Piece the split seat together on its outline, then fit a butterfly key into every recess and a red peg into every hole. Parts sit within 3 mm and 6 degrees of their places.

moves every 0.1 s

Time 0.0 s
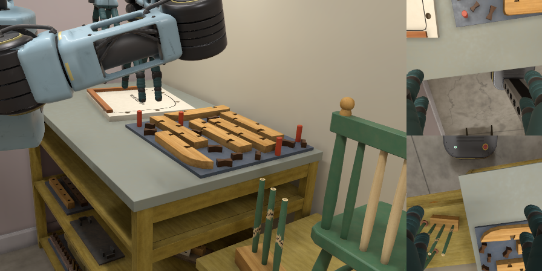C520 R466559485500600500456500590112t519434631i519566631m481566631r481434631e496515415 L427540578500600500544500410112t519566631i519434631m481434631r481566631e356505557

R500499498 L499499498
B499502497
B496508489
R499500499 B492517477
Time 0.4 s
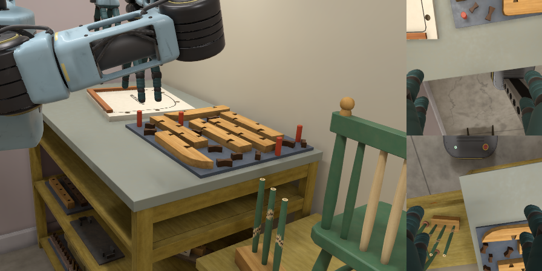C520 R466559484500600500458500591112t519434631i519566631m481566631r481434631e495515415 L428540578499600500542500409112t519566631i519434631m481434631r481566631e356505558

B488527465
B484535454
B482542445
B480548437
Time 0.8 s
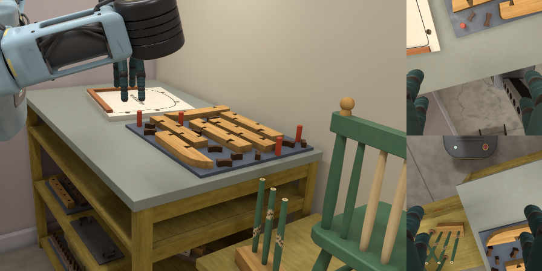C520 R458559485500600500471500596112t519434631i519566631m481566631r481434631e479515412 L434540583500600500528500404112t519566631i519434631m481434631r481566631e360505572

L500500500 B478553431
B476556426
B476559422
B476561420
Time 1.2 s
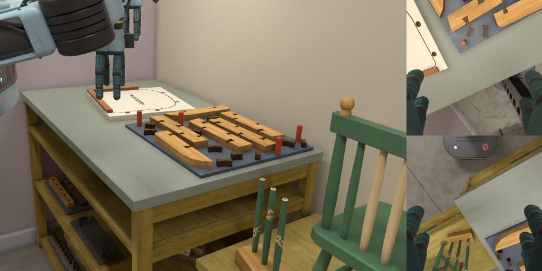C520 R447559487500600500493500600112t519434631i519566631m481566631r481434631e453515412 L446540588499600500506500400112t519566631i519434631m481434631r481566631e371505594

B476561421
B476559423
B477555427
B479551433
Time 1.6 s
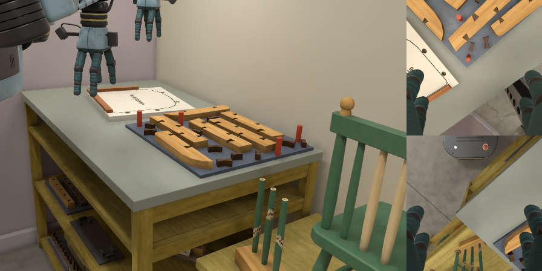C520 R438559493500600500516500599112t519434631i519566631m481566631r481434631e425515417 L459540592499600500484500401112t519566631i519434631m481434631r481566631e387505613

B481545440
B483539449
B486531458
B489523469
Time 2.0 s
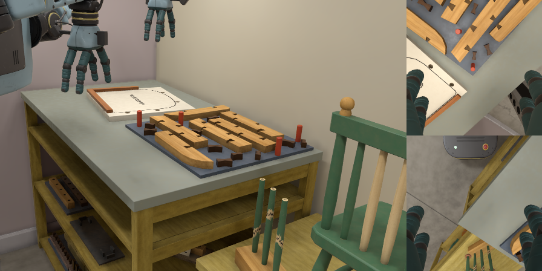C520 R432559497500600500530500595112t519434631i519566631m481566631r481434631e407515425 L467540592499600500469500405112t519566631i519434631m481434631r481566631e401505624

B493514481
B497506492
hold
hold
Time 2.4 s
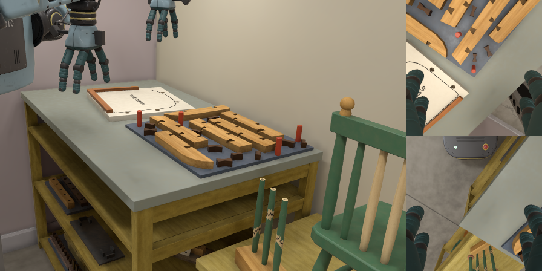C520 R431559497500600500532500595112t519434631i519566631m481566631r481434631e403515426 L469540591499600500467500406112t519566631i519434631m481434631r481566631e404505626

hold
hold
hold
hold
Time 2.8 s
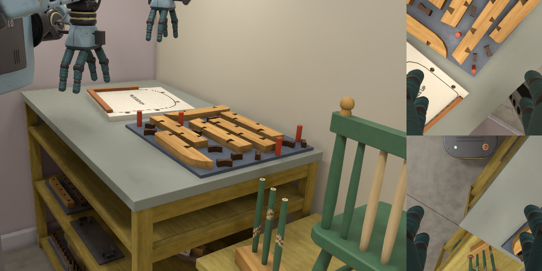C520 R431559498500600500532500595112t519434631i519566631m481566631r481434631e404515427 L469540591499600500467500405112t519566631i519434631m481434631r481566631e404505627

hold
hold
L492499498500498500500t500488500i500512500m500512500r500488500e494496500
L484499498500496500500e487494501
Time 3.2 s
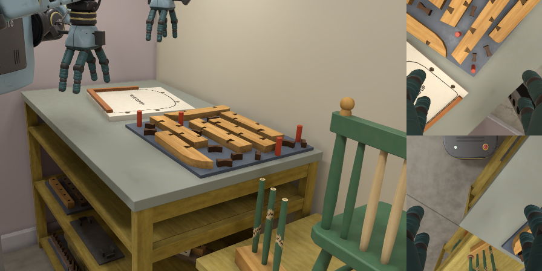C520 R431559497500600500532500595112t519434631i519566631m481566631r481434631e404515427 L468540591499600500468500405104t519560632i519439632m481439632r481561632e404505627

L472499498500492500500t500489500i500511500m500511500r500489500e474490502
L462499498500489500500t500489499i500510499m500510499r500490499e466491504
L457499500500485500500t500489500i500511500m500511500r500489500e461494505
L457499503500482500500t500489500i500511500m500511500r500489500
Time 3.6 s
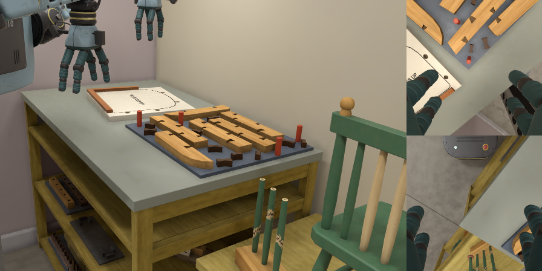C520 R431559497500600500532500595112t519434631i519566631m481566631r481434631e404515427 L457540591500600500481500402077t519546631i519452631m481452631r481548631e394502628

L465499509500480500500t500495500i500512500m500512500r500488500
L475500514500479501500t500495500i500504500m500504500r500496500
L489501520500478501500t500496500i500504500m500504500r500496500
L502504525500478501500t500496500i500505500m500505500r500495500
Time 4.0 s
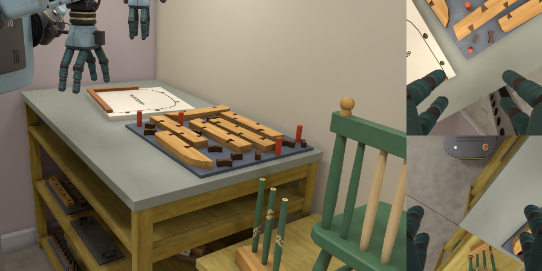C520 R431559497500600500532500595112t519434631i519566631m481566631r481434631e404515427 L450540596500600500504500400063t519539631i519460631m481460631r481540631e383502629

L517511531500479500500t500489499i500518498m500518498r500482498
L530520537500479500500t500496500i500506500m500506500r500494500
L545531543501479500500t500501500i500498500m500498500r500503500
L557540547501479500500t500505500
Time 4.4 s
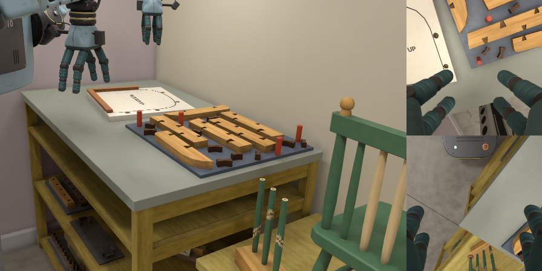C520 R431559497500600500532500595112t519434631i519566631m481566631r481434631e404515427 L460547608499600499528499404053t519535631i519466631m481466631r481534631e386502629

L564543548501481499500i500494500m500494500r500506500
L566542547501483499500e557524498
L564539545502485499500r500501500e558523492
L560536543502486499500e558515484
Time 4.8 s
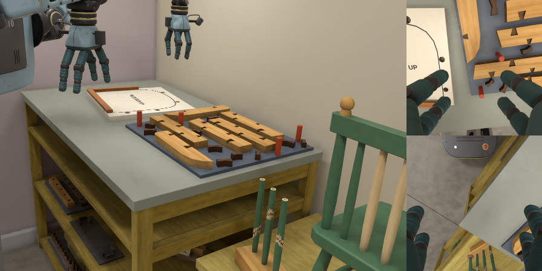C520 R432559497500600500532500595112t519434631i519566631m481566631r481434631e404515427 L482560622498600499545500411059t519538631i519462631m481463631r481538631e404509628

L557533541501488499500e560505472
L552529537501489498500e561502465
L545523529501492498500e556507463
L535517519
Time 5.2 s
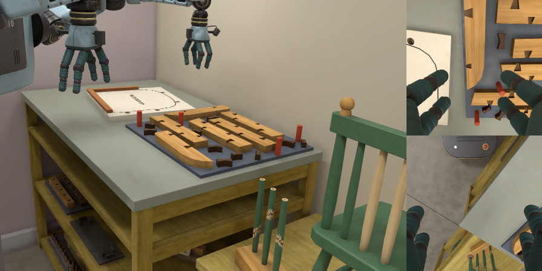C520 R431559497500600500532500595112t519434631i519566631m481566631r481434631e404515427 L499569634498600499555501417059t519538631i519462631m481462631r481538631e423510618

L521510510501498498500
hold
hold
hold
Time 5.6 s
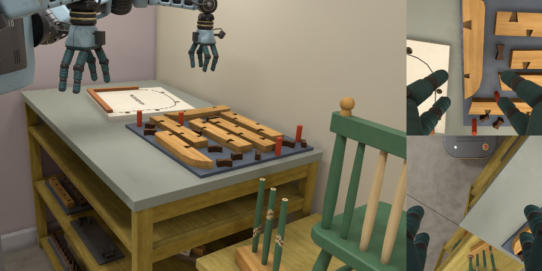C520 R431559497500600500532500595112t519434631i519566631m481566631r481434631e404515427 L503571636499600500556500417059t519538631i519462631m481462631r481538631e429513613

hold
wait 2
L497499498
L496498498
L496498498
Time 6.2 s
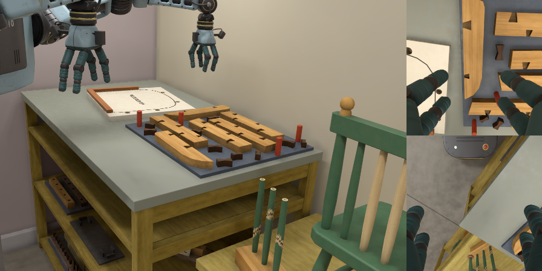C520 R431559497500600500532500595112t519434631i519566631m481566631r481434631e404515427 L503571635499600500556500417059t519538631i519462631m481462631r481538631e429512614

hold
hold
hold
R499501499 L498500499
R498505499e501506501 L498505499e501506499
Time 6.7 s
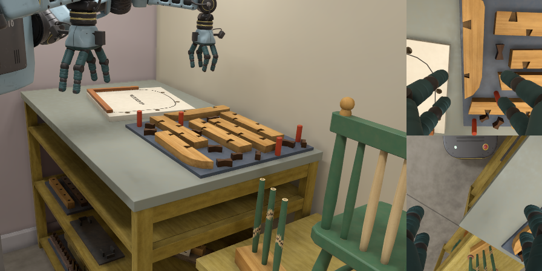C520 R431559497500600500532500595112t519434631i519566631m481566631r481434631e404515427 L503571635500600500556500417059t519538631i519462631m481462631r481538631e429512614

R498514499e501514501 L498513499e500514499
R498523500e501522501 L498523499e501521500
R499527500e501525501 L498526499e501524500
R499525500e501524501 L498524499e501524499
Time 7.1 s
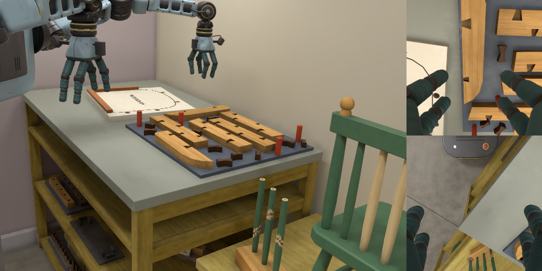C520 R431566497500600500532500595112t519434631i519566631m481566631r481434631e404521427 L503578635499600500556500417059t519538631i519462631m481462631r481538631e429517614

R499525499e500524501 L498523499e501524499
R498523499e500524501 L498522499e501525499
R498523499e500524501 L498522499e501525499
R498522499e500524501 L498522499e501524499
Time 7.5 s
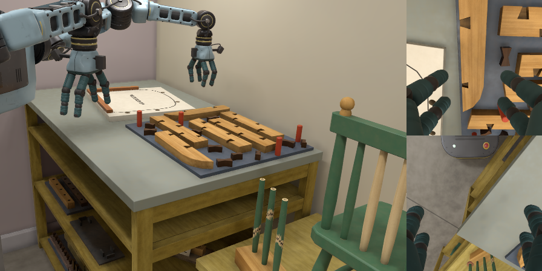C520 R431574497500600500532500595112t519434631i519566631m481566631r481434631e404528427 L503586635500600500556500417059t519538631i519462631m481462631r481538631e429525614

R499521499e500523501 L498521499e501523498
R499516499e500520502 L498515499e501521498
Re500513502 Le501515497
hold
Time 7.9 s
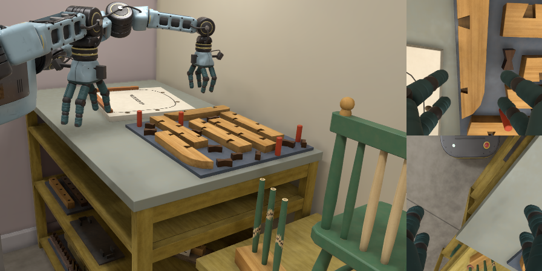C520 R431579497500600500532500595112t519434631i519566631m481566631r481434631e404535427 L503591635500600500556500417059t519538631i519462631m481462631r481538631e429532614

hold
hold
hold
L499504501
L499509503
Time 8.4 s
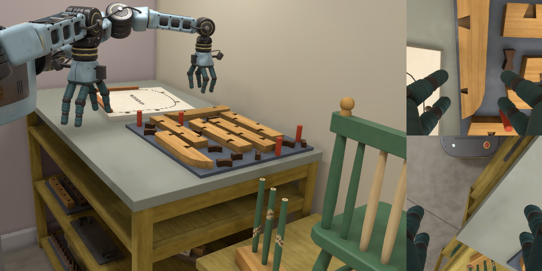C520 R431579497500600500532500595112t519434631i519566631m481566631r481434631e404535427 L503591635500600500556500417059t519538631i519462631m481462631r481538631e429532614

L499519503500500499500
L499529502
L498538501
L498544500
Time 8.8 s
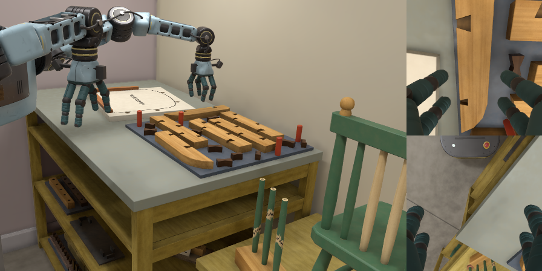C520 R431579497500600500532500595112t519434631i519566631m481566631r481434631e404535427 L503601636500600500556500417059t519538631i519462631m481462631r481538631e429535614

L498544499
L498540499
L498530499
L498521500
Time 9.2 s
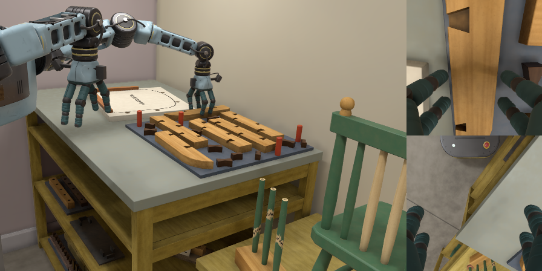C520 R431579497500600500532500595112t519434631i519566631m481566631r481434631e404535427 L503614636500600500556500417059t519538631i519462631m481462631r481538631e431540615

hold
L498504499
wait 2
L498499499
hold
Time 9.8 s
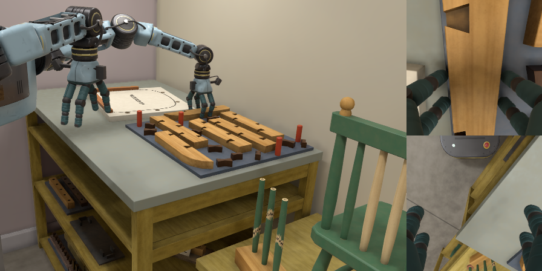C520 R431579497500600500532500595112t519434631i519566631m481566631r481434631e404535427 L503616636500600500556500417059t519538631i519462631m481462631r481538631e431541615

Lt500495500i500505500m500505500r500495500
hold
Lt500495500i500505500m500505500r500495500
Lt500500501i500505500m500505500r500495500
Lt500489498i500517497m500517497r500483497
Lt500477494i500534489m500534489r500466489
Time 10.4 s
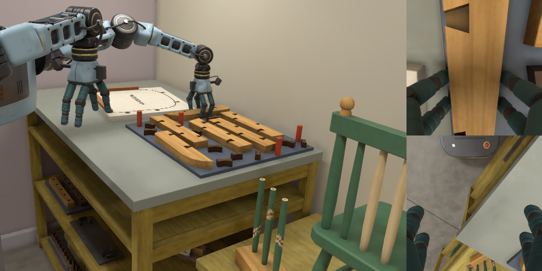C520 R431579497500600500532500595112t519434631i519566631m481566631r481434631e404535427 L503616636500600500556500417049t519533631i519468631m481468631r481533631e431541615

Lt500470490i500542482m500542482r500457482
Lt500474492i500538485m500538485r500461485
L498494499t500478494i500534488m500534488r500466488
L498488499t500481495i500531490m500531490r500470490
L495475498501498500500t500483496i500528492m500528492r500473492
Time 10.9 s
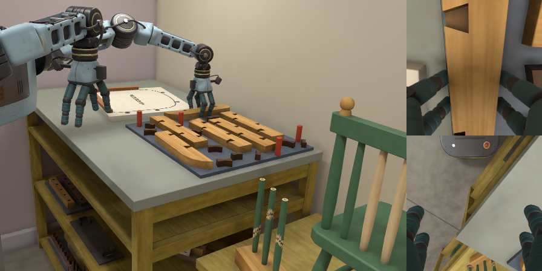C520 R432579497500600500532500595112t519434631i519566631m481566631r481434631e404535427 L503614636500600500556500417048t519532630i519468631m481468631r481532631e431541615

R498499499 L488461496501495500500t500484496i500526492m500526492r500474492
L477451493500489500500i500525493m500525493r500475493e469479520
L464452490500482500500r500476493
L454459486500477500500t500485496e448487531
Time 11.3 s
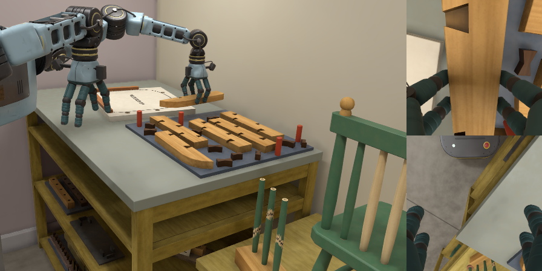C520 R431579497500600500532500595112t519434631i519566631m481566631r481434631e404535427 L496600635501600500567500426048t519532630i519468631m481468631r481532631e422534621

L446472485500472500500e445482525
L441484484500468501500t500484497e445475516
L436492488500464501500i500526493m500526493r500475493e445466506
L432497492499461502500r500474493e446463499
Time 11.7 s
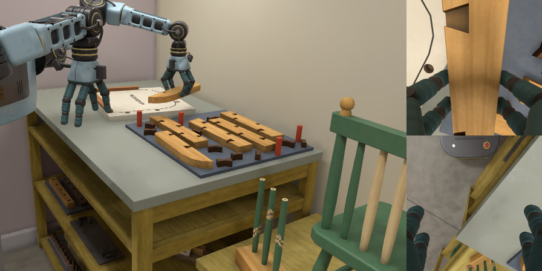C520 R431579497500600500532500595112t519434631i519566631m481566631r481434631e404535427 L478595631501600502588500453048t519532630i519468631m481468631r481532631e404527627

L431499497499459501500
L434499501498458501500
L438499505499458501500
L442499509499458501500e459477485
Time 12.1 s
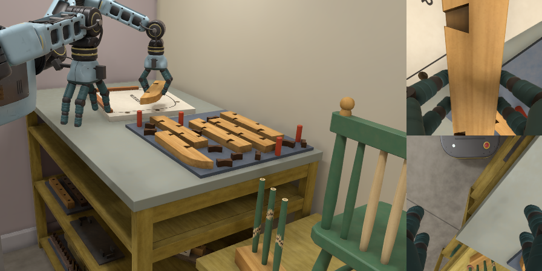C520 R431579497500600500532500595112t519434631i519566631m481566631r481434631e404535427 L458595632501600501600499497048t519532630i519468631m481468631r481532631e387515625

L446499514499458501500e459490491
L449498517499458501500e457503498
L453498522500458501500i500525493m500525493r500475493e457513503
L456499526500458501500e460519505
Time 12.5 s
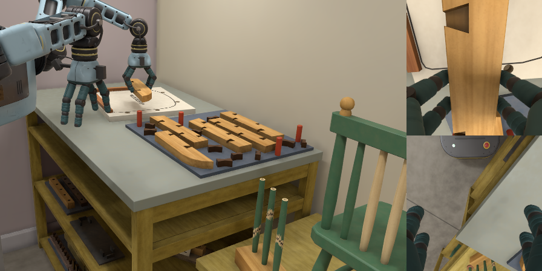C520 R431579497500600500532500595112t519434631i519566631m481566631r481434631e404535427 L442595638501600500591499543048t519532630i519468631m481468631r481532631e372514623

L460499531500458501500e468515502
L463499535500458501500e478507498
L467499540500458501500e488500496
L470499544500458501500e495498497
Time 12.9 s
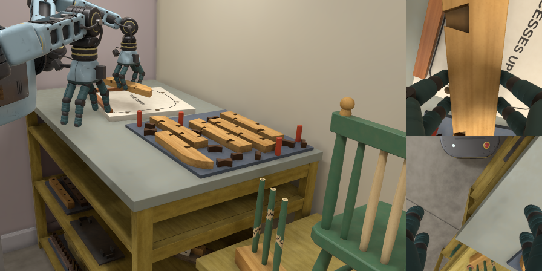C520 R431579497500600500532500595112t519434631i519566631m481566631r481434631e404535427 L431595650500600499561500579048t519532630i519468631m481468631r481532631e363517623

L474499548500459501500
L477499552501459501500
L481498557501459501500
L484498561501459500500
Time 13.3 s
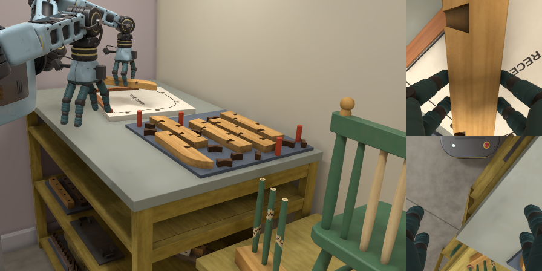C520 R431579497500600500532500595112t519434631i519566631m481566631r481434631e404535427 L424595667499600499520501598048t519532630i519468631m481468631r481532631e365517623

L488499566501459500500
L491502569501459500500
L494509569502461501500
L497518564502465501500
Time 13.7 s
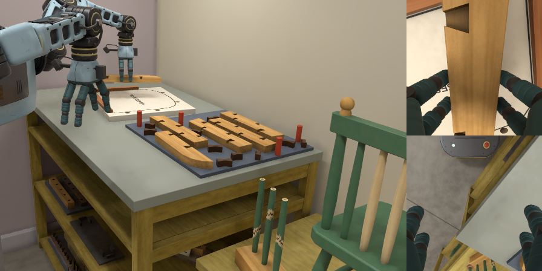C520 R431579497500600500532500595112t519434631i519566631m481566631r481434631e404535427 L422597689500600498475502597048t519532630i519468631m481468631r481532631e375523629

L499528551502473501500
L500535535502482500500
L500533520502490500500
L500525509
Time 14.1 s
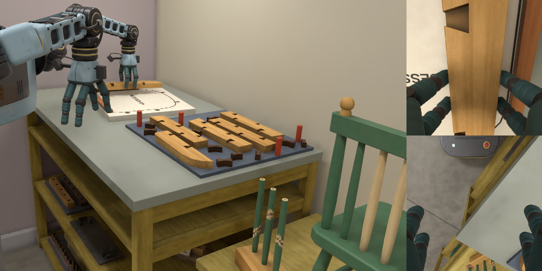C520 R431579497500600500532500595112t519434631i519566631m481566631r481434631e403535427 L422607701500600499455501590048t519532630i519468631m481468631r481532631e386536634

L500515503
hold
hold
hold
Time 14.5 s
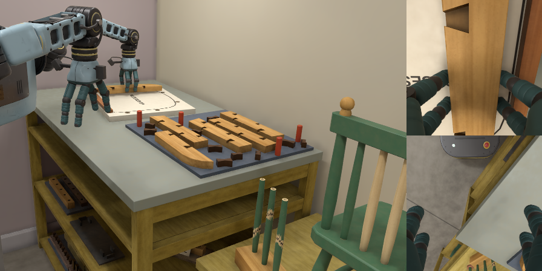C520 R431579497500600500532500595112t519434631i519566631m481566631r481434631e403535427 L423611701499600500455500589048t519532630i519468631m481468631r481532631e388538635

hold
hold
L494501500500500499500
L490503500
L489504500
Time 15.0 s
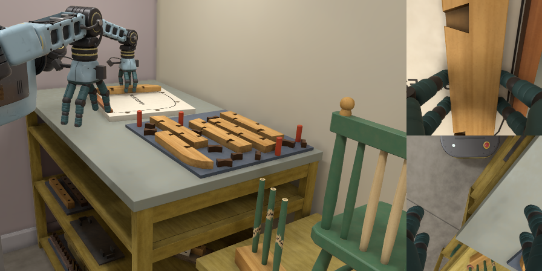C520 R431579497500600500532500595112t519434631i519566631m481566631r481434631e404535427 L421611701500600500455500589048t519532630i519468631m481468631r481532631e387538635

L491503499
L493501498
L495500497
L496500497
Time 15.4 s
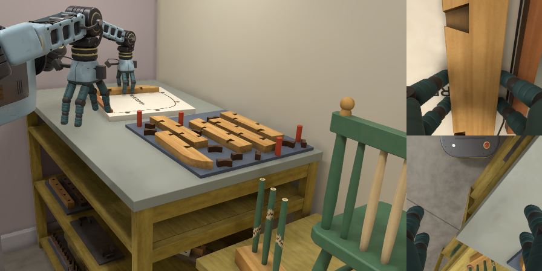C520 R431579497500600500532500595112t519434631i519566631m481566631r481434631e404535427 L419613701500600500455500589048t519532630i519468631m481468631r481532631e386538635

L497500498
hold
hold
L498499499
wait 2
Lt500488498i500519496m500519496r500481496
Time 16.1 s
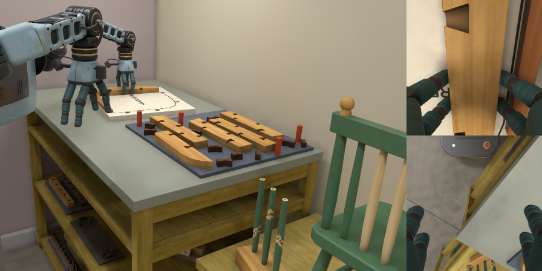C520 R431579497500600500532500595112t519434631i519566631m481566631r481434631e403535427 L419613701500600500455500589049t519533630i519467631m481467631r481533631e386538635

Lt500496499i500507499m500507499r500494499
Lt500501500i500499500m500499500r500501500
Lt500503500i500497500m500497500r500503500
Lt500504500i500496500m500496500r500504500
hold
Li500497500r500503500
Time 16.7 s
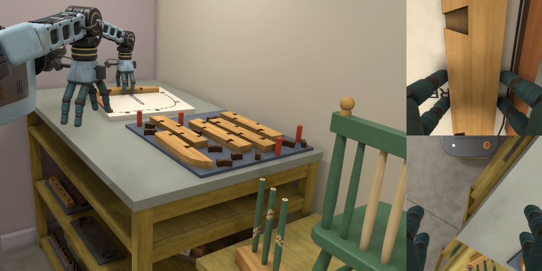C520 R431579497500600500532500595112t519434631i519566631m481566631r481434631e404535427 L419613701500600500455500589057t519537630i519463631m481463631r481537631e385538635

Lm500498500
L499500499501500500500t500501501i500499500
L498498498504500502500
L498496498507500504500
L498494497512500506500
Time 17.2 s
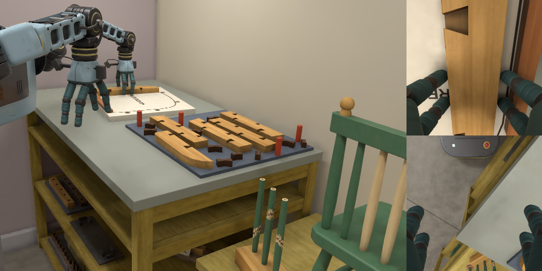C520 R431579497500600500532500595112t519434631i519566631m481566631r481434631e404535427 L419613701498600503455496589059t519538631i519462631m481462631r481538631e385536634

L499493496515500507500
L499493496517500508500
L498493498516500508500
L497495503511500506500
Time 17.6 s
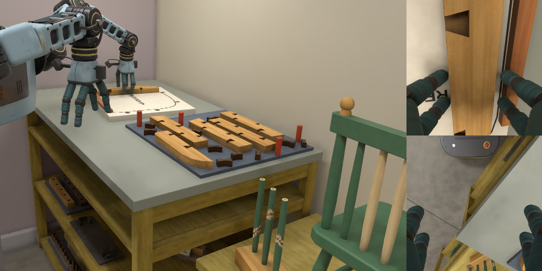C520 R431579497500600500532500595112t519434631i519566631m481566631r481434631e404535427 L418611701490597521456477587059t519538631i519462631m481462631r481538631e384527631

L495497507506500503500
L492498510
L491499512
L491499510
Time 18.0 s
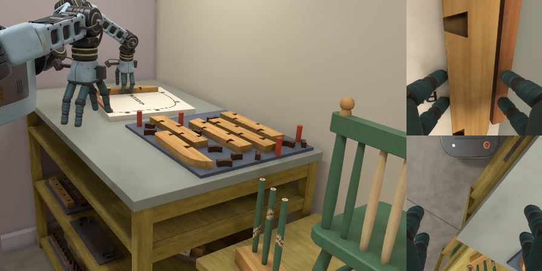C520 R431579497500600500532500595112t519434631i519566631m481566631r481434631e404535427 L417610704487596526457471585060t519538631i519462631m481461631r481538631e385526631

L493499508m500501500
L494499505
L495499502
L497499498i500502500
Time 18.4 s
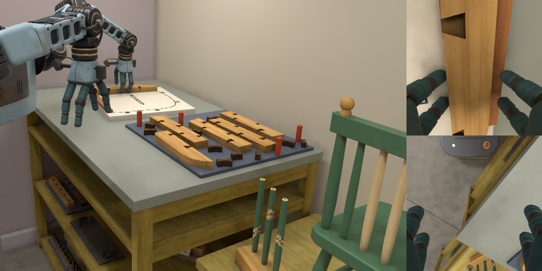C520 R431579497500600500532500595112t519434631i519566631m481566631r481434631e404535427 L415610706487596526457471585061t519538631i519461631m481461631r481538631e385528632

L500499495
L501499494m500502500
Lm500501500
hold
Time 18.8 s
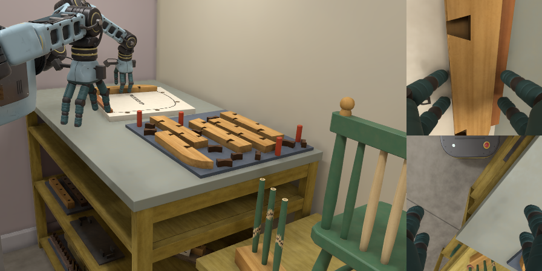C520 R431579497500600500532500595112t519434631i519566631m481566631r481434631e404535427 L415610705487596526457471585059t519538631i519462631m481462631r481538631e385526631

hold
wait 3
L500498497
L500495495500501500500
L500489489500502500500
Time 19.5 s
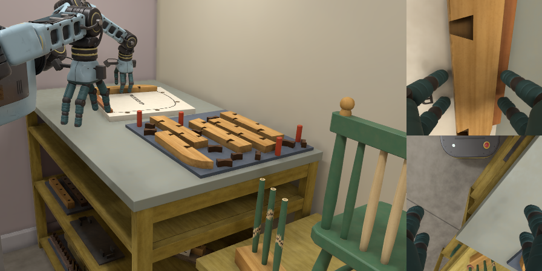C520 R431579497500600500532500595112t519434631i519566631m481566631r481434631e404535427 L416610704487596526457471585059t519538631i519462631m481462631r481538631e385526631

L499482482499503500500
L498470465498506501500
L497462450497509502500e474460474
L498466445497510502500
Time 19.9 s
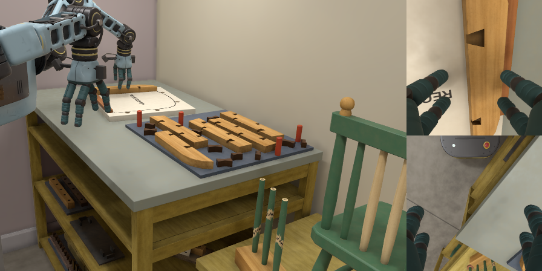C520 R431579497500600500532500595112t519434631i519566631m481566631r481434631e404535427 L416602695488596525462472588059t519538631i519462631m481462631r481538631e380517626

L499477450496510501500
L499487457496509501500
L500493460496508501500e480491488
L501495458496508501500e455518502
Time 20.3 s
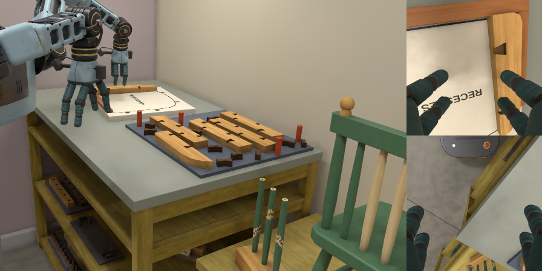C520 R431579497500600500532500595112t519434631i519566631m481566631r481434631e404535427 L416596680489596524472474592059t519538631i519462631m481462631r481538631e373508619

L504496446495511502500e433553516
L508496434495514502500e431574521
L514496427496517501500e452567517
L519496423496518501500e478543511
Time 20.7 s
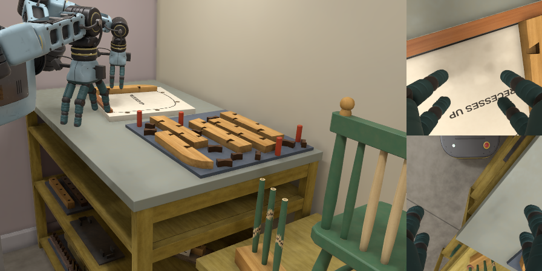C520 R431579497500600500532500595112t519434631i519566631m481566631r481434631e404535427 L417596660490597520486479597059t519538631i519462631m481462631r481538631e353525623

L524497422495519502500e498521509
L527498423494519502500e513509511
L531499426494520502500e525506515
L535499429494520501500e536507518
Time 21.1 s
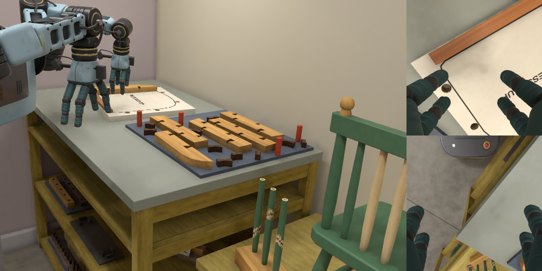C520 R431579497500600500532500595112t519434631i519566631m481566631r481434631e404535427 L426595636492598517507483598059t519538631i519462631m481462631r481538631e355530627

L540500433494520501500
L544500436494520501500
L549500439494520501500
L553500442494520500500
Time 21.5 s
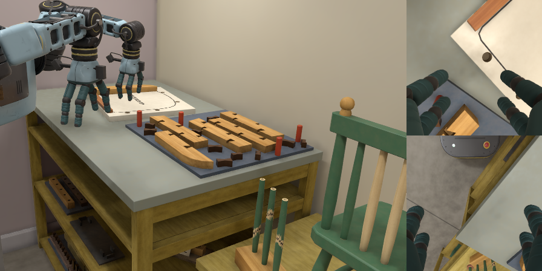C520 R431579497500600500532500595112t519434631i519566631m481566631r481434631e404535427 L440595615493599514529489595059t519538631i519462631m481462631r481538631e372533633

L558499445494520500500
L563499448494520499500
L567500452494520499500
L571500456494519499500
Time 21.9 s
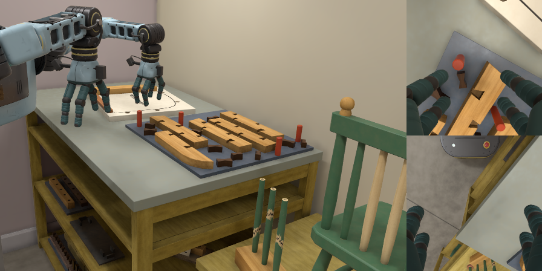C520 R431579497500600500532500595112t519434631i519566631m481566631r481434631e404535427 L459595599495599510549494587059t519538631i519462631m481462631r481538631e397544634

L576500460494519499500
L580501463495520498500e579551459
L585504466496520498500e576539447
L587509469496520498500e569527439
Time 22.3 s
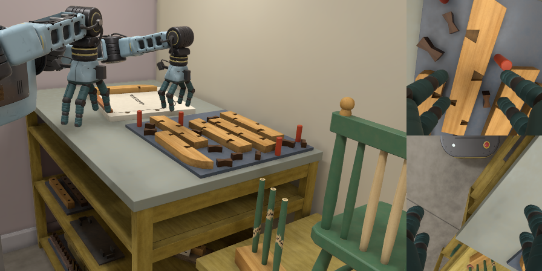C520 R431579497500600500532500595112t519434631i519566631m481566631r481434631e404535427 L485596587497600504567499574059t519538631i519462631m481462631r481538631e423560623

L584518473497519498500
L576527478498517497500
L559528485499513497500
L541523491500509497500
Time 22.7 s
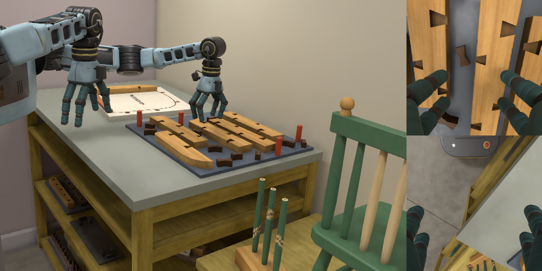C520 R431579497500600500532500595112t519434631i519566631m481566631r481434631e404535427 L510603579498600500580502560059t519538631i519462631m481462631r481538631e441565603

L522514495
hold
hold
hold
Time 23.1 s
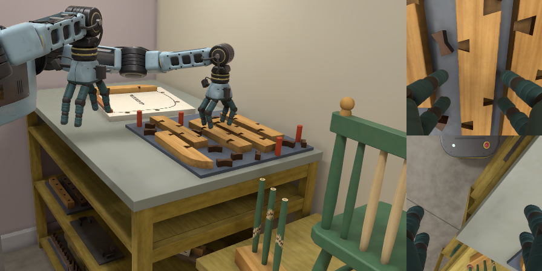C520 R431579497500600500532500595112t519434631i519566631m481566631r481434631e404535427 L516606578499600500582501557059t519538631i519462631m481462631r481538631e443564597

hold
hold
L500504500500500499500
L500509500
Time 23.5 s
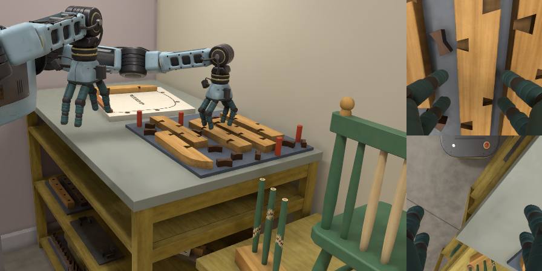C520 R431579497500600500532500595112t519434631i519566631m481566631r481434631e404535427 L517607578500600500582500557059t519538631i519462631m481462631r481538631e443565597

L500518500
L500523500
L499523499
L499518499
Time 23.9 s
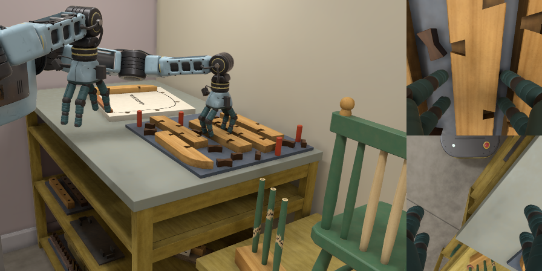C520 R431579497500600500532500595112t519434631i519566631m481566631r481434631e404535427 L517614578500600500582500557059t519538631i519462631m481462631r481538631e443567597

L498511499
hold
L498501500
hold
hold
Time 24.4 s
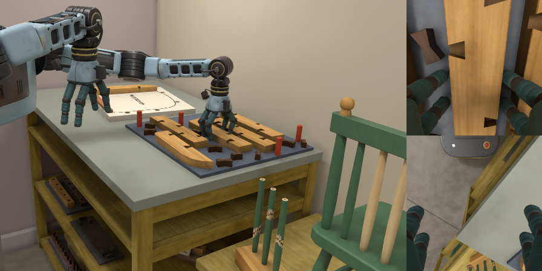C520 R431579497500600500532500595112t519434631i519566631m481566631r481434631e404535427 L517616578500600500582500557059t519538631i519462631m481462631r481538631e443568598

hold
hold
L499498500
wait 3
Lt500495500i500505500m500505500r500495500
hold
Lt500495500i500505500m500505500r500495500
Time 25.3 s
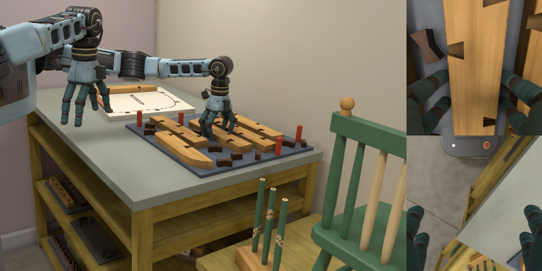C520 R431579497500600500532500595112t519434631i519566631m481566631r481434631e404535427 L517616578500600500582500557053t519535631i519465631m481465631r481535631e443568597

Lt500500499i500505500m500505500r500495500
Lt500489498i500517497m500517497r500483497
Lt500477493i500533489m500533489r500467489
L499498499t500471491i500541483m500541483r500458483
L498492499t500475492i500537485m500537485r500462485
L498484499t500478494i500534488m500533488r500467488
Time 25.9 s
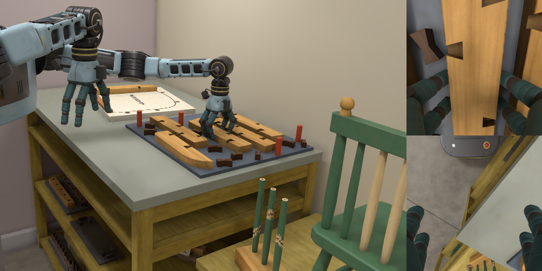C520 R431579497500600500532500595112t519434631i519566631m481566631r481434631e404535427 L517616578500600500582500557047t519532630i519468631m481468631r481532631e443568597

L497470502501501499500t500481495i500530490m500530490r500470490
L494458505501502499500t500483496i500528492m500528492r500473492
L487451514500506500500t500484497i500526493m500526493r500474493
L478453525500511500500i500525493m500525493r500475493
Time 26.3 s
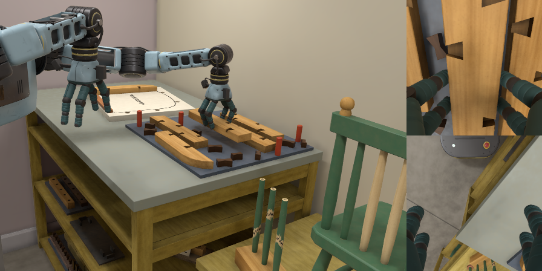C520 R431579497500600500532500595112t519434631i519566631m481566631r481434631e404535427 L516605580501600501583499555048t519532630i519468631m481468631r481532631e442564600

L467464540500518500500t500485497m500524493r500476494
L457477552500523500500i500524493
L451488560500527501500
L447494564500528501500
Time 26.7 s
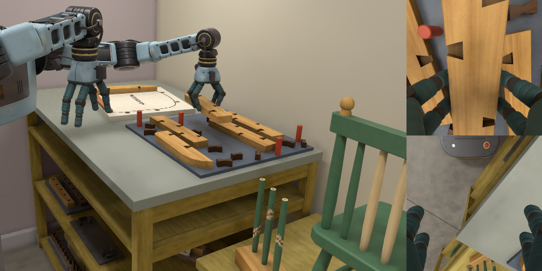C520 R431579497500600500532500595112t519434631i519566631m481566631r481434631e404535427 L505596595501600500594499535048t519532630i519468631m481468631r481532631e432561614

L446497566500529501500
L445498566501530501500
L445498566501530501500
L445498566501530501500
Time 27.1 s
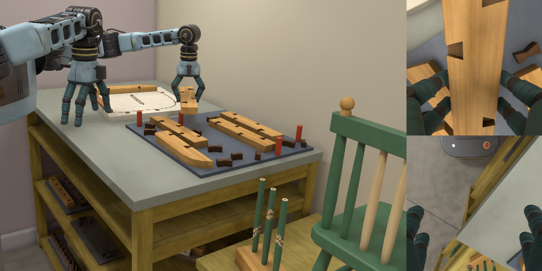C520 R431579497500600500532500595112t519434631i519566631m481566631r481434631e404535427 L488596616501600500600499503048t519532630i519468631m481468631r481532631e413554629

L445498566500530501500e440467519
L446497566500529500500e445470512
L446497566500529500500
L446498566500529500500
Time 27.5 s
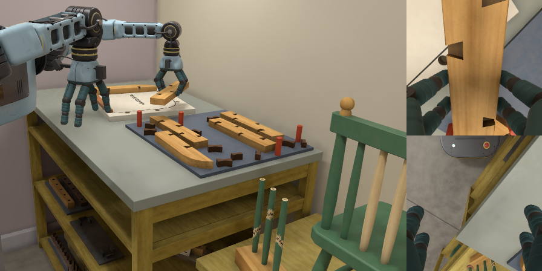C520 R431579497500600500532500595112t519434631i519566631m481566631r481434631e404535427 L471596638501600499595499470048t519532630i519468631m481468631r481532631e394543635

L446498566501529500500
L446498566501529500500
L446498566501529501500
L446498565501530501500e479500500
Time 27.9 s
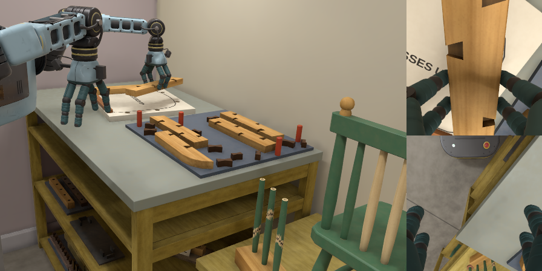C520 R431579497500600500532500595112t519434631i519566631m481566631r481434631e404535427 L455596660501600499581499441048t519532630i519468631m481468631r481532631e382538635

L447500565500530501500
L448504563500529500500
L453512557501526500500
L460521548501522500500
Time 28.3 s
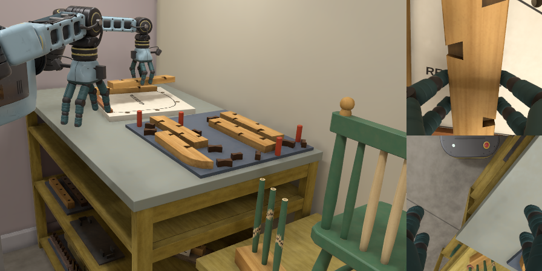C520 R431579497500600500532500595112t519434631i519566631m481566631r481434631e404535427 L439597681501600498558498419048t519532630i519468631m481468631r481532631e377540635

L471530534501516500500
L481534521501510501500
L490529510
L496521504
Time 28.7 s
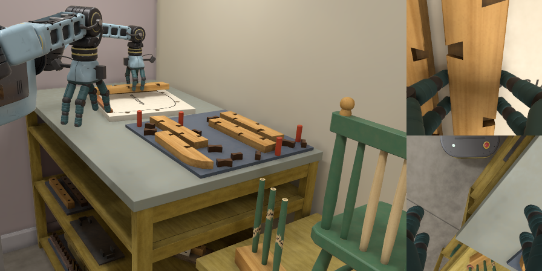C520 R431579497500600500532500595112t519434631i519566631m481566631r481434631e404535427 L431608690500600498546498411048t519532630i519468631m481468631r481532631e378543636

L498511501501501500500
hold
hold
hold
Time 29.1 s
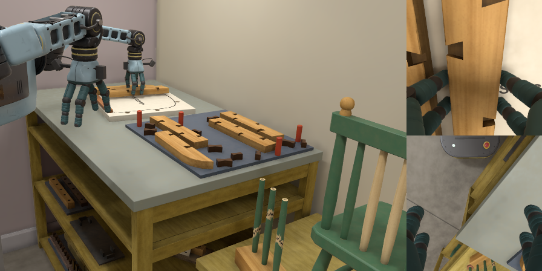C520 R431579497500600500532500595112t519434631i519566631m481566631r481434631e404535427 L431611691500600499545499411048t519532630i519468631m481468631r481532631e379544636

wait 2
L496500498
L493503498
L492504497
L493503497
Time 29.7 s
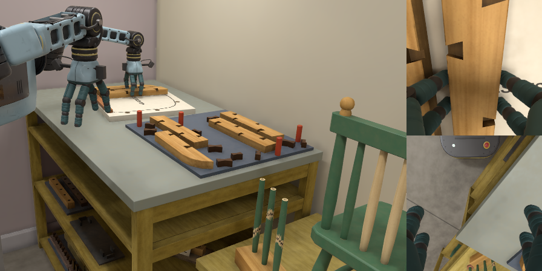C520 R431579497500600500532500595112t519434631i519566631m481566631r481434631e404535427 L430612690500600499545499411048t519532630i519468631m481468631r481532631e377544636

L494501497
L496500498
L497500498
L497501498
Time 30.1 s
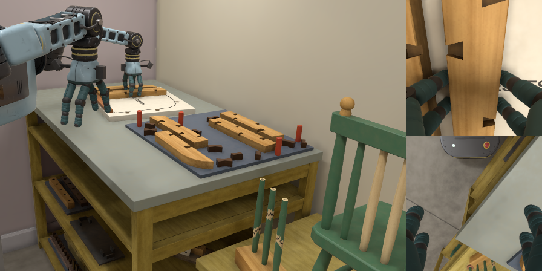C520 R431579497500600500532500595112t519434631i519566631m481566631r481434631e404535427 L429613690500600499545499411048t519532630i519468631m481468631r481532631e376544636

L498500499
hold
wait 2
L498500499501500500500t500493499i500513498m500512498r500488498
Lt500499500i500499500m500499500r500499500
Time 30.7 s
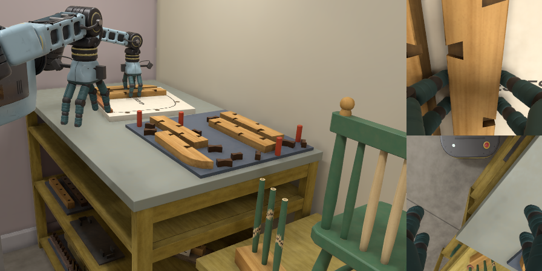C520 R431579497500600500532500595112t519434631i519566631m481566631r481434631e404535427 L428613690500600499545499411048t519532630i519468631m481468631r481532631e376544636

Lt500502500i500498500m500498500r500502500
Lt500504500i500496500m500496500r500504500
Lt500504500i500496500m500496500r500504500
Li500497500m500497500
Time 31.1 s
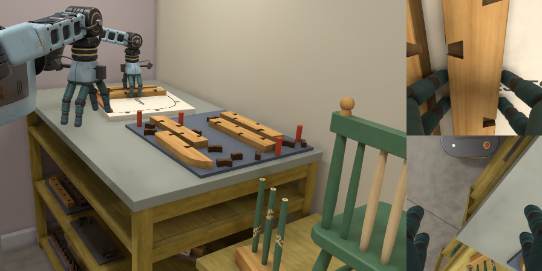C520 R431579497500600500532500595112t519434631i519566631m481566631r481434631e404535427 L428613690500600500545500411056t519536631i519464631m481464631r481536631e376544636

Lr500502500
hold
L499498499502500501500
L499497498505500503500
L499495498509500505500e495495498
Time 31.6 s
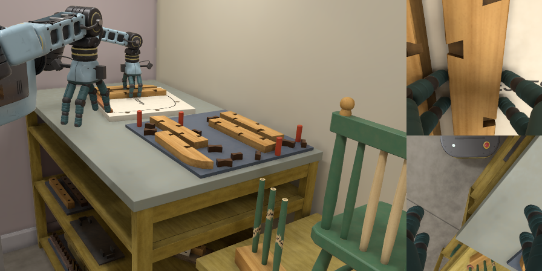C520 R431579497500600500532500595112t519434631i519566631m481566631r481434631e404535427 L428613690499600502545502411058t519537631i519463631m481463631r481537631e375543636

L499493497514500507500
L500492497517500508500
L499492498518500508500
L498494501515501506500
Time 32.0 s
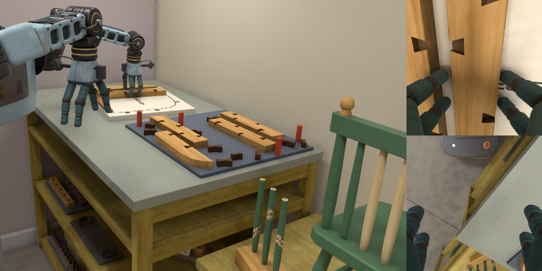C520 R431579497500600500532500595112t519434631i519566631m481566631r481434631e404535427 L428611689490598519544521413059t519537631i519463631m481463631r481537631e373539635

L495496506509501504500
L492498511504500502500
L490499514t500500501
L490499513
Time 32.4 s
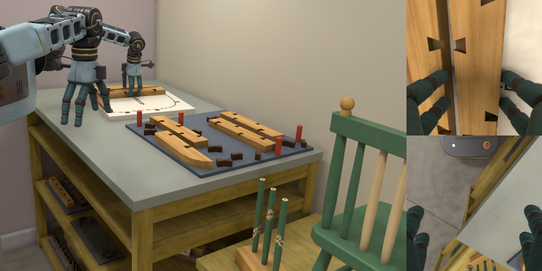C520 R431579497500600500532500595112t519434631i519566631m481566631r481434631e404535427 L427610692487596526543529415059t519538631i519463631m481463631r481539631e374538634

L491499511
L492499507
L493499504r500498500
L496499500
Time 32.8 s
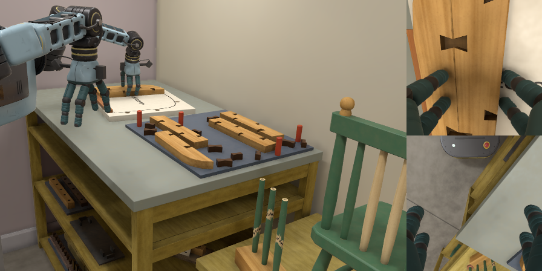C520 R431579497500600500532500595112t519434631i519566631m481566631r481434631e404535427 L424610695487596526543529415060t519539632i519463631m481463631r481539631e373538634

L500499496
L501500494
Lt500499499
L500499497
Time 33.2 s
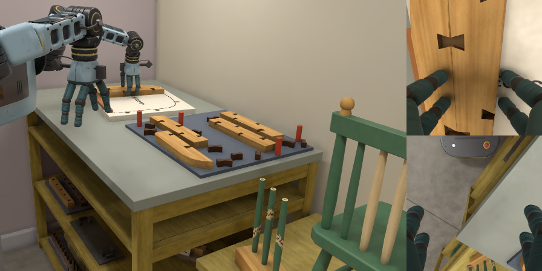C520 R431579497500600500532500595112t519434631i519566631m481566631r481434631e404535427 L424610694487596526543529415059t519538631i519463631m481463631r481538631e373538634

hold
hold
hold
L500498497
L500496496
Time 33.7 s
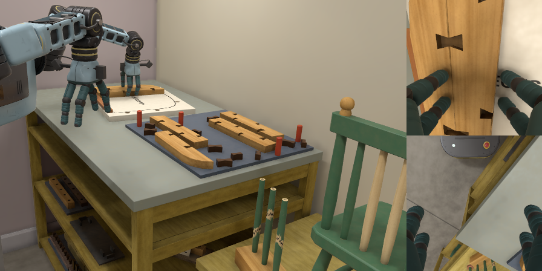C520 R431579497500600500532500595112t519434631i519566631m481566631r481434631e404535427 L425610694487596526543529415059t519538631i519463631m481463631r481538631e373538634

L500492496
L500489497
L500487499
L499487499
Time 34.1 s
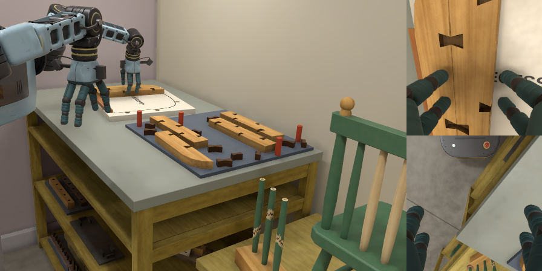C520 R431579497500600500532500595112t519434631i519566631m481566631r481434631e404535427 L425607693487596526543529415059t519538631i519463631m481463631r481538631e373537634

L499490500
hold
hold
hold
hold
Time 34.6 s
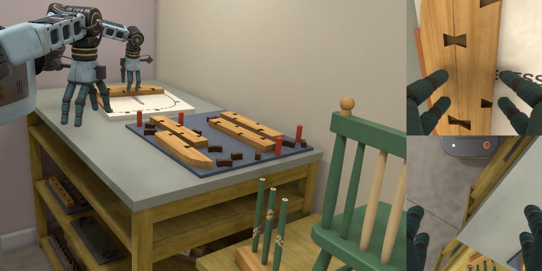C520 R431579497500600500532500595112t519434631i519566631m481566631r481434631e404535427 L425605693487596526543529415059t519538631i519463631m481463631r481538631e372536634

B504498497
B514492488
B527483477
L502497495 B538476468
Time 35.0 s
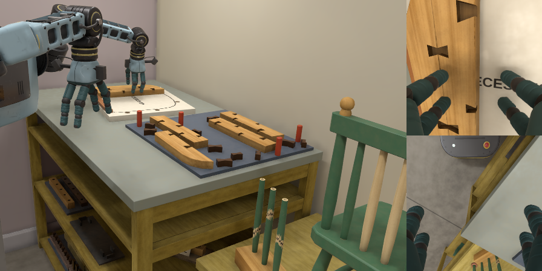C520 R434578491500600499535501594112t519434631i519566631m481566631r481434631e405535420 L434606687489596526540528413059t519538631i519463631m481463631r481538631e380536628

B544473463
B544473463
B537477468
B525485478
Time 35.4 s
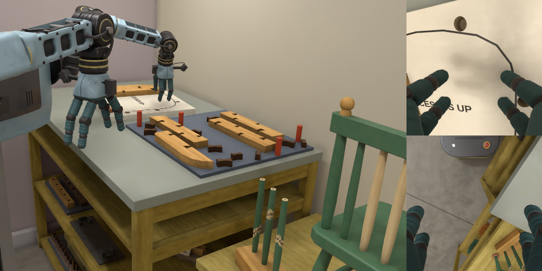C520 R445579463499600500545500589112t519434631i519566631m481566631r481434631e407535398 L466605658490595528531530410059t519538631i519463631m481463631r481538631e405536607

B510494490
hold
hold
hold
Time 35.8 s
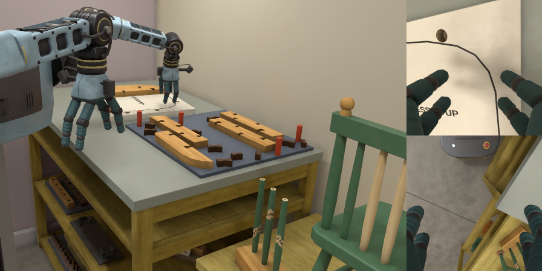C520 R445578461500600500546500589112t519434631i519566631m481566631r481434631e407535395 L469605655492596528529529409059t519538631i519463631m481463631r481538631e408536604

hold
hold
hold
hold
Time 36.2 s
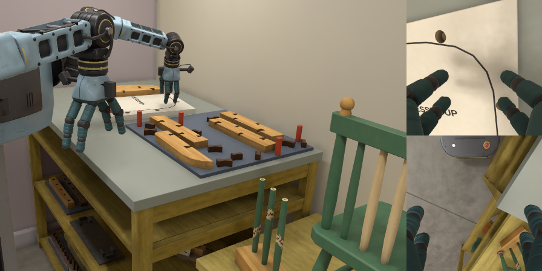C520 R446579460500600500546500589112t519434631i519566631m481566631r481434631e407535395 L470605654491596528529529409059t519538631i519463631m481463631r481538631e408536604

hold
hold
hold
L504495494499503500500
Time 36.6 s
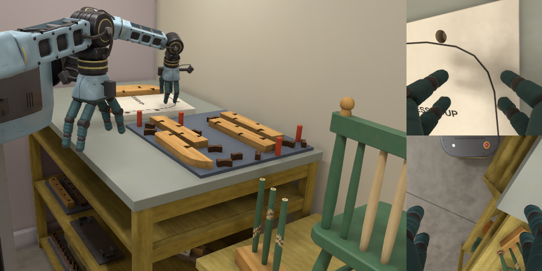C520 R445579460500600500546500589112t519434631i519566631m481566631r481434631e407535395 L470605654491596528529529409059t519538631i519463631m481463631r481538631e408536604

L510492488498506501500
L521493477496512502500
L532495465495517503500
L543498453493524504500
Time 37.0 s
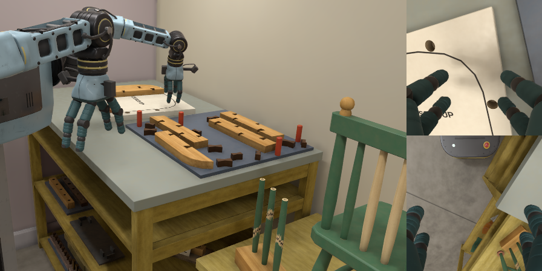C520 R445579460500600500546500589112t519434631i519566631m481566631r481434631e407535395 L475603648492596525519526405059t519538631i519463631m481463631r481538631e411536604

L551499445492528504500
L555499441491531504500e535515499
L557499439491531504500e540519497
L557499438491532503500e543523495
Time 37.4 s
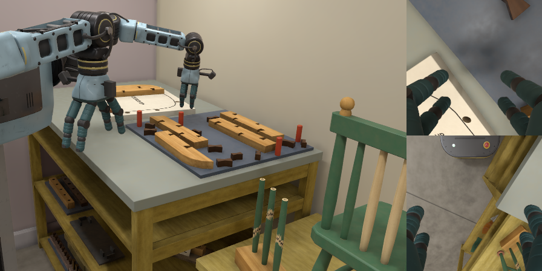C520 R445579460500600500546500589112t519434631i519566631m481566631r481434631e407535395 L493603630494598519486518403059t519538631i519463631m481463631r481538631e421539603

L557499438491532502500e546527492
L557499438491532501500e550527487
L558499438491532501500
L557500438492532500500
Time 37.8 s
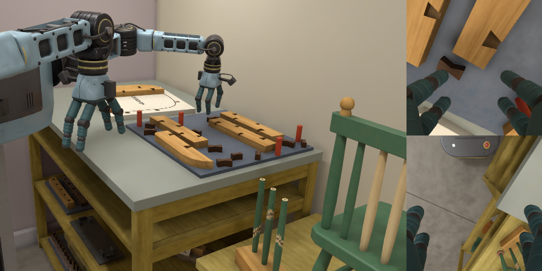C520 R445579460500600500546500589112t519434631i519566631m481566631r481434631e407535395 L512603610497599511452508413059t519538631i519463631m481463631r481538631e437548600

L556500439492532499500
L551501444493530499500
L544502451494526498500e544521465
L533506463496519498500e533511471
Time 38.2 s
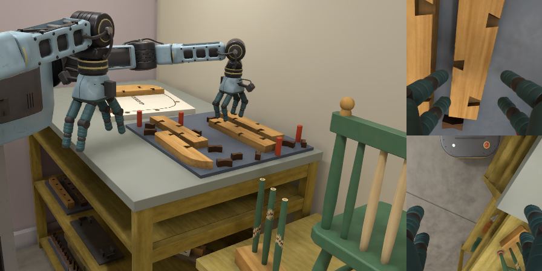C520 R446579460500600500546500589112t519434631i519566631m481566631r481434631e407535395 L529604591499600502425501433059t519538631i519463631m481463631r481538631e453558589

L522507474497513498500e522505479
L511506486e513505487
Le505503494
hold
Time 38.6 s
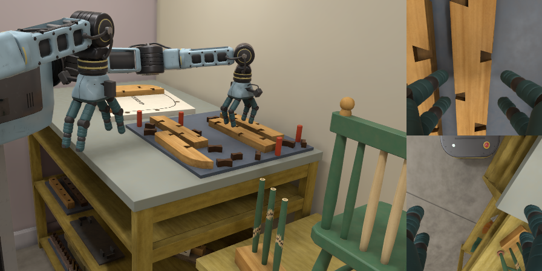C520 R445579460500600500546500589112t519434631i519566631m481566631r481434631e407535395 L535606585500600500418500442059t519538631i519463631m481463631r481538631e458560584

hold
hold
L499503500501500500500
L500509500
L500518500
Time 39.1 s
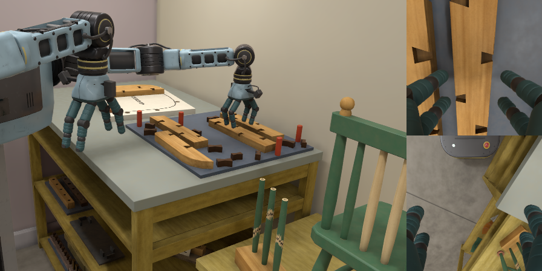C520 R445579460500600500546500589112t519434631i519566631m481566631r481434631e407535395 L535607585500600500418500442059t519538631i519463631m481463631r481538631e459560584

L499524499
L499523499500501500500
L498518499
L498510499
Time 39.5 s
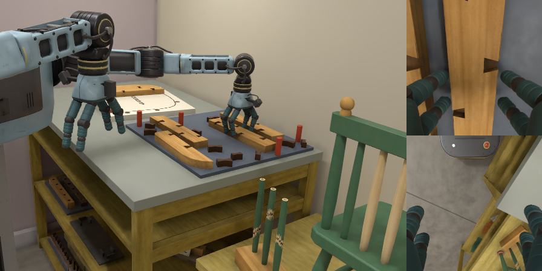C520 R445579460500600500546500589112t519434631i519566631m481566631r481434631e407535395 L535615585500600500418500443059t519538631i519463631m481463631r481538631e459562583

hold
L499501500
hold
hold
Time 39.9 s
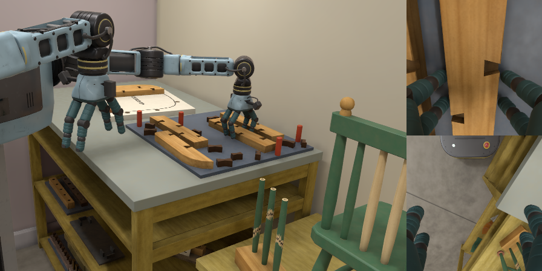C520 R445579460500600500546500589112t519434631i519566631m481566631r481434631e407535395 L536616585500600500418500443059t519538631i519463631m481463631r481538631e459562583

hold
Lt500495500i500505500m500505500r500495500
hold
Lt500495500i500505500m500505500r500495500
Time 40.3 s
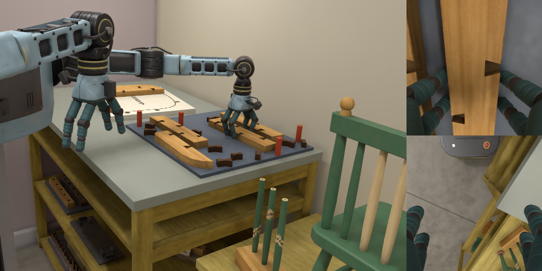C520 R445579460500600500546500589112t519434631i519566631m481566631r481434631e407535395 L536616585500600500418500443052t519534631i519465631m481465631r481534631e459562583

Lt500496500i500501500m500501500r500495500
Lt500489499i500517497m500517497r500483497
Lt500479495i500533490m500533490r500468490
Lt500473491i500543482m500542482r500460483
Lt500477493i500537486m500537486r500465487
L498495499t500480494i500532489m500532489r500469489
L498488499t500483495i500529491m500529491r500472491
L498482499t500484496i500527492m500526492r500475492
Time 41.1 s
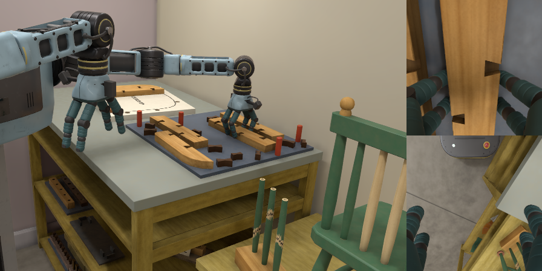C520 R445579460500600500546500589112t519434631i519566631m481566631r481434631e407535395 L536615585500600500418500443048t519531630i519467631m481468631r481532631e459562583

L498479500t500485497i500525493m500525493r500476493
L498481499m500524494r500477494
L498487499t500486497i500524494
hold
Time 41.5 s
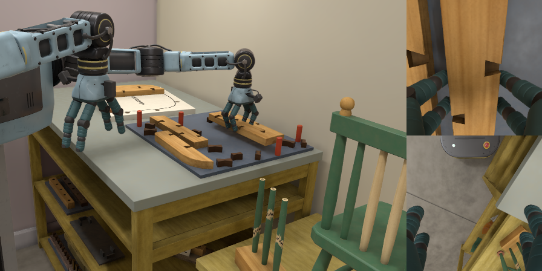C520 R445579460500600500546500589112t519434631i519566631m481566631r481434631e407535395 L535610585500600500418500443048t519532630i519467631m481468631r481532631e459560583

hold
hold
hold
B497502500
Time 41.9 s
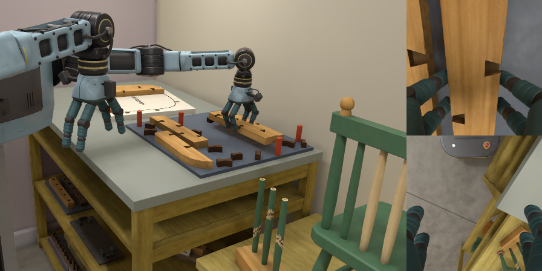C520 R445579460500600500546500589112t519434631i519566631m481566631r481434631e407535395 L535610585500600500418500443048t519532630i519467631m481468631r481532631e459560583

B489506501
L498498501 B482509502
B483508502
hold
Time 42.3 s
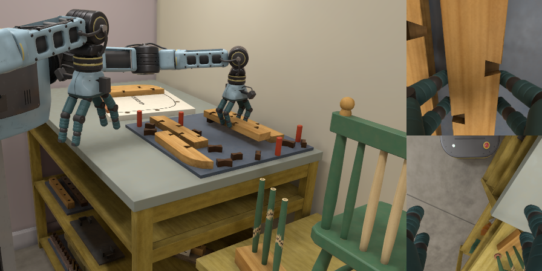C520 R441578467500600499546500589112t519434631i519566631m481566631r481434631e404535400 L530609592500600500418500443048t519532630i519467631m481468631r481532631e454560589

hold
hold
hold
hold
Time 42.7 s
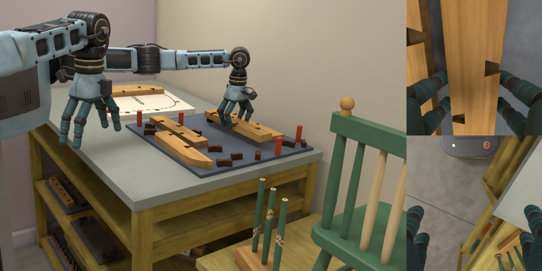C520 R442579465499600500546500589112t519434631i519566631m481566631r481434631e403535400 L532610590500600501418500443048t519532630i519467631m481468631r481532631e455560589

hold
hold
hold
hold
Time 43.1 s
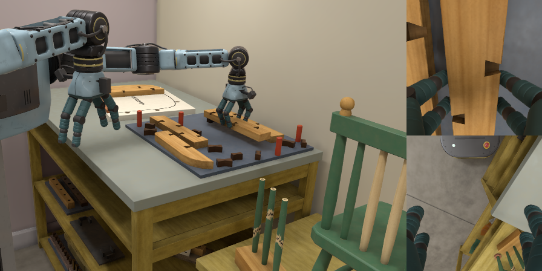C520 R442579466500600500546500589112t519434631i519566631m481566631r481434631e403535400 L531609591500600500418500443048t519532630i519467631m481468631r481532631e454560589

hold
hold
L492491505500498500500
L485485511500494500500
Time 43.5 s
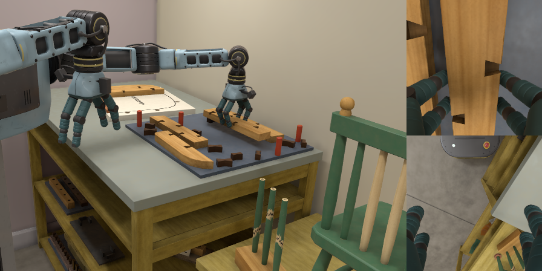C520 R442579466500600500546500589112t519434631i519566631m481566631r481434631e403535400 L530609592500600500419500442048t519532630i519467631m481468631r481532631e454560590

L472482523500489500500
L459483534500483500500
L446488546500478500500
L438493553500475500500
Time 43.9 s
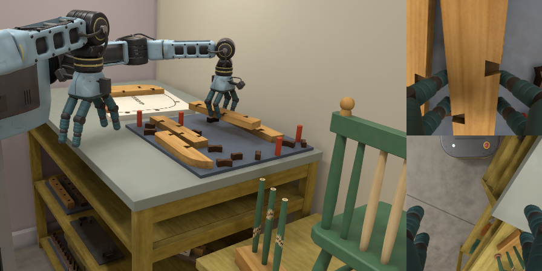C520 R442579466500600500546500589112t519434631i519566631m481566631r481434631e403535400 L518604603500600501431501428048t519532630i519467631m481468631r481532631e444555599

L433496557499473500500
L431497558499472500500e441462521
L431497558499471500500e443468514
L431498559499471500500e447475509
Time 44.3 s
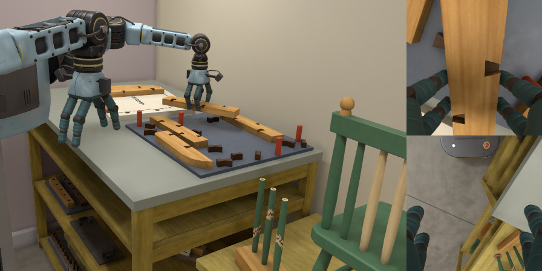C520 R442579466500600500546500589112t519434631i519566631m481566631r481434631e403535400 L497604622501600500456501410048t519532630i519467631m481468631r481532631e424542608

L431499559500471501500e452481505
L431498559500472501500e456487503
L431498559500472501500m500523494r500478494e461490501
L431498559500472500500
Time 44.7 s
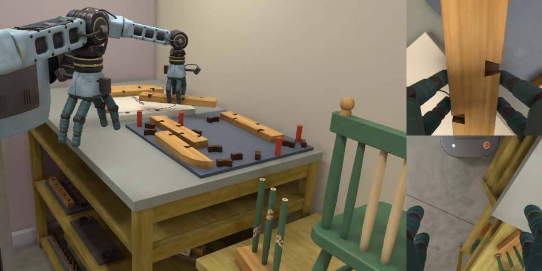C520 R442579466500600500546500589112t519434631i519566631m481566631r481434631e403535400 L476604642500600500486500401048t519532630i519467631m481468631r481532631e408536610

L431499559500471500500
L432499558500472500500
L432498558500472501500
L433498557501472501500
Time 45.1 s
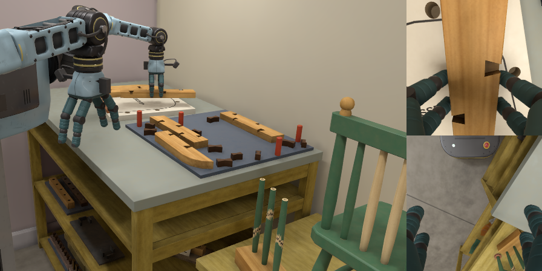C520 R442579466500600500546500589112t519434631i519566631m481566631r481434631e403535400 L454604661500600499518499402048t519532630i519467631m481468631r481532631e400535609

L438499553501474501500
L446501546501478501500
L460507534501484501500
L473514522501489501500
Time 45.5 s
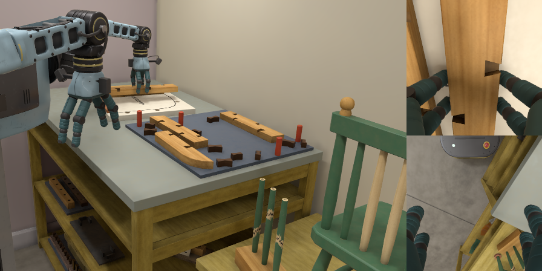C520 R441579466500600500546500589112t519434631i519566631m481566631r481434631e403535400 L438605676500600499541499409048t519532630i519467631m481468631r481532631e399539610

L486517511
L493516505
L498510501
hold
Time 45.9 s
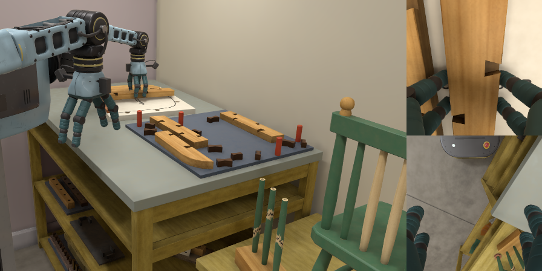C520 R442579466500600500546500589112t519434631i519566631m481566631r481434631e403535400 L436611678500600500544500410048t519532630i519467631m481468631r481532631e400543611

hold
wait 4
L499499498
hold
hold
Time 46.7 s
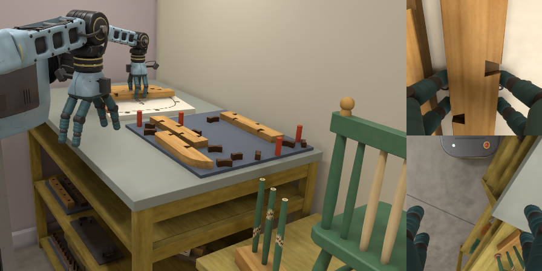C520 R442579466500600500546500589112t519434631i519566631m481566631r481434631e403535400 L436611678499600500544500410048t519532630i519467631m481468631r481532631e400543611

hold
L496501499
L494503499500499499500
L493504499
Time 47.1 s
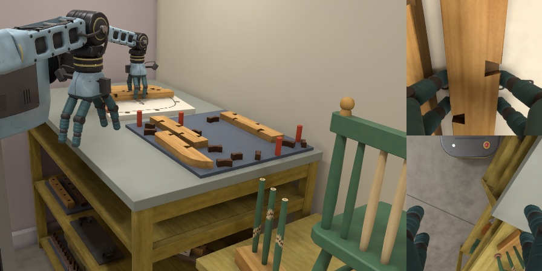C520 R442579466500600500546500589112t519434631i519566631m481566631r481434631e403535400 L435612678500600500545500411048t519532630i519467631m481468631r481532631e400543611

L494503498
L495501498
L495500498
L496500498
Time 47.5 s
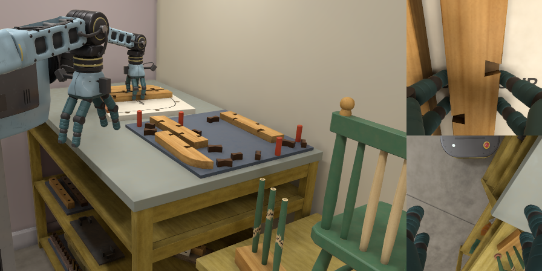C520 R442579466500600500546500589112t519434631i519566631m481566631r481434631e403535400 L434613677500600500545500411048t519532630i519467631m481468631r481532631e398543611

L497501498
hold
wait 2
Lt500493499i500512498m500512498r500488498
L499500500t500500501i500500499m500500499r500499500
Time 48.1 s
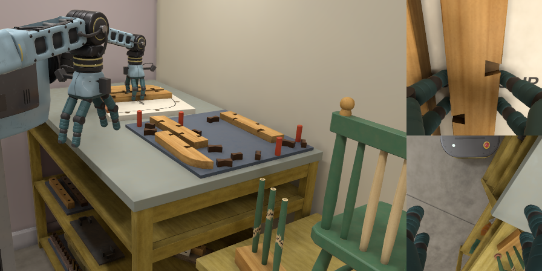C520 R442579466500600500546500589112t519434631i519566631m481566631r481434631e403535400 L433613677500600500545500411049t519532630i519467631m481467631r481532631e397543611

Lt500502500i500498500m500498500r500502500
Lt500504500i500496500m500496500r500504500
Lt500504499i500496500m500496500r500504500
Lt500503500
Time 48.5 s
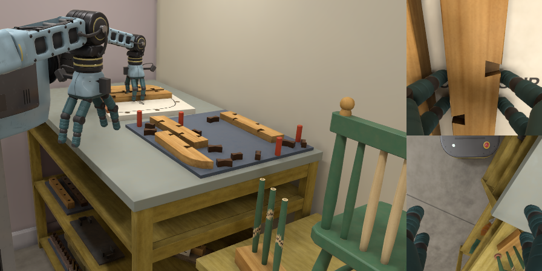C520 R442579466500600500546500589112t519434631i519566631m481566631r481434631e404535400 L433613677500600500545500411057t519536630i519463631m481463631r481536631e398543611

L499499499t500502500i500498500m500498500r500502500
hold
L499498499502500501500r500501500
L499497499505500503500e493496497
L499495498510500505500
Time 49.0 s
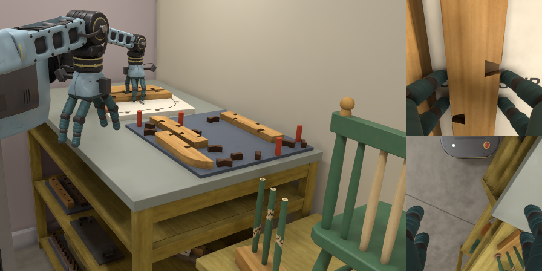C520 R442579466500600500546500589112t519434631i519566631m481566631r481434631e403535400 L433613677498600503545504411059t519538631i519462631m481462631r481537631e397542611

L499493498514500507500
L500492497517500508500
L499492497517500508500
L498493500514501506500
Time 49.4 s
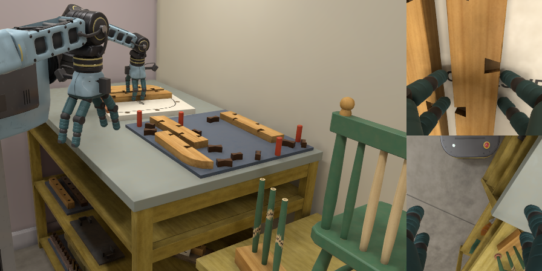C520 R442579466500600500546500589112t519434631i519566631m481566631r481434631e403535400 L433611677490597521544524413059t519538631i519462631m481462631r481537631e393535609

L495496506509501504500
L492498511
L491499514501500501500
L491499513t500500501
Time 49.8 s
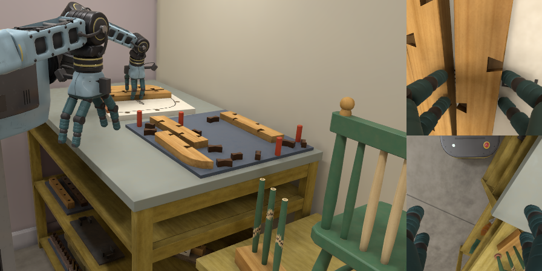C520 R442579466500600500546500589112t519434631i519566631m481566631r481434631e404535400 L431610681487596526543529414060t519538631i519462631m481462631r481538631e394533608

L492499511
L493499507
L494499504
L496499500
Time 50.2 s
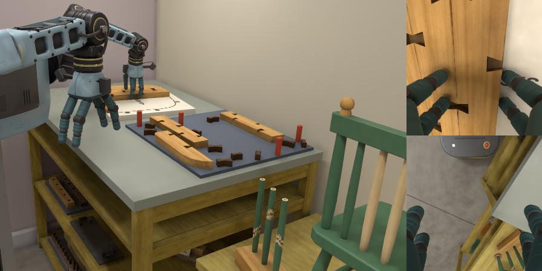C520 R442579466500600500546500589112t519434631i519566631m481566631r481434631e403535400 L430610683487596526543529414061t519539631i519462631m481462631r481539631e394535609

L499500496t500499500
L500500494
hold
L500499497
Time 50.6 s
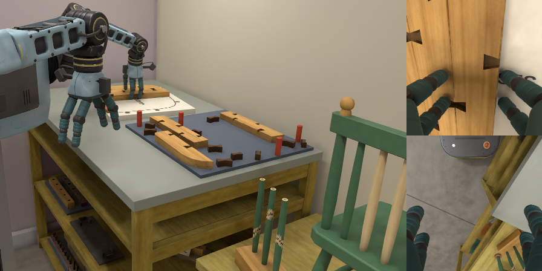C520 R442579466500600500546500589112t519434631i519566631m481566631r481434631e403535400 L430610682487596526543529414060t519538631i519462631m481462631r481538631e394534608

hold
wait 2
L500498497t500502499i500499500m500498500r500501500
L502496496
L504490494500498499500t500501500m500499500
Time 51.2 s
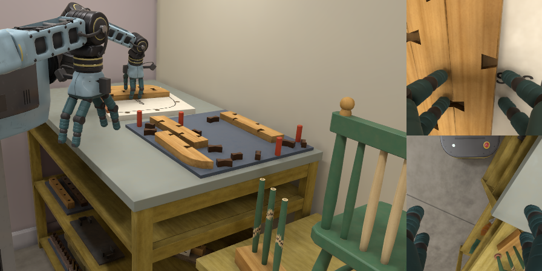C520 R442579466500600500546500589112t519434631i519566631m481566631r481434631e403535400 L430610681487596526543529414061t519539631i519462631m481461631r481539631e394534608

L509485492500496498500
L520483486501492496500
L533485478501487493500
L548489469501481490500
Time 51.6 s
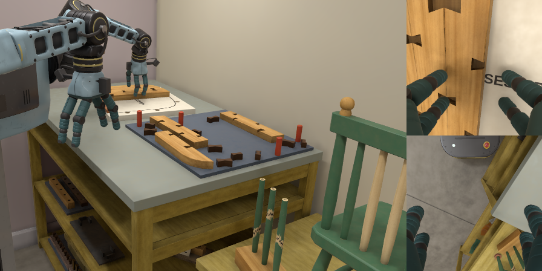C520 R441579466500600500546500589112t519434631i519566631m481566631r481434631e403535400 L436605677489596526550528418062t519539631i519461631m481461631r481539631e394530607

L560494462500476488500
L568497457500473487500
L571499454499471486500e528498501
L572500454499470486500e530501501
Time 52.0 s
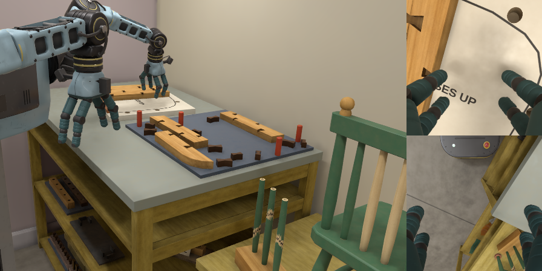C520 R442579466500600500546500589112t519434631i519566631m481566631r481434631e404535400 L457604664495597524574520436062t519539631i519461631m481461631r481539631e402527607

L572500453498470486500e532505502
L572500454498470486500
L572500454497471486500
L572500454497471486500
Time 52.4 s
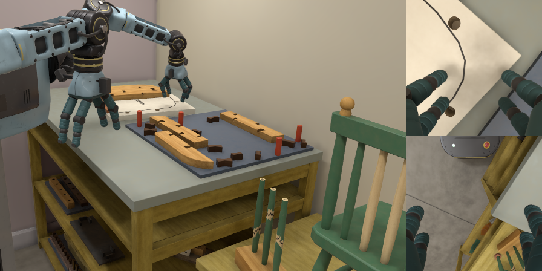C520 R442579466500600500546500589112t519434631i519566631m481566631r481434631e404535400 L480604649501598522593507464062t519539631i519461631m481461631r481539631e413529607

L572499454496470486500
L571499454496470487500
L572499454495470487500
L572499454495471487500
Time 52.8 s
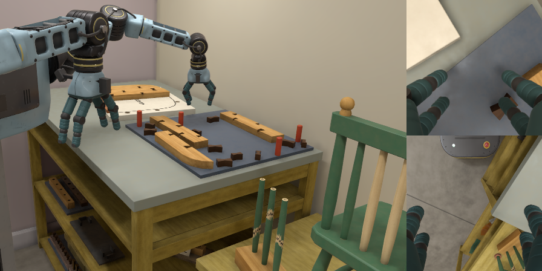C520 R442579466500600500546500589112t519434631i519566631m481566631r481434631e403535400 L504604634508598519600492496062t519539631i519461631m481461631r481539631e427535605

L572499454494471487500
L571500455494470487500
L569502458493469487500e560578462
L562503461493471489500e560558450
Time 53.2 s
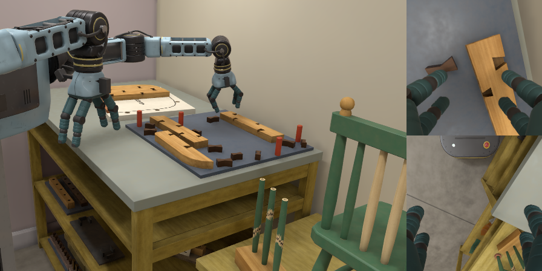C520 R442579466500600500546500589112t519434631i519566631m481566631r481434631e403535400 L528604619516597516594480529062t519539631i519461631m481461631r481539631e443556599

L556502463494476491500
L543502468497483493500
L529503477499489495500
L515503487500494497500
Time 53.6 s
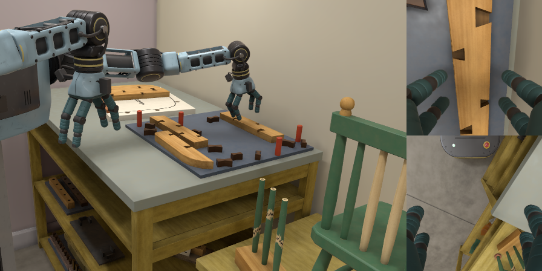C520 R442579466500600500546500589112t519434631i519566631m481566631r481434631e403535400 L544606609520597514583476551062t519539631i519461631m481461631r481539631e458563584

L506501495500497498500
hold
hold
L499499499
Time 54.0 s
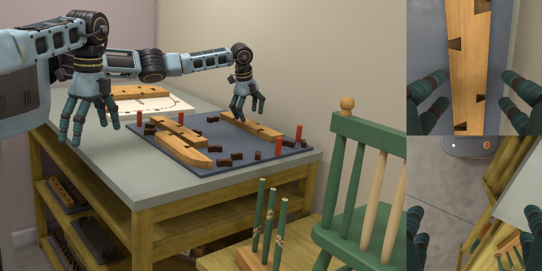C520 R442579466500600500546500589112t519434631i519566631m481566631r481434631e403535400 L546606608521597514581475553062t519539631i519461631m481461631r481539631e460563582

hold
hold
hold
L497502500
L497507499
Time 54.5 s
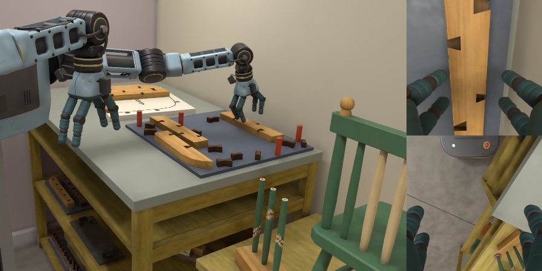C520 R442579466500600500546500589112t519434631i519566631m481566631r481434631e403535400 L546607608521597514581474553062t519539631i519461631m481461631r481539631e460563582

L497514499
L498519499
L498518499
L498514499500500499500
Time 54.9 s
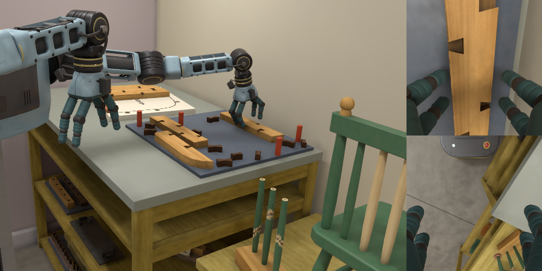C520 R442579466500600500546500589112t519434631i519566631m481566631r481434631e403535400 L546612608521597514581474553062t519539631i519461631m481461631r481539631e459565582

L497508499
hold
L498500500
hold
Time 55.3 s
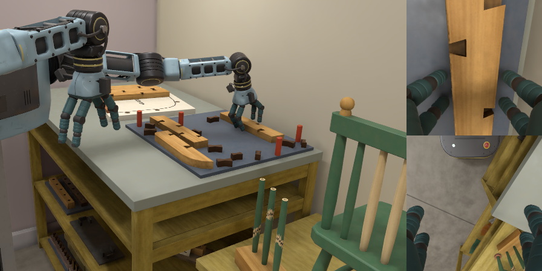C520 R442579466500600500546500589112t519434631i519566631m481566631r481434631e403535400 L545614608522597514581474553062t519539631i519461631m481461631r481539631e459566583

hold
L498499499
hold
L496499498499500501500
L494499497499500502500
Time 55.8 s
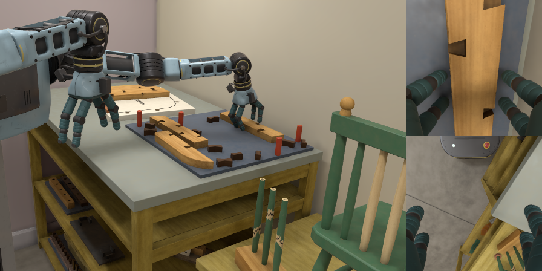C520 R442579466500600500546500589112t519434631i519566631m481566631r481434631e403535400 L545614608522597514581474553062t519539631i519461631m481461631r481539631e459566583

L492500495498500504500
L489501493497500504500
L487501492496500505500
L486501491496500505500
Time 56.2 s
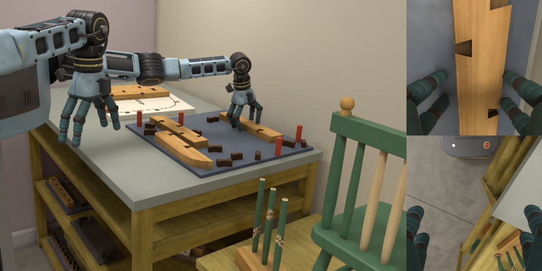C520 R442579466500600500546500589112t519434631i519566631m481566631r481434631e403535400 L543615606518598512582479554063t519541631i519461631m481461631r481541631e458566583

L487502492496500505500
L487502492497500505500
L488503493t500497500i500505500m500505500r500494500
Lt500493500i500510500m500510500r500488500
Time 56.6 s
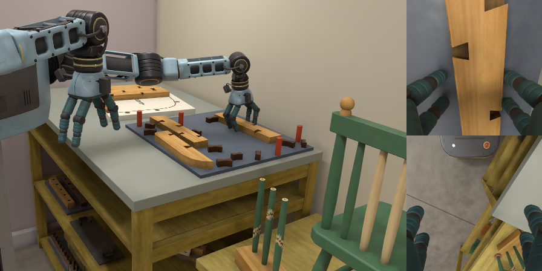C520 R442579466500600500546500589112t519434631i519566631m481566631r481434631e403535400 L540615604513599509583484554062t519540631i519462631m481461631r481542631e457567585

L496500498t500492499i500514499m500514499r500485499
L499499500t500495499i500507499m500507499r500491499
Lt500495499i500506499m500505499r500492499
Lt500498500i500504499m500502500r500494500
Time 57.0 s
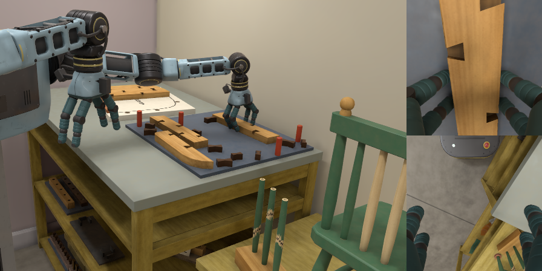C520 R442579466500600500546500589112t519434631i519566631m481566631r481434631e403535400 L539616604512599508583486554051t519535630i519467631m481469631r481536631e457567584

L499499500i500504500m500502500r500496500
Lt500500501i500503500m500501500r500497500
Li500502500m500501500
Lt500498500i500507499m500504500r500494500
Lt500487498i500521495m500519496r500480497
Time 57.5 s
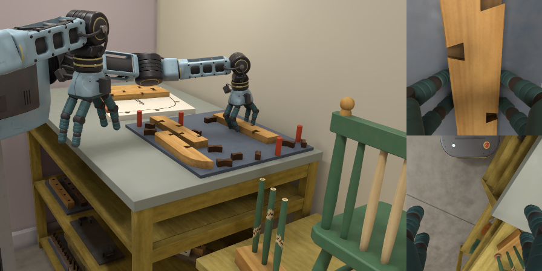C520 R442579466500600500546500589112t519434631i519566631m481566631r481434631e403535400 L539616604512599508583486554051t519535631i519467631m481469631r481536631e458567584

Lt500476494i500537487m500534488r500463489
Lt500471490i500544480m500542481r500455482
L498498499t500473491i500541482m500538483r500458484
L498494499t500477494i500537486m500535486r500462487
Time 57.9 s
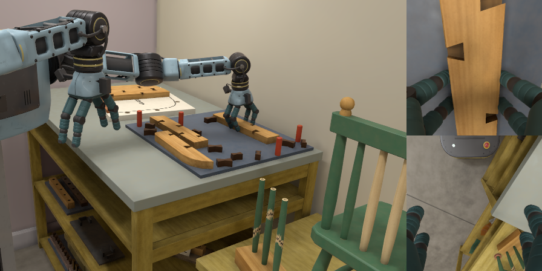C520 R442579466500600500546500589112t519434631i519566631m481566631r481434631e403535400 L539616604512599508583486554048t519533630i519469631m481470631r481534631e458567584

L498488499t500479495i500534488m500532488r500465489
L498478500t500481495i500532489m500530489r500467490
L498471500t500482496i500531490m500529490r500469491
L498470499i500530490m500528490r500470491
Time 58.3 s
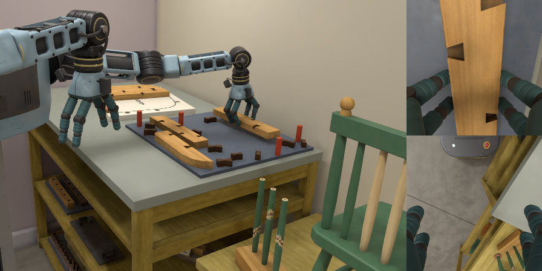C520 R442579466500600500546500589112t519434631i519566631m481566631r481434631e403535400 L539609604512599508583486554048t519533630i519469631m481470631r481534631e458565584

L498476499t500482496
L498485499r500470492
hold
hold
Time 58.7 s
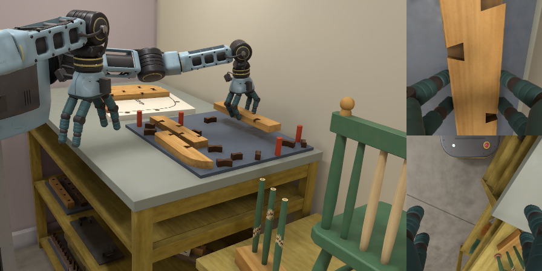C520 R442579466500600500546500589112t519434631i519566631m481566631r481434631e403535400 L540605604512599508583486554048t519533630i519469631m481470631r481534631e459563584

hold
L497498499
hold
B500500505
B500500518
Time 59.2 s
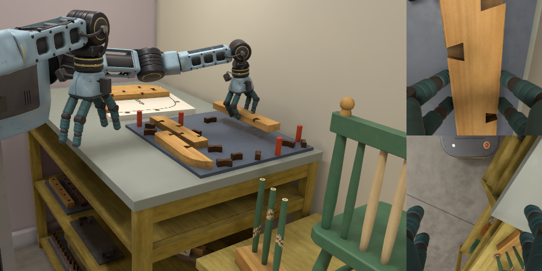C520 R442579466500600500545500589112t519434631i519566631m481566631r481434631e404535400 L538605606512599508582486555048t519533630i519469631m481470631r481534631e458563584

B500500535
B500500551
B500500560
B500500563
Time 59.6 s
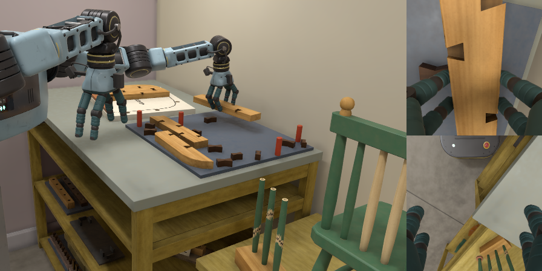C520 R446579480500600500531500595112t519434631i519566631m481566631r481434631e417535407 L520605632510599510573486567048t519533630i519469631m481470631r481534631e446563597

B500500558
B500500547
B500500530
B500500512
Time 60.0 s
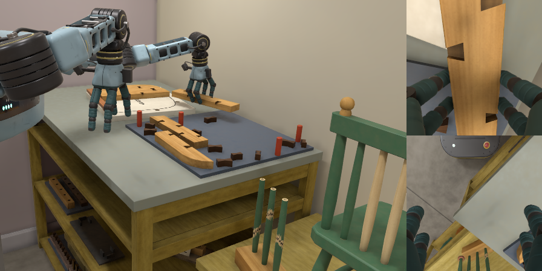C520 R448579490500600500519500598112t519434631i519566631m481566631r481434631e429535416 L502605650509599511564486575048t519533630i519469631m481470631r481534631e431563608

hold
hold
hold
hold
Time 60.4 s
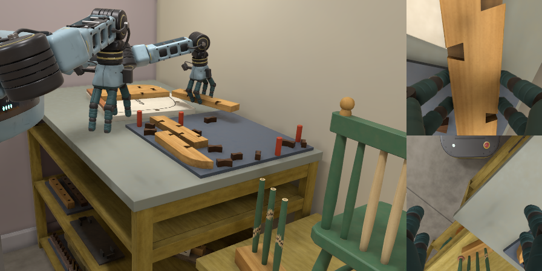C520 R448579490500600500519500598112t519434631i519566631m481566631r481434631e429535416 L503605650509599511564486575048t519533630i519469631m481470631r481534631e431563608

hold
hold
hold
L492498500500497500500
L483498502500492500500
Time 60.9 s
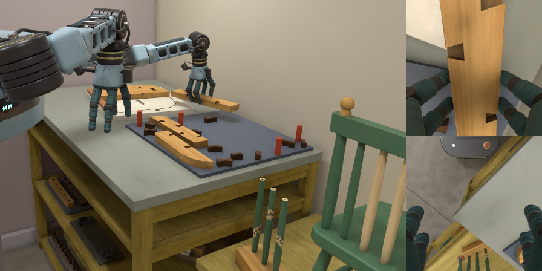C520 R448579490500600500519500598112t519434631i519566631m481566631r481434631e429535416 L502605650509599511563486576048t519533630i519469631m481470631r481534631e431563608

L467499507499484500500
L451499511498476500500
L437498515498469500500
L430496514499465501500e433432524
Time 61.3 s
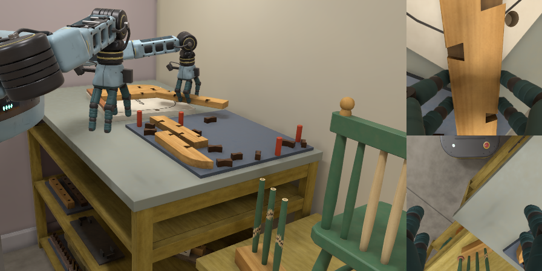C520 R448579490500600500519500598112t519434631i519566631m481566631r481434631e429535416 L487606655506599512541486590048t519533630i519469631m481470631r481534631e416561617

L426495513499462501500e442418512
L423496512499460501500
L419498515498458501500
L419498518499459500500
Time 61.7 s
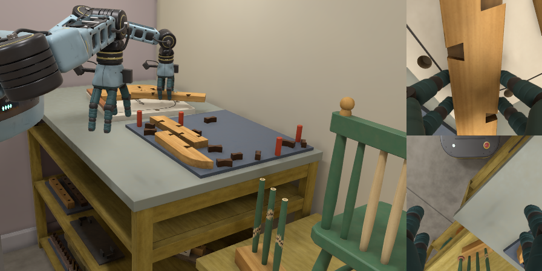C520 R448579489500600500519500598112t519434631i519566631m481566631r481434631e429535416 L464605659500599513500487599048t519533630i519469631m481470631r481534631e398536619

L425498517500462500500t500483497i500529491
L434499515501466500500
L451504510501474501500
L467509507500483501500i500531490
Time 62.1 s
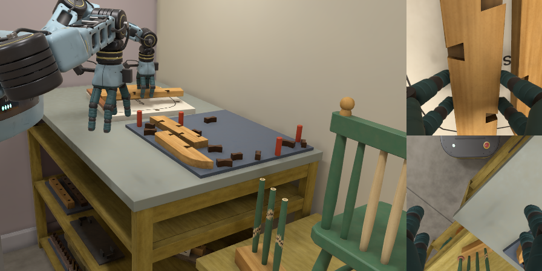C520 R447579490500600500519500598112t519434631i519566631m481566631r481434631e429535416 L444606664495599513465486593048t519533630i519469631m481470631r481535631e388526616

L481513503500491501500
L491513501
L495509500
hold
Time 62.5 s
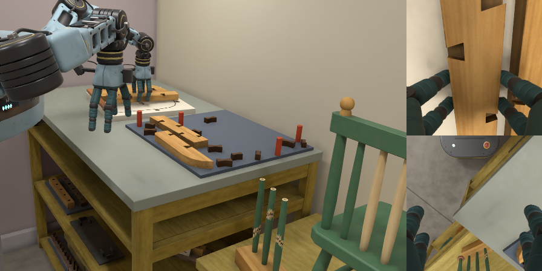C520 R448579490500600500519500598112t519434631i519566631m481566631r481434631e429535416 L441610665494599513460486591048t519533630i519469631m481470631r481535631e387526616

hold
hold
L497501498500499499500
L494503498500498498500
L493504497
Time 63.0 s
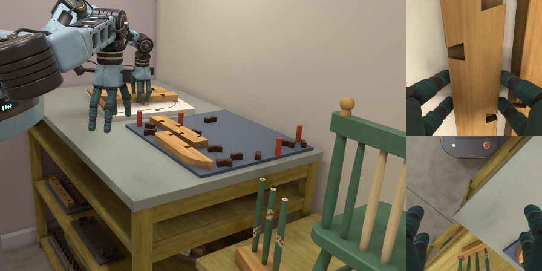C520 R448579490500600500519500598112t519434631i519566631m481566631r481434631e429535416 L441611665494599513459486590048t519533630i519469631m481470631r481535631e387526616

L493502497
L495501497
L496501497
L497501498
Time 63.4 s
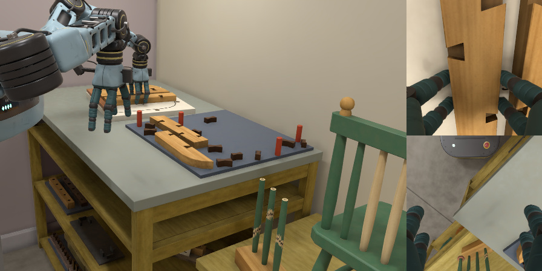C520 R448579490500600500519500598112t519434631i519566631m481566631r481434631e429535416 L439612664495599513458486590048t519533630i519469631m481470631r481535631e386525616

hold
L498500499
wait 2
L498500499t500491498i500516496m500515496r500484497
Lt501500500i500499500m500501500r500500499
Lt500502500i500498500m500498500r500502500
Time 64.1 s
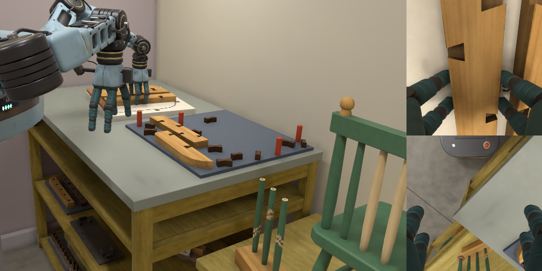C520 R448579490500600500519500598112t519434631i519566631m481566631r481434631e429535416 L439613664495599513459486590050t519534630i519468631m481469631r481535631e386525616

Lt500504500i500496500m500496500r500504500
hold
L499499499501500500500
Li500497500m500496500r500499500
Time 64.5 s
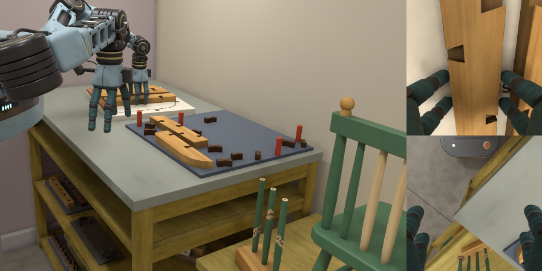C520 R448579490500600500519500598112t519434631i519566631m481566631r481434631e429535416 L438613664495599513458486590057t519538630i519465631m481466631r481539631e386525616

L499499499r500499500
L499498499501500501500
L500497499503500502500
L501496500505500503500
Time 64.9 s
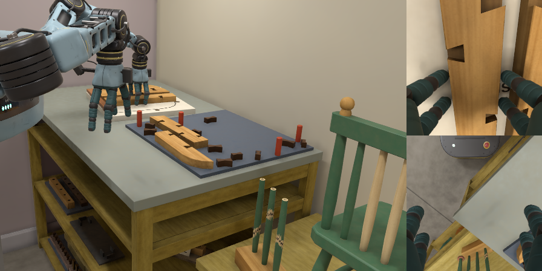C520 R448579490500600500519500598112t519434631i519566631m481566631r481434631e429535416 L439612664494599514459485590059t519538630i519463631m481463631r481538631e386525615

L502495500507500504500m500499500
L501494500508500505500
L500493500509500505500
L497494503507500504500
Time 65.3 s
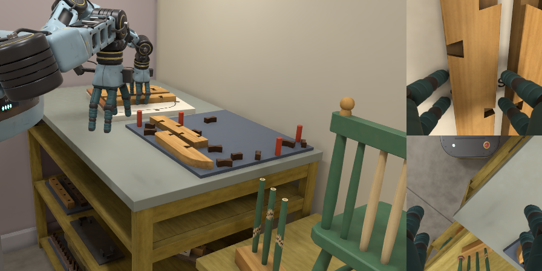C520 R448579490500600500519500598112t519434631i519566631m481566631r481434631e429535416 L439611664489597522460475588059t519538630i519462631m481462631r481538631e388523614

L494496507505500503500
L492498511
L491499513
L491499513
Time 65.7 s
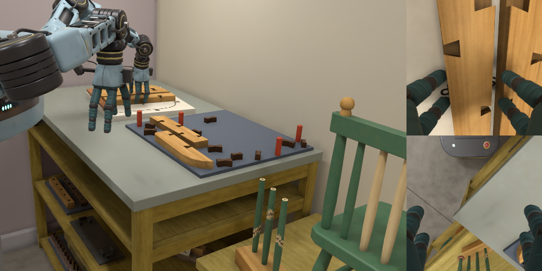C520 R448579490500600500519500598112t519434631i519566631m481566631r481434631e429535416 L438610668487596526460470587061t519538630i519461631m481462631r481538631e389522614

L491499510
L492499508500500500500
L494499504t500500501i500502501
L496499500e497504502
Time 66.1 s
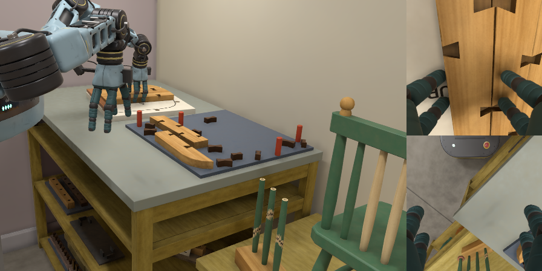C520 R448579490500600500519500598112t519434631i519566631m481566631r481434631e429535416 L436610671487596526460471587061t519538631i519460631m481461631r481538631e388523615

L499499495e498502501
L501499494i500503500
L501499495
Li500500499
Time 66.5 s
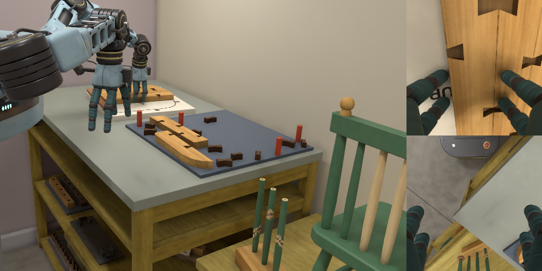C520 R448579490500600500519500598112t519434631i519566631m481566631r481434631e429535416 L436610669487596526460471587059t519538631i519463631m481462631r481538631e388523615

hold
Li500499500
L499499499
hold
L500497497
L501495495
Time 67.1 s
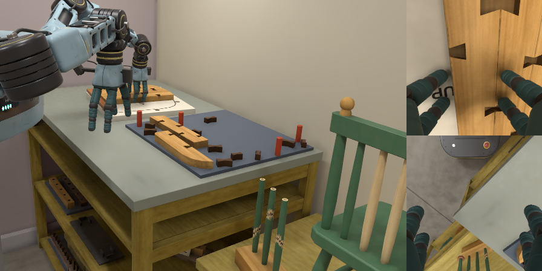C520 R448579490500600500519500598112t519434631i519566631m481566631r481434631e429535416 L436610669487596526460471587060t519538631i519462631m481462631r481538631e388523615

L502489493500501500500
L505483489499504500500
L511473478497510501500
L518466465495516502500
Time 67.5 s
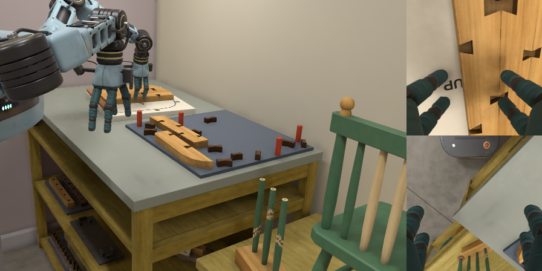C520 R448579490500600500519500598112t519434631i519566631m481566631r481434631e429535416 L438604665488596526466472590060t519538631i519462631m481462631r481538631e386520613

L527469450492523503500
L534478437490529504500
L539488429489533504500
L541495425489535504500
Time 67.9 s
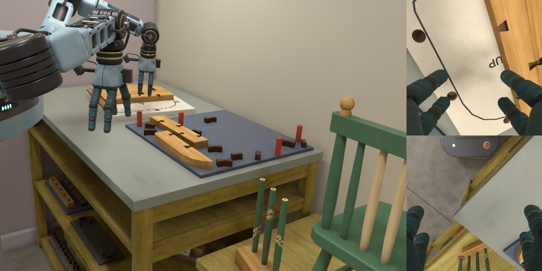C520 R448579490500600500519500598112t519434631i519566631m481566631r481434631e429535416 L449597645490598520497480598060t519538631i519462631m481462631r481538631e386517611

L542498424490536503500e515512508
L542499423490537502500e519518511
L542499423490537501500
L542499423490537500500
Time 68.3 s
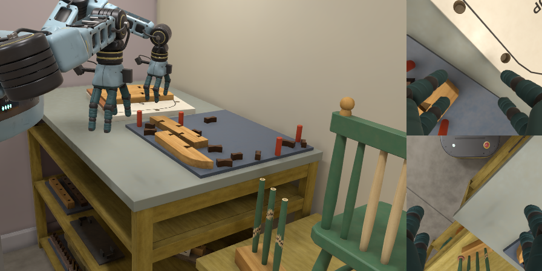C520 R448579490500600500519500598112t519434631i519566631m481566631r481434631e429535416 L463597620493599513537490593060t519538631i519462631m481462631r481538631e391521614

L542499423490537499500
L541500423490536499500
L538502429491534498500
L533505438492529498500e540538503
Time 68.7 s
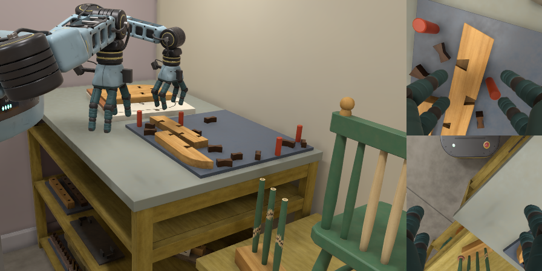C520 R448579490500600500519500598112t519434631i519566631m481566631r481434631e429535416 L476597596497600505570498571060t519538631i519462631m481462631r481538631e404533617

L525513453494522497500
L518521466495516498500
L510523479496510498500
L505521489
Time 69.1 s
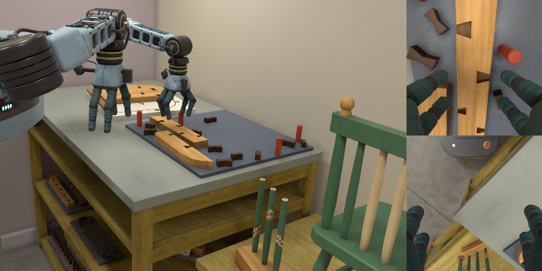C520 R448579490500600500519500598112t519434631i519566631m481566631r481434631e429535416 L482603585499600501582500558060t519538631i519462631m481462631r481538631e413537616

hold
L500507498
L499502499
hold
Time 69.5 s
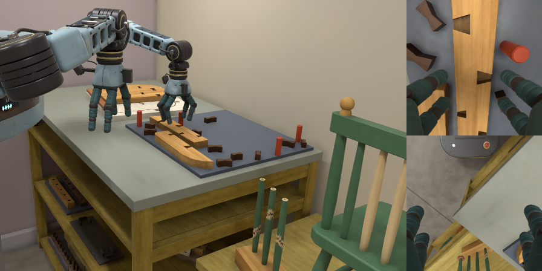C520 R448579490500600500519500598112t519434631i519566631m481566631r481434631e429535416 L483606585499600500582501557060t519538631i519462631m481462631r481538631e414538616

hold
L499504500t500503500i500498500m500498500r500502500
L500508501
L501512502501501500500i500498500
L501513502
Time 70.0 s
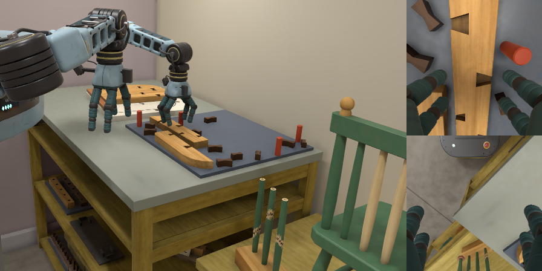C520 R448579490500600500519500598112t519434631i519566631m481566631r481434631e429535416 L483609585499600500582501557064t519541631i519461631m481460631r481539631e414538615

L500512501i500499500
L500510500
L499507500
hold
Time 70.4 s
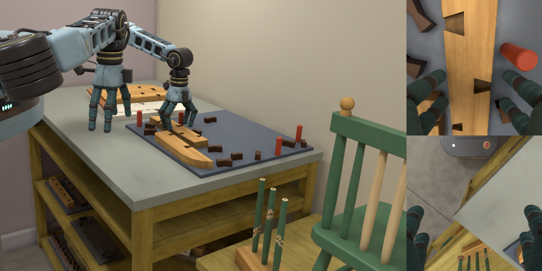C520 R448579490500600500519500598112t519434631i519566631m481566631r481434631e429535416 L483612585499600501583500556065t519541631i519460631m481460631r481540631e416538615

L498501499
L496500498
L495500496
L493500495
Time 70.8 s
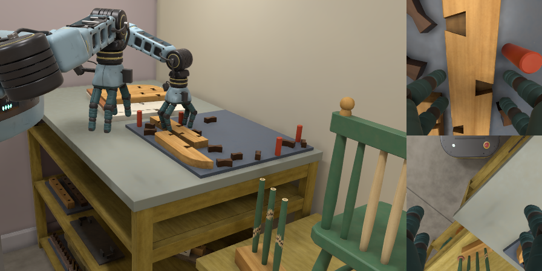C520 R448579490500600500519500598112t519434631i519566631m481566631r481434631e429535416 L483613585499600501583500556065t519541631i519460631m481460631r481540631e415538615

L492499494
L492499495
hold
Lm500498501
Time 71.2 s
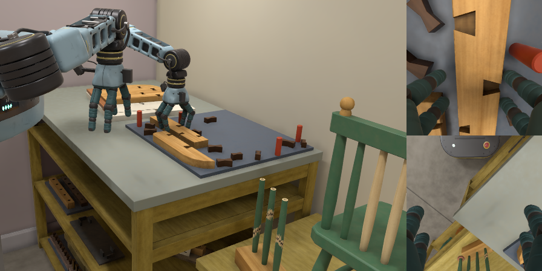C520 R448579490500600500519500598112t519434631i519566631m481566631r481434631e429535416 L481613584500600501583500556065t519541631i519460631m481461631r481540631e414539616

L501497501m500497501
L504495503m500499501
L504495503m500500499
Lm500501500
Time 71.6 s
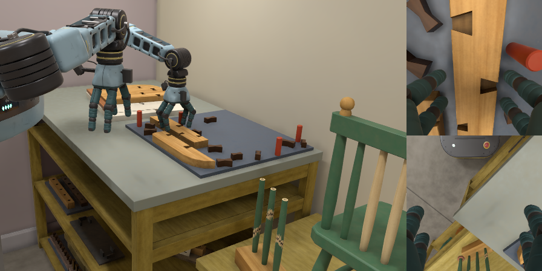C520 R448579490500600500519500598112t519434631i519566631m481566631r481434631e429535416 L482612584499600501583500556065t519541631i519460631m481459632r481541631e415538615

hold
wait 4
L498499500
hold
hold
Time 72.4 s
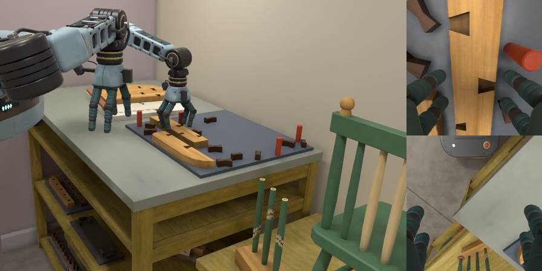C520 R448579490500600500519500598112t519434631i519566631m481566631r481434631e429535416 L482612585499600501583500556065t519541631i519460631m481460632r481541631e415538615

L498499500
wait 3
Lt500494499i500509499m500508499r500491500
L499501499t500497500i500502500m500502500r500498501
L499503499499500499500t500492499i500512499m500512499r500487499
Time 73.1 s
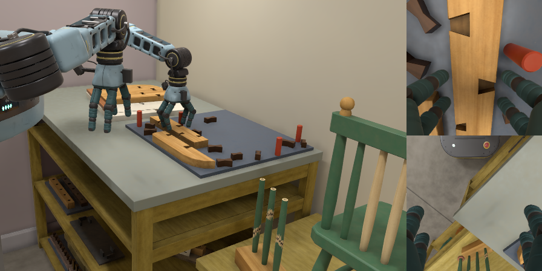C520 R448579490500600500519500598112t519434631i519566631m481566631r481434631e429535416 L482612585499600501583500556057t519538631i519464631m481463631r481536631e415538616

L498505499t500501500i500498500m500499500r500502500
L498506499
L498507500i500495500m500495500r500506500
L499507500r500503500
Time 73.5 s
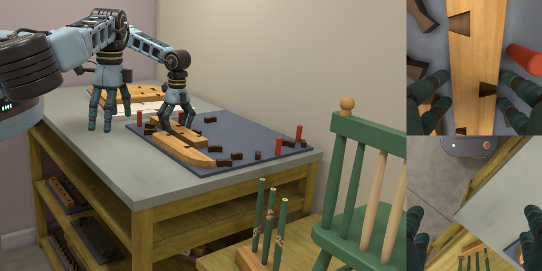C520 R448579490500600500519500598112t519434631i519566631m481566631r481434631e429535416 L482614585500600500583500556059t519538631i519463631m481463631r481537631e414540616

L499506500r500501500
L499504499
hold
hold
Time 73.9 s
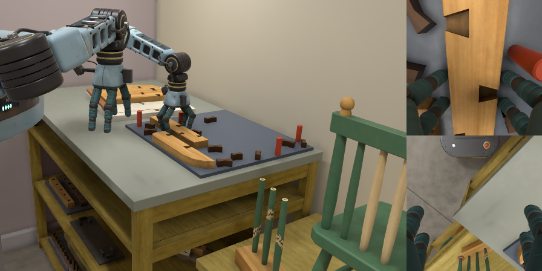C520 R448579490500600500519500598112t519434631i519566631m481566631r481434631e429535416 L482616585500600500583500556060t519538631i519462631m481462631r481538631e415540616

hold
hold
Lt500495500i500505500m500505500r500495500
hold
Lt500495500i500505500m500505500r500495500
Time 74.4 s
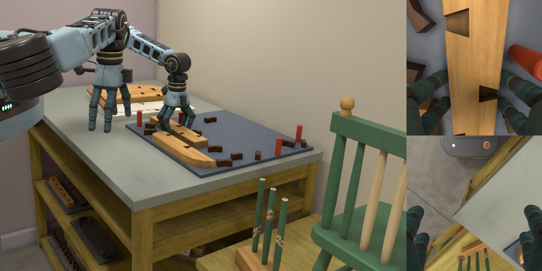C520 R448579490500600500519500598112t519434631i519566631m481566631r481434631e429535416 L482616585500600500583500556053t519534631i519465631m481465631r481535631e415540616

Lt500495500i500505500m500505500r500495500
Lt500494499i500509499m500509499r500491499
Lt500483496i500527493m500527493r500474493
Lt500473491i500541484m500541484r500460484
Lt500474492i500539485r500461485
L498495500t500478494i500535488m500535488r500466488
L498489500t500481495i500531490m500531490r500470490
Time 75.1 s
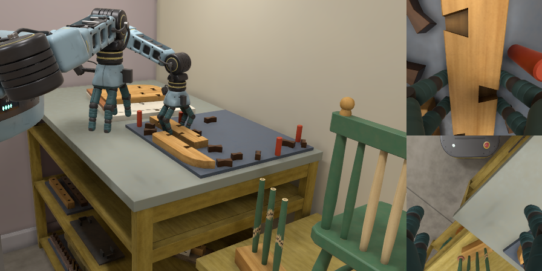C520 R448579490500600500519500598112t519434631i519566631m481566631r481434631e429535416 L482616585500600500583500556047t519531630i519468631m481468631r481531631e415540616

L498476499t500483496i500529491m500529491r500473492
L499462499t500484496i500527492m500527492r500475492
L498452500501501500500t500485497i500526493m500525493r500476493
L497450503501503500500i500525493r500476494e493494501
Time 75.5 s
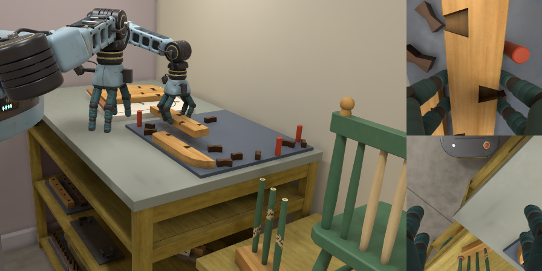C520 R448579490500600500519500598112t519434631i519566631m481566631r481434631e429535416 L482604585500600500583500556048t519532630i519468631m481468631r481532631e413538616

L494458510500507500500r500477494
L489471520500513500500e485520509
L484484530500522501500e480511508
L479493541501531501500
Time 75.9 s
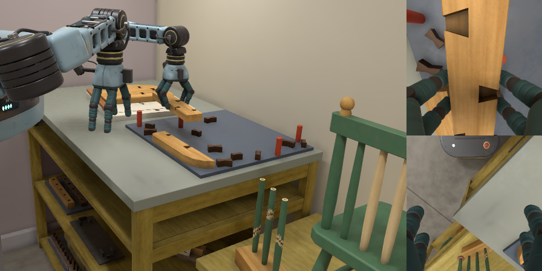C520 R448579490500600500519500598112t519434631i519566631m481566631r481434631e429535416 L480595592500600499591500542048t519532630i519468631m481468631r481532631e408542618

L475497549501536501500
L472498555501538500500
L471499557501539500500
L471499558501540500500
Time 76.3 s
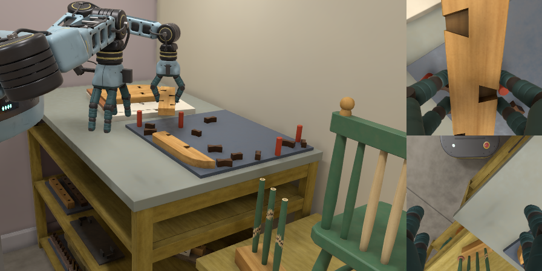C520 R448579490500600500519500598112t519434631i519566631m481566631r481434631e429535416 L472595609500600500600500500048t519532630i519468631m481468631r481532631e397532618

L471499558501540500500
L472498557501540500500
L472498556501540500500
L472498557501540500500
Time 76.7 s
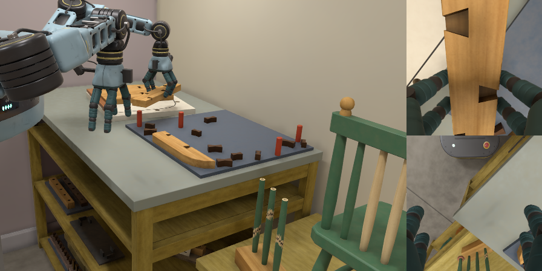C520 R448579490500600500519500598112t519434631i519566631m481566631r481434631e429535416 L463595628500600500590500457048t519532630i519468631m481468631r481532631e388529617

L472499557501540500500
L473501557501540500500
L474508553501538500500
L477517547501534501500
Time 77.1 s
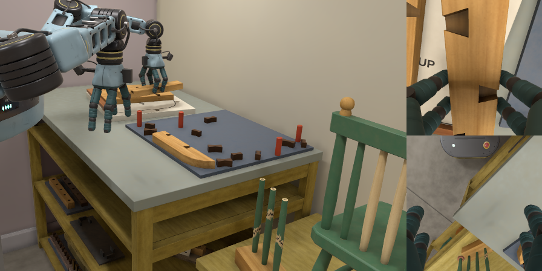C520 R448579490500600500519500598112t519434631i519566631m481566631r481434631e429535416 L455597646501600499564499423048t519532630i519468631m481468631r481532631e385530618

L481527537501528501500
L487534525501519501500
L492533514501512500500
L496527505
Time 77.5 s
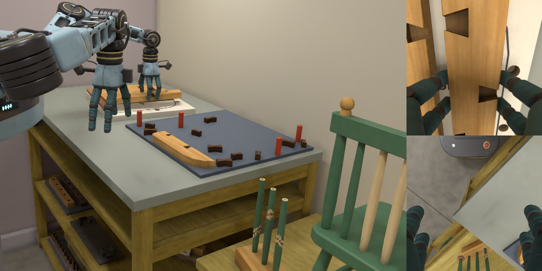C520 R448579490500600500519500598112t519434631i519566631m481566631r481434631e429535416 L451607655500600499546500411048t519532630i519468631m481468631r481532631e386534619

L498517501
hold
hold
hold
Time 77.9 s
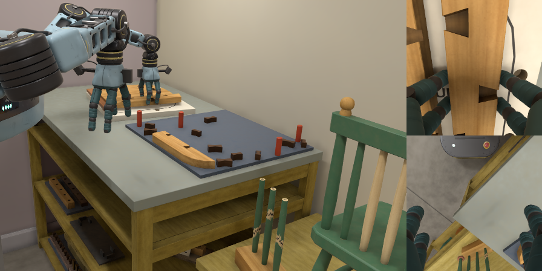C520 R448579490500600500519500598112t519434631i519566631m481566631r481434631e429535416 L451611655500600500545500411048t519532630i519468631m481468631r481532631e386535619

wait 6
L496501498500499501500
L493503498
L492504498
L493503497
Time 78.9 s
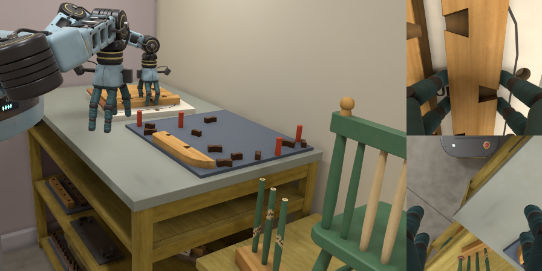C520 R448579490500600500519500598112t519434631i519566631m481566631r481434631e429535416 L450612655499600500546500411048t519532630i519468631m481468631r481532631e386534619

L495501497499500500500
L496500497
L497500498
L497501499
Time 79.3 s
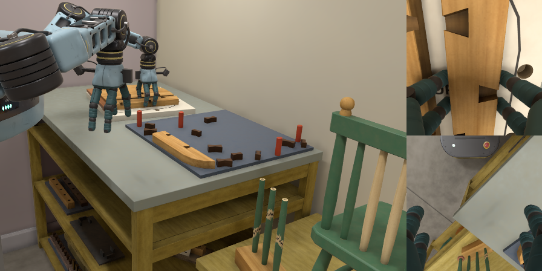C520 R448579490500600500519500598112t519434631i519566631m481566631r481434631e429535416 L449613654499600499546500411048t519532630i519468631m481468631r481532631e385534619

L498500499
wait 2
L498499499t500493499i500513498m500513498r500488498
Lt499500500i500501500m500501500r500501500
Lt500502500i500498500m500498500r500502500
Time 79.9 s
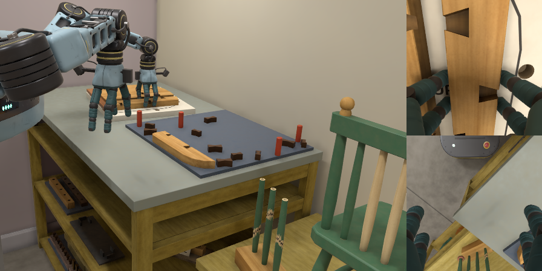C520 R448579490500600500519500598112t519434631i519566631m481566631r481434631e429535416 L449613654499600499546500411051t518533631i519467631m481467631r481534631e385534619

Lt500504500i500496500m500496500r500504500
Li500496500m500496500
L499499499t500503500r500503500
hold
hold
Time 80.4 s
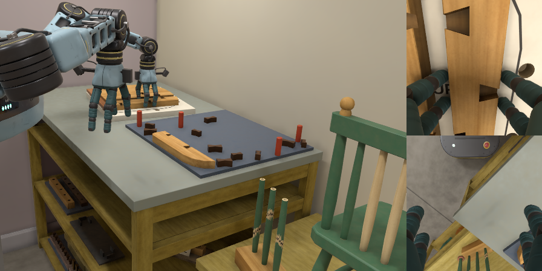C520 R448579490500600500519500598112t519434631i519566631m481566631r481434631e429535416 L448613654499600499546500411058t519537630i519463631m481463631r481537631e385534619

L498499498502500501500i500499500r500501500
L496497497506500502500
L495495496510500504500
L494493494515500506500
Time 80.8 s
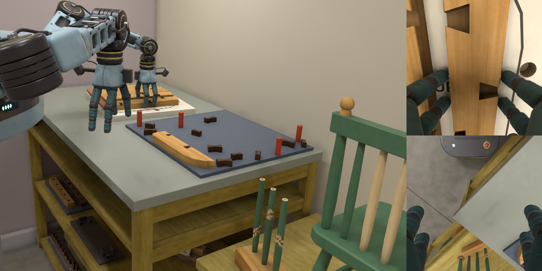C520 R448579490500600500519500598112t519434631i519566631m481566631r481434631e429535416 L448613654497600504546505411059t519538630i519462631m481463631r481538631e385533618

L495493495517500508500
L496492496518500508500
L497494500514500507500
L495496506509500504500
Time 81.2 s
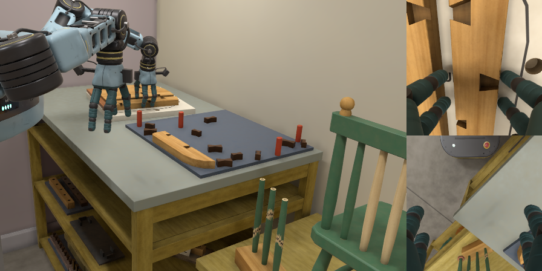C520 R448579490500600500519500598112t519434631i519566631m481566631r481434631e429535416 L446610653489597523544525414059t519538630i519462631m481463631r481538631e386528617

L492498510t500500501
L490498513t500500501
L490499513
L491499511
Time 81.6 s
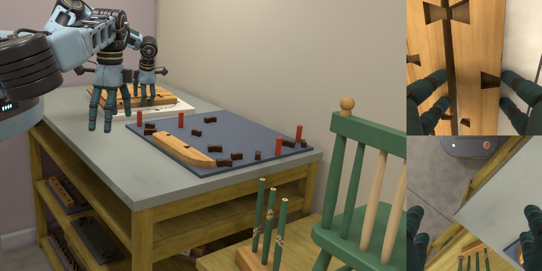C520 R448579490500600500519500598112t519434631i519566631m481566631r481434631e429535416 L444610657487596526544529415060t519538631i519462631m481463631r481539631e385527617

L492499508
L494499504r500498500
L497499500
L500499495r500499500
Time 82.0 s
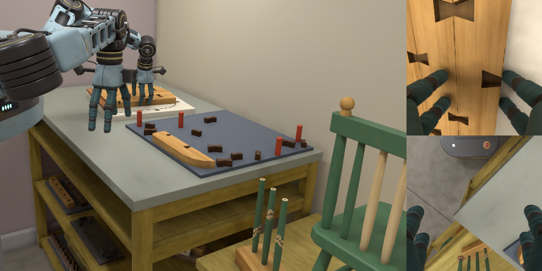C520 R448579490500600500519500598112t519434631i519566631m481566631r481434631e429535416 L442610659487596526544529415060t519539631i519462631m481463631r481539631e385527616

L501499494t500499499
hold
L500499497
hold
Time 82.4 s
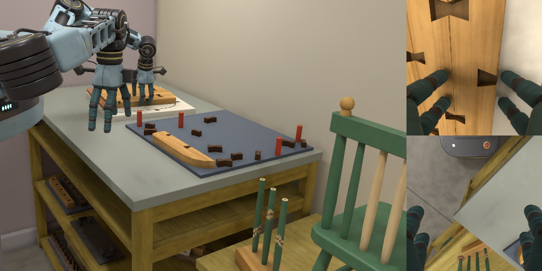C520 R448579490500600500519500598112t519434631i519566631m481566631r481434631e429535416 L443610658487596526544529415059t519538631i519462631m481463631r481538631e385527616

hold
Lt500500501
hold
L500498497
L501495495500501500500
L502490492500502500500
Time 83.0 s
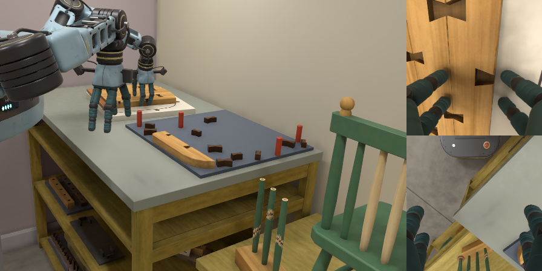C520 R448579490500600500519500598112t519434631i519566631m481566631r481434631e429535416 L443609657487596526544529415059t519538631i519462631m481463631r481538631e385527616

L503483488499504501500
L508472477497508501500
L513463464496513502500
L519465446494519503500e496496498
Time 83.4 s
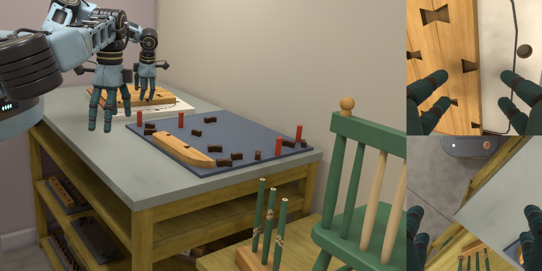C520 R448579490500600500519500598112t519434631i519566631m481566631r481434631e429535416 L446601649488596525534527410059t519538631i519462631m481463631r481538631e383524615

L524472433493523503500
L528483425492527503500
L529492421491528503500
L529497420491529503500
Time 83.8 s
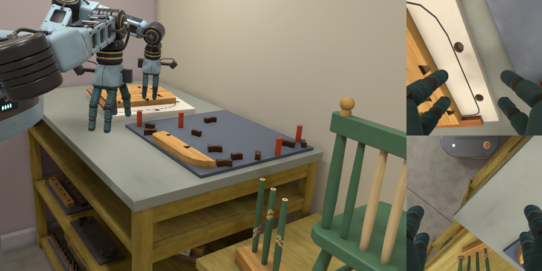C520 R448579490500600500519500598112t519434631i519566631m481566631r481434631e429535416 L455595625491598520506521402059t519538631i519462631m481463631r481538631e385525615

L529499419491529503500
L529499418491530502500
L529499418491530501500
L530500418491530501500
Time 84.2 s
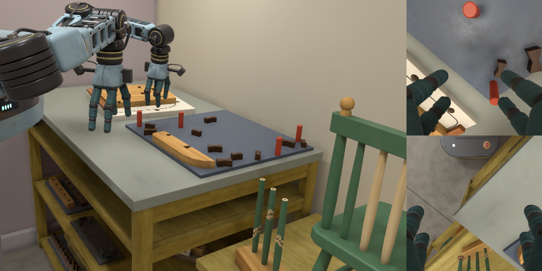C520 R448579490500600500519500598112t519434631i519566631m481566631r481434631e429535416 L465595599494599514473512404059t519538631i519462631m481463631r481538631e395533619

L530500418492529500500
L529501419492529500500e573603486
L529501419492529499500e572589472
L530503418492530498500e568558462
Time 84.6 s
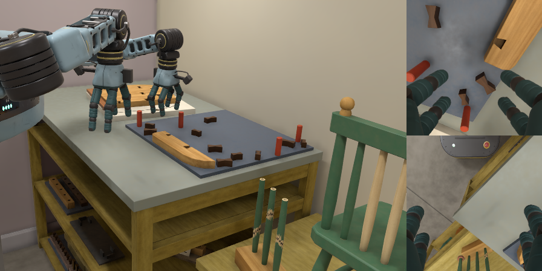C520 R448579490500600500519500598112t519434631i519566631m481566631r481434631e429535416 L474596574496600507444503417059t519538631i519462631m481462631r481538631e416561617

L530507417494530498500e562528460
L527517423495527498500e549511465
L523525434496524498500e538504470
L517526451496518498500
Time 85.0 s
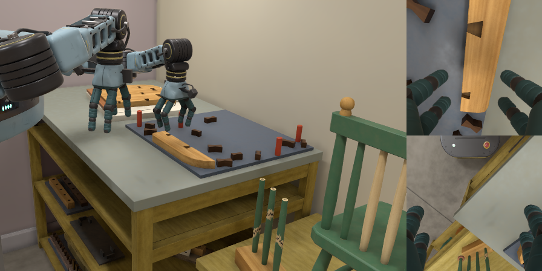C520 R448579489500600500519500598112t519434631i519566631m481566631r481434631e429535416 L483602550499600502422500437059t519538631i519462631m481462631r481538631e434568604

L511521467497512498500
L505513482498507498500
L502506491
hold
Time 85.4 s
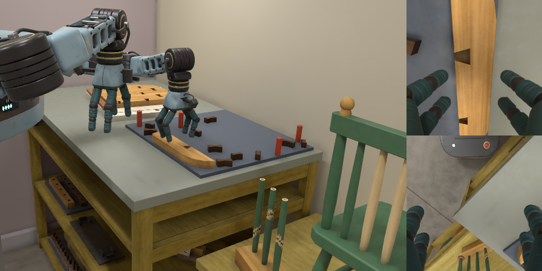C520 R448579490500600500519500598112t519434631i519566631m481566631r481434631e429535416 L485606544500600500417500444059t519538631i519462631m481462631r481538631e437570600

hold
hold
L499504500499499500500
L499509500
L499518500
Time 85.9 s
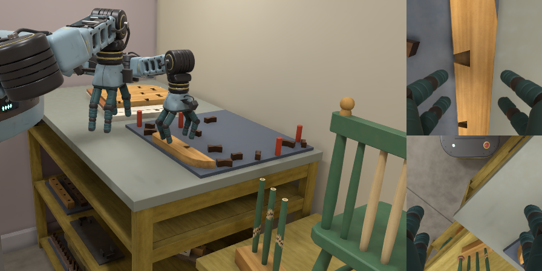C520 R448579490500600500519500598112t519434631i519566631m481566631r481434631e429535416 L485608544500600499417500444059t519538631i519462631m481462631r481538631e437570601

L499524500
L498524500
L498518500
L498511500500500500500
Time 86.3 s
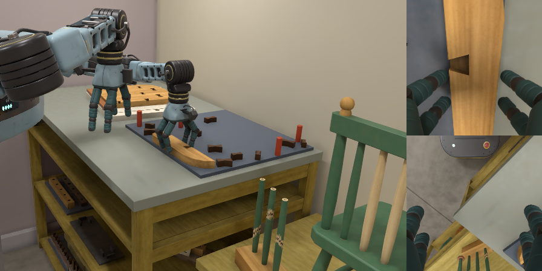C520 R448579490500600500519500598112t519434631i519566631m481566631r481434631e429535416 L485615544500600499418500443059t519538631i519462631m481462631r481538631e436572601

hold
L499501499
hold
hold
Lt500495500i500505500m500505500r500495500
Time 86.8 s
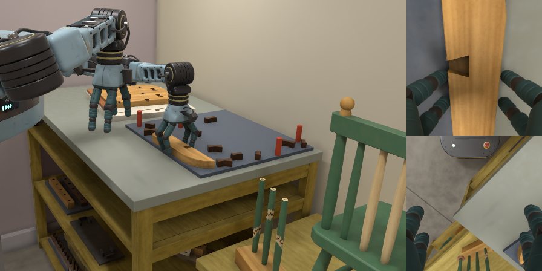C520 R448579490500600500519500598112t519434631i519566631m481566631r481434631e429535416 L485616544500600499418500443059t519538631i519462631m481463631r481538631e435573601

hold
Lt500495500i500505500m500505500r500495500
Lt500496500i500505500m500501500r500495500
Lt500494499i500509499m500509499r500491499
Lt500483496i500525494m500526493r500475494
Lt500474491i500539485m500540485r500462486
Lt500476492i500537486m500537486r500465487
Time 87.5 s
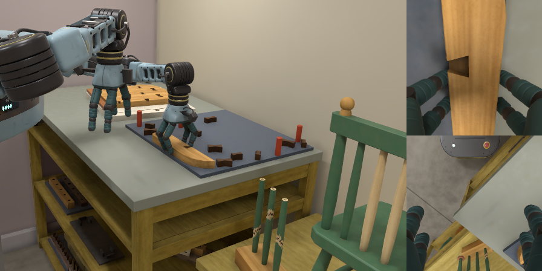C520 R448579490500600500519500598112t519434631i519566631m481566631r481434631e429535416 L485616544500600499418500443048t519531631i519467631m481467631r481531631e435573601

L499495499t500480494i500532489m500532489r500470490
L499489499t500483496i500529492m500529492r500473492
L499477501500499500500t500484496i500526492m500527492r500476493
L498463503t500485497i500525493m500525493r500477494
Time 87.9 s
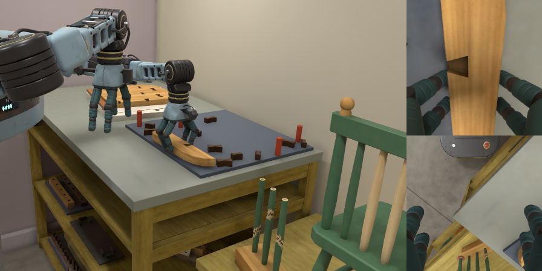C520 R448579490500600500519500598112t519434631i519566631m481566631r481434631e429535416 L485614544500600499418500443048t519531631i519467631m481467631r481531631e436572601

L495453510500495500500i500524494r500478494e501481505
L490450521500490500500t500486497m500524494e493476513
L484457537500484500500e479473524
L478469554500477500500
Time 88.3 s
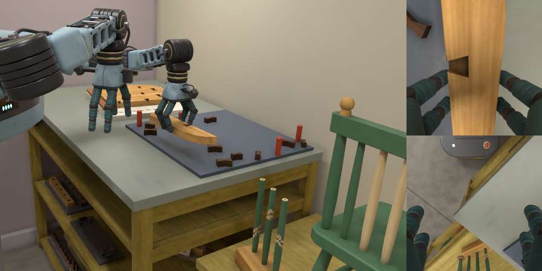C520 R448579490500600500519500598112t519434631i519566631m481566631r481434631e429535416 L483599550500600499423500436048t519532631i519467631m481467631r481532631e434565605

L473482567500471501500
L470491574500467501500
L468496577501466501500
L467498579501465501500
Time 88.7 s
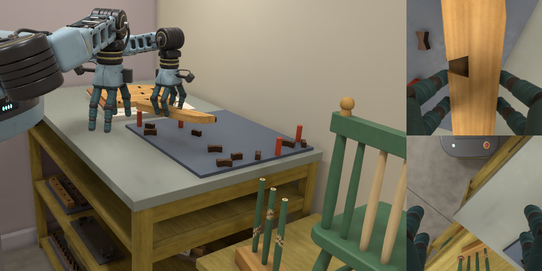C520 R448579490500600500519500598112t519434631i519566631m481566631r481434631e429535416 L475595573500600499449499414048t519532631i519467631m481467631r481532631e415556617

L467498579501465500500
L468497579501465500500
L468498579501465500500
L468498579501465500500
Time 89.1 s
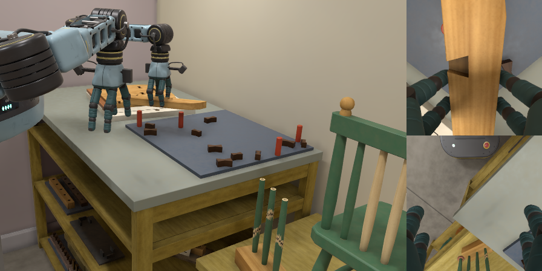C520 R448579490500600500519500598112t519434631i519566631m481566631r481434631e429535416 L465595599500600499485499401048t519532631i519467631m481467631r481532631e392543621

L468499579501466500500
L468501579501466500500
L469508574501468500500
L472518565501471500500
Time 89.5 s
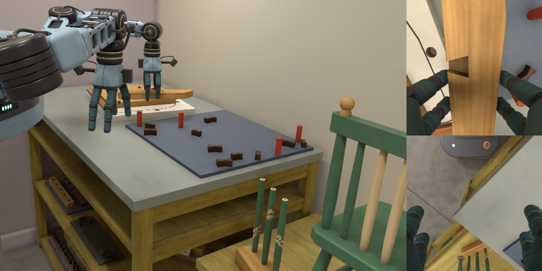C520 R448579490500600500519500598112t519434631i519566631m481566631r481434631e429535416 L456596624501600499524499403048t519532631i519467631m481467631r481532631e379536619

L478528551501477500500e492501499
L485535535501484500500e499507502
L491534521501491500500e503508503
L495528509e505504502
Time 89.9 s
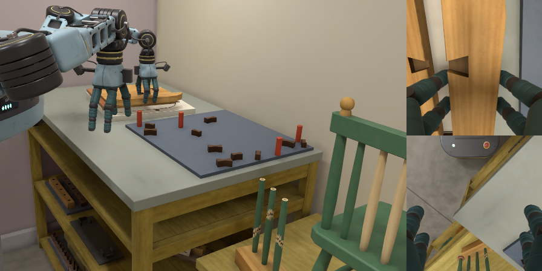C520 R448579490500600500519500598112t519434631i519566631m481566631r481434631e429535416 L451606638501600499544499410048t519532631i519467631m481467631r481532631e377537619

L498518502e505504502
Le503502501
hold
hold
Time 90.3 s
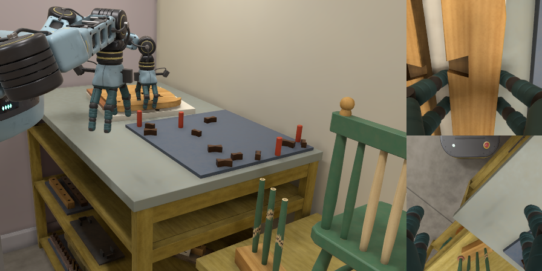C520 R448579490500600500519500598112t519434631i519566631m481566631r481434631e429535416 L450611639501600500545499411048t519532631i519467631m481467631r481532631e378537619

L499499499
hold
L498499499
L496500499
L493502499501500500500
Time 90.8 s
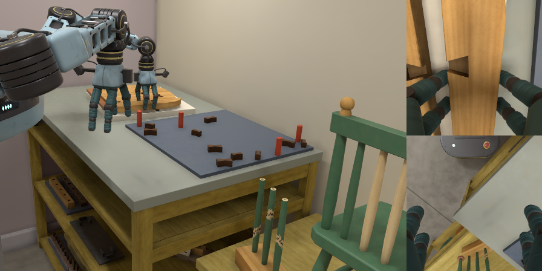C520 R448579490500600500519500598112t519434631i519566631m481566631r481434631e429535416 L450611639501600500545499411048t519532631i519467631m481467631r481532631e378537619

L492503499
L493503498
L495501498
L496501498
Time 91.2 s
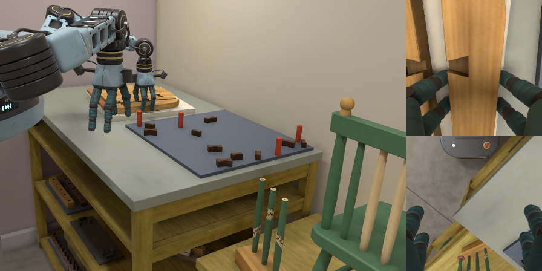C520 R448579490500600500519500598112t519434631i519566631m481566631r481434631e429535416 L448613639501600501545500411048t519532631i519467631m481467631r481532631e377537619

L497501498
hold
L498500499
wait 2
Lt500490498i500518496m500518496r500484496
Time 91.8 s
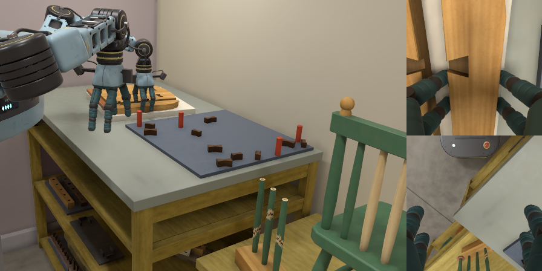C520 R448579490500600500519500598112t519434631i519566631m481566631r481434631e429535416 L447613639500600500545500411049t519532631i519467631m481467631r481532631e376537619

L499499499t500497499i500506499m500506499r500494499
L499499499500500500500t500501500i500499500m500499500r500501500
Lt500503500i500497500m500497500r500503500
Lt500504500i500495500m500495500r500504500
hold
Lt500503500i500498500m500498500r500503500
Li500499500m500499500
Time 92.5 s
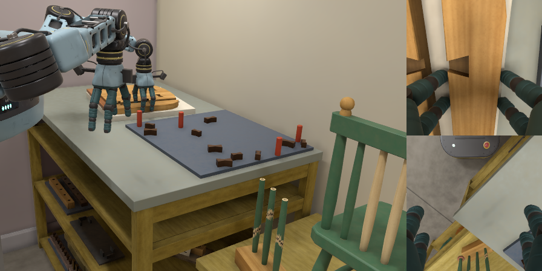C520 R448579490500600500519500598112t519434631i519566631m481566631r481434631e429535416 L448613639500600500545500411059t519537631i519462631m481462631r481537631e376537619

hold
L499498498503500502500
L499496498507500504500
L500494497512500506500
L500493498516500508500
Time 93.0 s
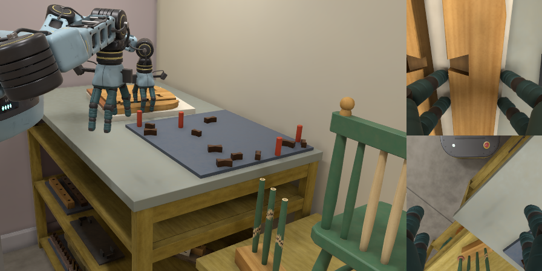C520 R448579490500600500519500598112t519434631i519566631m481566631r481434631e429535416 L447612639497600506545507411059t519538631i519462631m481462631r481537631e378536619

L500493498517500509500
L499493499517500509500
L496495504512500506500
L493497508
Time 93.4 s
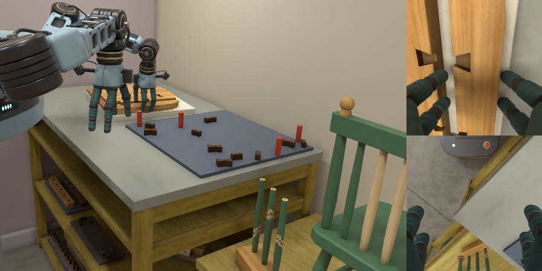C520 R448579490500600500519500598112t519434631i519566631m481566631r481434631e429535416 L447610639488596524543527414059t519538631i519462631m481462631r481538631e381534619

L491498512
L490499513
L491499512t500500501
L492499510
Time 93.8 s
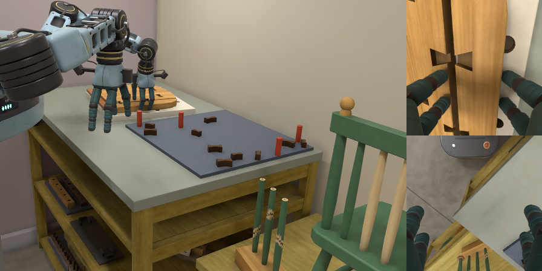C520 R448579490500600500519500598112t519434631i519566631m481566631r481434631e429535416 L445610643487596526543529415060t519539631i519462631m481462631r481539631e380533618

L493499506t500499501
hold
L498499497
L500499494r500499501
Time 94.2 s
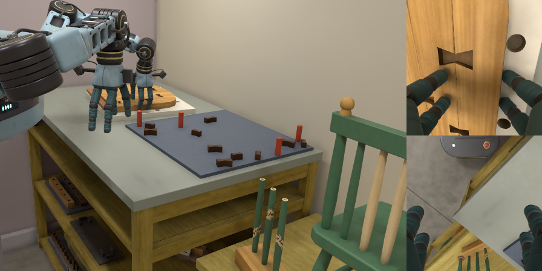C520 R448579490500600500519500598112t519434631i519566631m481566631r481434631e429535416 L444610645487596526543529415060t519539632i519462631m481462631r481539631e379533618

L501499494
hold
Lt500500499
Lr500500499
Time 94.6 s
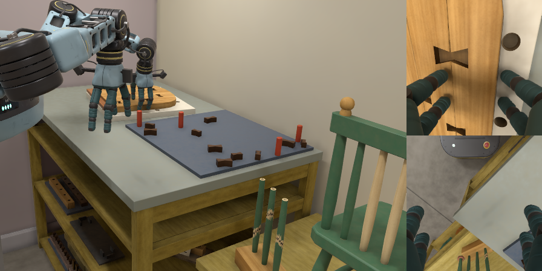C520 R448579490500600500519500598112t519434631i519566631m481566631r481434631e429535416 L444610643487596526543529415059t519538631i519462631m481462631r481538632e380533618

hold
hold
L500498498
L501496496
L501491496
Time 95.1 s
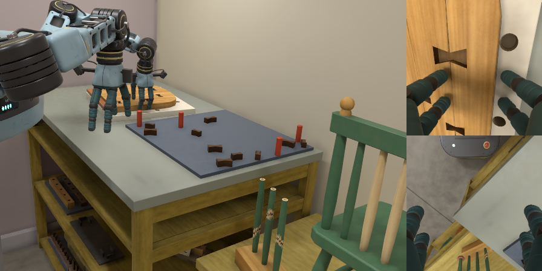C520 R448579490500600500519500598112t519434631i519566631m481566631r481434631e429535416 L444610643487596526543529415059t519538631i519462631m481462631r481538631e380533618

L500486497
L499483498
L499484499
L498488499
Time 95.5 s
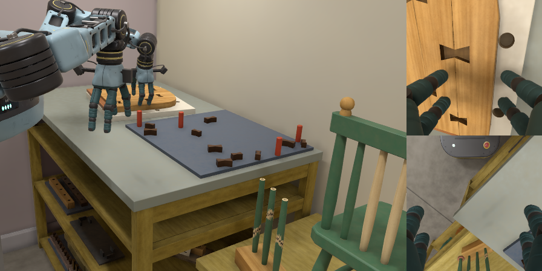C520 R448579490500600500519500598112t519434631i519566631m481566631r481434631e429535416 L445605642487596526543529415059t519538631i519462631m481462631r481538631e379532617

hold
hold
hold
hold
L503492493t500488500i500512500m500512500r500488500
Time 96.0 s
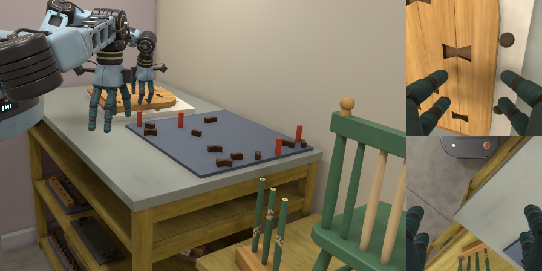C520 R448579490500600500519500598112t519434631i519566631m481566631r481434631e429535416 L445604642487596526543529415059t519538631i519462631m481462631r481538631e378531617

L509485485499501500500
L519476471497503500500t500488500i500512500m500512500r500488500e511507504
L529472457496505499500t500488500i500512500m500512500r500488500e519513507
L538478444495506499500t500497499i500505499m500505499r500496499
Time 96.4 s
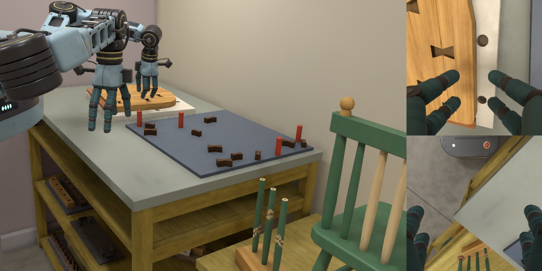C520 R448579490500600500519500598112t519434631i519566631m481566631r481434631e429535416 L451597633488596524540527412028t519522631i519477631m481477631r481523631e381533618

L544486435494507499500t500488496i500519494m500520494r500481494
L548494429493507499500t500497500i500505500m500505500r500496500
L550497427493508498500i500502501
L550499426493508498500t500496499i500507498m500507498r500493498
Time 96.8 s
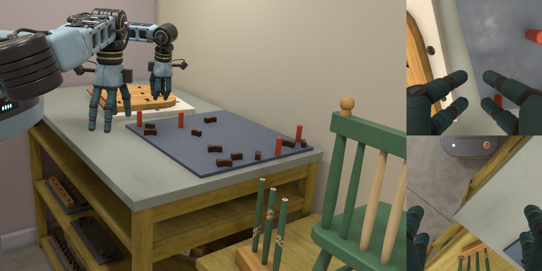C520 R448579490500600500519500598112t519434631i519566631m481566631r481434631e429535416 L467595610491598518533520408017t519517630i519484630m481485630r481517630e396542621

L549499426493508497500t500485494i500523489m500523489r500477490
L549500426493507497500t500501501i500497501m500497501r500502501
L549500426493508497500r500509504e571547471
L549500426493508498500e568532464
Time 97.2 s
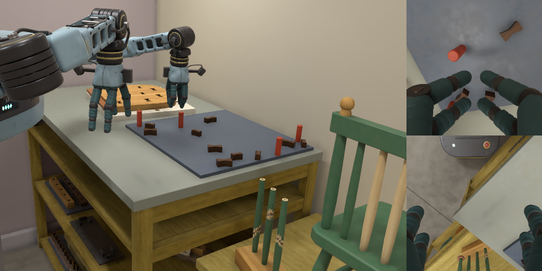C520 R448579490500600500519500598112t519434631i519566631m481566631r481434631e429535416 L483595587494599511525512404013t519516630i519487630m481486630r481514630e418559616

L550500425493508497500e562513461
L550505425494508497500e557502458
L549512427494508496500e550502456
L545523433495508496500e542507456
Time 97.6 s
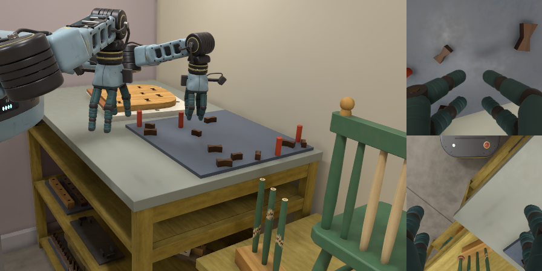C520 R448579490500600500519500598112t519434631i519566631m481566631r481434631e429535416 L499598563496600504517505402018t519517631i519483631m481483631r481517631e437563602

L539531441495507496500e533512459
L529531456496505497500e523511468
L520525470
L511515484499502498500
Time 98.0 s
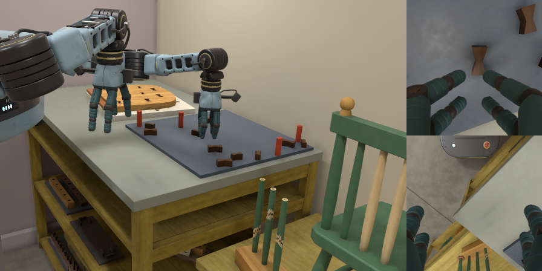C520 R448579490500600500519500598112t519434631i519566631m481566631r481434631e429535416 L509607548499600501511501401019t519517631i519483631m481483631r481517631e446566590

hold
hold
hold
hold
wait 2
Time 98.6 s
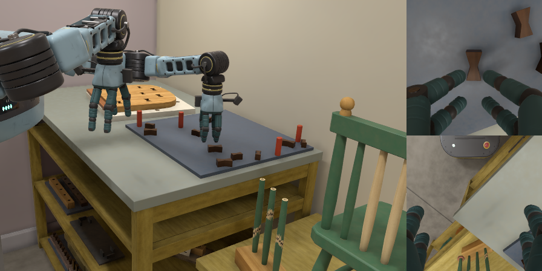C520 R448579490500600500519500598112t519434631i519566631m481566631r481434631e429535416 L509608547500600500510501401019t519517631i519483631m481483631r481517631e447566589

L499503500499499499500
L499507501
L499514501
L499519500
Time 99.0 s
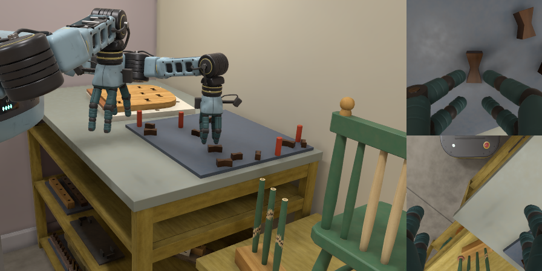C520 R448579490500600500519500598112t519434631i519566631m481566631r481434631e429535416 L510610548500600500511500401019t519517631i519483631m481483631r481517631e447567590

L499519499
L499516499
hold
L498504500
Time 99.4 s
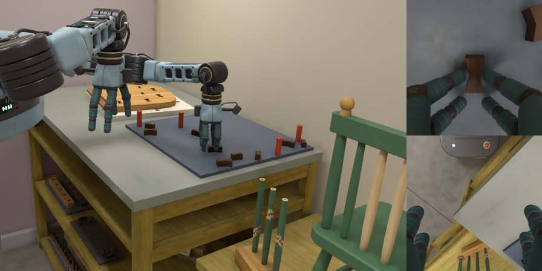C520 R448579490500600500519500598112t519434631i519566631m481566631r481434631e429535416 L510616548500600500511500401019t519517631i519483631m481483631r481517631e446569590

hold
hold
hold
L499499499t500495500i500504500m500505500r500495500
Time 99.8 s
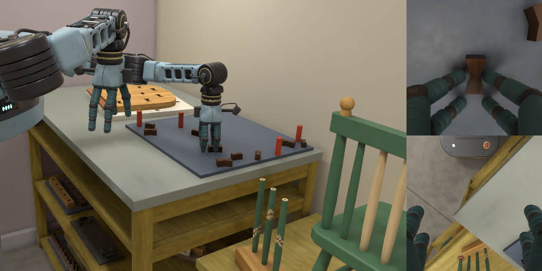C520 R448579490500600500519500598112t519434631i519566631m481566631r481434631e429535416 L509616548500600500511500401018t519517631i519483631m481483631r481517631e446569590

hold
Lt500495500i500504500m500505500r500495500
Lt500495500i500504500m500505500r500495500
Lt500495500i500504500m500505500r500495500
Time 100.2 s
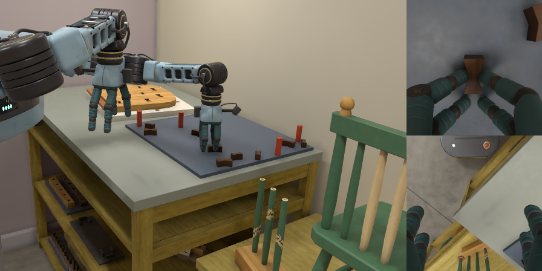C520 R448579490500600500519500598112t519434631i519566631m481566631r481434631e429535416 L509616548500600500511500401009t519511631i519486631m481489631r481511631e446569590

Lt500500499i500499500m500505500r500495500
Lt500501500i500500499m500505500r500495500
Lm500505500r500495500
Lt500493498i500510497m500507497r500493497
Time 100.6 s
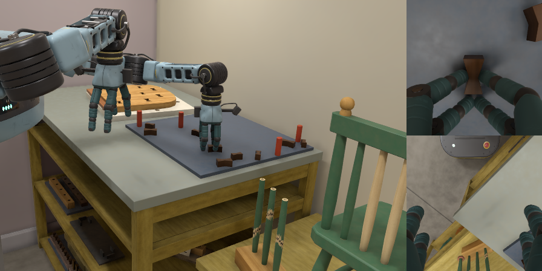C520 R448579490500600500519500598112t519434631i519566631m481566631r481434631e429535416 L510616548500600500511500401010t519512631i519486631m481493632r481507632e446569590

Lt500489495i500515494m500512493r500488493
Lt500491497i500512496m500509495r500491495
L499498499i500512496m500509495r500491495
L499496499t500492497i500513495r500490495
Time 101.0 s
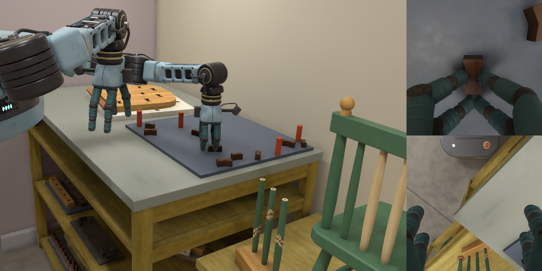C520 R448579490500600500519500598112t519434631i519566631m481566631r481434631e429535416 L510616548500600500511500401006t519510631i519487631m481494630r481506630e446569590

L498491501m500510495
L495483504500498500500t500491496i500514494
L488469513500494500500r500489494
L480457524500490500500i500515494m500511494
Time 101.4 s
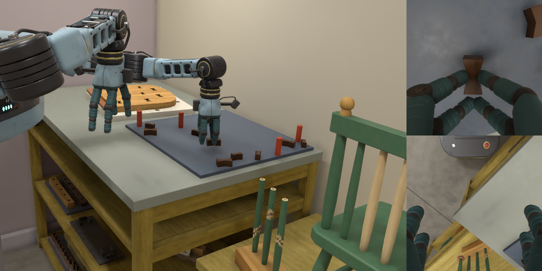C520 R448579490500600500519500598112t519434631i519566631m481566631r481434631e429535416 L508610550501600500515499401006t519510631i519487631m481494630r481506630e445568592

L469452539500484500500t500490496i500516493m500512494r500487494
L459456552500479500500t500488495i500519491m500515492r500485492
L452468561500475500500t500487494i500521490m500517491r500483491
L448480565500474501500t500486493i500523488m500519489r500481489
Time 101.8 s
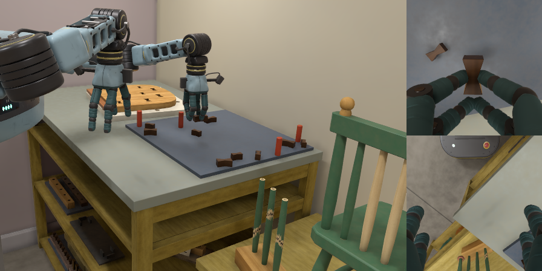C520 R448579490500600500519500598112t519434631i519566631m481566631r481434631e429535416 L496597567502600499537499407005t519509631i519488631m481495630r481505630e435562605

L446490567500473501500t500485493i500525487m500520488r500479488
L445495568501472502500
L445498568501472501500
L445499568500472501500
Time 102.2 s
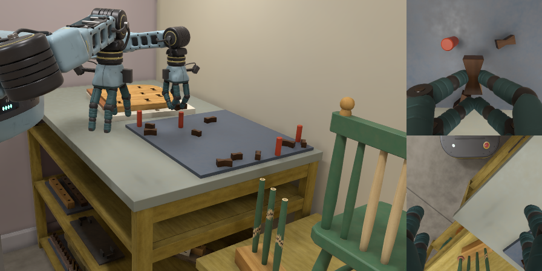C520 R448579490500600500519500598112t519434631i519566631m481566631r481434631e429535416 L479596589502600500563499422005t519509631i519488631m481495630r481505630e412554618

L445499568500472501500
L445499568500472501500e428469504
L445498568500472501500e434473497
L446499568500472501500e439477492
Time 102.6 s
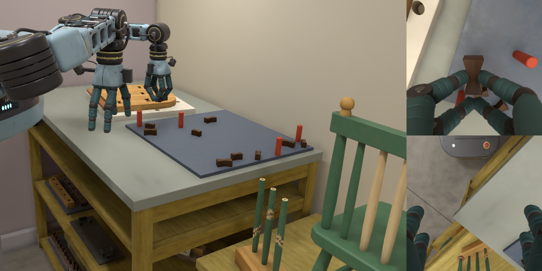C520 R448579490500600500519500598112t519434631i519566631m481566631r481434631e429535416 L462596611501600500584499445005t519509631i519488631m481495630r481505630e388543621

L445499568500472501500e447482489
L446499568501473501500e453485487
L446499568501473501500e459490487
L446499567501473501500e468492488
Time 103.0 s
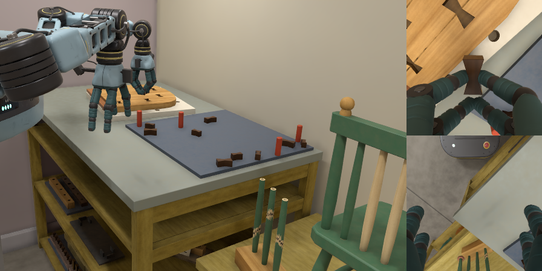C520 R448579490500600500519500598112t519434631i519566631m481566631r481434631e429535416 L445596633501600500596499473005t519509631i519488631m481495630r481505630e372538618

L446499568501472501500e475495490
L446499568501472500500e481497492
L446499568501472500500e488499495
L445500568501472500500e494501498
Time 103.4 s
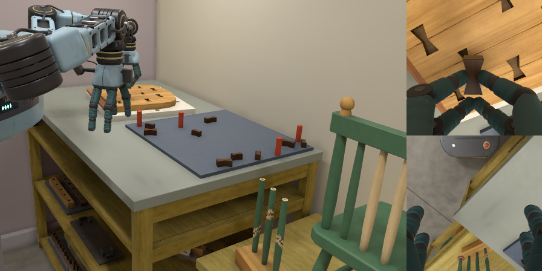C520 R448579490500600500519500598112t519434631i519566631m481566631r481434631e429535416 L429596656501600500600499505005t519509631i519488631m481495630r481505630e364537615

L445502568501473501500e502504502
L447507566501473501500e508507505
L452516560501475501500e513512508
L458523552501479501500
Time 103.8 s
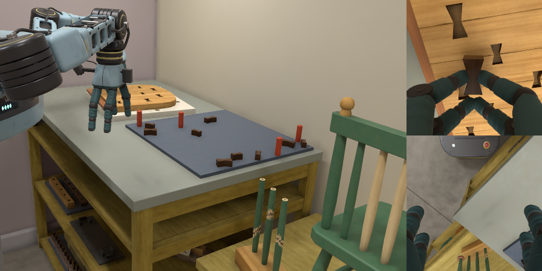C520 R448579490500600500519500598112t519434631i519566631m481566631r481434631e429535416 L412599677501600499594500534005t519509631i519488631m481495630r481505630e365539616

L469523539502484501500
L479519526502490501500
L489511514502494501500
L495505506
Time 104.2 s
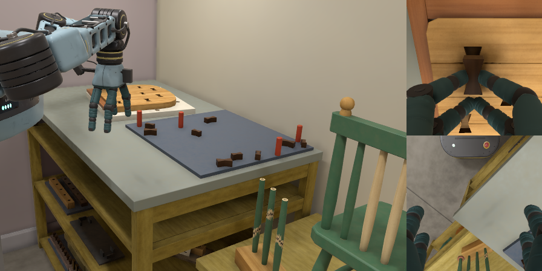C520 R448579490500600500519500598112t519434631i519566631m481566631r481434631e429535416 L406605686500600500589500545005t519509631i519488631m481495630r481505630e369543618

hold
L499500500
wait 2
L498501501
L497502503500501501500
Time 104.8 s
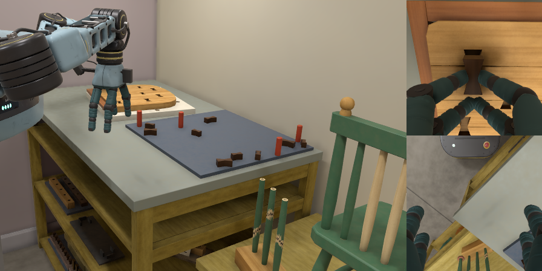C520 R448579490500600500519500598112t519434631i519566631m481566631r481434631e429535416 L406605686500600501589500545005t519509631i519488631m481495630r481505630e370543618

L497503503
L497503502
hold
hold
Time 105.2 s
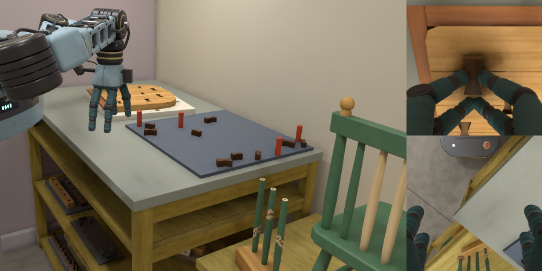C520 R448579490500600500519500598112t519434631i519566631m481566631r481434631e429535416 L405606687499600501590501544005t519509631i519488631m481495630r481505630e371544619

hold
L499500499
L500501498501499500500
L500502498
L499503499
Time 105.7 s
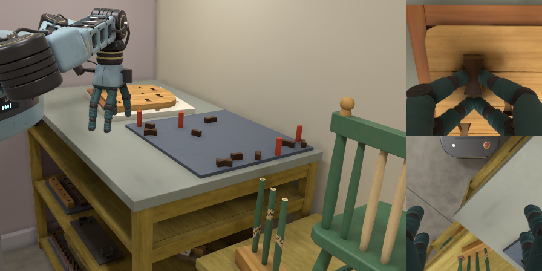C520 R448579490500600500519500598112t519434631i519566631m481566631r481434631e429535416 L405607687499600501589501545005t519509631i519488631m481495630r481505630e371543619

L499505499500500500500
L499506499
hold
hold
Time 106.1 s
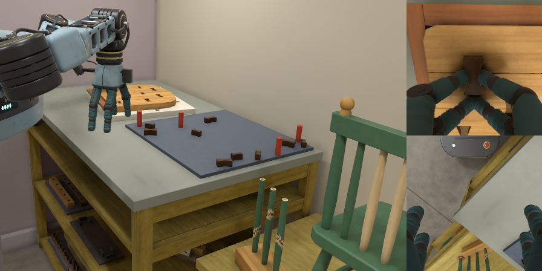C520 R448579489500600500519500598112t519434631i519566631m481566631r481434631e429535416 L405608687499600502589500545005t519509631i519488631m481495630r481505630e371544619

L499501499
L499499499
hold
hold
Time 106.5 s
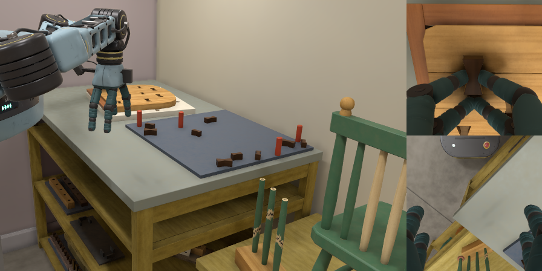C520 R448579490500600500519500598112t519434631i519566631m481566631r481434631e429535416 L405608687499600501589501545005t519509631i519488631m481495630r481505630e371544619

L499499499
Lt500486494i500525486
hold
hold
Lt500493497i500513494m500511495r500489495
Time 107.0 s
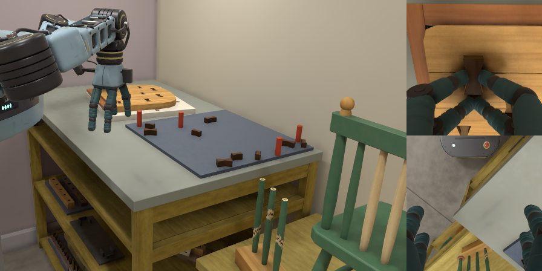C520 R448579490500600500519500598112t519434631i519566631m481566631r481434631e429535416 L405608687499600501589501545005t519509631i519488631m481495630r481505630e371544619

Lt500499500i500499500m500499500r500499500
Lt500502500i500498500m500498500r500502500
Lt500504500i500496500m500496500r500504500
Lt500507500i500493500m500492500r500509500
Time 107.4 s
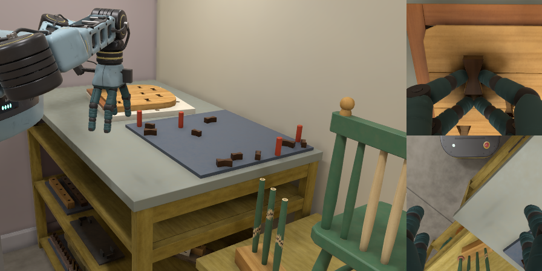C520 R448579490500600500519500598112t519434631i519566631m481566631r481434631e429535416 L405608687499600501589501545011t519512631i519485631m481491630r481508630e371544619

Lt500508500i500493500m500492500r500510500
Lt500507500i500498500m500493501r500510501
Lt500505500i500501500r500508501
L499498499t500502500r500506501
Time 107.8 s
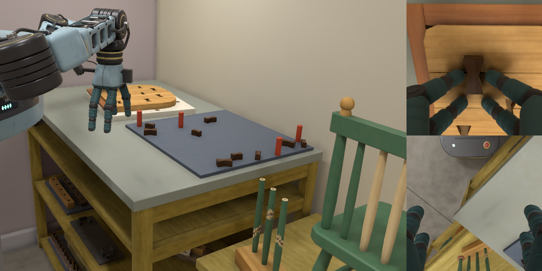C520 R448579490500600500519500598112t519434631i519566631m481566631r481434631e429535416 L405608687499600501589501545023t519520631i519481631m481484631r481518631e371544619

L499496499t500498500m500498500
L499492500i500501500m500498500
L499487499r500499500
L499485499t500499500r500498500
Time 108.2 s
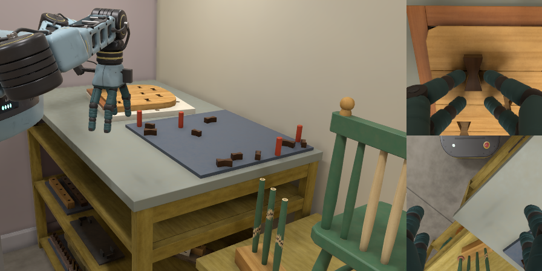C520 R448579490500600500519500598112t519434631i519566631m481566631r481434631e429535416 L405605687499600501589501545020t519518631i519482631m481482631r481520631e371543619

L498486499r500497500
L494490497
L487495494499500499500
L484499493
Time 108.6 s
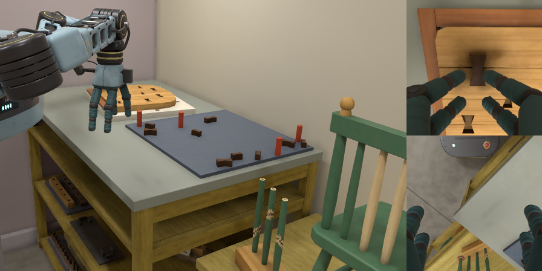C520 R448579490500600500519500598112t519434631i519566631m481566631r481434631e429535416 L403603686499600501589501545019t519518631i519482631m481482631r481518631e370541618

L488504494
L493507497499500499500
L498509499
L499509500
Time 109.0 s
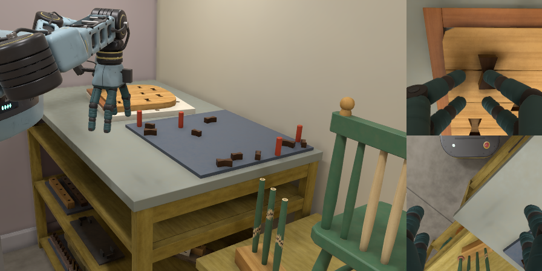C520 R448579490500600500519500598112t519434631i519566631m481566631r481434631e429535416 L401605686500600500589500545019t519518631i519482631m481482631r481518631e367542617

L499510500
L499512500
L500513501
L500515501
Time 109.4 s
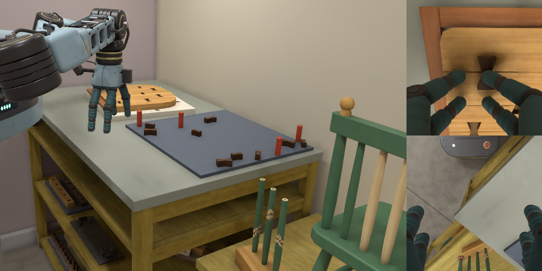C520 R448579489500600500519500598112t519434631i519566631m481566631r481434631e429535416 L401606686501600501589499545017t519516629i519482631m481482631r481518631e368543618

L499514501
Lt500503503
hold
Lt500504504
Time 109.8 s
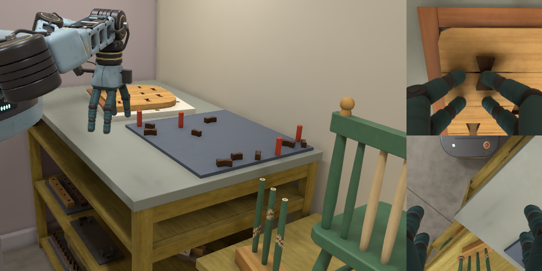C520 R448579489500600500519500598112t519434631i519566631m481566631r481434631e430535416 L401606686501600502589498545016t519515629i519482631m481482631r481518631e367543618

Lt500505504
Lt500505504
L497509499t500506504
L496504498t500506504
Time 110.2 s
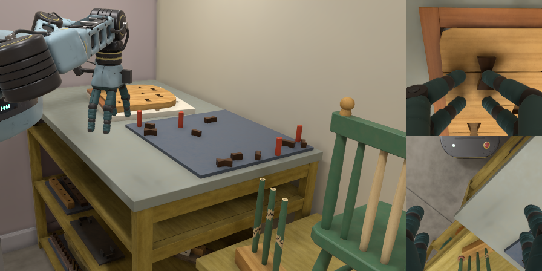C520 R447579489500600500519500598112t519434631i519566631m481566631r481434631e430535416 L401606686501600503589498545018t518517631i519482631m481482631r481518631e367543617

L496499497t500506504e497501498
L496494496
L499488495
L504482492498499501500
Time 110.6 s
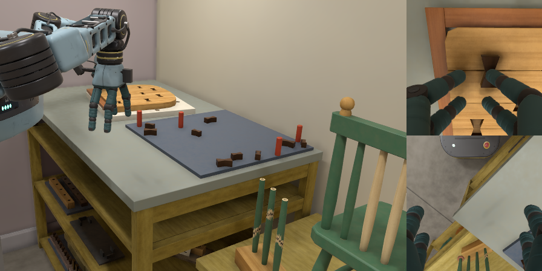C520 R448579490500600500519500598112t519434631i519566631m481566631r481434631e430535416 L400604685500600500589500545023t518521634i519482631m481482631r481518631e365542617

L513476483499498500500t500498498
L524474473500496500500t500497497
L537480460500495500500t500497497
L547488450500494500500t500498499
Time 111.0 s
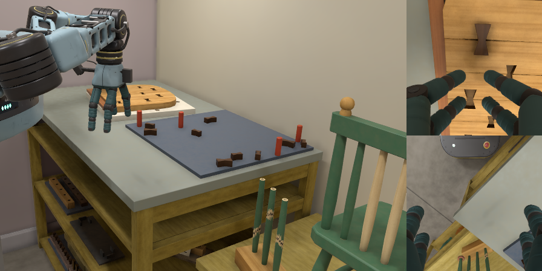C520 R448579490500600500519500598112t519434631i519566631m481566631r481434631e429535416 L409597676500600501587500549020t518518631i519482631m481482631r481518631e364537615

L555495443499493500500e498491496
L559498439499492499500
L560499438499492499500
L560500437499492499500
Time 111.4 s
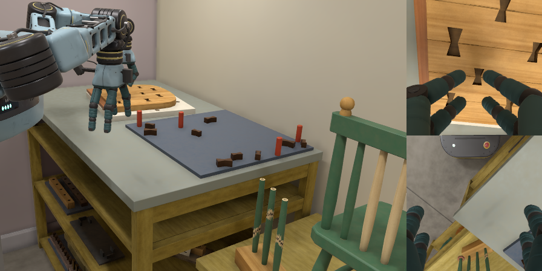C520 R448579490500600500519500598112t519434631i519566631m481566631r481434631e429535416 L427596657499600501583500556019t518518631i519482631m481482631r481518631e364534614

L560500437499492499500
L560500436499492499500e528503511
L561500436499491499500
L561500436499491499500
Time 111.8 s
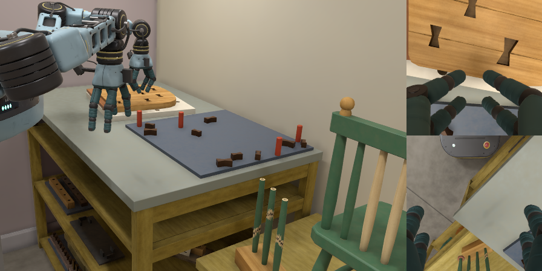C520 R448579490500600500519500598112t519434631i519566631m481566631r481434631e429535416 L447596637499600501577500563019t518518631i519482631m481482631r481518631e372534617

L561500437499492499500
L561500437499492499500
L560500437499492499500
L560500436499492499500
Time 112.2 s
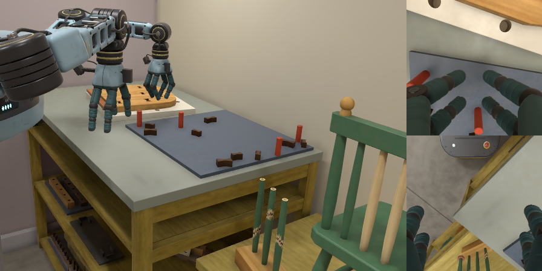C520 R448579490500600500519500598112t519434631i519566631m481566631r481434631e429535416 L467596617499600500572500570019t518518631i519482631m481482631r481518631e388538620

L560499436499492499500
L560500437499491499500
L560505437500491499500
L559511438500492499500e575550471
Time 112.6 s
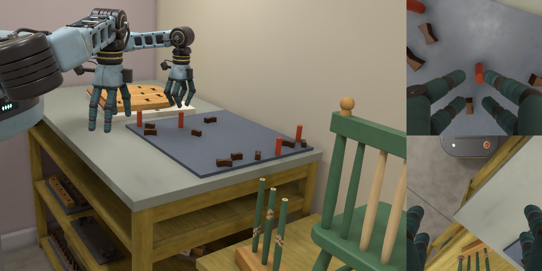C520 R448579490500600500519500598112t519434631i519566631m481566631r481434631e429535416 L486597597499600500565501576019t518517631i519482631m481482631r481518631e411554619

L554520442500493499500e565541466
L547526449500494499500
L535526462500495499500
L523521474
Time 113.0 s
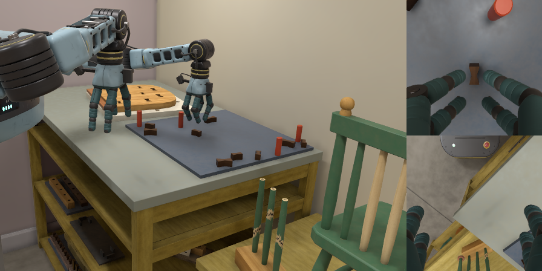C520 R448579490500600500519500598112t519434631i519566631m481566631r481434631e429535416 L501605581499600499559501581019t518517631i519482631m481482631r481518631e430566608

L512513486
hold
L501502498
hold
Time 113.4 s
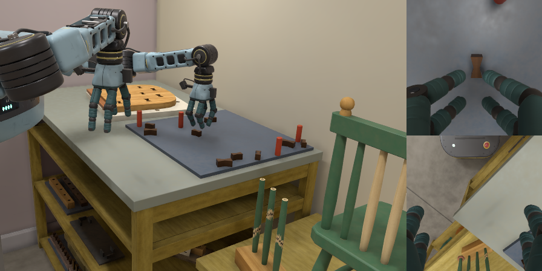C520 R448579490500600500519500598112t519434631i519566631m481566631r481434631e429535416 L503608579499600499559501581019t518517631i519482631m481482631r481517631e433568605

hold
L500503501501500499500
L501507502501499499500
L500515501
L500520501
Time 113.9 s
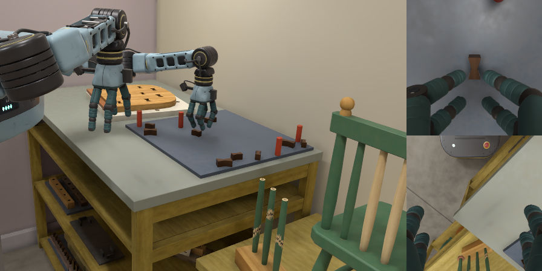C520 R448579490500600500519500598112t519434631i519566631m481566631r481434631e429535416 L504610579500600500558500581019t518517631i519482631m481482631r481518631e433568605

L499519500
L499515500
L499509499
hold
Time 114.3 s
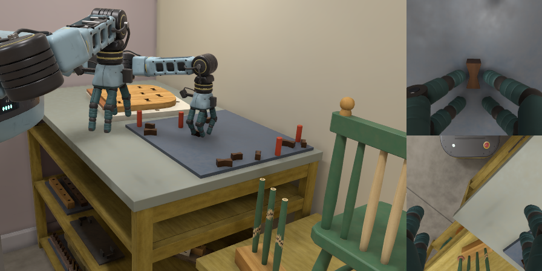C520 R448579490500600500519500598112t519434631i519566631m481566631r481434631e429535416 L504615580500600500558500582019t518517631i519482631m481482631r481517631e432570605

hold
hold
hold
Lt500494500i500504500m500505500r500495500
hold
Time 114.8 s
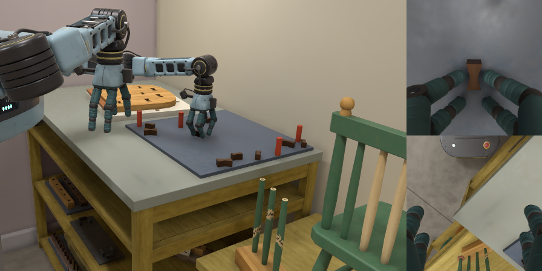C520 R448579490500600500519500598112t519434631i519566631m481566631r481434631e429535416 L504616579500600500558500582017t518516631i519483631m481483631r481517631e432570605

Lt500494500i500505500m500505500r500495500
Lt500494500i500505500m500505500r500494500
Lt500494500i500505500m500505500r500495500
Lt500499500i500499500m500505500r500494500
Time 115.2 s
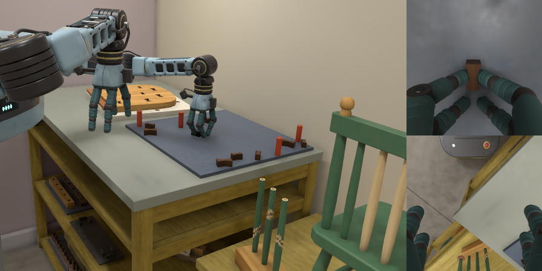C520 R448579490500600500519500598112t519434631i519566631m481566631r481434631e429535416 L504616579500600500558500582006t518510632i519487631m481489631r481510631e432570605

Lm500505500r500494500
Li500500499m500505500
Lt500494498i500507498m500504498r500495498
Lt500489496i500515495m500511494r500489494
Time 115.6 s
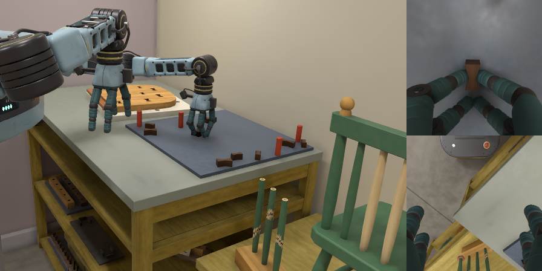C520 R448579490500600500519500598112t519434631i519566631m481566631r481434631e429535416 L504616579500600500558500582007t518509632i519486631m481493632r481506632e432570605

Lt500490496i500513495m500510494r500490494
L499498499i500513495r500490495
L499496500i500514494m500510495
L498490500r500490494
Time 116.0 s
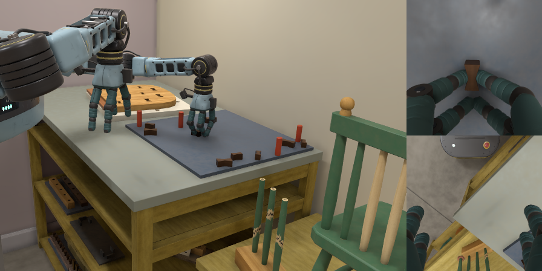C520 R448579490500600500519500598112t519434631i519566631m481566631r481434631e429535416 L504616579500600500558500582004t518508631i519487631m481494630r481505631e432570605

L496482502t500491496i500515494m500511495r500489494
L491469509500502500500
L483457518500503500500m500512494r500488494
L472453532500505500500t500490495i500516493
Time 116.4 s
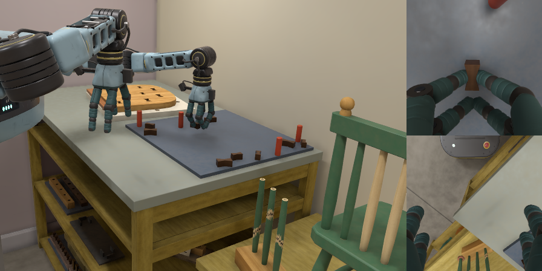C520 R448579490500600500519500598112t519434631i519566631m481566631r481434631e429535416 L502608582500600500559500581004t518508631i519488631m481494630r481505630e431567607

L461456545500506500500t500488495i500518492m500514493r500486493
L452468556500508500500t500487494i500521490m500517491r500483491
L447480562500509500500t500486493i500523489m500519490r500481490
L444490565500510501500t500485492i500525487m500521488r500479488
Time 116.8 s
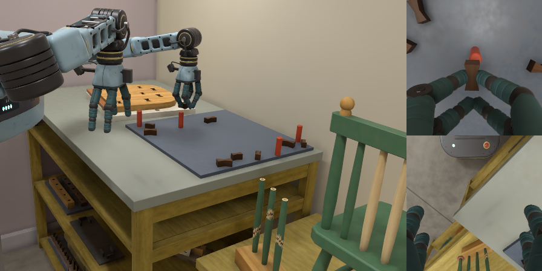C520 R448579490500600500519500598112t519434631i519566631m481566631r481434631e429535416 L489597598501600500565499576003t518507631i519488631m481494630r481505630e415557617

L443495566501510501500t500484492
L443497566501509501500r500479487
L443498566501509500500
L443499566500509500500e449471496
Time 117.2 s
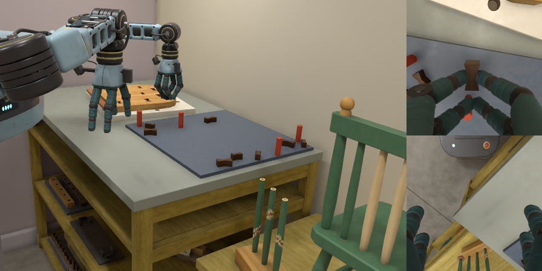C520 R448579490500600500519500598112t519434631i519566631m481566631r481434631e429535416 L471596620501600500573499568003t518507631i519488631m481494630r481504630e394541621

L443499566500509500500
L443499566500509501500
L443499566501509501500
L443499566501510501500
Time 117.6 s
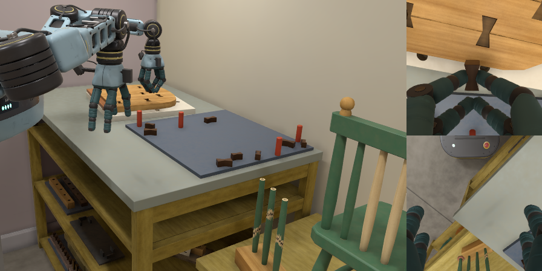C520 R448579490500600500519500598112t519434631i519566631m481566631r481434631e429535416 L453596642501600500579500561003t518507631i519488631m481494630r481504630e380535619

L444499566501510500500
L444502566501510500500e486505498
L445506565501509500500e493510501
L449516559501508501500
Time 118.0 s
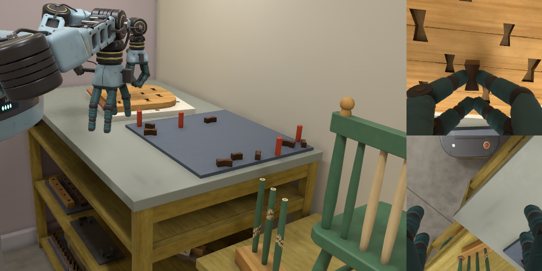C520 R448579490500600500519500598112t519434631i519566631m481566631r481434631e429535416 L436596664502600499586499552003t518507631i519488631m481494630r481504630e374536618

L455523551501507501500
L467524538501506501500
L477519525
L488511513
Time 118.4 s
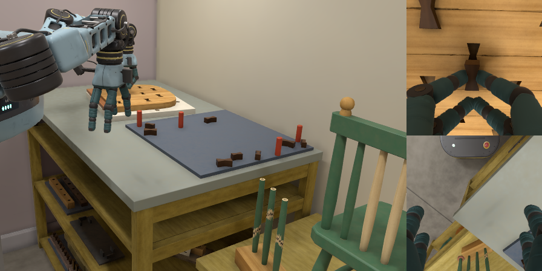C520 R448579490500600500519500598112t519434631i519566631m481566631r481434631e429535416 L424604678501600499589499546003t518507631i519488631m481494630r481504630e376540619

L495505506
hold
L499500500501501500500
hold
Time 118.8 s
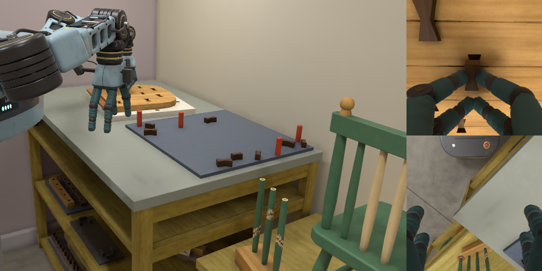C520 R448579490500600500519500598112t519434631i519566631m481566631r481434631e429535416 L423605680501600500589499545003t518507631i519488631m481494630r481504630e376540619

hold
hold
L500501501500500502500
L500502503501500503500
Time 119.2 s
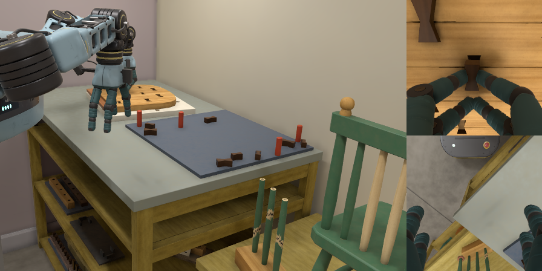C520 R448579490500600500519500598112t519434631i519566631m481566631r481434631e429535416 L423605680500600500589500545003t518507631i519488631m481494630r481504630e376540619

L500503503
L500503501t500485492i500526486
L499502500
hold
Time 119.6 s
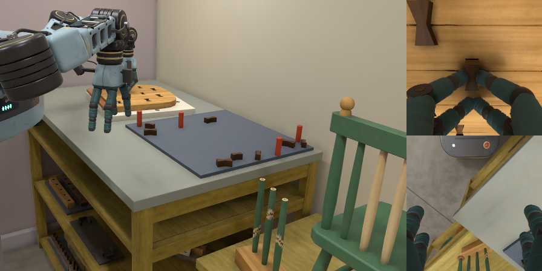C520 R448579490500600500519500598112t519434631i519566631m481566631r481434631e429535416 L423606681498600501590501545003t518507631i519488631m481494630r481504630e378541620

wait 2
L499500499500499500500
hold
L498502499
L498503499
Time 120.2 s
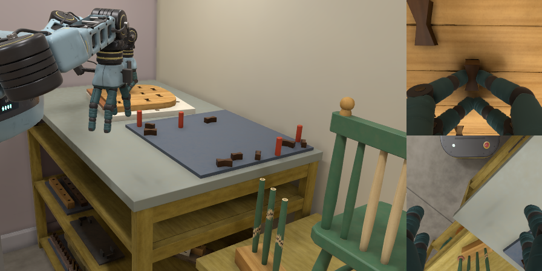C520 R448579490500600500519500598112t519434631i519566631m481566631r481434631e429535416 L423607681498600501589501545003t518507631i519488631m481494630r481504630e378541620

L499505499
L499506499
hold
hold
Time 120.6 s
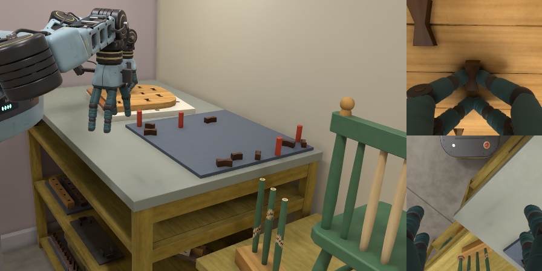C520 R448579489500600500519500598112t519434631i519566631m481566631r481434631e429535416 L423608681498600501589501545003t518507631i519488631m481494630r481504630e378541620

L499501500
L499499500
hold
hold
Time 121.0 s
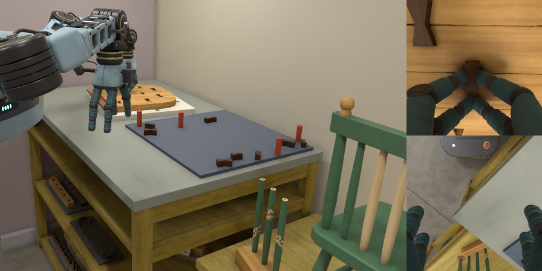C520 R448579490500600500519500598112t519434631i519566631m481566631r481434631e429535416 L423608681498600501589501545003t518507631i519488631m481494630r481504630e379541620

L499499499
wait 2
Lt500493497i500514494m500511495r500489495
Lt499500500i500500499m500499500r500499500
Lt500502500i500498500m500498500r500502500
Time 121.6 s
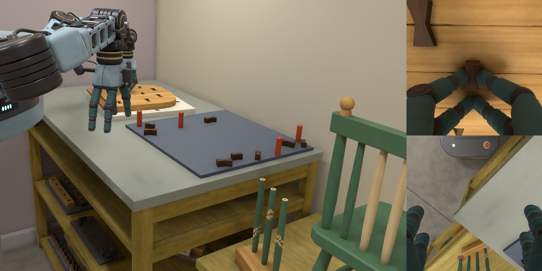C520 R448579490500600500519500598112t519434631i519566631m481566631r481434631e429535416 L423608681498600501589501545004t518508631i519487631m481493630r481505630e378541620

Lt500504500i500496500m500496500r500504500
Lt500509500i500492500m500493500r500510500
Lt500510500i500492500m500492500r500511500
Lt500509500i500497500r500511501
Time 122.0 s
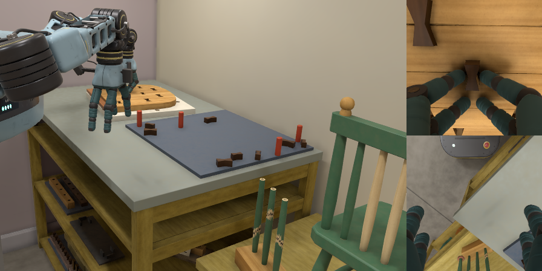C520 R448579490500600500519500598112t519434631i519566631m481566631r481434631e429535416 L423608681498600501589501545019t518516631i519480631m481487631r481512630e378541620

Lt501506500i500502500
L499498499t500501500r500505501
L499496499t500497499i500504499m500503499r500498499
L499492499t500491498i500509497m500510497r500490497
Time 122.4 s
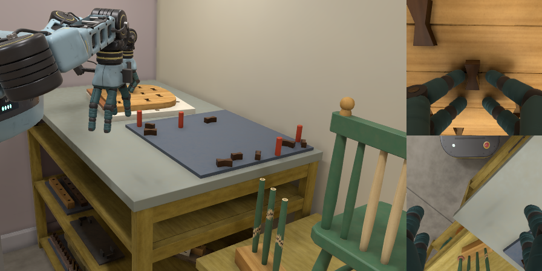C520 R448579490500600500519500598112t519434631i519566631m481566631r481434631e429535416 L423608681498600501589501545021t518520631i519482631m481484630r481518631e378541620

L499487499t500488496i500515494m500517494r500482493
L499485499t500489497i500514494m500515494r500484494
L499486499t500505502i500494502m500491503r500508503
L494490497
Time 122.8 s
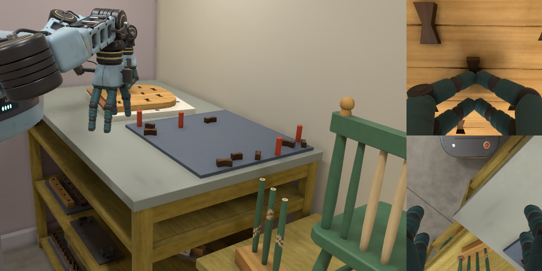C520 R448579490500600500519500598112t519434631i519566631m481566631r481434631e429535416 L423604681498600501589501545000t519510628i519493627m481493628r481507628e378540620

L487494494499500498500
L484499492
L487504493
L493508496
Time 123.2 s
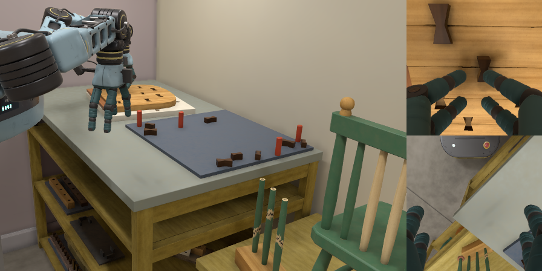C520 R448579490500600500519500598112t519434631i519566631m481566631r481434631e429535416 L419603679500600500589500545018t519518631i519483631m481483631r481517631e374538618

L497510499
L499510500
L499510500
L499511501e502510503
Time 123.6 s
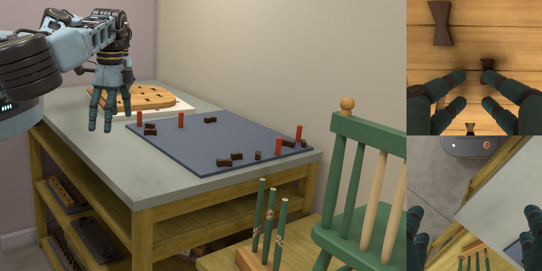C520 R448579489500600500519500598112t519434631i519566631m481566631r481434631e429535416 L419606679500600500589500545017t519516630i519483631m481483631r481517631e374539619

L500514501e503510503
L500515502
Lt500503502
Lt500505503
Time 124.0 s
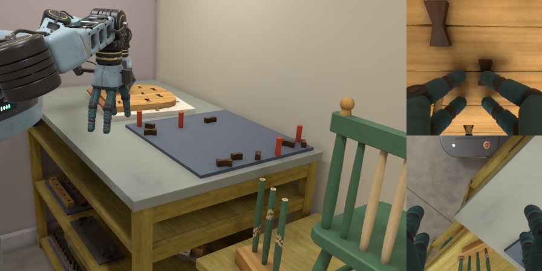C520 R448579489500600500519500598112t519434631i519566631m481566631r481434631e429535416 L419606680501600502589498545015t518514628i519483631m481483631r481517631e374541619

Lt500506504
L498513501t500507505
hold
L498513501t501508505
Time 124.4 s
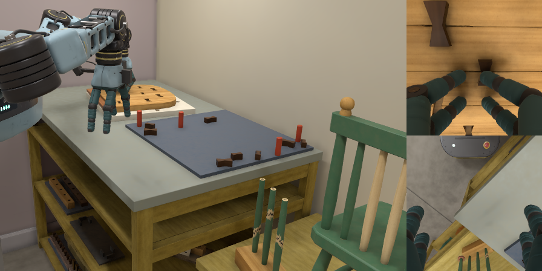C520 R447579489500600500519500598112t519434631i519566631m481566631r481434631e430535416 L419606680501600503589498545015t518514629i519483631m481483631r481517631e373541619

L497509500t501509505
L496505498t501510505
L495499498
L496495497t500509504
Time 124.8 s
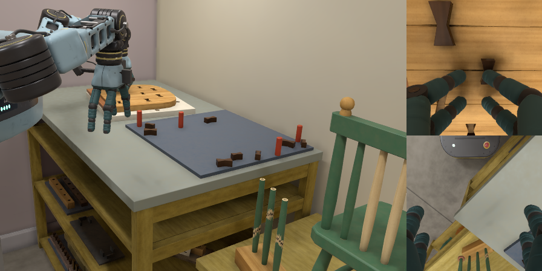C520 R447579489500600500519500598112t519434631i519566631m481566631r481434631e430535416 L418606679501600502589499545019t519518632i519483631m481483631r481517631e372540618

L499489496497501501500
L502483492498502500500t500505501
L509477481499506500500t500499499
L516474468500510500500t500495497
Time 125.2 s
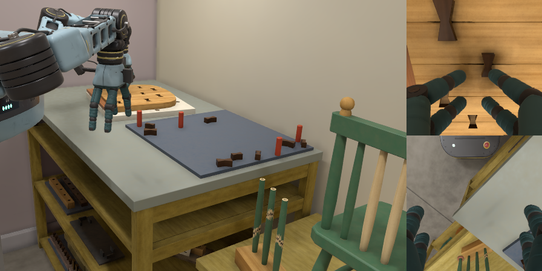C520 R448579490500600500519500598112t519434631i519566631m481566631r481434631e429535416 L419602677500600500590500543025t519524634i519483631m481483631r481517631e371538618

L526480454500515500500t500494497
L535488443500519500500
L540495434499522500500e495495497
L543498429499523500500e499498499
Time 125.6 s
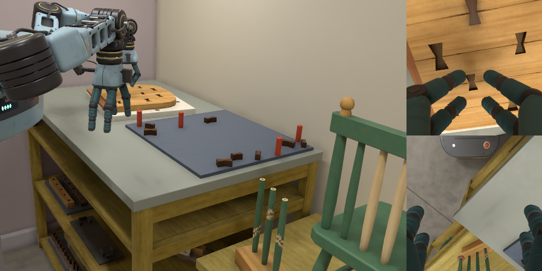C520 R448579490500600500519500598112t519434631i519566631m481566631r481434631e429535416 L429597661499600501597500526019t519518631i519483631m481483631r481517631e368534615

L544499427499524500500e505501502
L544499426499524499500
L544499426499525499500
L545500426499525499500
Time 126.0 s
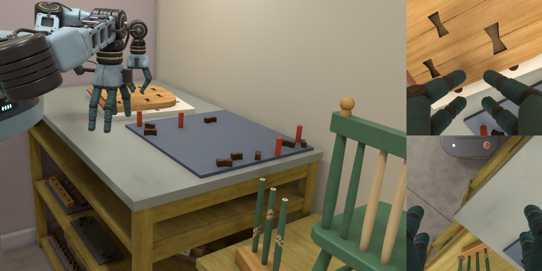C520 R448579490500600500519500598112t519434631i519566631m481566631r481434631e429535416 L443596637499600501600501499019t519518631i519483631m481483631r481517631e370534616

L545500426499525500500
L545500426499524500500
L545500426499524500500
L544499426499524499500
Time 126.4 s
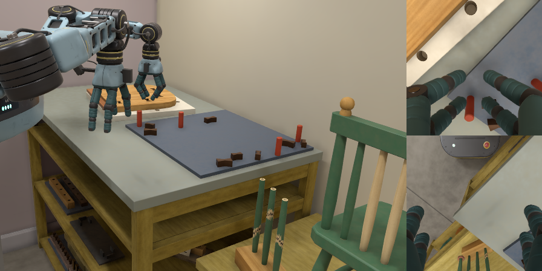C520 R448579490500600500519500598112t519434631i519566631m481566631r481434631e429535416 L458597614499600501596501472019t519518631i519483631m481483631r481517631e382537619

L544499426499525499500
L544499425499525499500
L545500426499525499500
L545500426499524499500
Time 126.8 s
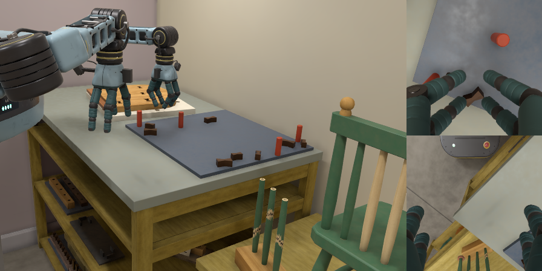C520 R448579490500600500519500598112t519434631i519566631m481566631r481434631e429535416 L472597590499600501585501447019t519518631i519483631m481483631r481517631e403548621

L545499426499524499500e577548474
L544499426499524499500
L544498426499524499500
L543499426500524499500e567515449
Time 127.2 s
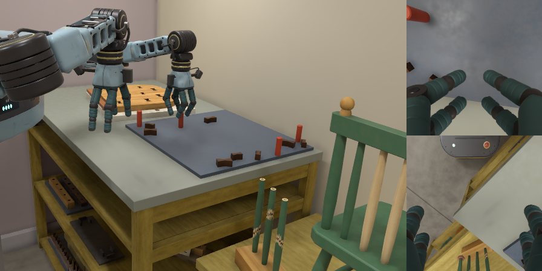C520 R448579490500600500519500598112t519434631i519566631m481566631r481434631e429535416 L487597567499600500567501426019t519518631i519483631m481483631r481517631e428563610

L543499426500524499500e561500446
L544500426500525499500e554488444
L544504427500525499500e548486440
L543510429500524498500e542492435
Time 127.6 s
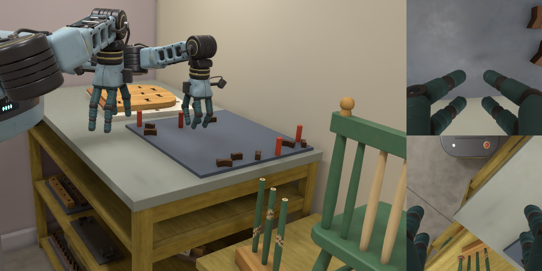C520 R448579490500600500519500598112t519434631i519566631m481566631r481434631e429535416 L501597543498600500545501411019t519518631i519483631m481483631r481517631e446562592

L539520436500521498500
L534527444500519498500
L525527459500514498500
L516522473500510498500
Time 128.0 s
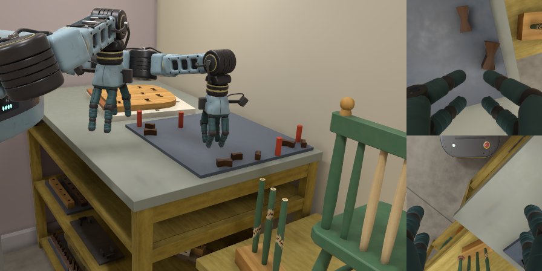C520 R448579490500600500519500598112t519434631i519566631m481566631r481434631e429535416 L513604524498600501524501403019t519518631i519483631m481483631r481517631e455562572

L508513486
hold
hold
hold
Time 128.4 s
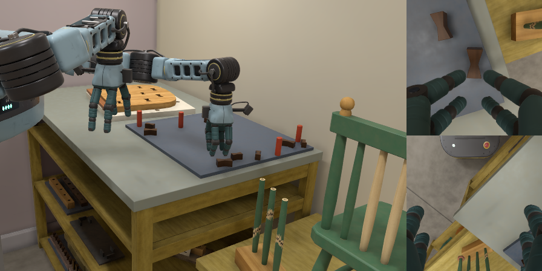C520 R448579490500600500519500598112t519434631i519566631m481566631r481434631e429535416 L515608520499600500520501402019t519518631i519483631m481483631r481517631e456562568

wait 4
L499500500
hold
hold
L500503501
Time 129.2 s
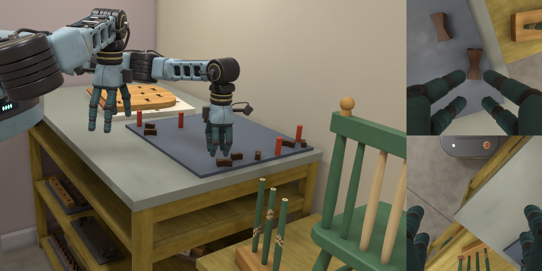C520 R448579490500600500519500598112t519434631i519566631m481566631r481434631e429535416 L515608521500600500520500402019t519518631i519483631m481483631r481517631e456563568

L501508501500501499500
L501515501
L500520500
L499519500
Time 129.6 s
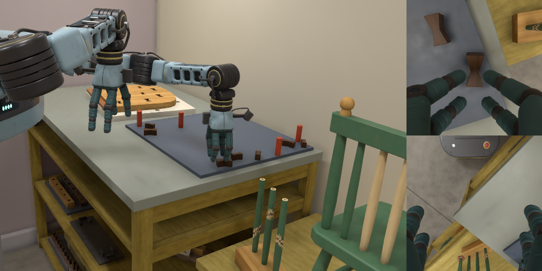C520 R448579490500600500519500598112t519434631i519566631m481566631r481434631e429535416 L516613521500600500519500402019t519518631i519483631m481483631r481517631e456564569

L499515500
L499509500
hold
hold
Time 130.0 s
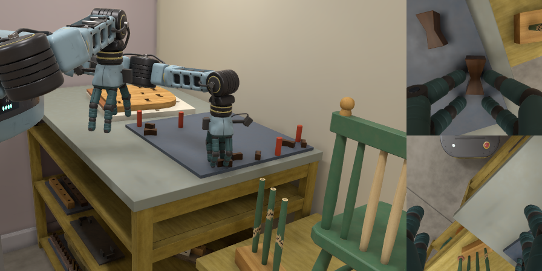C520 R448579490500600500519500598112t519434631i519566631m481566631r481434631e429535416 L516616521500600500519500402019t519518631i519483631m481483631r481517631e456566569

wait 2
Lt500495500i500504500m500505500r500495500
hold
Lt500495500i500504500m500505500r500495500
Lt500495500i500504500m500505500r500495500
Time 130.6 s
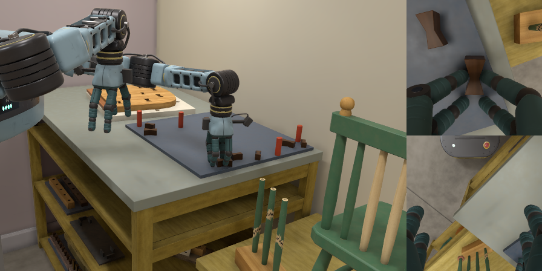C520 R448579490500600500519500598112t519434631i519566631m481566631r481434631e429535416 L516616521500600500519500402011t519513631i519486631m481487631r481513631e456566569

Lt500495500i500504500m500505500r500495500
Lt500499500i500499500m500505500r500495500
Li500499500m500505500r500495500
Lt500498499i500502499m500501499r500499499
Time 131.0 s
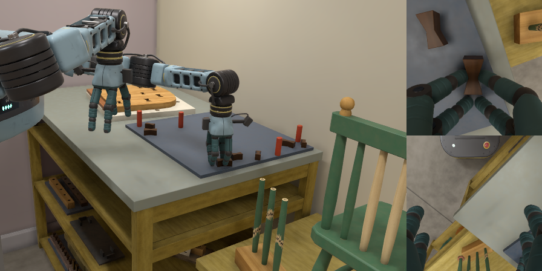C520 R448579490500600500519500598112t519434631i519566631m481566631r481434631e429535416 L516616521500600500519500402010t519511632i519486631m481492631r481508631e456566569

Lt500491497i500512496m500509496r500491496
Lt500486494i500520491m500517491r500483491
Lt500483492i500525487m500522487r500478487
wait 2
L499498499i500525487
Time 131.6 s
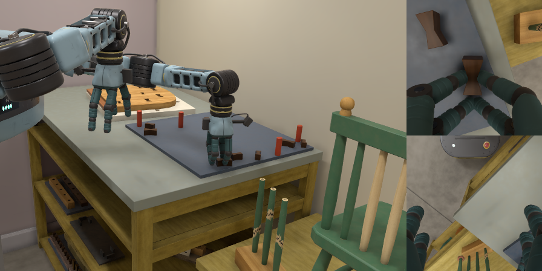C520 R448579490500600500519500598112t519434631i519566631m481566631r481434631e429535416 L516616521500600500519500402005t519509631i519487631m481495630r481505630e456566569

L498494500
L497487502500499500500
L492476508500497500500
L485463518500493500500
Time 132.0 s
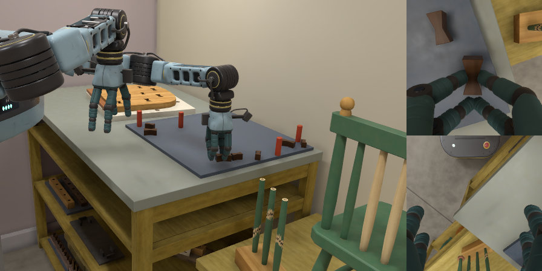C520 R448579490500600500519500598112t519434631i519566631m481566631r481434631e429535416 L515612522501600500521500402005t519509631i519488631m481495630r481505630e456565570

L475455532499488500500
L464453546499482500500
L456461558500478501500
L451474565500475501500
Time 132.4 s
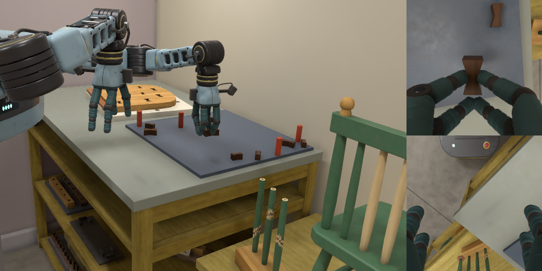C520 R448579490500600500519500598112t519434631i519566631m481566631r481434631e429535416 L504598537501600499539499408005t519509631i519488631m481495630r481505630e450561585

L448486568500474502500
L447494569500473502500
L446498569500473502500
L446499569500473502500
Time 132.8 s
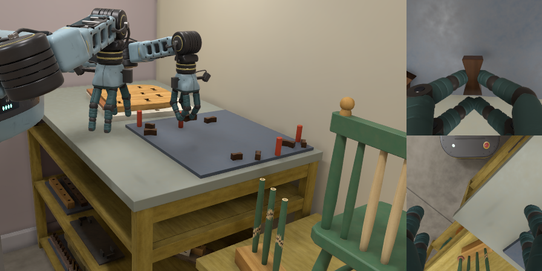C520 R448579490500600500519500598112t519434631i519566631m481566631r481434631e429535416 L488596560501600499564498423005t519509631i519488631m481495630r481505630e434560606

L446499569501473501500
L446499569501473501500
L446499569500473501500
L446499568500473501500
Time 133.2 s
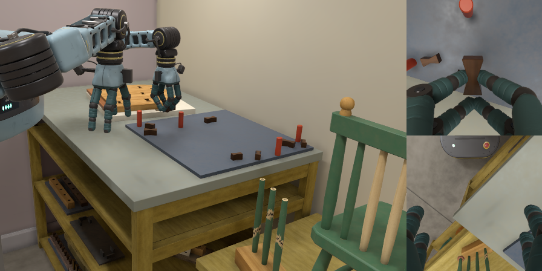C520 R448579490500600500519500598112t519434631i519566631m481566631r481434631e429535416 L472596582501600499584499446005t519509631i519488631m481495630r481505630e409552619

L447499568500473501500e419475508
L447499569500473501500
L447499569500473501500
L446500569500473501500
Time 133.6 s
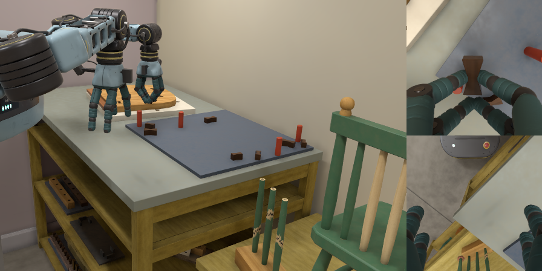C520 R448579490500600500519500598112t519434631i519566631m481566631r481434631e429535416 L455596605501600499596499473005t519509631i519488631m481495630r481505630e383544621

L446500569501473501500
L446499569501473501500e450492483
L447499569501473501500
L446499569500473501500
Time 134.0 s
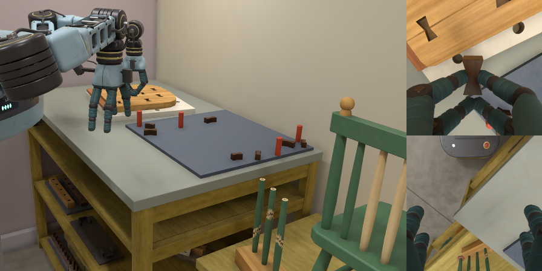C520 R448579490500600500519500598112t519434631i519566631m481566631r481434631e429535416 L439596627500600499600500503005t519509631i519488631m481495630r481505630e365541616

L446501569501474501500
L446504570501473501500
L449511566501475501500e485503492
L454520559501477500500
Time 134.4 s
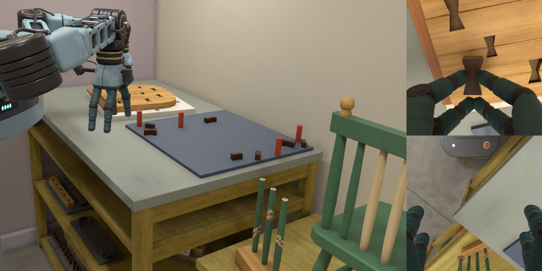C520 R448579490500600500519500598112t519434631i519566631m481566631r481434631e429535416 L423598649500600499595500531005t519509631i519488631m481495630r481505630e357540612

L463524548501482500500
L473522534502487501500
L483516521502492501500
hold
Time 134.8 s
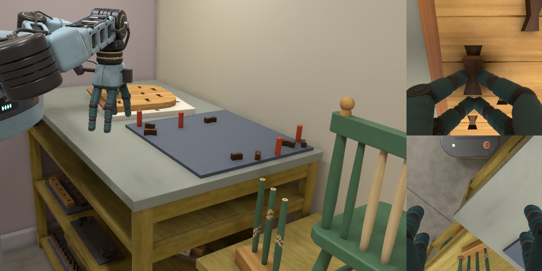C520 R448579490500600500519500598112t519434631i519566631m481566631r481434631e429535416 L415605660500600500590500544005t519509631i519488631m481495630r481505630e356542612

L495503504501498500500
hold
L498500500
hold
hold
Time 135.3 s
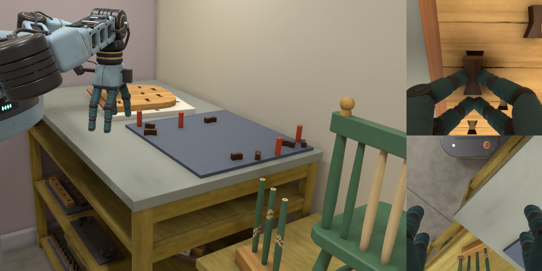C520 R448579490500600500519500598112t519434631i519566631m481566631r481434631e429535416 L414605661500600500589500545005t519509631i519488631m481495630r481505630e356542612

hold
hold
L500499498
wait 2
L499499499
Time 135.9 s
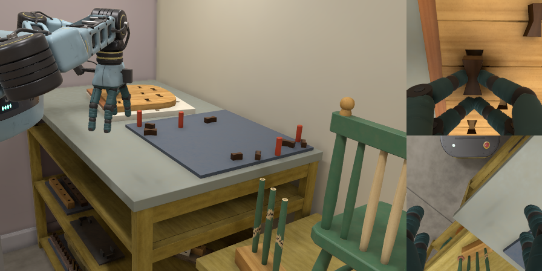C520 R448579490500600500519500598112t519434631i519566631m481566631r481434631e429535416 L414605660500600500589500545005t519509631i519488631m481495630r481505630e356542612

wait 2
L498500502500501501500
L498501504501501502500
L498502504
L498502502
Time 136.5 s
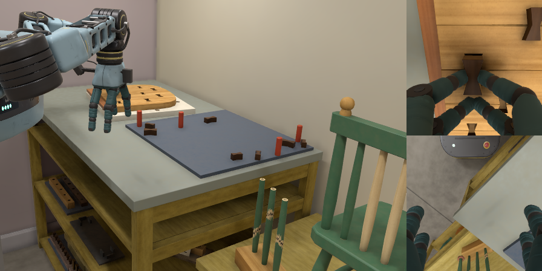C520 R448579490500600500519500598112t519434631i519566631m481566631r481434631e429535416 L414606662498600501590501544005t519509631i519488631m481495630r481505630e357542612

hold
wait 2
L499500499
L499501499
L499502499500501500500
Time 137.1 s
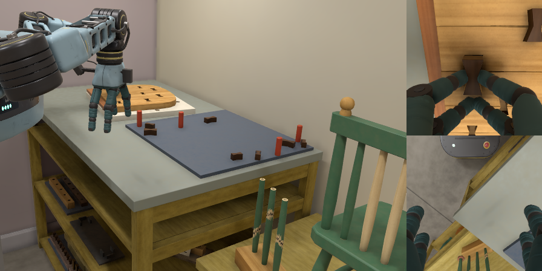C520 R448579490500600500519500598112t519434631i519566631m481566631r481434631e429535416 L414607662498600501590501544005t519509631i519488631m481495630r481505630e357542612

L500504499
L500505500
L499506500
hold
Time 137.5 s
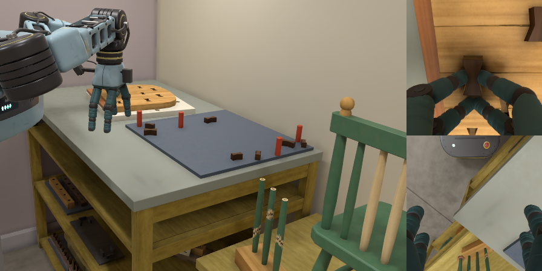C520 R448579489500600500519500598112t519434631i519566631m481566631r481434631e429535416 L414608662498600501590501544005t519509631i519488631m481495630r481505630e357542613

hold
L499500500
L499498500
hold
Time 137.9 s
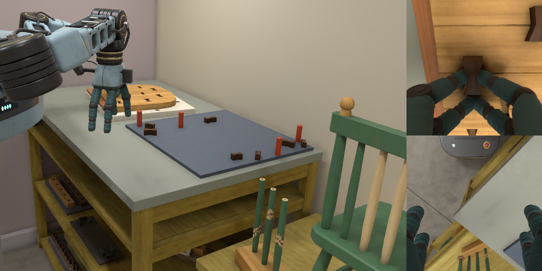C520 R448579490500600500519500598112t519434631i519566631m481566631r481434631e429535416 L414608662498600501590502544005t519509631i519488631m481495630r481505630e357542613

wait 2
Lt500489495i500519491m500515492r500484492
Lt500496499i500507498m500505498r500495498
Lt500501500i500499500m500499500r500501500
Lt500503500i500497500m500497500r500503500
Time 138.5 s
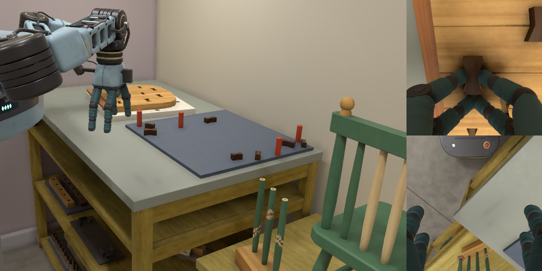C520 R448579490500600500519500598112t519434631i519566631m481566631r481434631e429535416 L414608662498600501590501544008t519510631i519486631m481493630r481507631e357542613

Lt500505500i500495500m500495500r500505500
Lt500507499i500492499m500491500r500509500
Lt500506500i500495500
Lt500503500i500501500m500494501r500507501
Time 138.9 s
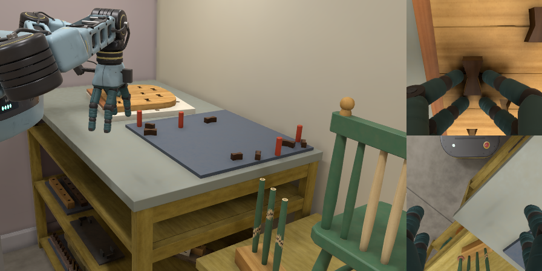C520 R448579490500600500519500598112t519434631i519566631m481566631r481434631e429535416 L414608662498600501590501544021t519517631i519480631m481485631r481515631e357542613

Li500502500
L499497499m500498500r500502500
L499494499i500501500
L499489499m500499500r500501500
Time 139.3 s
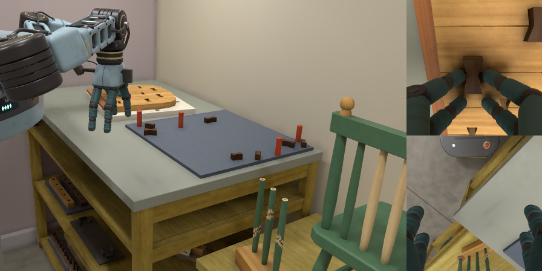C520 R448579490500600500519500598112t519434631i519566631m481566631r481434631e429535416 L414607662498600501590501544019t519517631i519482631m481483631r481517631e357542613

L499485499
L499485499
L497488498
L491493495499500498500e491502495
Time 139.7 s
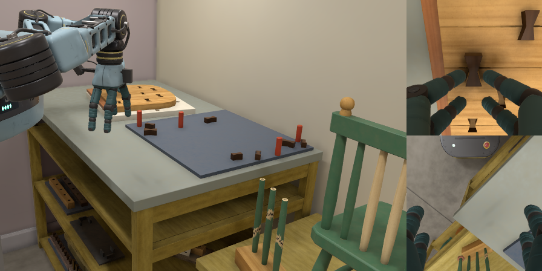C520 R448579490500600500519500598112t519434631i519566631m481566631r481434631e429535416 L414603662498600501590501544019t519517631i519482631m481483631r481517631e357541612

L484497492499500497500e484504491
L485502492
L489505495
L496508498
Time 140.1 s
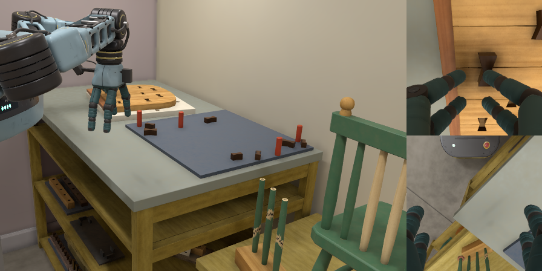C520 R447579490500600500519500598112t519434631i519566631m481566631r481434631e429535416 L410603660500600500590499544019t519517631i519482631m481483631r481517631e352542610

L499510500
L500510500
L499511500
L499512501
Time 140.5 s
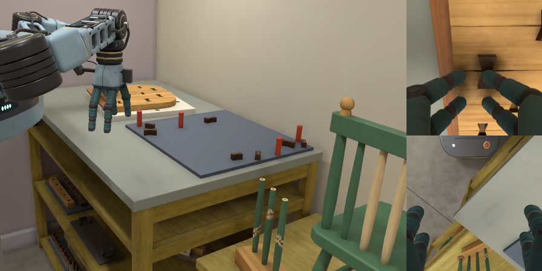C520 R448579489500600500519500598112t519434631i519566631m481566631r481434631e429535416 L410606660501600501590499544017t519516630i519482631m481483631r481517631e352542610

L499514501t500502501
L499514501
Lt500504502
L498513501t500505503
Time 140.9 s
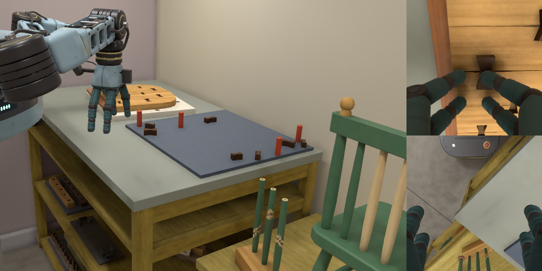C520 R447579489500600500519500598112t519434631i519566631m481566631r481434631e430535416 L411607660502600503590497543016t518515629i519482631m481483631r481517631e353542610

hold
Lt500506504
Lt500507505
L497510500
L496505499t500508505
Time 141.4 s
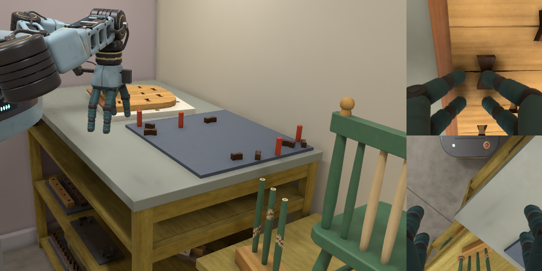C520 R447579489500600500519500598112t519434631i519566631m481566631r481434631e430535416 L410606660502600503590497544017t518516630i519482631m481483631r481517631e352542610

L495501498
L496496498t500507504
L498491497
L501485495498501501500t501504501e500499500
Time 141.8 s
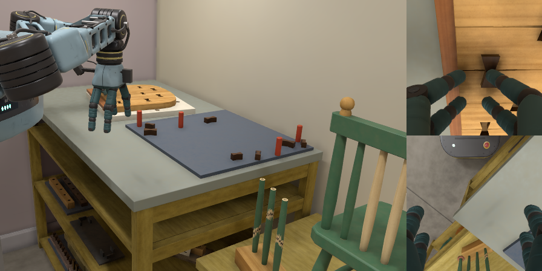C520 R448579490500600500519500598112t519434631i519566631m481566631r481434631e430535416 L409605659501600501590499544024t518522634i519482631m481483631r481517631e351541609

L508479489499503500500t501501499e501497500
L516474479499507500500t500496497e502494500
L528477467499511500500t500495497e505493502
L540484455499516500500e510496506
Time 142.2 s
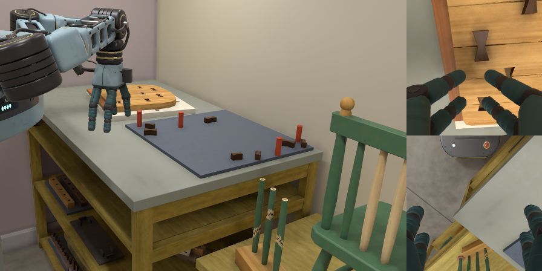C520 R448579490500600500519500598112t519434631i519566631m481566631r481434631e429535416 L415597652501600500593499536020t519519631i519482631m481483631r481517631e352540609

L549493447500519500500e514498509
L554497441500522500500e521500513
L556499438500523500500e527501516
L557499437499523500500e535503519
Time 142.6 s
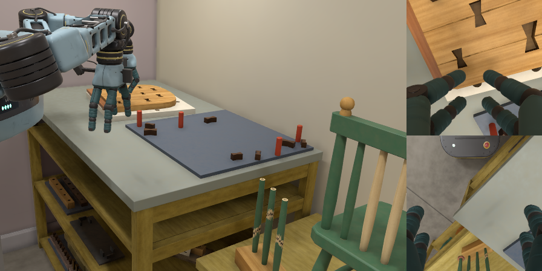C520 R448579490500600500519500598112t519434631i519566631m481566631r481434631e429535416 L433596634500600501599500513019t519518631i519482631m481483631r481517631e358539612

L557500436499523499500e542505520
L557500436499523499500e549507520
L558500436499523499500e557510519
L558499436499523499500e564515517
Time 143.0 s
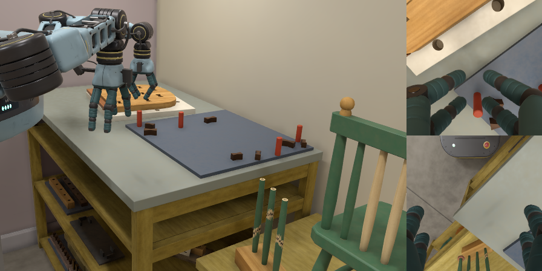C520 R448579490500600500519500598112t519434631i519566631m481566631r481434631e429535416 L451596614500600500599500487019t519518631i519482631m481483631r481517631e373541619

L558500436499523499500e570520513
L558499436499523499500
L558499436500523499500
L558499436500523499500
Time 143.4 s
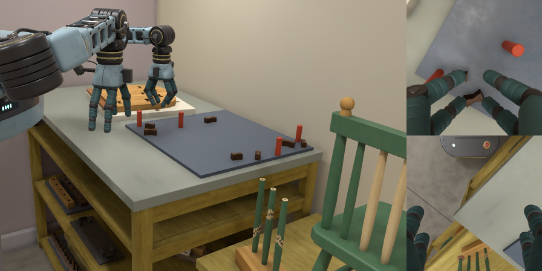C520 R448579490500600500519500598112t519434631i519566631m481566631r481434631e429535416 L470596593499600500593501463019t519518631i519482631m481483631r481517631e396548622

L557500435499523499500
L557500435499524499500
L557499435499523499500
L557499436500523499500
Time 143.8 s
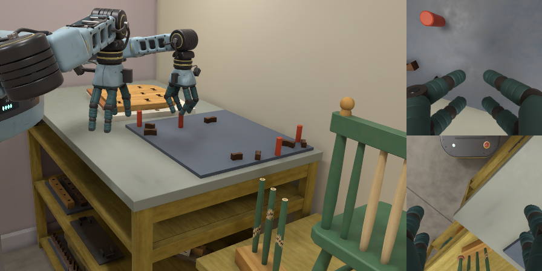C520 R448579490500600500519500598112t519434631i519566631m481566631r481434631e429535416 L488596573499600499580500440019t519518631i519482631m481483631r481517631e422558614

L557499436500523499500e568514448
L557500436500523499500e564505441
L558502436500524498500
L557507436501523498500
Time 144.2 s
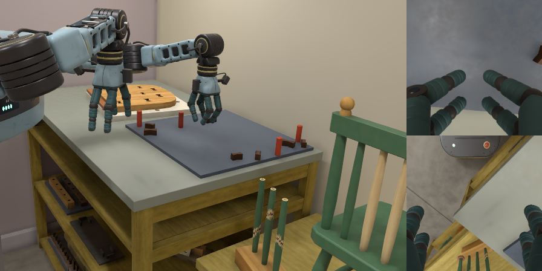C520 R448579490500600500519500598112t519434631i519566631m481566631r481434631e429535416 L507597553498600499562500421019t519518631i519482631m481483631r481517631e443561596

L554515440501522498500
L548525446501520498500
L538528457500516498500
L527524470500511498500
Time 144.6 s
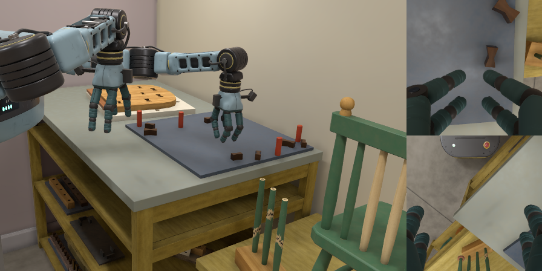C520 R448579490500600500519500598112t519434631i519566631m481566631r481434631e429535416 L522604536498600499544500410019t519518631i519482631m481483631r481517631e455560573

L516516482500507498500
L508509491
hold
L500501499
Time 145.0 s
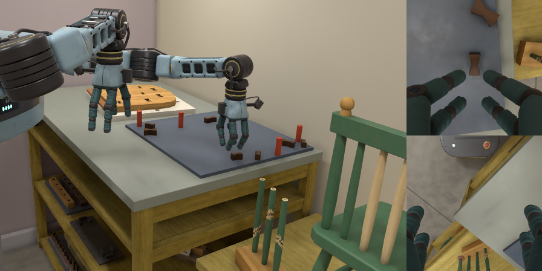C520 R448579490500600500519500598112t519434631i519566631m481566631r481434631e429535416 L525608532499600499540500408019t519518631i519482631m481483631r481517631e457561566

hold
hold
L500503500501500499500
L500507500
L500515500
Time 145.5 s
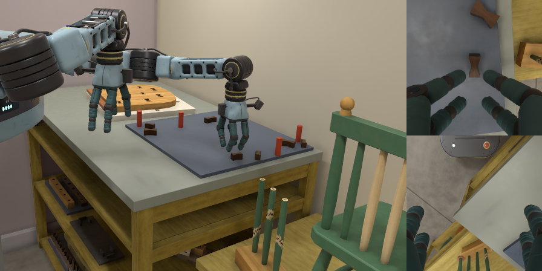C520 R448579490500600500519500598112t519434631i519566631m481566631r481434631e429535416 L526609533500600500540500408019t519518631i519482631m481483631r481517631e457561566

L499520500
L499520500
L499516500
hold
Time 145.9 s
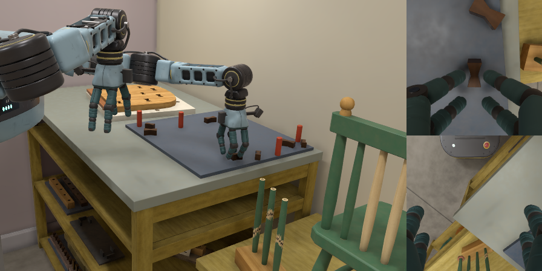C520 R448579490500600500519500598112t519434631i519566631m481566631r481434631e429535416 L526615533500600500540500408019t519518631i519482631m481483631r481517631e457563566

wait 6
L498499500
hold
hold
hold
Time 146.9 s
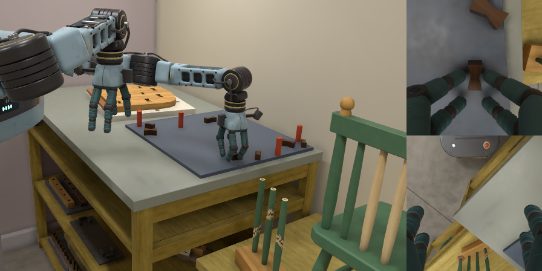C520 R448579490500600500519500598112t519434631i519566631m481566631r481434631e429535416 L526616533500600500540500408019t519518631i519482631m481483631r481517631e457564566

Lt500496500i500505500m500505500r500495500
hold
Lt500496500m500505500r500495500
Lt500496500i500505500m500505500r500495500
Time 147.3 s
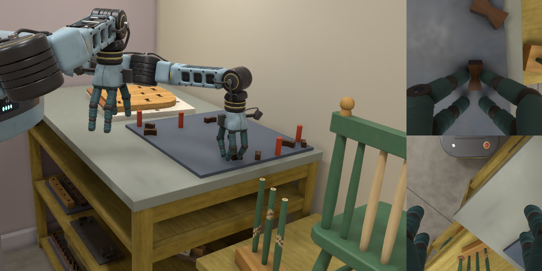C520 R448579490500600500519500598112t519434631i519566631m481566631r481434631e429535416 L526616533500600500540500408010t519514631i519487631m481487631r481513631e457564566

Lt500496500i500505500m500505500r500495500
Lt500496500i500505500m500505500r500495500
Lt500501500i500499500m500505500r500495500
Lt500501500i500499500m500505500r500495500
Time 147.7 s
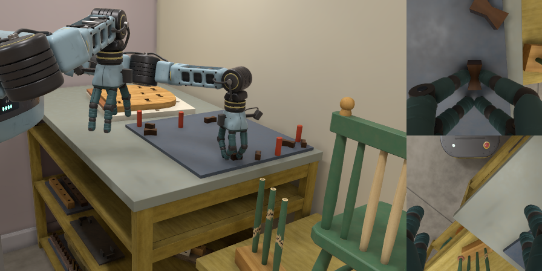C520 R448579490500600500519500598112t519434631i519566631m481566631r481434631e429535416 L526616533500600500540500408008t519512631i519488632m481493631r481507631e457564566

Lt500493497i500510495m500508496r500492496
Lt500487495i500520491m500516491r500484491
Lt500483492i500526486m500522486r500478486
L498498499i500524487
L498496500m500520488
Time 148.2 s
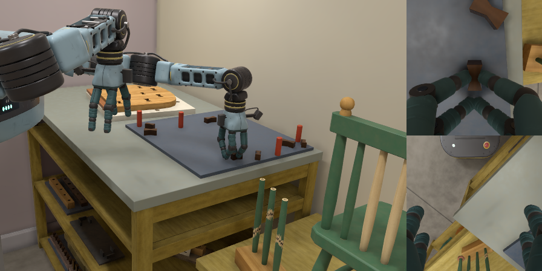C520 R448579490500600500519500598112t519434631i519566631m481566631r481434631e429535416 L526616533500600500540500408003t519510630i519491631m481495630r481505630e457564566

L497490501500499500500r500480488
L495482505500498500500
L489468515500494500500
L482456528500491500500
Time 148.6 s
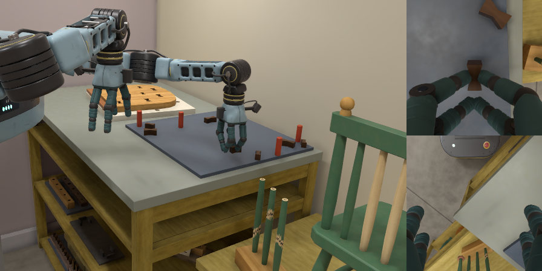C520 R448579489500600500519500598112t519434631i519566631m481566631r481434631e429535416 L524609535500600500543500410003t519510630i519491631m481495630r481505630e456563569

L472452545500485500500
L463456559500481500500
L457469570500477500500
L454482574500475501500
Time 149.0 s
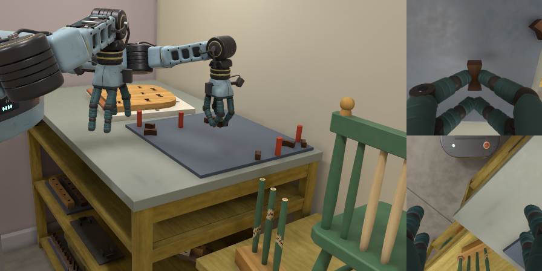C520 R448579490500600500519500598112t519434631i519566631m481566631r481434631e429535416 L514597554502600500561499421003t519510630i519491631m481495630r481505630e449560587

L453492576500475501500
L453497576500475502500
L453498576500475501500
L452499576500474501500
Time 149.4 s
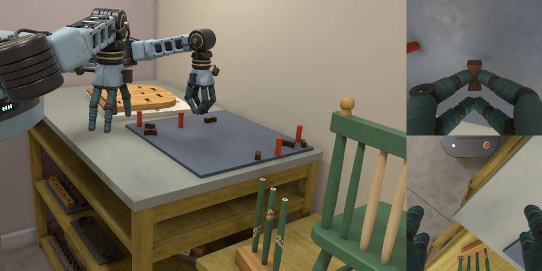C520 R448579490500600500519500598112t519434631i519566631m481566631r481434631e429535416 L500596579501600500580499441003t519510630i519491631m481495630r481505630e433559607

L452499577500474501500
L452499577500474501500
L452499577500474501500
L453499576501475501500
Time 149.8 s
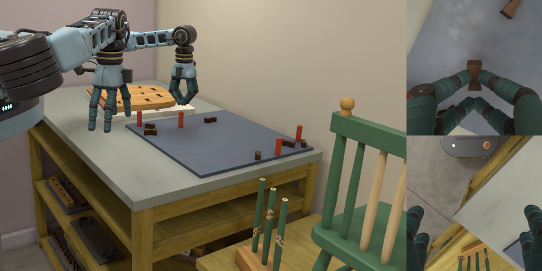C520 R448579490500600500519500598112t519434631i519566631m481566631r481434631e429535416 L485596604501600500594499466003t519510630i519491631m481495630r481505630e413554618

L453499576501475501500
L453499575501475501500
L453498575500475501500
L453498575500475500500
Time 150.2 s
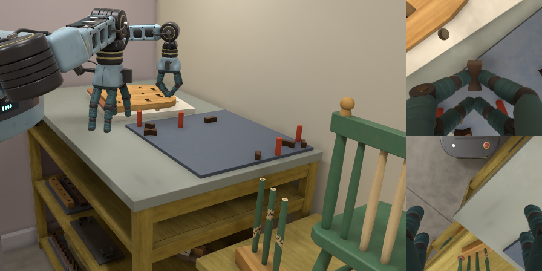C520 R448579490500600500519500598112t519434631i519566631m481566631r481434631e429535416 L470596629500600500600500494003t519510630i519491631m481495630r481505630e396548622

L453499576501474500500e471490500
L453499576501474500500e479495500
L454502575501475501500
L454506574501475501500
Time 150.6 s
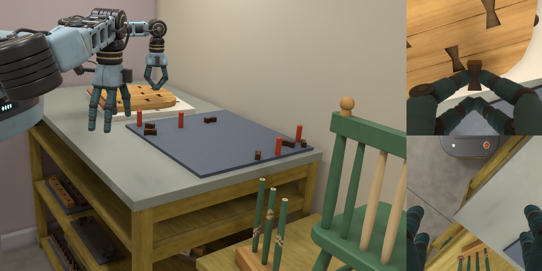C520 R448579490500600500519500598112t519434631i519566631m481566631r481434631e429535416 L456596654500600499598500522003t519510630i519491631m481495630r481505630e387545621

L458515568501477500500
L462522560501480500500
L471524545502485500500
L480520530502490501500
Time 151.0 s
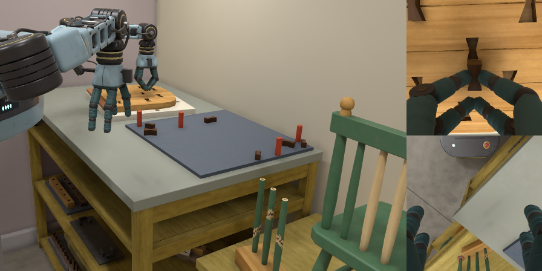C520 R448579490500600500519500598112t519434631i519566631m481566631r481434631e429535416 L445603673500600499590500543003t519510630i519491631m481495630r481505630e388545622

L490512516
hold
hold
hold
hold
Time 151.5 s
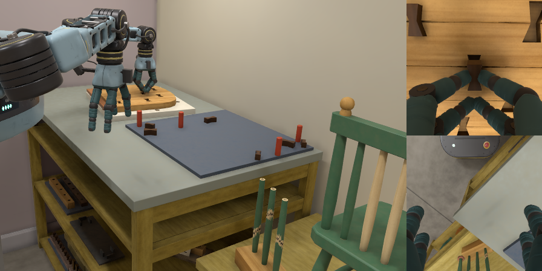C520 R448579490500600500519500598112t519434631i519566631m481566631r481434631e429535416 L444605676499600501589500545003t519510630i519491631m481495630r481505630e389546622

hold
hold
L499500498
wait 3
L498499501499500499500
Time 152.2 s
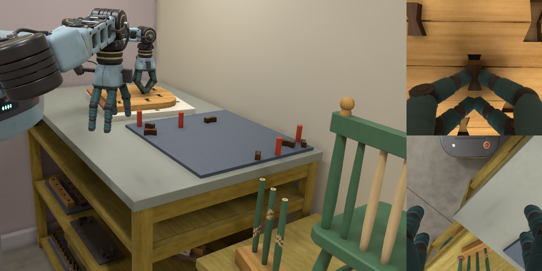C520 R448579490500600500519500598112t519434631i519566631m481566631r481434631e429535416 L444605675499600501589500545003t519510630i519491631m481495630r481505630e389546622

L496500503499501498500
L496501503
L497502501
hold
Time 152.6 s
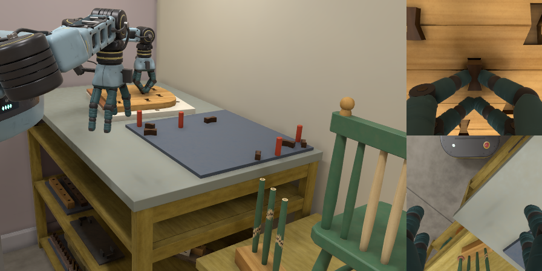C520 R448579490500600500519500598112t519434631i519566631m481566631r481434631e429535416 L443606676501600500590499544003t519510630i519491631m481495630r481505630e389546622

hold
L499500499
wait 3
L498500499500501500500
L498502499
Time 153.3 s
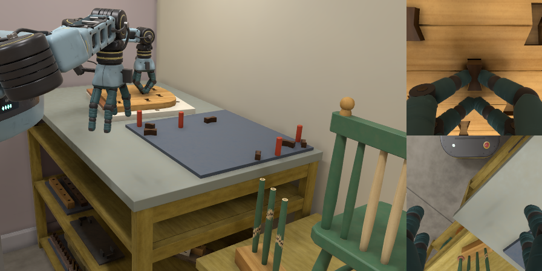C520 R448579490500600500519500598112t519434631i519566631m481566631r481434631e429535416 L443606676501600500590499544003t519510630i519491631m481495630r481505630e389546622

L498503499
L499505499
L499505499
L499504499
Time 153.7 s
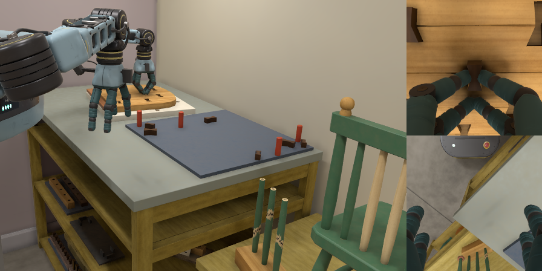C520 R448579490500600500519500598112t519434631i519566631m481566631r481434631e429535416 L443608676501600500590499544003t519510630i519491631m481495630r481505630e389547622

hold
L499499499
L499497499
hold
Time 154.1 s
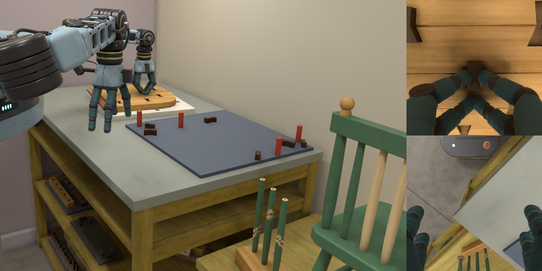C520 R448579490500600500519500598112t519434631i519566631m481566631r481434631e429535416 L443608676501600500590500544003t519510630i519491630m481495630r481505630e389547622

hold
hold
hold
hold
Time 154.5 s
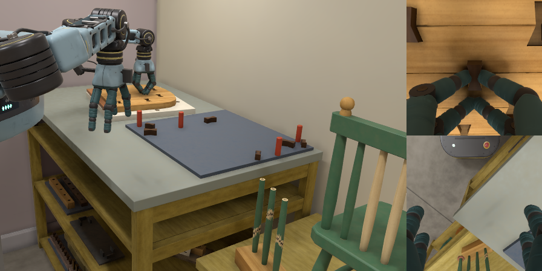C520 R448579490500600500519500598112t519434631i519566631m481566631r481434631e429535416 L443608676501600500590499544003t519510630i519491630m481495630r481505630e389547622

Lt500492497i500512495m500511495r500489495
Lt500500501i500499500m500501500r500501500
Lt500502500i500498500m500498500r500502500
Lt500504500i500496500m500496500r500504500
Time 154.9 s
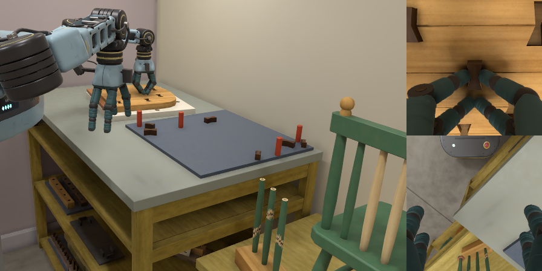C520 R448579490500600500519500598112t519434631i519566631m481566631r481434631e429535416 L443607676501600500590499544007t519512631i519488631m481493631r481508631e389547622

Lt500507500i500494500m500491500r500508500
Lt500507500i500494500m500491500r500509500
Lt500503500i500496500
Lm500496500
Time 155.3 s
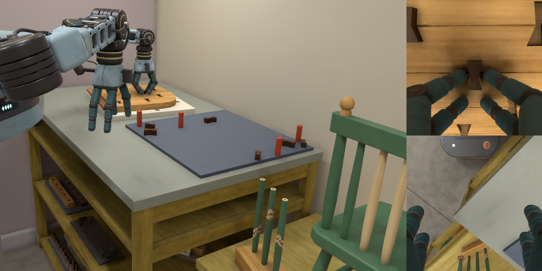C520 R448579490500600500519500598112t519434631i519566631m481566631r481434631e429535416 L443608676501600500590499544019t519518631i519483631m481484631r481516631e389547622

L499498499
L499495499m500498500
L499492499
L499488499
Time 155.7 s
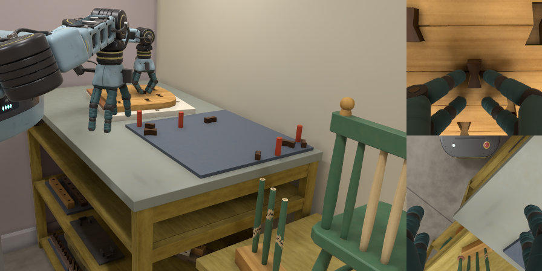C520 R448579490500600500519500598112t519434631i519566631m481566631r481434631e429535416 L443606676501600500590499544019t519518631i519482631m481482631r481517631e389546622

L499487499
L498488499
L495491497
L488495494500500501500
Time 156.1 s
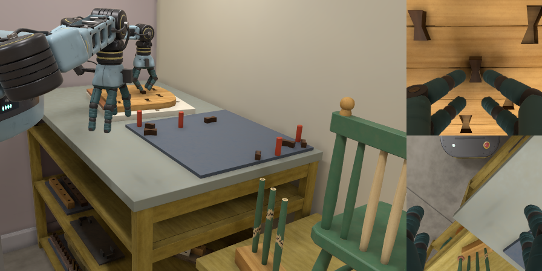C520 R448579490500600500519500598112t519434631i519566631m481566631r481434631e429535416 L442603676501600500590499544019t519518631i519482631m481482631r481517631e388546622

L486499492
L488503494e488502499
L494507497e496504500
L498508499
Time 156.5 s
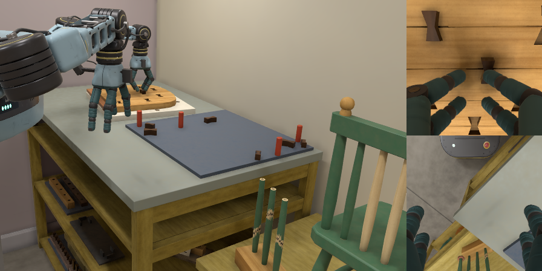C520 R448579490500600500519500598112t519434631i519566631m481566631r481434631e429535416 L439604675500600500590500544019t519518631i519482631m481482631r481517631e384545621

L500509500
L499509500
L499511501
L499513501
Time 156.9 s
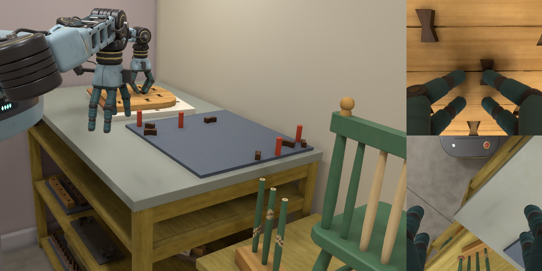C520 R447579489500600500519500598112t519434631i519566631m481566631r481434631e429535416 L439606675501600500590499544018t519516630i519482631m481482631r481517631e384546621

L499514501t499501501
L499514501t499502502
hold
L499513501
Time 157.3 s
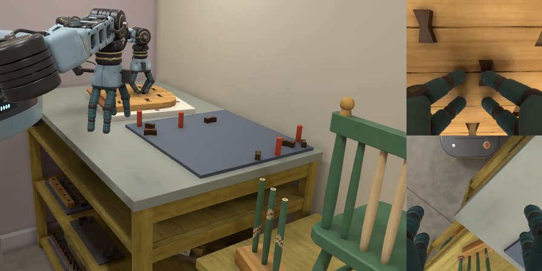C520 R447579489500600500519500598112t519434631i519566631m481566631r481434631e430535416 L440606675501600502590498544017t518515629i519482631m481482631r481517631e385546621

Lt500504503
Lt500505504
L498512500
L497508499
L495504498t500506504
L495499497t500506504
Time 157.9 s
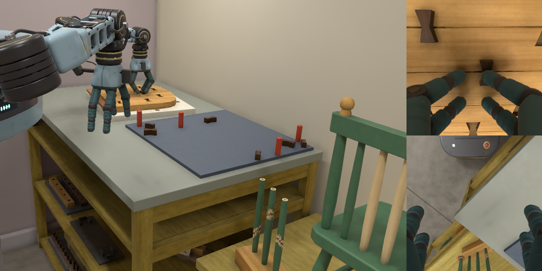C520 R447579489500600500519500598112t519434631i519566631m481566631r481434631e430535416 L439606675501600502590498544018t518517631i519482631m481482631r481517631e384546621

L495494496
L498490495498501501500t500504502
L503487493499503501500
L513487486499508501500t500499499
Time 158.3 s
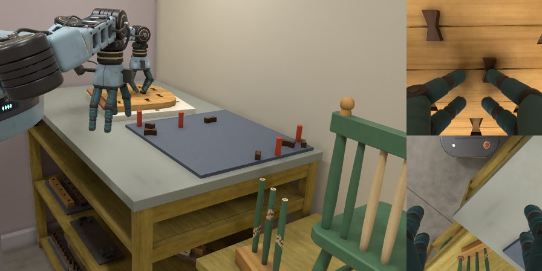C520 R448579490500600500519500598112t519434631i519566631m481566631r481434631e429535416 L439604674500600500590500543023t518522634i519482631m481482631r481517631e383545621

L525490477500515500500t500497498
L539495467499523500500t500496497
L551498458500530500500
L560499452500535500500t500499499e529511502
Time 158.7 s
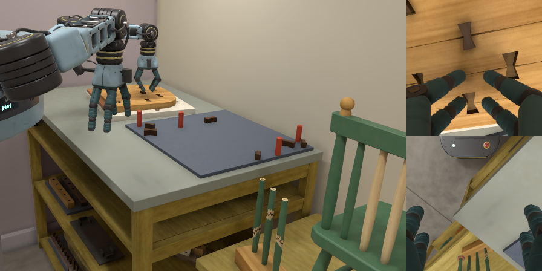C520 R448579490500600500519500598112t519434631i519566631m481566631r481434631e429535416 L449602665499600500597501522019t518518631i519482631m481482631r481517631e387545621

L564499448500537500500e535515501
L565499446499538499500
L565499446499539499500
L566499446500539499500
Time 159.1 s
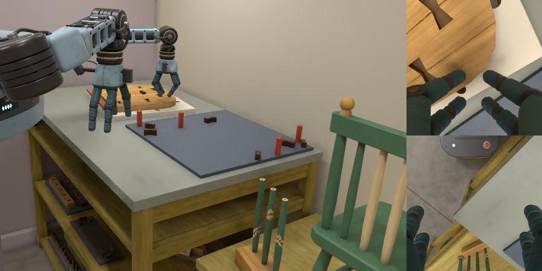C520 R448579490500600500519500598112t519434631i519566631m481566631r481434631e429535416 L470602648499600500598501480019t518517631i519482631m481482631r481517631e399549621

L566499446500539499500
L566500446500538499500
L564501446500537499500
L559507450500534499500
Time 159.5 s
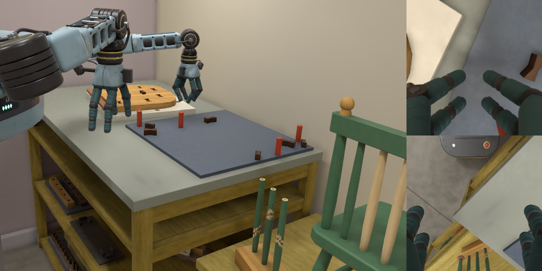C520 R448579490500600500519500598112t519434631i519566631m481566631r481434631e429535416 L492602631499600500581500441019t518517631i519482631m481482631r481517631e417556616

L551512457500530499500
L538515468500523500500
L525514478501516500500
L513510488
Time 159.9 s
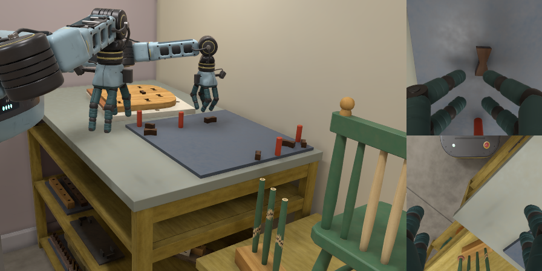C520 R448579490500600500519500598112t519434631i519566631m481566631r481434631e429535416 L506606619499600500560500420019t518517631i519482631m481482631r481517631e431560608

L505505494501504499500
hold
hold
hold
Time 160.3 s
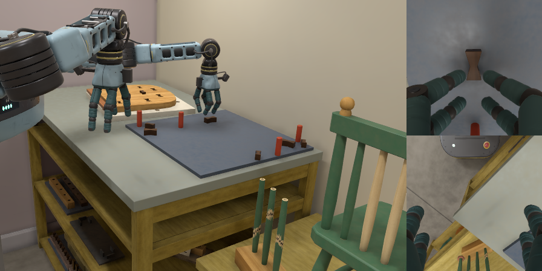C520 R448579490500600500519500598112t519434631i519566631m481566631r481434631e429535416 L508608618500600500557501418019t518517631i519482631m481482631r481517631e433560607

L499503500499499499500
L499507501499498499500
L499514501
L498519500500498500500
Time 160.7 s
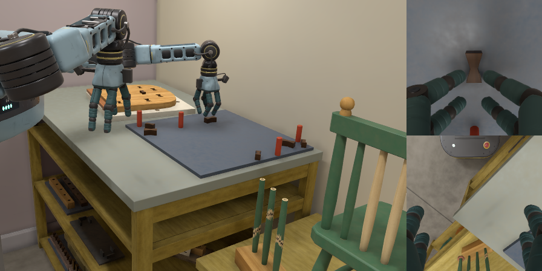C520 R448579490500600500519500598112t519434631i519566631m481566631r481434631e429535416 L508610618500600500558500419019t518517631i519482631m481482631r481517631e432561607

L499519499
L498515499
L499509499
hold
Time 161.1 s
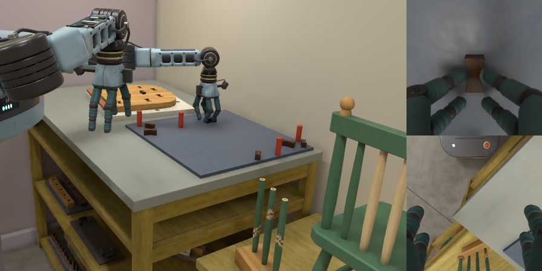C520 R448579490500600500519500598112t519434631i519566631m481566631r481434631e429535416 L508615618500600500559500419019t518517631i519482631m481482631r481517631e432562607

hold
hold
hold
Lt500496500i500505500m500504500r500496500
hold
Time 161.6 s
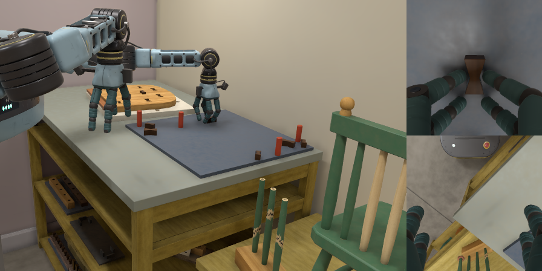C520 R448579490500600500519500598112t519434631i519566631m481566631r481434631e429535416 L508616618500600500559500420015t518516631i519484631m481484631r481516631e432563607

Lt500496500i500505500m500504500
Lt500496500i500505500m500504500r500496500
Lt500496500i500505500m500504500r500496500
Lt500501500i500501500m500504500r500496500
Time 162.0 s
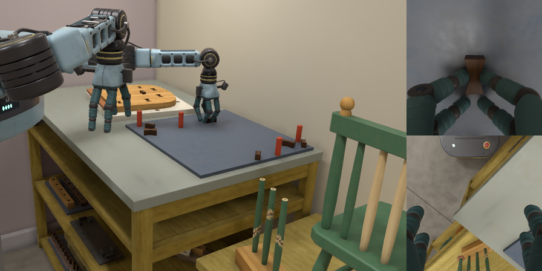C520 R448579490500600500519500598112t519434631i519566631m481566631r481434631e429535416 L508616618500600500559500419008t518512631i519488632m481488631r481511631e432563607

Lt500501500m500504501r500496501
Li500500499m500504500r500496500
Lm500505500r500496500
Lt500498499i500503499m500502499r500499499
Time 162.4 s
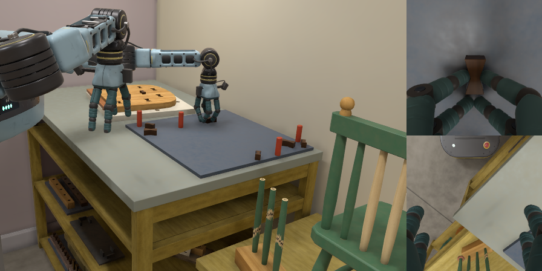C520 R448579490500600500519500598112t519434631i519566631m481566631r481434631e429535416 L508616618500600500559500420010t518514631i519488631m481493631r481507631e432563607

Lt500493498i500512496m500509496r500491496
Lt500487495i500520491m500517491r500483491
Lt500486494i500521490m500519490r500481490
Li500521489m500519489r500481489
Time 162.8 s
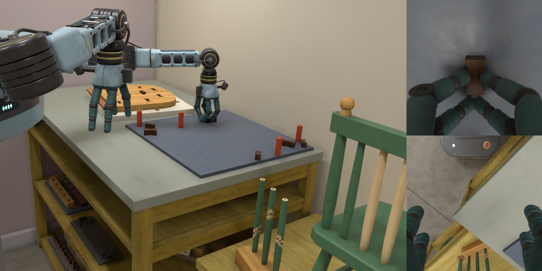C520 R448579490500600500519500598112t519434631i519566631m481566631r481434631e429535416 L508616618500600500559500420005t518512631i519490631m481495630r481505630e432563607

L498498499t500486493
L498497499i500522489m500519489r500481489
L498494500r500480489
L498488501500499500500t500486494i500523488m500520489
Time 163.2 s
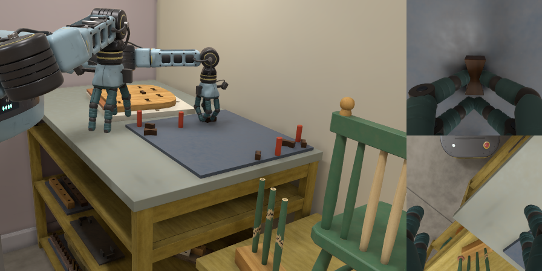C520 R448579490500600500519500598112t519434631i519566631m481566631r481434631e429535416 L508615618500600500559500420005t518511630i519490631m481495630r481505630e432562607

L494478505500495500500m500520488r500480488
L487466512500490500500i500524487r500479488
L478461521500482500500
L468465531500474500500
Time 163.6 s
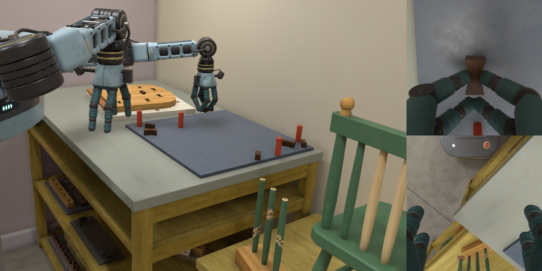C520 R448579490500600500519500598112t519434631i519566631m481566631r481434631e429535416 L504605623500600500569500428005t518511630i519490631m481495630r481505630e430560609

L461475539500468500500
L456486545500464500500
L454494547500462500500
L454498548500462500500
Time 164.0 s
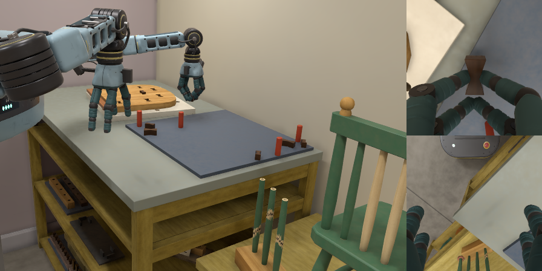C520 R448579490500600500519500598112t519434631i519566631m481566631r481434631e429535416 L491601637501600500592499460005t518511630i519490631m481495630r481505630e419556616

L454498548500461500500
L454499547500461500500
L453499547500461501500
L454499548500462500500
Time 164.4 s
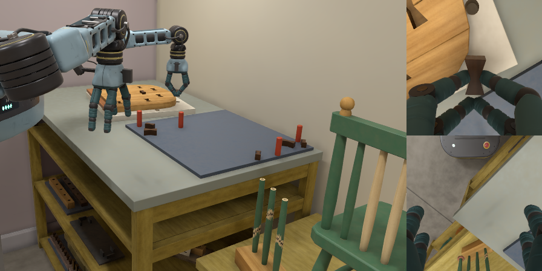C520 R448579490500600500519500598112t519434631i519566631m481566631r481434631e429535416 L476601653500600500600500503005t518511630i519490631m481495630r481505630e408553620

L456501546500463500500
L460504542501466500500
L466508533501473501500
L475510524501480501500
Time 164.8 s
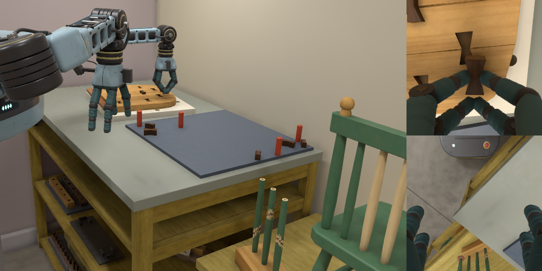C520 R448579490500600500519500598112t519434631i519566631m481566631r481434631e429535416 L465603667501600500592500538005t518511630i519490631m481495630r481505630e403550621

L484510514500488500500
hold
hold
hold
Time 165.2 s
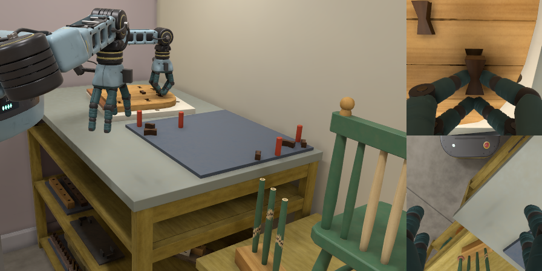C520 R448579490500600500519500598112t519434631i519566631m481566631r481434631e429535416 L462605669501600500589500545005t518511630i519490631m481495630r481505630e402550621

L499499499501500500500
hold
hold
L497501501500500501500
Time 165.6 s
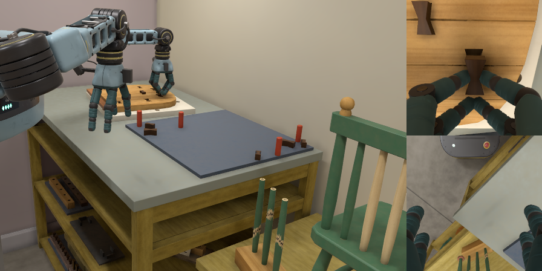C520 R448579490500600500519500598112t519434631i519566631m481566631r481434631e429535416 L462605669500600500589499545005t518511630i519490631m481495630r481505630e402550621

L495502503501500502500
L495503503
L497503502
L498502500500500501500
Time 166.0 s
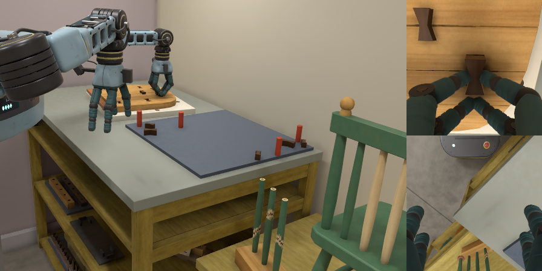C520 R448579490500600500519500598112t519434631i519566631m481566631r481434631e429535416 L461606671499600501589501545005t518511630i519490631m481495630r481505630e403550621

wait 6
L498499499
hold
hold
hold
hold
L499500498
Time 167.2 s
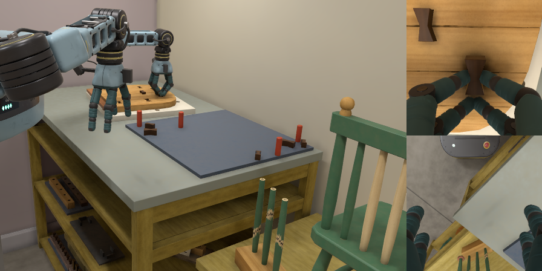C520 R448579490500600500519500598112t519434631i519566631m481566631r481434631e429535416 L461607671498600501589501545005t518511630i519490631m481495630r481505630e403551621

L499502498
L499503499
L499505499
L499505499
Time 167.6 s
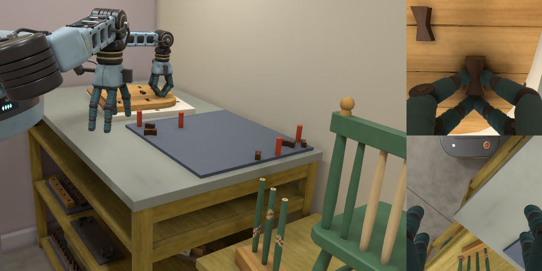C520 R448579490500600500519500598112t519434631i519566631m481566631r481434631e429535416 L461608670498600501589501545005t518511630i519490631m481495630r481505630e403551621

L499505499
L499503499
L499501499
L499499500
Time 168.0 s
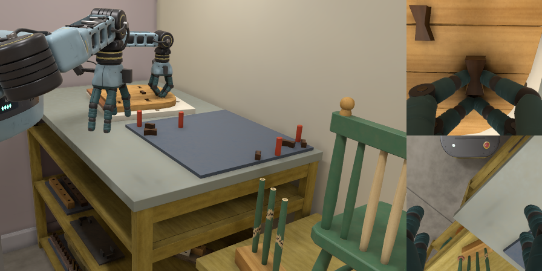C520 R448579490500600500519500598112t519434631i519566631m481566631r481434631e429535416 L461608670498600501589501545005t518511630i519490631m481495630r481505630e403551621

L499498500
hold
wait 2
Lt500493497i500513494m500511494r500489494
Lt500499500i500499500m500501500r500501500
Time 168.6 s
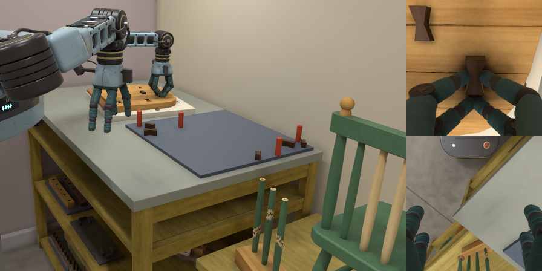C520 R448579490500600500519500598112t519434631i519566631m481566631r481434631e429535416 L461608670498600501589502545006t518512630i519490631m481494630r481505630e403551621

Lt500502500i500498500m500498500r500502500
Lt500504500i500496500m500496500r500504500
Lt500506500i500494500m500491500r500509500
Lt500506500m500491500
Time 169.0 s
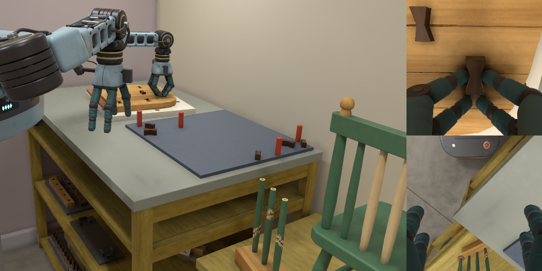C520 R448579490500600500519500598112t519434631i519566631m481566631r481434631e429535416 L461608671498600501589501545016t518517631i519485631m481488630r481512630e403551621

Lt500502500r500507500
hold
L499498499m500498501r500502501
L499496499
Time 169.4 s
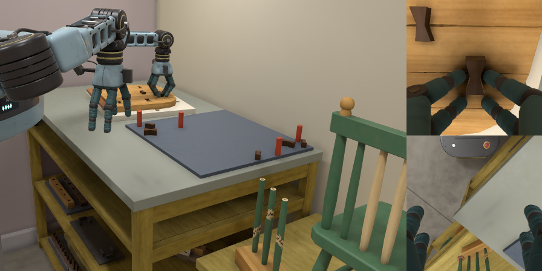C520 R448579490500600500519500598112t519434631i519566631m481566631r481434631e429535416 L461608671498600501589501545019t518518631i519482631m481483631r481517631e403551621

L499491499
L498487499
L498485498
L498486498
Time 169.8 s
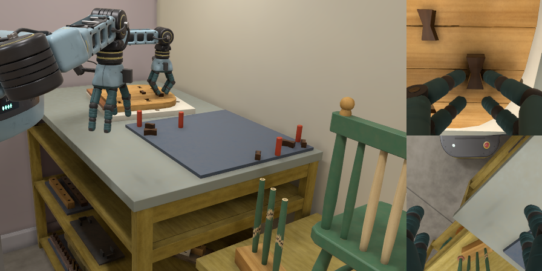C520 R448579490500600500519500598112t519434631i519566631m481566631r481434631e429535416 L461604670498600501589501545019t518518631i519482631m481483631r481517631e403550621

L496490497500501499500e496501502
L489494494500501498500
L487499493499500498500
L488504494
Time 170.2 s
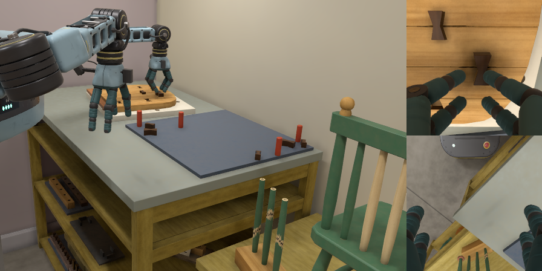C520 R448579490500600500519500598112t519434631i519566631m481566631r481434631e429535416 L458603669499600501589500545019t518518631i519482631m481483631r481517631e399549621

L493507496
L498510499
L500510500
L500510500
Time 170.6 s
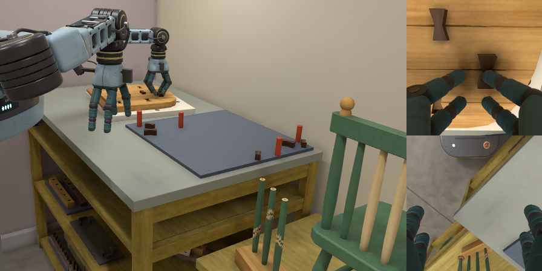C520 R448579490500600500519500598112t519434631i519566631m481566631r481434631e429535416 L458605669500600500589500545019t519517630i519482631m481483631r481517631e397549622

L499512500t500501501
L499515501
L500515502
Lt500502502
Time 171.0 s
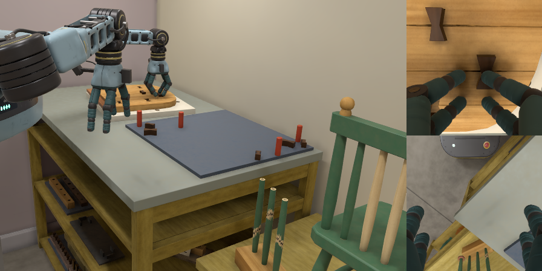C520 R447579489500600500519500598112t519434631i519566631m481566631r481434631e429535416 L458606669501600502589498545017t518515629i519482631m481483631r481517631e398549622

Lt500503503
Lt500504504
Lt500505504
Lt500506505
L498513501t500507505
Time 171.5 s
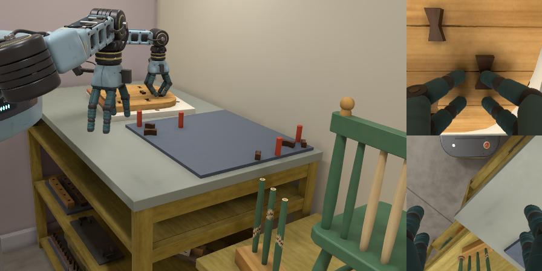C520 R447579489500600500519500598112t519434631i519566631m481566631r481434631e430535416 L458606669501600503589497545016t518514630i519482631m481483631r481517631e398549622

L497509499t501508505
L495505498
L495500498t501508503
L495495498
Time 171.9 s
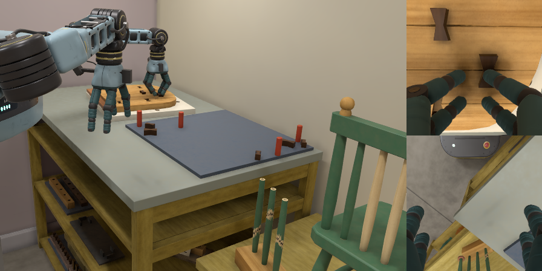C520 R448579489500600500519500598112t519434631i519566631m481566631r481434631e429535416 L457605668501600502589499545020t519518633i519482631m481483631r481517631e396549622

L496493498
L497491498
L498489498t500500499
L498489497t499496498
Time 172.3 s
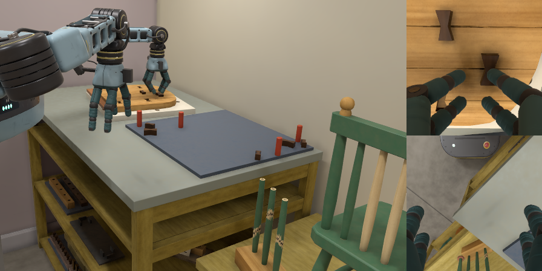C520 R448579490500600500519500598112t519434631i519566631m481566631r481434631e429535416 L457603668500600500589500545023t519522633i519482631m481483631r481517631e395548622

L499492498t499495498
hold
Lt500498499
hold
hold
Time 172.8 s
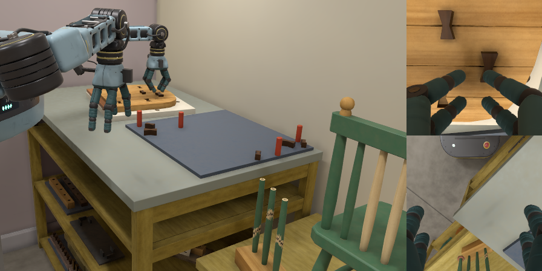C520 R448579490500600500519500598112t519434631i519566631m481566631r481434631e429535416 L457602668500600500589500545019t518517631i519482631m481483631r481517631e396548622

B501500499
B505496490
B513490473
B521483456
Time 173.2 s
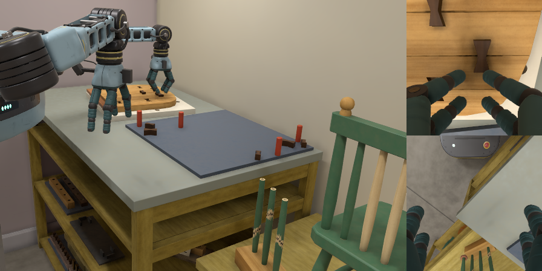C520 R448578486500600499523501597112t519434631i519566631m481566631r481434631e428535411 L464602664500600499591500542019t519517631i519482631m481483631r481517631e402548618

B527478443
L501498496 B530476437
B530477438
B526480447
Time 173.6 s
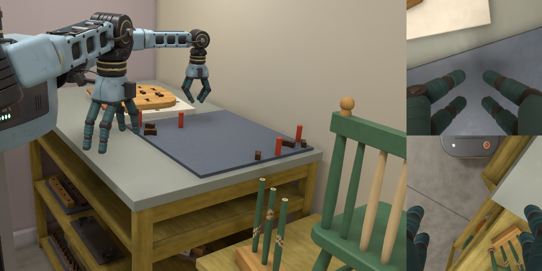C520 R456579456500600500539500592112t519434631i519566631m481566631r481434631e422535389 L502602629499600500597500525019t519517631i519482631m481483631r481517631e432548597

B519485461
B510492478
hold
hold
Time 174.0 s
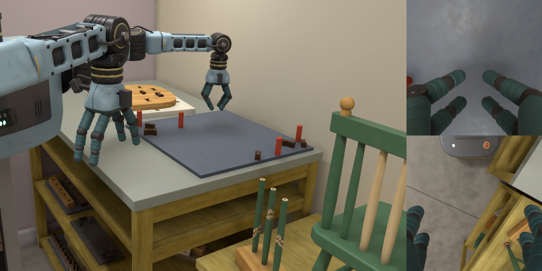C520 R456579444500600500546500589112t519434631i519566631m481566631r481434631e417535380 L515602613500600500598500518019t519517631i519482631m481483631r481517631e444548586

hold
hold
hold
hold
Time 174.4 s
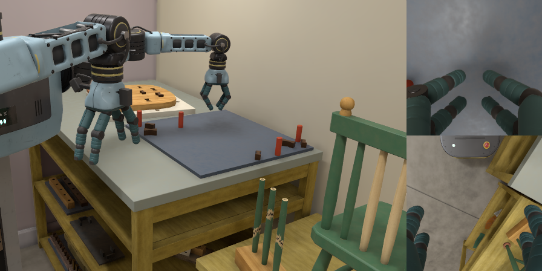C520 R456579445500600500546500589112t519434631i519566631m481566631r481434631e417535380 L515602614500600500598500518019t519517631i519482631m481483631r481517631e443548586

hold
hold
hold
hold
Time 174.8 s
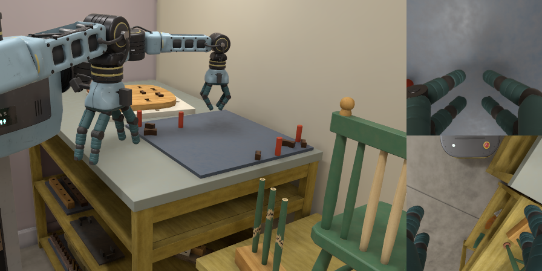C520 R456579445500600500546500589112t519434631i519566631m481566631r481434631e417535380 L515602614500600500598500518019t519517631i519482631m481483631r481517631e443548586

L499499498
L501499493500501500500
L505499484499502500500
L511499468498504500500
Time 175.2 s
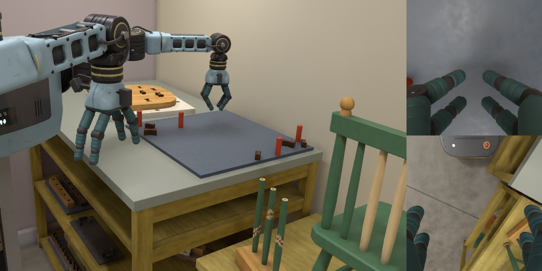C520 R456579445500600500546500589112t519434631i519566631m481566631r481434631e417535380 L516602612500600500599500517019t519517631i519482631m481483631r481517631e444548586

L517499453496505500500
L523499437495507500500
L527499427494508500500
L530499421494509500500
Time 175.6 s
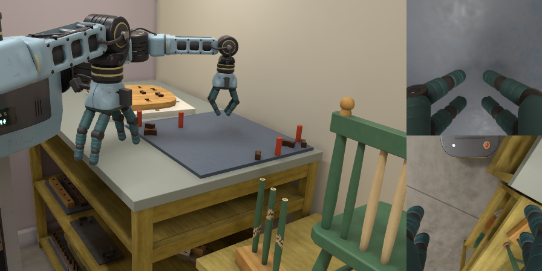C520 R456579445500600500546500589112t519434631i519566631m481566631r481434631e417535380 L523602594499600496599501510019t519517631i519482631m481483631r481517631e447549585

L530499419493509500500
L531499418493510500500
L531498418493510499500
L531498418493510499500
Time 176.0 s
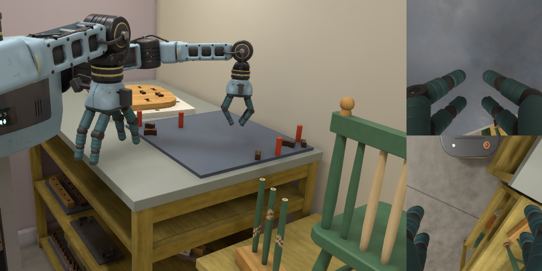C520 R456579445500600500546500589112t519434631i519566631m481566631r481434631e417535380 L533602568498599489600502499019t519517631i519482631m481483631r481517631e458554579

L530499419493509499500
L527504425494508499500
L523509434495507499500
L518513450496506498500
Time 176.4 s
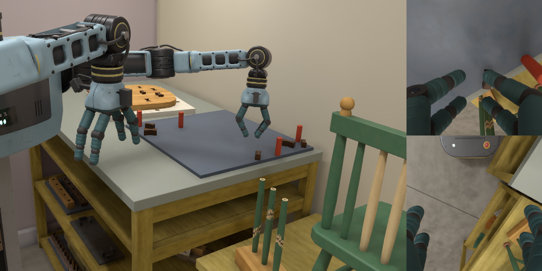C520 R456579445500600500546500589112t519434631i519566631m481566631r481434631e417535380 L542603543497598483599502490019t519517631i519482631m481483631r481517631e469559569

L512513466
L506509482498502499500e507502490
hold
L499501497
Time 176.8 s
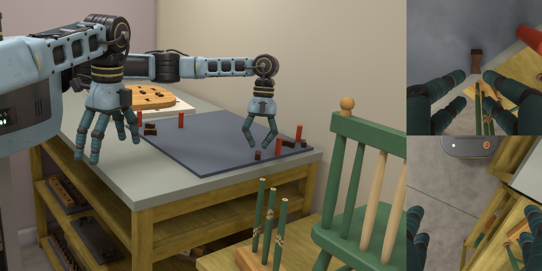C520 R456579445500600500546500589112t519434631i519566631m481566631r481434631e418535380 L545607534497598480599500486019t519517631i519482631m481483631r481517631e473561564

hold
hold
hold
L499503500500501500500
L500507500499502500500
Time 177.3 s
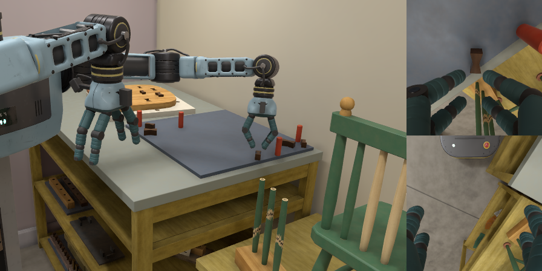C520 R456579445500600500546500589112t519434631i519566631m481566631r481434631e417535380 L545607534497598480599500486019t519517631i519482631m481483631r481517631e473561564

L500514500
L500519500500502500500
L499519499
L498515499
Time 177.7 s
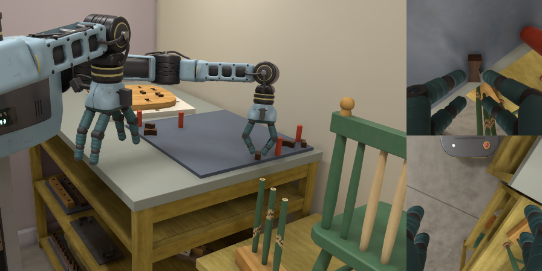C520 R456579445500600500546500589112t519434631i519566631m481566631r481434631e417535380 L546613534496598479599500484019t519517631i519482631m481483631r481517631e473562563

L498508499
L498503500
hold
hold
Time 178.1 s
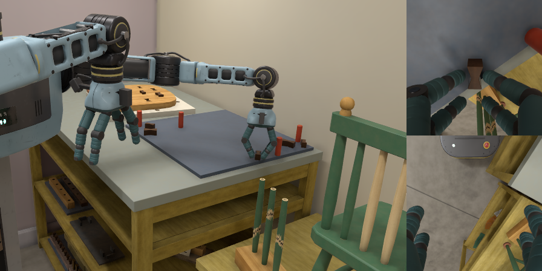C520 R456579445500600500546500589112t519434631i519566631m481566631r481434631e417535380 L546615534496598480599500484019t519517631i519482631m481483631r481517631e473563563

hold
Lt500495500i500505500m500506500r500494500
hold
Lt500495500i500505500m500506500r500494500
Lt500495500i500505500m500506500r500494500
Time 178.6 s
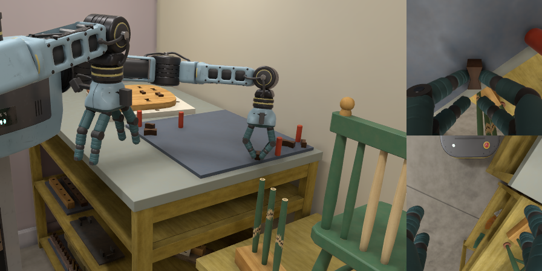C520 R456579445500600500546500589112t519434631i519566631m481566631r481434631e417535380 L546615534496598480599500484009t518512631i519487631m481488631r481511631e473563563

Lt500495500i500505500m500506500r500494500
Lt500497500i500503500m500506500r500494500
Lt500497499i500506498m500505498r500495498
Lt500491495i500515493m500512493r500488493
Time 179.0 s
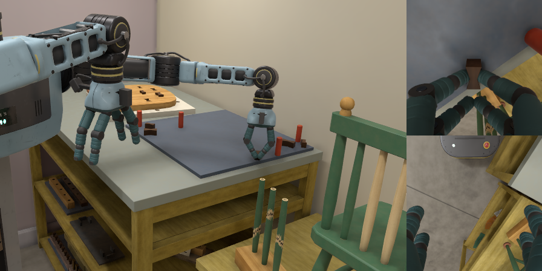C520 R456579445500600500546500589112t519434631i519566631m481566631r481434631e418535380 L546615534496598480599500484005t518510632i519488632m481493631r481507631e473563563

Lt500485492i500523487m500520487r500480487
Lt500485492i500524486m500521487r500479487
Lt500485493i500524487
L499498499
L498494500
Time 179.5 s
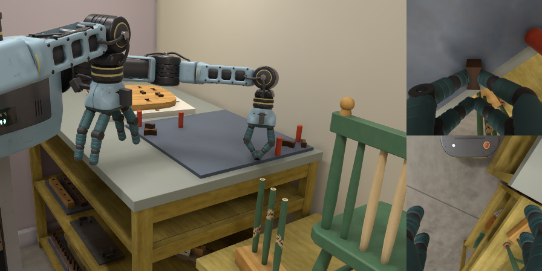C520 R456579445500600500546500589112t519434631i519566631m481566631r481434631e418535380 L546615534496598480599500484003t518509630i519490631m481495630r481505630e473563563

L497488501
L492477507500499499500
L484464515500497499500
L472455527500496500500
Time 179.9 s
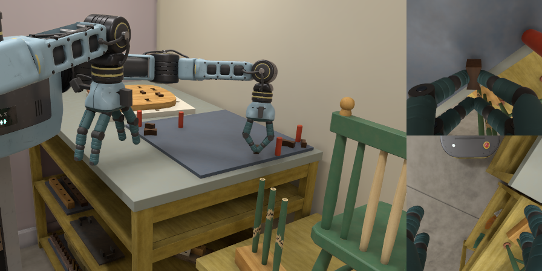C520 R456579445500600500546500589112t519434631i519566631m481566631r481434631e418535380 L544609536497598480599500485003t518509630i519490631m481495630r481505630e471561566

L460453538500494500500
L450460548500493501500
L444472554500492501500
L441484558500491501500
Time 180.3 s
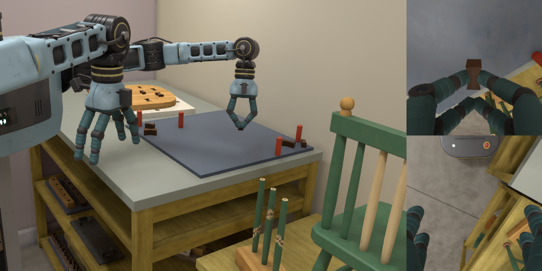C520 R456579445500600500546500589112t519434631i519566631m481566631r481434631e417535380 L531596550499598480600499492003t518509630i519490631m481495630r481505630e457553579

L439493559500491501500e432472531
L439497559500491501500e433474523
L438499559500491501500e435478516
L439499559500491501500e436482510
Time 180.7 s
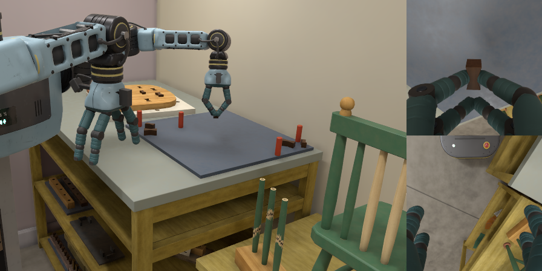C520 R456579445500600500546500589112t519434631i519566631m481566631r481434631e417535380 L512595569501598480600499502003t518509630i519490631m481495630r481505630e435544589

L438499559500491501500e438485505
L438499559500491501500e441490501
L439500559500491501500e447494498
L439500560500491501500
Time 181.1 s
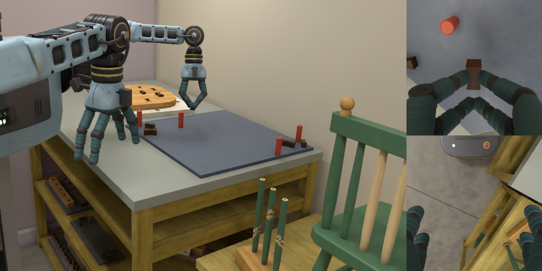C520 R456579445500600500546500589112t519434631i519566631m481566631r481434631e417535380 L493594589503598480599499512003t518509630i519490631m481495630r481505630e415540590

L439500560500491501500
L439500559500491501500
L439499559500491500500e466501492
L439499559501491500500e472503493
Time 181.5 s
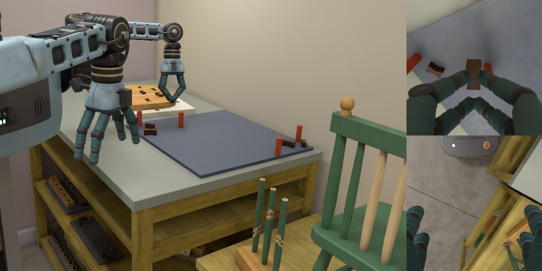C520 R456579445500600500546500589112t519434631i519566631m481566631r481434631e417535380 L475594608505598480597500522003t518509630i519490631m481495630r481505630e402539588

L439499560501491500500e479505495
L438500559500491501500
L439500559500491501500
L439502559500491501500
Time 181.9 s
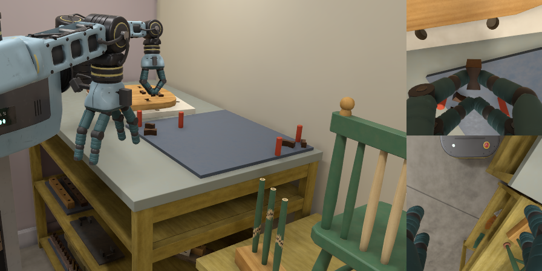C520 R456579445500600500546500589112t519434631i519566631m481566631r481434631e418535380 L456594628507598480595500532003t518509630i519490631m481495630r481505630e396541586

L440505559501491501500
L443512555501491501500
L449521549501492501500
L459524539501494501500
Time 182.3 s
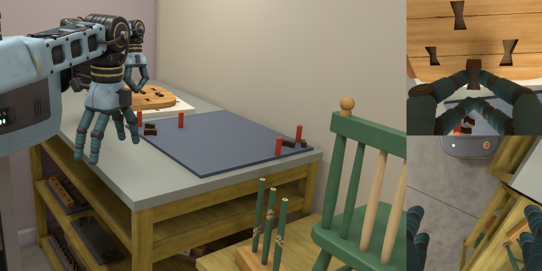C520 R456579445500600500546500589112t519434631i519566631m481566631r481434631e418535380 L438598646509598480591500542003t518509630i519490631m481495630r481505630e400544588

L470522528501496501500
L482515517
L491508508
hold
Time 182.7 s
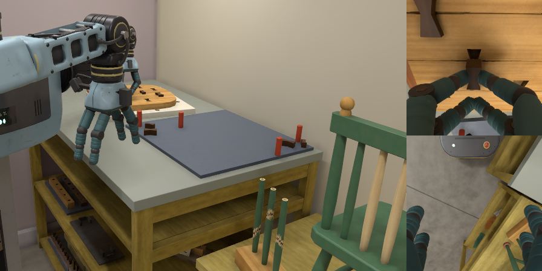C520 R456579445500600500546500589112t519434631i519566631m481566631r481434631e417535380 L431604653510598481589500545003t518509630i519490631m481495630r481505630e406548590

hold
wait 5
L500499499
hold
hold
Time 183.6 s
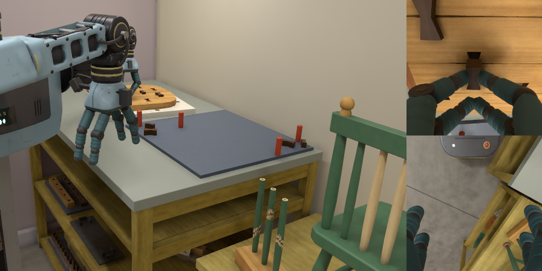C520 R456579445500600500546500589112t519434631i519566631m481566631r481434631e417535380 L431604654509598481589500545003t518509630i519490631m481495630r481505630e406549590

L498501502499500500500
L497502504499500501500
L498504503
hold
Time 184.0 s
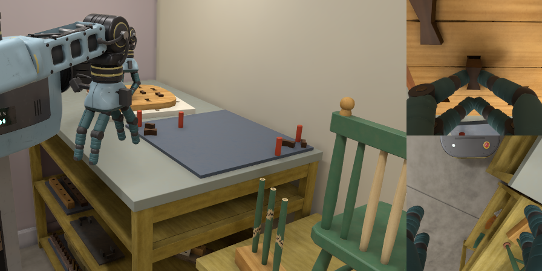C520 R456579445500600500546500589112t519434631i519566631m481566631r481434631e417535380 L430605655508598480589501545003t518509630i519490631m481495630r481505630e410550591

L499502500
hold
hold
hold
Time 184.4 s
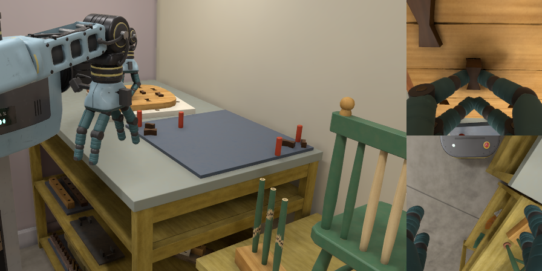C520 R456579445500600500546500589112t519434631i519566631m481566631r481434631e417535380 L430605655508598480589502545003t518509630i519490631m481495630r481505630e411550591

hold
L499500498500501500500
hold
L498502498
L499504498t500486493i500525486
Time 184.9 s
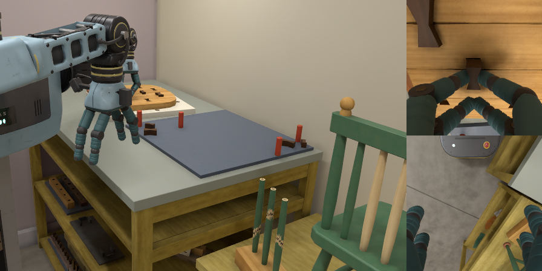C520 R456579445500600500546500589112t519434631i519566631m481566631r481434631e417535380 L430606655508598480590502544003t518509630i519490631m481495630r481505630e411550591

L499505498
L499506499
hold
hold
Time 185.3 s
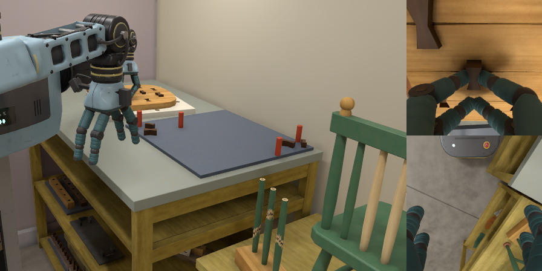C520 R456579445500600500546500589112t519434631i519566631m481566631r481434631e418535380 L430607655508598480590502544003t519509630i519490631m481495630r481505630e411551591

L500501499
L500499499
hold
hold
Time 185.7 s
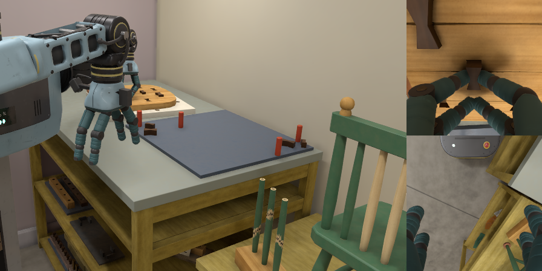C520 R456579445500600500546500589112t519434631i519566631m481566631r481434631e418535380 L430607655508598480590502544003t519509630i519490631m481495630r481505630e410551591

L499499499
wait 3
Lt500493497i500513494m500511495r500489495
Lt500499500i500499500m500499500r500499500
Lt500502500i500498500m500498500r500502500
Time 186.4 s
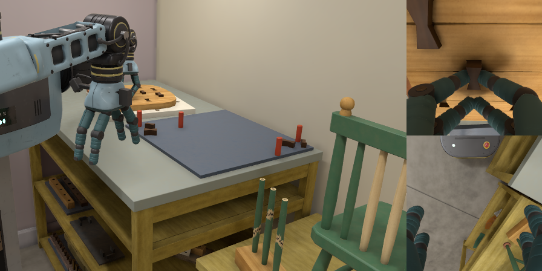C520 R456579445500600500546500589112t519434631i519566631m481566631r481434631e417535380 L430607655508598480590502544004t519510631i519489631m481494630r481506630e410551591

Lt500504500i500496500m500496500r500504500
Lt500508500i500494500m500492500r500509500
Lt500508500i500493499m500492500r500509500
Li500495500m500493501
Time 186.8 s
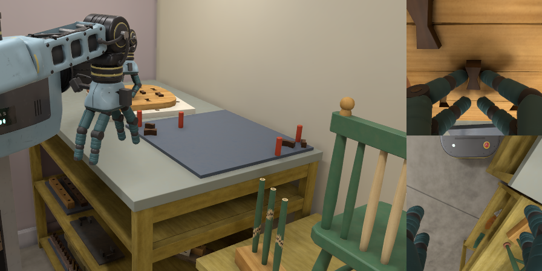C520 R456579445500600500546500589112t519434631i519566631m481566631r481434631e417535380 L430607655508598480590502544017t519516631i519483631m481487630r481513631e410551591

Lt500504500i500499500r500504500
L499498499t500502501
L499496499
L499492499m500499500r500501501
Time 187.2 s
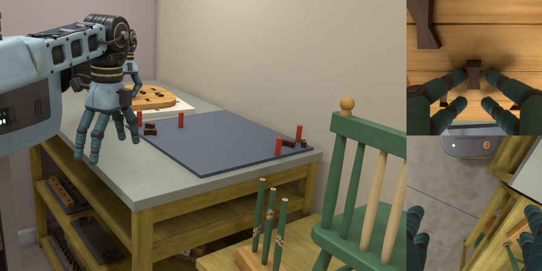C520 R456579445500600500546500589112t519434631i519566631m481566631r481434631e417535380 L430606655508598480590502544022t519520631i519482631m481484631r481517631e411551591

L499488499t500498500
L499487498
L500488498t500498500
L501491499503500501500
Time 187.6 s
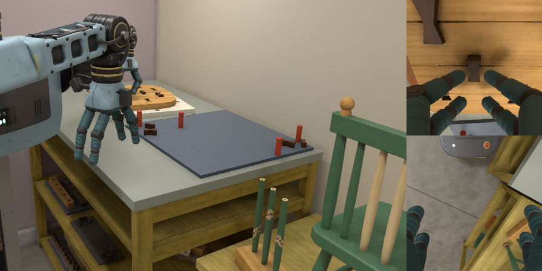C520 R456579445500600500546500589112t519434631i519566631m481566631r481434631e417535380 L430603655508598480590502544020t519518631i519482631m481483631r481517631e411549591

L504494501508500504500
L507498501513500505500
L510501501516500506500e470489492
L509504500514500505500
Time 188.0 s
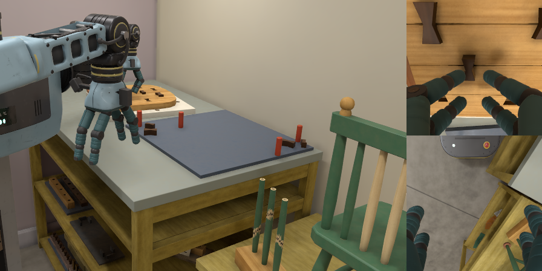C520 R456579445500600500546500589112t519434631i519566631m481566631r481434631e418535380 L432602656503600491590502544020t519518631i519482631m481483631r481517632e403545589

L506506500
L503508500
L500510501502500500500
L500510500
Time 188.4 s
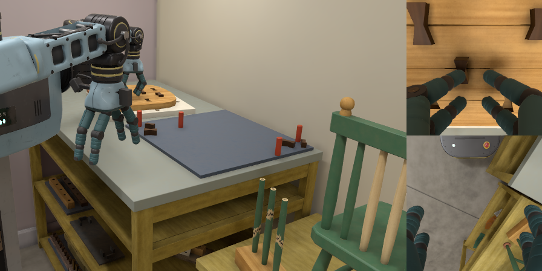C520 R456579445500600500546500589112t519434631i519566631m481566631r481434631e418535380 L434605656500600499590501544020t519518631i519482631m481483631r481517632e400545588

L499510500
L500511501
L500513502
L501515503
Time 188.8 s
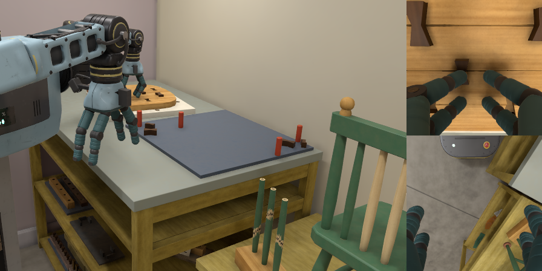C520 R456579444500600500546500589112t519434631i519566631m481566631r481434631e418535380 L433606656499600500590501544017t519518631i519484629m481483631r481517632e400546588

Li500498503
Li500496504
Li500495505
Li500495506
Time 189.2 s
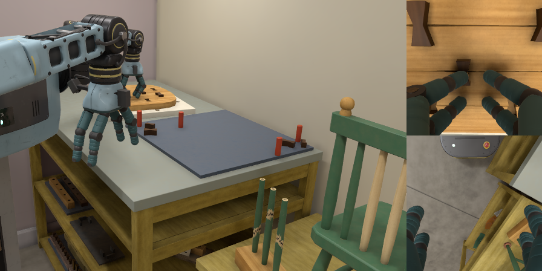C520 R455579444500600500546500589112t519434631i519566631m481566631r481434631e418535380 L433607656498600501589501545016t519518631i519486628m481483631r481517632e401546589

Li500494507
L502512503i500493507
L501509502i500492506
L500505501i500491506
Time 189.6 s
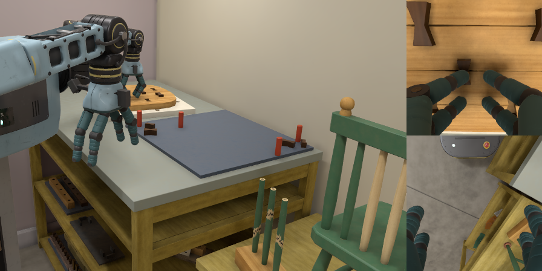C520 R455579444500600500546500589112t519434631i519566631m481566631r481434631e418535380 L433606656498600501590501545015t519518631i519486630m481483631r481517632e401546588

L499499500i500490506
L498494498i500489505
L499490497498501498500i500489504
L503486494498503498500
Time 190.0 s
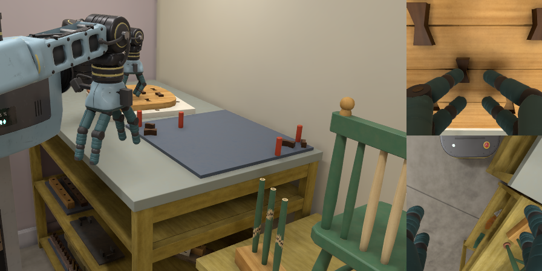C520 R456579445500600500546500589112t519434631i519566631m481566631r481434631e418535380 L433604656499600500590501544024t519518631i519478635m481483631r481517632e399544588

L513485488498508497500i500498499
L526488481498514495500i500504497
L542493473498522493500i500506497
L555497466497528491500i500505497
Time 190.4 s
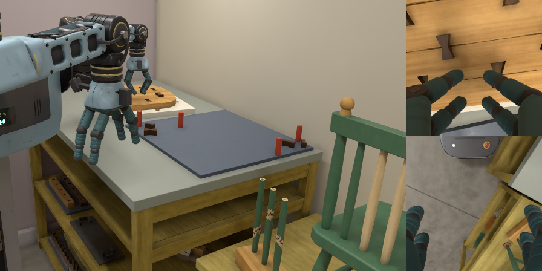C520 R456579445500600500546500589112t519434631i519566631m481566631r481434631e417535380 L442601650504600497596497528021t519518631i519481633m481483631r481517632e398542587

L563499461497533490500e505509503
L567499457498535488500
L569499456499536487500
L570499455499537486500
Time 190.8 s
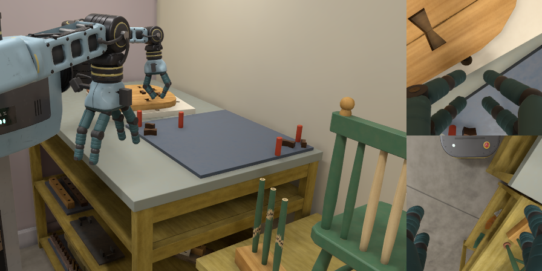C520 R456579445500600500546500589112t519434631i519566631m481566631r481434631e418535380 L464601636514599492598485490019t519518631i519483631m481483631r481517632e400545588

L571499455500537486500
L571499455501536486500e525514507
L572499455502536485500e527516506
L571499455503535484500e531515506
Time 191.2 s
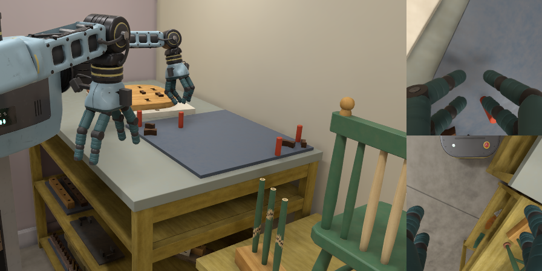C520 R456579445500600500546500589112t519434631i519566631m481566631r481434631e418535380 L487601621524596485583472452019t519518631i519483631m481483631r481517632e407548590

L571499456504535483500e534515505
L571499456505535482500e535514503
L571499456507534482500e539512502
L571499455508534481500e541509500
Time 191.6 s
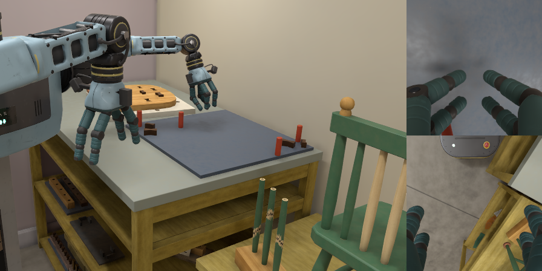C520 R456579445500600500546500589112t519434631i519566631m481566631r481434631e417535380 L511601607534592479553463424019t519518631i519483631m481483631r481517632e418553591

L571499455509533481500e544508497
L570499455509533481500e546507493
L571499455510532480500e547506490
L571499456511531480500e550504487
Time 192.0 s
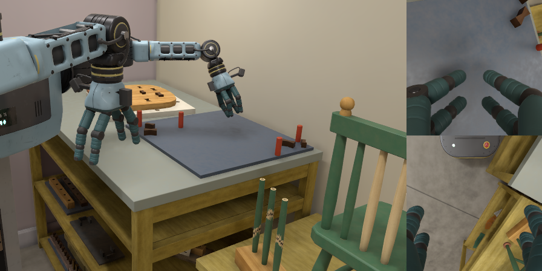C520 R456579445500600500546500589112t519434631i519566631m481566631r481434631e417535380 L534601592544586473513464408019t519518631i519483631m481483631r481517632e433555590

L571499456512530479500
L570498456513530478500
L570499456514529478500
L569499457514528478500
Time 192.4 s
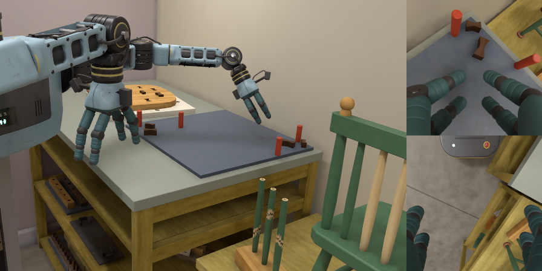C520 R456579445500600500546500589112t519434631i519566631m481566631r481434631e417535380 L557601578553579467475478406019t519518631i519483631m481483631r481517632e450555584

L563503461514525479500
L554507466513521481500
L540510475510515486500
L526511483507510490500
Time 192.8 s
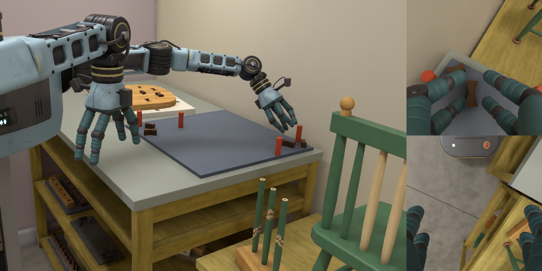C520 R456579445500600500546500589112t519434631i519566631m481566631r481434631e417535380 L574603567559572464451496413019t519518631i519483631m481483631r481517632e465555573

L514508491
hold
hold
hold
hold
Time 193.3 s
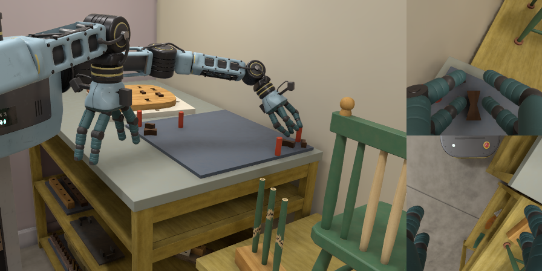C520 R456579445500600500546500589112t519434631i519566631m481566631r481434631e417535380 L577605566560571464448500414019t519518631i519483631m481483631r481517632e469556569

hold
hold
hold
L497498499
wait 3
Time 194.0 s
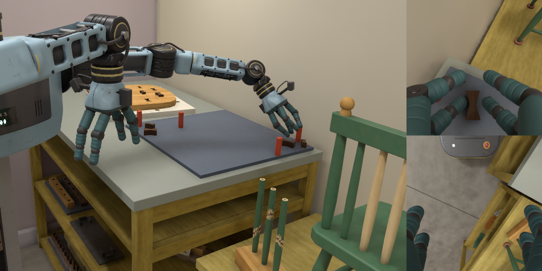C520 R456579445500600500546500589112t519434631i519566631m481566631r481434631e417535380 L576605566560571464448500414019t519518631i519483631m481483631r481517632e468556570

hold
L499498500501500502500
L499499500503499504500
L500502499504499507500
L501506499505499508500
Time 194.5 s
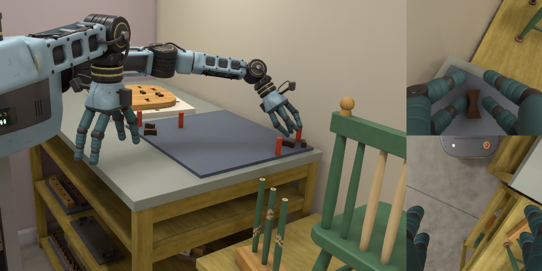C520 R456579445500600500546500589112t519434631i519566631m481566631r481434631e417535380 L577605566558574466449500414019t519518631i519483631m481483631r481517632e470556568

L500513499504499507500
L499519499
L498519499
L498515500
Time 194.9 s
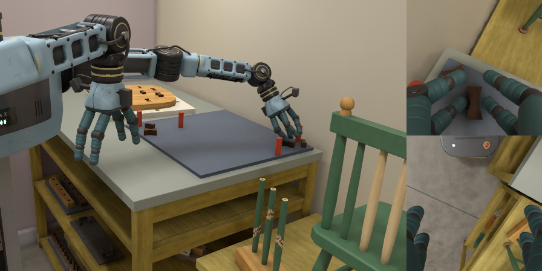C520 R456579445500600500546500589112t519434631i519566631m481566631r481434631e417535380 L577611566553579469449500414019t519518631i519483631m481483631r481517632e474558563

L498508500
hold
hold
hold
L498500498t500494500i500505500m500505500r500494500
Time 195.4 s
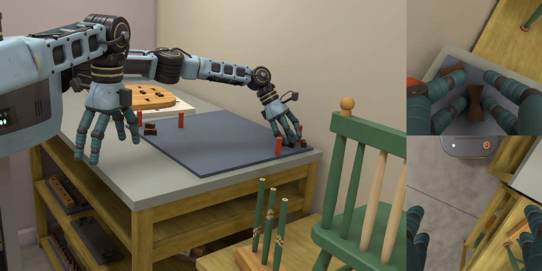C520 R456579445500600500546500589112t519434631i519566631m481566631r481434631e417535380 L577613566553579469449500414019t519518631i519483631m481483631r481517632e474559562

hold
Lt500494500m500505500r500494500
Lt500494500i500505500m500505500r500494500
Lt500494500i500505500m500501500r500498500
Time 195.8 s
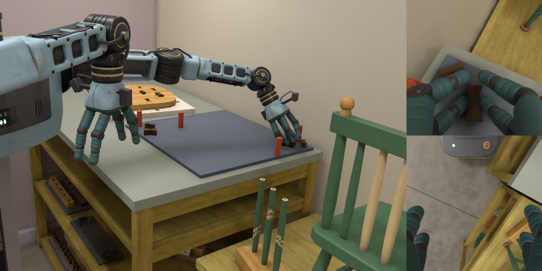C520 R456579445500600500546500589112t519434631i519566631m481566631r481434631e417535380 L577613566553579469449500414007t519511631i519488631m481487632r481512632e474559562

Lt500494499i500505500r500499499
Li500505500
Lt500497500i500505500
Lt500497498i500505497m500508497r500492497
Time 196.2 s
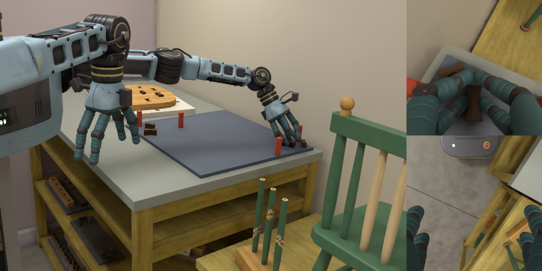C520 R456579445500600500546500589112t519434631i519566631m481566631r481434631e417535380 L577613566553579469449500414000t519506631i519492632m481487632r481512632e474559562

Lt500496498i500505497r500491497
Lt500497499i500504498m500507498r500492498
L497496500t500498499r500493498
L497490500
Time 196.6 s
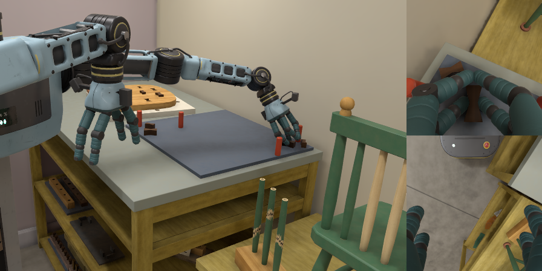C520 R456579445500600500546500589112t519434631i519566631m481566631r481434631e417535380 L577613566553579469449500414000t519505631i519492631m481488632r481511632e474559562

L497483500500499500500i500504498
L493470503500497502500
L486461508499494504500t500497499
L473460516498488509500
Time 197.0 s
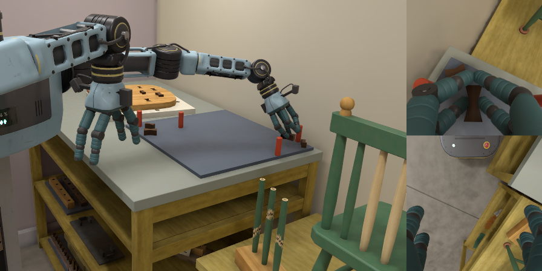C520 R456579445500600500546500589112t519434631i519566631m481566631r481434631e417535380 L576606567553580470452499412000t519506631i519493631m481488632r481511632e472555566

L461467525497482512500
L450479532496476516500
L443489538496471518500t500498499i500503498
L439495541496469519500
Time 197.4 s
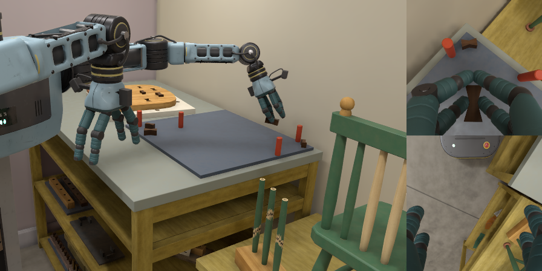C520 R456579445500600500546500589112t519434631i519566631m481566631r481434631e417535380 L562598577546586479474490404000t519505631i519492631m481488632r481511632e461553577

L437498542497467518500
L436498542499466517500e463511520
L436499542500465516500e465512517
L436499542501465515500e467514514
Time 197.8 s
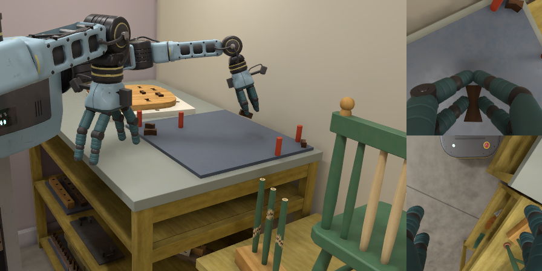C520 R456579445500600500546500589112t519434631i519566631m481566631r481434631e417536380 L542597591534594492513487402000t519505630i519492630m481488632r481511632e448556585

L437499542502464514500
L437500542503464513500
L437500542504463512500
L436500542506463511500
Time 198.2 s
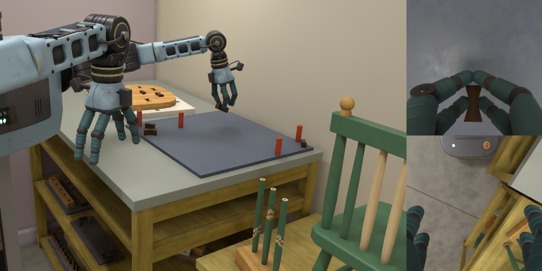C520 R456579445500600500546500589112t519434631i519566631m481566631r481434631e417535380 L522598605522597506552493415000t519505630i519492630m481488632r481511632e437560589

L436499542507463509500e468506506
L436499542508464508500e467507504
L437499542509464506500e469507503
L437499542511464505500
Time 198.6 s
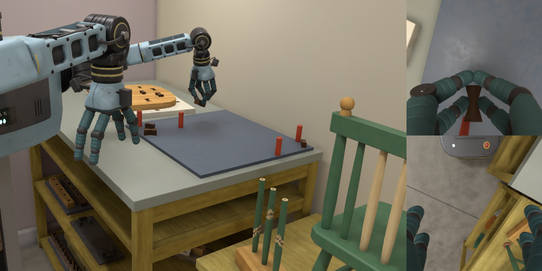C520 R456579445500600500546500589112t519434631i519566631m481566631r481434631e417535380 L502598619508598520581505442000t519505630i519492630m481488632r481511632e426562591

L437499542512464504500
L436500542513464503500
L436500542514464502500
L436500542516465500500
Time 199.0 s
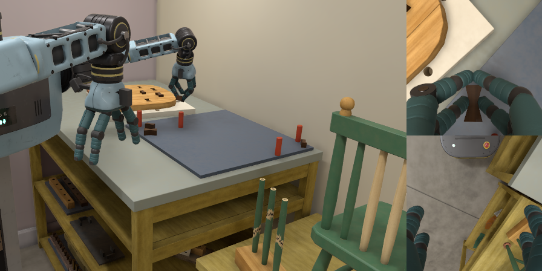C520 R456579445500600500546500589112t519434631i519566631m481566631r481434631e417535380 L482598633495594533597513480000t519505630i519492630m481488632r481511632e414562591

L437499542517466499500
L437499542518467498500
L438500541519468497500
L442505538518471496500e475501494
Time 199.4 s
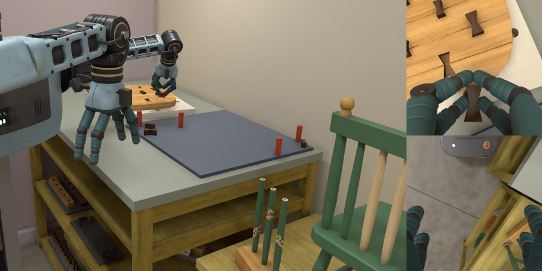C520 R456579445500600500546500589112t519434631i519566631m481566631r481434631e418535380 L462598648481587546598511519000t519505630i519492630m481488632r481511632e404560590

L449509534517475496500e480507494
L462512525513481497500
L474513517509488498500
L486509509505493499500
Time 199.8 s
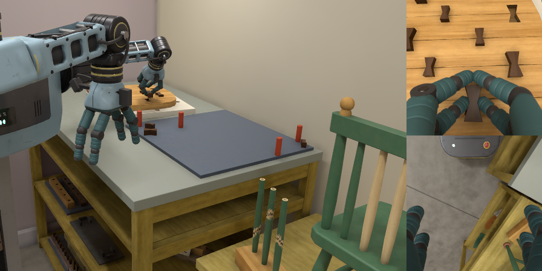C520 R456579445500600500546500589112t519434631i519566631m481566631r481434631e417536380 L449601657473580554590502543000t519505630i519492630m481488632r481511632e398562588

hold
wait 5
L499500499
hold
hold
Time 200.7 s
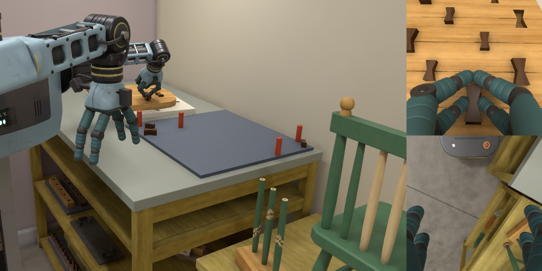C520 R456579445500600500546500589112t519434631i519566631m481566631r481434631e417536380 L447603658472579555589501546000t519505630i519492630m481488632r481511632e398563588

hold
L501500497
L503501494
L503502494501501500500
L501503496
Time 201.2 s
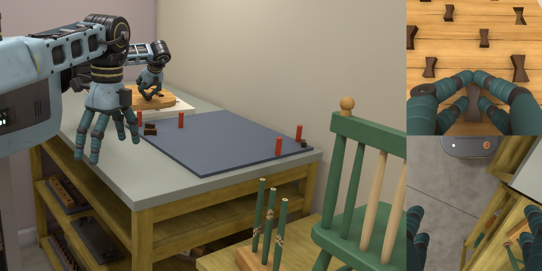C520 R456579445500600500546500589112t519434631i519566631m481566631r481434631e417536380 L448603657472579555589501545000t519505630i519492630m481488632r481511632e398563588

hold
L499501499500500499500
hold
hold
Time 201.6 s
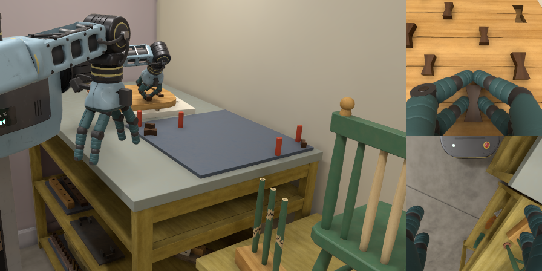C520 R456579445500600500546500589112t519434631i519566631m481566631r481434631e417536380 L448604657472579555589500545000t519505630i519492630m481488632r481511632e397563588

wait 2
L499500500
L499502500
L499503500i500503499
L499504500t500499499
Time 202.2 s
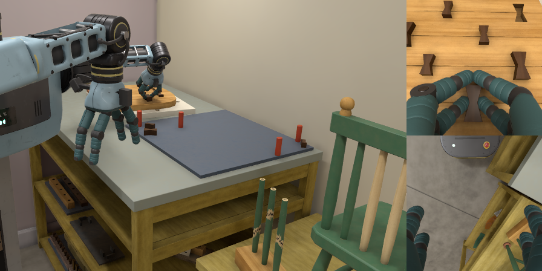C520 R456579445500600500546500589112t519434631i519566631m481566631r481434631e417536380 L448604657472579555589500545000t519505630i519492630m481488632r481511632e398563588

L499504499
hold
hold
L499502500
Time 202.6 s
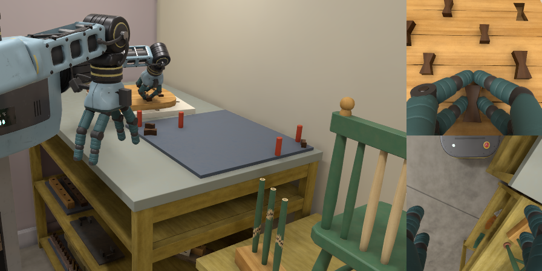C520 R456579445500600500546500589112t519434631i519566631m481566631r481434631e418535380 L448605657472579555589500545000t519506630i519492630m481487632r481510631e398563588

L499500500
hold
Lt500498500
Lt500497500i500504499
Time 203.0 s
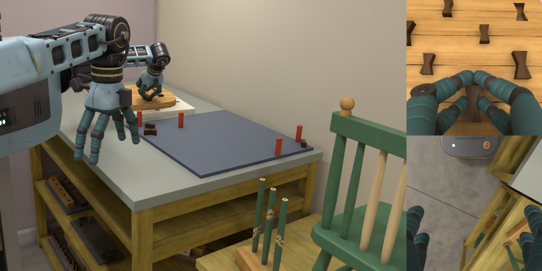C520 R456579445500600500546500589112t519434631i519566631m481566631r481434631e418536380 L448605657472579555589500545000t519505631i519492630m481487632r481510631e397563588

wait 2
Lt500498499
Lt500499499i500503499m500506498r500495498
Lt500505500i500498500m500502499r500500499
Lt500510500i500492500m500497499r500505500
Lt500511500i500491500m500496499r500507500
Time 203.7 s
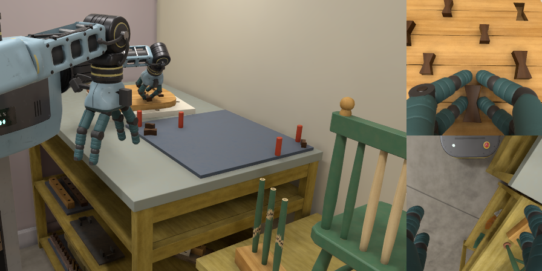C520 R456579445500600500546500589112t519434631i519566631m481566631r481434631e418536380 L448605657472579555589500545007t519512631i519488631m481485631r481513631e397563588

Lm500496499r500507500
Lr500504500
hold
hold
L499498500
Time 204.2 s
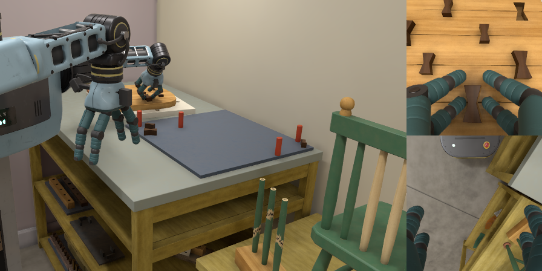C520 R456579445500600500546500589112t519434631i519566631m481566631r481434631e417536380 L448605657472579555589500545018t519517631i519483631m481482631r481518631e397563587

L499496500
L499492500
L499487499
L499486499e502498501
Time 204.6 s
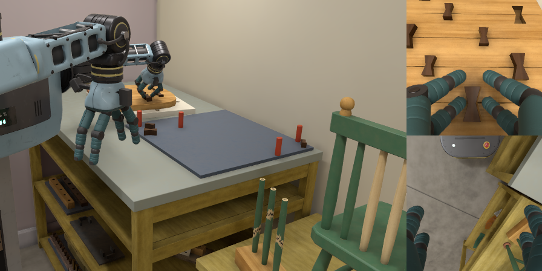C520 R456579445500600500546500589112t519434631i519566631m481566631r481434631e417536380 L448603657472579555589500545018t519517631i519483631m481482631r481518631e397562588

L499487499e502498501
L498491500496500498500e503501501
L496493500490500495500
L494496501485500492500
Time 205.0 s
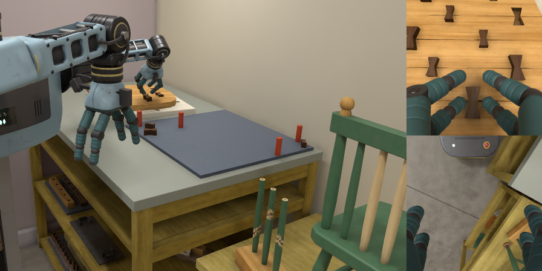C520 R456579445500600500546500589112t519434631i519566631m481566631r481434631e417535380 L448600657475583550589500545018t519517631i519483631m481482631r481518631e398562588

L492499501481500490500
L492501501480500489500
L492502501479500489500
L493502501479500489500
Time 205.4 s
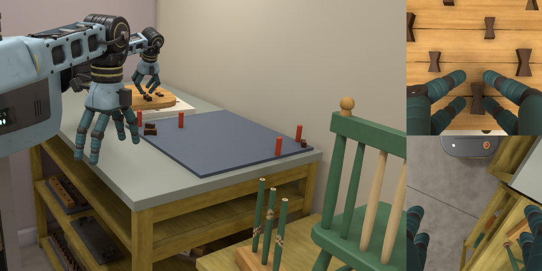C520 R456579445500600500546500589112t519434631i519566631m481566631r481434631e418535380 L446600657485594530589500545018t519517631i519483631m481482631r481518631e399563588

L493502501479500489500
L493503500479500489500
L492503500480500489500
L493505500483500491500
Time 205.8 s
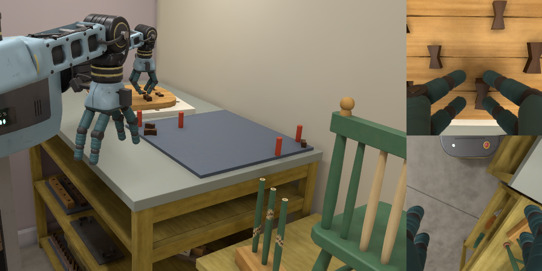C520 R456579445500600500546500589112t519434631i519566631m481566631r481434631e417535380 L444602657496600507589500545018t519517631i519483631m481482631r481518631e405561590

L496507500
L498509499
L499511500
L499511500e503507500
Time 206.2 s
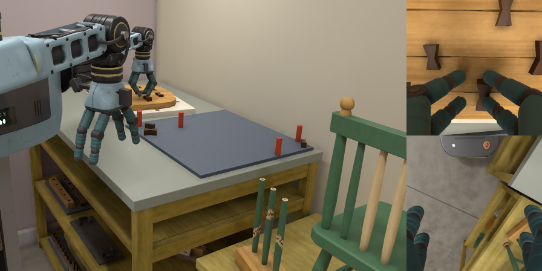C520 R456579445500600500546500589112t519434631i519566631m481566631r481434631e417535380 L444605657500600500589500545018t519517631i519483631m481482631r481518631e408561590

L499512501e504507500
L499513501500500500500e504508500
L499514501r500498500
L498513502
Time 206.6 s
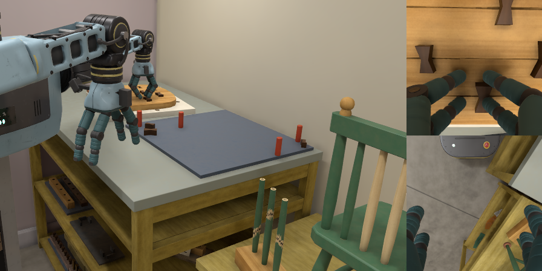C520 R456579445500600500546500589112t519434631i519566631m481566631r481434631e418535380 L444607657501600500589499545018t519517631i519483631m481482631r481518630e409563590

hold
Lr500499502
hold
L497511501r500500503
Lr500500504
hold
L496510501r500501505
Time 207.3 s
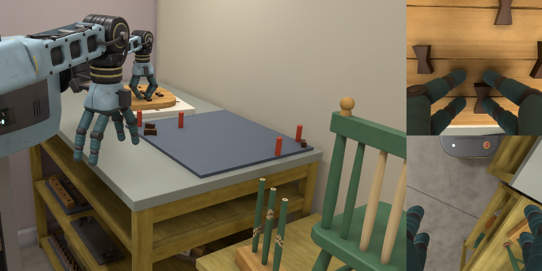C520 R456579444500600500546500589112t519434631i519566631m481566631r481434631e418535380 L444607657503600500589498545018t519517631i519483631m481482631r481517629e410563590

L495506500r500501505
L494501498r500501505
L493497498
L494492497r500500503
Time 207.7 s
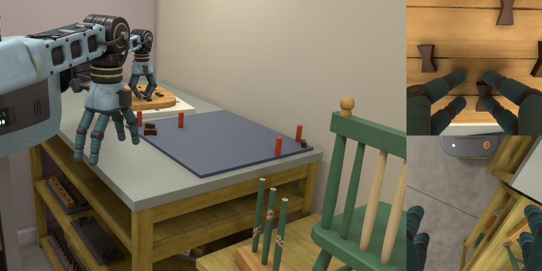C520 R456579445500600500546500589112t519434631i519566631m481566631r481434631e418535380 L444606657502600500589498545018t519517631i519483631m481482631r481519633e408563590

L495486498
L497480498r500497500
L498475498r500496498
L499475498r500498497
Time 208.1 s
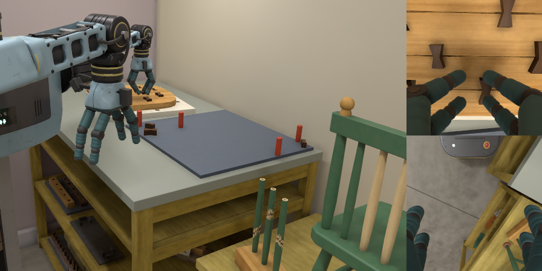C520 R456579445500600500546500589112t519434631i519566631m481566631r481434631e418535380 L443601657500600500589500545018t519517631i519483631m481482631r481518634e407561590

L499482499
hold
hold
hold
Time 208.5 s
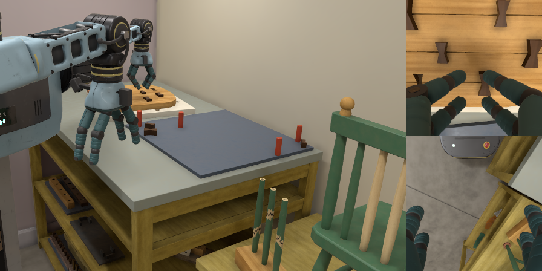C520 R456579445500600500546500589112t519434631i519566631m481566631r481434631e417535380 L443597657500600500589500545018t519517631i519483631m481482631r481517632e408558590

hold
B504498499
B514493495
B528486490
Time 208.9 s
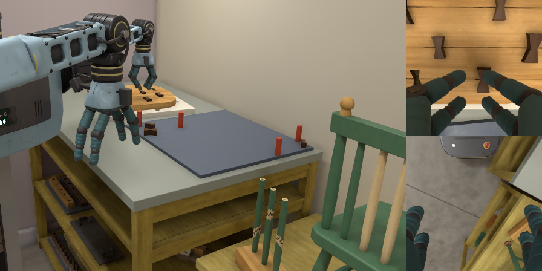C520 R457578442500600499547500588112t519434631i519566631m481566631r481434631e418535377 L446597654500600500590500544018t519517631i519483631m481482631r481517632e410558588

B541480486
B547476484
B547476484
B540480486
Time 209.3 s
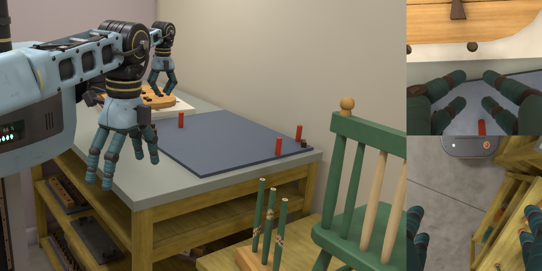C520 R469579418500600500551500586112t519434631i519566631m481566631r481434631e426535358 L468596630500600501592500540018t519517631i519483631m481482631r481517632e426558569

B528487491
B513494496
B509496497
B518492493
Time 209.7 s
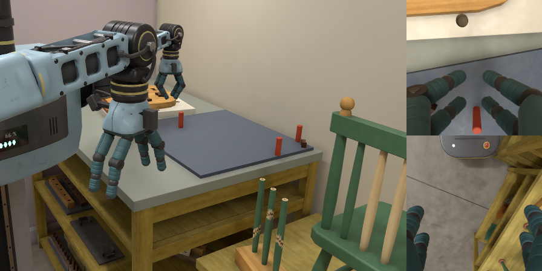C520 R471578413500600499552500585112t519434631i519566631m481566631r481434631e429535350 L473597625500600500592500539018t519517631i519483631m481482631r481517632e434558561

B534486489
B545481486
B550480485
B547481485
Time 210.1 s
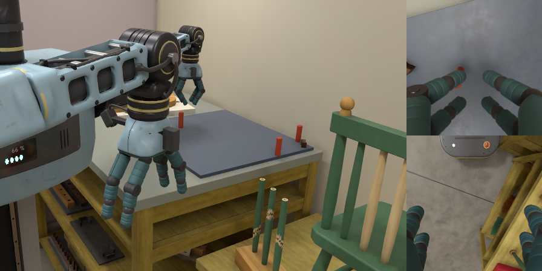C520 R483579391500600500556500583112t519434631i519566631m481566631r481434631e436536333 L494596603500600501594500535018t519517631i519483631m481482631r481517632e448558544

B538484488
B523490492
B508496497
hold
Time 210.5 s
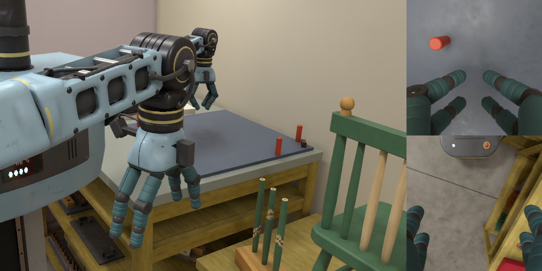C520 R487579382500600500558500582112t519434631i519566631m481566631r481434631e440535323 L502597594500600500594500533018t519517631i519483631m481482631r481517632e458558533

hold
hold
hold
hold
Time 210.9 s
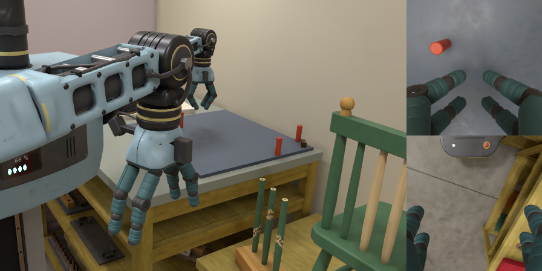C520 R486579383500600500558500582112t519434631i519566631m481566631r481434631e440535323 L501597594500600500594500533018t519517631i519483631m481482631r481517632e458558533

hold
L498500500
hold
hold
hold
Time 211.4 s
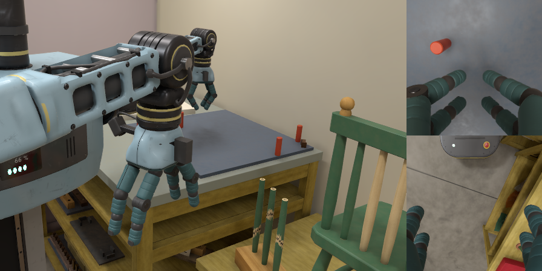C520 R486579383500600500558500582112t519434631i519566631m481566631r481434631e440535323 L501597594500600500594500533018t519517631i519483631m481482631r481517632e458558533

L505497498501503499500t500505500i500495500m500495500r500506499
L513495497502506497500
L528495495504513495500i500495500
L542496492506519493500t500502500r500502500
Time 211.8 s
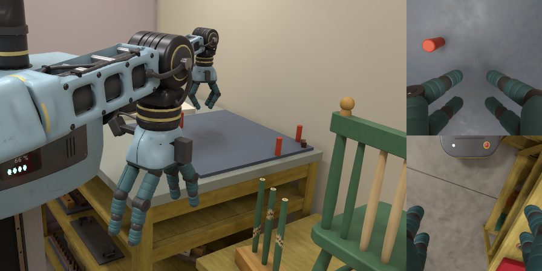C520 R486579383500600500558500582112t519434631i519566631m481566631r481434631e440535323 L505596594502600502596497527027t519522631i519479631m481478631r481522631e458558533

L557498490509525491500
L567498488512529489500e518509499
L572499487514532489500
L575499486515533489500
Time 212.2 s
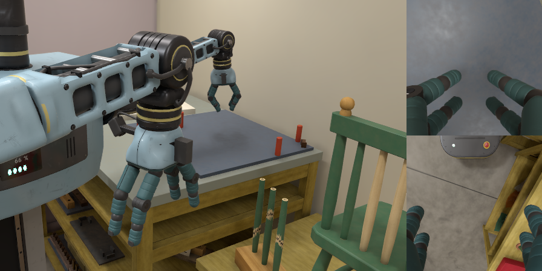C520 R486579383500600500558500582112t519434631i519566631m481566631r481434631e440535323 L525596590514598511599486497029t519523631i519477631m481477631r481523631e464560533

L575498486517533490500
L575499486518532491500
L575499486519532492500e531500495
L576499487521532493500e535500493
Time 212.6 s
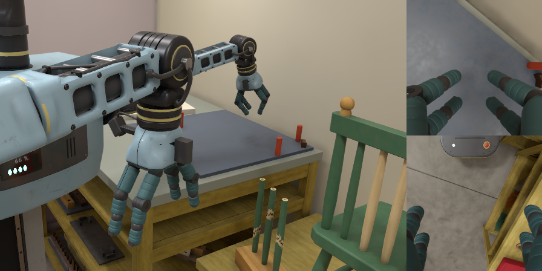C520 R486579383500600500558500582112t519434631i519566631m481566631r481434631e440535323 L550596586529593521589481459029t519523631i519477631m481477631r481523631e472560532

L576498487522531493500e536499491
L574498487523530494500e537497489
L567498488522526495500
L559498489520522496500
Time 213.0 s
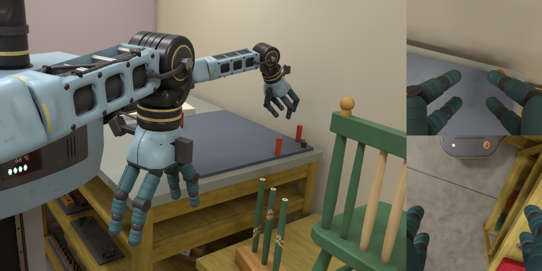C520 R487579383500600500558500582112t519434631i519566631m481566631r481434631e440535323 L575596582543585530569490428029t519523631i519477631m481477631r481523631e484559529

L544498492516517497500
L529498495511512498500
L515498498
L506498499503503499500
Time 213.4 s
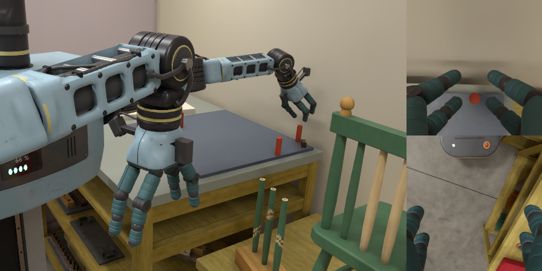C520 R487579383500600500558500582112t519434631i519566631m481566631r481434631e440535323 L587596580550580534557499418029t519523631i519477631m481477631r481523631e492557526

hold
L499499500501500499500
hold
hold
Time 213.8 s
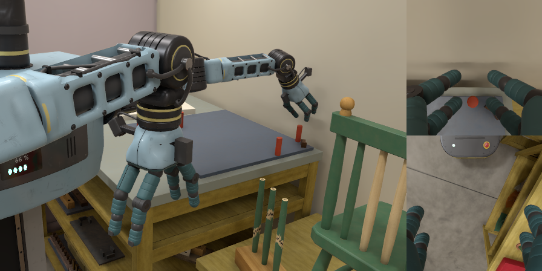C520 R486579383500600500558500582112t519434631i519566631m481566631r481434631e440535323 L588596580551579535556500417029t519523631i519477631m481477631r481523631e492557525

hold
L498503500
L498509501500499500500
L497519501
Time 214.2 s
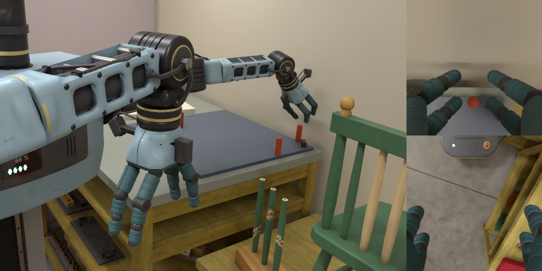C520 R486579383500600500558500582112t519434631i519566631m481566631r481434631e440535323 L588597580551579535557500418029t519523631i519477631m481477631r481523631e492557525

L498525501
L498524500
L498519500
hold
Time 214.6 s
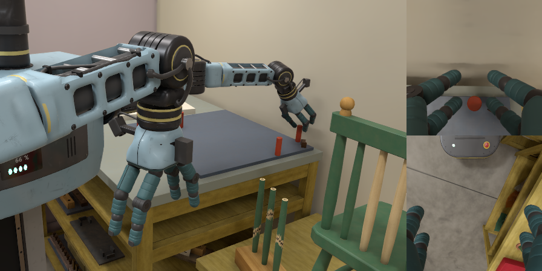C520 R487579383500600500558500582112t519434631i519566631m481566631r481434631e440535323 L588605581551579535557500418029t519523631i519477631m481477631r481523631e492558525

L498504499
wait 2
L498499499
hold
Lt500495500i500505500m500504500r500496500
hold
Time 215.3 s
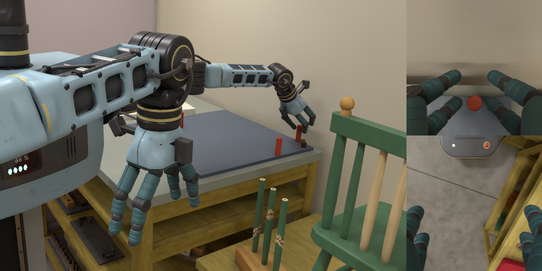C520 R486579383500600500558500582112t519434631i519566631m481566631r481434631e440535323 L588606580551579535557500418028t519522631i519478631m481478631r481522631e492558525

Lt500495500m500504500r500495500
Lt500495500i500505500m500504500r500496500
Lt500495500i500505500m500504500r500496500
Lt500495500m500504500r500496500
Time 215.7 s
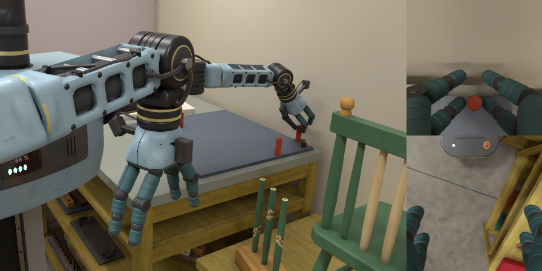C520 R486579383500600500558500582112t519434631i519566631m481566631r481434631e440535323 L587606581551579535557500418015t519515631i519484631m481483631r481517631e492558525

Lt500495500i500505500m500504500r500496500
Lt500495500i500505500m500502500r500501500
Lt500495500i500505500m500499500r500501500
Lt500495500i500505500
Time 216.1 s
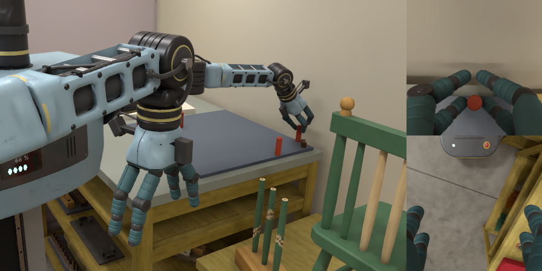C520 R486579383500600500558500582112t519434631i519566631m481566631r481434631e440535323 L587606580551579535557500418003t519509631i519489631m481484631r481517631e492558525

Lt500495500i500505500
Li500505500
Lt500497498i500504498m500505498r500495498
Lt500495497i500508496m500510497r500490497
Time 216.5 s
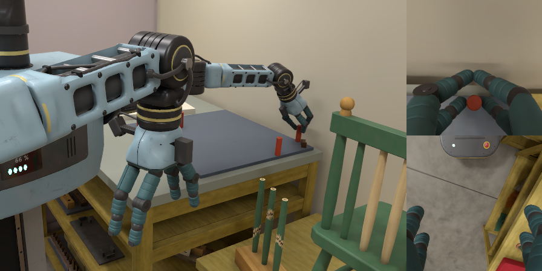C520 R486579383500600500558500582112t519434631i519566631m481566631r481434631e440535323 L587606580551579535557500418000t519506631i519492632m481484631r481516631e492558525

Lt500497498i500505497m500506498r500493498
L498497499t500497499i500505498m500505499
L498493499r500495499
L497488499500499500500
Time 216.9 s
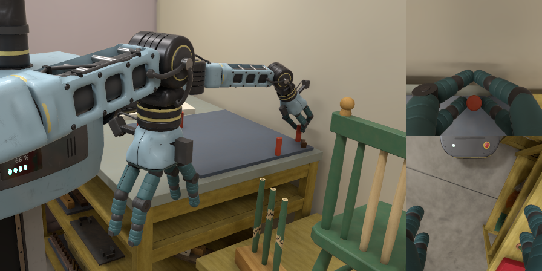C520 R487579383500600500558500582112t519434631i519566631m481566631r481434631e440535323 L587605580551579535557500418000t519505631i519493631m481485631r481515631e492558525

L491485498499496501500
L482485497498491501500e488503507
L470488495497485502500i500504498e476505510
L457492494497477502500e469506513
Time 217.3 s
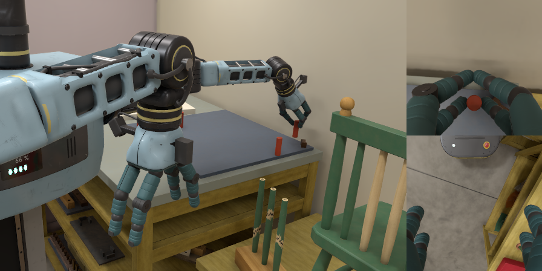C520 R487579383500600500558500582112t519434631i519566631m481566631r481434631e440535323 L583601580547580537563499423000t519505631i519493631m481485631r481515631e487559527

L447495492497472503500
L441497491498468503500t500498499
L439498491499466502500
L438499491500466501500e465503506
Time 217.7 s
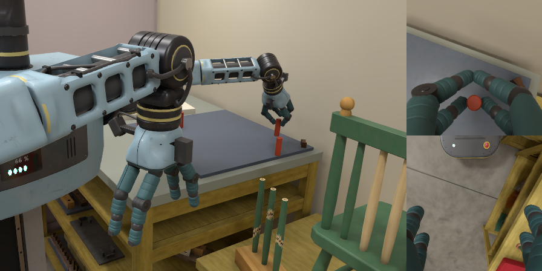C520 R486579383500600500558500582112t519434631i519566631m481566631r481434631e440535323 L565600578530582548585500447000t519505631i519492631m481485631r481515631e475560532

L439500491502466500500
L441500491503468499500
L448504492504472499500
L459509494504478500500
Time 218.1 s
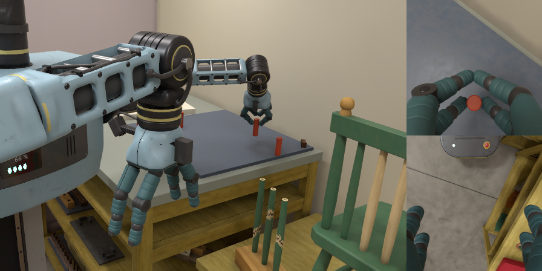C520 R486579383500600500558500582112t519434631i519566631m481566631r481434631e440535323 L546600575513580558598499480000t519505631i519492631m481485631r481515631e464560533

L472513495503484500500
L484515497
L492512498
hold
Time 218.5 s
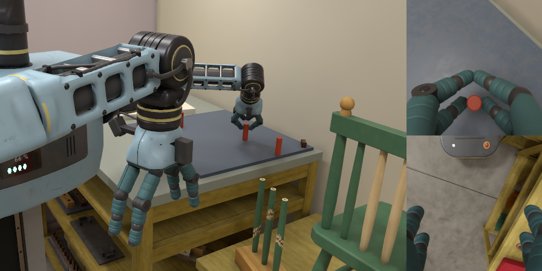C520 R487579383500600500558500582112t519434631i519566631m481566631r481434631e440535323 L540605574504578562600500493000t519505631i519492631m481485631r481515631e461561533

hold
Lt500498499
L499500500
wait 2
L499500500i500503498
L498501500
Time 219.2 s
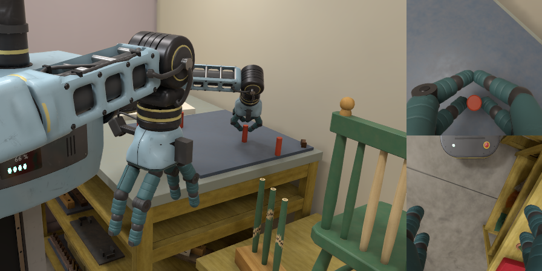C520 R486579383500600500558500582112t519434631i519566631m481566631r481434631e440535323 L539606574504579562600500493000t519505631i519493631m481485631r481515631e461561533

hold
hold
L499500501
hold
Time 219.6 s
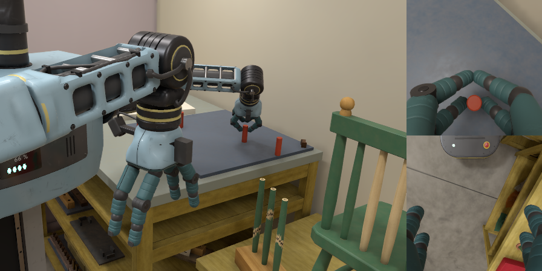C520 R486579383500600500558500582112t519434631i519566631m481566631r481434631e440535323 L539606574504579562600500493000t519505630i519492630m481485631r481515631e461561533

hold
L499500500
Lt500500499i500502499m500504498r500496498
Lt500508500i500494500m500499499r500501499
Lt500517501i500485501m500493500r500507500
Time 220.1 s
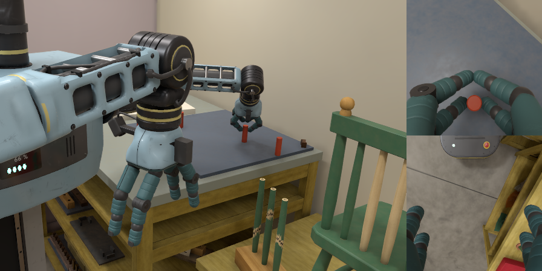C520 R486579383500600500558500582112t519434631i519566631m481566631r481434631e440535323 L539606575504579562600500493000t519507630i519491630m481485630r481515631e461561533

Lt500518501i500483501m500491501r500509500
Lm500492501
Li500494500
Lm500498500
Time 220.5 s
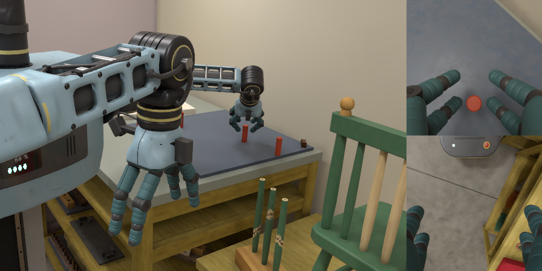C520 R486579383500600500558500582112t519434631i519566631m481566631r481434631e440535323 L539606575504579562600500493033t519525631i519476631m481476631r481524631e461561533

hold
Lt500499500i500501500
L499497500
L499494500e501503500
L498490500
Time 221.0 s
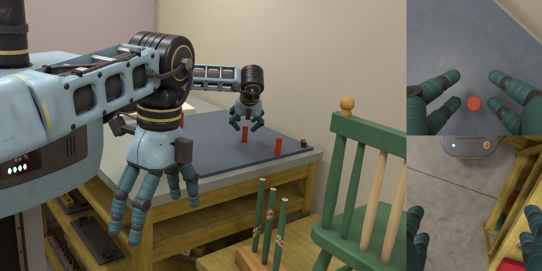C520 R486579383500600500558500582112t519434631i519566631m481566631r481434631e440535323 L539605575504579562600500493032t519524631i519476631m481476631r481524631e461561533

L498485499
L498479500
L499480500
L499486500
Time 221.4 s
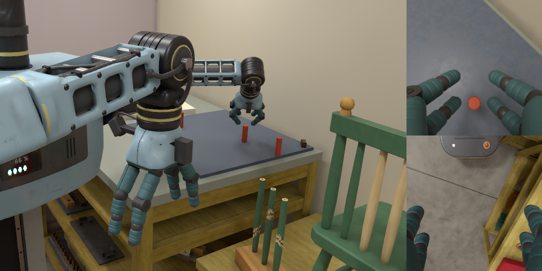C520 R486579383500600500558500582112t519434631i519566631m481566631r481434631e440535323 L539600575504579562600500493032t519524631i519476631m481476631r481524631e461560533

hold
hold
hold
hold
L502494499t500495500i500505500m500505500r500495500
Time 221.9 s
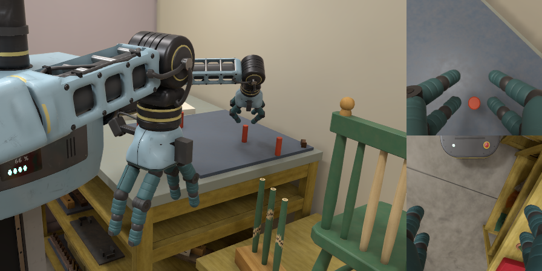C520 R486579383500600500558500582112t519434631i519566631m481566631r481434631e440535323 L539599575504579562600500493031t519524631i519476631m481476631r481524631e461560533

L507491499
L520491498500501500500t500495500i500505500m500505500
L534494498500502500500t500499500i500501500m500502500r500499500e533499497
L552497497500503500500t500494498i500509497m500509497r500492497e549498493
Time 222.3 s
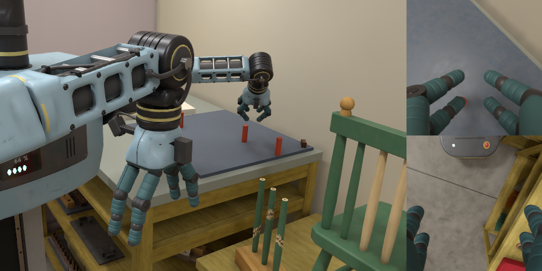C520 R486579383500600500558500582112t519434631i519566631m481566631r481434631e440535323 L547597574505579561600500492021t519519631i519481631m481481631r481520631e466559533

L566499497500504500500t500499500i500501500m500502500r500498500
L576501496500504500500t500496499i500506498m500506498r500494499
L579505495500505499500t500502501i500498501m500498501r500501501
L574513494500505499500i500498501
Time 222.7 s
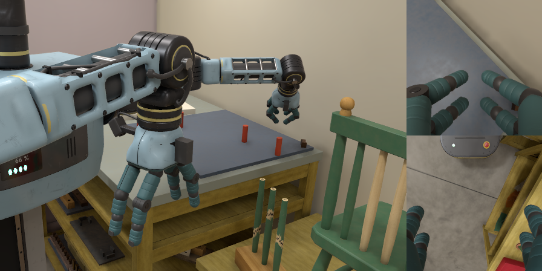C520 R487579383500600500558500582112t519434631i519566631m481566631r481434631e440535323 L571598573506580560599501488015t519516631i519485630m481485630r481516630e489556527

L565520495501504499500
L548519496
L533515498502502498500r500501501
L517508499501502498500
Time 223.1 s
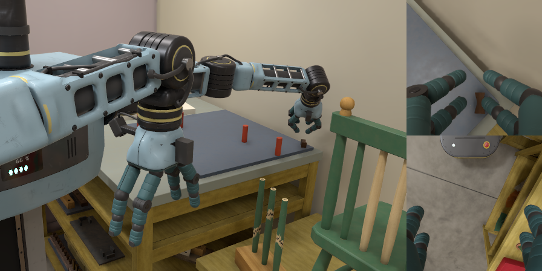C520 R487579383500600500558500582112t519434631i519566631m481566631r481434631e440535323 L587605572508579560599501485019t519518631i519483631m481483631r481517631e509555512

hold
L501500500
hold
hold
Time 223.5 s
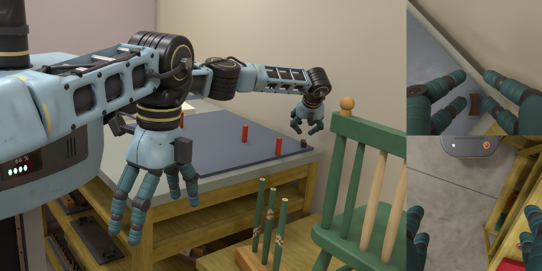C520 R486579383500600500558500582112t519434631i519566631m481566631r481434631e440535323 L588605572510579560599500484019t519518631i519483631m481483631r481518631e512555509

hold
L498503497
L498507496501500500500
L498514496
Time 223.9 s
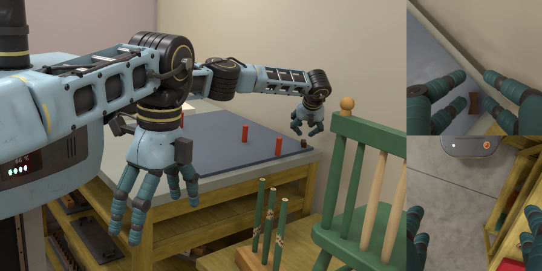C520 R486579383500600500558500582112t519434631i519566631m481566631r481434631e440535323 L588607571509579561599500484019t519518631i519483631m481483631r481518631e512556509

L498519498
L498518499
L498514499
L498508499
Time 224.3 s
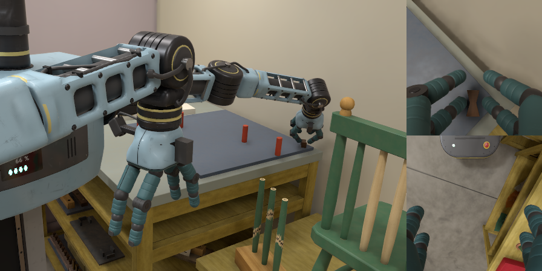C520 R487579383500600500558500582112t519434631i519566631m481566631r481434631e440535323 L588613571509579561599500484019t519518631i519483631m481483631r481518631e513558508

hold
hold
hold
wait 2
L497498499
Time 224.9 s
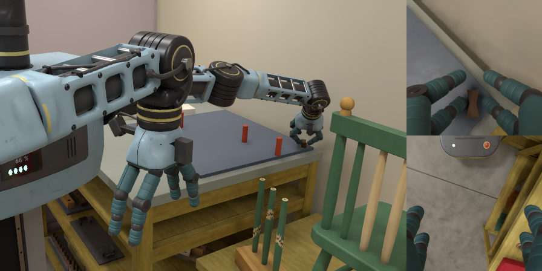C520 R486579383500600500558500582112t519434631i519566631m481566631r481434631e440535323 L588613571509579561599500484019t519518631i519483631m481483631r481518631e513558507

L496498498
hold
hold
hold
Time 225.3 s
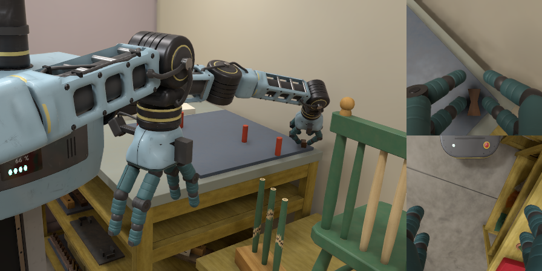C520 R486579383500600500558500582112t519434631i519566631m481566631r481434631e440535323 L588613571509579561599500484019t519518631i519483631m481483631r481518631e512558509

hold
Lt500495500i500505500m500504500r500494500
hold
Lt500495500m500504500r500494500
Lt500495500i500505500m500504500r500494500
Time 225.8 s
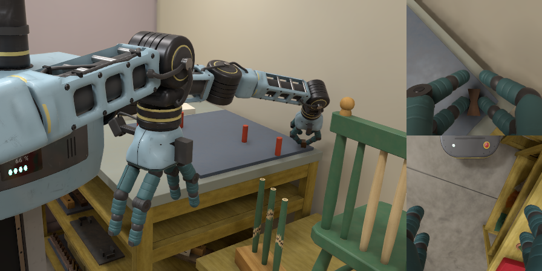C520 R486579383500600500558500582112t519434631i519566631m481566631r481434631e440535323 L588613571509579561599500484009t519513631i519487631m481487631r481512631e512558509

Lt500495500i500505500m500504500r500494500
Lt500495500m500499500r500499500
Lt500495500i500505500m500499500
Lt500495500i500505500r500500499
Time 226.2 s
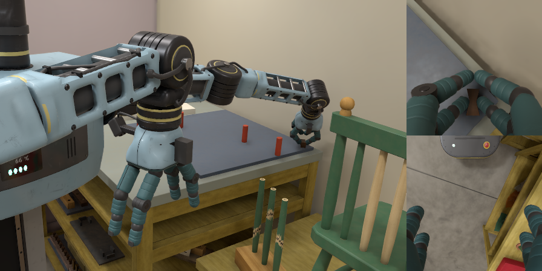C520 R486579383500600500558500582112t519434631i519566631m481566631r481434631e440535323 L588613571509579561599500484000t519507631i519492631m481486631r481511632e512558509

Lt500498499i500503499m500505499r500493498
L498497499t500494496i500509495m500513495r500486494
L498495499t500498498i500503497m500506498r500492497
L498489499i500503498r500494498
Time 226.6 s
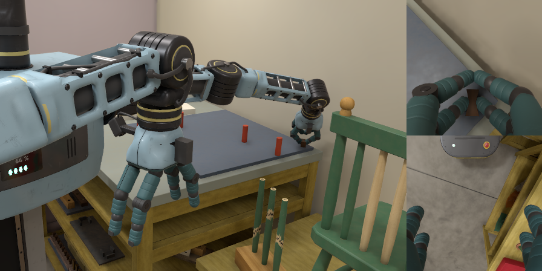C520 R487579383500600500558500582112t519434631i519566631m481566631r481434631e440535323 L588613571509579561599500484000t519506630i519493630m481487631r481509631e512558509

L498483499
L498478499m500506498
L498478499
L497484500
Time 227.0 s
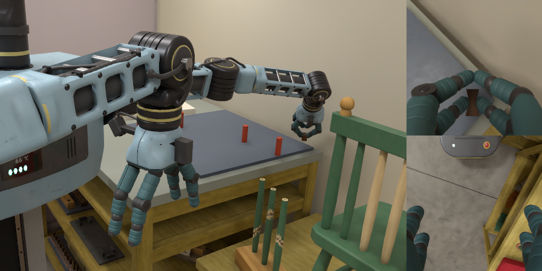C520 R486579383500600500558500582112t519434631i519566631m481566631r481434631e440535323 L588607571510579561599500484000t519506630i519493630m481487631r481509631e511556510

hold
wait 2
L498498499
hold
hold
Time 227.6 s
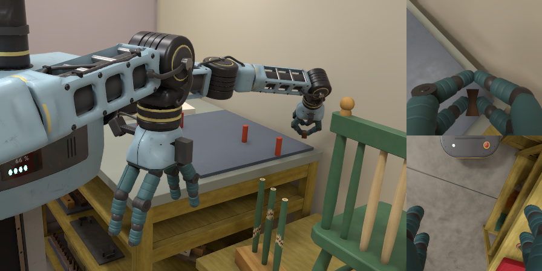C520 R486579383500600500558500582112t519434631i519566631m481566631r481434631e440535323 L588605571509579561599500484000t519506630i519493630m481487631r481509631e511555511

B498501500
B491504501
L498499500 B481508502
B470512504
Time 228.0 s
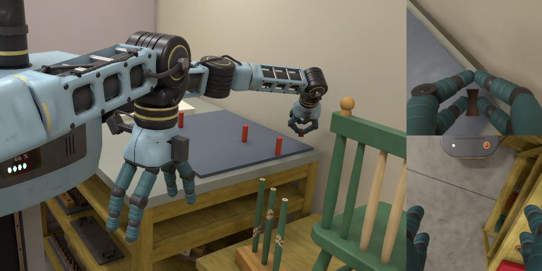C520 R484579387499600500557500582112t519434631i519566631m481566631r481434631e438535327 L585605576509578561599501485000t519506630i519493630m481487631r481509631e508555514

B461516505
B453519506
B446522506
B441524507
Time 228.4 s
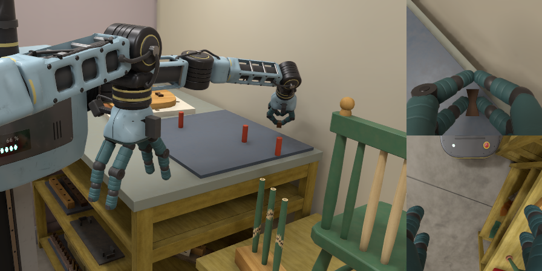C520 R472579408500600500556500583112t519434631i519566631m481566631r481434631e428535345 L569605599508579561599500487000t519506630i519493630m481487631r481509631e496555533

B439525508
B438525508
B437525508
B439524507
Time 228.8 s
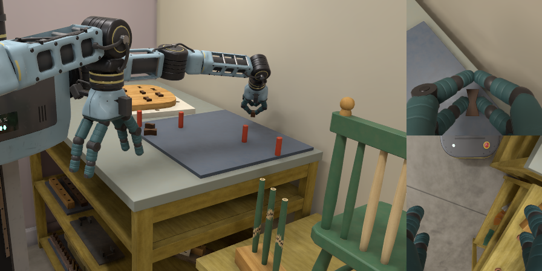C520 R457579434500600500554500584112t519434631i519566631m481566631r481434631e414535369 L549605627507579561599500489000t519506630i519493630m481487631r481509631e478555559

B443523507
B449521506
B456518506
B464515505
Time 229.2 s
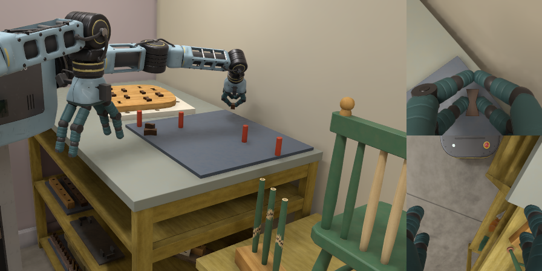C520 R444579454500600500552500585112t519434631i519566631m481566631r481434631e402535389 L533605649506579561600500491000t519506630i519493630m481487631r481509631e462555581

B473511503
B483507502
Lt500499499i500503499 B492503501
B494503501
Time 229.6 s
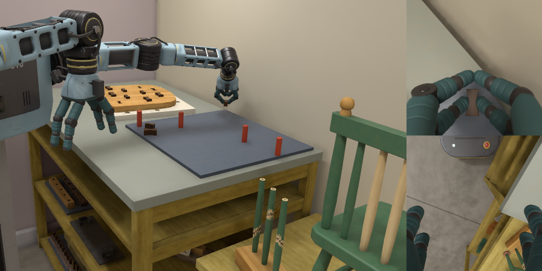C520 R440579460500600500552500586112t519434631i519566631m481566631r481434631e398535397 L528605655505579561600500491000t519506630i519493630m481487631r481509631e456555589

B487506501
B477511502
B467516504
B458520505
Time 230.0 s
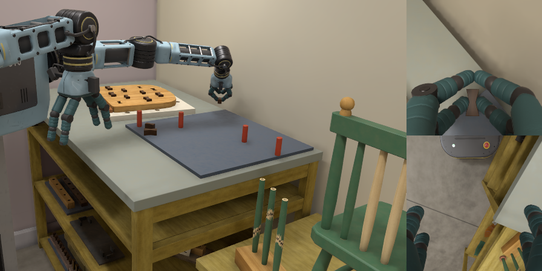C520 R434579471500600500551500586112t519434631i519566631m481566631r481434631e393535406 L521605666505579562600500492000t519507630i519493630m481487631r481509631e450555598

B450524506
B445526506
B442528507
B440529507
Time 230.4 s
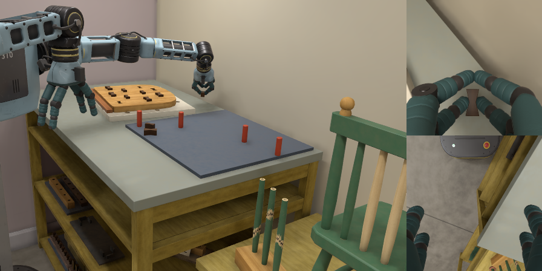C520 R420579494500600500549500587112t519434631i519566631m481566631r481434631e381535427 L503605691503579562600500494000t519507630i519493630m481487631r481509631e434555620

B438529507
B439528507
B442527507
B446526507
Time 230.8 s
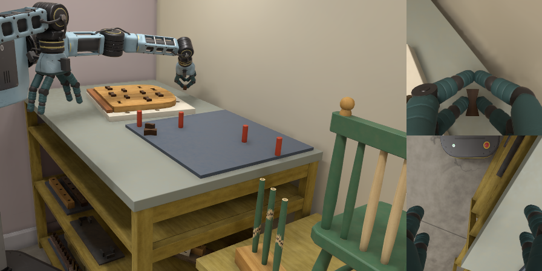C520 R404579519500600500548500588112t519434631i519566631m481566631r481434631e367535451 L483605718502579562600500496000t519507630i519493630m481487631r481509631e416555645

B451523506
B458520505
B467516504
B476512503
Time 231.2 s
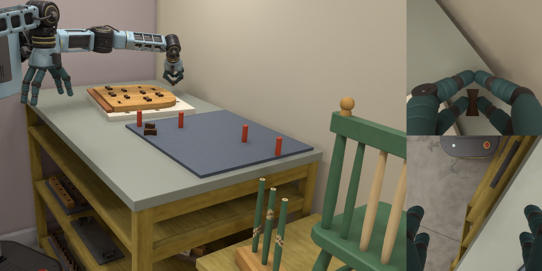C520 R394579535500600500546500589112t519434631i519566631m481566631r481434631e356535468 L469605735501579562600500498000t519507630i519493630m481487631r481509631e402555663

B486507502
hold
hold
B500500500
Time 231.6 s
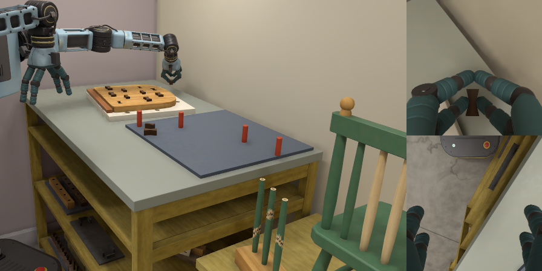C520 R393579537500600500546500589112t519434631i519566631m481566631r481434631e354535472 L468605737501579562600500498000t519507630i519493630m481487631r481509631e400555667

hold
L493495498499499500500
L488488493499496500500
L478482480499491500500
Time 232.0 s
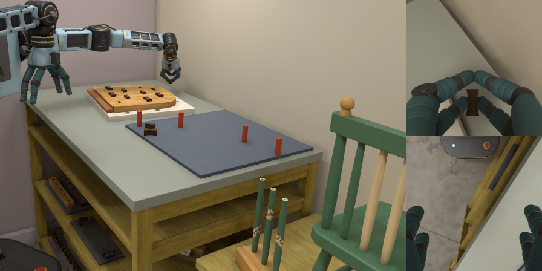C520 R392579538500600500546500589112t519434631i519566631m481566631r481434631e354535472 L466604736500579561600500500000t519507630i519493630m481487631r481509631e398555668

L465480468499485499500
L451484457499480499500
L440490449499475500500
L437496447500473501500
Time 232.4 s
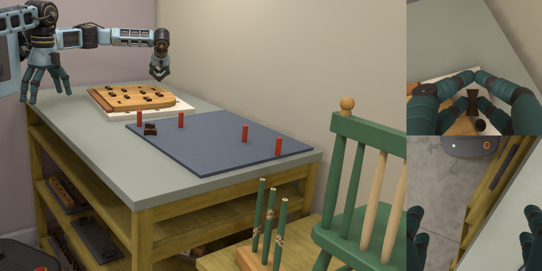C520 R392579538500600500546500589112t519434631i519566631m481566631r481434631e354535472 L451599723488580559598499521000t519507630i519493630m481487631r481509631e384555677

L439500448501474502500e465505512
L450504457501478502500e474505508
L463509468501484502500e484506504
L477509480500489501500
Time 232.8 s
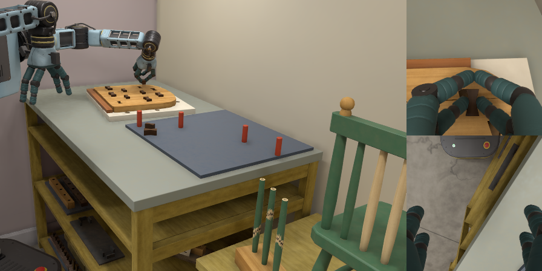C520 R392579537500600500546500589112t519434631i519566631m481566631r481434631e354535472 L436601710474578557591499542000t519507630i519493630m481487631r481509631e374557681

L487507490
L494503496499497501500
hold
hold
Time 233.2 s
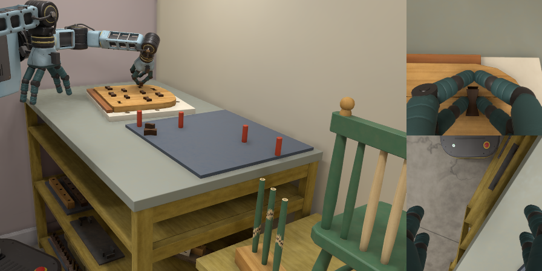C520 R392579537500600500546500589112t519434631i519566631m481566631r481434631e354535472 L434602708472578555589500545000t519507630i519493630m481487631r481509631e373557681

hold
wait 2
L500500500
hold
hold
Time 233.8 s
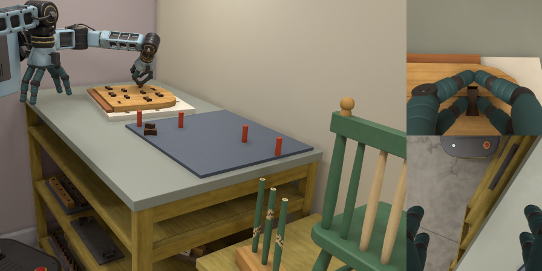C520 R392579537500600500546500589112t519434631i519566631m481566631r481434631e354535472 L434602708471578555589500546000t519507630i519493630m481487631r481509631e373557681

hold
L498499500
L497501502500501500500
L495503504
L495504504
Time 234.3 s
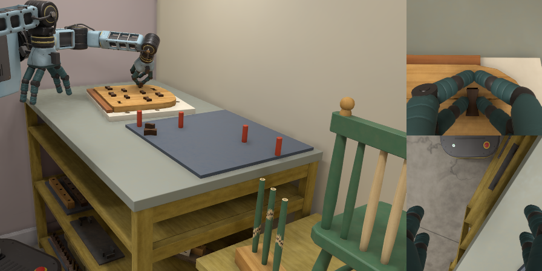C520 R392579537500600500546500589112t519434631i519566631m481566631r481434631e354535472 L433603709472578555589501545000t519507630i519493630m481487631r481509631e373557681

L496503503
L498502501
hold
hold
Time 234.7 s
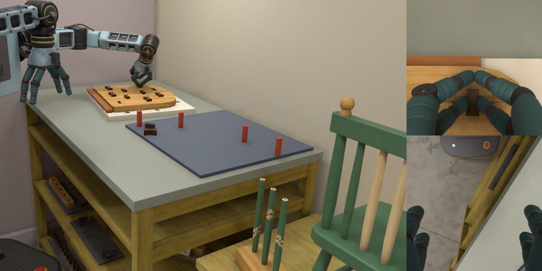C520 R392579537500600500546500589112t519434631i519566631m481566631r481434631e354535472 L433604710472578555589501545000t519507630i519493630m481487631r481509631e372557681

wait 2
L498500500
L498502500
L498503500
L499504500
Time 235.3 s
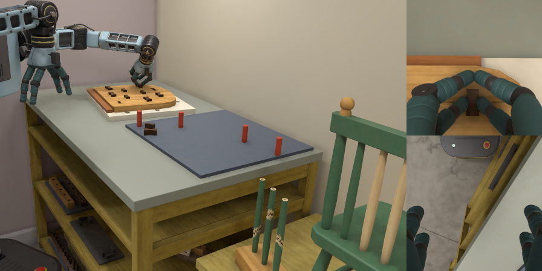C520 R392579537500600500546500589112t519434631i519566631m481566631r481434631e354535472 L433605710472578555589501545000t519507630i519493630m481487631r481509631e372557681

L499504499
hold
hold
L499500500
hold
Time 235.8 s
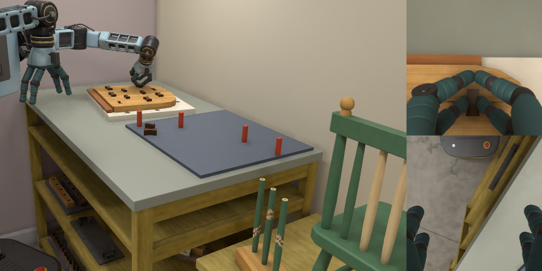C520 R392579537500600500546500589112t519434631i519566631m481566631r481434631e354535472 L433605710472578555589500545000t519507630i519493630m481487631r481509631e372557681

L499499500
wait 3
Lt500501500i500500499m500503498r500498498
Lt500507500i500494500m500499499r500504499
Lt500510501i500490501m500496500r500508500
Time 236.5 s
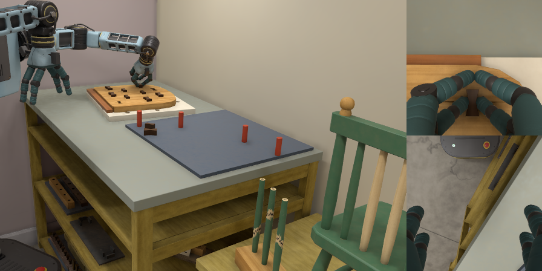C520 R392579537500600500546500589112t519434631i519566631m481566631r481434631e354535472 L433605710472578555589501545000t519509630i519492630m481487631r481510631e372557681

Lt500509501i500490501m500496500r500508500
hold
hold
Li500499500
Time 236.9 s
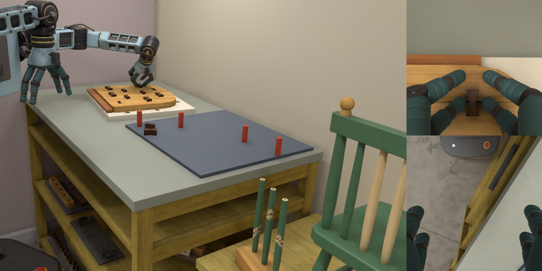C520 R392579537500600500546500589112t519434631i519566631m481566631r481434631e354535472 L433605710472578555589501545019t519517631i519482631m481483631r481518631e372557681

hold
L499497500
L499494500
L498490499
L498488499
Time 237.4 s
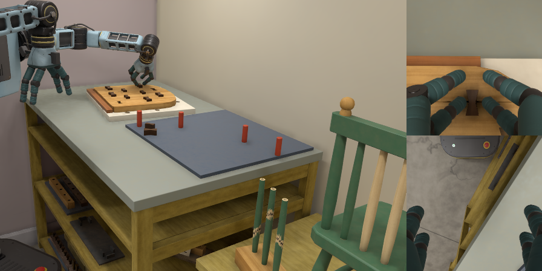C520 R392579537500600500546500589112t519434631i519566631m481566631r481434631e354535472 L433604710472579555589501545019t519517631i519482631m481483631r481518631e372557681

L498488499
L498489500499500499500
L497492500494500496500
L495495501488500493500e487499503
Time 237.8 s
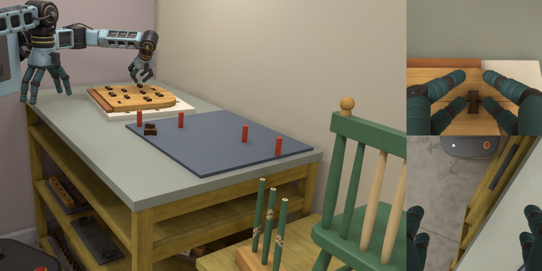C520 R393579537500600500546500589112t519434631i519566631m481566631r481434631e354535472 L433601710474581552589500545019t519517631i519482631m481483631r481518631e371557682

L493498501483500491500e482495504
L491500501480500490500e481494504
L491501501479500489500
L492501501479500488500
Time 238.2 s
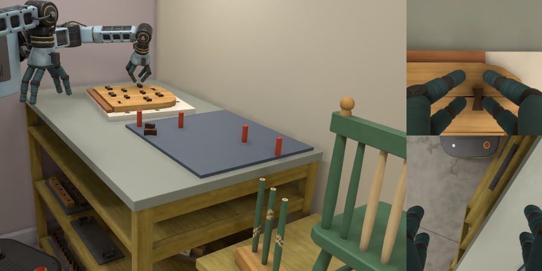C520 R392579537500600500546500589112t519434631i519566631m481566631r481434631e354535472 L431601710483593533590500545019t519517631i519482631m481483631r481518631e365556683

L492502502479500488500
L492502502479500489500
L492503501479500489500
L492504501480500489500
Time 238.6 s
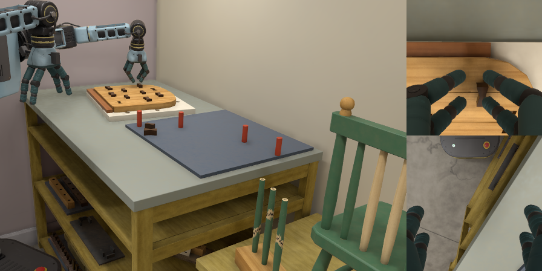C520 R392579537500600500546500589112t519434631i519566631m481566631r481434631e354535472 L429602710495599510589500545019t519517631i519482631m481483631r481518631e359558683

L493506501486500492500
L496507500
L498508500e501506500
L499509500
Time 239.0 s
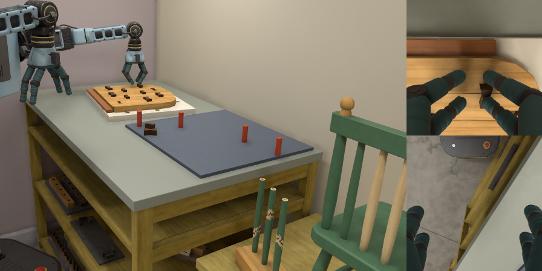C520 R392579537500600500546500589112t519434631i519566631m481566631r481434631e354535472 L428605710500600501589500545019t519517631i519482631m481483631r481518631e357560683

L500509500
L499510501500500500500
L500512501
L500515502
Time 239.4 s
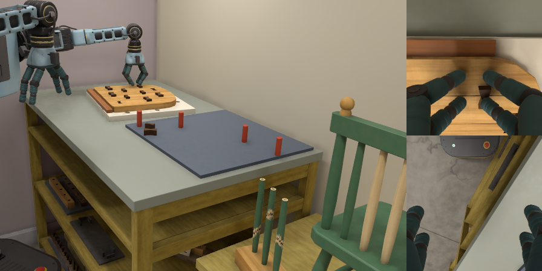C520 R392579537500600500546500589112t519434631i519566631m481566631r481434631e354535472 L428607710502600501589498545019t519517631i519482631m481483631r481516629e357561683

Lr500502502
Lr500503504
Lr500504505
Lr500505506
Lr500506506
Lr500507507
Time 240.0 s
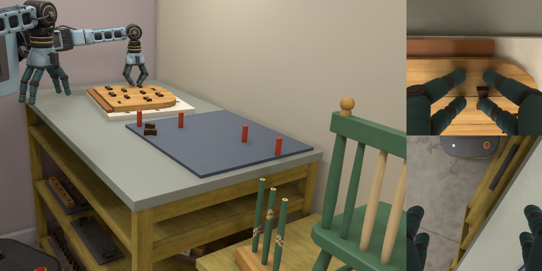C520 R392579537500600500546500589112t519434631i519566631m481566631r481434631e354535472 L429607710503600500589497545019t519517631i519482631m481483631r481514628e357561683

L497510500r500508507
L496506499r500509507
L495502498r500509506
L495497498r500509505
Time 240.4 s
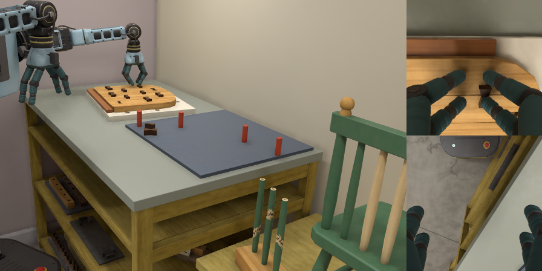C520 R392579537500600500546500589112t519434631i519566631m481566631r481434631e354535472 L428606710503600500589497545019t519517631i519482631m481483631r481517632e356561683

L496492497500501503500r500508504
L498486494500502503500
L501479485500506502500r500505502
L504473471500512501500r500497498e502487501
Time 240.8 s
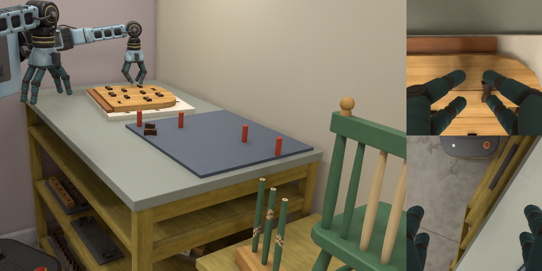C520 R393579538500600500546500589112t519434631i519566631m481566631r481434631e354535472 L428603708500600500590500543019t519517631i519482631m481483631r481524635e356560683

L508476453500519500500r500494496e499482501
L513485437500526500500
L516493424500531500500
L518498417499534500500
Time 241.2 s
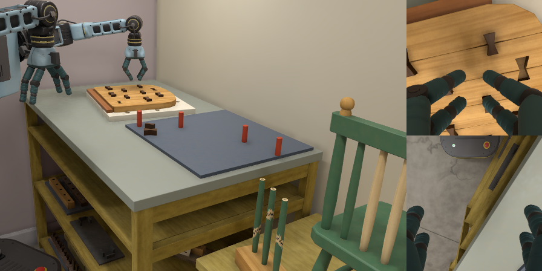C520 R392579537500600500546500589112t519434631i519566631m481566631r481434631e354535472 L431597691500600501598499519019t519517631i519482631m481483631r481518632e356555684

L519499413499536500500
L519499412499536500500e532499498
L519500412499537500500e539500496
L518500412499537500500e545500493
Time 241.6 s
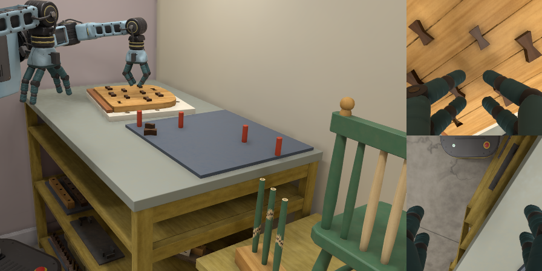C520 R392579537500600500546500589112t519434631i519566631m481566631r481434631e354535472 L438597663500600501598500480019t519517631i519482631m481483631r481518631e365554683

L519500412499537500500e551499488
L518499411499537500500
L519499411499537500500
L519499411499536500500
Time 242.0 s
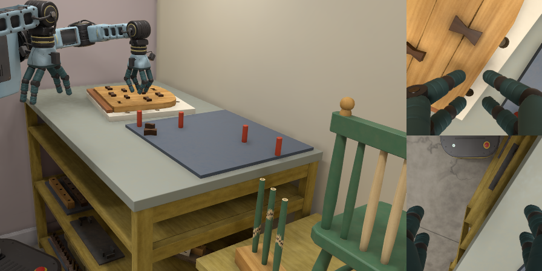C520 R392579537500600500546500589112t519434631i519566631m481566631r481434631e354535472 L444597635500600501582501442019t519517631i519482631m481483631r481518631e382554678

L519499412499536500500
L519499412499536499500
L518502412499537499500e557498451
L518507412499537499500e554497445
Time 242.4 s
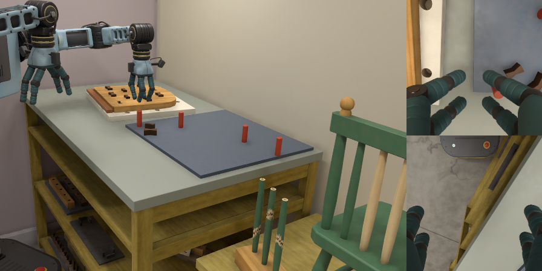C520 R392579537500600500546500589112t519434631i519566631m481566631r481434631e354535472 L450597607500600501552501415019t519517631i519482631m481483631r481518631e402553665

L517515417499534499500
L515524427499530499500
L511528444499523499500
L507525462499516499500
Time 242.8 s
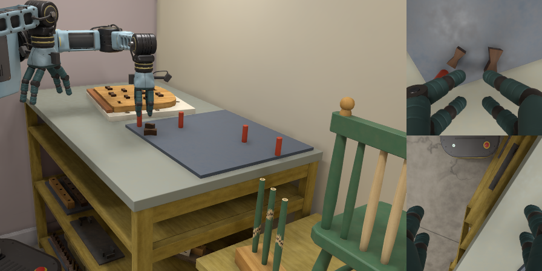C520 R393579537500600500546500589112t519434631i519566631m481566631r481434631e354535472 L455603583499600501520501402019t519517631i519482631m481483631r481518631e415553648

L504518478499509499500
hold
L500504496
hold
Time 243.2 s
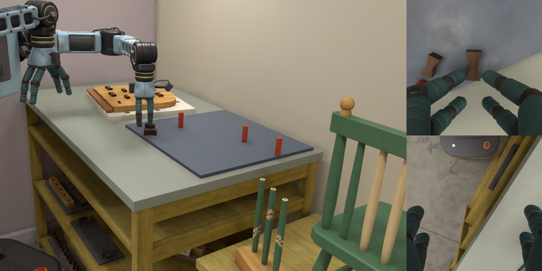C520 R392579538500600500546500589112t519434631i519566631m481566631r481434631e354535472 L456608578500600500513500401019t519517631i519482631m481483631r481518631e417555644

hold
hold
L499503500500501500500
L499507501500502500500
L499514501
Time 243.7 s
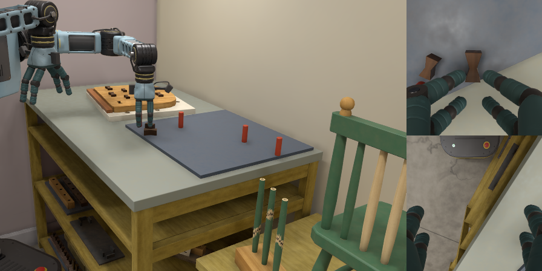C520 R392579537500600500546500589112t519434631i519566631m481566631r481434631e354535472 L456610578500600500511500401019t519517631i519482631m481483631r481518631e417555644

L499519501
L499519500
L499515500
L499509500
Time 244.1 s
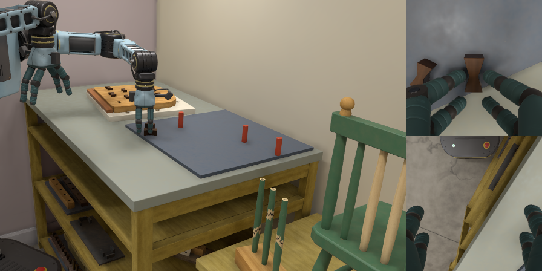C520 R392579537500600500546500589112t519434631i519566631m481566631r481434631e354535472 L457615578500600500511500401019t519517631i519482631m481483631r481518631e417557644

hold
L498501500
hold
hold
Lt500495500i500505500m500505500r500494500
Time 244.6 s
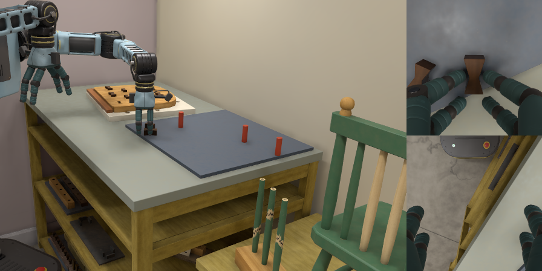C520 R392579537500600500546500589112t519434631i519566631m481566631r481434631e354535472 L456616578500600500511500401019t519517631i519482631m481483631r481518631e417558644

hold
Lt500495500i500505500r500494500
Lt500495500i500505500m500505500r500494500
Lt500495500i500505500m500505500r500494500
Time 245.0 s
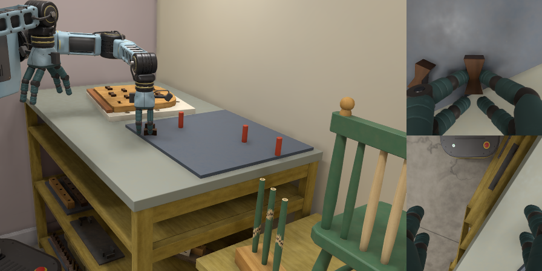C520 R392579537500600500546500589112t519434631i519566631m481566631r481434631e354535472 L456616578500600500511500401008t519512632i519487631m481489631r481510631e417558644

Lt500500499i500500499r500494500
Lt500501499i500500499m500505500r500495499
Lm500505500
Lt500499499i500502499m500501499
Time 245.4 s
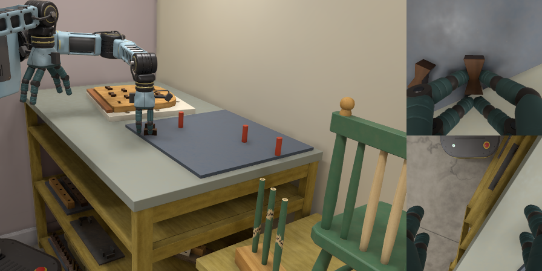C520 R392579537500600500546500589112t519434631i519566631m481566631r481434631e354535472 L456616578500600500511500401010t519513631i519487631m481493631r481506631e417558644

Lt500493497i500511496m500508495r500490495
Lt500490496i500515494m500512493r500486493
Lt500493498i500511496m500510496r500489495
Lt500493498i500511496m500509496
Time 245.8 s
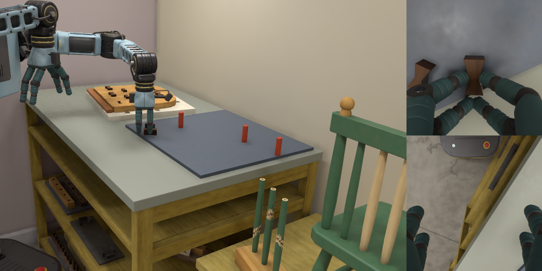C520 R392579537500600500546500589112t519434631i519566631m481566631r481434631e354535472 L456616578500600500511500401006t519511630i519488631m481493630r481505630e417558644

L499498500m500510496r500489495
L499493500i500512495m500511495
L499486500t500492497r500488494
L498475506500497500500i500513495
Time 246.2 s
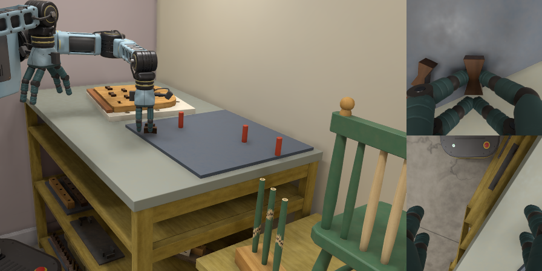C520 R392579537500600500546500589112t519434631i519566631m481566631r481434631e354535472 L456614578500600500511500401006t519511630i519488631m481493630r481505631e417557644

L498461516500492500500i500514494m500512494
L498453533500484500500r500487493
L497453552500476500500t500491496i500515493m500514493r500486492
L496462568501468500500t500489495i500518492m500516492r500483491
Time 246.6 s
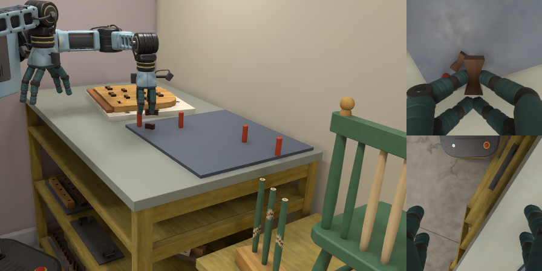C520 R392579537500600500546500589112t519434631i519566631m481566631r481434631e354535472 L456600590501600499529499404006t519510630i519488631m481493630r481504630e414554651

L495476579501463500500t500488494i500520490m500518490r500481489
L495488584501460501500t500486494i500522489m500520489r500479488
L495495586501458501500i500523488m500521488r500479487
L495498587501458501500t500486494
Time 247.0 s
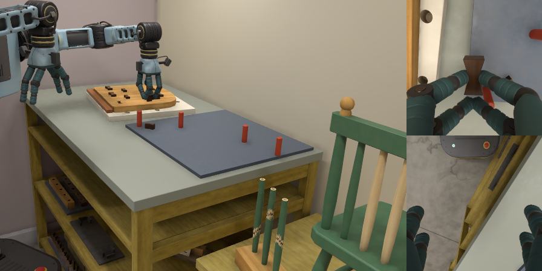C520 R392579538500600500546500589112t519434631i519566631m481566631r481434631e354535472 L456596616500600500567499426005t519510630i519489631m481493630r481504630e401553666

L495499588501458500500r500479487
L495499588501458500500
L495499588501458500500
L494500588501458500500e467503517
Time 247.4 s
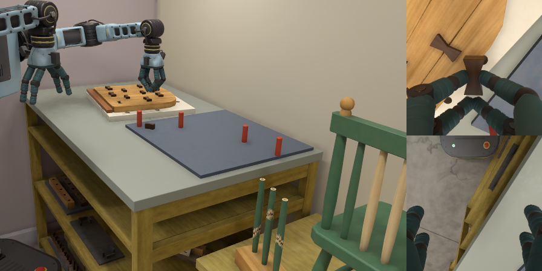C520 R392579538500600500546500589112t519434631i519566631m481566631r481434631e354535472 L455595644500600500593500464005t519510630i519489631m481493630r481504630e388553675

Re501502501 L494500589501458500500e472504513
L495501589501458500500e478504509
L495504588501458500500e484502507
L495511584501459500500e490501504
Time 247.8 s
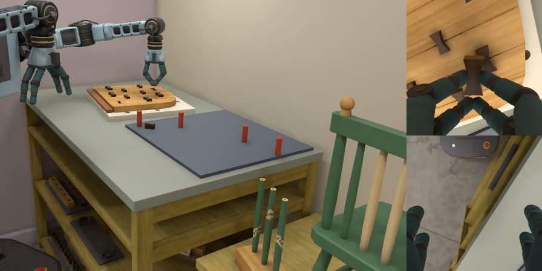C520 R392579538500600500546500589112t519434631i519566631m481566631r481434631e354536472 L454596673500600499600500509005t519510630i519489631m481493630r481504630e379554679

L495520579501462500500e495501502
L495525565501469500500
L496523548501477500500
L496517530502485500500
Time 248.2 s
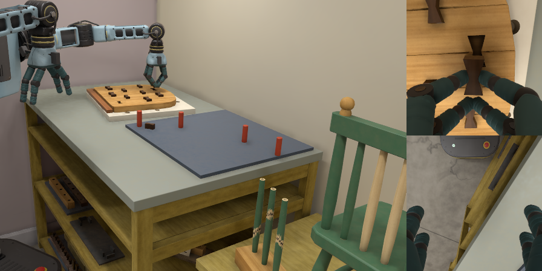C520 R392579538500600500546500589112t519434631i519566631m481566631r481434631e354536472 L453604693499600499591501542005t519510630i519489631m481493630r481504630e378554680

L497509516
hold
hold
hold
L499499500
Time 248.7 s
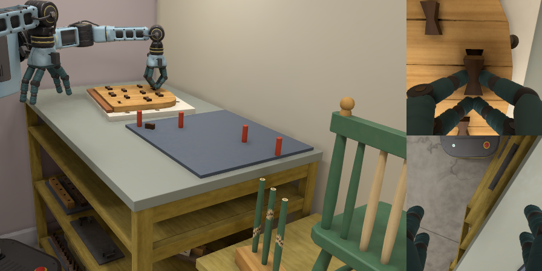C520 R392579537500600500546500589112t519434631i519566631m481566631r481434631e354536472 L453605695500600501589500546005t519510630i519489631m481493630r481504630e378554680

L499499500
L498500502500501501500
L497502504500501503500
L497503504
L498503502
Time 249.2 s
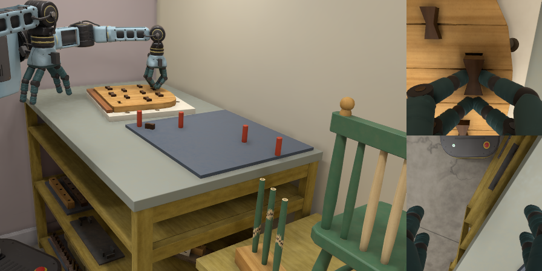C520 R392579537500600500546500589112t519434631i519566631m481566631r481434631e354536472 L453606696497600501589502545005t519510630i519489631m481493630r481504630e380554679

hold
hold
hold
L498500499
L498501499
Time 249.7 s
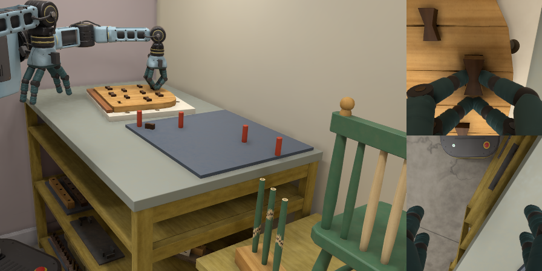C520 R392579537500600500546500589112t519434631i519566631m481566631r481434631e354536472 L453607697497600501589503545005t519510630i519489631m481493630r481504630e380554679

L498502499
L498503499
L499505499
L499506500
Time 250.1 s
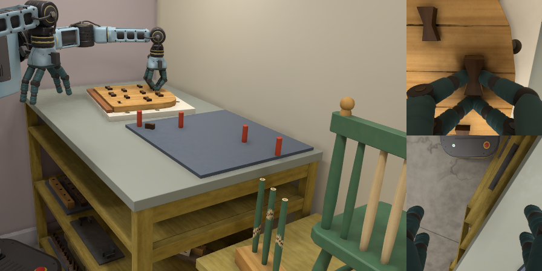C520 R392579537500600500546500589112t519434631i519566631m481566631r481434631e354536472 L453608696497600501589503545005t519510630i519489631m481493630r481504630e379554679

hold
hold
L499501500
L499499500
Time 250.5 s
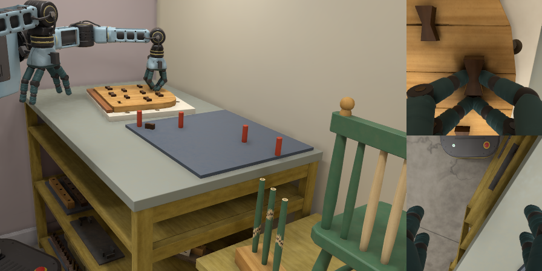C520 R392579537500600500546500589112t519434631i519566631m481566631r481434631e354536472 L453608696497600501589502545005t519510630i519489631m481493630r481504630e380554679

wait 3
Lt500490495i500518491m500516491r500484491
Lt500497499i500506498m500506498r500494498
Lt500501500i500499500m500499500r500501500
Lt500503500i500497500m500497500r500503500
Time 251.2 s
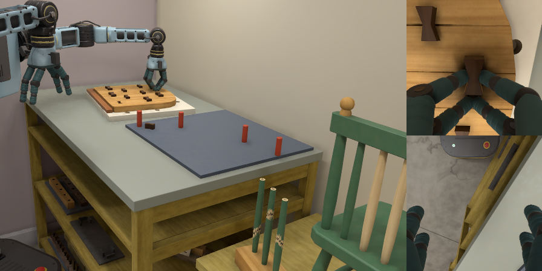C520 R392579537500600500546500589112t519434631i519566631m481566631r481434631e354536472 L453608697497600501589503545008t519512631i519487631m481492631r481505631e380554679

Lt500505500i500495500m500495500r500505500
Lt500507500i500493500m500493500r500511500
Lt500504501i500495500m500492501r500513501
Li500499500m500492501r500513501
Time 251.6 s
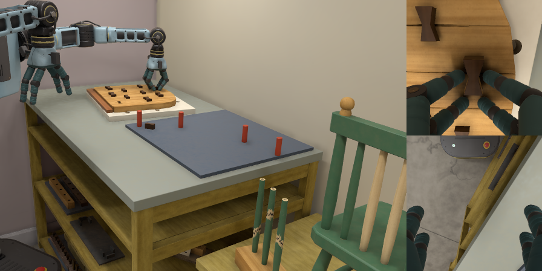C520 R392579537500600500546500589112t519434631i519566631m481566631r481434631e354536472 L453608697497600501589503545020t519517631i519481631m481485631r481514630e380554679

L499498499m500495500r500511501
L499497499m500498500r500508501
L499494499
L498488500m500501500r500500501
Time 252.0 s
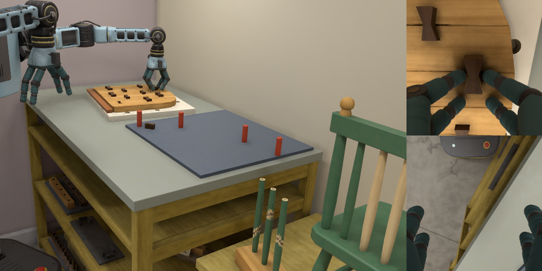C520 R393579538500600500546500589112t519434631i519566631m481566631r481434631e354536472 L453607697497600501589503545019t519517631i519482631m481482631r481522631e380554679

L498484500r500496500
L498484499
L498487499
L492492496500500499500r500498500
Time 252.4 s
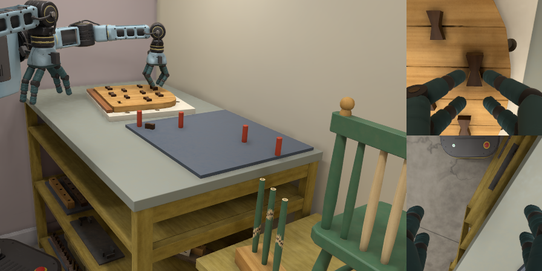C520 R392579537500600500546500589112t519434631i519566631m481566631r481434631e354536472 L452603696497600501589502545019t519517631i519482631m481482631r481519631e380554679

L485496493500500497500
L485501493
L489505496
L495509498
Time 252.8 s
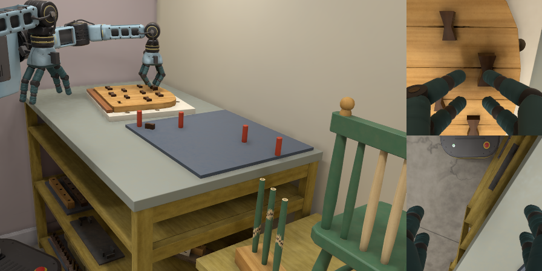C520 R392579537500600500546500589112t519434631i519566631m481566631r481434631e354536472 L449603695500600501589500545019t519517631i519482631m481482631r481518631e374554681

L499510500
L500510500
L500511500
L500513501
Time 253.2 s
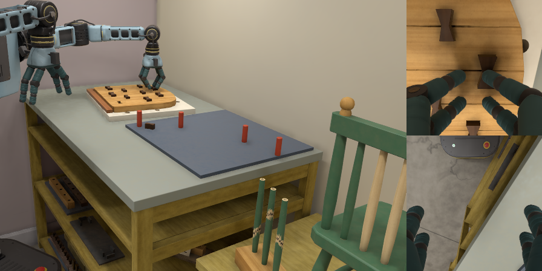C520 R392579537500600500546500589112t519434631i519566631m481566631r481434631e354536472 L449606695500600501589500545018t519516631i519482631m481482631r481518631e374554681

L501515502t500502500
hold
L500513501
Lt500504503
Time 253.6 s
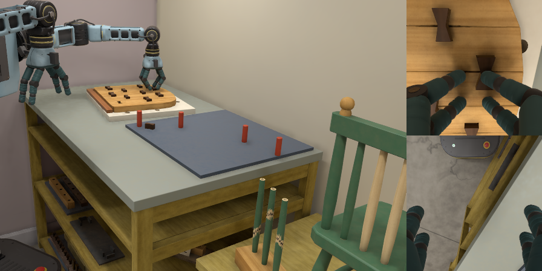C520 R392579537500600500546500589112t519434631i519566631m481566631r481434631e354536472 L449607695501600502589498545016t519514628i519482631m481482631r481518631e374553681

Lt500505504
Lt500506505
Lt500507505
Re500500500 L498509500t500508505e500505500
L496505499
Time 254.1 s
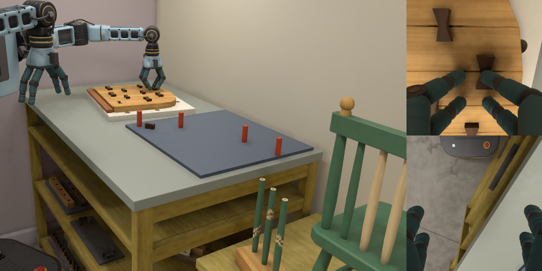C520 R392579537500600500546500589112t519434631i519566631m481566631r481434631e354536472 L449606695501600503589498545016t519515630i519482631m481482631r481518631e374554681

L495500499t500508504
L495495498t500508503
L496490497
L498485495
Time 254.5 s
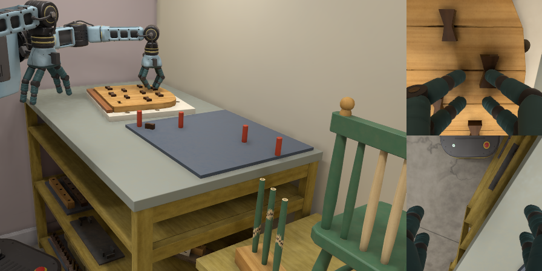C520 R393579538500600500546500589112t519434631i519566631m481566631r481434631e354536472 L448605694500600501589499545023t519522633i519482631m481482631r481518631e373555681

L499481487499498500500t500499500
L501479476499495500500t500495498
L504483460499492500500
L507490445499489500500
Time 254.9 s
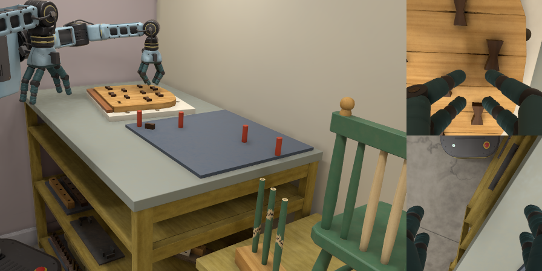C520 R392579537500600500546500589112t519434631i519566631m481566631r481434631e354536472 L449599688500600500587500549021t519519632i519482631m481482631r481518631e373554681

L510495432500486500500t500498499
L511498424500484500500
L511499420499483500500
L511499418499483500500
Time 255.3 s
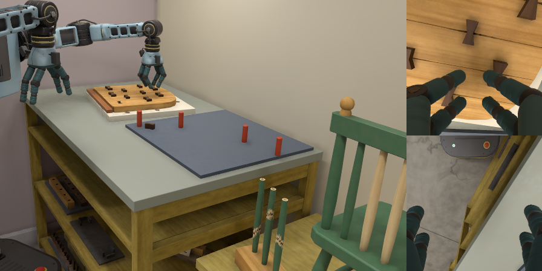C520 R392579537500600500546500589112t519434631i519566631m481566631r481434631e354536472 L452598665500600501578500562019t519518631i519482631m481482631r481518631e378553680

L511499417499483500500
L511499417499483500500
L511500417499483500500
L511500417499483500500
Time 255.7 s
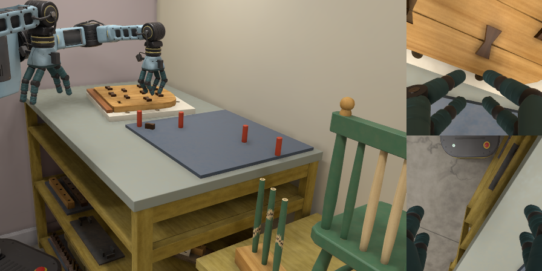C520 R392579537500600500546500589112t519434631i519566631m481566631r481434631e354536472 L456598639499600501565500576019t519517631i519482631m481482631r481518631e390553674

Re501501501 L511500417499483499500e545498468
L512499417499483499500
L511500421499483499500
L510504425499484500500
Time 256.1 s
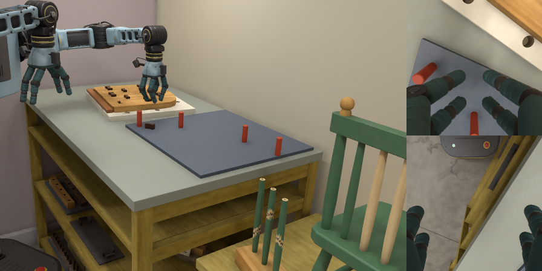C520 R392579537500600500546500589112t519434631i519566631m481566631r481434631e354536472 L460598613499600501549500587019t519517631i519482631m481482631r481518631e404552663

L508511436499487500500
L506520450499490500500
L504523467499493499500
L502521482
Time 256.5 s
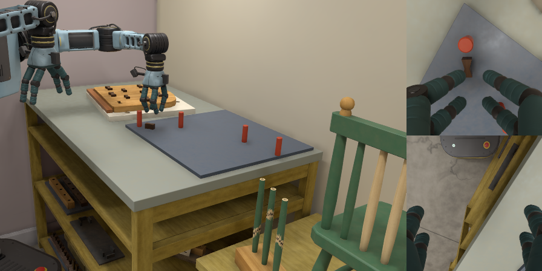C520 R393579537500600500546500589112t519434631i519566631m481566631r481434631e354536472 L462604595499600501537500593019t519517631i519482631m481482631r481518631e413553652

L500515492
hold
L499503499
hold
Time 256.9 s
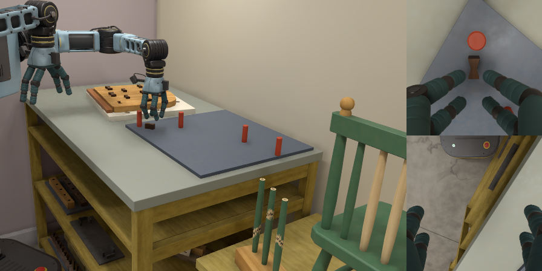C520 R392579538500600500546500589112t519434631i519566631m481566631r481434631e354536472 L463607593500600500536500593019t519517631i519482631m481482631r481518631e413554651

hold
hold
L500503499
L501508498
L501515498500499500500
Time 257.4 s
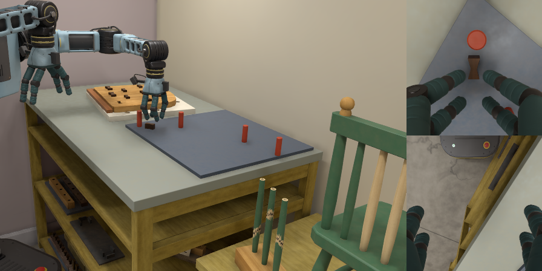C520 R392579537500600500546500589112t519434631i519566631m481566631r481434631e354536472 L463609593500600500536500593019t519517631i519482631m481482631r481518631e413555651

L500520499
L499520499
L498516500
hold
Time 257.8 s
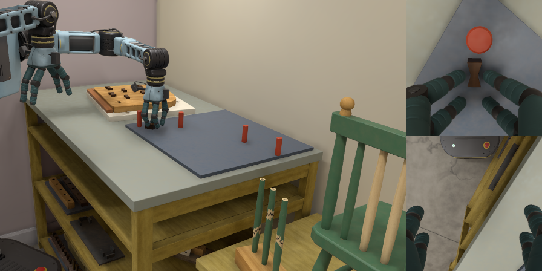C520 R392579537500600500546500589112t519434631i519566631m481566631r481434631e354536472 L463615592499600500535500594019t519517631i519482631m481482631r481518631e414557650

L499504500
hold
hold
hold
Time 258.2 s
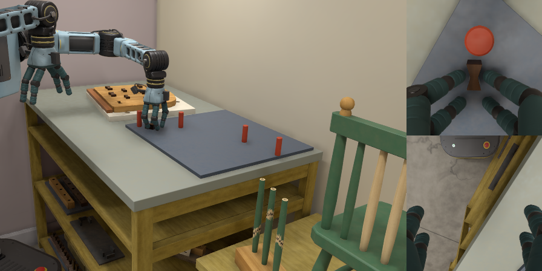C520 R392579537500600500546500589112t519434631i519566631m481566631r481434631e354536472 L463616592500600500535500594019t519517631i519482631m481482631r481518631e414557650

hold
Lt500495500i500505500m500505500r500494500
hold
Lt500495500i500505500m500505500r500494500
Lt500495500i500505500m500505500r500494500
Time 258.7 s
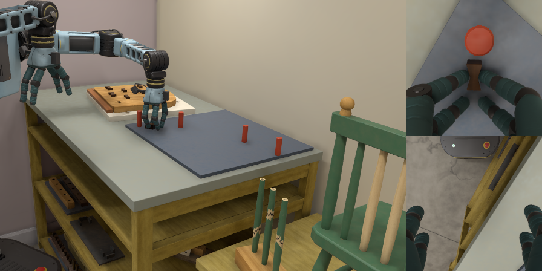C520 R392579537500600500546500589112t519434631i519566631m481566631r481434631e354536472 L463616592500600500535500594009t519512631i519487631m481487631r481512631e414557650

Lt500495500i500505500m500505500r500494500
Lt500497500i500502500m500505500r500494500
Lt500500499i500500499m500505500r500495500
Li500500499m500505500
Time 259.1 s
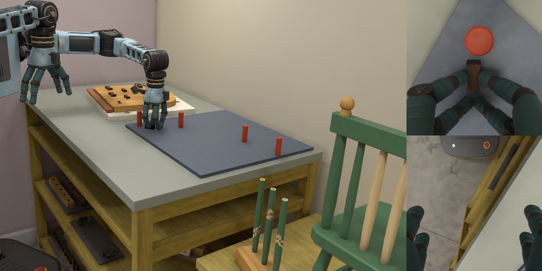C520 R392579537500600500546500589112t519434631i519566631m481566631r481434631e354536472 L463616592500600500535500594007t519511631i519487631m481492631r481506632e414557650

Lt500494498i500508497m500505498r500494497
Lt500488496i500517493m500513493r500485492
Lt500483493i500524488m500521487r500478486
Lt500484492i500525487m500521487r500477486
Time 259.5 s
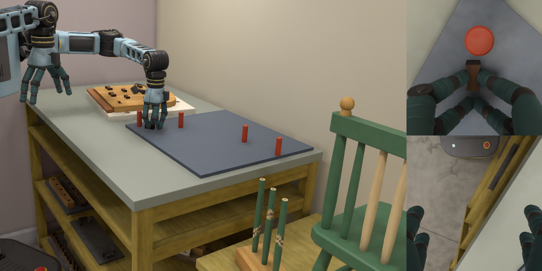C520 R392579537500600500546500589112t519434631i519566631m481566631r481434631e354536472 L463616592500600500535500594003t519508631i519489631m481494630r481505631e414557650

L498498500
Lr500478487
L498494499
L499488499
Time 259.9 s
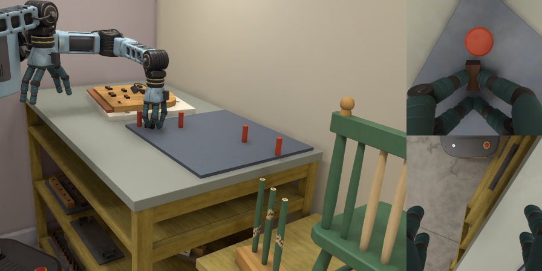C520 R392579537500600500546500589112t519434631i519566631m481566631r481434631e354536472 L463615592500600500535500594003t519508631i519489631m481494630r481504631e414557651

L499477500
L498464501501501500500
L493456506500503499500
L486455513500507500500
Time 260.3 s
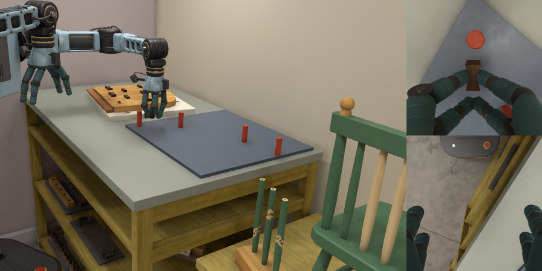C520 R393579537500600500546500589112t519434631i519566631m481566631r481434631e354536472 L463605593500600500537500593003t519508631i519489631m481494630r481504631e413555651

L476463525500512500500
L465476538501519500500
L456487549501524500500
L449494557501528500500
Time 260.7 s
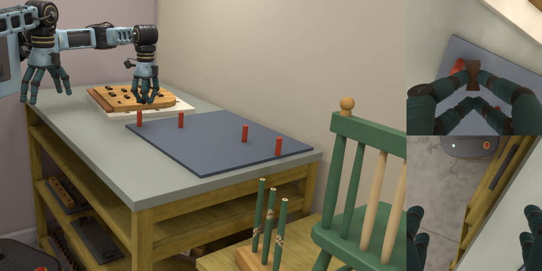C520 R392579537500600500546500589112t519434631i519566631m481566631r481434631e354536472 L452597606501600500555499583003t519508631i519489631m481494630r481504631e405553662

L446499561500530501500
L444503562501531501500
Re500500500 L446510559501529501500e428505537
L451518553501527501500e430506528
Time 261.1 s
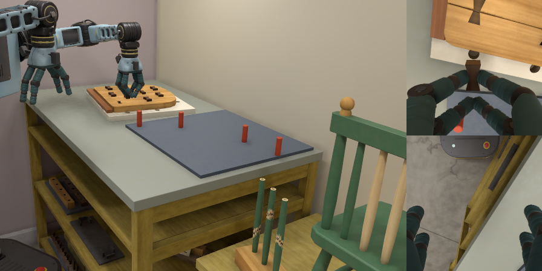C520 R392579538500600500546500589112t519434631i519566631m481566631r481434631e354536472 L436598626502600500579499561003t519508631i519489631m481494630r481504631e384553677

L460523542501522502500e440507519
L470522530500516502500
L481515519500510501500
hold
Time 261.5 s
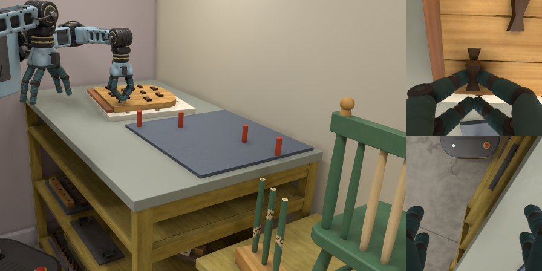C520 R392579537500600500546500589112t519434631i519566631m481566631r481434631e354536472 L427605636500600499589500546003t519508631i519489631m481494630r481504631e367555683

L495503504
hold
hold
hold
L498501503500500501500
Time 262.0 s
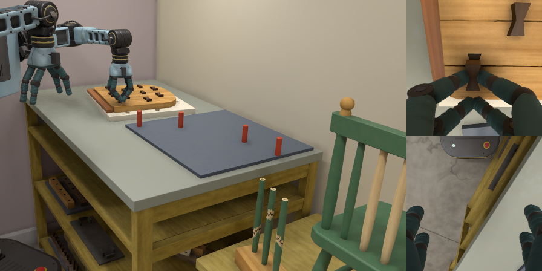C520 R392579537500600500546500589112t519434631i519566631m481566631r481434631e354536472 L426605636500600500589500545003t519508631i519489631m481494630r481504631e366555683

L497502505
L497503505
L498503503
hold
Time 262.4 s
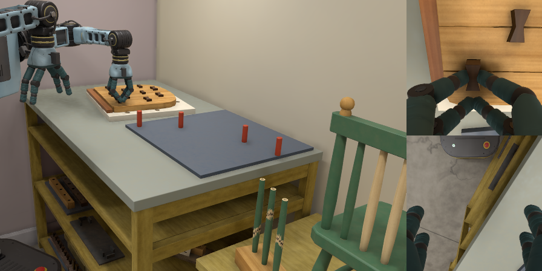C520 R392579538500600500546500589112t519434631i519566631m481566631r481434631e354536472 L426606638499600499589501545003t519508631i519489631m481494630r481504631e364555683

hold
L499500499
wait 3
L499500499
L499502499
L499504499
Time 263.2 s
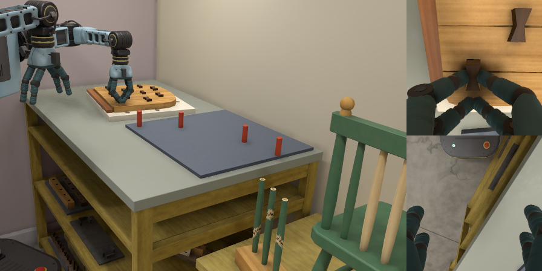C520 R392579537500600500546500589112t519434631i519566631m481566631r481434631e354536472 L426607638499600499589501545003t519508631i519489631m481494630r481504631e365555683

L499505500
L498505500
L498504500
hold
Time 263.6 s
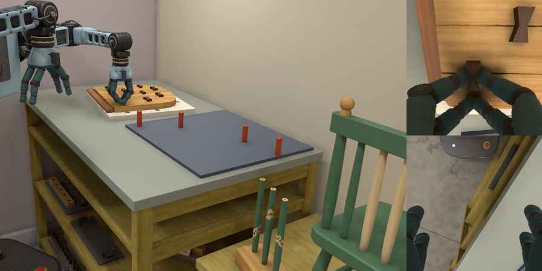C520 R392579537500600500546500589112t519434631i519566631m481566631r481434631e354536472 L426608637499600500589501545003t519508631i519489631m481494630r481504631e365554683

L499500500
L499499500
L499498500
hold
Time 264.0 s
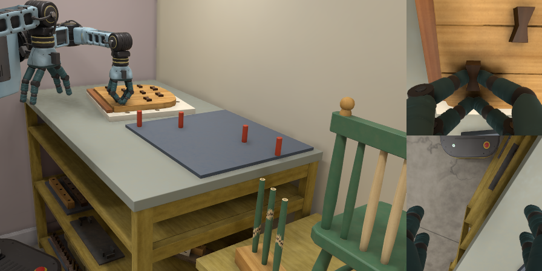C520 R393579538500600500546500589112t519434631i519566631m481566631r481434631e354536472 L426608638499600500589501545003t519508631i519489631m481494630r481504631e365554683

hold
hold
Lt500492497i500513495m500511495r500489494
Lt500499500i500499500m500501500r500501500
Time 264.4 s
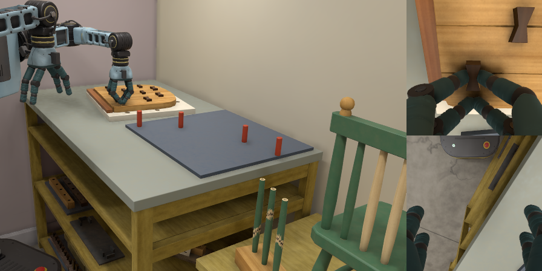C520 R392579537500600500546500589112t519434631i519566631m481566631r481434631e354536472 L426608638499600499589501545004t519509631i519489631m481494630r481505631e365554683

Lt500502500i500498500m500498500r500502500
Lt500504500i500496500m500496500r500504500
Lt500508500i500493500m500491500r500510500
Lt500508500i500493500m500491500
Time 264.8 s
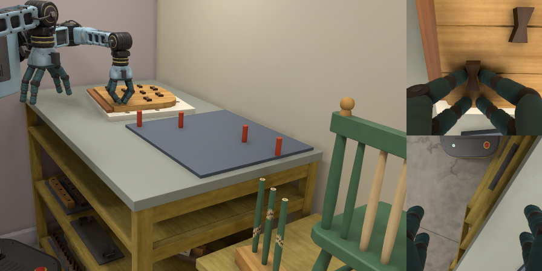C520 R392579537500600500546500589112t519434631i519566631m481566631r481434631e354536472 L426608638499600499589501545015t519515631i519483631m481488631r481512631e365554683

Lt500505500i500497500r500508500
Li500501500
L498498499
L498496500
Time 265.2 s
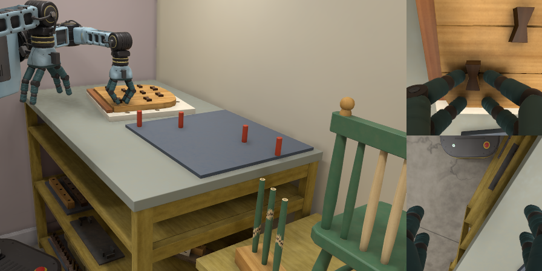C520 R392579537500600500546500589112t519434631i519566631m481566631r481434631e354536472 L426608637499600499589501545019t519518631i519482631m481483631r481517631e365554683

L499492500
L499488500
L499486499
L499487499
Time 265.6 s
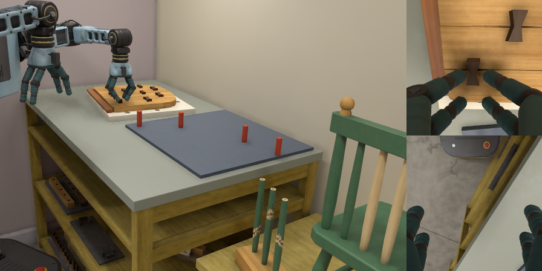C520 R392579537500600500546500589112t519434631i519566631m481566631r481434631e354536472 L426604638499600499589501545019t519518631i519483631m481483631r481517631e365554683

L495490497
L487494494
L484499492
L487504494
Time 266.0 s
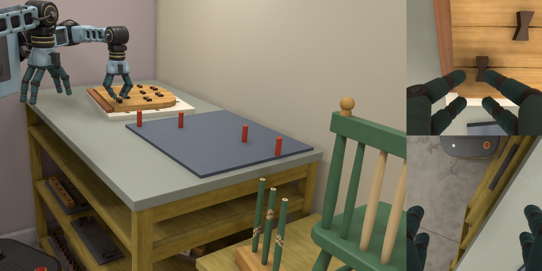C520 R392579537500600500546500589112t519434631i519566631m481566631r481434631e354536472 L423603636500600500589501545019t519518631i519483631m481483631r481517631e363554683

L493507497
L497509499e499502501
L499509500e500502501
L499510500e500502501
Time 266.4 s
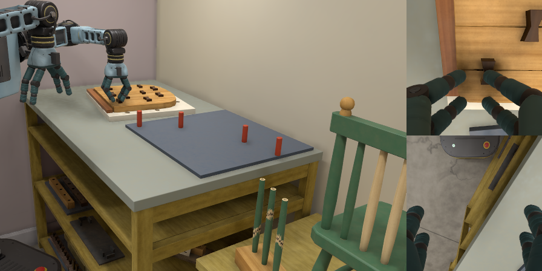C520 R392579537500600500546500589112t519434631i519566631m481566631r481434631e354536472 L422606636499600500589501545019t519518631i519483631m481483631r481517631e362555683

L500511500e500500501
Re500500499 L500513500e500501500
L500514500500501500500
L499514500t500502502
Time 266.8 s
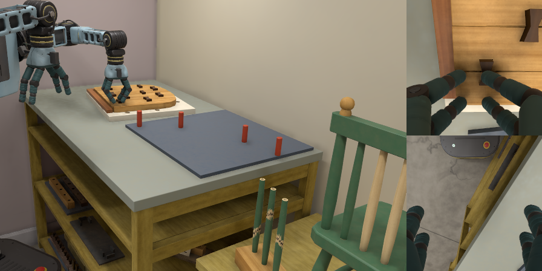C520 R392579537500600500546500589112t519434631i519566631m481566631r481434631e355536472 L422607636501600501589499545016t519515629i519483631m481483631r481517631e363555683

Lt500503503
Lt500504504
Lt500505504
hold
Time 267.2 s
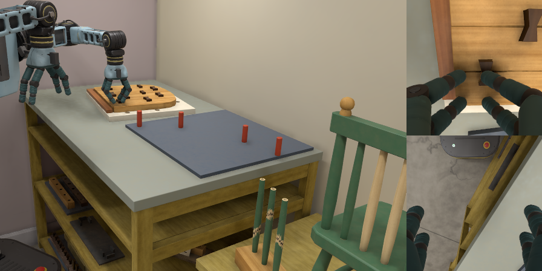C520 R392579537500600500546500589112t519434631i519566631m481566631r481434631e355536472 L422607636502600503590497544016t519515629i519483631m481483631r481517631e363555683

L498512500t500506505
L497508499
L496503499t500507505
L495498498
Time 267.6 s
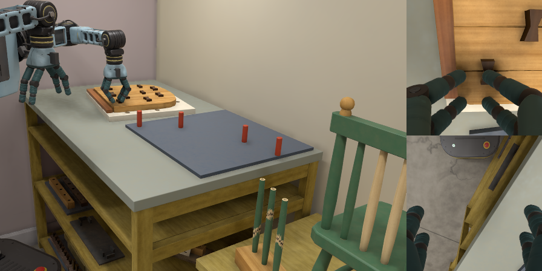C520 R392579537500600500546500589112t519434631i519566631m481566631r481434631e355536472 L421606635501600502590498544018t519517632i519483631m481483631r481517631e363555683

L495495498
L496495499
hold
Lt500501499
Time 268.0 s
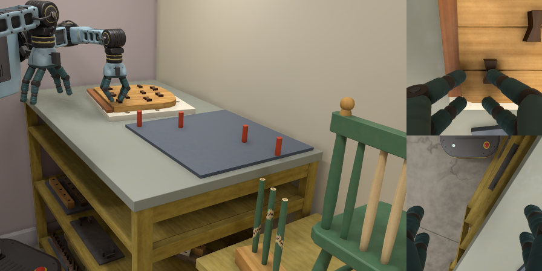C520 R393579538500600500546500589112t519434631i519566631m481566631r481434631e355536472 L421605635500600500590500544023t519522634i519483631m481483631r481517631e362555683

L498497499t500497498
Lt500496497
hold
L501496499t500503499i500495500m500494500r500505500
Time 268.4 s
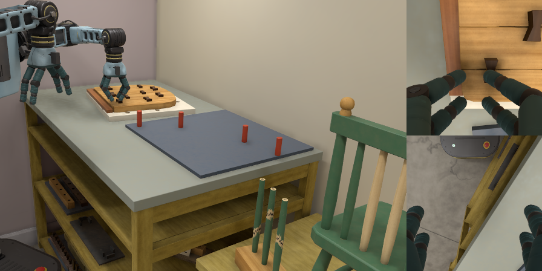C520 R392579537500600500546500589112t519434631i519566631m481566631r481434631e354536472 L421604635500600500590500544019t519518631i519483631m481483631r481518631e362555683

L503490498500499499500
L510483493499498499500
L521478487498496498500m500498500
L537480479497493498500
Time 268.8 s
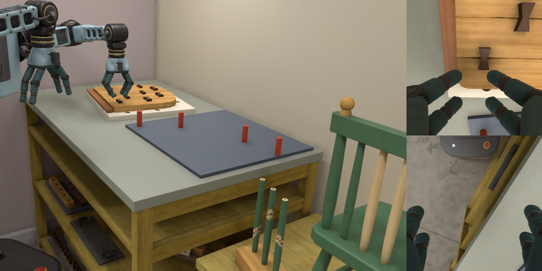C520 R392579537500600500546500589112t519434631i519566631m481566631r481434631e354536472 L425599633501600499588500547028t519522631i519478631m481477631r481522631e366555683

L553487471497491496500
L564494465496489496500
L570498461496488495500
L573499459495487494500
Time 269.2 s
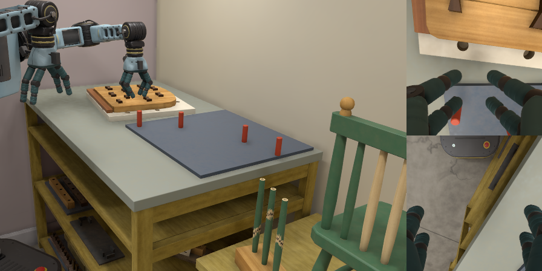C520 R393579537500600500546500589112t519434631i519566631m481566631r481434631e354536472 L446597622504600495582499557028t519522631i519478631m481477631r481522631e385553677

L574499458495487494500
Re500500500 L575499458494487494500e556497457
L575499458494487494500
L571499461495488494500
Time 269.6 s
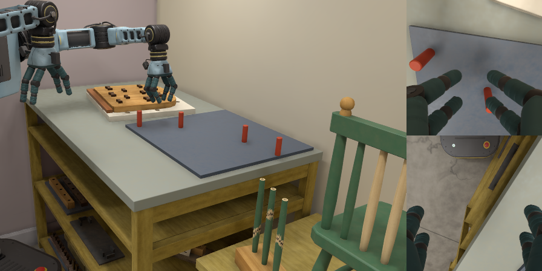C520 R393579537500600500546500589112t519434631i519566631m481566631r481434631e354536472 L470597608510599490573500568028t519522631i519478631m481477631r481522631e404553663

L565499465495489495500
L552499471496491495500
L537499479497493496500
L522499487
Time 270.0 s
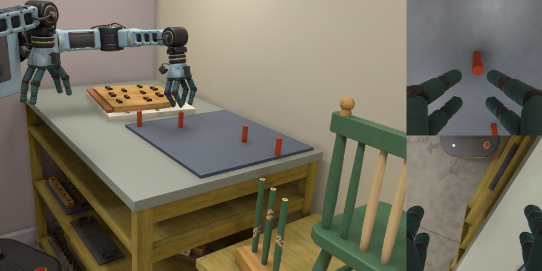C520 R393579537500600500546500589112t519434631i519566631m481566631r481434631e354536472 L487597599514598487566501575028t519522631i519478631m481477631r481522631e415552649

L511500494
hold
hold
hold
hold
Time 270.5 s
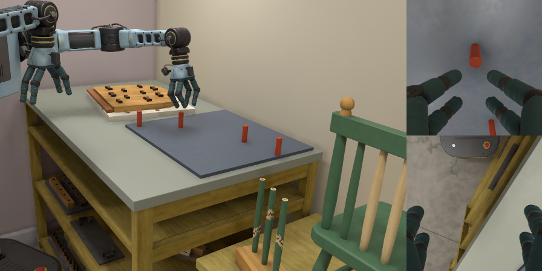C520 R392579537500600500546500589112t519434631i519566631m481566631r481434631e354536472 L489597598515598487565500576028t519522631i519478631m481477631r481522631e416552646

L498503501500499499500
L498509502
L498519502
L498526501
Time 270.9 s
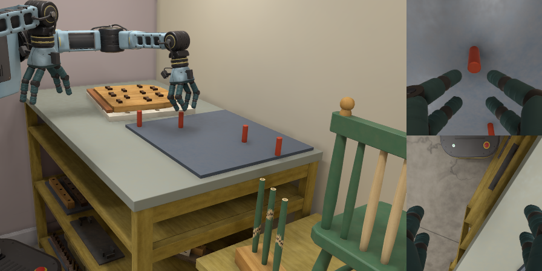C520 R392579537500600500546500589112t519434631i519566631m481566631r481434631e354536472 L489601598516598487565500576028t519522631i519478631m481477631r481522631e416553647

L499525500
L499520500
L499511500
L498505499
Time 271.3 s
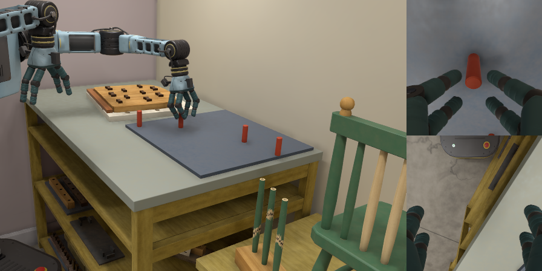C520 R392579537500600500546500589112t519434631i519566631m481566631r481434631e354536472 L489607598516598487565500576028t519522631i519478631m481477631r481522631e415555647

hold
hold
hold
Lt500494500i500507500m500505500r500494500
Lt500496499i500505499m500504499r500496499
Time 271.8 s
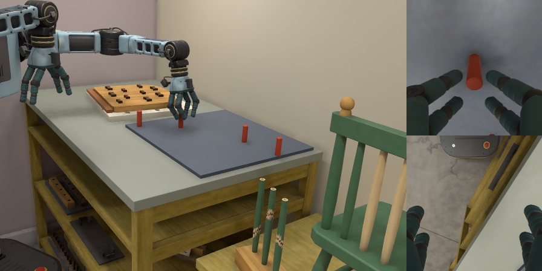C520 R392579537500600500546500589112t519434631i519566631m481566631r481434631e354536472 L489608598516598487565500576023t519520631i519480631m481479631r481520631e415555647

Lt500488496i500519493m500518494r500481494
Lt500495500i500506500m500504500r500495500
Lt500502501i500498501m500502501r500498501
Lm500499503r500501503
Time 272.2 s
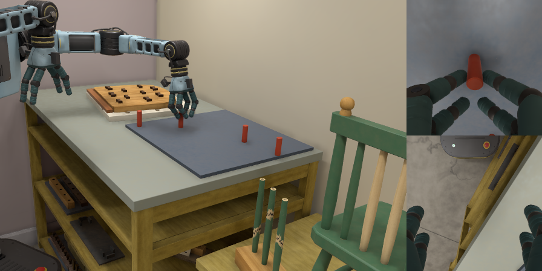C520 R392579537500600500546500589112t519434631i519566631m481566631r481434631e354536472 L489608598516598487565500576016t519517631i519484631m481486630r481513630e415555647

L499499500
Lt500497499i500506498m500503499r500496499
Lt500484494i500523490m500519490r500480490
Lt500496500i500504500m500502500r500499500
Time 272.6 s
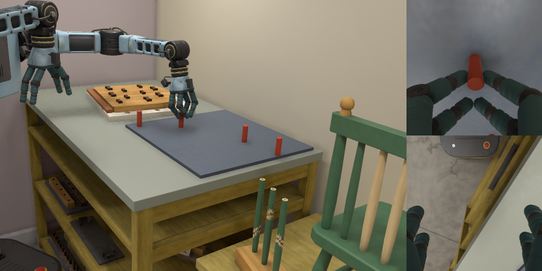C520 R392579537500600500546500589112t519434631i519566631m481566631r481434631e354536472 L489608598516598487565500576012t519515630i519487630m481493628r481505628e415555647

Lt500494498i500510496m500507497r500492497
Lt500484493i500526487m500520489r500480488
Lt500475486i500538474m500532477r500467476
L498498500t500477488i500535477m500529480r500471479
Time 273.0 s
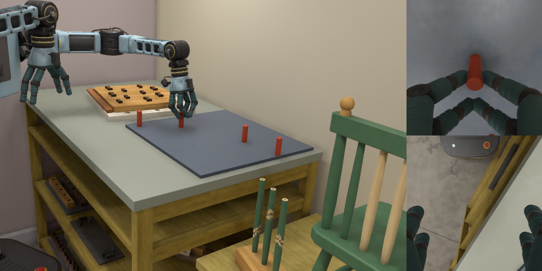C520 R392579537500600500546500589112t519434631i519566631m481566631r481434631e354536472 L489608598516598487565500576011t519514630i519487630m481494628r481504628e415555647

L498496500i500534478
L498491501500499500500t500479489m500528481r500473480
L499484503500498500500i500533479m500527482r500473481
L498473512500495500500t500479490
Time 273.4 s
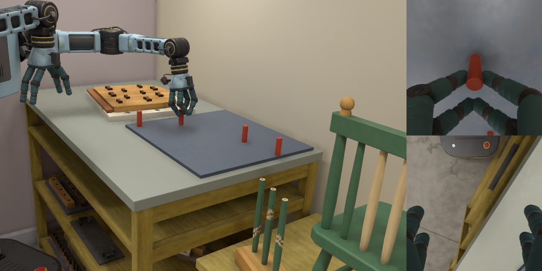C520 R392579537500600500546500589112t519434631i519566631m481566631r481434631e354536472 L489605599516598487564500577011t519514630i519487630m481494628r481504628e415555648

L497464524500492501500
L496463541500487501500
L495469556500482501500
L494480568501478501500
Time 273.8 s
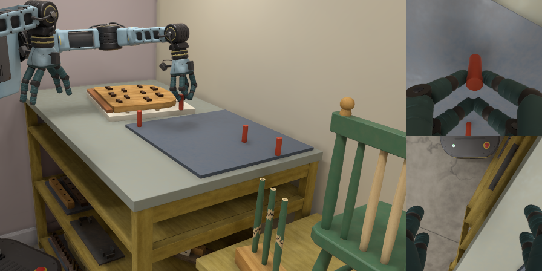C520 R392579537500600500546500589112t519434631i519566631m481566631r481434631e354536472 L488594612517598489552501586011t519514630i519487630m481494628r481504628e412552653

L493490575501476501500t500480490i500533480m500526483r500474482
L493495579501475501500
L493498580501474501500
L493499580501474500500
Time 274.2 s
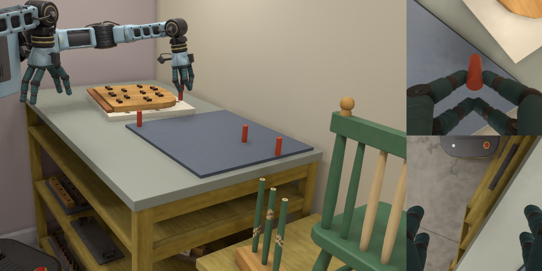C520 R392579538500600500546500589112t519434631i519566631m481566631r481434631e354536472 L487592638518598495526501597011t519514630i519487631m481494628r481504628e405552662

L493499580501474500500
L493499580501474499500
L493500578501474499500
L494504571501476499500
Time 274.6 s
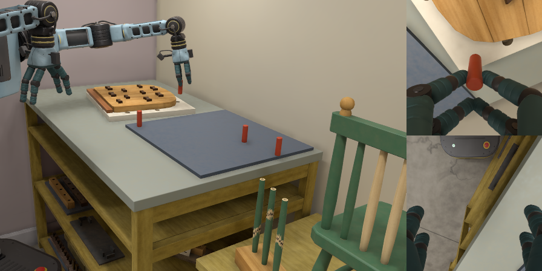C520 R392579538500600500546500589112t519434631i519566631m481566631r481434631e354536472 L486593664520598500497500600011t519514630i519487631m481494628r481504628e400552667

L494509562501480499500
L495517546501485499500
L496523532501490499500
L497523518501494499500
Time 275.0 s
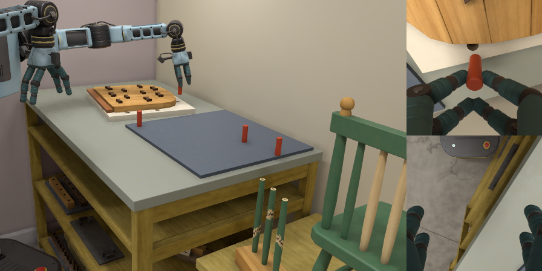C520 R392579537500600500546500589112t519434631i519566631m481566631r481434631e354536472 L485598679520598504480500598011t519514630i519487631m481494628r481504628e398553669

L498518508
L499510502
hold
L499501499
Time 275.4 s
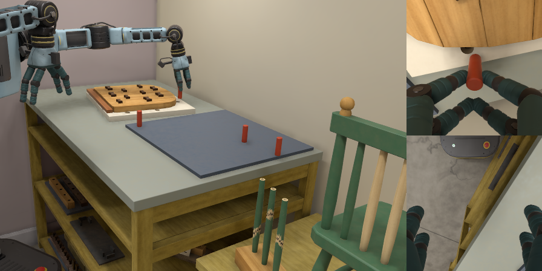C520 R392579537500600500546500589112t519434631i519566631m481566631r481434631e354536472 L485602680520598505479500598011t519514630i519487631m481494628r481504628e397554669

hold
hold
hold
L494500494499500499500
L490501490498500498500
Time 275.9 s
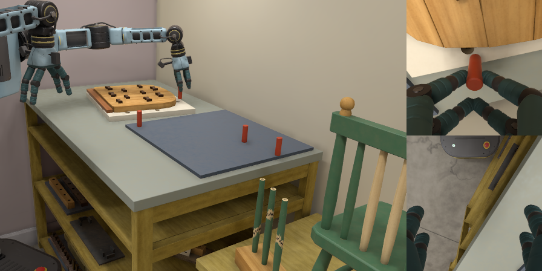C520 R393579537500600500546500589112t519434631i519566631m481566631r481434631e354536472 L485602680521598505479500598011t519514630i519487631m481494628r481504628e397554669

L489502489
L491503491498501498500
L494504494
L496505497
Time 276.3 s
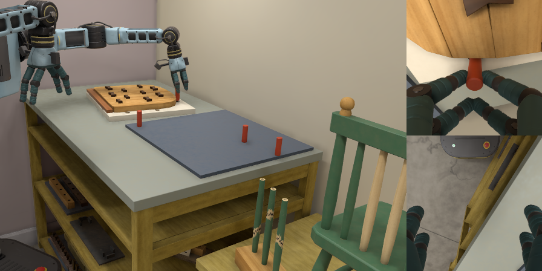C520 R392579537500600500546500589112t519434631i519566631m481566631r481434631e354536472 L482604677523597503479502598011t519514630i519487631m481494628r481504628e393554672

L499507499499500500500t500480491i500533479
L500508500
L500507500
hold
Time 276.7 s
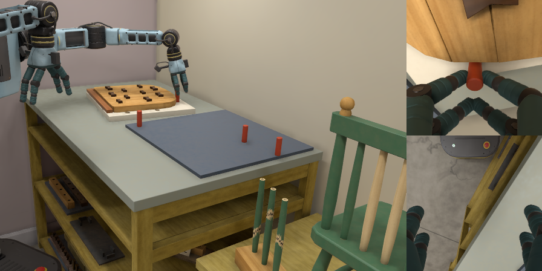C520 R392579537500600500546500589112t519434631i519566631m481566631r481434631e354536472 L482606677523597502479503598011t518514630i519487630m481494628r481504628e393554672

hold
hold
L500501500t500485494i500526486m500520488r500480488
Lt500495498i500509496m500507496r500493496
L499499500t500501500i500499500m500499500r500501500
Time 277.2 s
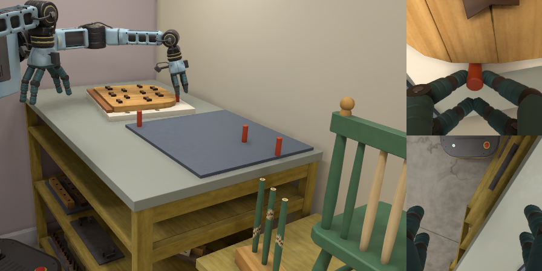C520 R392579537500600500546500589112t519434631i519566631m481566631r481434631e354536472 L482606677522597502479503598012t518515630i519486630m481493628r481505629e393554672

L499498500t500503500i500497500m500497500r500503500
L499497500t500505500i500495500m500495500r500505500
L499494499t500507500i500493500m500490501r500512501
L499486499t500505501m500489502r500512502
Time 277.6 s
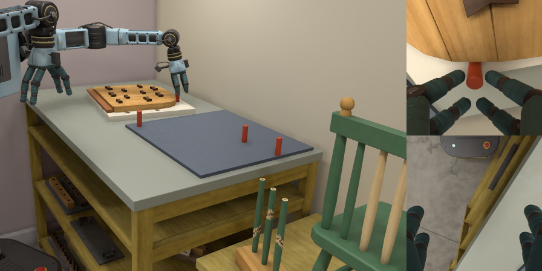C520 R393579538500600500546500589112t519434631i519566631m481566631r481434631e354536472 L482606677522597502479503598024t518521630i519481631m481486629r481513629e393554672

L498479499t500501501m500491502r500510502
L498479499i500499500r500506501
L499484500501500501500t500499500m500497501
L500491500501500507500r500502500
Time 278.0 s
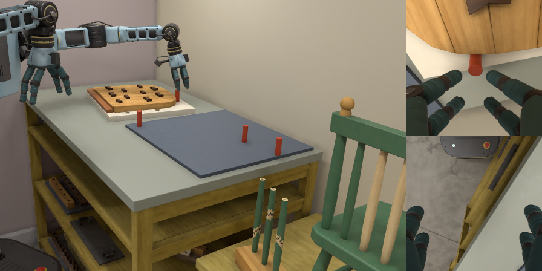C520 R392579537500600500546500589112t519434631i519566631m481566631r481434631e354536472 L482600677522598502479502598026t518521631i519478631m481480631r481520631e393553672

L500497500502499513500
Re501501501 L500500499502499513500m500499500r500501500e527496479
L499500498
hold
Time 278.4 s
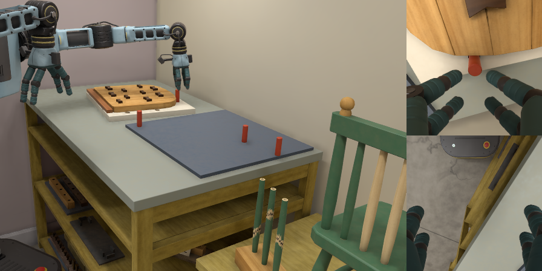C520 R393579537500600500546500589112t519434631i519566631m481566631r481434631e354536472 L482600677510599504479498598026t518521631i519478631m481479631r481521631e401553666

hold
hold
hold
Lt500496500i500504500m500505500r500496500
hold
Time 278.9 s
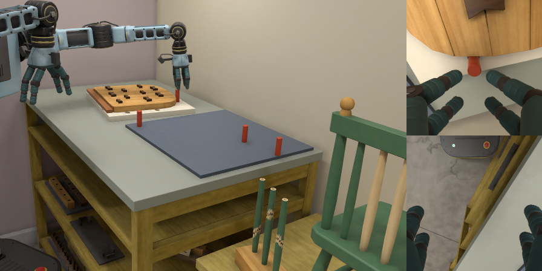C520 R392579537500600500546500589112t519434631i519566631m481566631r481434631e354536472 L482600677509599504478498598025t518520631i519479631m481479631r481521631e401552666

Lt500496500i500504500r500496500
Lt500496500i500504500m500505500r500496500
Lt500496500i500504500m500504500r500496500
Lt500496500i500504500m500504500r500496500
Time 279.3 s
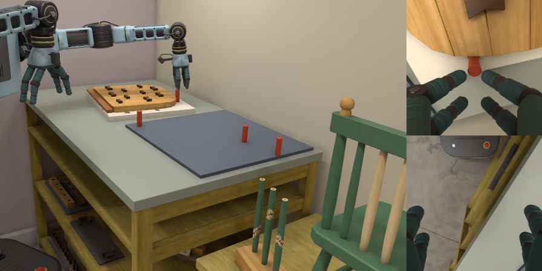C520 R392579537500600500546500589112t519434631i519566631m481566631r481434631e354536472 L482600677509599504479498598015t518515631i519484631m481485631r481516631e401552666

Lt500496500i500504500m500505500r500496500
Lt500496500i500504500r500496500
Lt500496500i500504500m500505500r500496500
Lt500496500i500504500m500505500r500496500
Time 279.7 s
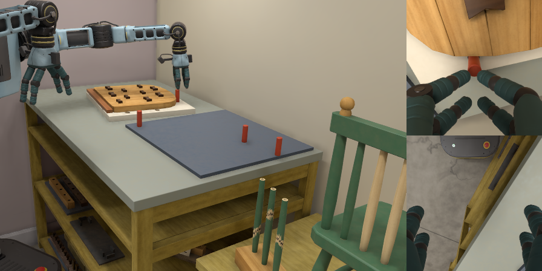C520 R392579537500600500546500589112t519434631i519566631m481566631r481434631e354536472 L482600677509599504478498598005t518510631i519488631m481490631r481511631e401552666

Lt500496500i500504500m500505500r500496500
Lt500496500i500504500m500504500r500496500
L498500500t500496500i500504500m500503500r500501500
L497503500500501500500i500504500r500501500
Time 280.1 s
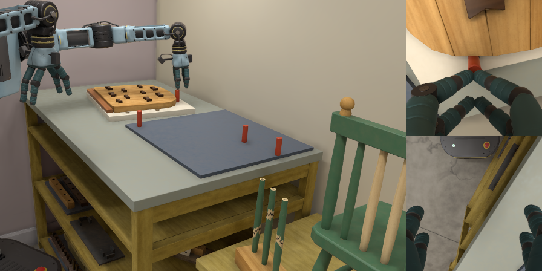C520 R392579537500600500546500589112t519434631i519566631m481566631r481434631e354536472 L482600677509599504478498598000t518506631i519492631m481494631r481509631e401552666

L498506500t500493497i500510496m500511495r500489496
L500508500t500497499i500505498m500506498r500492498
L501510501t500495497i500509496m500508496r500490496
L502513501
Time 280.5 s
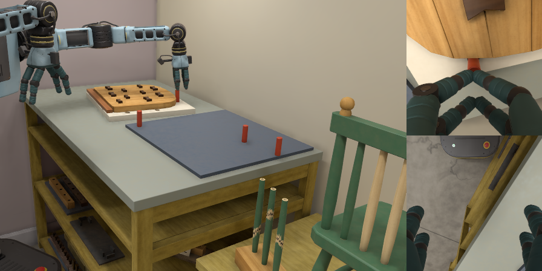C520 R392579537500600500546500589112t519434631i519566631m481566631r481434631e354536472 L482601677509599504479498598000t519505631i519493631m481495631r481508631e401553666

L502515501t500495498
L501515501m500509496r500491496
L501513501t500494498i500510495m500510495r500489495
L500511500i500511495m500512495r500488495
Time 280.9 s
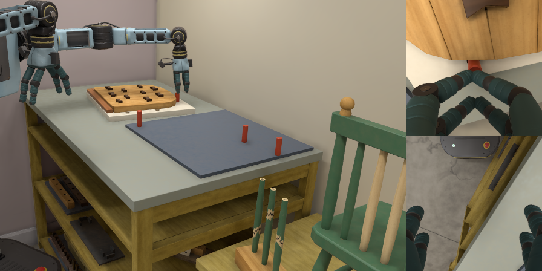C520 R392579537500600500546500589112t519434631i519566631m481566631r481434631e355536472 L482604677509600504479498598000t519504630i519492631m481496631r481507631e402553665

L501511501t500493497i500513494m500513494r500487494
Lt500493497i500515493m500514493r500486493
Lt500492497i500516492m500515492r500484492
Li500517492m500516491r500483492
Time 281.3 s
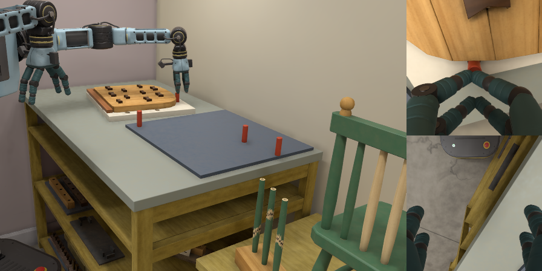C520 R392579537500600500546500589112t519434631i519566631m481566631r481434631e355536472 L482604677509600504479498598000t519503629i519492631m481496631r481507631e403553664

Lt500491496i500518491m500517490r500482491
Lt500490495i500520490m500518489r500481490
L501510502t500489495i500521489m500520489r500480489
L500507502t500489495i500522489m500520488r500479488
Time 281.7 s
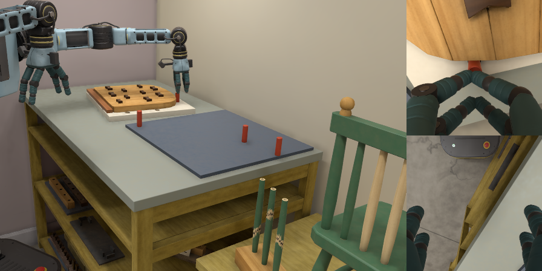C520 R392579537500600500546500589112t519434631i519566631m481566631r481434631e355536472 L482605677509600504479498598000t519503629i519492631m481496631r481507631e403553664

L499503501t500488495i500523488m500521487r500478487
L498498501t500487494i500524487m500523486r500477486
L497494501i500525486m500524485r500476485
L497493500t500486493i500526485m500525484r500475485
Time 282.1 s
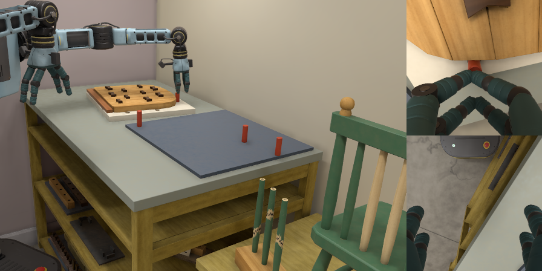C520 R393579537500600500546500589112t519434631i519566631m481566631r481434631e355536472 L483604677509600504480498598000t519503629i519492631m481496631r481506631e402553665

Lt500485492i500527484m500526483r500474484
Lt500488494i500522488m500521487r500479488
Lt500487493i500522487m500522486r500477487
Lt500486492i500524486m500523485r500476486
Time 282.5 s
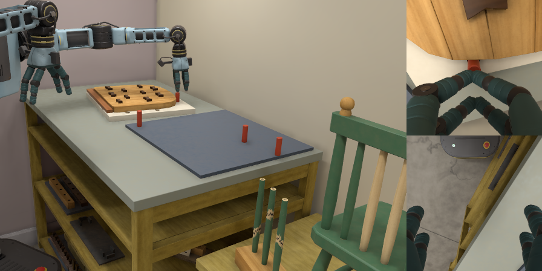C520 R392579537500600500546500589112t519434631i519566631m481566631r481434631e354536472 L482603677509599504479498598000t519503630i519493631m481496631r481506631e401553666

Li500525485m500524484r500475485
L499496499t500488494i500521488m500521487r500479488
L498490498t500501498i500507495m500505495r500493495
L495485491500501499500t500515501i500490500m500487500r500511500
L492482481500503499500t500520501i500483500m500480500r500517500
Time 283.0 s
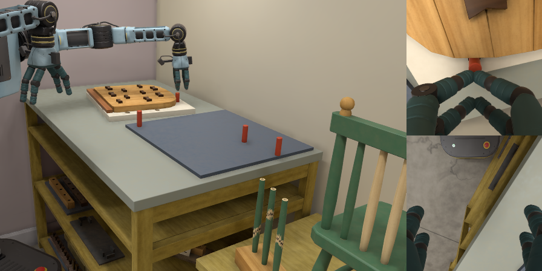C520 R392579537500600500546500589112t519434631i519566631m481566631r481434631e354536472 L482601676510599504480498598000t519508629i519493630m481494630r481508630e400553666

L486485466500505499500m500482501r500516501
L481490450499507498500i500489501
L476495437499509498500t500502500m500496500
L473498428498510498500i500499500m500499500
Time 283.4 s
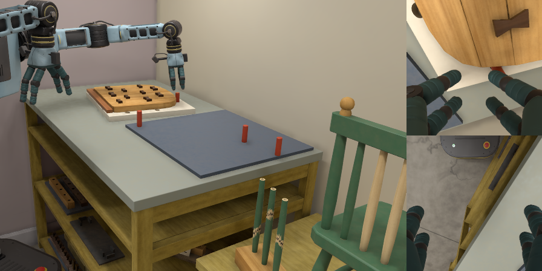C520 R392579537500600500546500589112t519434631i519566631m481566631r481434631e354536472 L477597663512599504486498599030t519524631i519477631m481477631r481523631e395553671

L471499423498511498500
L470500421498512498500t500499500i500501500m500501500r500499500
L469500421498512498500
L469500420498512497500
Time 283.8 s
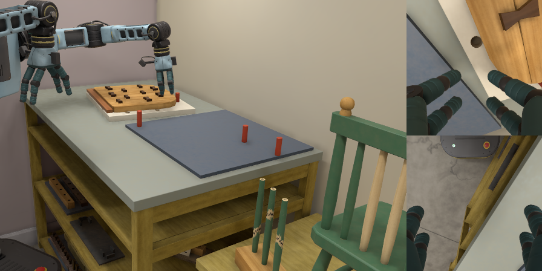C520 R392579537500600500546500589112t519434631i519566631m481566631r481434631e354536472 L468597638516599501498499600029t519523631i519477631m481477631r481523631e392553673

L470499420498512497500
L470499420499512497500
L472500425499511498500
Re500499501 L474500432499510498500e522497483
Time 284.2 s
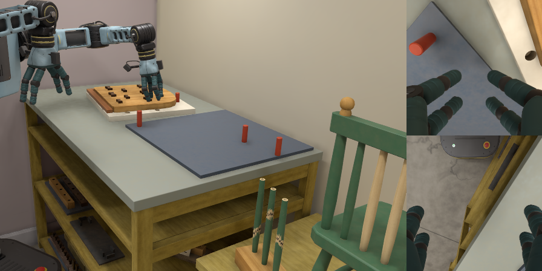C520 R392579537500600500546500589112t519434631i519566631m481566631r481434631e355536472 L459597613519598499511499599029t519523631i519478631m481478631r481523631e397553669

L479500446499508499500
L484499461499506499500
L490499476
hold
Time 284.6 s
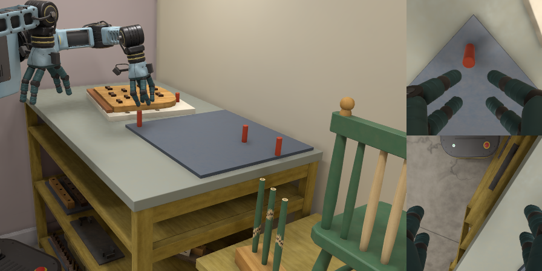C520 R392579537500600500546500589112t519434631i519566631m481566631r481434631e354536472 L454597599520598497518500598029t519523631i519478631m481478631r481523631e402552665

L497499495
hold
hold
hold
L499504499
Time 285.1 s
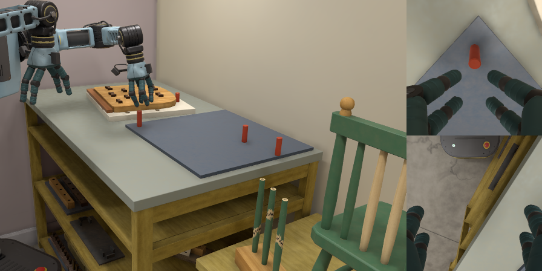C520 R392579537500600500546500589112t519434631i519566631m481566631r481434631e354536472 L453597598520598496519500598029t519523631i519478631m481478631r481523631e402552664

L499510500500499499500
L499520500
L499526500
L499526500
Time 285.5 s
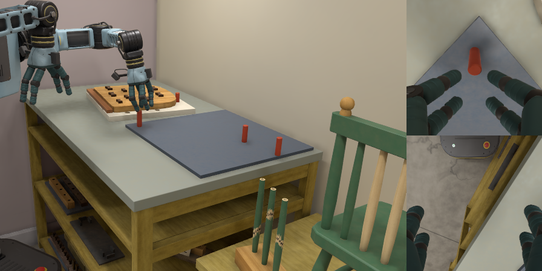C520 R392579537500600500546500589112t519434631i519566631m481566631r481434631e354536472 L453602598521598496518500598029t519523631i519478631m481478631r481523631e402553665

L499520500
L498512499
hold
hold
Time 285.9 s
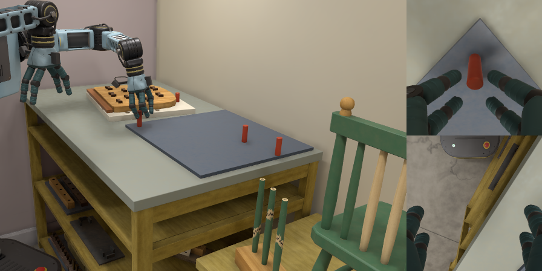C520 R392579537500600500546500589112t519434631i519566631m481566631r481434631e354536472 L453608598521598496518500598029t519523631i519478631m481478631r481523631e402554665

L499500500
hold
hold
Lt500489500i500511500m500511500r500489500
hold
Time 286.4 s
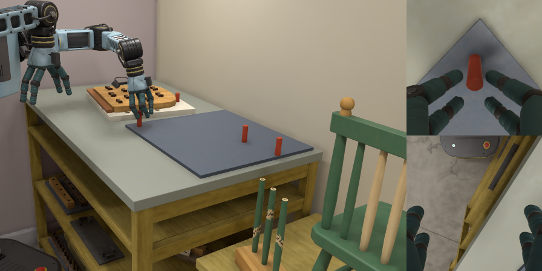C520 R392579537500600500546500589112t519434631i519566631m481566631r481434631e354536472 L453608598521598496518500598019t519517631i519482631m481482631r481518631e402554665

Lt500497499i500505499m500505499r500495499
Lt500489495i500519492m500519492r500481492
Lt500479488i500533480m500531481r500469481
Lt500473485i500539473m500535475r500465475
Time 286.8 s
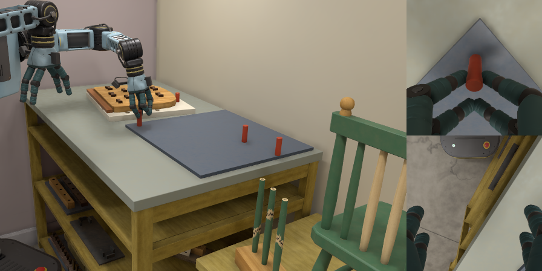C520 R392579537500600500546500589112t519434631i519566631m481566631r481434631e354536472 L453608598521598496518500598011t519514629i519486630m481495627r481505627e402554665

Lm500529478r500471478
L499497499t500474486i500539472r500471478
L499493500
L499487502
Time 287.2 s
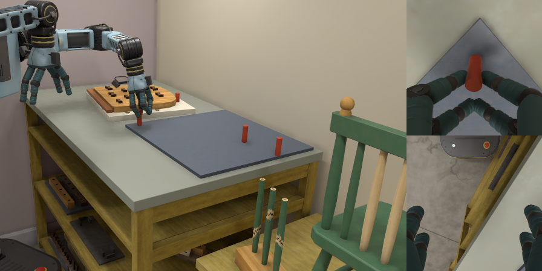C520 R392579537500600500546500589112t519434631i519566631m481566631r481434631e354536472 L453607598521598496518500598010t519513629i519487630m481495627r481505627e402554665

L500477510500498500500
L501464522500495501500
L502457539500491501500
L504459556500487501500
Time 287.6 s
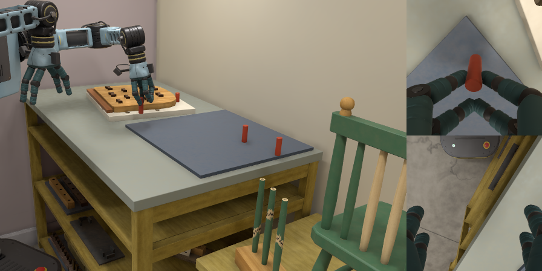C520 R392579537500600500546500589112t519434631i519566631m481566631r481434631e354536472 L454596606521598497512500599010t519513629i519487630m481495627r481505627e399553667

L506470570500484501500
L507482579500482501500
L508492584500481501500
L507497585501481501500
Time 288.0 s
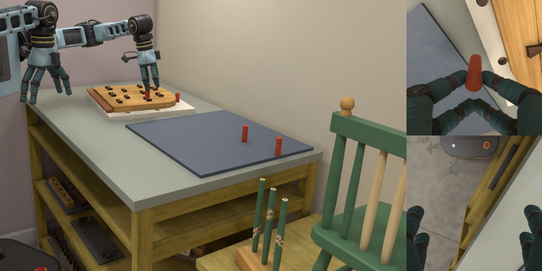C520 R392579538500600500546500589112t519434631i519566631m481566631r481434631e354536472 L457590631520598500493501600010t519513629i519487630m481495627r481505627e389553675

L507499586501481501500
L507499586501480501500e478503511
L507499587501480500500e483503508
L507500587501480500500e489503505
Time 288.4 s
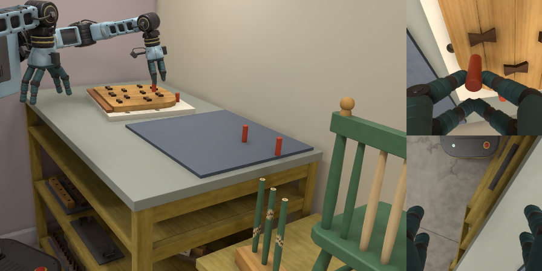C520 R392579537500600500546500589112t519434631i519566631m481566631r481434631e354536472 L460590658518598504472501596010t519513629i519487630m481495627r481505627e380554679

L507500587502480500500e494501502
L507500587502480499500e501500501
L507500587502480499500e507499497
L507500587502481499500e514498495
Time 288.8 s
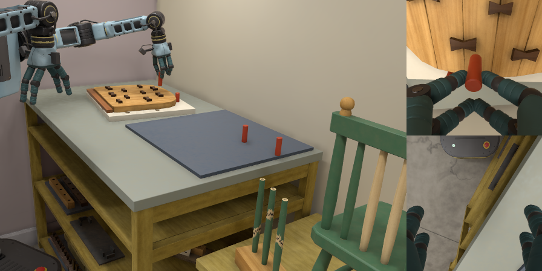C520 R392579537500600500546500589112t519434631i519566631m481566631r481434631e354536472 L464590686517598508452501588010t519513629i519487630m481495627r481505627e380554679

L506503583502482499500e520498492
L506509576502483499500
L504519563503485499500
L503528546503489499500
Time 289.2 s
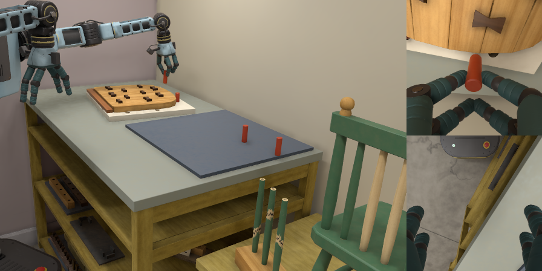C520 R392579538500600500546500589112t519434631i519566631m481566631r481434631e354536472 L466594710515598511437501578010t519513629i519487630m481495627r481505627e387553676

L501529530503493499500
L499524516502496499500
L499516507
hold
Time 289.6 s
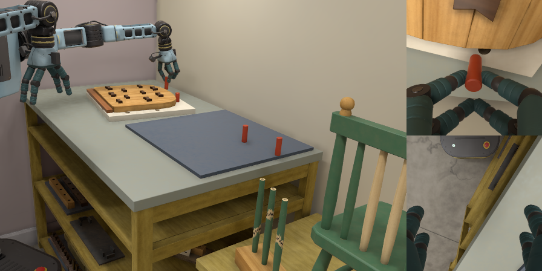C520 R392579537500600500546500589112t519434631i519566631m481566631r481434631e354536472 L467602715515598513433500575010t519513629i519486630m481495627r481505627e389553674

hold
hold
hold
L491501500500500496500
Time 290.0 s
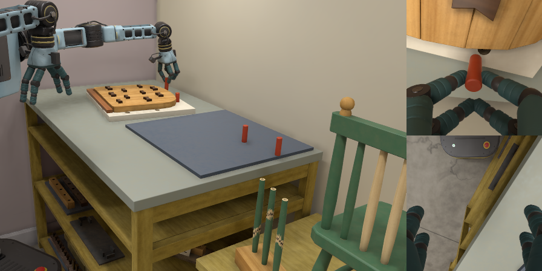C520 R392579537500600500546500589112t519434631i519566631m481566631r481434631e354536472 L467602715516598514433500575010t519513629i519486630m481495627r481505627e389553674

L483502500501500494500
L480503500500500493500
L483503500500500494500t500475487i500540471
L490504499
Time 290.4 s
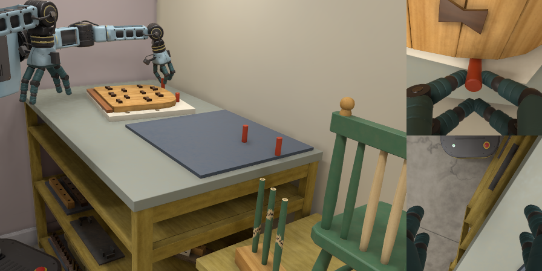C520 R392579538500600500546500589112t519434631i519566631m481566631r481434631e354536472 L462603716523596514433504574010t519513629i519487630m481495627r481505627e379554679

L495506499
L499508500
L499509500
L499506500
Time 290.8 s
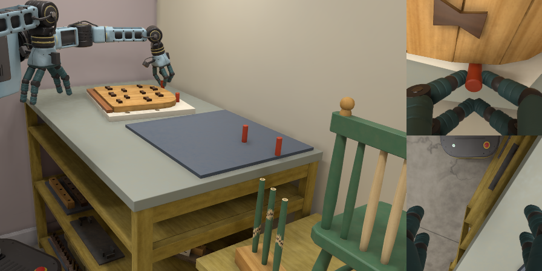C520 R392579537500600500546500589112t519434631i519566631m481566631r481434631e354536472 L462606716523596514433505574010t518513629i519487630m481495627r481505627e377554680

L499503500
hold
hold
hold
Lt500487495i500523489m500516491r500484491
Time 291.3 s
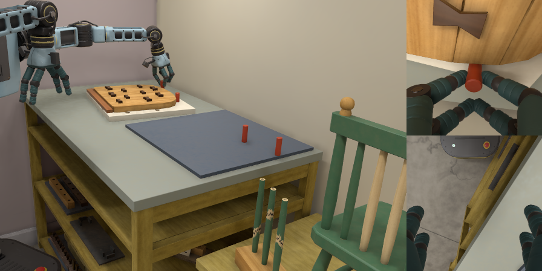C520 R392579537500600500546500589112t519434631i519566631m481566631r481434631e354536472 L462606716523596514433505574010t518513629i519487630m481495627r481505627e378554680

L499501500t500501500i500500501m500499500r500499500
Lt500502500i500498500m500498500r500502500
L499500500t500504500i500496500m500496500r500504500
L499498500t500504500i500496499m500497500r500504500
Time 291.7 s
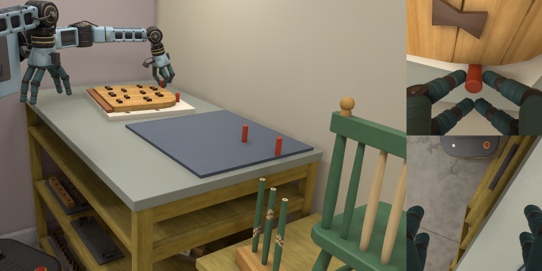C520 R393579538500600500546500589112t519434631i519566631m481566631r481434631e354536472 L462607716523596514433505574017t518517629i519483631m481492627r481508627e378554680

L499493500r500503500
L498485499t500501500i500497500m500494501r500507501
L498478499t500501501m500491502r500508502
L499479499t500502501i500498501m500491503r500509503
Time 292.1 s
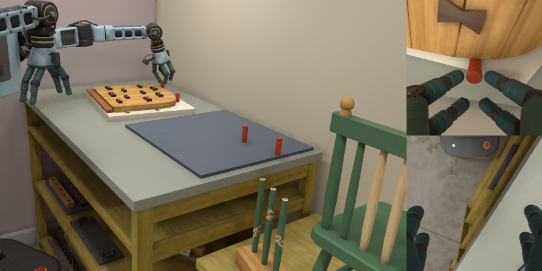C520 R392579537500600500546500589112t519434631i519566631m481566631r481434631e354536472 L462602716523596514433505574023t518519630i519480630m481485629r481515629e378554680

L499484500500500501500t500502501m500493502
L500491500500500505500m500495502r500505502
L501496501500500508500i500499500
L501499500500500508500
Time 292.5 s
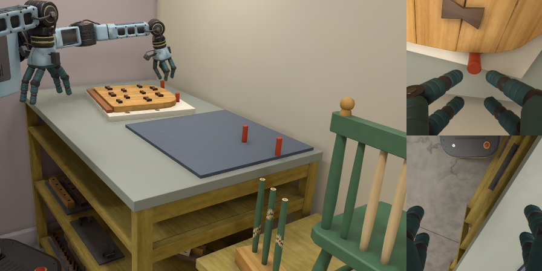C520 R392579537500600500546500589112t519434631i519566631m481566631r481434631e354536472 L462599716518597514433502575026t518521631i519479631m481479631r481521631e381553678

hold
Lm500499500
hold
hold
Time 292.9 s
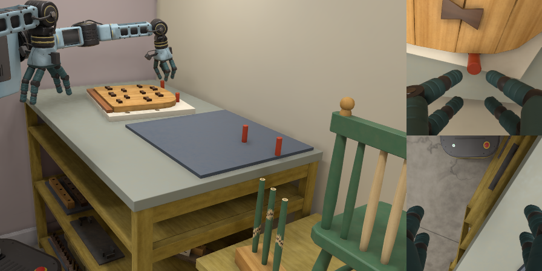C520 R392579538500600500546500589112t519434631i519566631m481566631r481434631e354536472 L462600716515598514433500574026t518521631i519479631m481479631r481521631e384553677

hold
Lt500496500i500505500m500505500r500495500
hold
Lt500496500m500505500r500495500
Lt500496500i500505500m500505500r500495500
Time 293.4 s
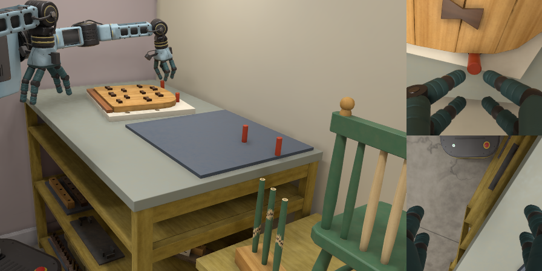C520 R392579537500600500546500589112t519434631i519566631m481566631r481434631e354536472 L462600716515598514433500574018t518517631i519483631m481483631r481517631e384553677

Lt500496500i500505500m500505500r500495500
Lt500496500i500505500m500505500r500495500
Lt500496500i500505500m500505500r500495500
Lt500496500i500505500m500505500r500495500
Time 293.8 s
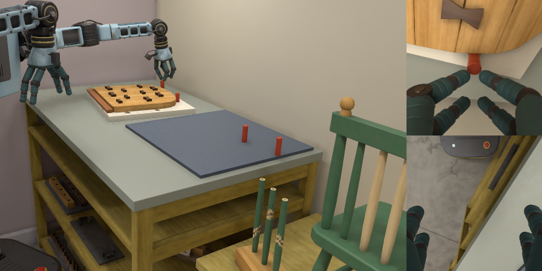C520 R392579537500600500546500589112t519434631i519566631m481566631r481434631e354536472 L462600716515598514433500574008t518512631i519488631m481488631r481511631e384553677

Lt500496500i500505500m500505500r500495500
Lt500496500i500505500m500505500r500495500
Lt500496500i500505500m500505500r500496500
Lt500496500r500497500
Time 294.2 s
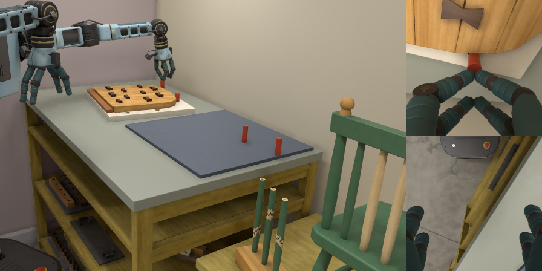C520 R392579537500600500546500589112t519434631i519566631m481566631r481434631e354536472 L462600716515598514433500574000t518508631i519493631m481493631r481507632e384553677

L498500499t500498499i500505498m500505498r500494498
L496502498500499500500t500496498i500508496m500508496r500491496
L497505499
L499508501m500508496r500491495
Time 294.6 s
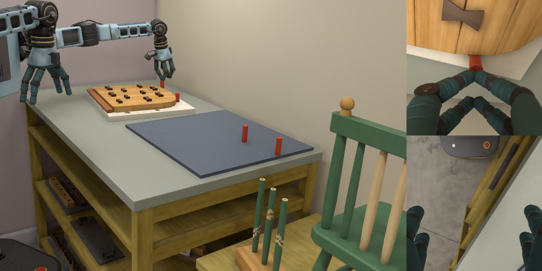C520 R392579537500600500546500589112t519434631i519566631m481566631r481434631e354536472 L462600716515598514433500574000t518507630i519494631m481494631r481506632e384553677

L501511502
L502513502t500496498i500508496m500509495r500491495
L502513501t500495498i500510495m500510495r500489495
L502514501i500511495m500512495r500488495
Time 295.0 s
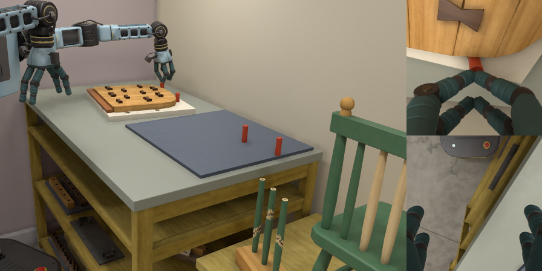C520 R392579537500600500546500589112t519434631i519566631m481566631r481434631e354536472 L462603716515598514433500574000t518506630i519494631m481494631r481506631e385553677

L501513501t500494498i500513494m500513494r500487494
L501512501t500493497i500514493m500514493r500486493
L501512502i500515492m500515492r500484492
Lt501492497i500517491m500516491r500483491
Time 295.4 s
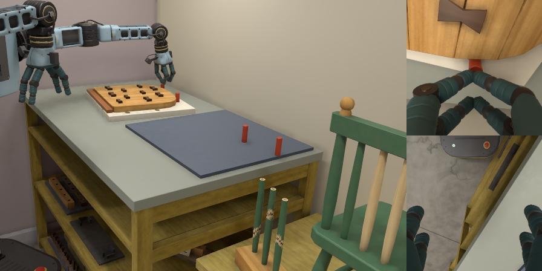C520 R392579537500600500546500589112t519434631i519566631m481566631r481434631e355536472 L462604716515598514433500574000t518505629i519493631m481494631r481505631e386553676

Li500518491m500517491r500482490
Lt501491497i500520490m500518490r500481490
Lt501491496i500521489m500520489r500480488
Lt500490496i500522488m500521488r500479488
L501510503t500489495i500523487m500522487r500478487
L500507503i500524487m500523487r500477486
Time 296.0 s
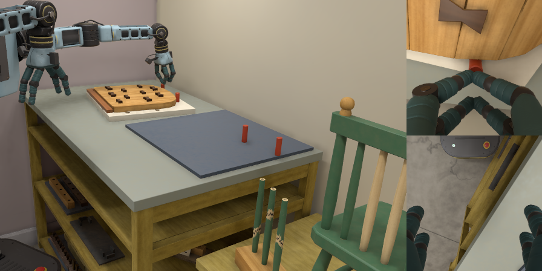C520 R392579537500600500546500589112t519434631i519566631m481566631r481434631e355536472 L462604716514598513433500574000t518504628i519493631m481495631r481505631e386553676

L499503502t500488495i500525486m500524486r500476485
L498498501t500487494i500526485m500525485r500475484
L497493501i500527484m500526484r500474483
L497488500t500486493i500528483m500527483r500473482
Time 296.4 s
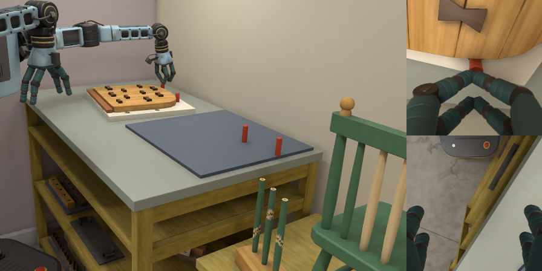C520 R393579538500600500546500589112t519434631i519566631m481566631r481434631e354536472 L463604716514598514433500574000t518504629i519494631m481495631r481505631e385553677

L497484499501500499500t501485492i500528482m500528482r500472481
L497481498
L498482498t500484491i500529481m500528481r500471480
L499488499t500483490i500530480m500529480r500470479
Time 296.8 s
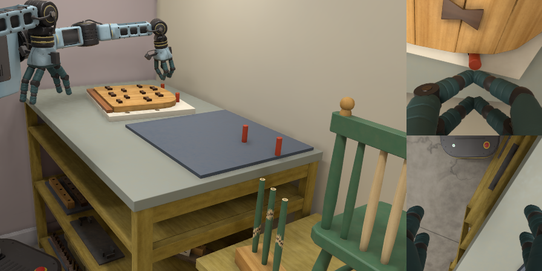C520 R392579537500600500546500589112t519434631i519566631m481566631r481434631e354536472 L462599716515598514432500574000t519504629i519495631m481495631r481505631e384553677

Li500530479m500530479r500469478
Lt500482489i500531478m500531478r500468477
Li500531477m500531477r500468476
Lt500487493i500524484m500524484r500475483
Lt500494496i500515491m500515490r500484490
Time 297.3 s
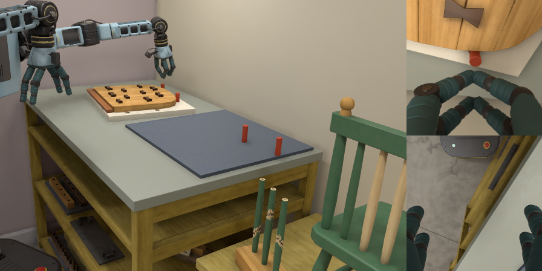C520 R392579537500600500546500589112t519434631i519566631m481566631r481434631e354536472 L462597716515598514433499574000t518504629i519495631m481495631r481505631e384553677

Lt500501499i500506496m500505496r500494496 B501499500
Lt500503500i500501498m500501498r500499498 B505496502
Lt500502501i500501499 B512492504
Lm500502499 B518487506
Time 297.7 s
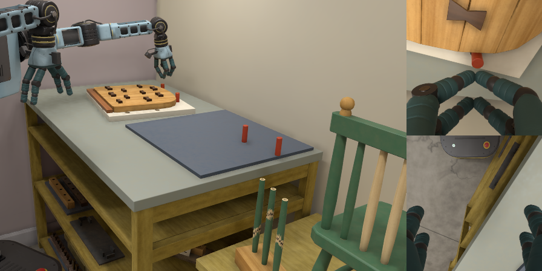C520 R394579535500600500545500589112t519434631i519566631m481566631r481434631e356536470 L463597714515598514432500573000t518508629i519494630m481493630r481506630e385553675

Lt500503502i500498502m500498501r500502501 B524483507
Lt500501501i500499501 B529479509
Lt500500501i500500501m500499501r500501501 B535475511
Lt500498500m500501500r500499500 B540471513
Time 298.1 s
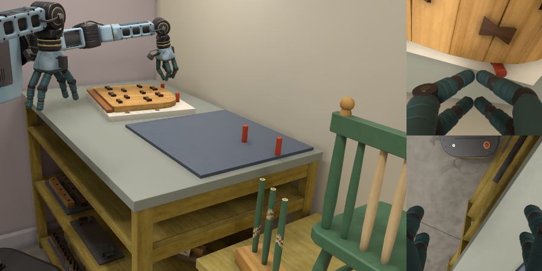C520 R403579523500600500543500590112t519434631i519566631m481566631r481434631e365536457 L466597704514598515430500571000t518509631i519493631m481491631r481508631e389553664

Lt500497500i500502500m500502500 B544469515
Lt500497500r500498500 B548466516
Lt500496498i500508496m500507497r500493497 B552463516
Lt500485491i500525485m500523486r500476486 B555461517
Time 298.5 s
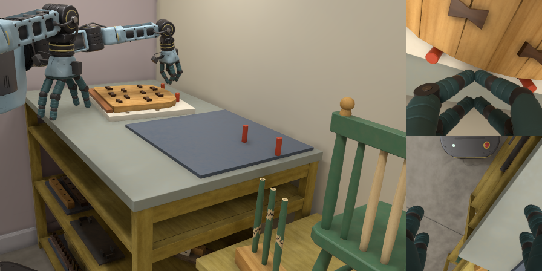C520 R417579504500600500538500592112t519434631i519566631m481566631r481434631e382536438 L472597688514598515427500568000t518507631i519494631m481493630r481506631e396553645

Lt500481488i500529480m500528481r500472480 B557460518
Lt500489494i500519489m500518490r500482489 B558459519
L498499500t500496498i500509495m500508496r500492496 B559458519
Lt500501500i500502499m500500499r500500499 B560458519
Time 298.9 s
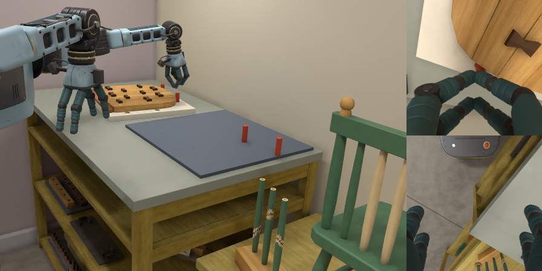C520 R435579483500600500533500594112t519434631i519566631m481566631r481434631e404536415 L479597670513598516423500564000t518507630i519495630m481494630r481505630e406553623

Lt500501500i500501499 B560458519
Lr500499499 B558459519
B556460518
Lt500501501i500498501m500498501r500501501 B554462517
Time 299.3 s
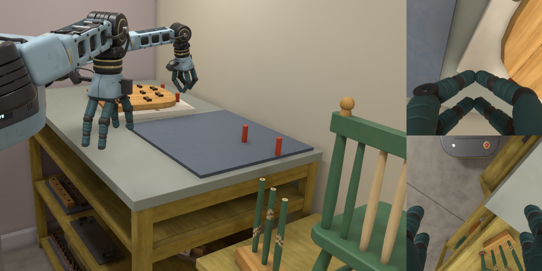C520 R454579463500600500528500596112t519434631i519566631m481566631r481434631e427536394 L488597652512598517419499559000t518508630i519494630m481493629r481506630e417553601

B552464517
Lt500500501i500499501 B548466516
Lt500498500i500501500m500501501r500499501 B544469514
Lt500497500 B539472512
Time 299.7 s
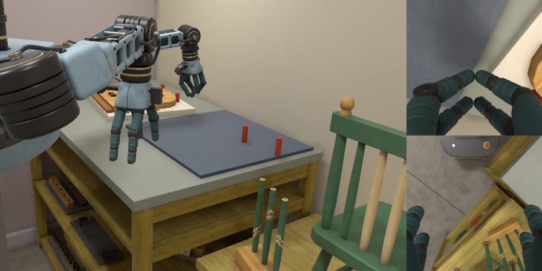C520 R470579448500600500524500597112t519434631i519566631m481566631r481434631e447536377 L495597638511598518417499556000t518508631i519493631m481491631r481507631e428553583

Lt500497500m500502500r500498500 B534475511
Lt500500499m500500499r500499499 B529479510
Lt500490494i500517491m500516491r500483491 B524483508
Lt500479487i500532478m500531479r500469478 B517488505
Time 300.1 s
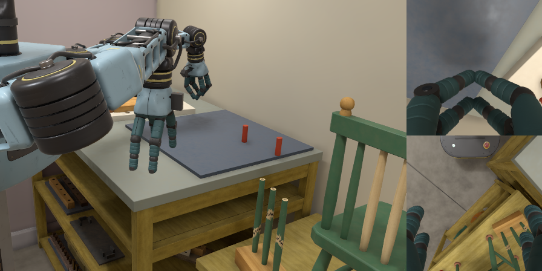C520 R480579439500600500521500598112t519434631i519566631m481566631r481434631e460536367 L500597630511598518415499553000t518506630i519495630m481493630r481505630e435553572

Lt500477485i500534473m500533475r500467474 B511492503
Lt500484491i500526483m500525484r500475483 B505496502
Lt500491495i500517490m500516491r500484490
Lt500498499i500507496m500506497r500494496
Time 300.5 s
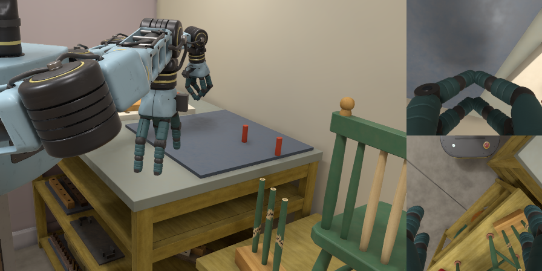C520 R481579438500600500520500598112t519434631i519566631m481566631r481434631e463536364 L500597629511598518415500553000t518506629i519495630m481494629r481505630e436553570

Lt500502500i500500499m500500499r500500499
Lm500499499r500500499
hold
hold
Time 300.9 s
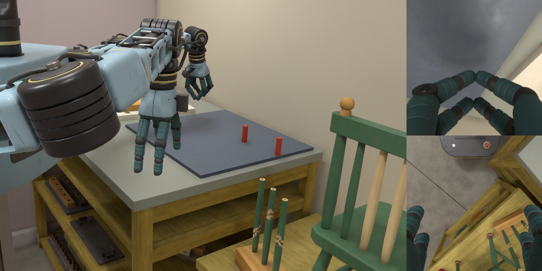C520 R482579438500600500521500598112t519434631i519566631m481566631r481434631e462536364 L501597628510598518415499553000t518508629i519494630m481492629r481506629e436553570

Lt500492496i500513493m500513494r500487493
Lt500482489i500527480m500527482r500473481
Lt500477484i500534471m500534473r500467472
Lt500483490i500526481m500525482r500475481
Lt500490495i500517489m500517490r500483489
Lt500497498i500508495m500508495r500492495
Lt500503501i500498500m500498500r500502500
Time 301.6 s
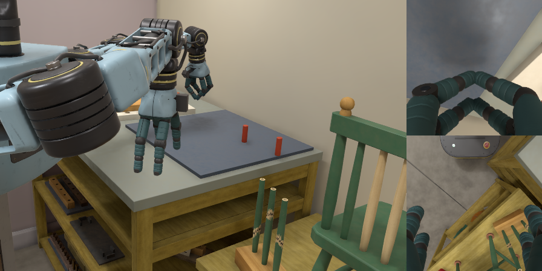C520 R482579438500600500520500598112t519434631i519566631m481566631r481434631e463536364 L501597629510598518415499553000t518507628i519496628m481494628r481505628e436553570

Lt500504502i500497501m500497501r500503501
L500498497t500504501i500497501m500496501r500503501
L504495492500501500500t500508502i500492502m500492502r500508502
L512493483500502500500t500513501i500484502m500486502r500515502
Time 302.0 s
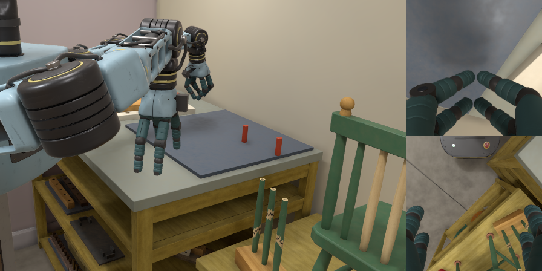C520 R482579438500600500520500598112t519434631i519566631m481566631r481434631e463536364 L501597628510598518415499553004t518512630i519492629m481489629r481509629e436553570

L523494470500505500500t500514501i500482502m500484502r500518502
L534496456500506500500m500489501r500513501
L544498444500508500500t500504500i500494500r500506500
L551499436499509500500m500499500
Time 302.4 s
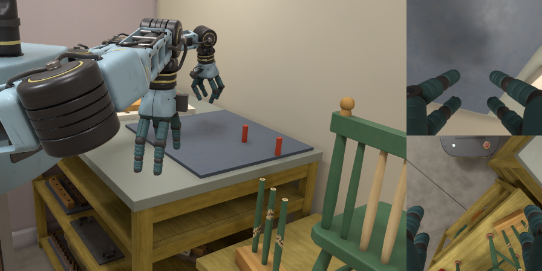C520 R482579438500600500520500598112t519434631i519566631m481566631r481434631e463536364 L511596616511598518419499558034t518525631i519475631m481475631r481525631e438553569

L554499432499510500500t500499500
L555499430499511500500i500501500m500501500r500499500
L555499430499511499500t500498500
L555499430499511499500m500501500
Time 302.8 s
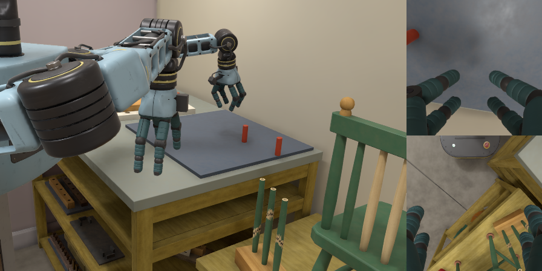C520 R482579438500600500520500598112t519434631i519566631m481566631r481434631e463536364 L528596594513598516426499567032t518524631i519476631m481476631r481524631e448553567

L555499430499510499500i500501500r500499500
L555499430500510499500m500501500
Re500500500 L556498430500510499500t500499500i500501500m500501500r500499500e550498469
L554498432500511499500i500501500r500499500
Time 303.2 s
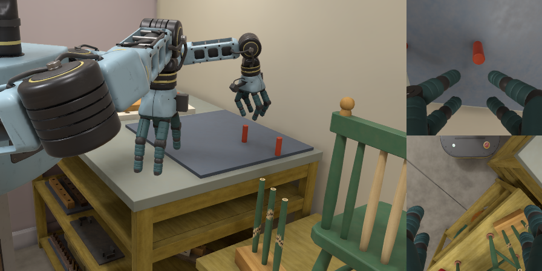C520 R482579438500600500520500598112t519434631i519566631m481566631r481434631e463536364 L547596572515598514434499575030t518523631i519477631m481477631r481524631e463554559

L549498437500510499500
L542499446500508499500
L531502459500506499500
L520504473
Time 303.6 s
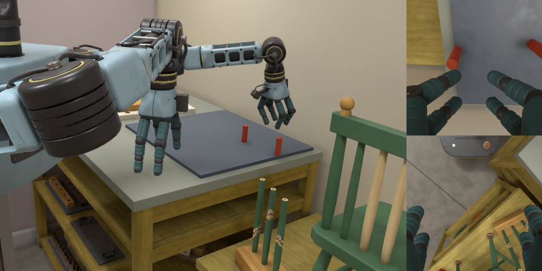C520 R482579437500600500520500598112t519434631i519566631m481566631r481434631e463535364 L561596553516598512441500581029t518522631i519477631m481477631r481523631e476553547

hold
L503502494
hold
hold
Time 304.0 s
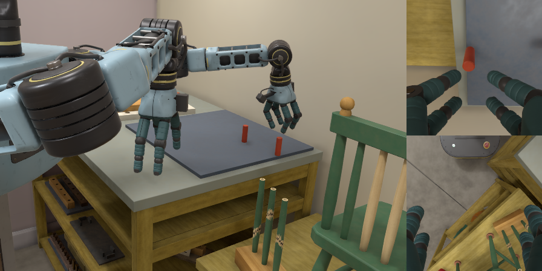C520 R482579438500600500520500598112t519434631i519566631m481566631r481434631e462535364 L564597550517598512443500582029t518522631i519477631m481477631r481523631e479553544

hold
L502503497500501500500
L505509495
L505518495501501499500
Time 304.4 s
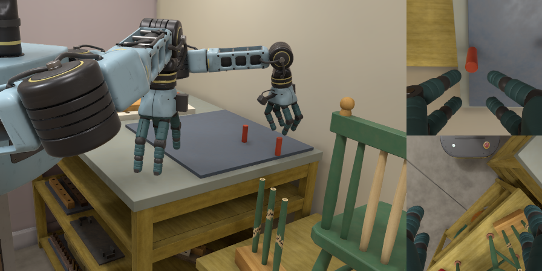C520 R482579438500600500521500598112t519434631i519566631m481566631r481434631e462535364 L565599549517598511443500582029t518522631i519477631m481477631r481523631e480553543

L503525497
L500524499
L499519499
L498511499
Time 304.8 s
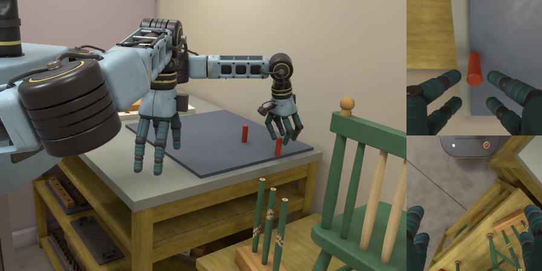C520 R482579438500600500520500598112t519434631i519566631m481566631r481434631e462535364 L566607549517598512443500582029t518522631i519477631m481477631r481523631e480556543

hold
hold
hold
hold
Lt500489500i500512500m500511500r500489500
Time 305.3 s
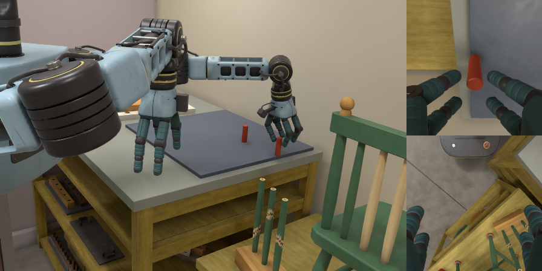C520 R482579438500600500520500598112t519434631i519566631m481566631r481434631e463535364 L566608549518598512443500582028t518522631i519477631m481477631r481523631e480557543

hold
Lt500495500i500505500m500506500r500495500
Lt500494497i500513494m500512495r500488495
Lt500483491i500528484m500525486r500474486
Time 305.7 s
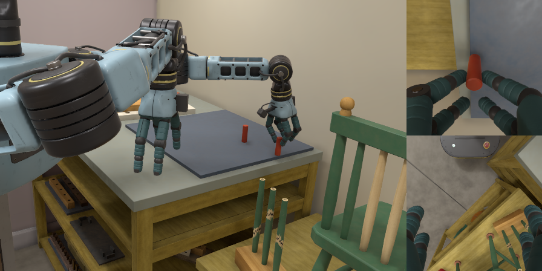C520 R482579438500600500520500598112t519434631i519566631m481566631r481434631e463535364 L566608549518598512443500582013t518515630i519486631m481490629r481510629e480557543

Lt500475486i500538474m500535476r500465476
Lt500475485i500538473
L499498499t501474485i500539472m500529479r500471478
L498493500t501476488i500537476m500526482r500474482
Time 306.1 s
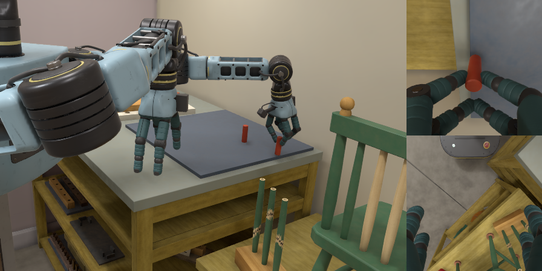C520 R482579438500600500520500598112t519434631i519566631m481566631r481434631e462535364 L566607549518598512443500582010t519513629i519486630m481495626r481505627e480557543

L496487501500501500500t500482492i500530483m500519489r500481489
L489475505500504501500t500488496i500522490m500511495r500489495
L478462511500508502500t500489496i500520491m500509496r500491496
L463453520499513502500r500490495
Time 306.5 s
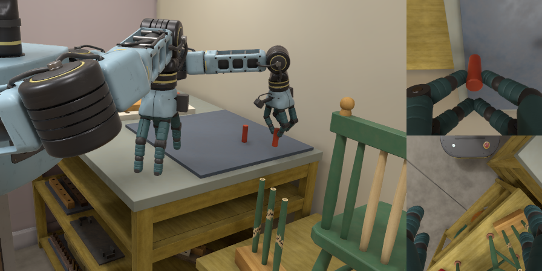C520 R482579438500600500520500598112t519434631i519566631m481566631r481434631e463535364 L563599551517598511448499585012t519514630i519486631m481494627r481506628e478554546

L448452529499519503500t500485493i500524488m500514492r500486492
L435461536499524503500t500482492i500528485m500517490r500482490
L428475541500527504500t500480490i500531482m500521487r500479487
L424487543499529504500t500478489i500534479m500524484r500476484
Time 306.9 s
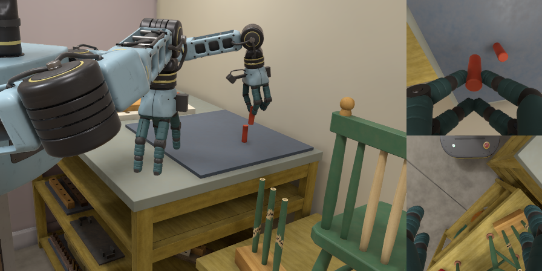C520 R482579438500600500520500598112t519434631i519566631m481566631r481434631e463535364 L543588563517598507471499596011t519513630i519486630m481495627r481505627e462552560

L423495543499529504500t500476487i500537475m500526481r500474481
L422498543499530504500t500475487i500538474m500527480r500473480
L422499543499530503500
L422499543499530503500t500476487e435502512
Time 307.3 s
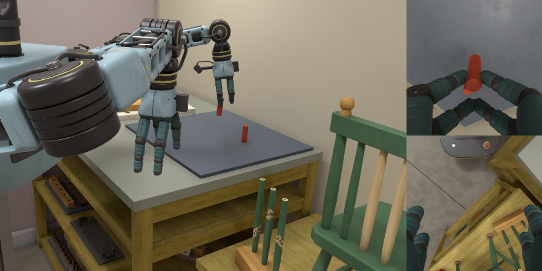C520 R482579438500600500520500598112t519434631i519566631m481566631r481434631e462535364 L519587577515599501504499600010t519513629i519486630m481495627r481505627e439552569

L422499544499529502500m500526481e440505507
L422499544499529502500
L422500543498530501500
L422500543498530500500
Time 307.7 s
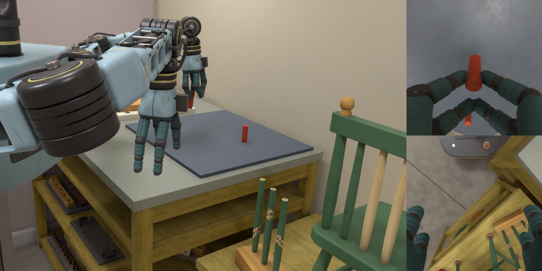C520 R482579438500600500520500598112t519434631i519566631m481566631r481434631e462536364 L495587591513599494536501593010t519513629i519486630m481495627r481505627e420553571

L422500543498530500500
L423501543498529500500i501537475r500474481e460490490
L423502543499529499500e466485491
L423506544499529498500e469481489
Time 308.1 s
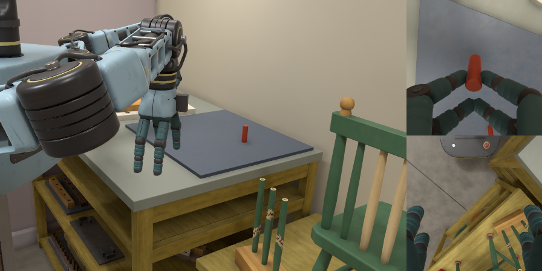C520 R482579438500600500520500598112t519434631i519566631m481566631r481434631e462536364 L470588606512599488564502577010t519513629i519486630m481495627r481505627e406552568

L423514544499529498500
L426524541499528498500
L433533537499525498500
L446534530499520498500
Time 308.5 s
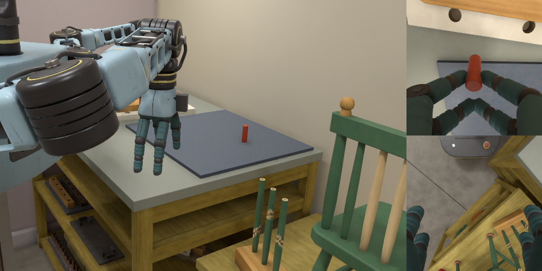C520 R482579438500600500520500598112t519434631i519566631m481566631r481434631e463535364 L448596619510598482584501554010t519513629i519486630m481495627r481505627e399549566

L461528521500514499500
L476519512500509499500
L487509505501505500500
Lt500479489i501535478m500523484r500477484
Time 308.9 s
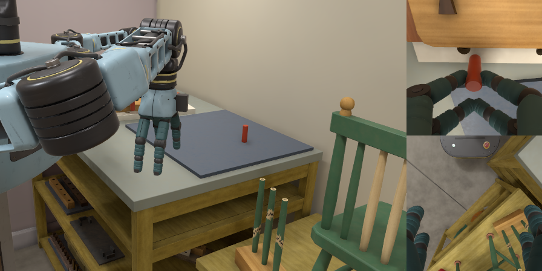C520 R482579438500600500520500598112t519434631i519566631m481566631r481434631e463535364 L440602624510598481589500545010t519513629i519486630m481495627r481505627e400551566

L498500500t500485493i501527485m500516491r500484490
Lt500491497i502519492m500508497r500492496
Li502519492
L498500500t500489496i502519491m500509495
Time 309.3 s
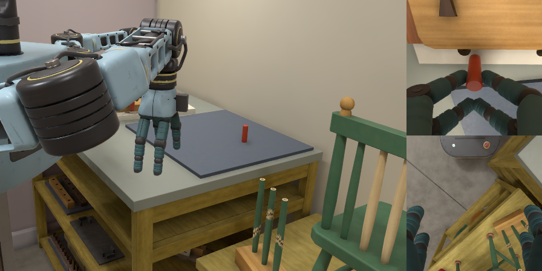C520 R482579438500600500520500598112t519434631i519566631m481566631r481434631e463535364 L440602624509598481589500545012t519514630i519486631m481494628r481506628e400551566

L492500502497500500500i502519492
L486501504495500500500t500489496i502518492m500508496
L484503504495500500500i502518492r500492496
L487504503496500500500i502518492
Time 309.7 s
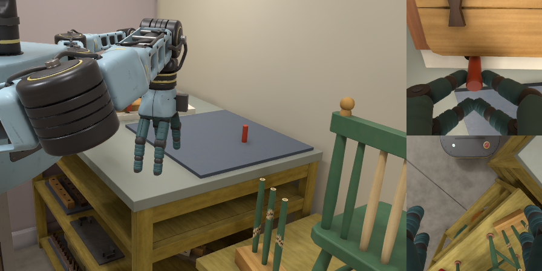C520 R482579438500600500520500598112t519434631i519566631m481566631r481434631e463535364 L436603625509597477589502545012t519514630i519486631m481494628r481506628e402551567

L492504501i502518492
L496505500i502518492
L498507500t500490496i502518492
L499509500i502518492
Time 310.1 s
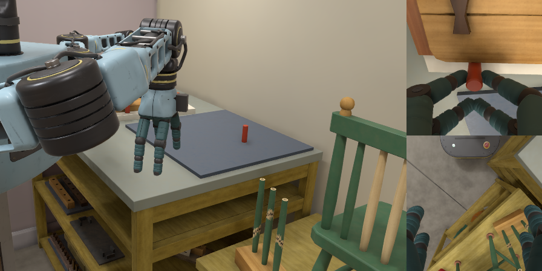C520 R482579438500600500520500598112t519434631i519566631m481566631r481434631e463535364 L435605626509596475589503545012t519514630i519486631m481494628r481506628e403552567

L499507500i502518492
Li502517492
Lt500487495i502521490m500512494r500488494
L500503500t500484493i502525487m500515491r500485491
Lt500481491i502529483m500519488r500481488
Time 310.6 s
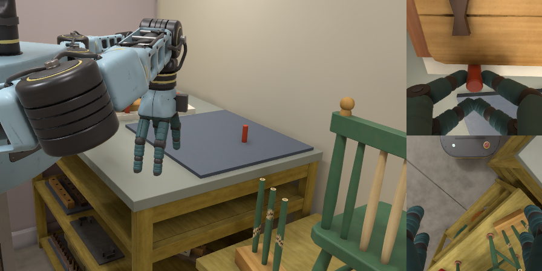C520 R482579437500600500520500598112t519434631i519566631m481566631r481434631e463535364 L435606626509597476589503545011t519514630i519486630m481494627r481505627e404552568

Lt500479490i502532481m500522486r500478486
Lt500489496i501518492m500512494r500488494
Lt500501500i500499500m500499500r500501500
L499501499t500503500i500498500m500497500r500503500
L499500499t500504500i500496500m500496500r500504500
L499498499t500506500i500495500m500491501r500509501
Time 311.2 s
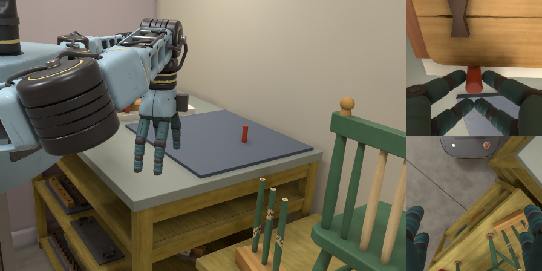C520 R482579438500600500520500598112t519434631i519566631m481566631r481434631e463535364 L435606626509596475589503545018t519517630i519483630m481491628r481509628e403552567

L499495499t500505501i500494500m500490502r500511502e502504502
L499490498t500503501i500496501m500490503r500510503e501501500
L499482499m500493502r500507502
L499480499
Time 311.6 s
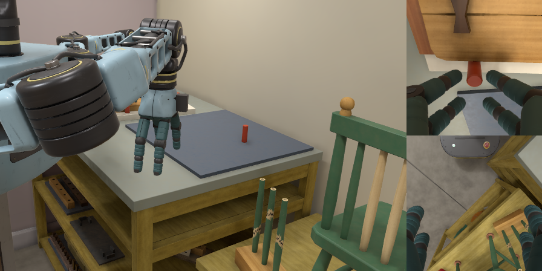C520 R482579438500600500521500598112t519434631i519566631m481566631r481434631e462536364 L435603626509597476589503545027t519521631i519478631m481481630r481519630e403553567

L499482499m500497501r500503501
L499488498503500501500
L500494496510500504500
L501498495516500506500
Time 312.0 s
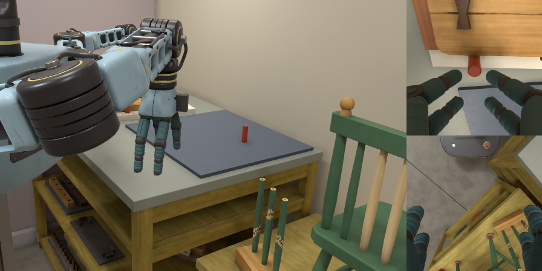C520 R482579438500600500520500598112t519434631i519566631m481566631r481434631e463535364 L435599626507598481589503545027t519521631i519478631m481479631r481521631e401550567

L501502493520500508500
L501503493518500506500
L500502495512500504500
hold
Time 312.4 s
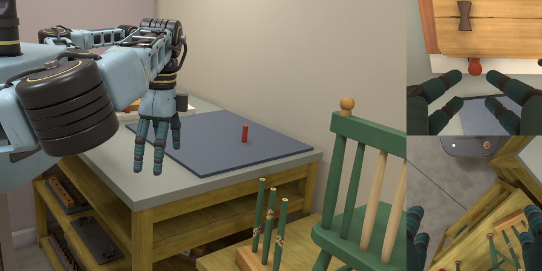C520 R482579437500600500520500598112t519434631i519566631m481566631r481434631e463535364 L436600624500600499589500545027t519521631i519478631m481479631r481521631e392548562

L499500499
hold
hold
Lt500496500i500506500m500505500r500495500
hold
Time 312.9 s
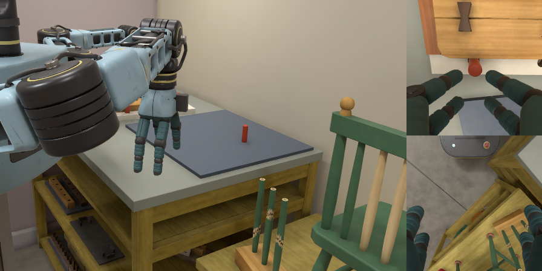C520 R482579438500600500520500598112t519434631i519566631m481566631r481434631e463535364 L435600624500600500589500545023t519519631i519480631m481481631r481519631e391548562

Lt500496500i500506500m500505500r500495500
Lt500496500i500506500m500505500r500495500
Lt500496500i500506500m500505500r500495500
Lt500496500i500506500m500505500r500495500
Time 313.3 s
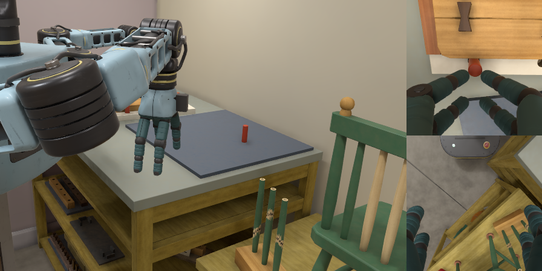C520 R482579438500600500520500598112t519434631i519566631m481566631r481434631e463535364 L436600624500600500589500545011t519514631i519487631m481486631r481514631e391548562

Lt500496500i500506500m500505500r500495500
Lt500496500i500506500m500505500r500495500
Lt500496500i500506500m500505500r500495500
Lt500496500m500505500r500495500
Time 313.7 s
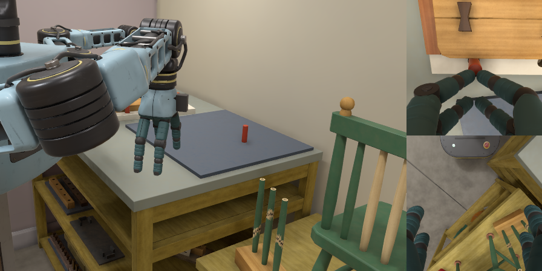C520 R482579438500600500520500598112t519434631i519566631m481566631r481434631e463535364 L436600624500600500589500545000t519510631i519494632m481492631r481508631e391548562

Lt500496500m500505500r500495500
L499501501t500495500
L499503502t500497499i500507497m500506498r500494498
L499504500t500494497i500512495m500510495r500489495
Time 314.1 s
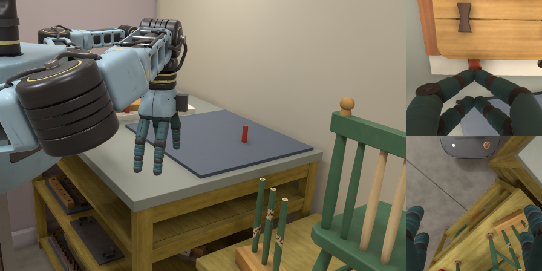C520 R482579437500600500520500598112t519434631i519566631m481566631r481434631e463535364 L435601625500600500589500545000t519507631i519494632m481494632r481506632e392548562

L499504498t500497499i500509497m500507497r500493497
L499506498t500495497i500511495m500509495r500490495
L499509499t500495498
L499513499
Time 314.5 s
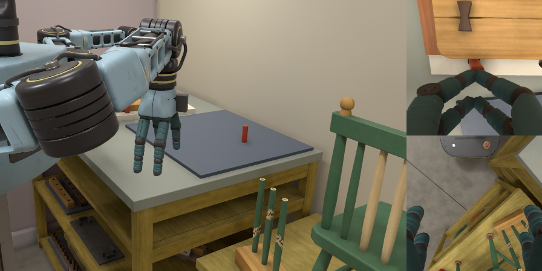C520 R482579437500600500521500598112t519434631i519566631m481566631r481434631e463535364 L435601624500600501589500545000t518507631i519496631m481494631r481506631e391548562

L499515500t500494498i500511495m500510495
L499516501i500512495m500512495r500489495
L499516501t500493497i500514493m500513494r500488494
L499516502t500492497i500515493m500514494r500486494
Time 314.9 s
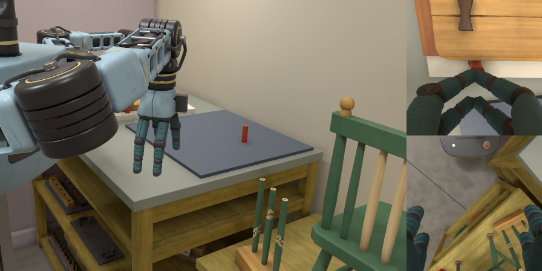C520 R481579437500600500520500598112t519434631i519566631m481566631r481434631e463535364 L435604624500600501589500545000t518507630i519495632m481494631r481505631e391549562

L500515503t501491497i500516492m500515493r500485493
Lt501491497i500518491m500516492r500484492
Lt501490496i500519490m500517491r500483491
Lt501489495i500520489m500519490r500482490
Li500522488m500520489r500480489
Lt500488494i500523487m500521488r500479488
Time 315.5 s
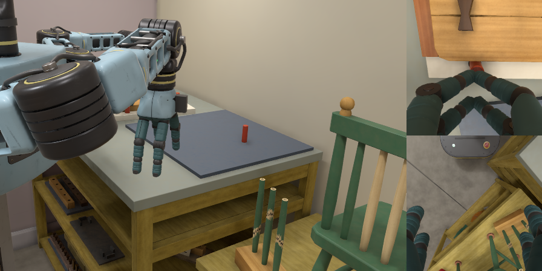C520 R481579436500600500520500598112t519434631i519566631m481566631r481434631e463535364 L435605624499600502589500546000t518506629i519495631m481495631r481505631e391549562

Li500524487m500522487r500478487
L500513503t500487494i500525486m500523486r500477486
L500514503t500486493i500526485m500524485r500476485
L500515502i500527484m500525485r500475484
L500516502t500485493i500528483m500526484r500474484e500508500
Lt501484492i500529482m500527483r500473482e500509500
Li500530481m500528482
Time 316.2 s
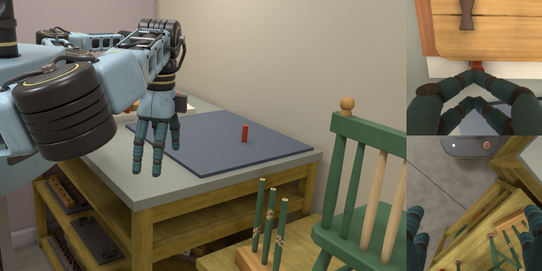C520 R481579436500600500521500598112t519434631i519566631m481566631r481434631e463536365 L435605623499600502589500546000t518505629i519495631m481495631r481505631e391550562

L501516503497500499500t500483491i500531480m500529481r500471480
Lt500482490i500532478m500530479r500470479
Lm500531478r500469478
Lt500481489i500533476r500468477
Li500534475m500532476r500468476
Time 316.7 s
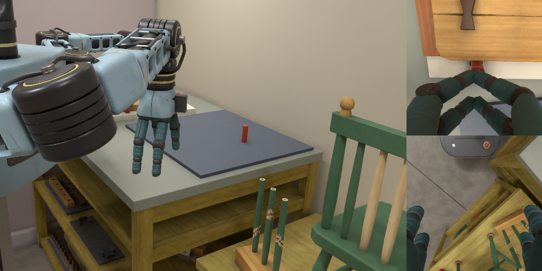C520 R481579436500600500520500598112t519434631i519566631m481566631r481434631e463536365 L435605623499600502589500546000t518505629i519495631m481495631r481505631e391551562

L501511503t500480489i500535475m500533475r500467475
L501505502t500480488i500536474m500534474r500466474
L500499501t500479488i500537473m500535474r500465473
L500494500t500478487i500538471m500536472r500464471
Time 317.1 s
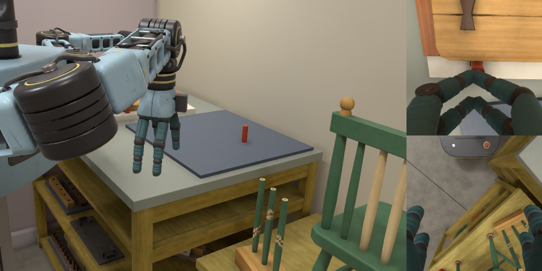C520 R481579437500600500520500598112t519434631i519566631m481566631r481434631e463536365 L435605623499600501589500546000t518505629i519495631m481495631r481505631e391550562

L500494499i500538470m500536471
Lt501477485i500539468m500537469r500463469
Lt501480488i500535473m500534475r500466474
Lt500479488m500534474r500466474
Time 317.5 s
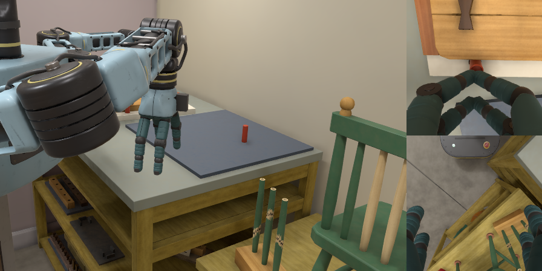C520 R482579438500600500520500598112t519434631i519566631m481566631r481434631e462536364 L435604624500600500589500546000t519505629i519496631m481495631r481505631e390550562

Lt500478487i500536472m500535473r500465472
L499499499t500477486i500536470m500536471r500464471
L500496499t500481488i500533474m500532475r500468475
L502490498t500495495i500514489m500514489r500486489
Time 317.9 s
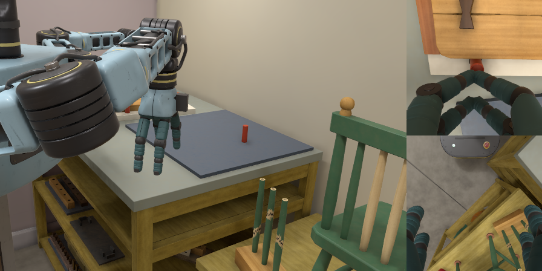C520 R482579438500600500520500598112t519434631i519566631m481566631r481434631e462536364 L435603623500600500589500546000t518505629i519496631m481495631r481505631e390549561

L509485494t500513501i500490499m500490499r500510499
L521484488500501500500t500519502i500480501m500480501r500520501
L536487480500502500500i500480502e509498505
L552492472t500509501i500486501m500487501r500513501e516500509
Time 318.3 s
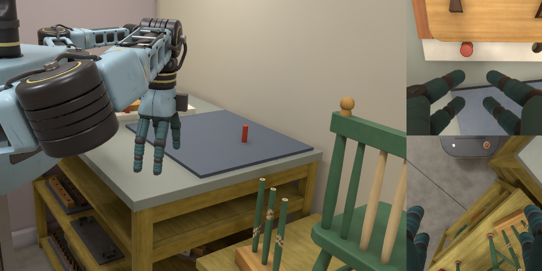C520 R481579438500600500520500598112t519434631i519566631m481566631r481434631e462536364 L443598619500600500590500544027t518523631i519479631m481479631r481521631e392548562

L564496466500503500500i500494500m500495500r500505500e521502511
L570499462
L574499460500503499500t500499500
L575500459i500501500m500501500
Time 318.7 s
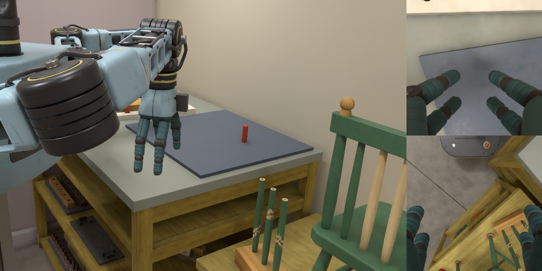C520 R482579438500600500520500598112t519434631i519566631m481566631r481434631e463535364 L466598607499600500591500542031t518524631i519476631m481476631r481524631e400547566

L575499459499503499500r500499500e545505514
L575499459499503499500
L575499459500503499500
L575499459500503499500
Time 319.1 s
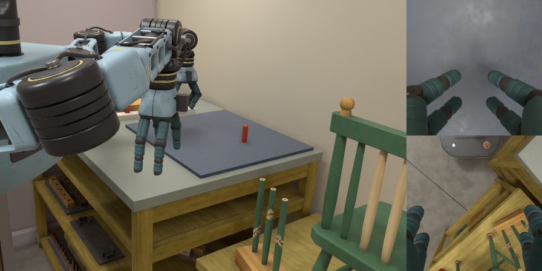C520 R482579438500600500520500598112t519434631i519566631m481566631r481434631e463535364 L490598594499600500592501539030t518523631i519477631m481477631r481523631e416549570

L575500459
L575500459500503499500
L575500459500503499500
L575499459500503499500
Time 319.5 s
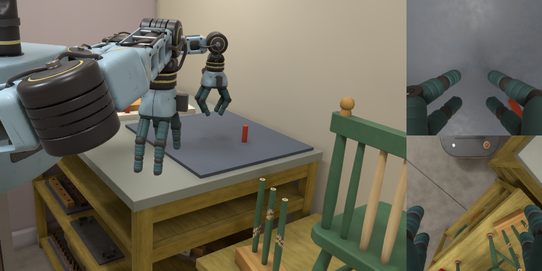C520 R482579438500600500520500598112t519434631i519566631m481566631r481434631e463535364 L515598581500600500593501536030t518523631i519477631m481477631r481523631e437551570

L571499461
L564499465500502499500
L551499471
L536499479501502499500
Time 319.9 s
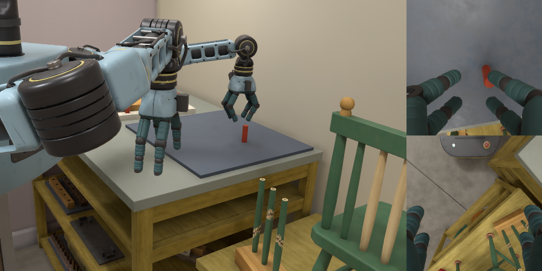C520 R482579438500600500520500598112t519434631i519566631m481566631r481434631e462535364 L535598570500600499594501534030t518523631i519477631m481477631r481523631e458555562

L521499487
hold
hold
hold
hold
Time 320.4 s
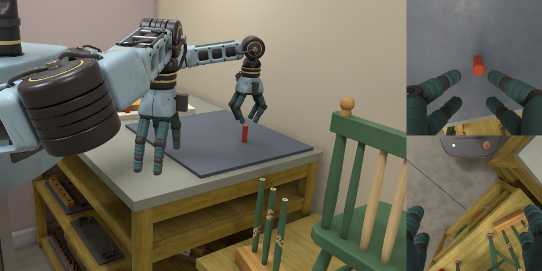C520 R482579438500600500520500598112t519434631i519566631m481566631r481434631e462535364 L539598568500600500594500533030t518523631i519477631m481477631r481523631e464556558

L503503499
L506509498500499500500
L506519498
L503525498
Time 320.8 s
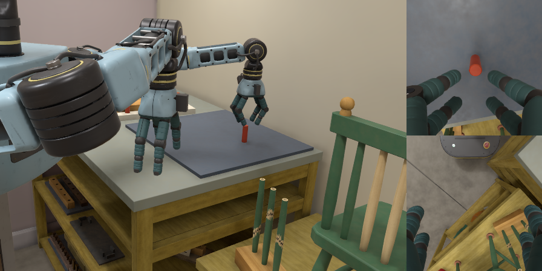C520 R482579438500600500520500598112t519434631i519566631m481566631r481434631e462535364 L541601568500600500594500534030t518523631i519477631m481477631r481523631e466556557

L500525499
L499519499
L499511499
L499505499
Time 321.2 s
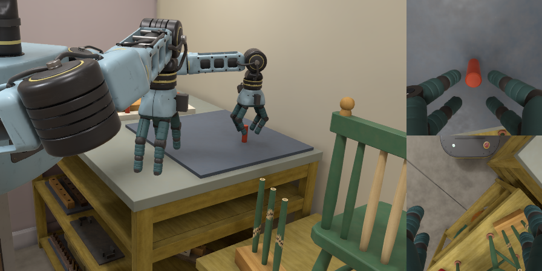C520 R482579438500600500520500598112t519434631i519566631m481566631r481434631e463535364 L541608568500600500594500534030t518523631i519477631m481477631r481523631e465558557

hold
hold
hold
Lt500495500i500506500m500505500r500494500
Lt500489500i500512500m500512500r500488500
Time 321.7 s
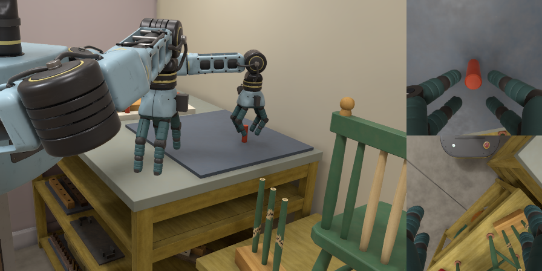C520 R482579438500600500520500598112t519434631i519566631m481566631r481434631e463535364 L541609568500600500594500534028t518522631i519478631m481478631r481522631e465558557

Lt500489500
Lt500494498i500511496m500511496r500488496
Lt500485493i500526487m500524488r500476487
Lt500476486i500537474m500533477r500467476
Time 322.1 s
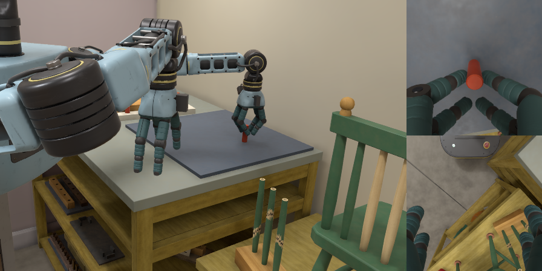C520 R482579438500600500520500598112t519434631i519566631m481566631r481434631e463535364 L541609568500600500594500534012t518515630i519486631m481493628r481506628e465558557

Lt500477487i500535477m500526482r500474481
L499498499t500475487i500537476m500527481r500473481
L499496499t500475486i500538473m500528479r500472479
L499492499t500474485i500539472m500529478r500471478
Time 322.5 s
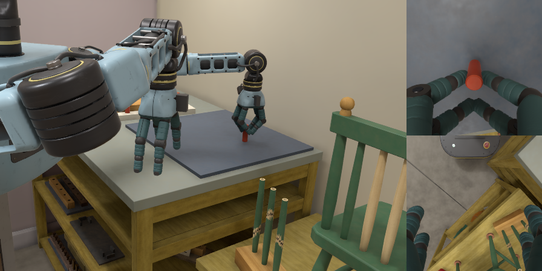C520 R482579438500600500520500598112t519434631i519566631m481566631r481434631e463535364 L541608568500600500594500534010t518513629i519487630m481495627r481505627e465558557

L498489499
L498490499t500474486
hold
hold
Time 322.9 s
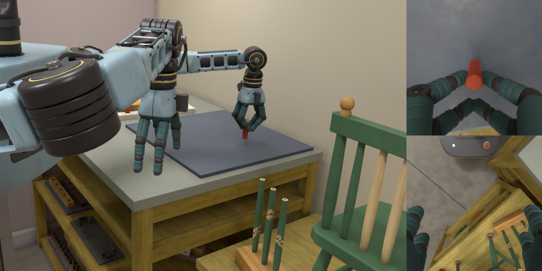C520 R482579438500600500520500598112t519434631i519566631m481566631r481434631e463535364 L541606568500600500594500534010t518513629i519487630m481495627r481504627e465558557

hold
hold
B497503500
B489512501
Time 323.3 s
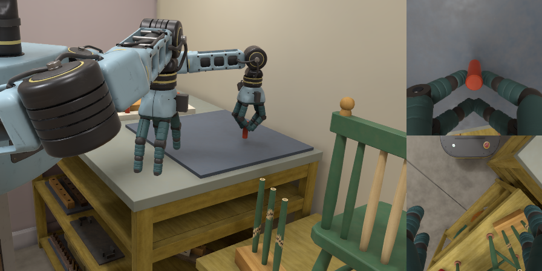C520 R481579438500600500520500598112t519434631i519566631m481566631r481434631e462535365 L541606568500600500594500534010t518513629i519487630m481495627r481504627e465558558

B480523502
B476527503
B480522503
B490511502
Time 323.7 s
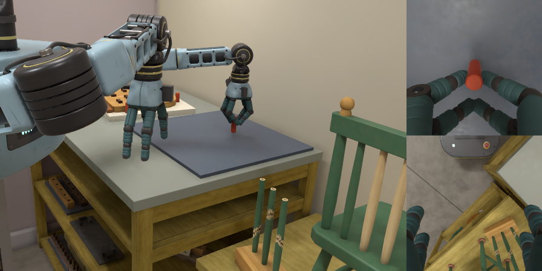C520 R473578453500600499520501598112t519434631i519566631m481566631r481434631e456535377 L532606583500600499594500535010t518513629i519487630m481495627r481504627e458558569

hold
hold
hold
hold
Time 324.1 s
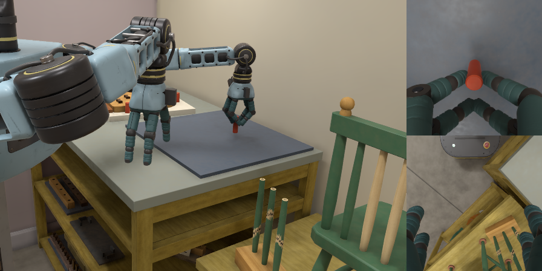C520 R475579449499600500520500598112t519434631i519566631m481566631r481434631e456535377 L534605580500600500594500535010t518513629i519487630m481495627r481504627e458558570

hold
hold
hold
hold
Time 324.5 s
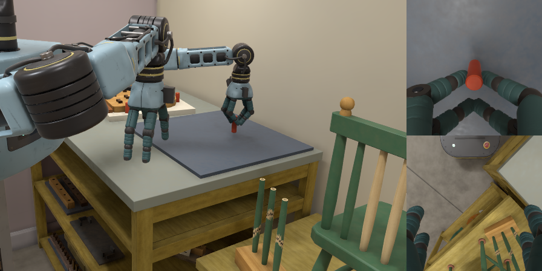C520 R475579450500600500520500598112t519434631i519566631m481566631r481434631e456535377 L533606581500600500594500535010t518513629i519487630m481495627r481504627e457558570

hold
hold
hold
hold
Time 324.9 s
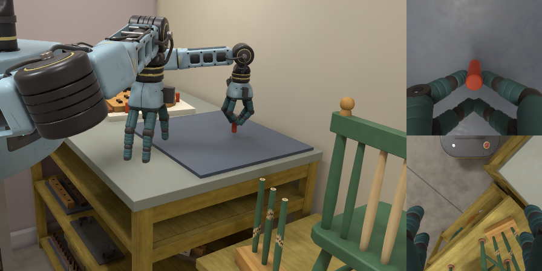C520 R475579451500600500520500598112t519434631i519566631m481566631r481434631e456535377 L533606581500600500594500535010t518513629i519487630m481495627r481504627e457558570

hold
L494494502
L487489508
L474488517500499500500
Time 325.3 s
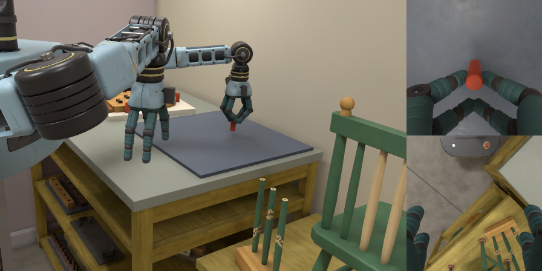C520 R475579450500600500520500598112t519434631i519566631m481566631r481434631e456535377 L531604583500600500594500535010t518513629i519487630m481495627r481504627e456557571

L462491525500498500500
L449495534500497500500
L440497541500497500500
L435498545500497500500
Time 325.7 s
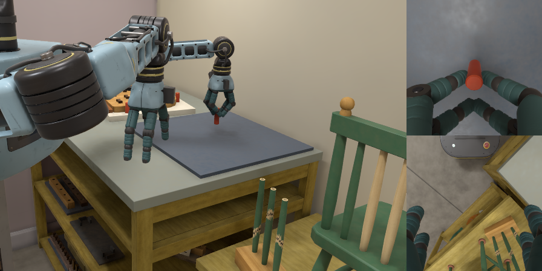C520 R475579451500600500520500598112t519434631i519566631m481566631r481434631e456535377 L516603594501600500593499538010t518513629i519487630m481495627r481504627e443555578

L433499546500497501500t500475486m500529479r500472479
L432499547500497501500
L432499547500497501500e451485506
L432498547500497500500e454488503
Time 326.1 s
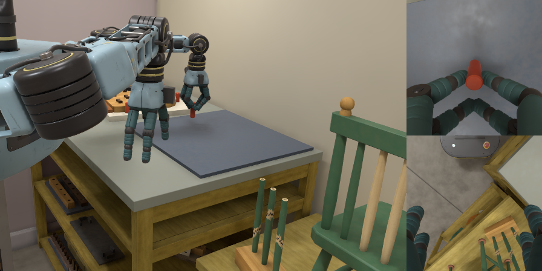C520 R475579450500600500520500598112t519434631i519566631m481566631r481434631e456535377 L494602610500600500591500541010t518513629i519487630m481495627r481505627e424549583

L432499546500497500500e457490500
L432499546500497500500e461492498
L433499545500497500500e467493497
L439499541e474496497
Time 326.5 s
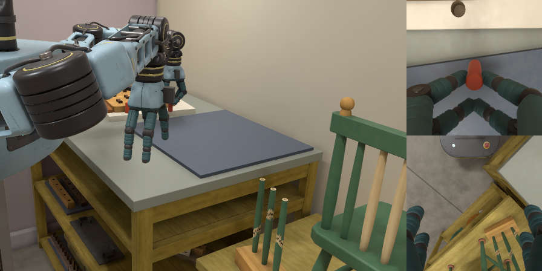C520 R475579451500600500520500598112t519434631i519566631m481566631r481434631e456535377 L473602625501600500590499544010t518513629i519487630m481495627r481505627e410546582

L447499535500498501500
L461500526500498501500
L474502517
L485502509
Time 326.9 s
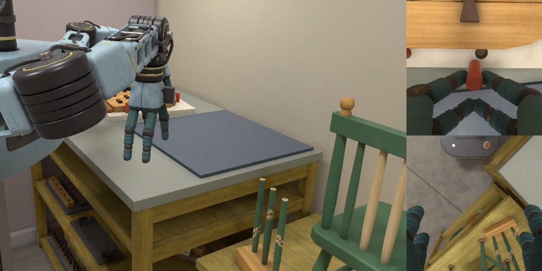C520 R475579451500600500520500598112t519434631i519566631m481566631r481434631e456535377 L461603634500600499589500545010t518513629i519487630m481495627r481505627e405545582

hold
hold
hold
hold
L503500505
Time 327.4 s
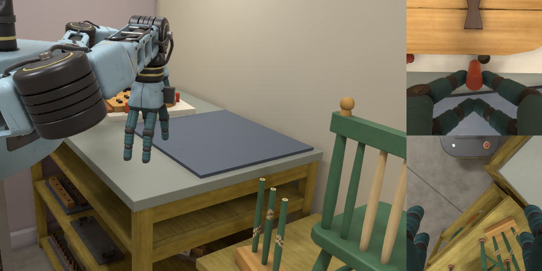C520 R475579450500600500520500598112t519434631i519566631m481566631r481434631e456535377 L460603634500600499589500545010t518513629i519487630m481495627r481505627e405545582

L505501510499500500500
L506502511
L505503509499500500500
L502504505
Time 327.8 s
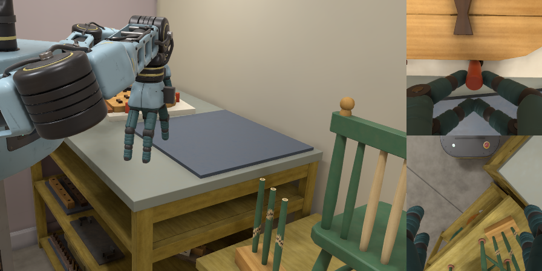C520 R475579451500600500520500598112t519434631i519566631m481566631r481434631e456535377 L462604638500600498589501545010t518513629i519487630m481495627r481505627e410546582

L500505502
L499507500
L500509500
L500507500
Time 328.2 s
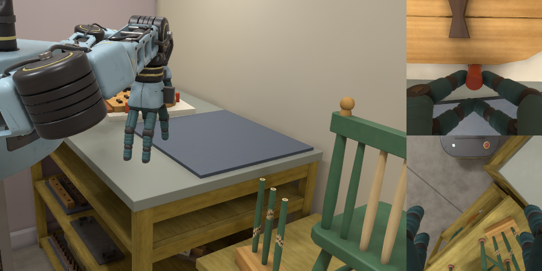C520 R475579450500600500520500598112t519434631i519566631m481566631r481434631e456535377 L462606638500600498589501545010t518513629i519487630m481495627r481505627e411547583

hold
hold
hold
Lt500481491i500532481m500523485r500477485
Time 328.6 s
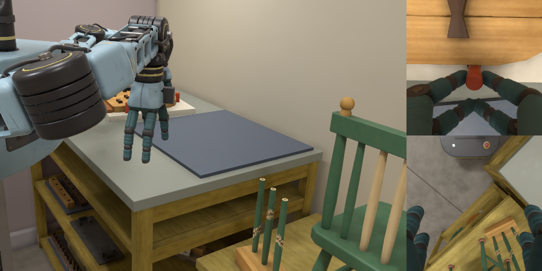C520 R475579450500600500520500598112t519434631i519566631m481566631r481434631e456535377 L462607638500600498589501546010t518513629i519487630m481495627r481505627e412547583

L499500500t500493498i500512495m500508496r500492496
Lt500501500i500499500m500499500r500501500
L499499500t500503500i500497500m500497500r500503500
L499497499t500505500i500496500m500495500r500504500
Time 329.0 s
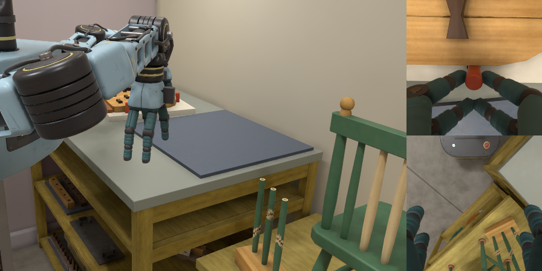C520 R475579450500600500520500598112t519434631i519566631m481566631r481434631e456535377 L463607639500600498589501546015t518515630i519484631m481493628r481507628e412547583

L498494499t500507501i500495500m500491502r500510502
L498486499t500505501i500494500m500489503r500511503
L498479499i500497500m500490503r500510503
L499479499r500507502
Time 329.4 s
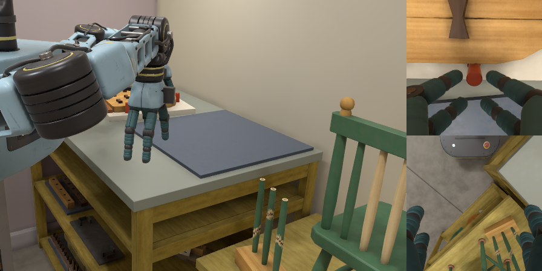C520 R475579451500600500520500598112t519434631i519566631m481566631r481434631e456535377 L462604639500600498589501546026t518521631i519478631m481483630r481517630e411546583

L499484499m500496501
L499491498501500500500
L500496496502500500500r500502500
hold
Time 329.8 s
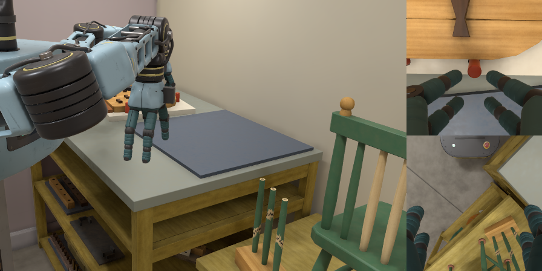C520 R475579451500600500520500598112t519434631i519566631m481566631r481434631e456535377 L462600638500600499589501546027t518521631i519478631m481479631r481521631e411545582

hold
hold
hold
Lt500496500i500504500m500504500r500496500
hold
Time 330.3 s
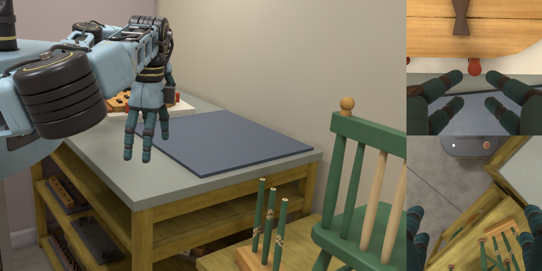C520 R475579451500600500520500598112t519434631i519566631m481566631r481434631e456535377 L463600638500600500589500546023t518520631i519480631m481481631r481520631e410545582

Lt500496500i500504500m500505500r500496500
Lt500496500i500504500m500505500r500496500
Lt500496500i500504500m500504500r500496500
Lt500496500i500504500m500505500r500496500
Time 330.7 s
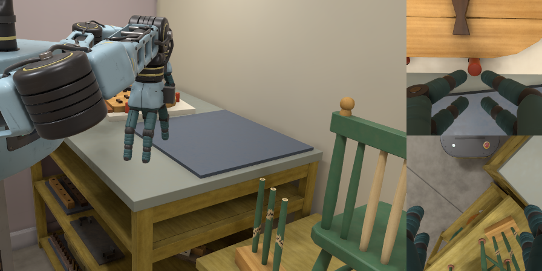C520 R475579450500600500520500598112t519434631i519566631m481566631r481434631e456535377 L463600638500600500589500546014t518515631i519485631m481486631r481516631e410545582

Lt500496500i500504500m500505500r500496500
Lt500496500i500504500r500496500
Lt500496500i500504500m500505500r500496500
Lt500496500i500504500m500505500r500496500
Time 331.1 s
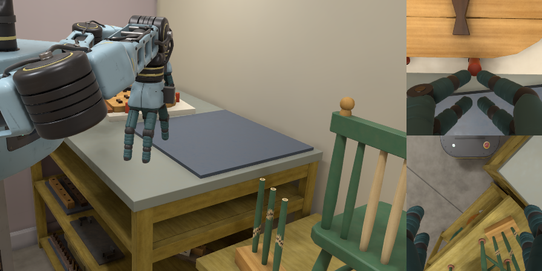C520 R475579451500600500520500598112t519434631i519566631m481566631r481434631e456535377 L463600638500600500589500546005t518510631i519489631m481491631r481511631e410545582

Lt500496500i500504500m500505500r500496500
Lt500496500i500504500m500504500r500496500
Lt500496500i500504500r500496500
L498502501i500504500r500496500
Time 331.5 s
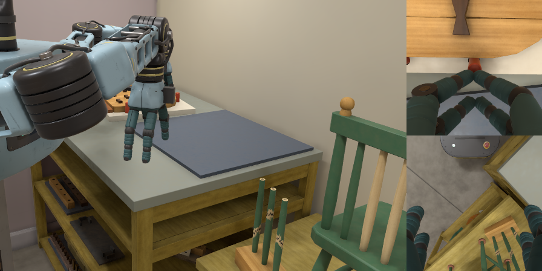C520 R475579450500600500520500598112t519434631i519566631m481566631r481434631e456535377 L463600638500600500589500546000t518506631i519492631m481494631r481508631e410545582

L497504502t500497498i500506497m500507497r500494497
L498507501t500497498i500506497m500507497r500494497
L499509499t500497499r500495498
L499512499t500494499i500509497m500510496r500491497
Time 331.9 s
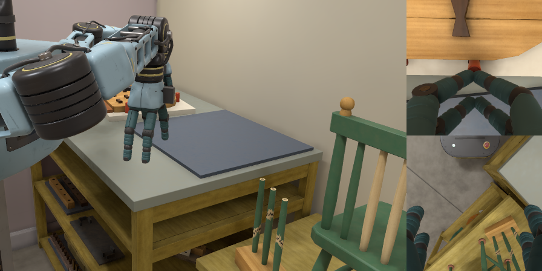C520 R475579450500600500520500598112t519434631i519566631m481566631r481434631e456535377 L462602638500600500589500546000t518505630i519493631m481495631r481507631e410545582

L499514499
L499516500t501495498
L499516501i500510496
L500515501
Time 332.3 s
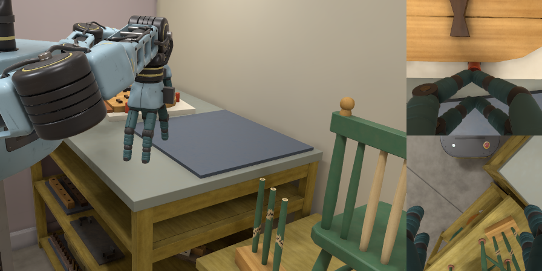C520 R474579450500600500520500598112t519434631i519566631m481566631r481434631e456535377 L462605638500600501589500546000t518504630i519492631m481495631r481507631e410546582

L500513502
L500514502
hold
hold
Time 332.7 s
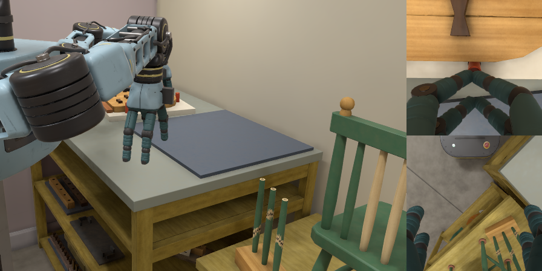C520 R474579449500600500520500598112t519434631i519566631m481566631r481434631e456535377 L462605638500600502589499546000t518504629i519492631m481495631r481507631e411546583

hold
L499509502e499505500
L499505501e498505500
L499500501
L498495500
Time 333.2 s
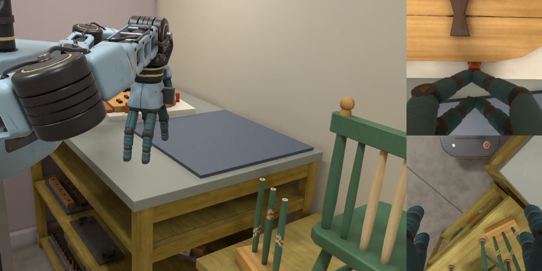C520 R475579450500600500520500598112t519434631i519566631m481566631r481434631e456536377 L463605638499600501589500546000t518504630i519492631m481495631r481507631e410547583

L498495499499500499500
hold
hold
Lt500495498i500510496m500510495r500490495
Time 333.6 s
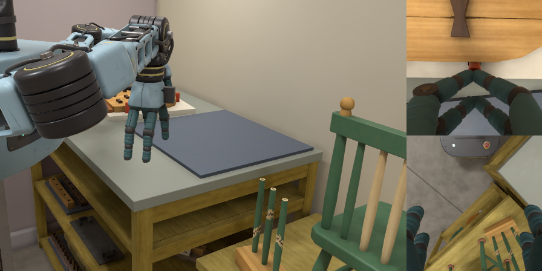C520 R475579451500600500520500598112t519434631i519566631m481566631r481434631e456535377 L462604638500600500589500546000t519505630i519493631m481495631r481507631e409546582

L499498499t500494498i500511495m500512495r500489495
Lt500493497i500512494m500513494r500488494
L500496499t500496498i500508496m500509495r500492496
L500489497t500511501i500493500m500492500r500507500
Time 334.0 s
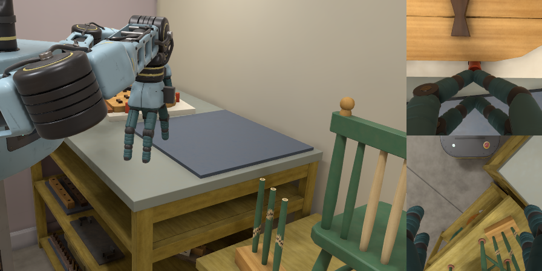C520 R475579451500600500520500598112t519434631i519566631m481566631r481434631e456535377 L462603638500600500589500546000t519505631i519493631m481496631r481507631e409546582

L504477489t500525501i500475500m500473500r500525500
L510463479t500528501i500469500m500467500r500530500
L519452464t500523500i500475500
L527446449
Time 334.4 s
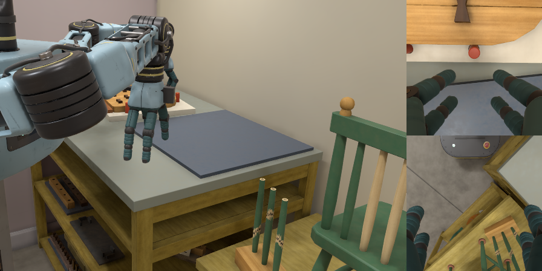C520 R475579451500600500520500598112t519434631i519566631m481566631r481434631e456535377 L465594633500600501589499546049t519532632i519467632m481468632r481533632e408544582

L534450437t500506499e501494499
L538460429e505498500
L538474429e512501502
L535486435e513503502
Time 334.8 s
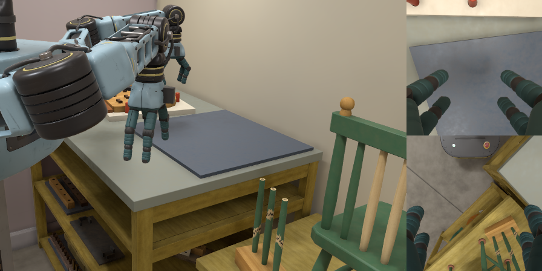C520 R475579450500600500520500598112t519434631i519566631m481566631r481434631e456535377 L477580612500600501589499546060t519538631i519462631m481462631r481538631e408542582

L528494446
L520498460
L512499475
hold
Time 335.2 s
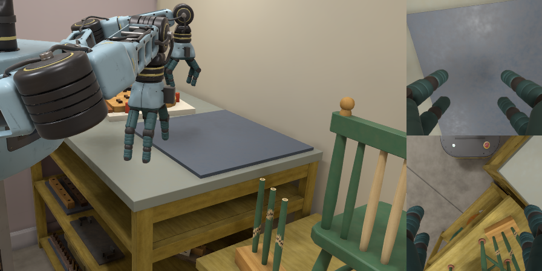C520 R475579450500600500520500598112t519434631i519566631m481566631r481434631e456535377 L485579597500600501589500546060t519538631i519462631m481462631r481538631e412543582

L501499494
hold
hold
hold
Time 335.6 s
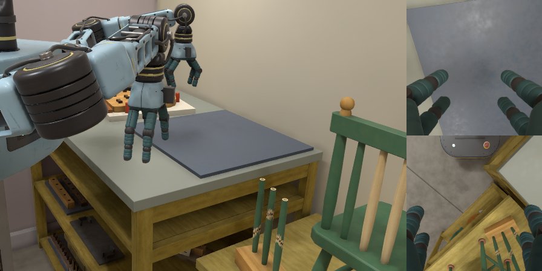C520 R475579451500600500520500598112t519434631i519566631m481566631r481434631e456535377 L485579596500600500589500546060t519538631i519462631m481462631r481538631e412543582

hold
hold
hold
hold
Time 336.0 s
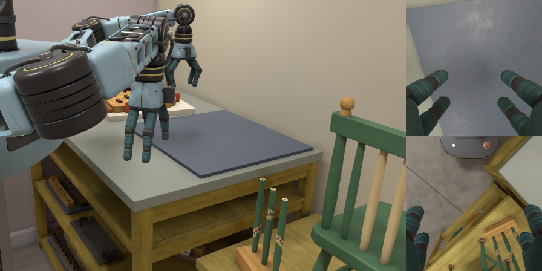C520 R475579450500600500520500598112t519434631i519566631m481566631r481434631e456535377 L485579596500600500589500546060t519538631i519462631m481462631r481538631e412543582

hold
hold
hold
hold
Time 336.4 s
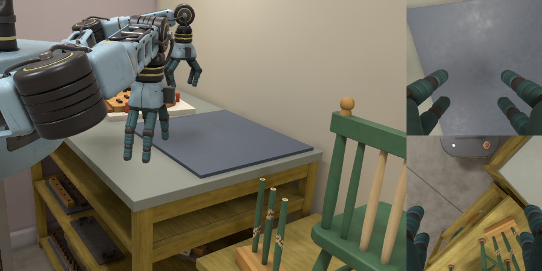C520 R475579450500600500520500598112t519434631i519566631m481566631r481434631e456535377 L485579596500600500589500546060t519538631i519462631m481462631r481538631e412543582

done
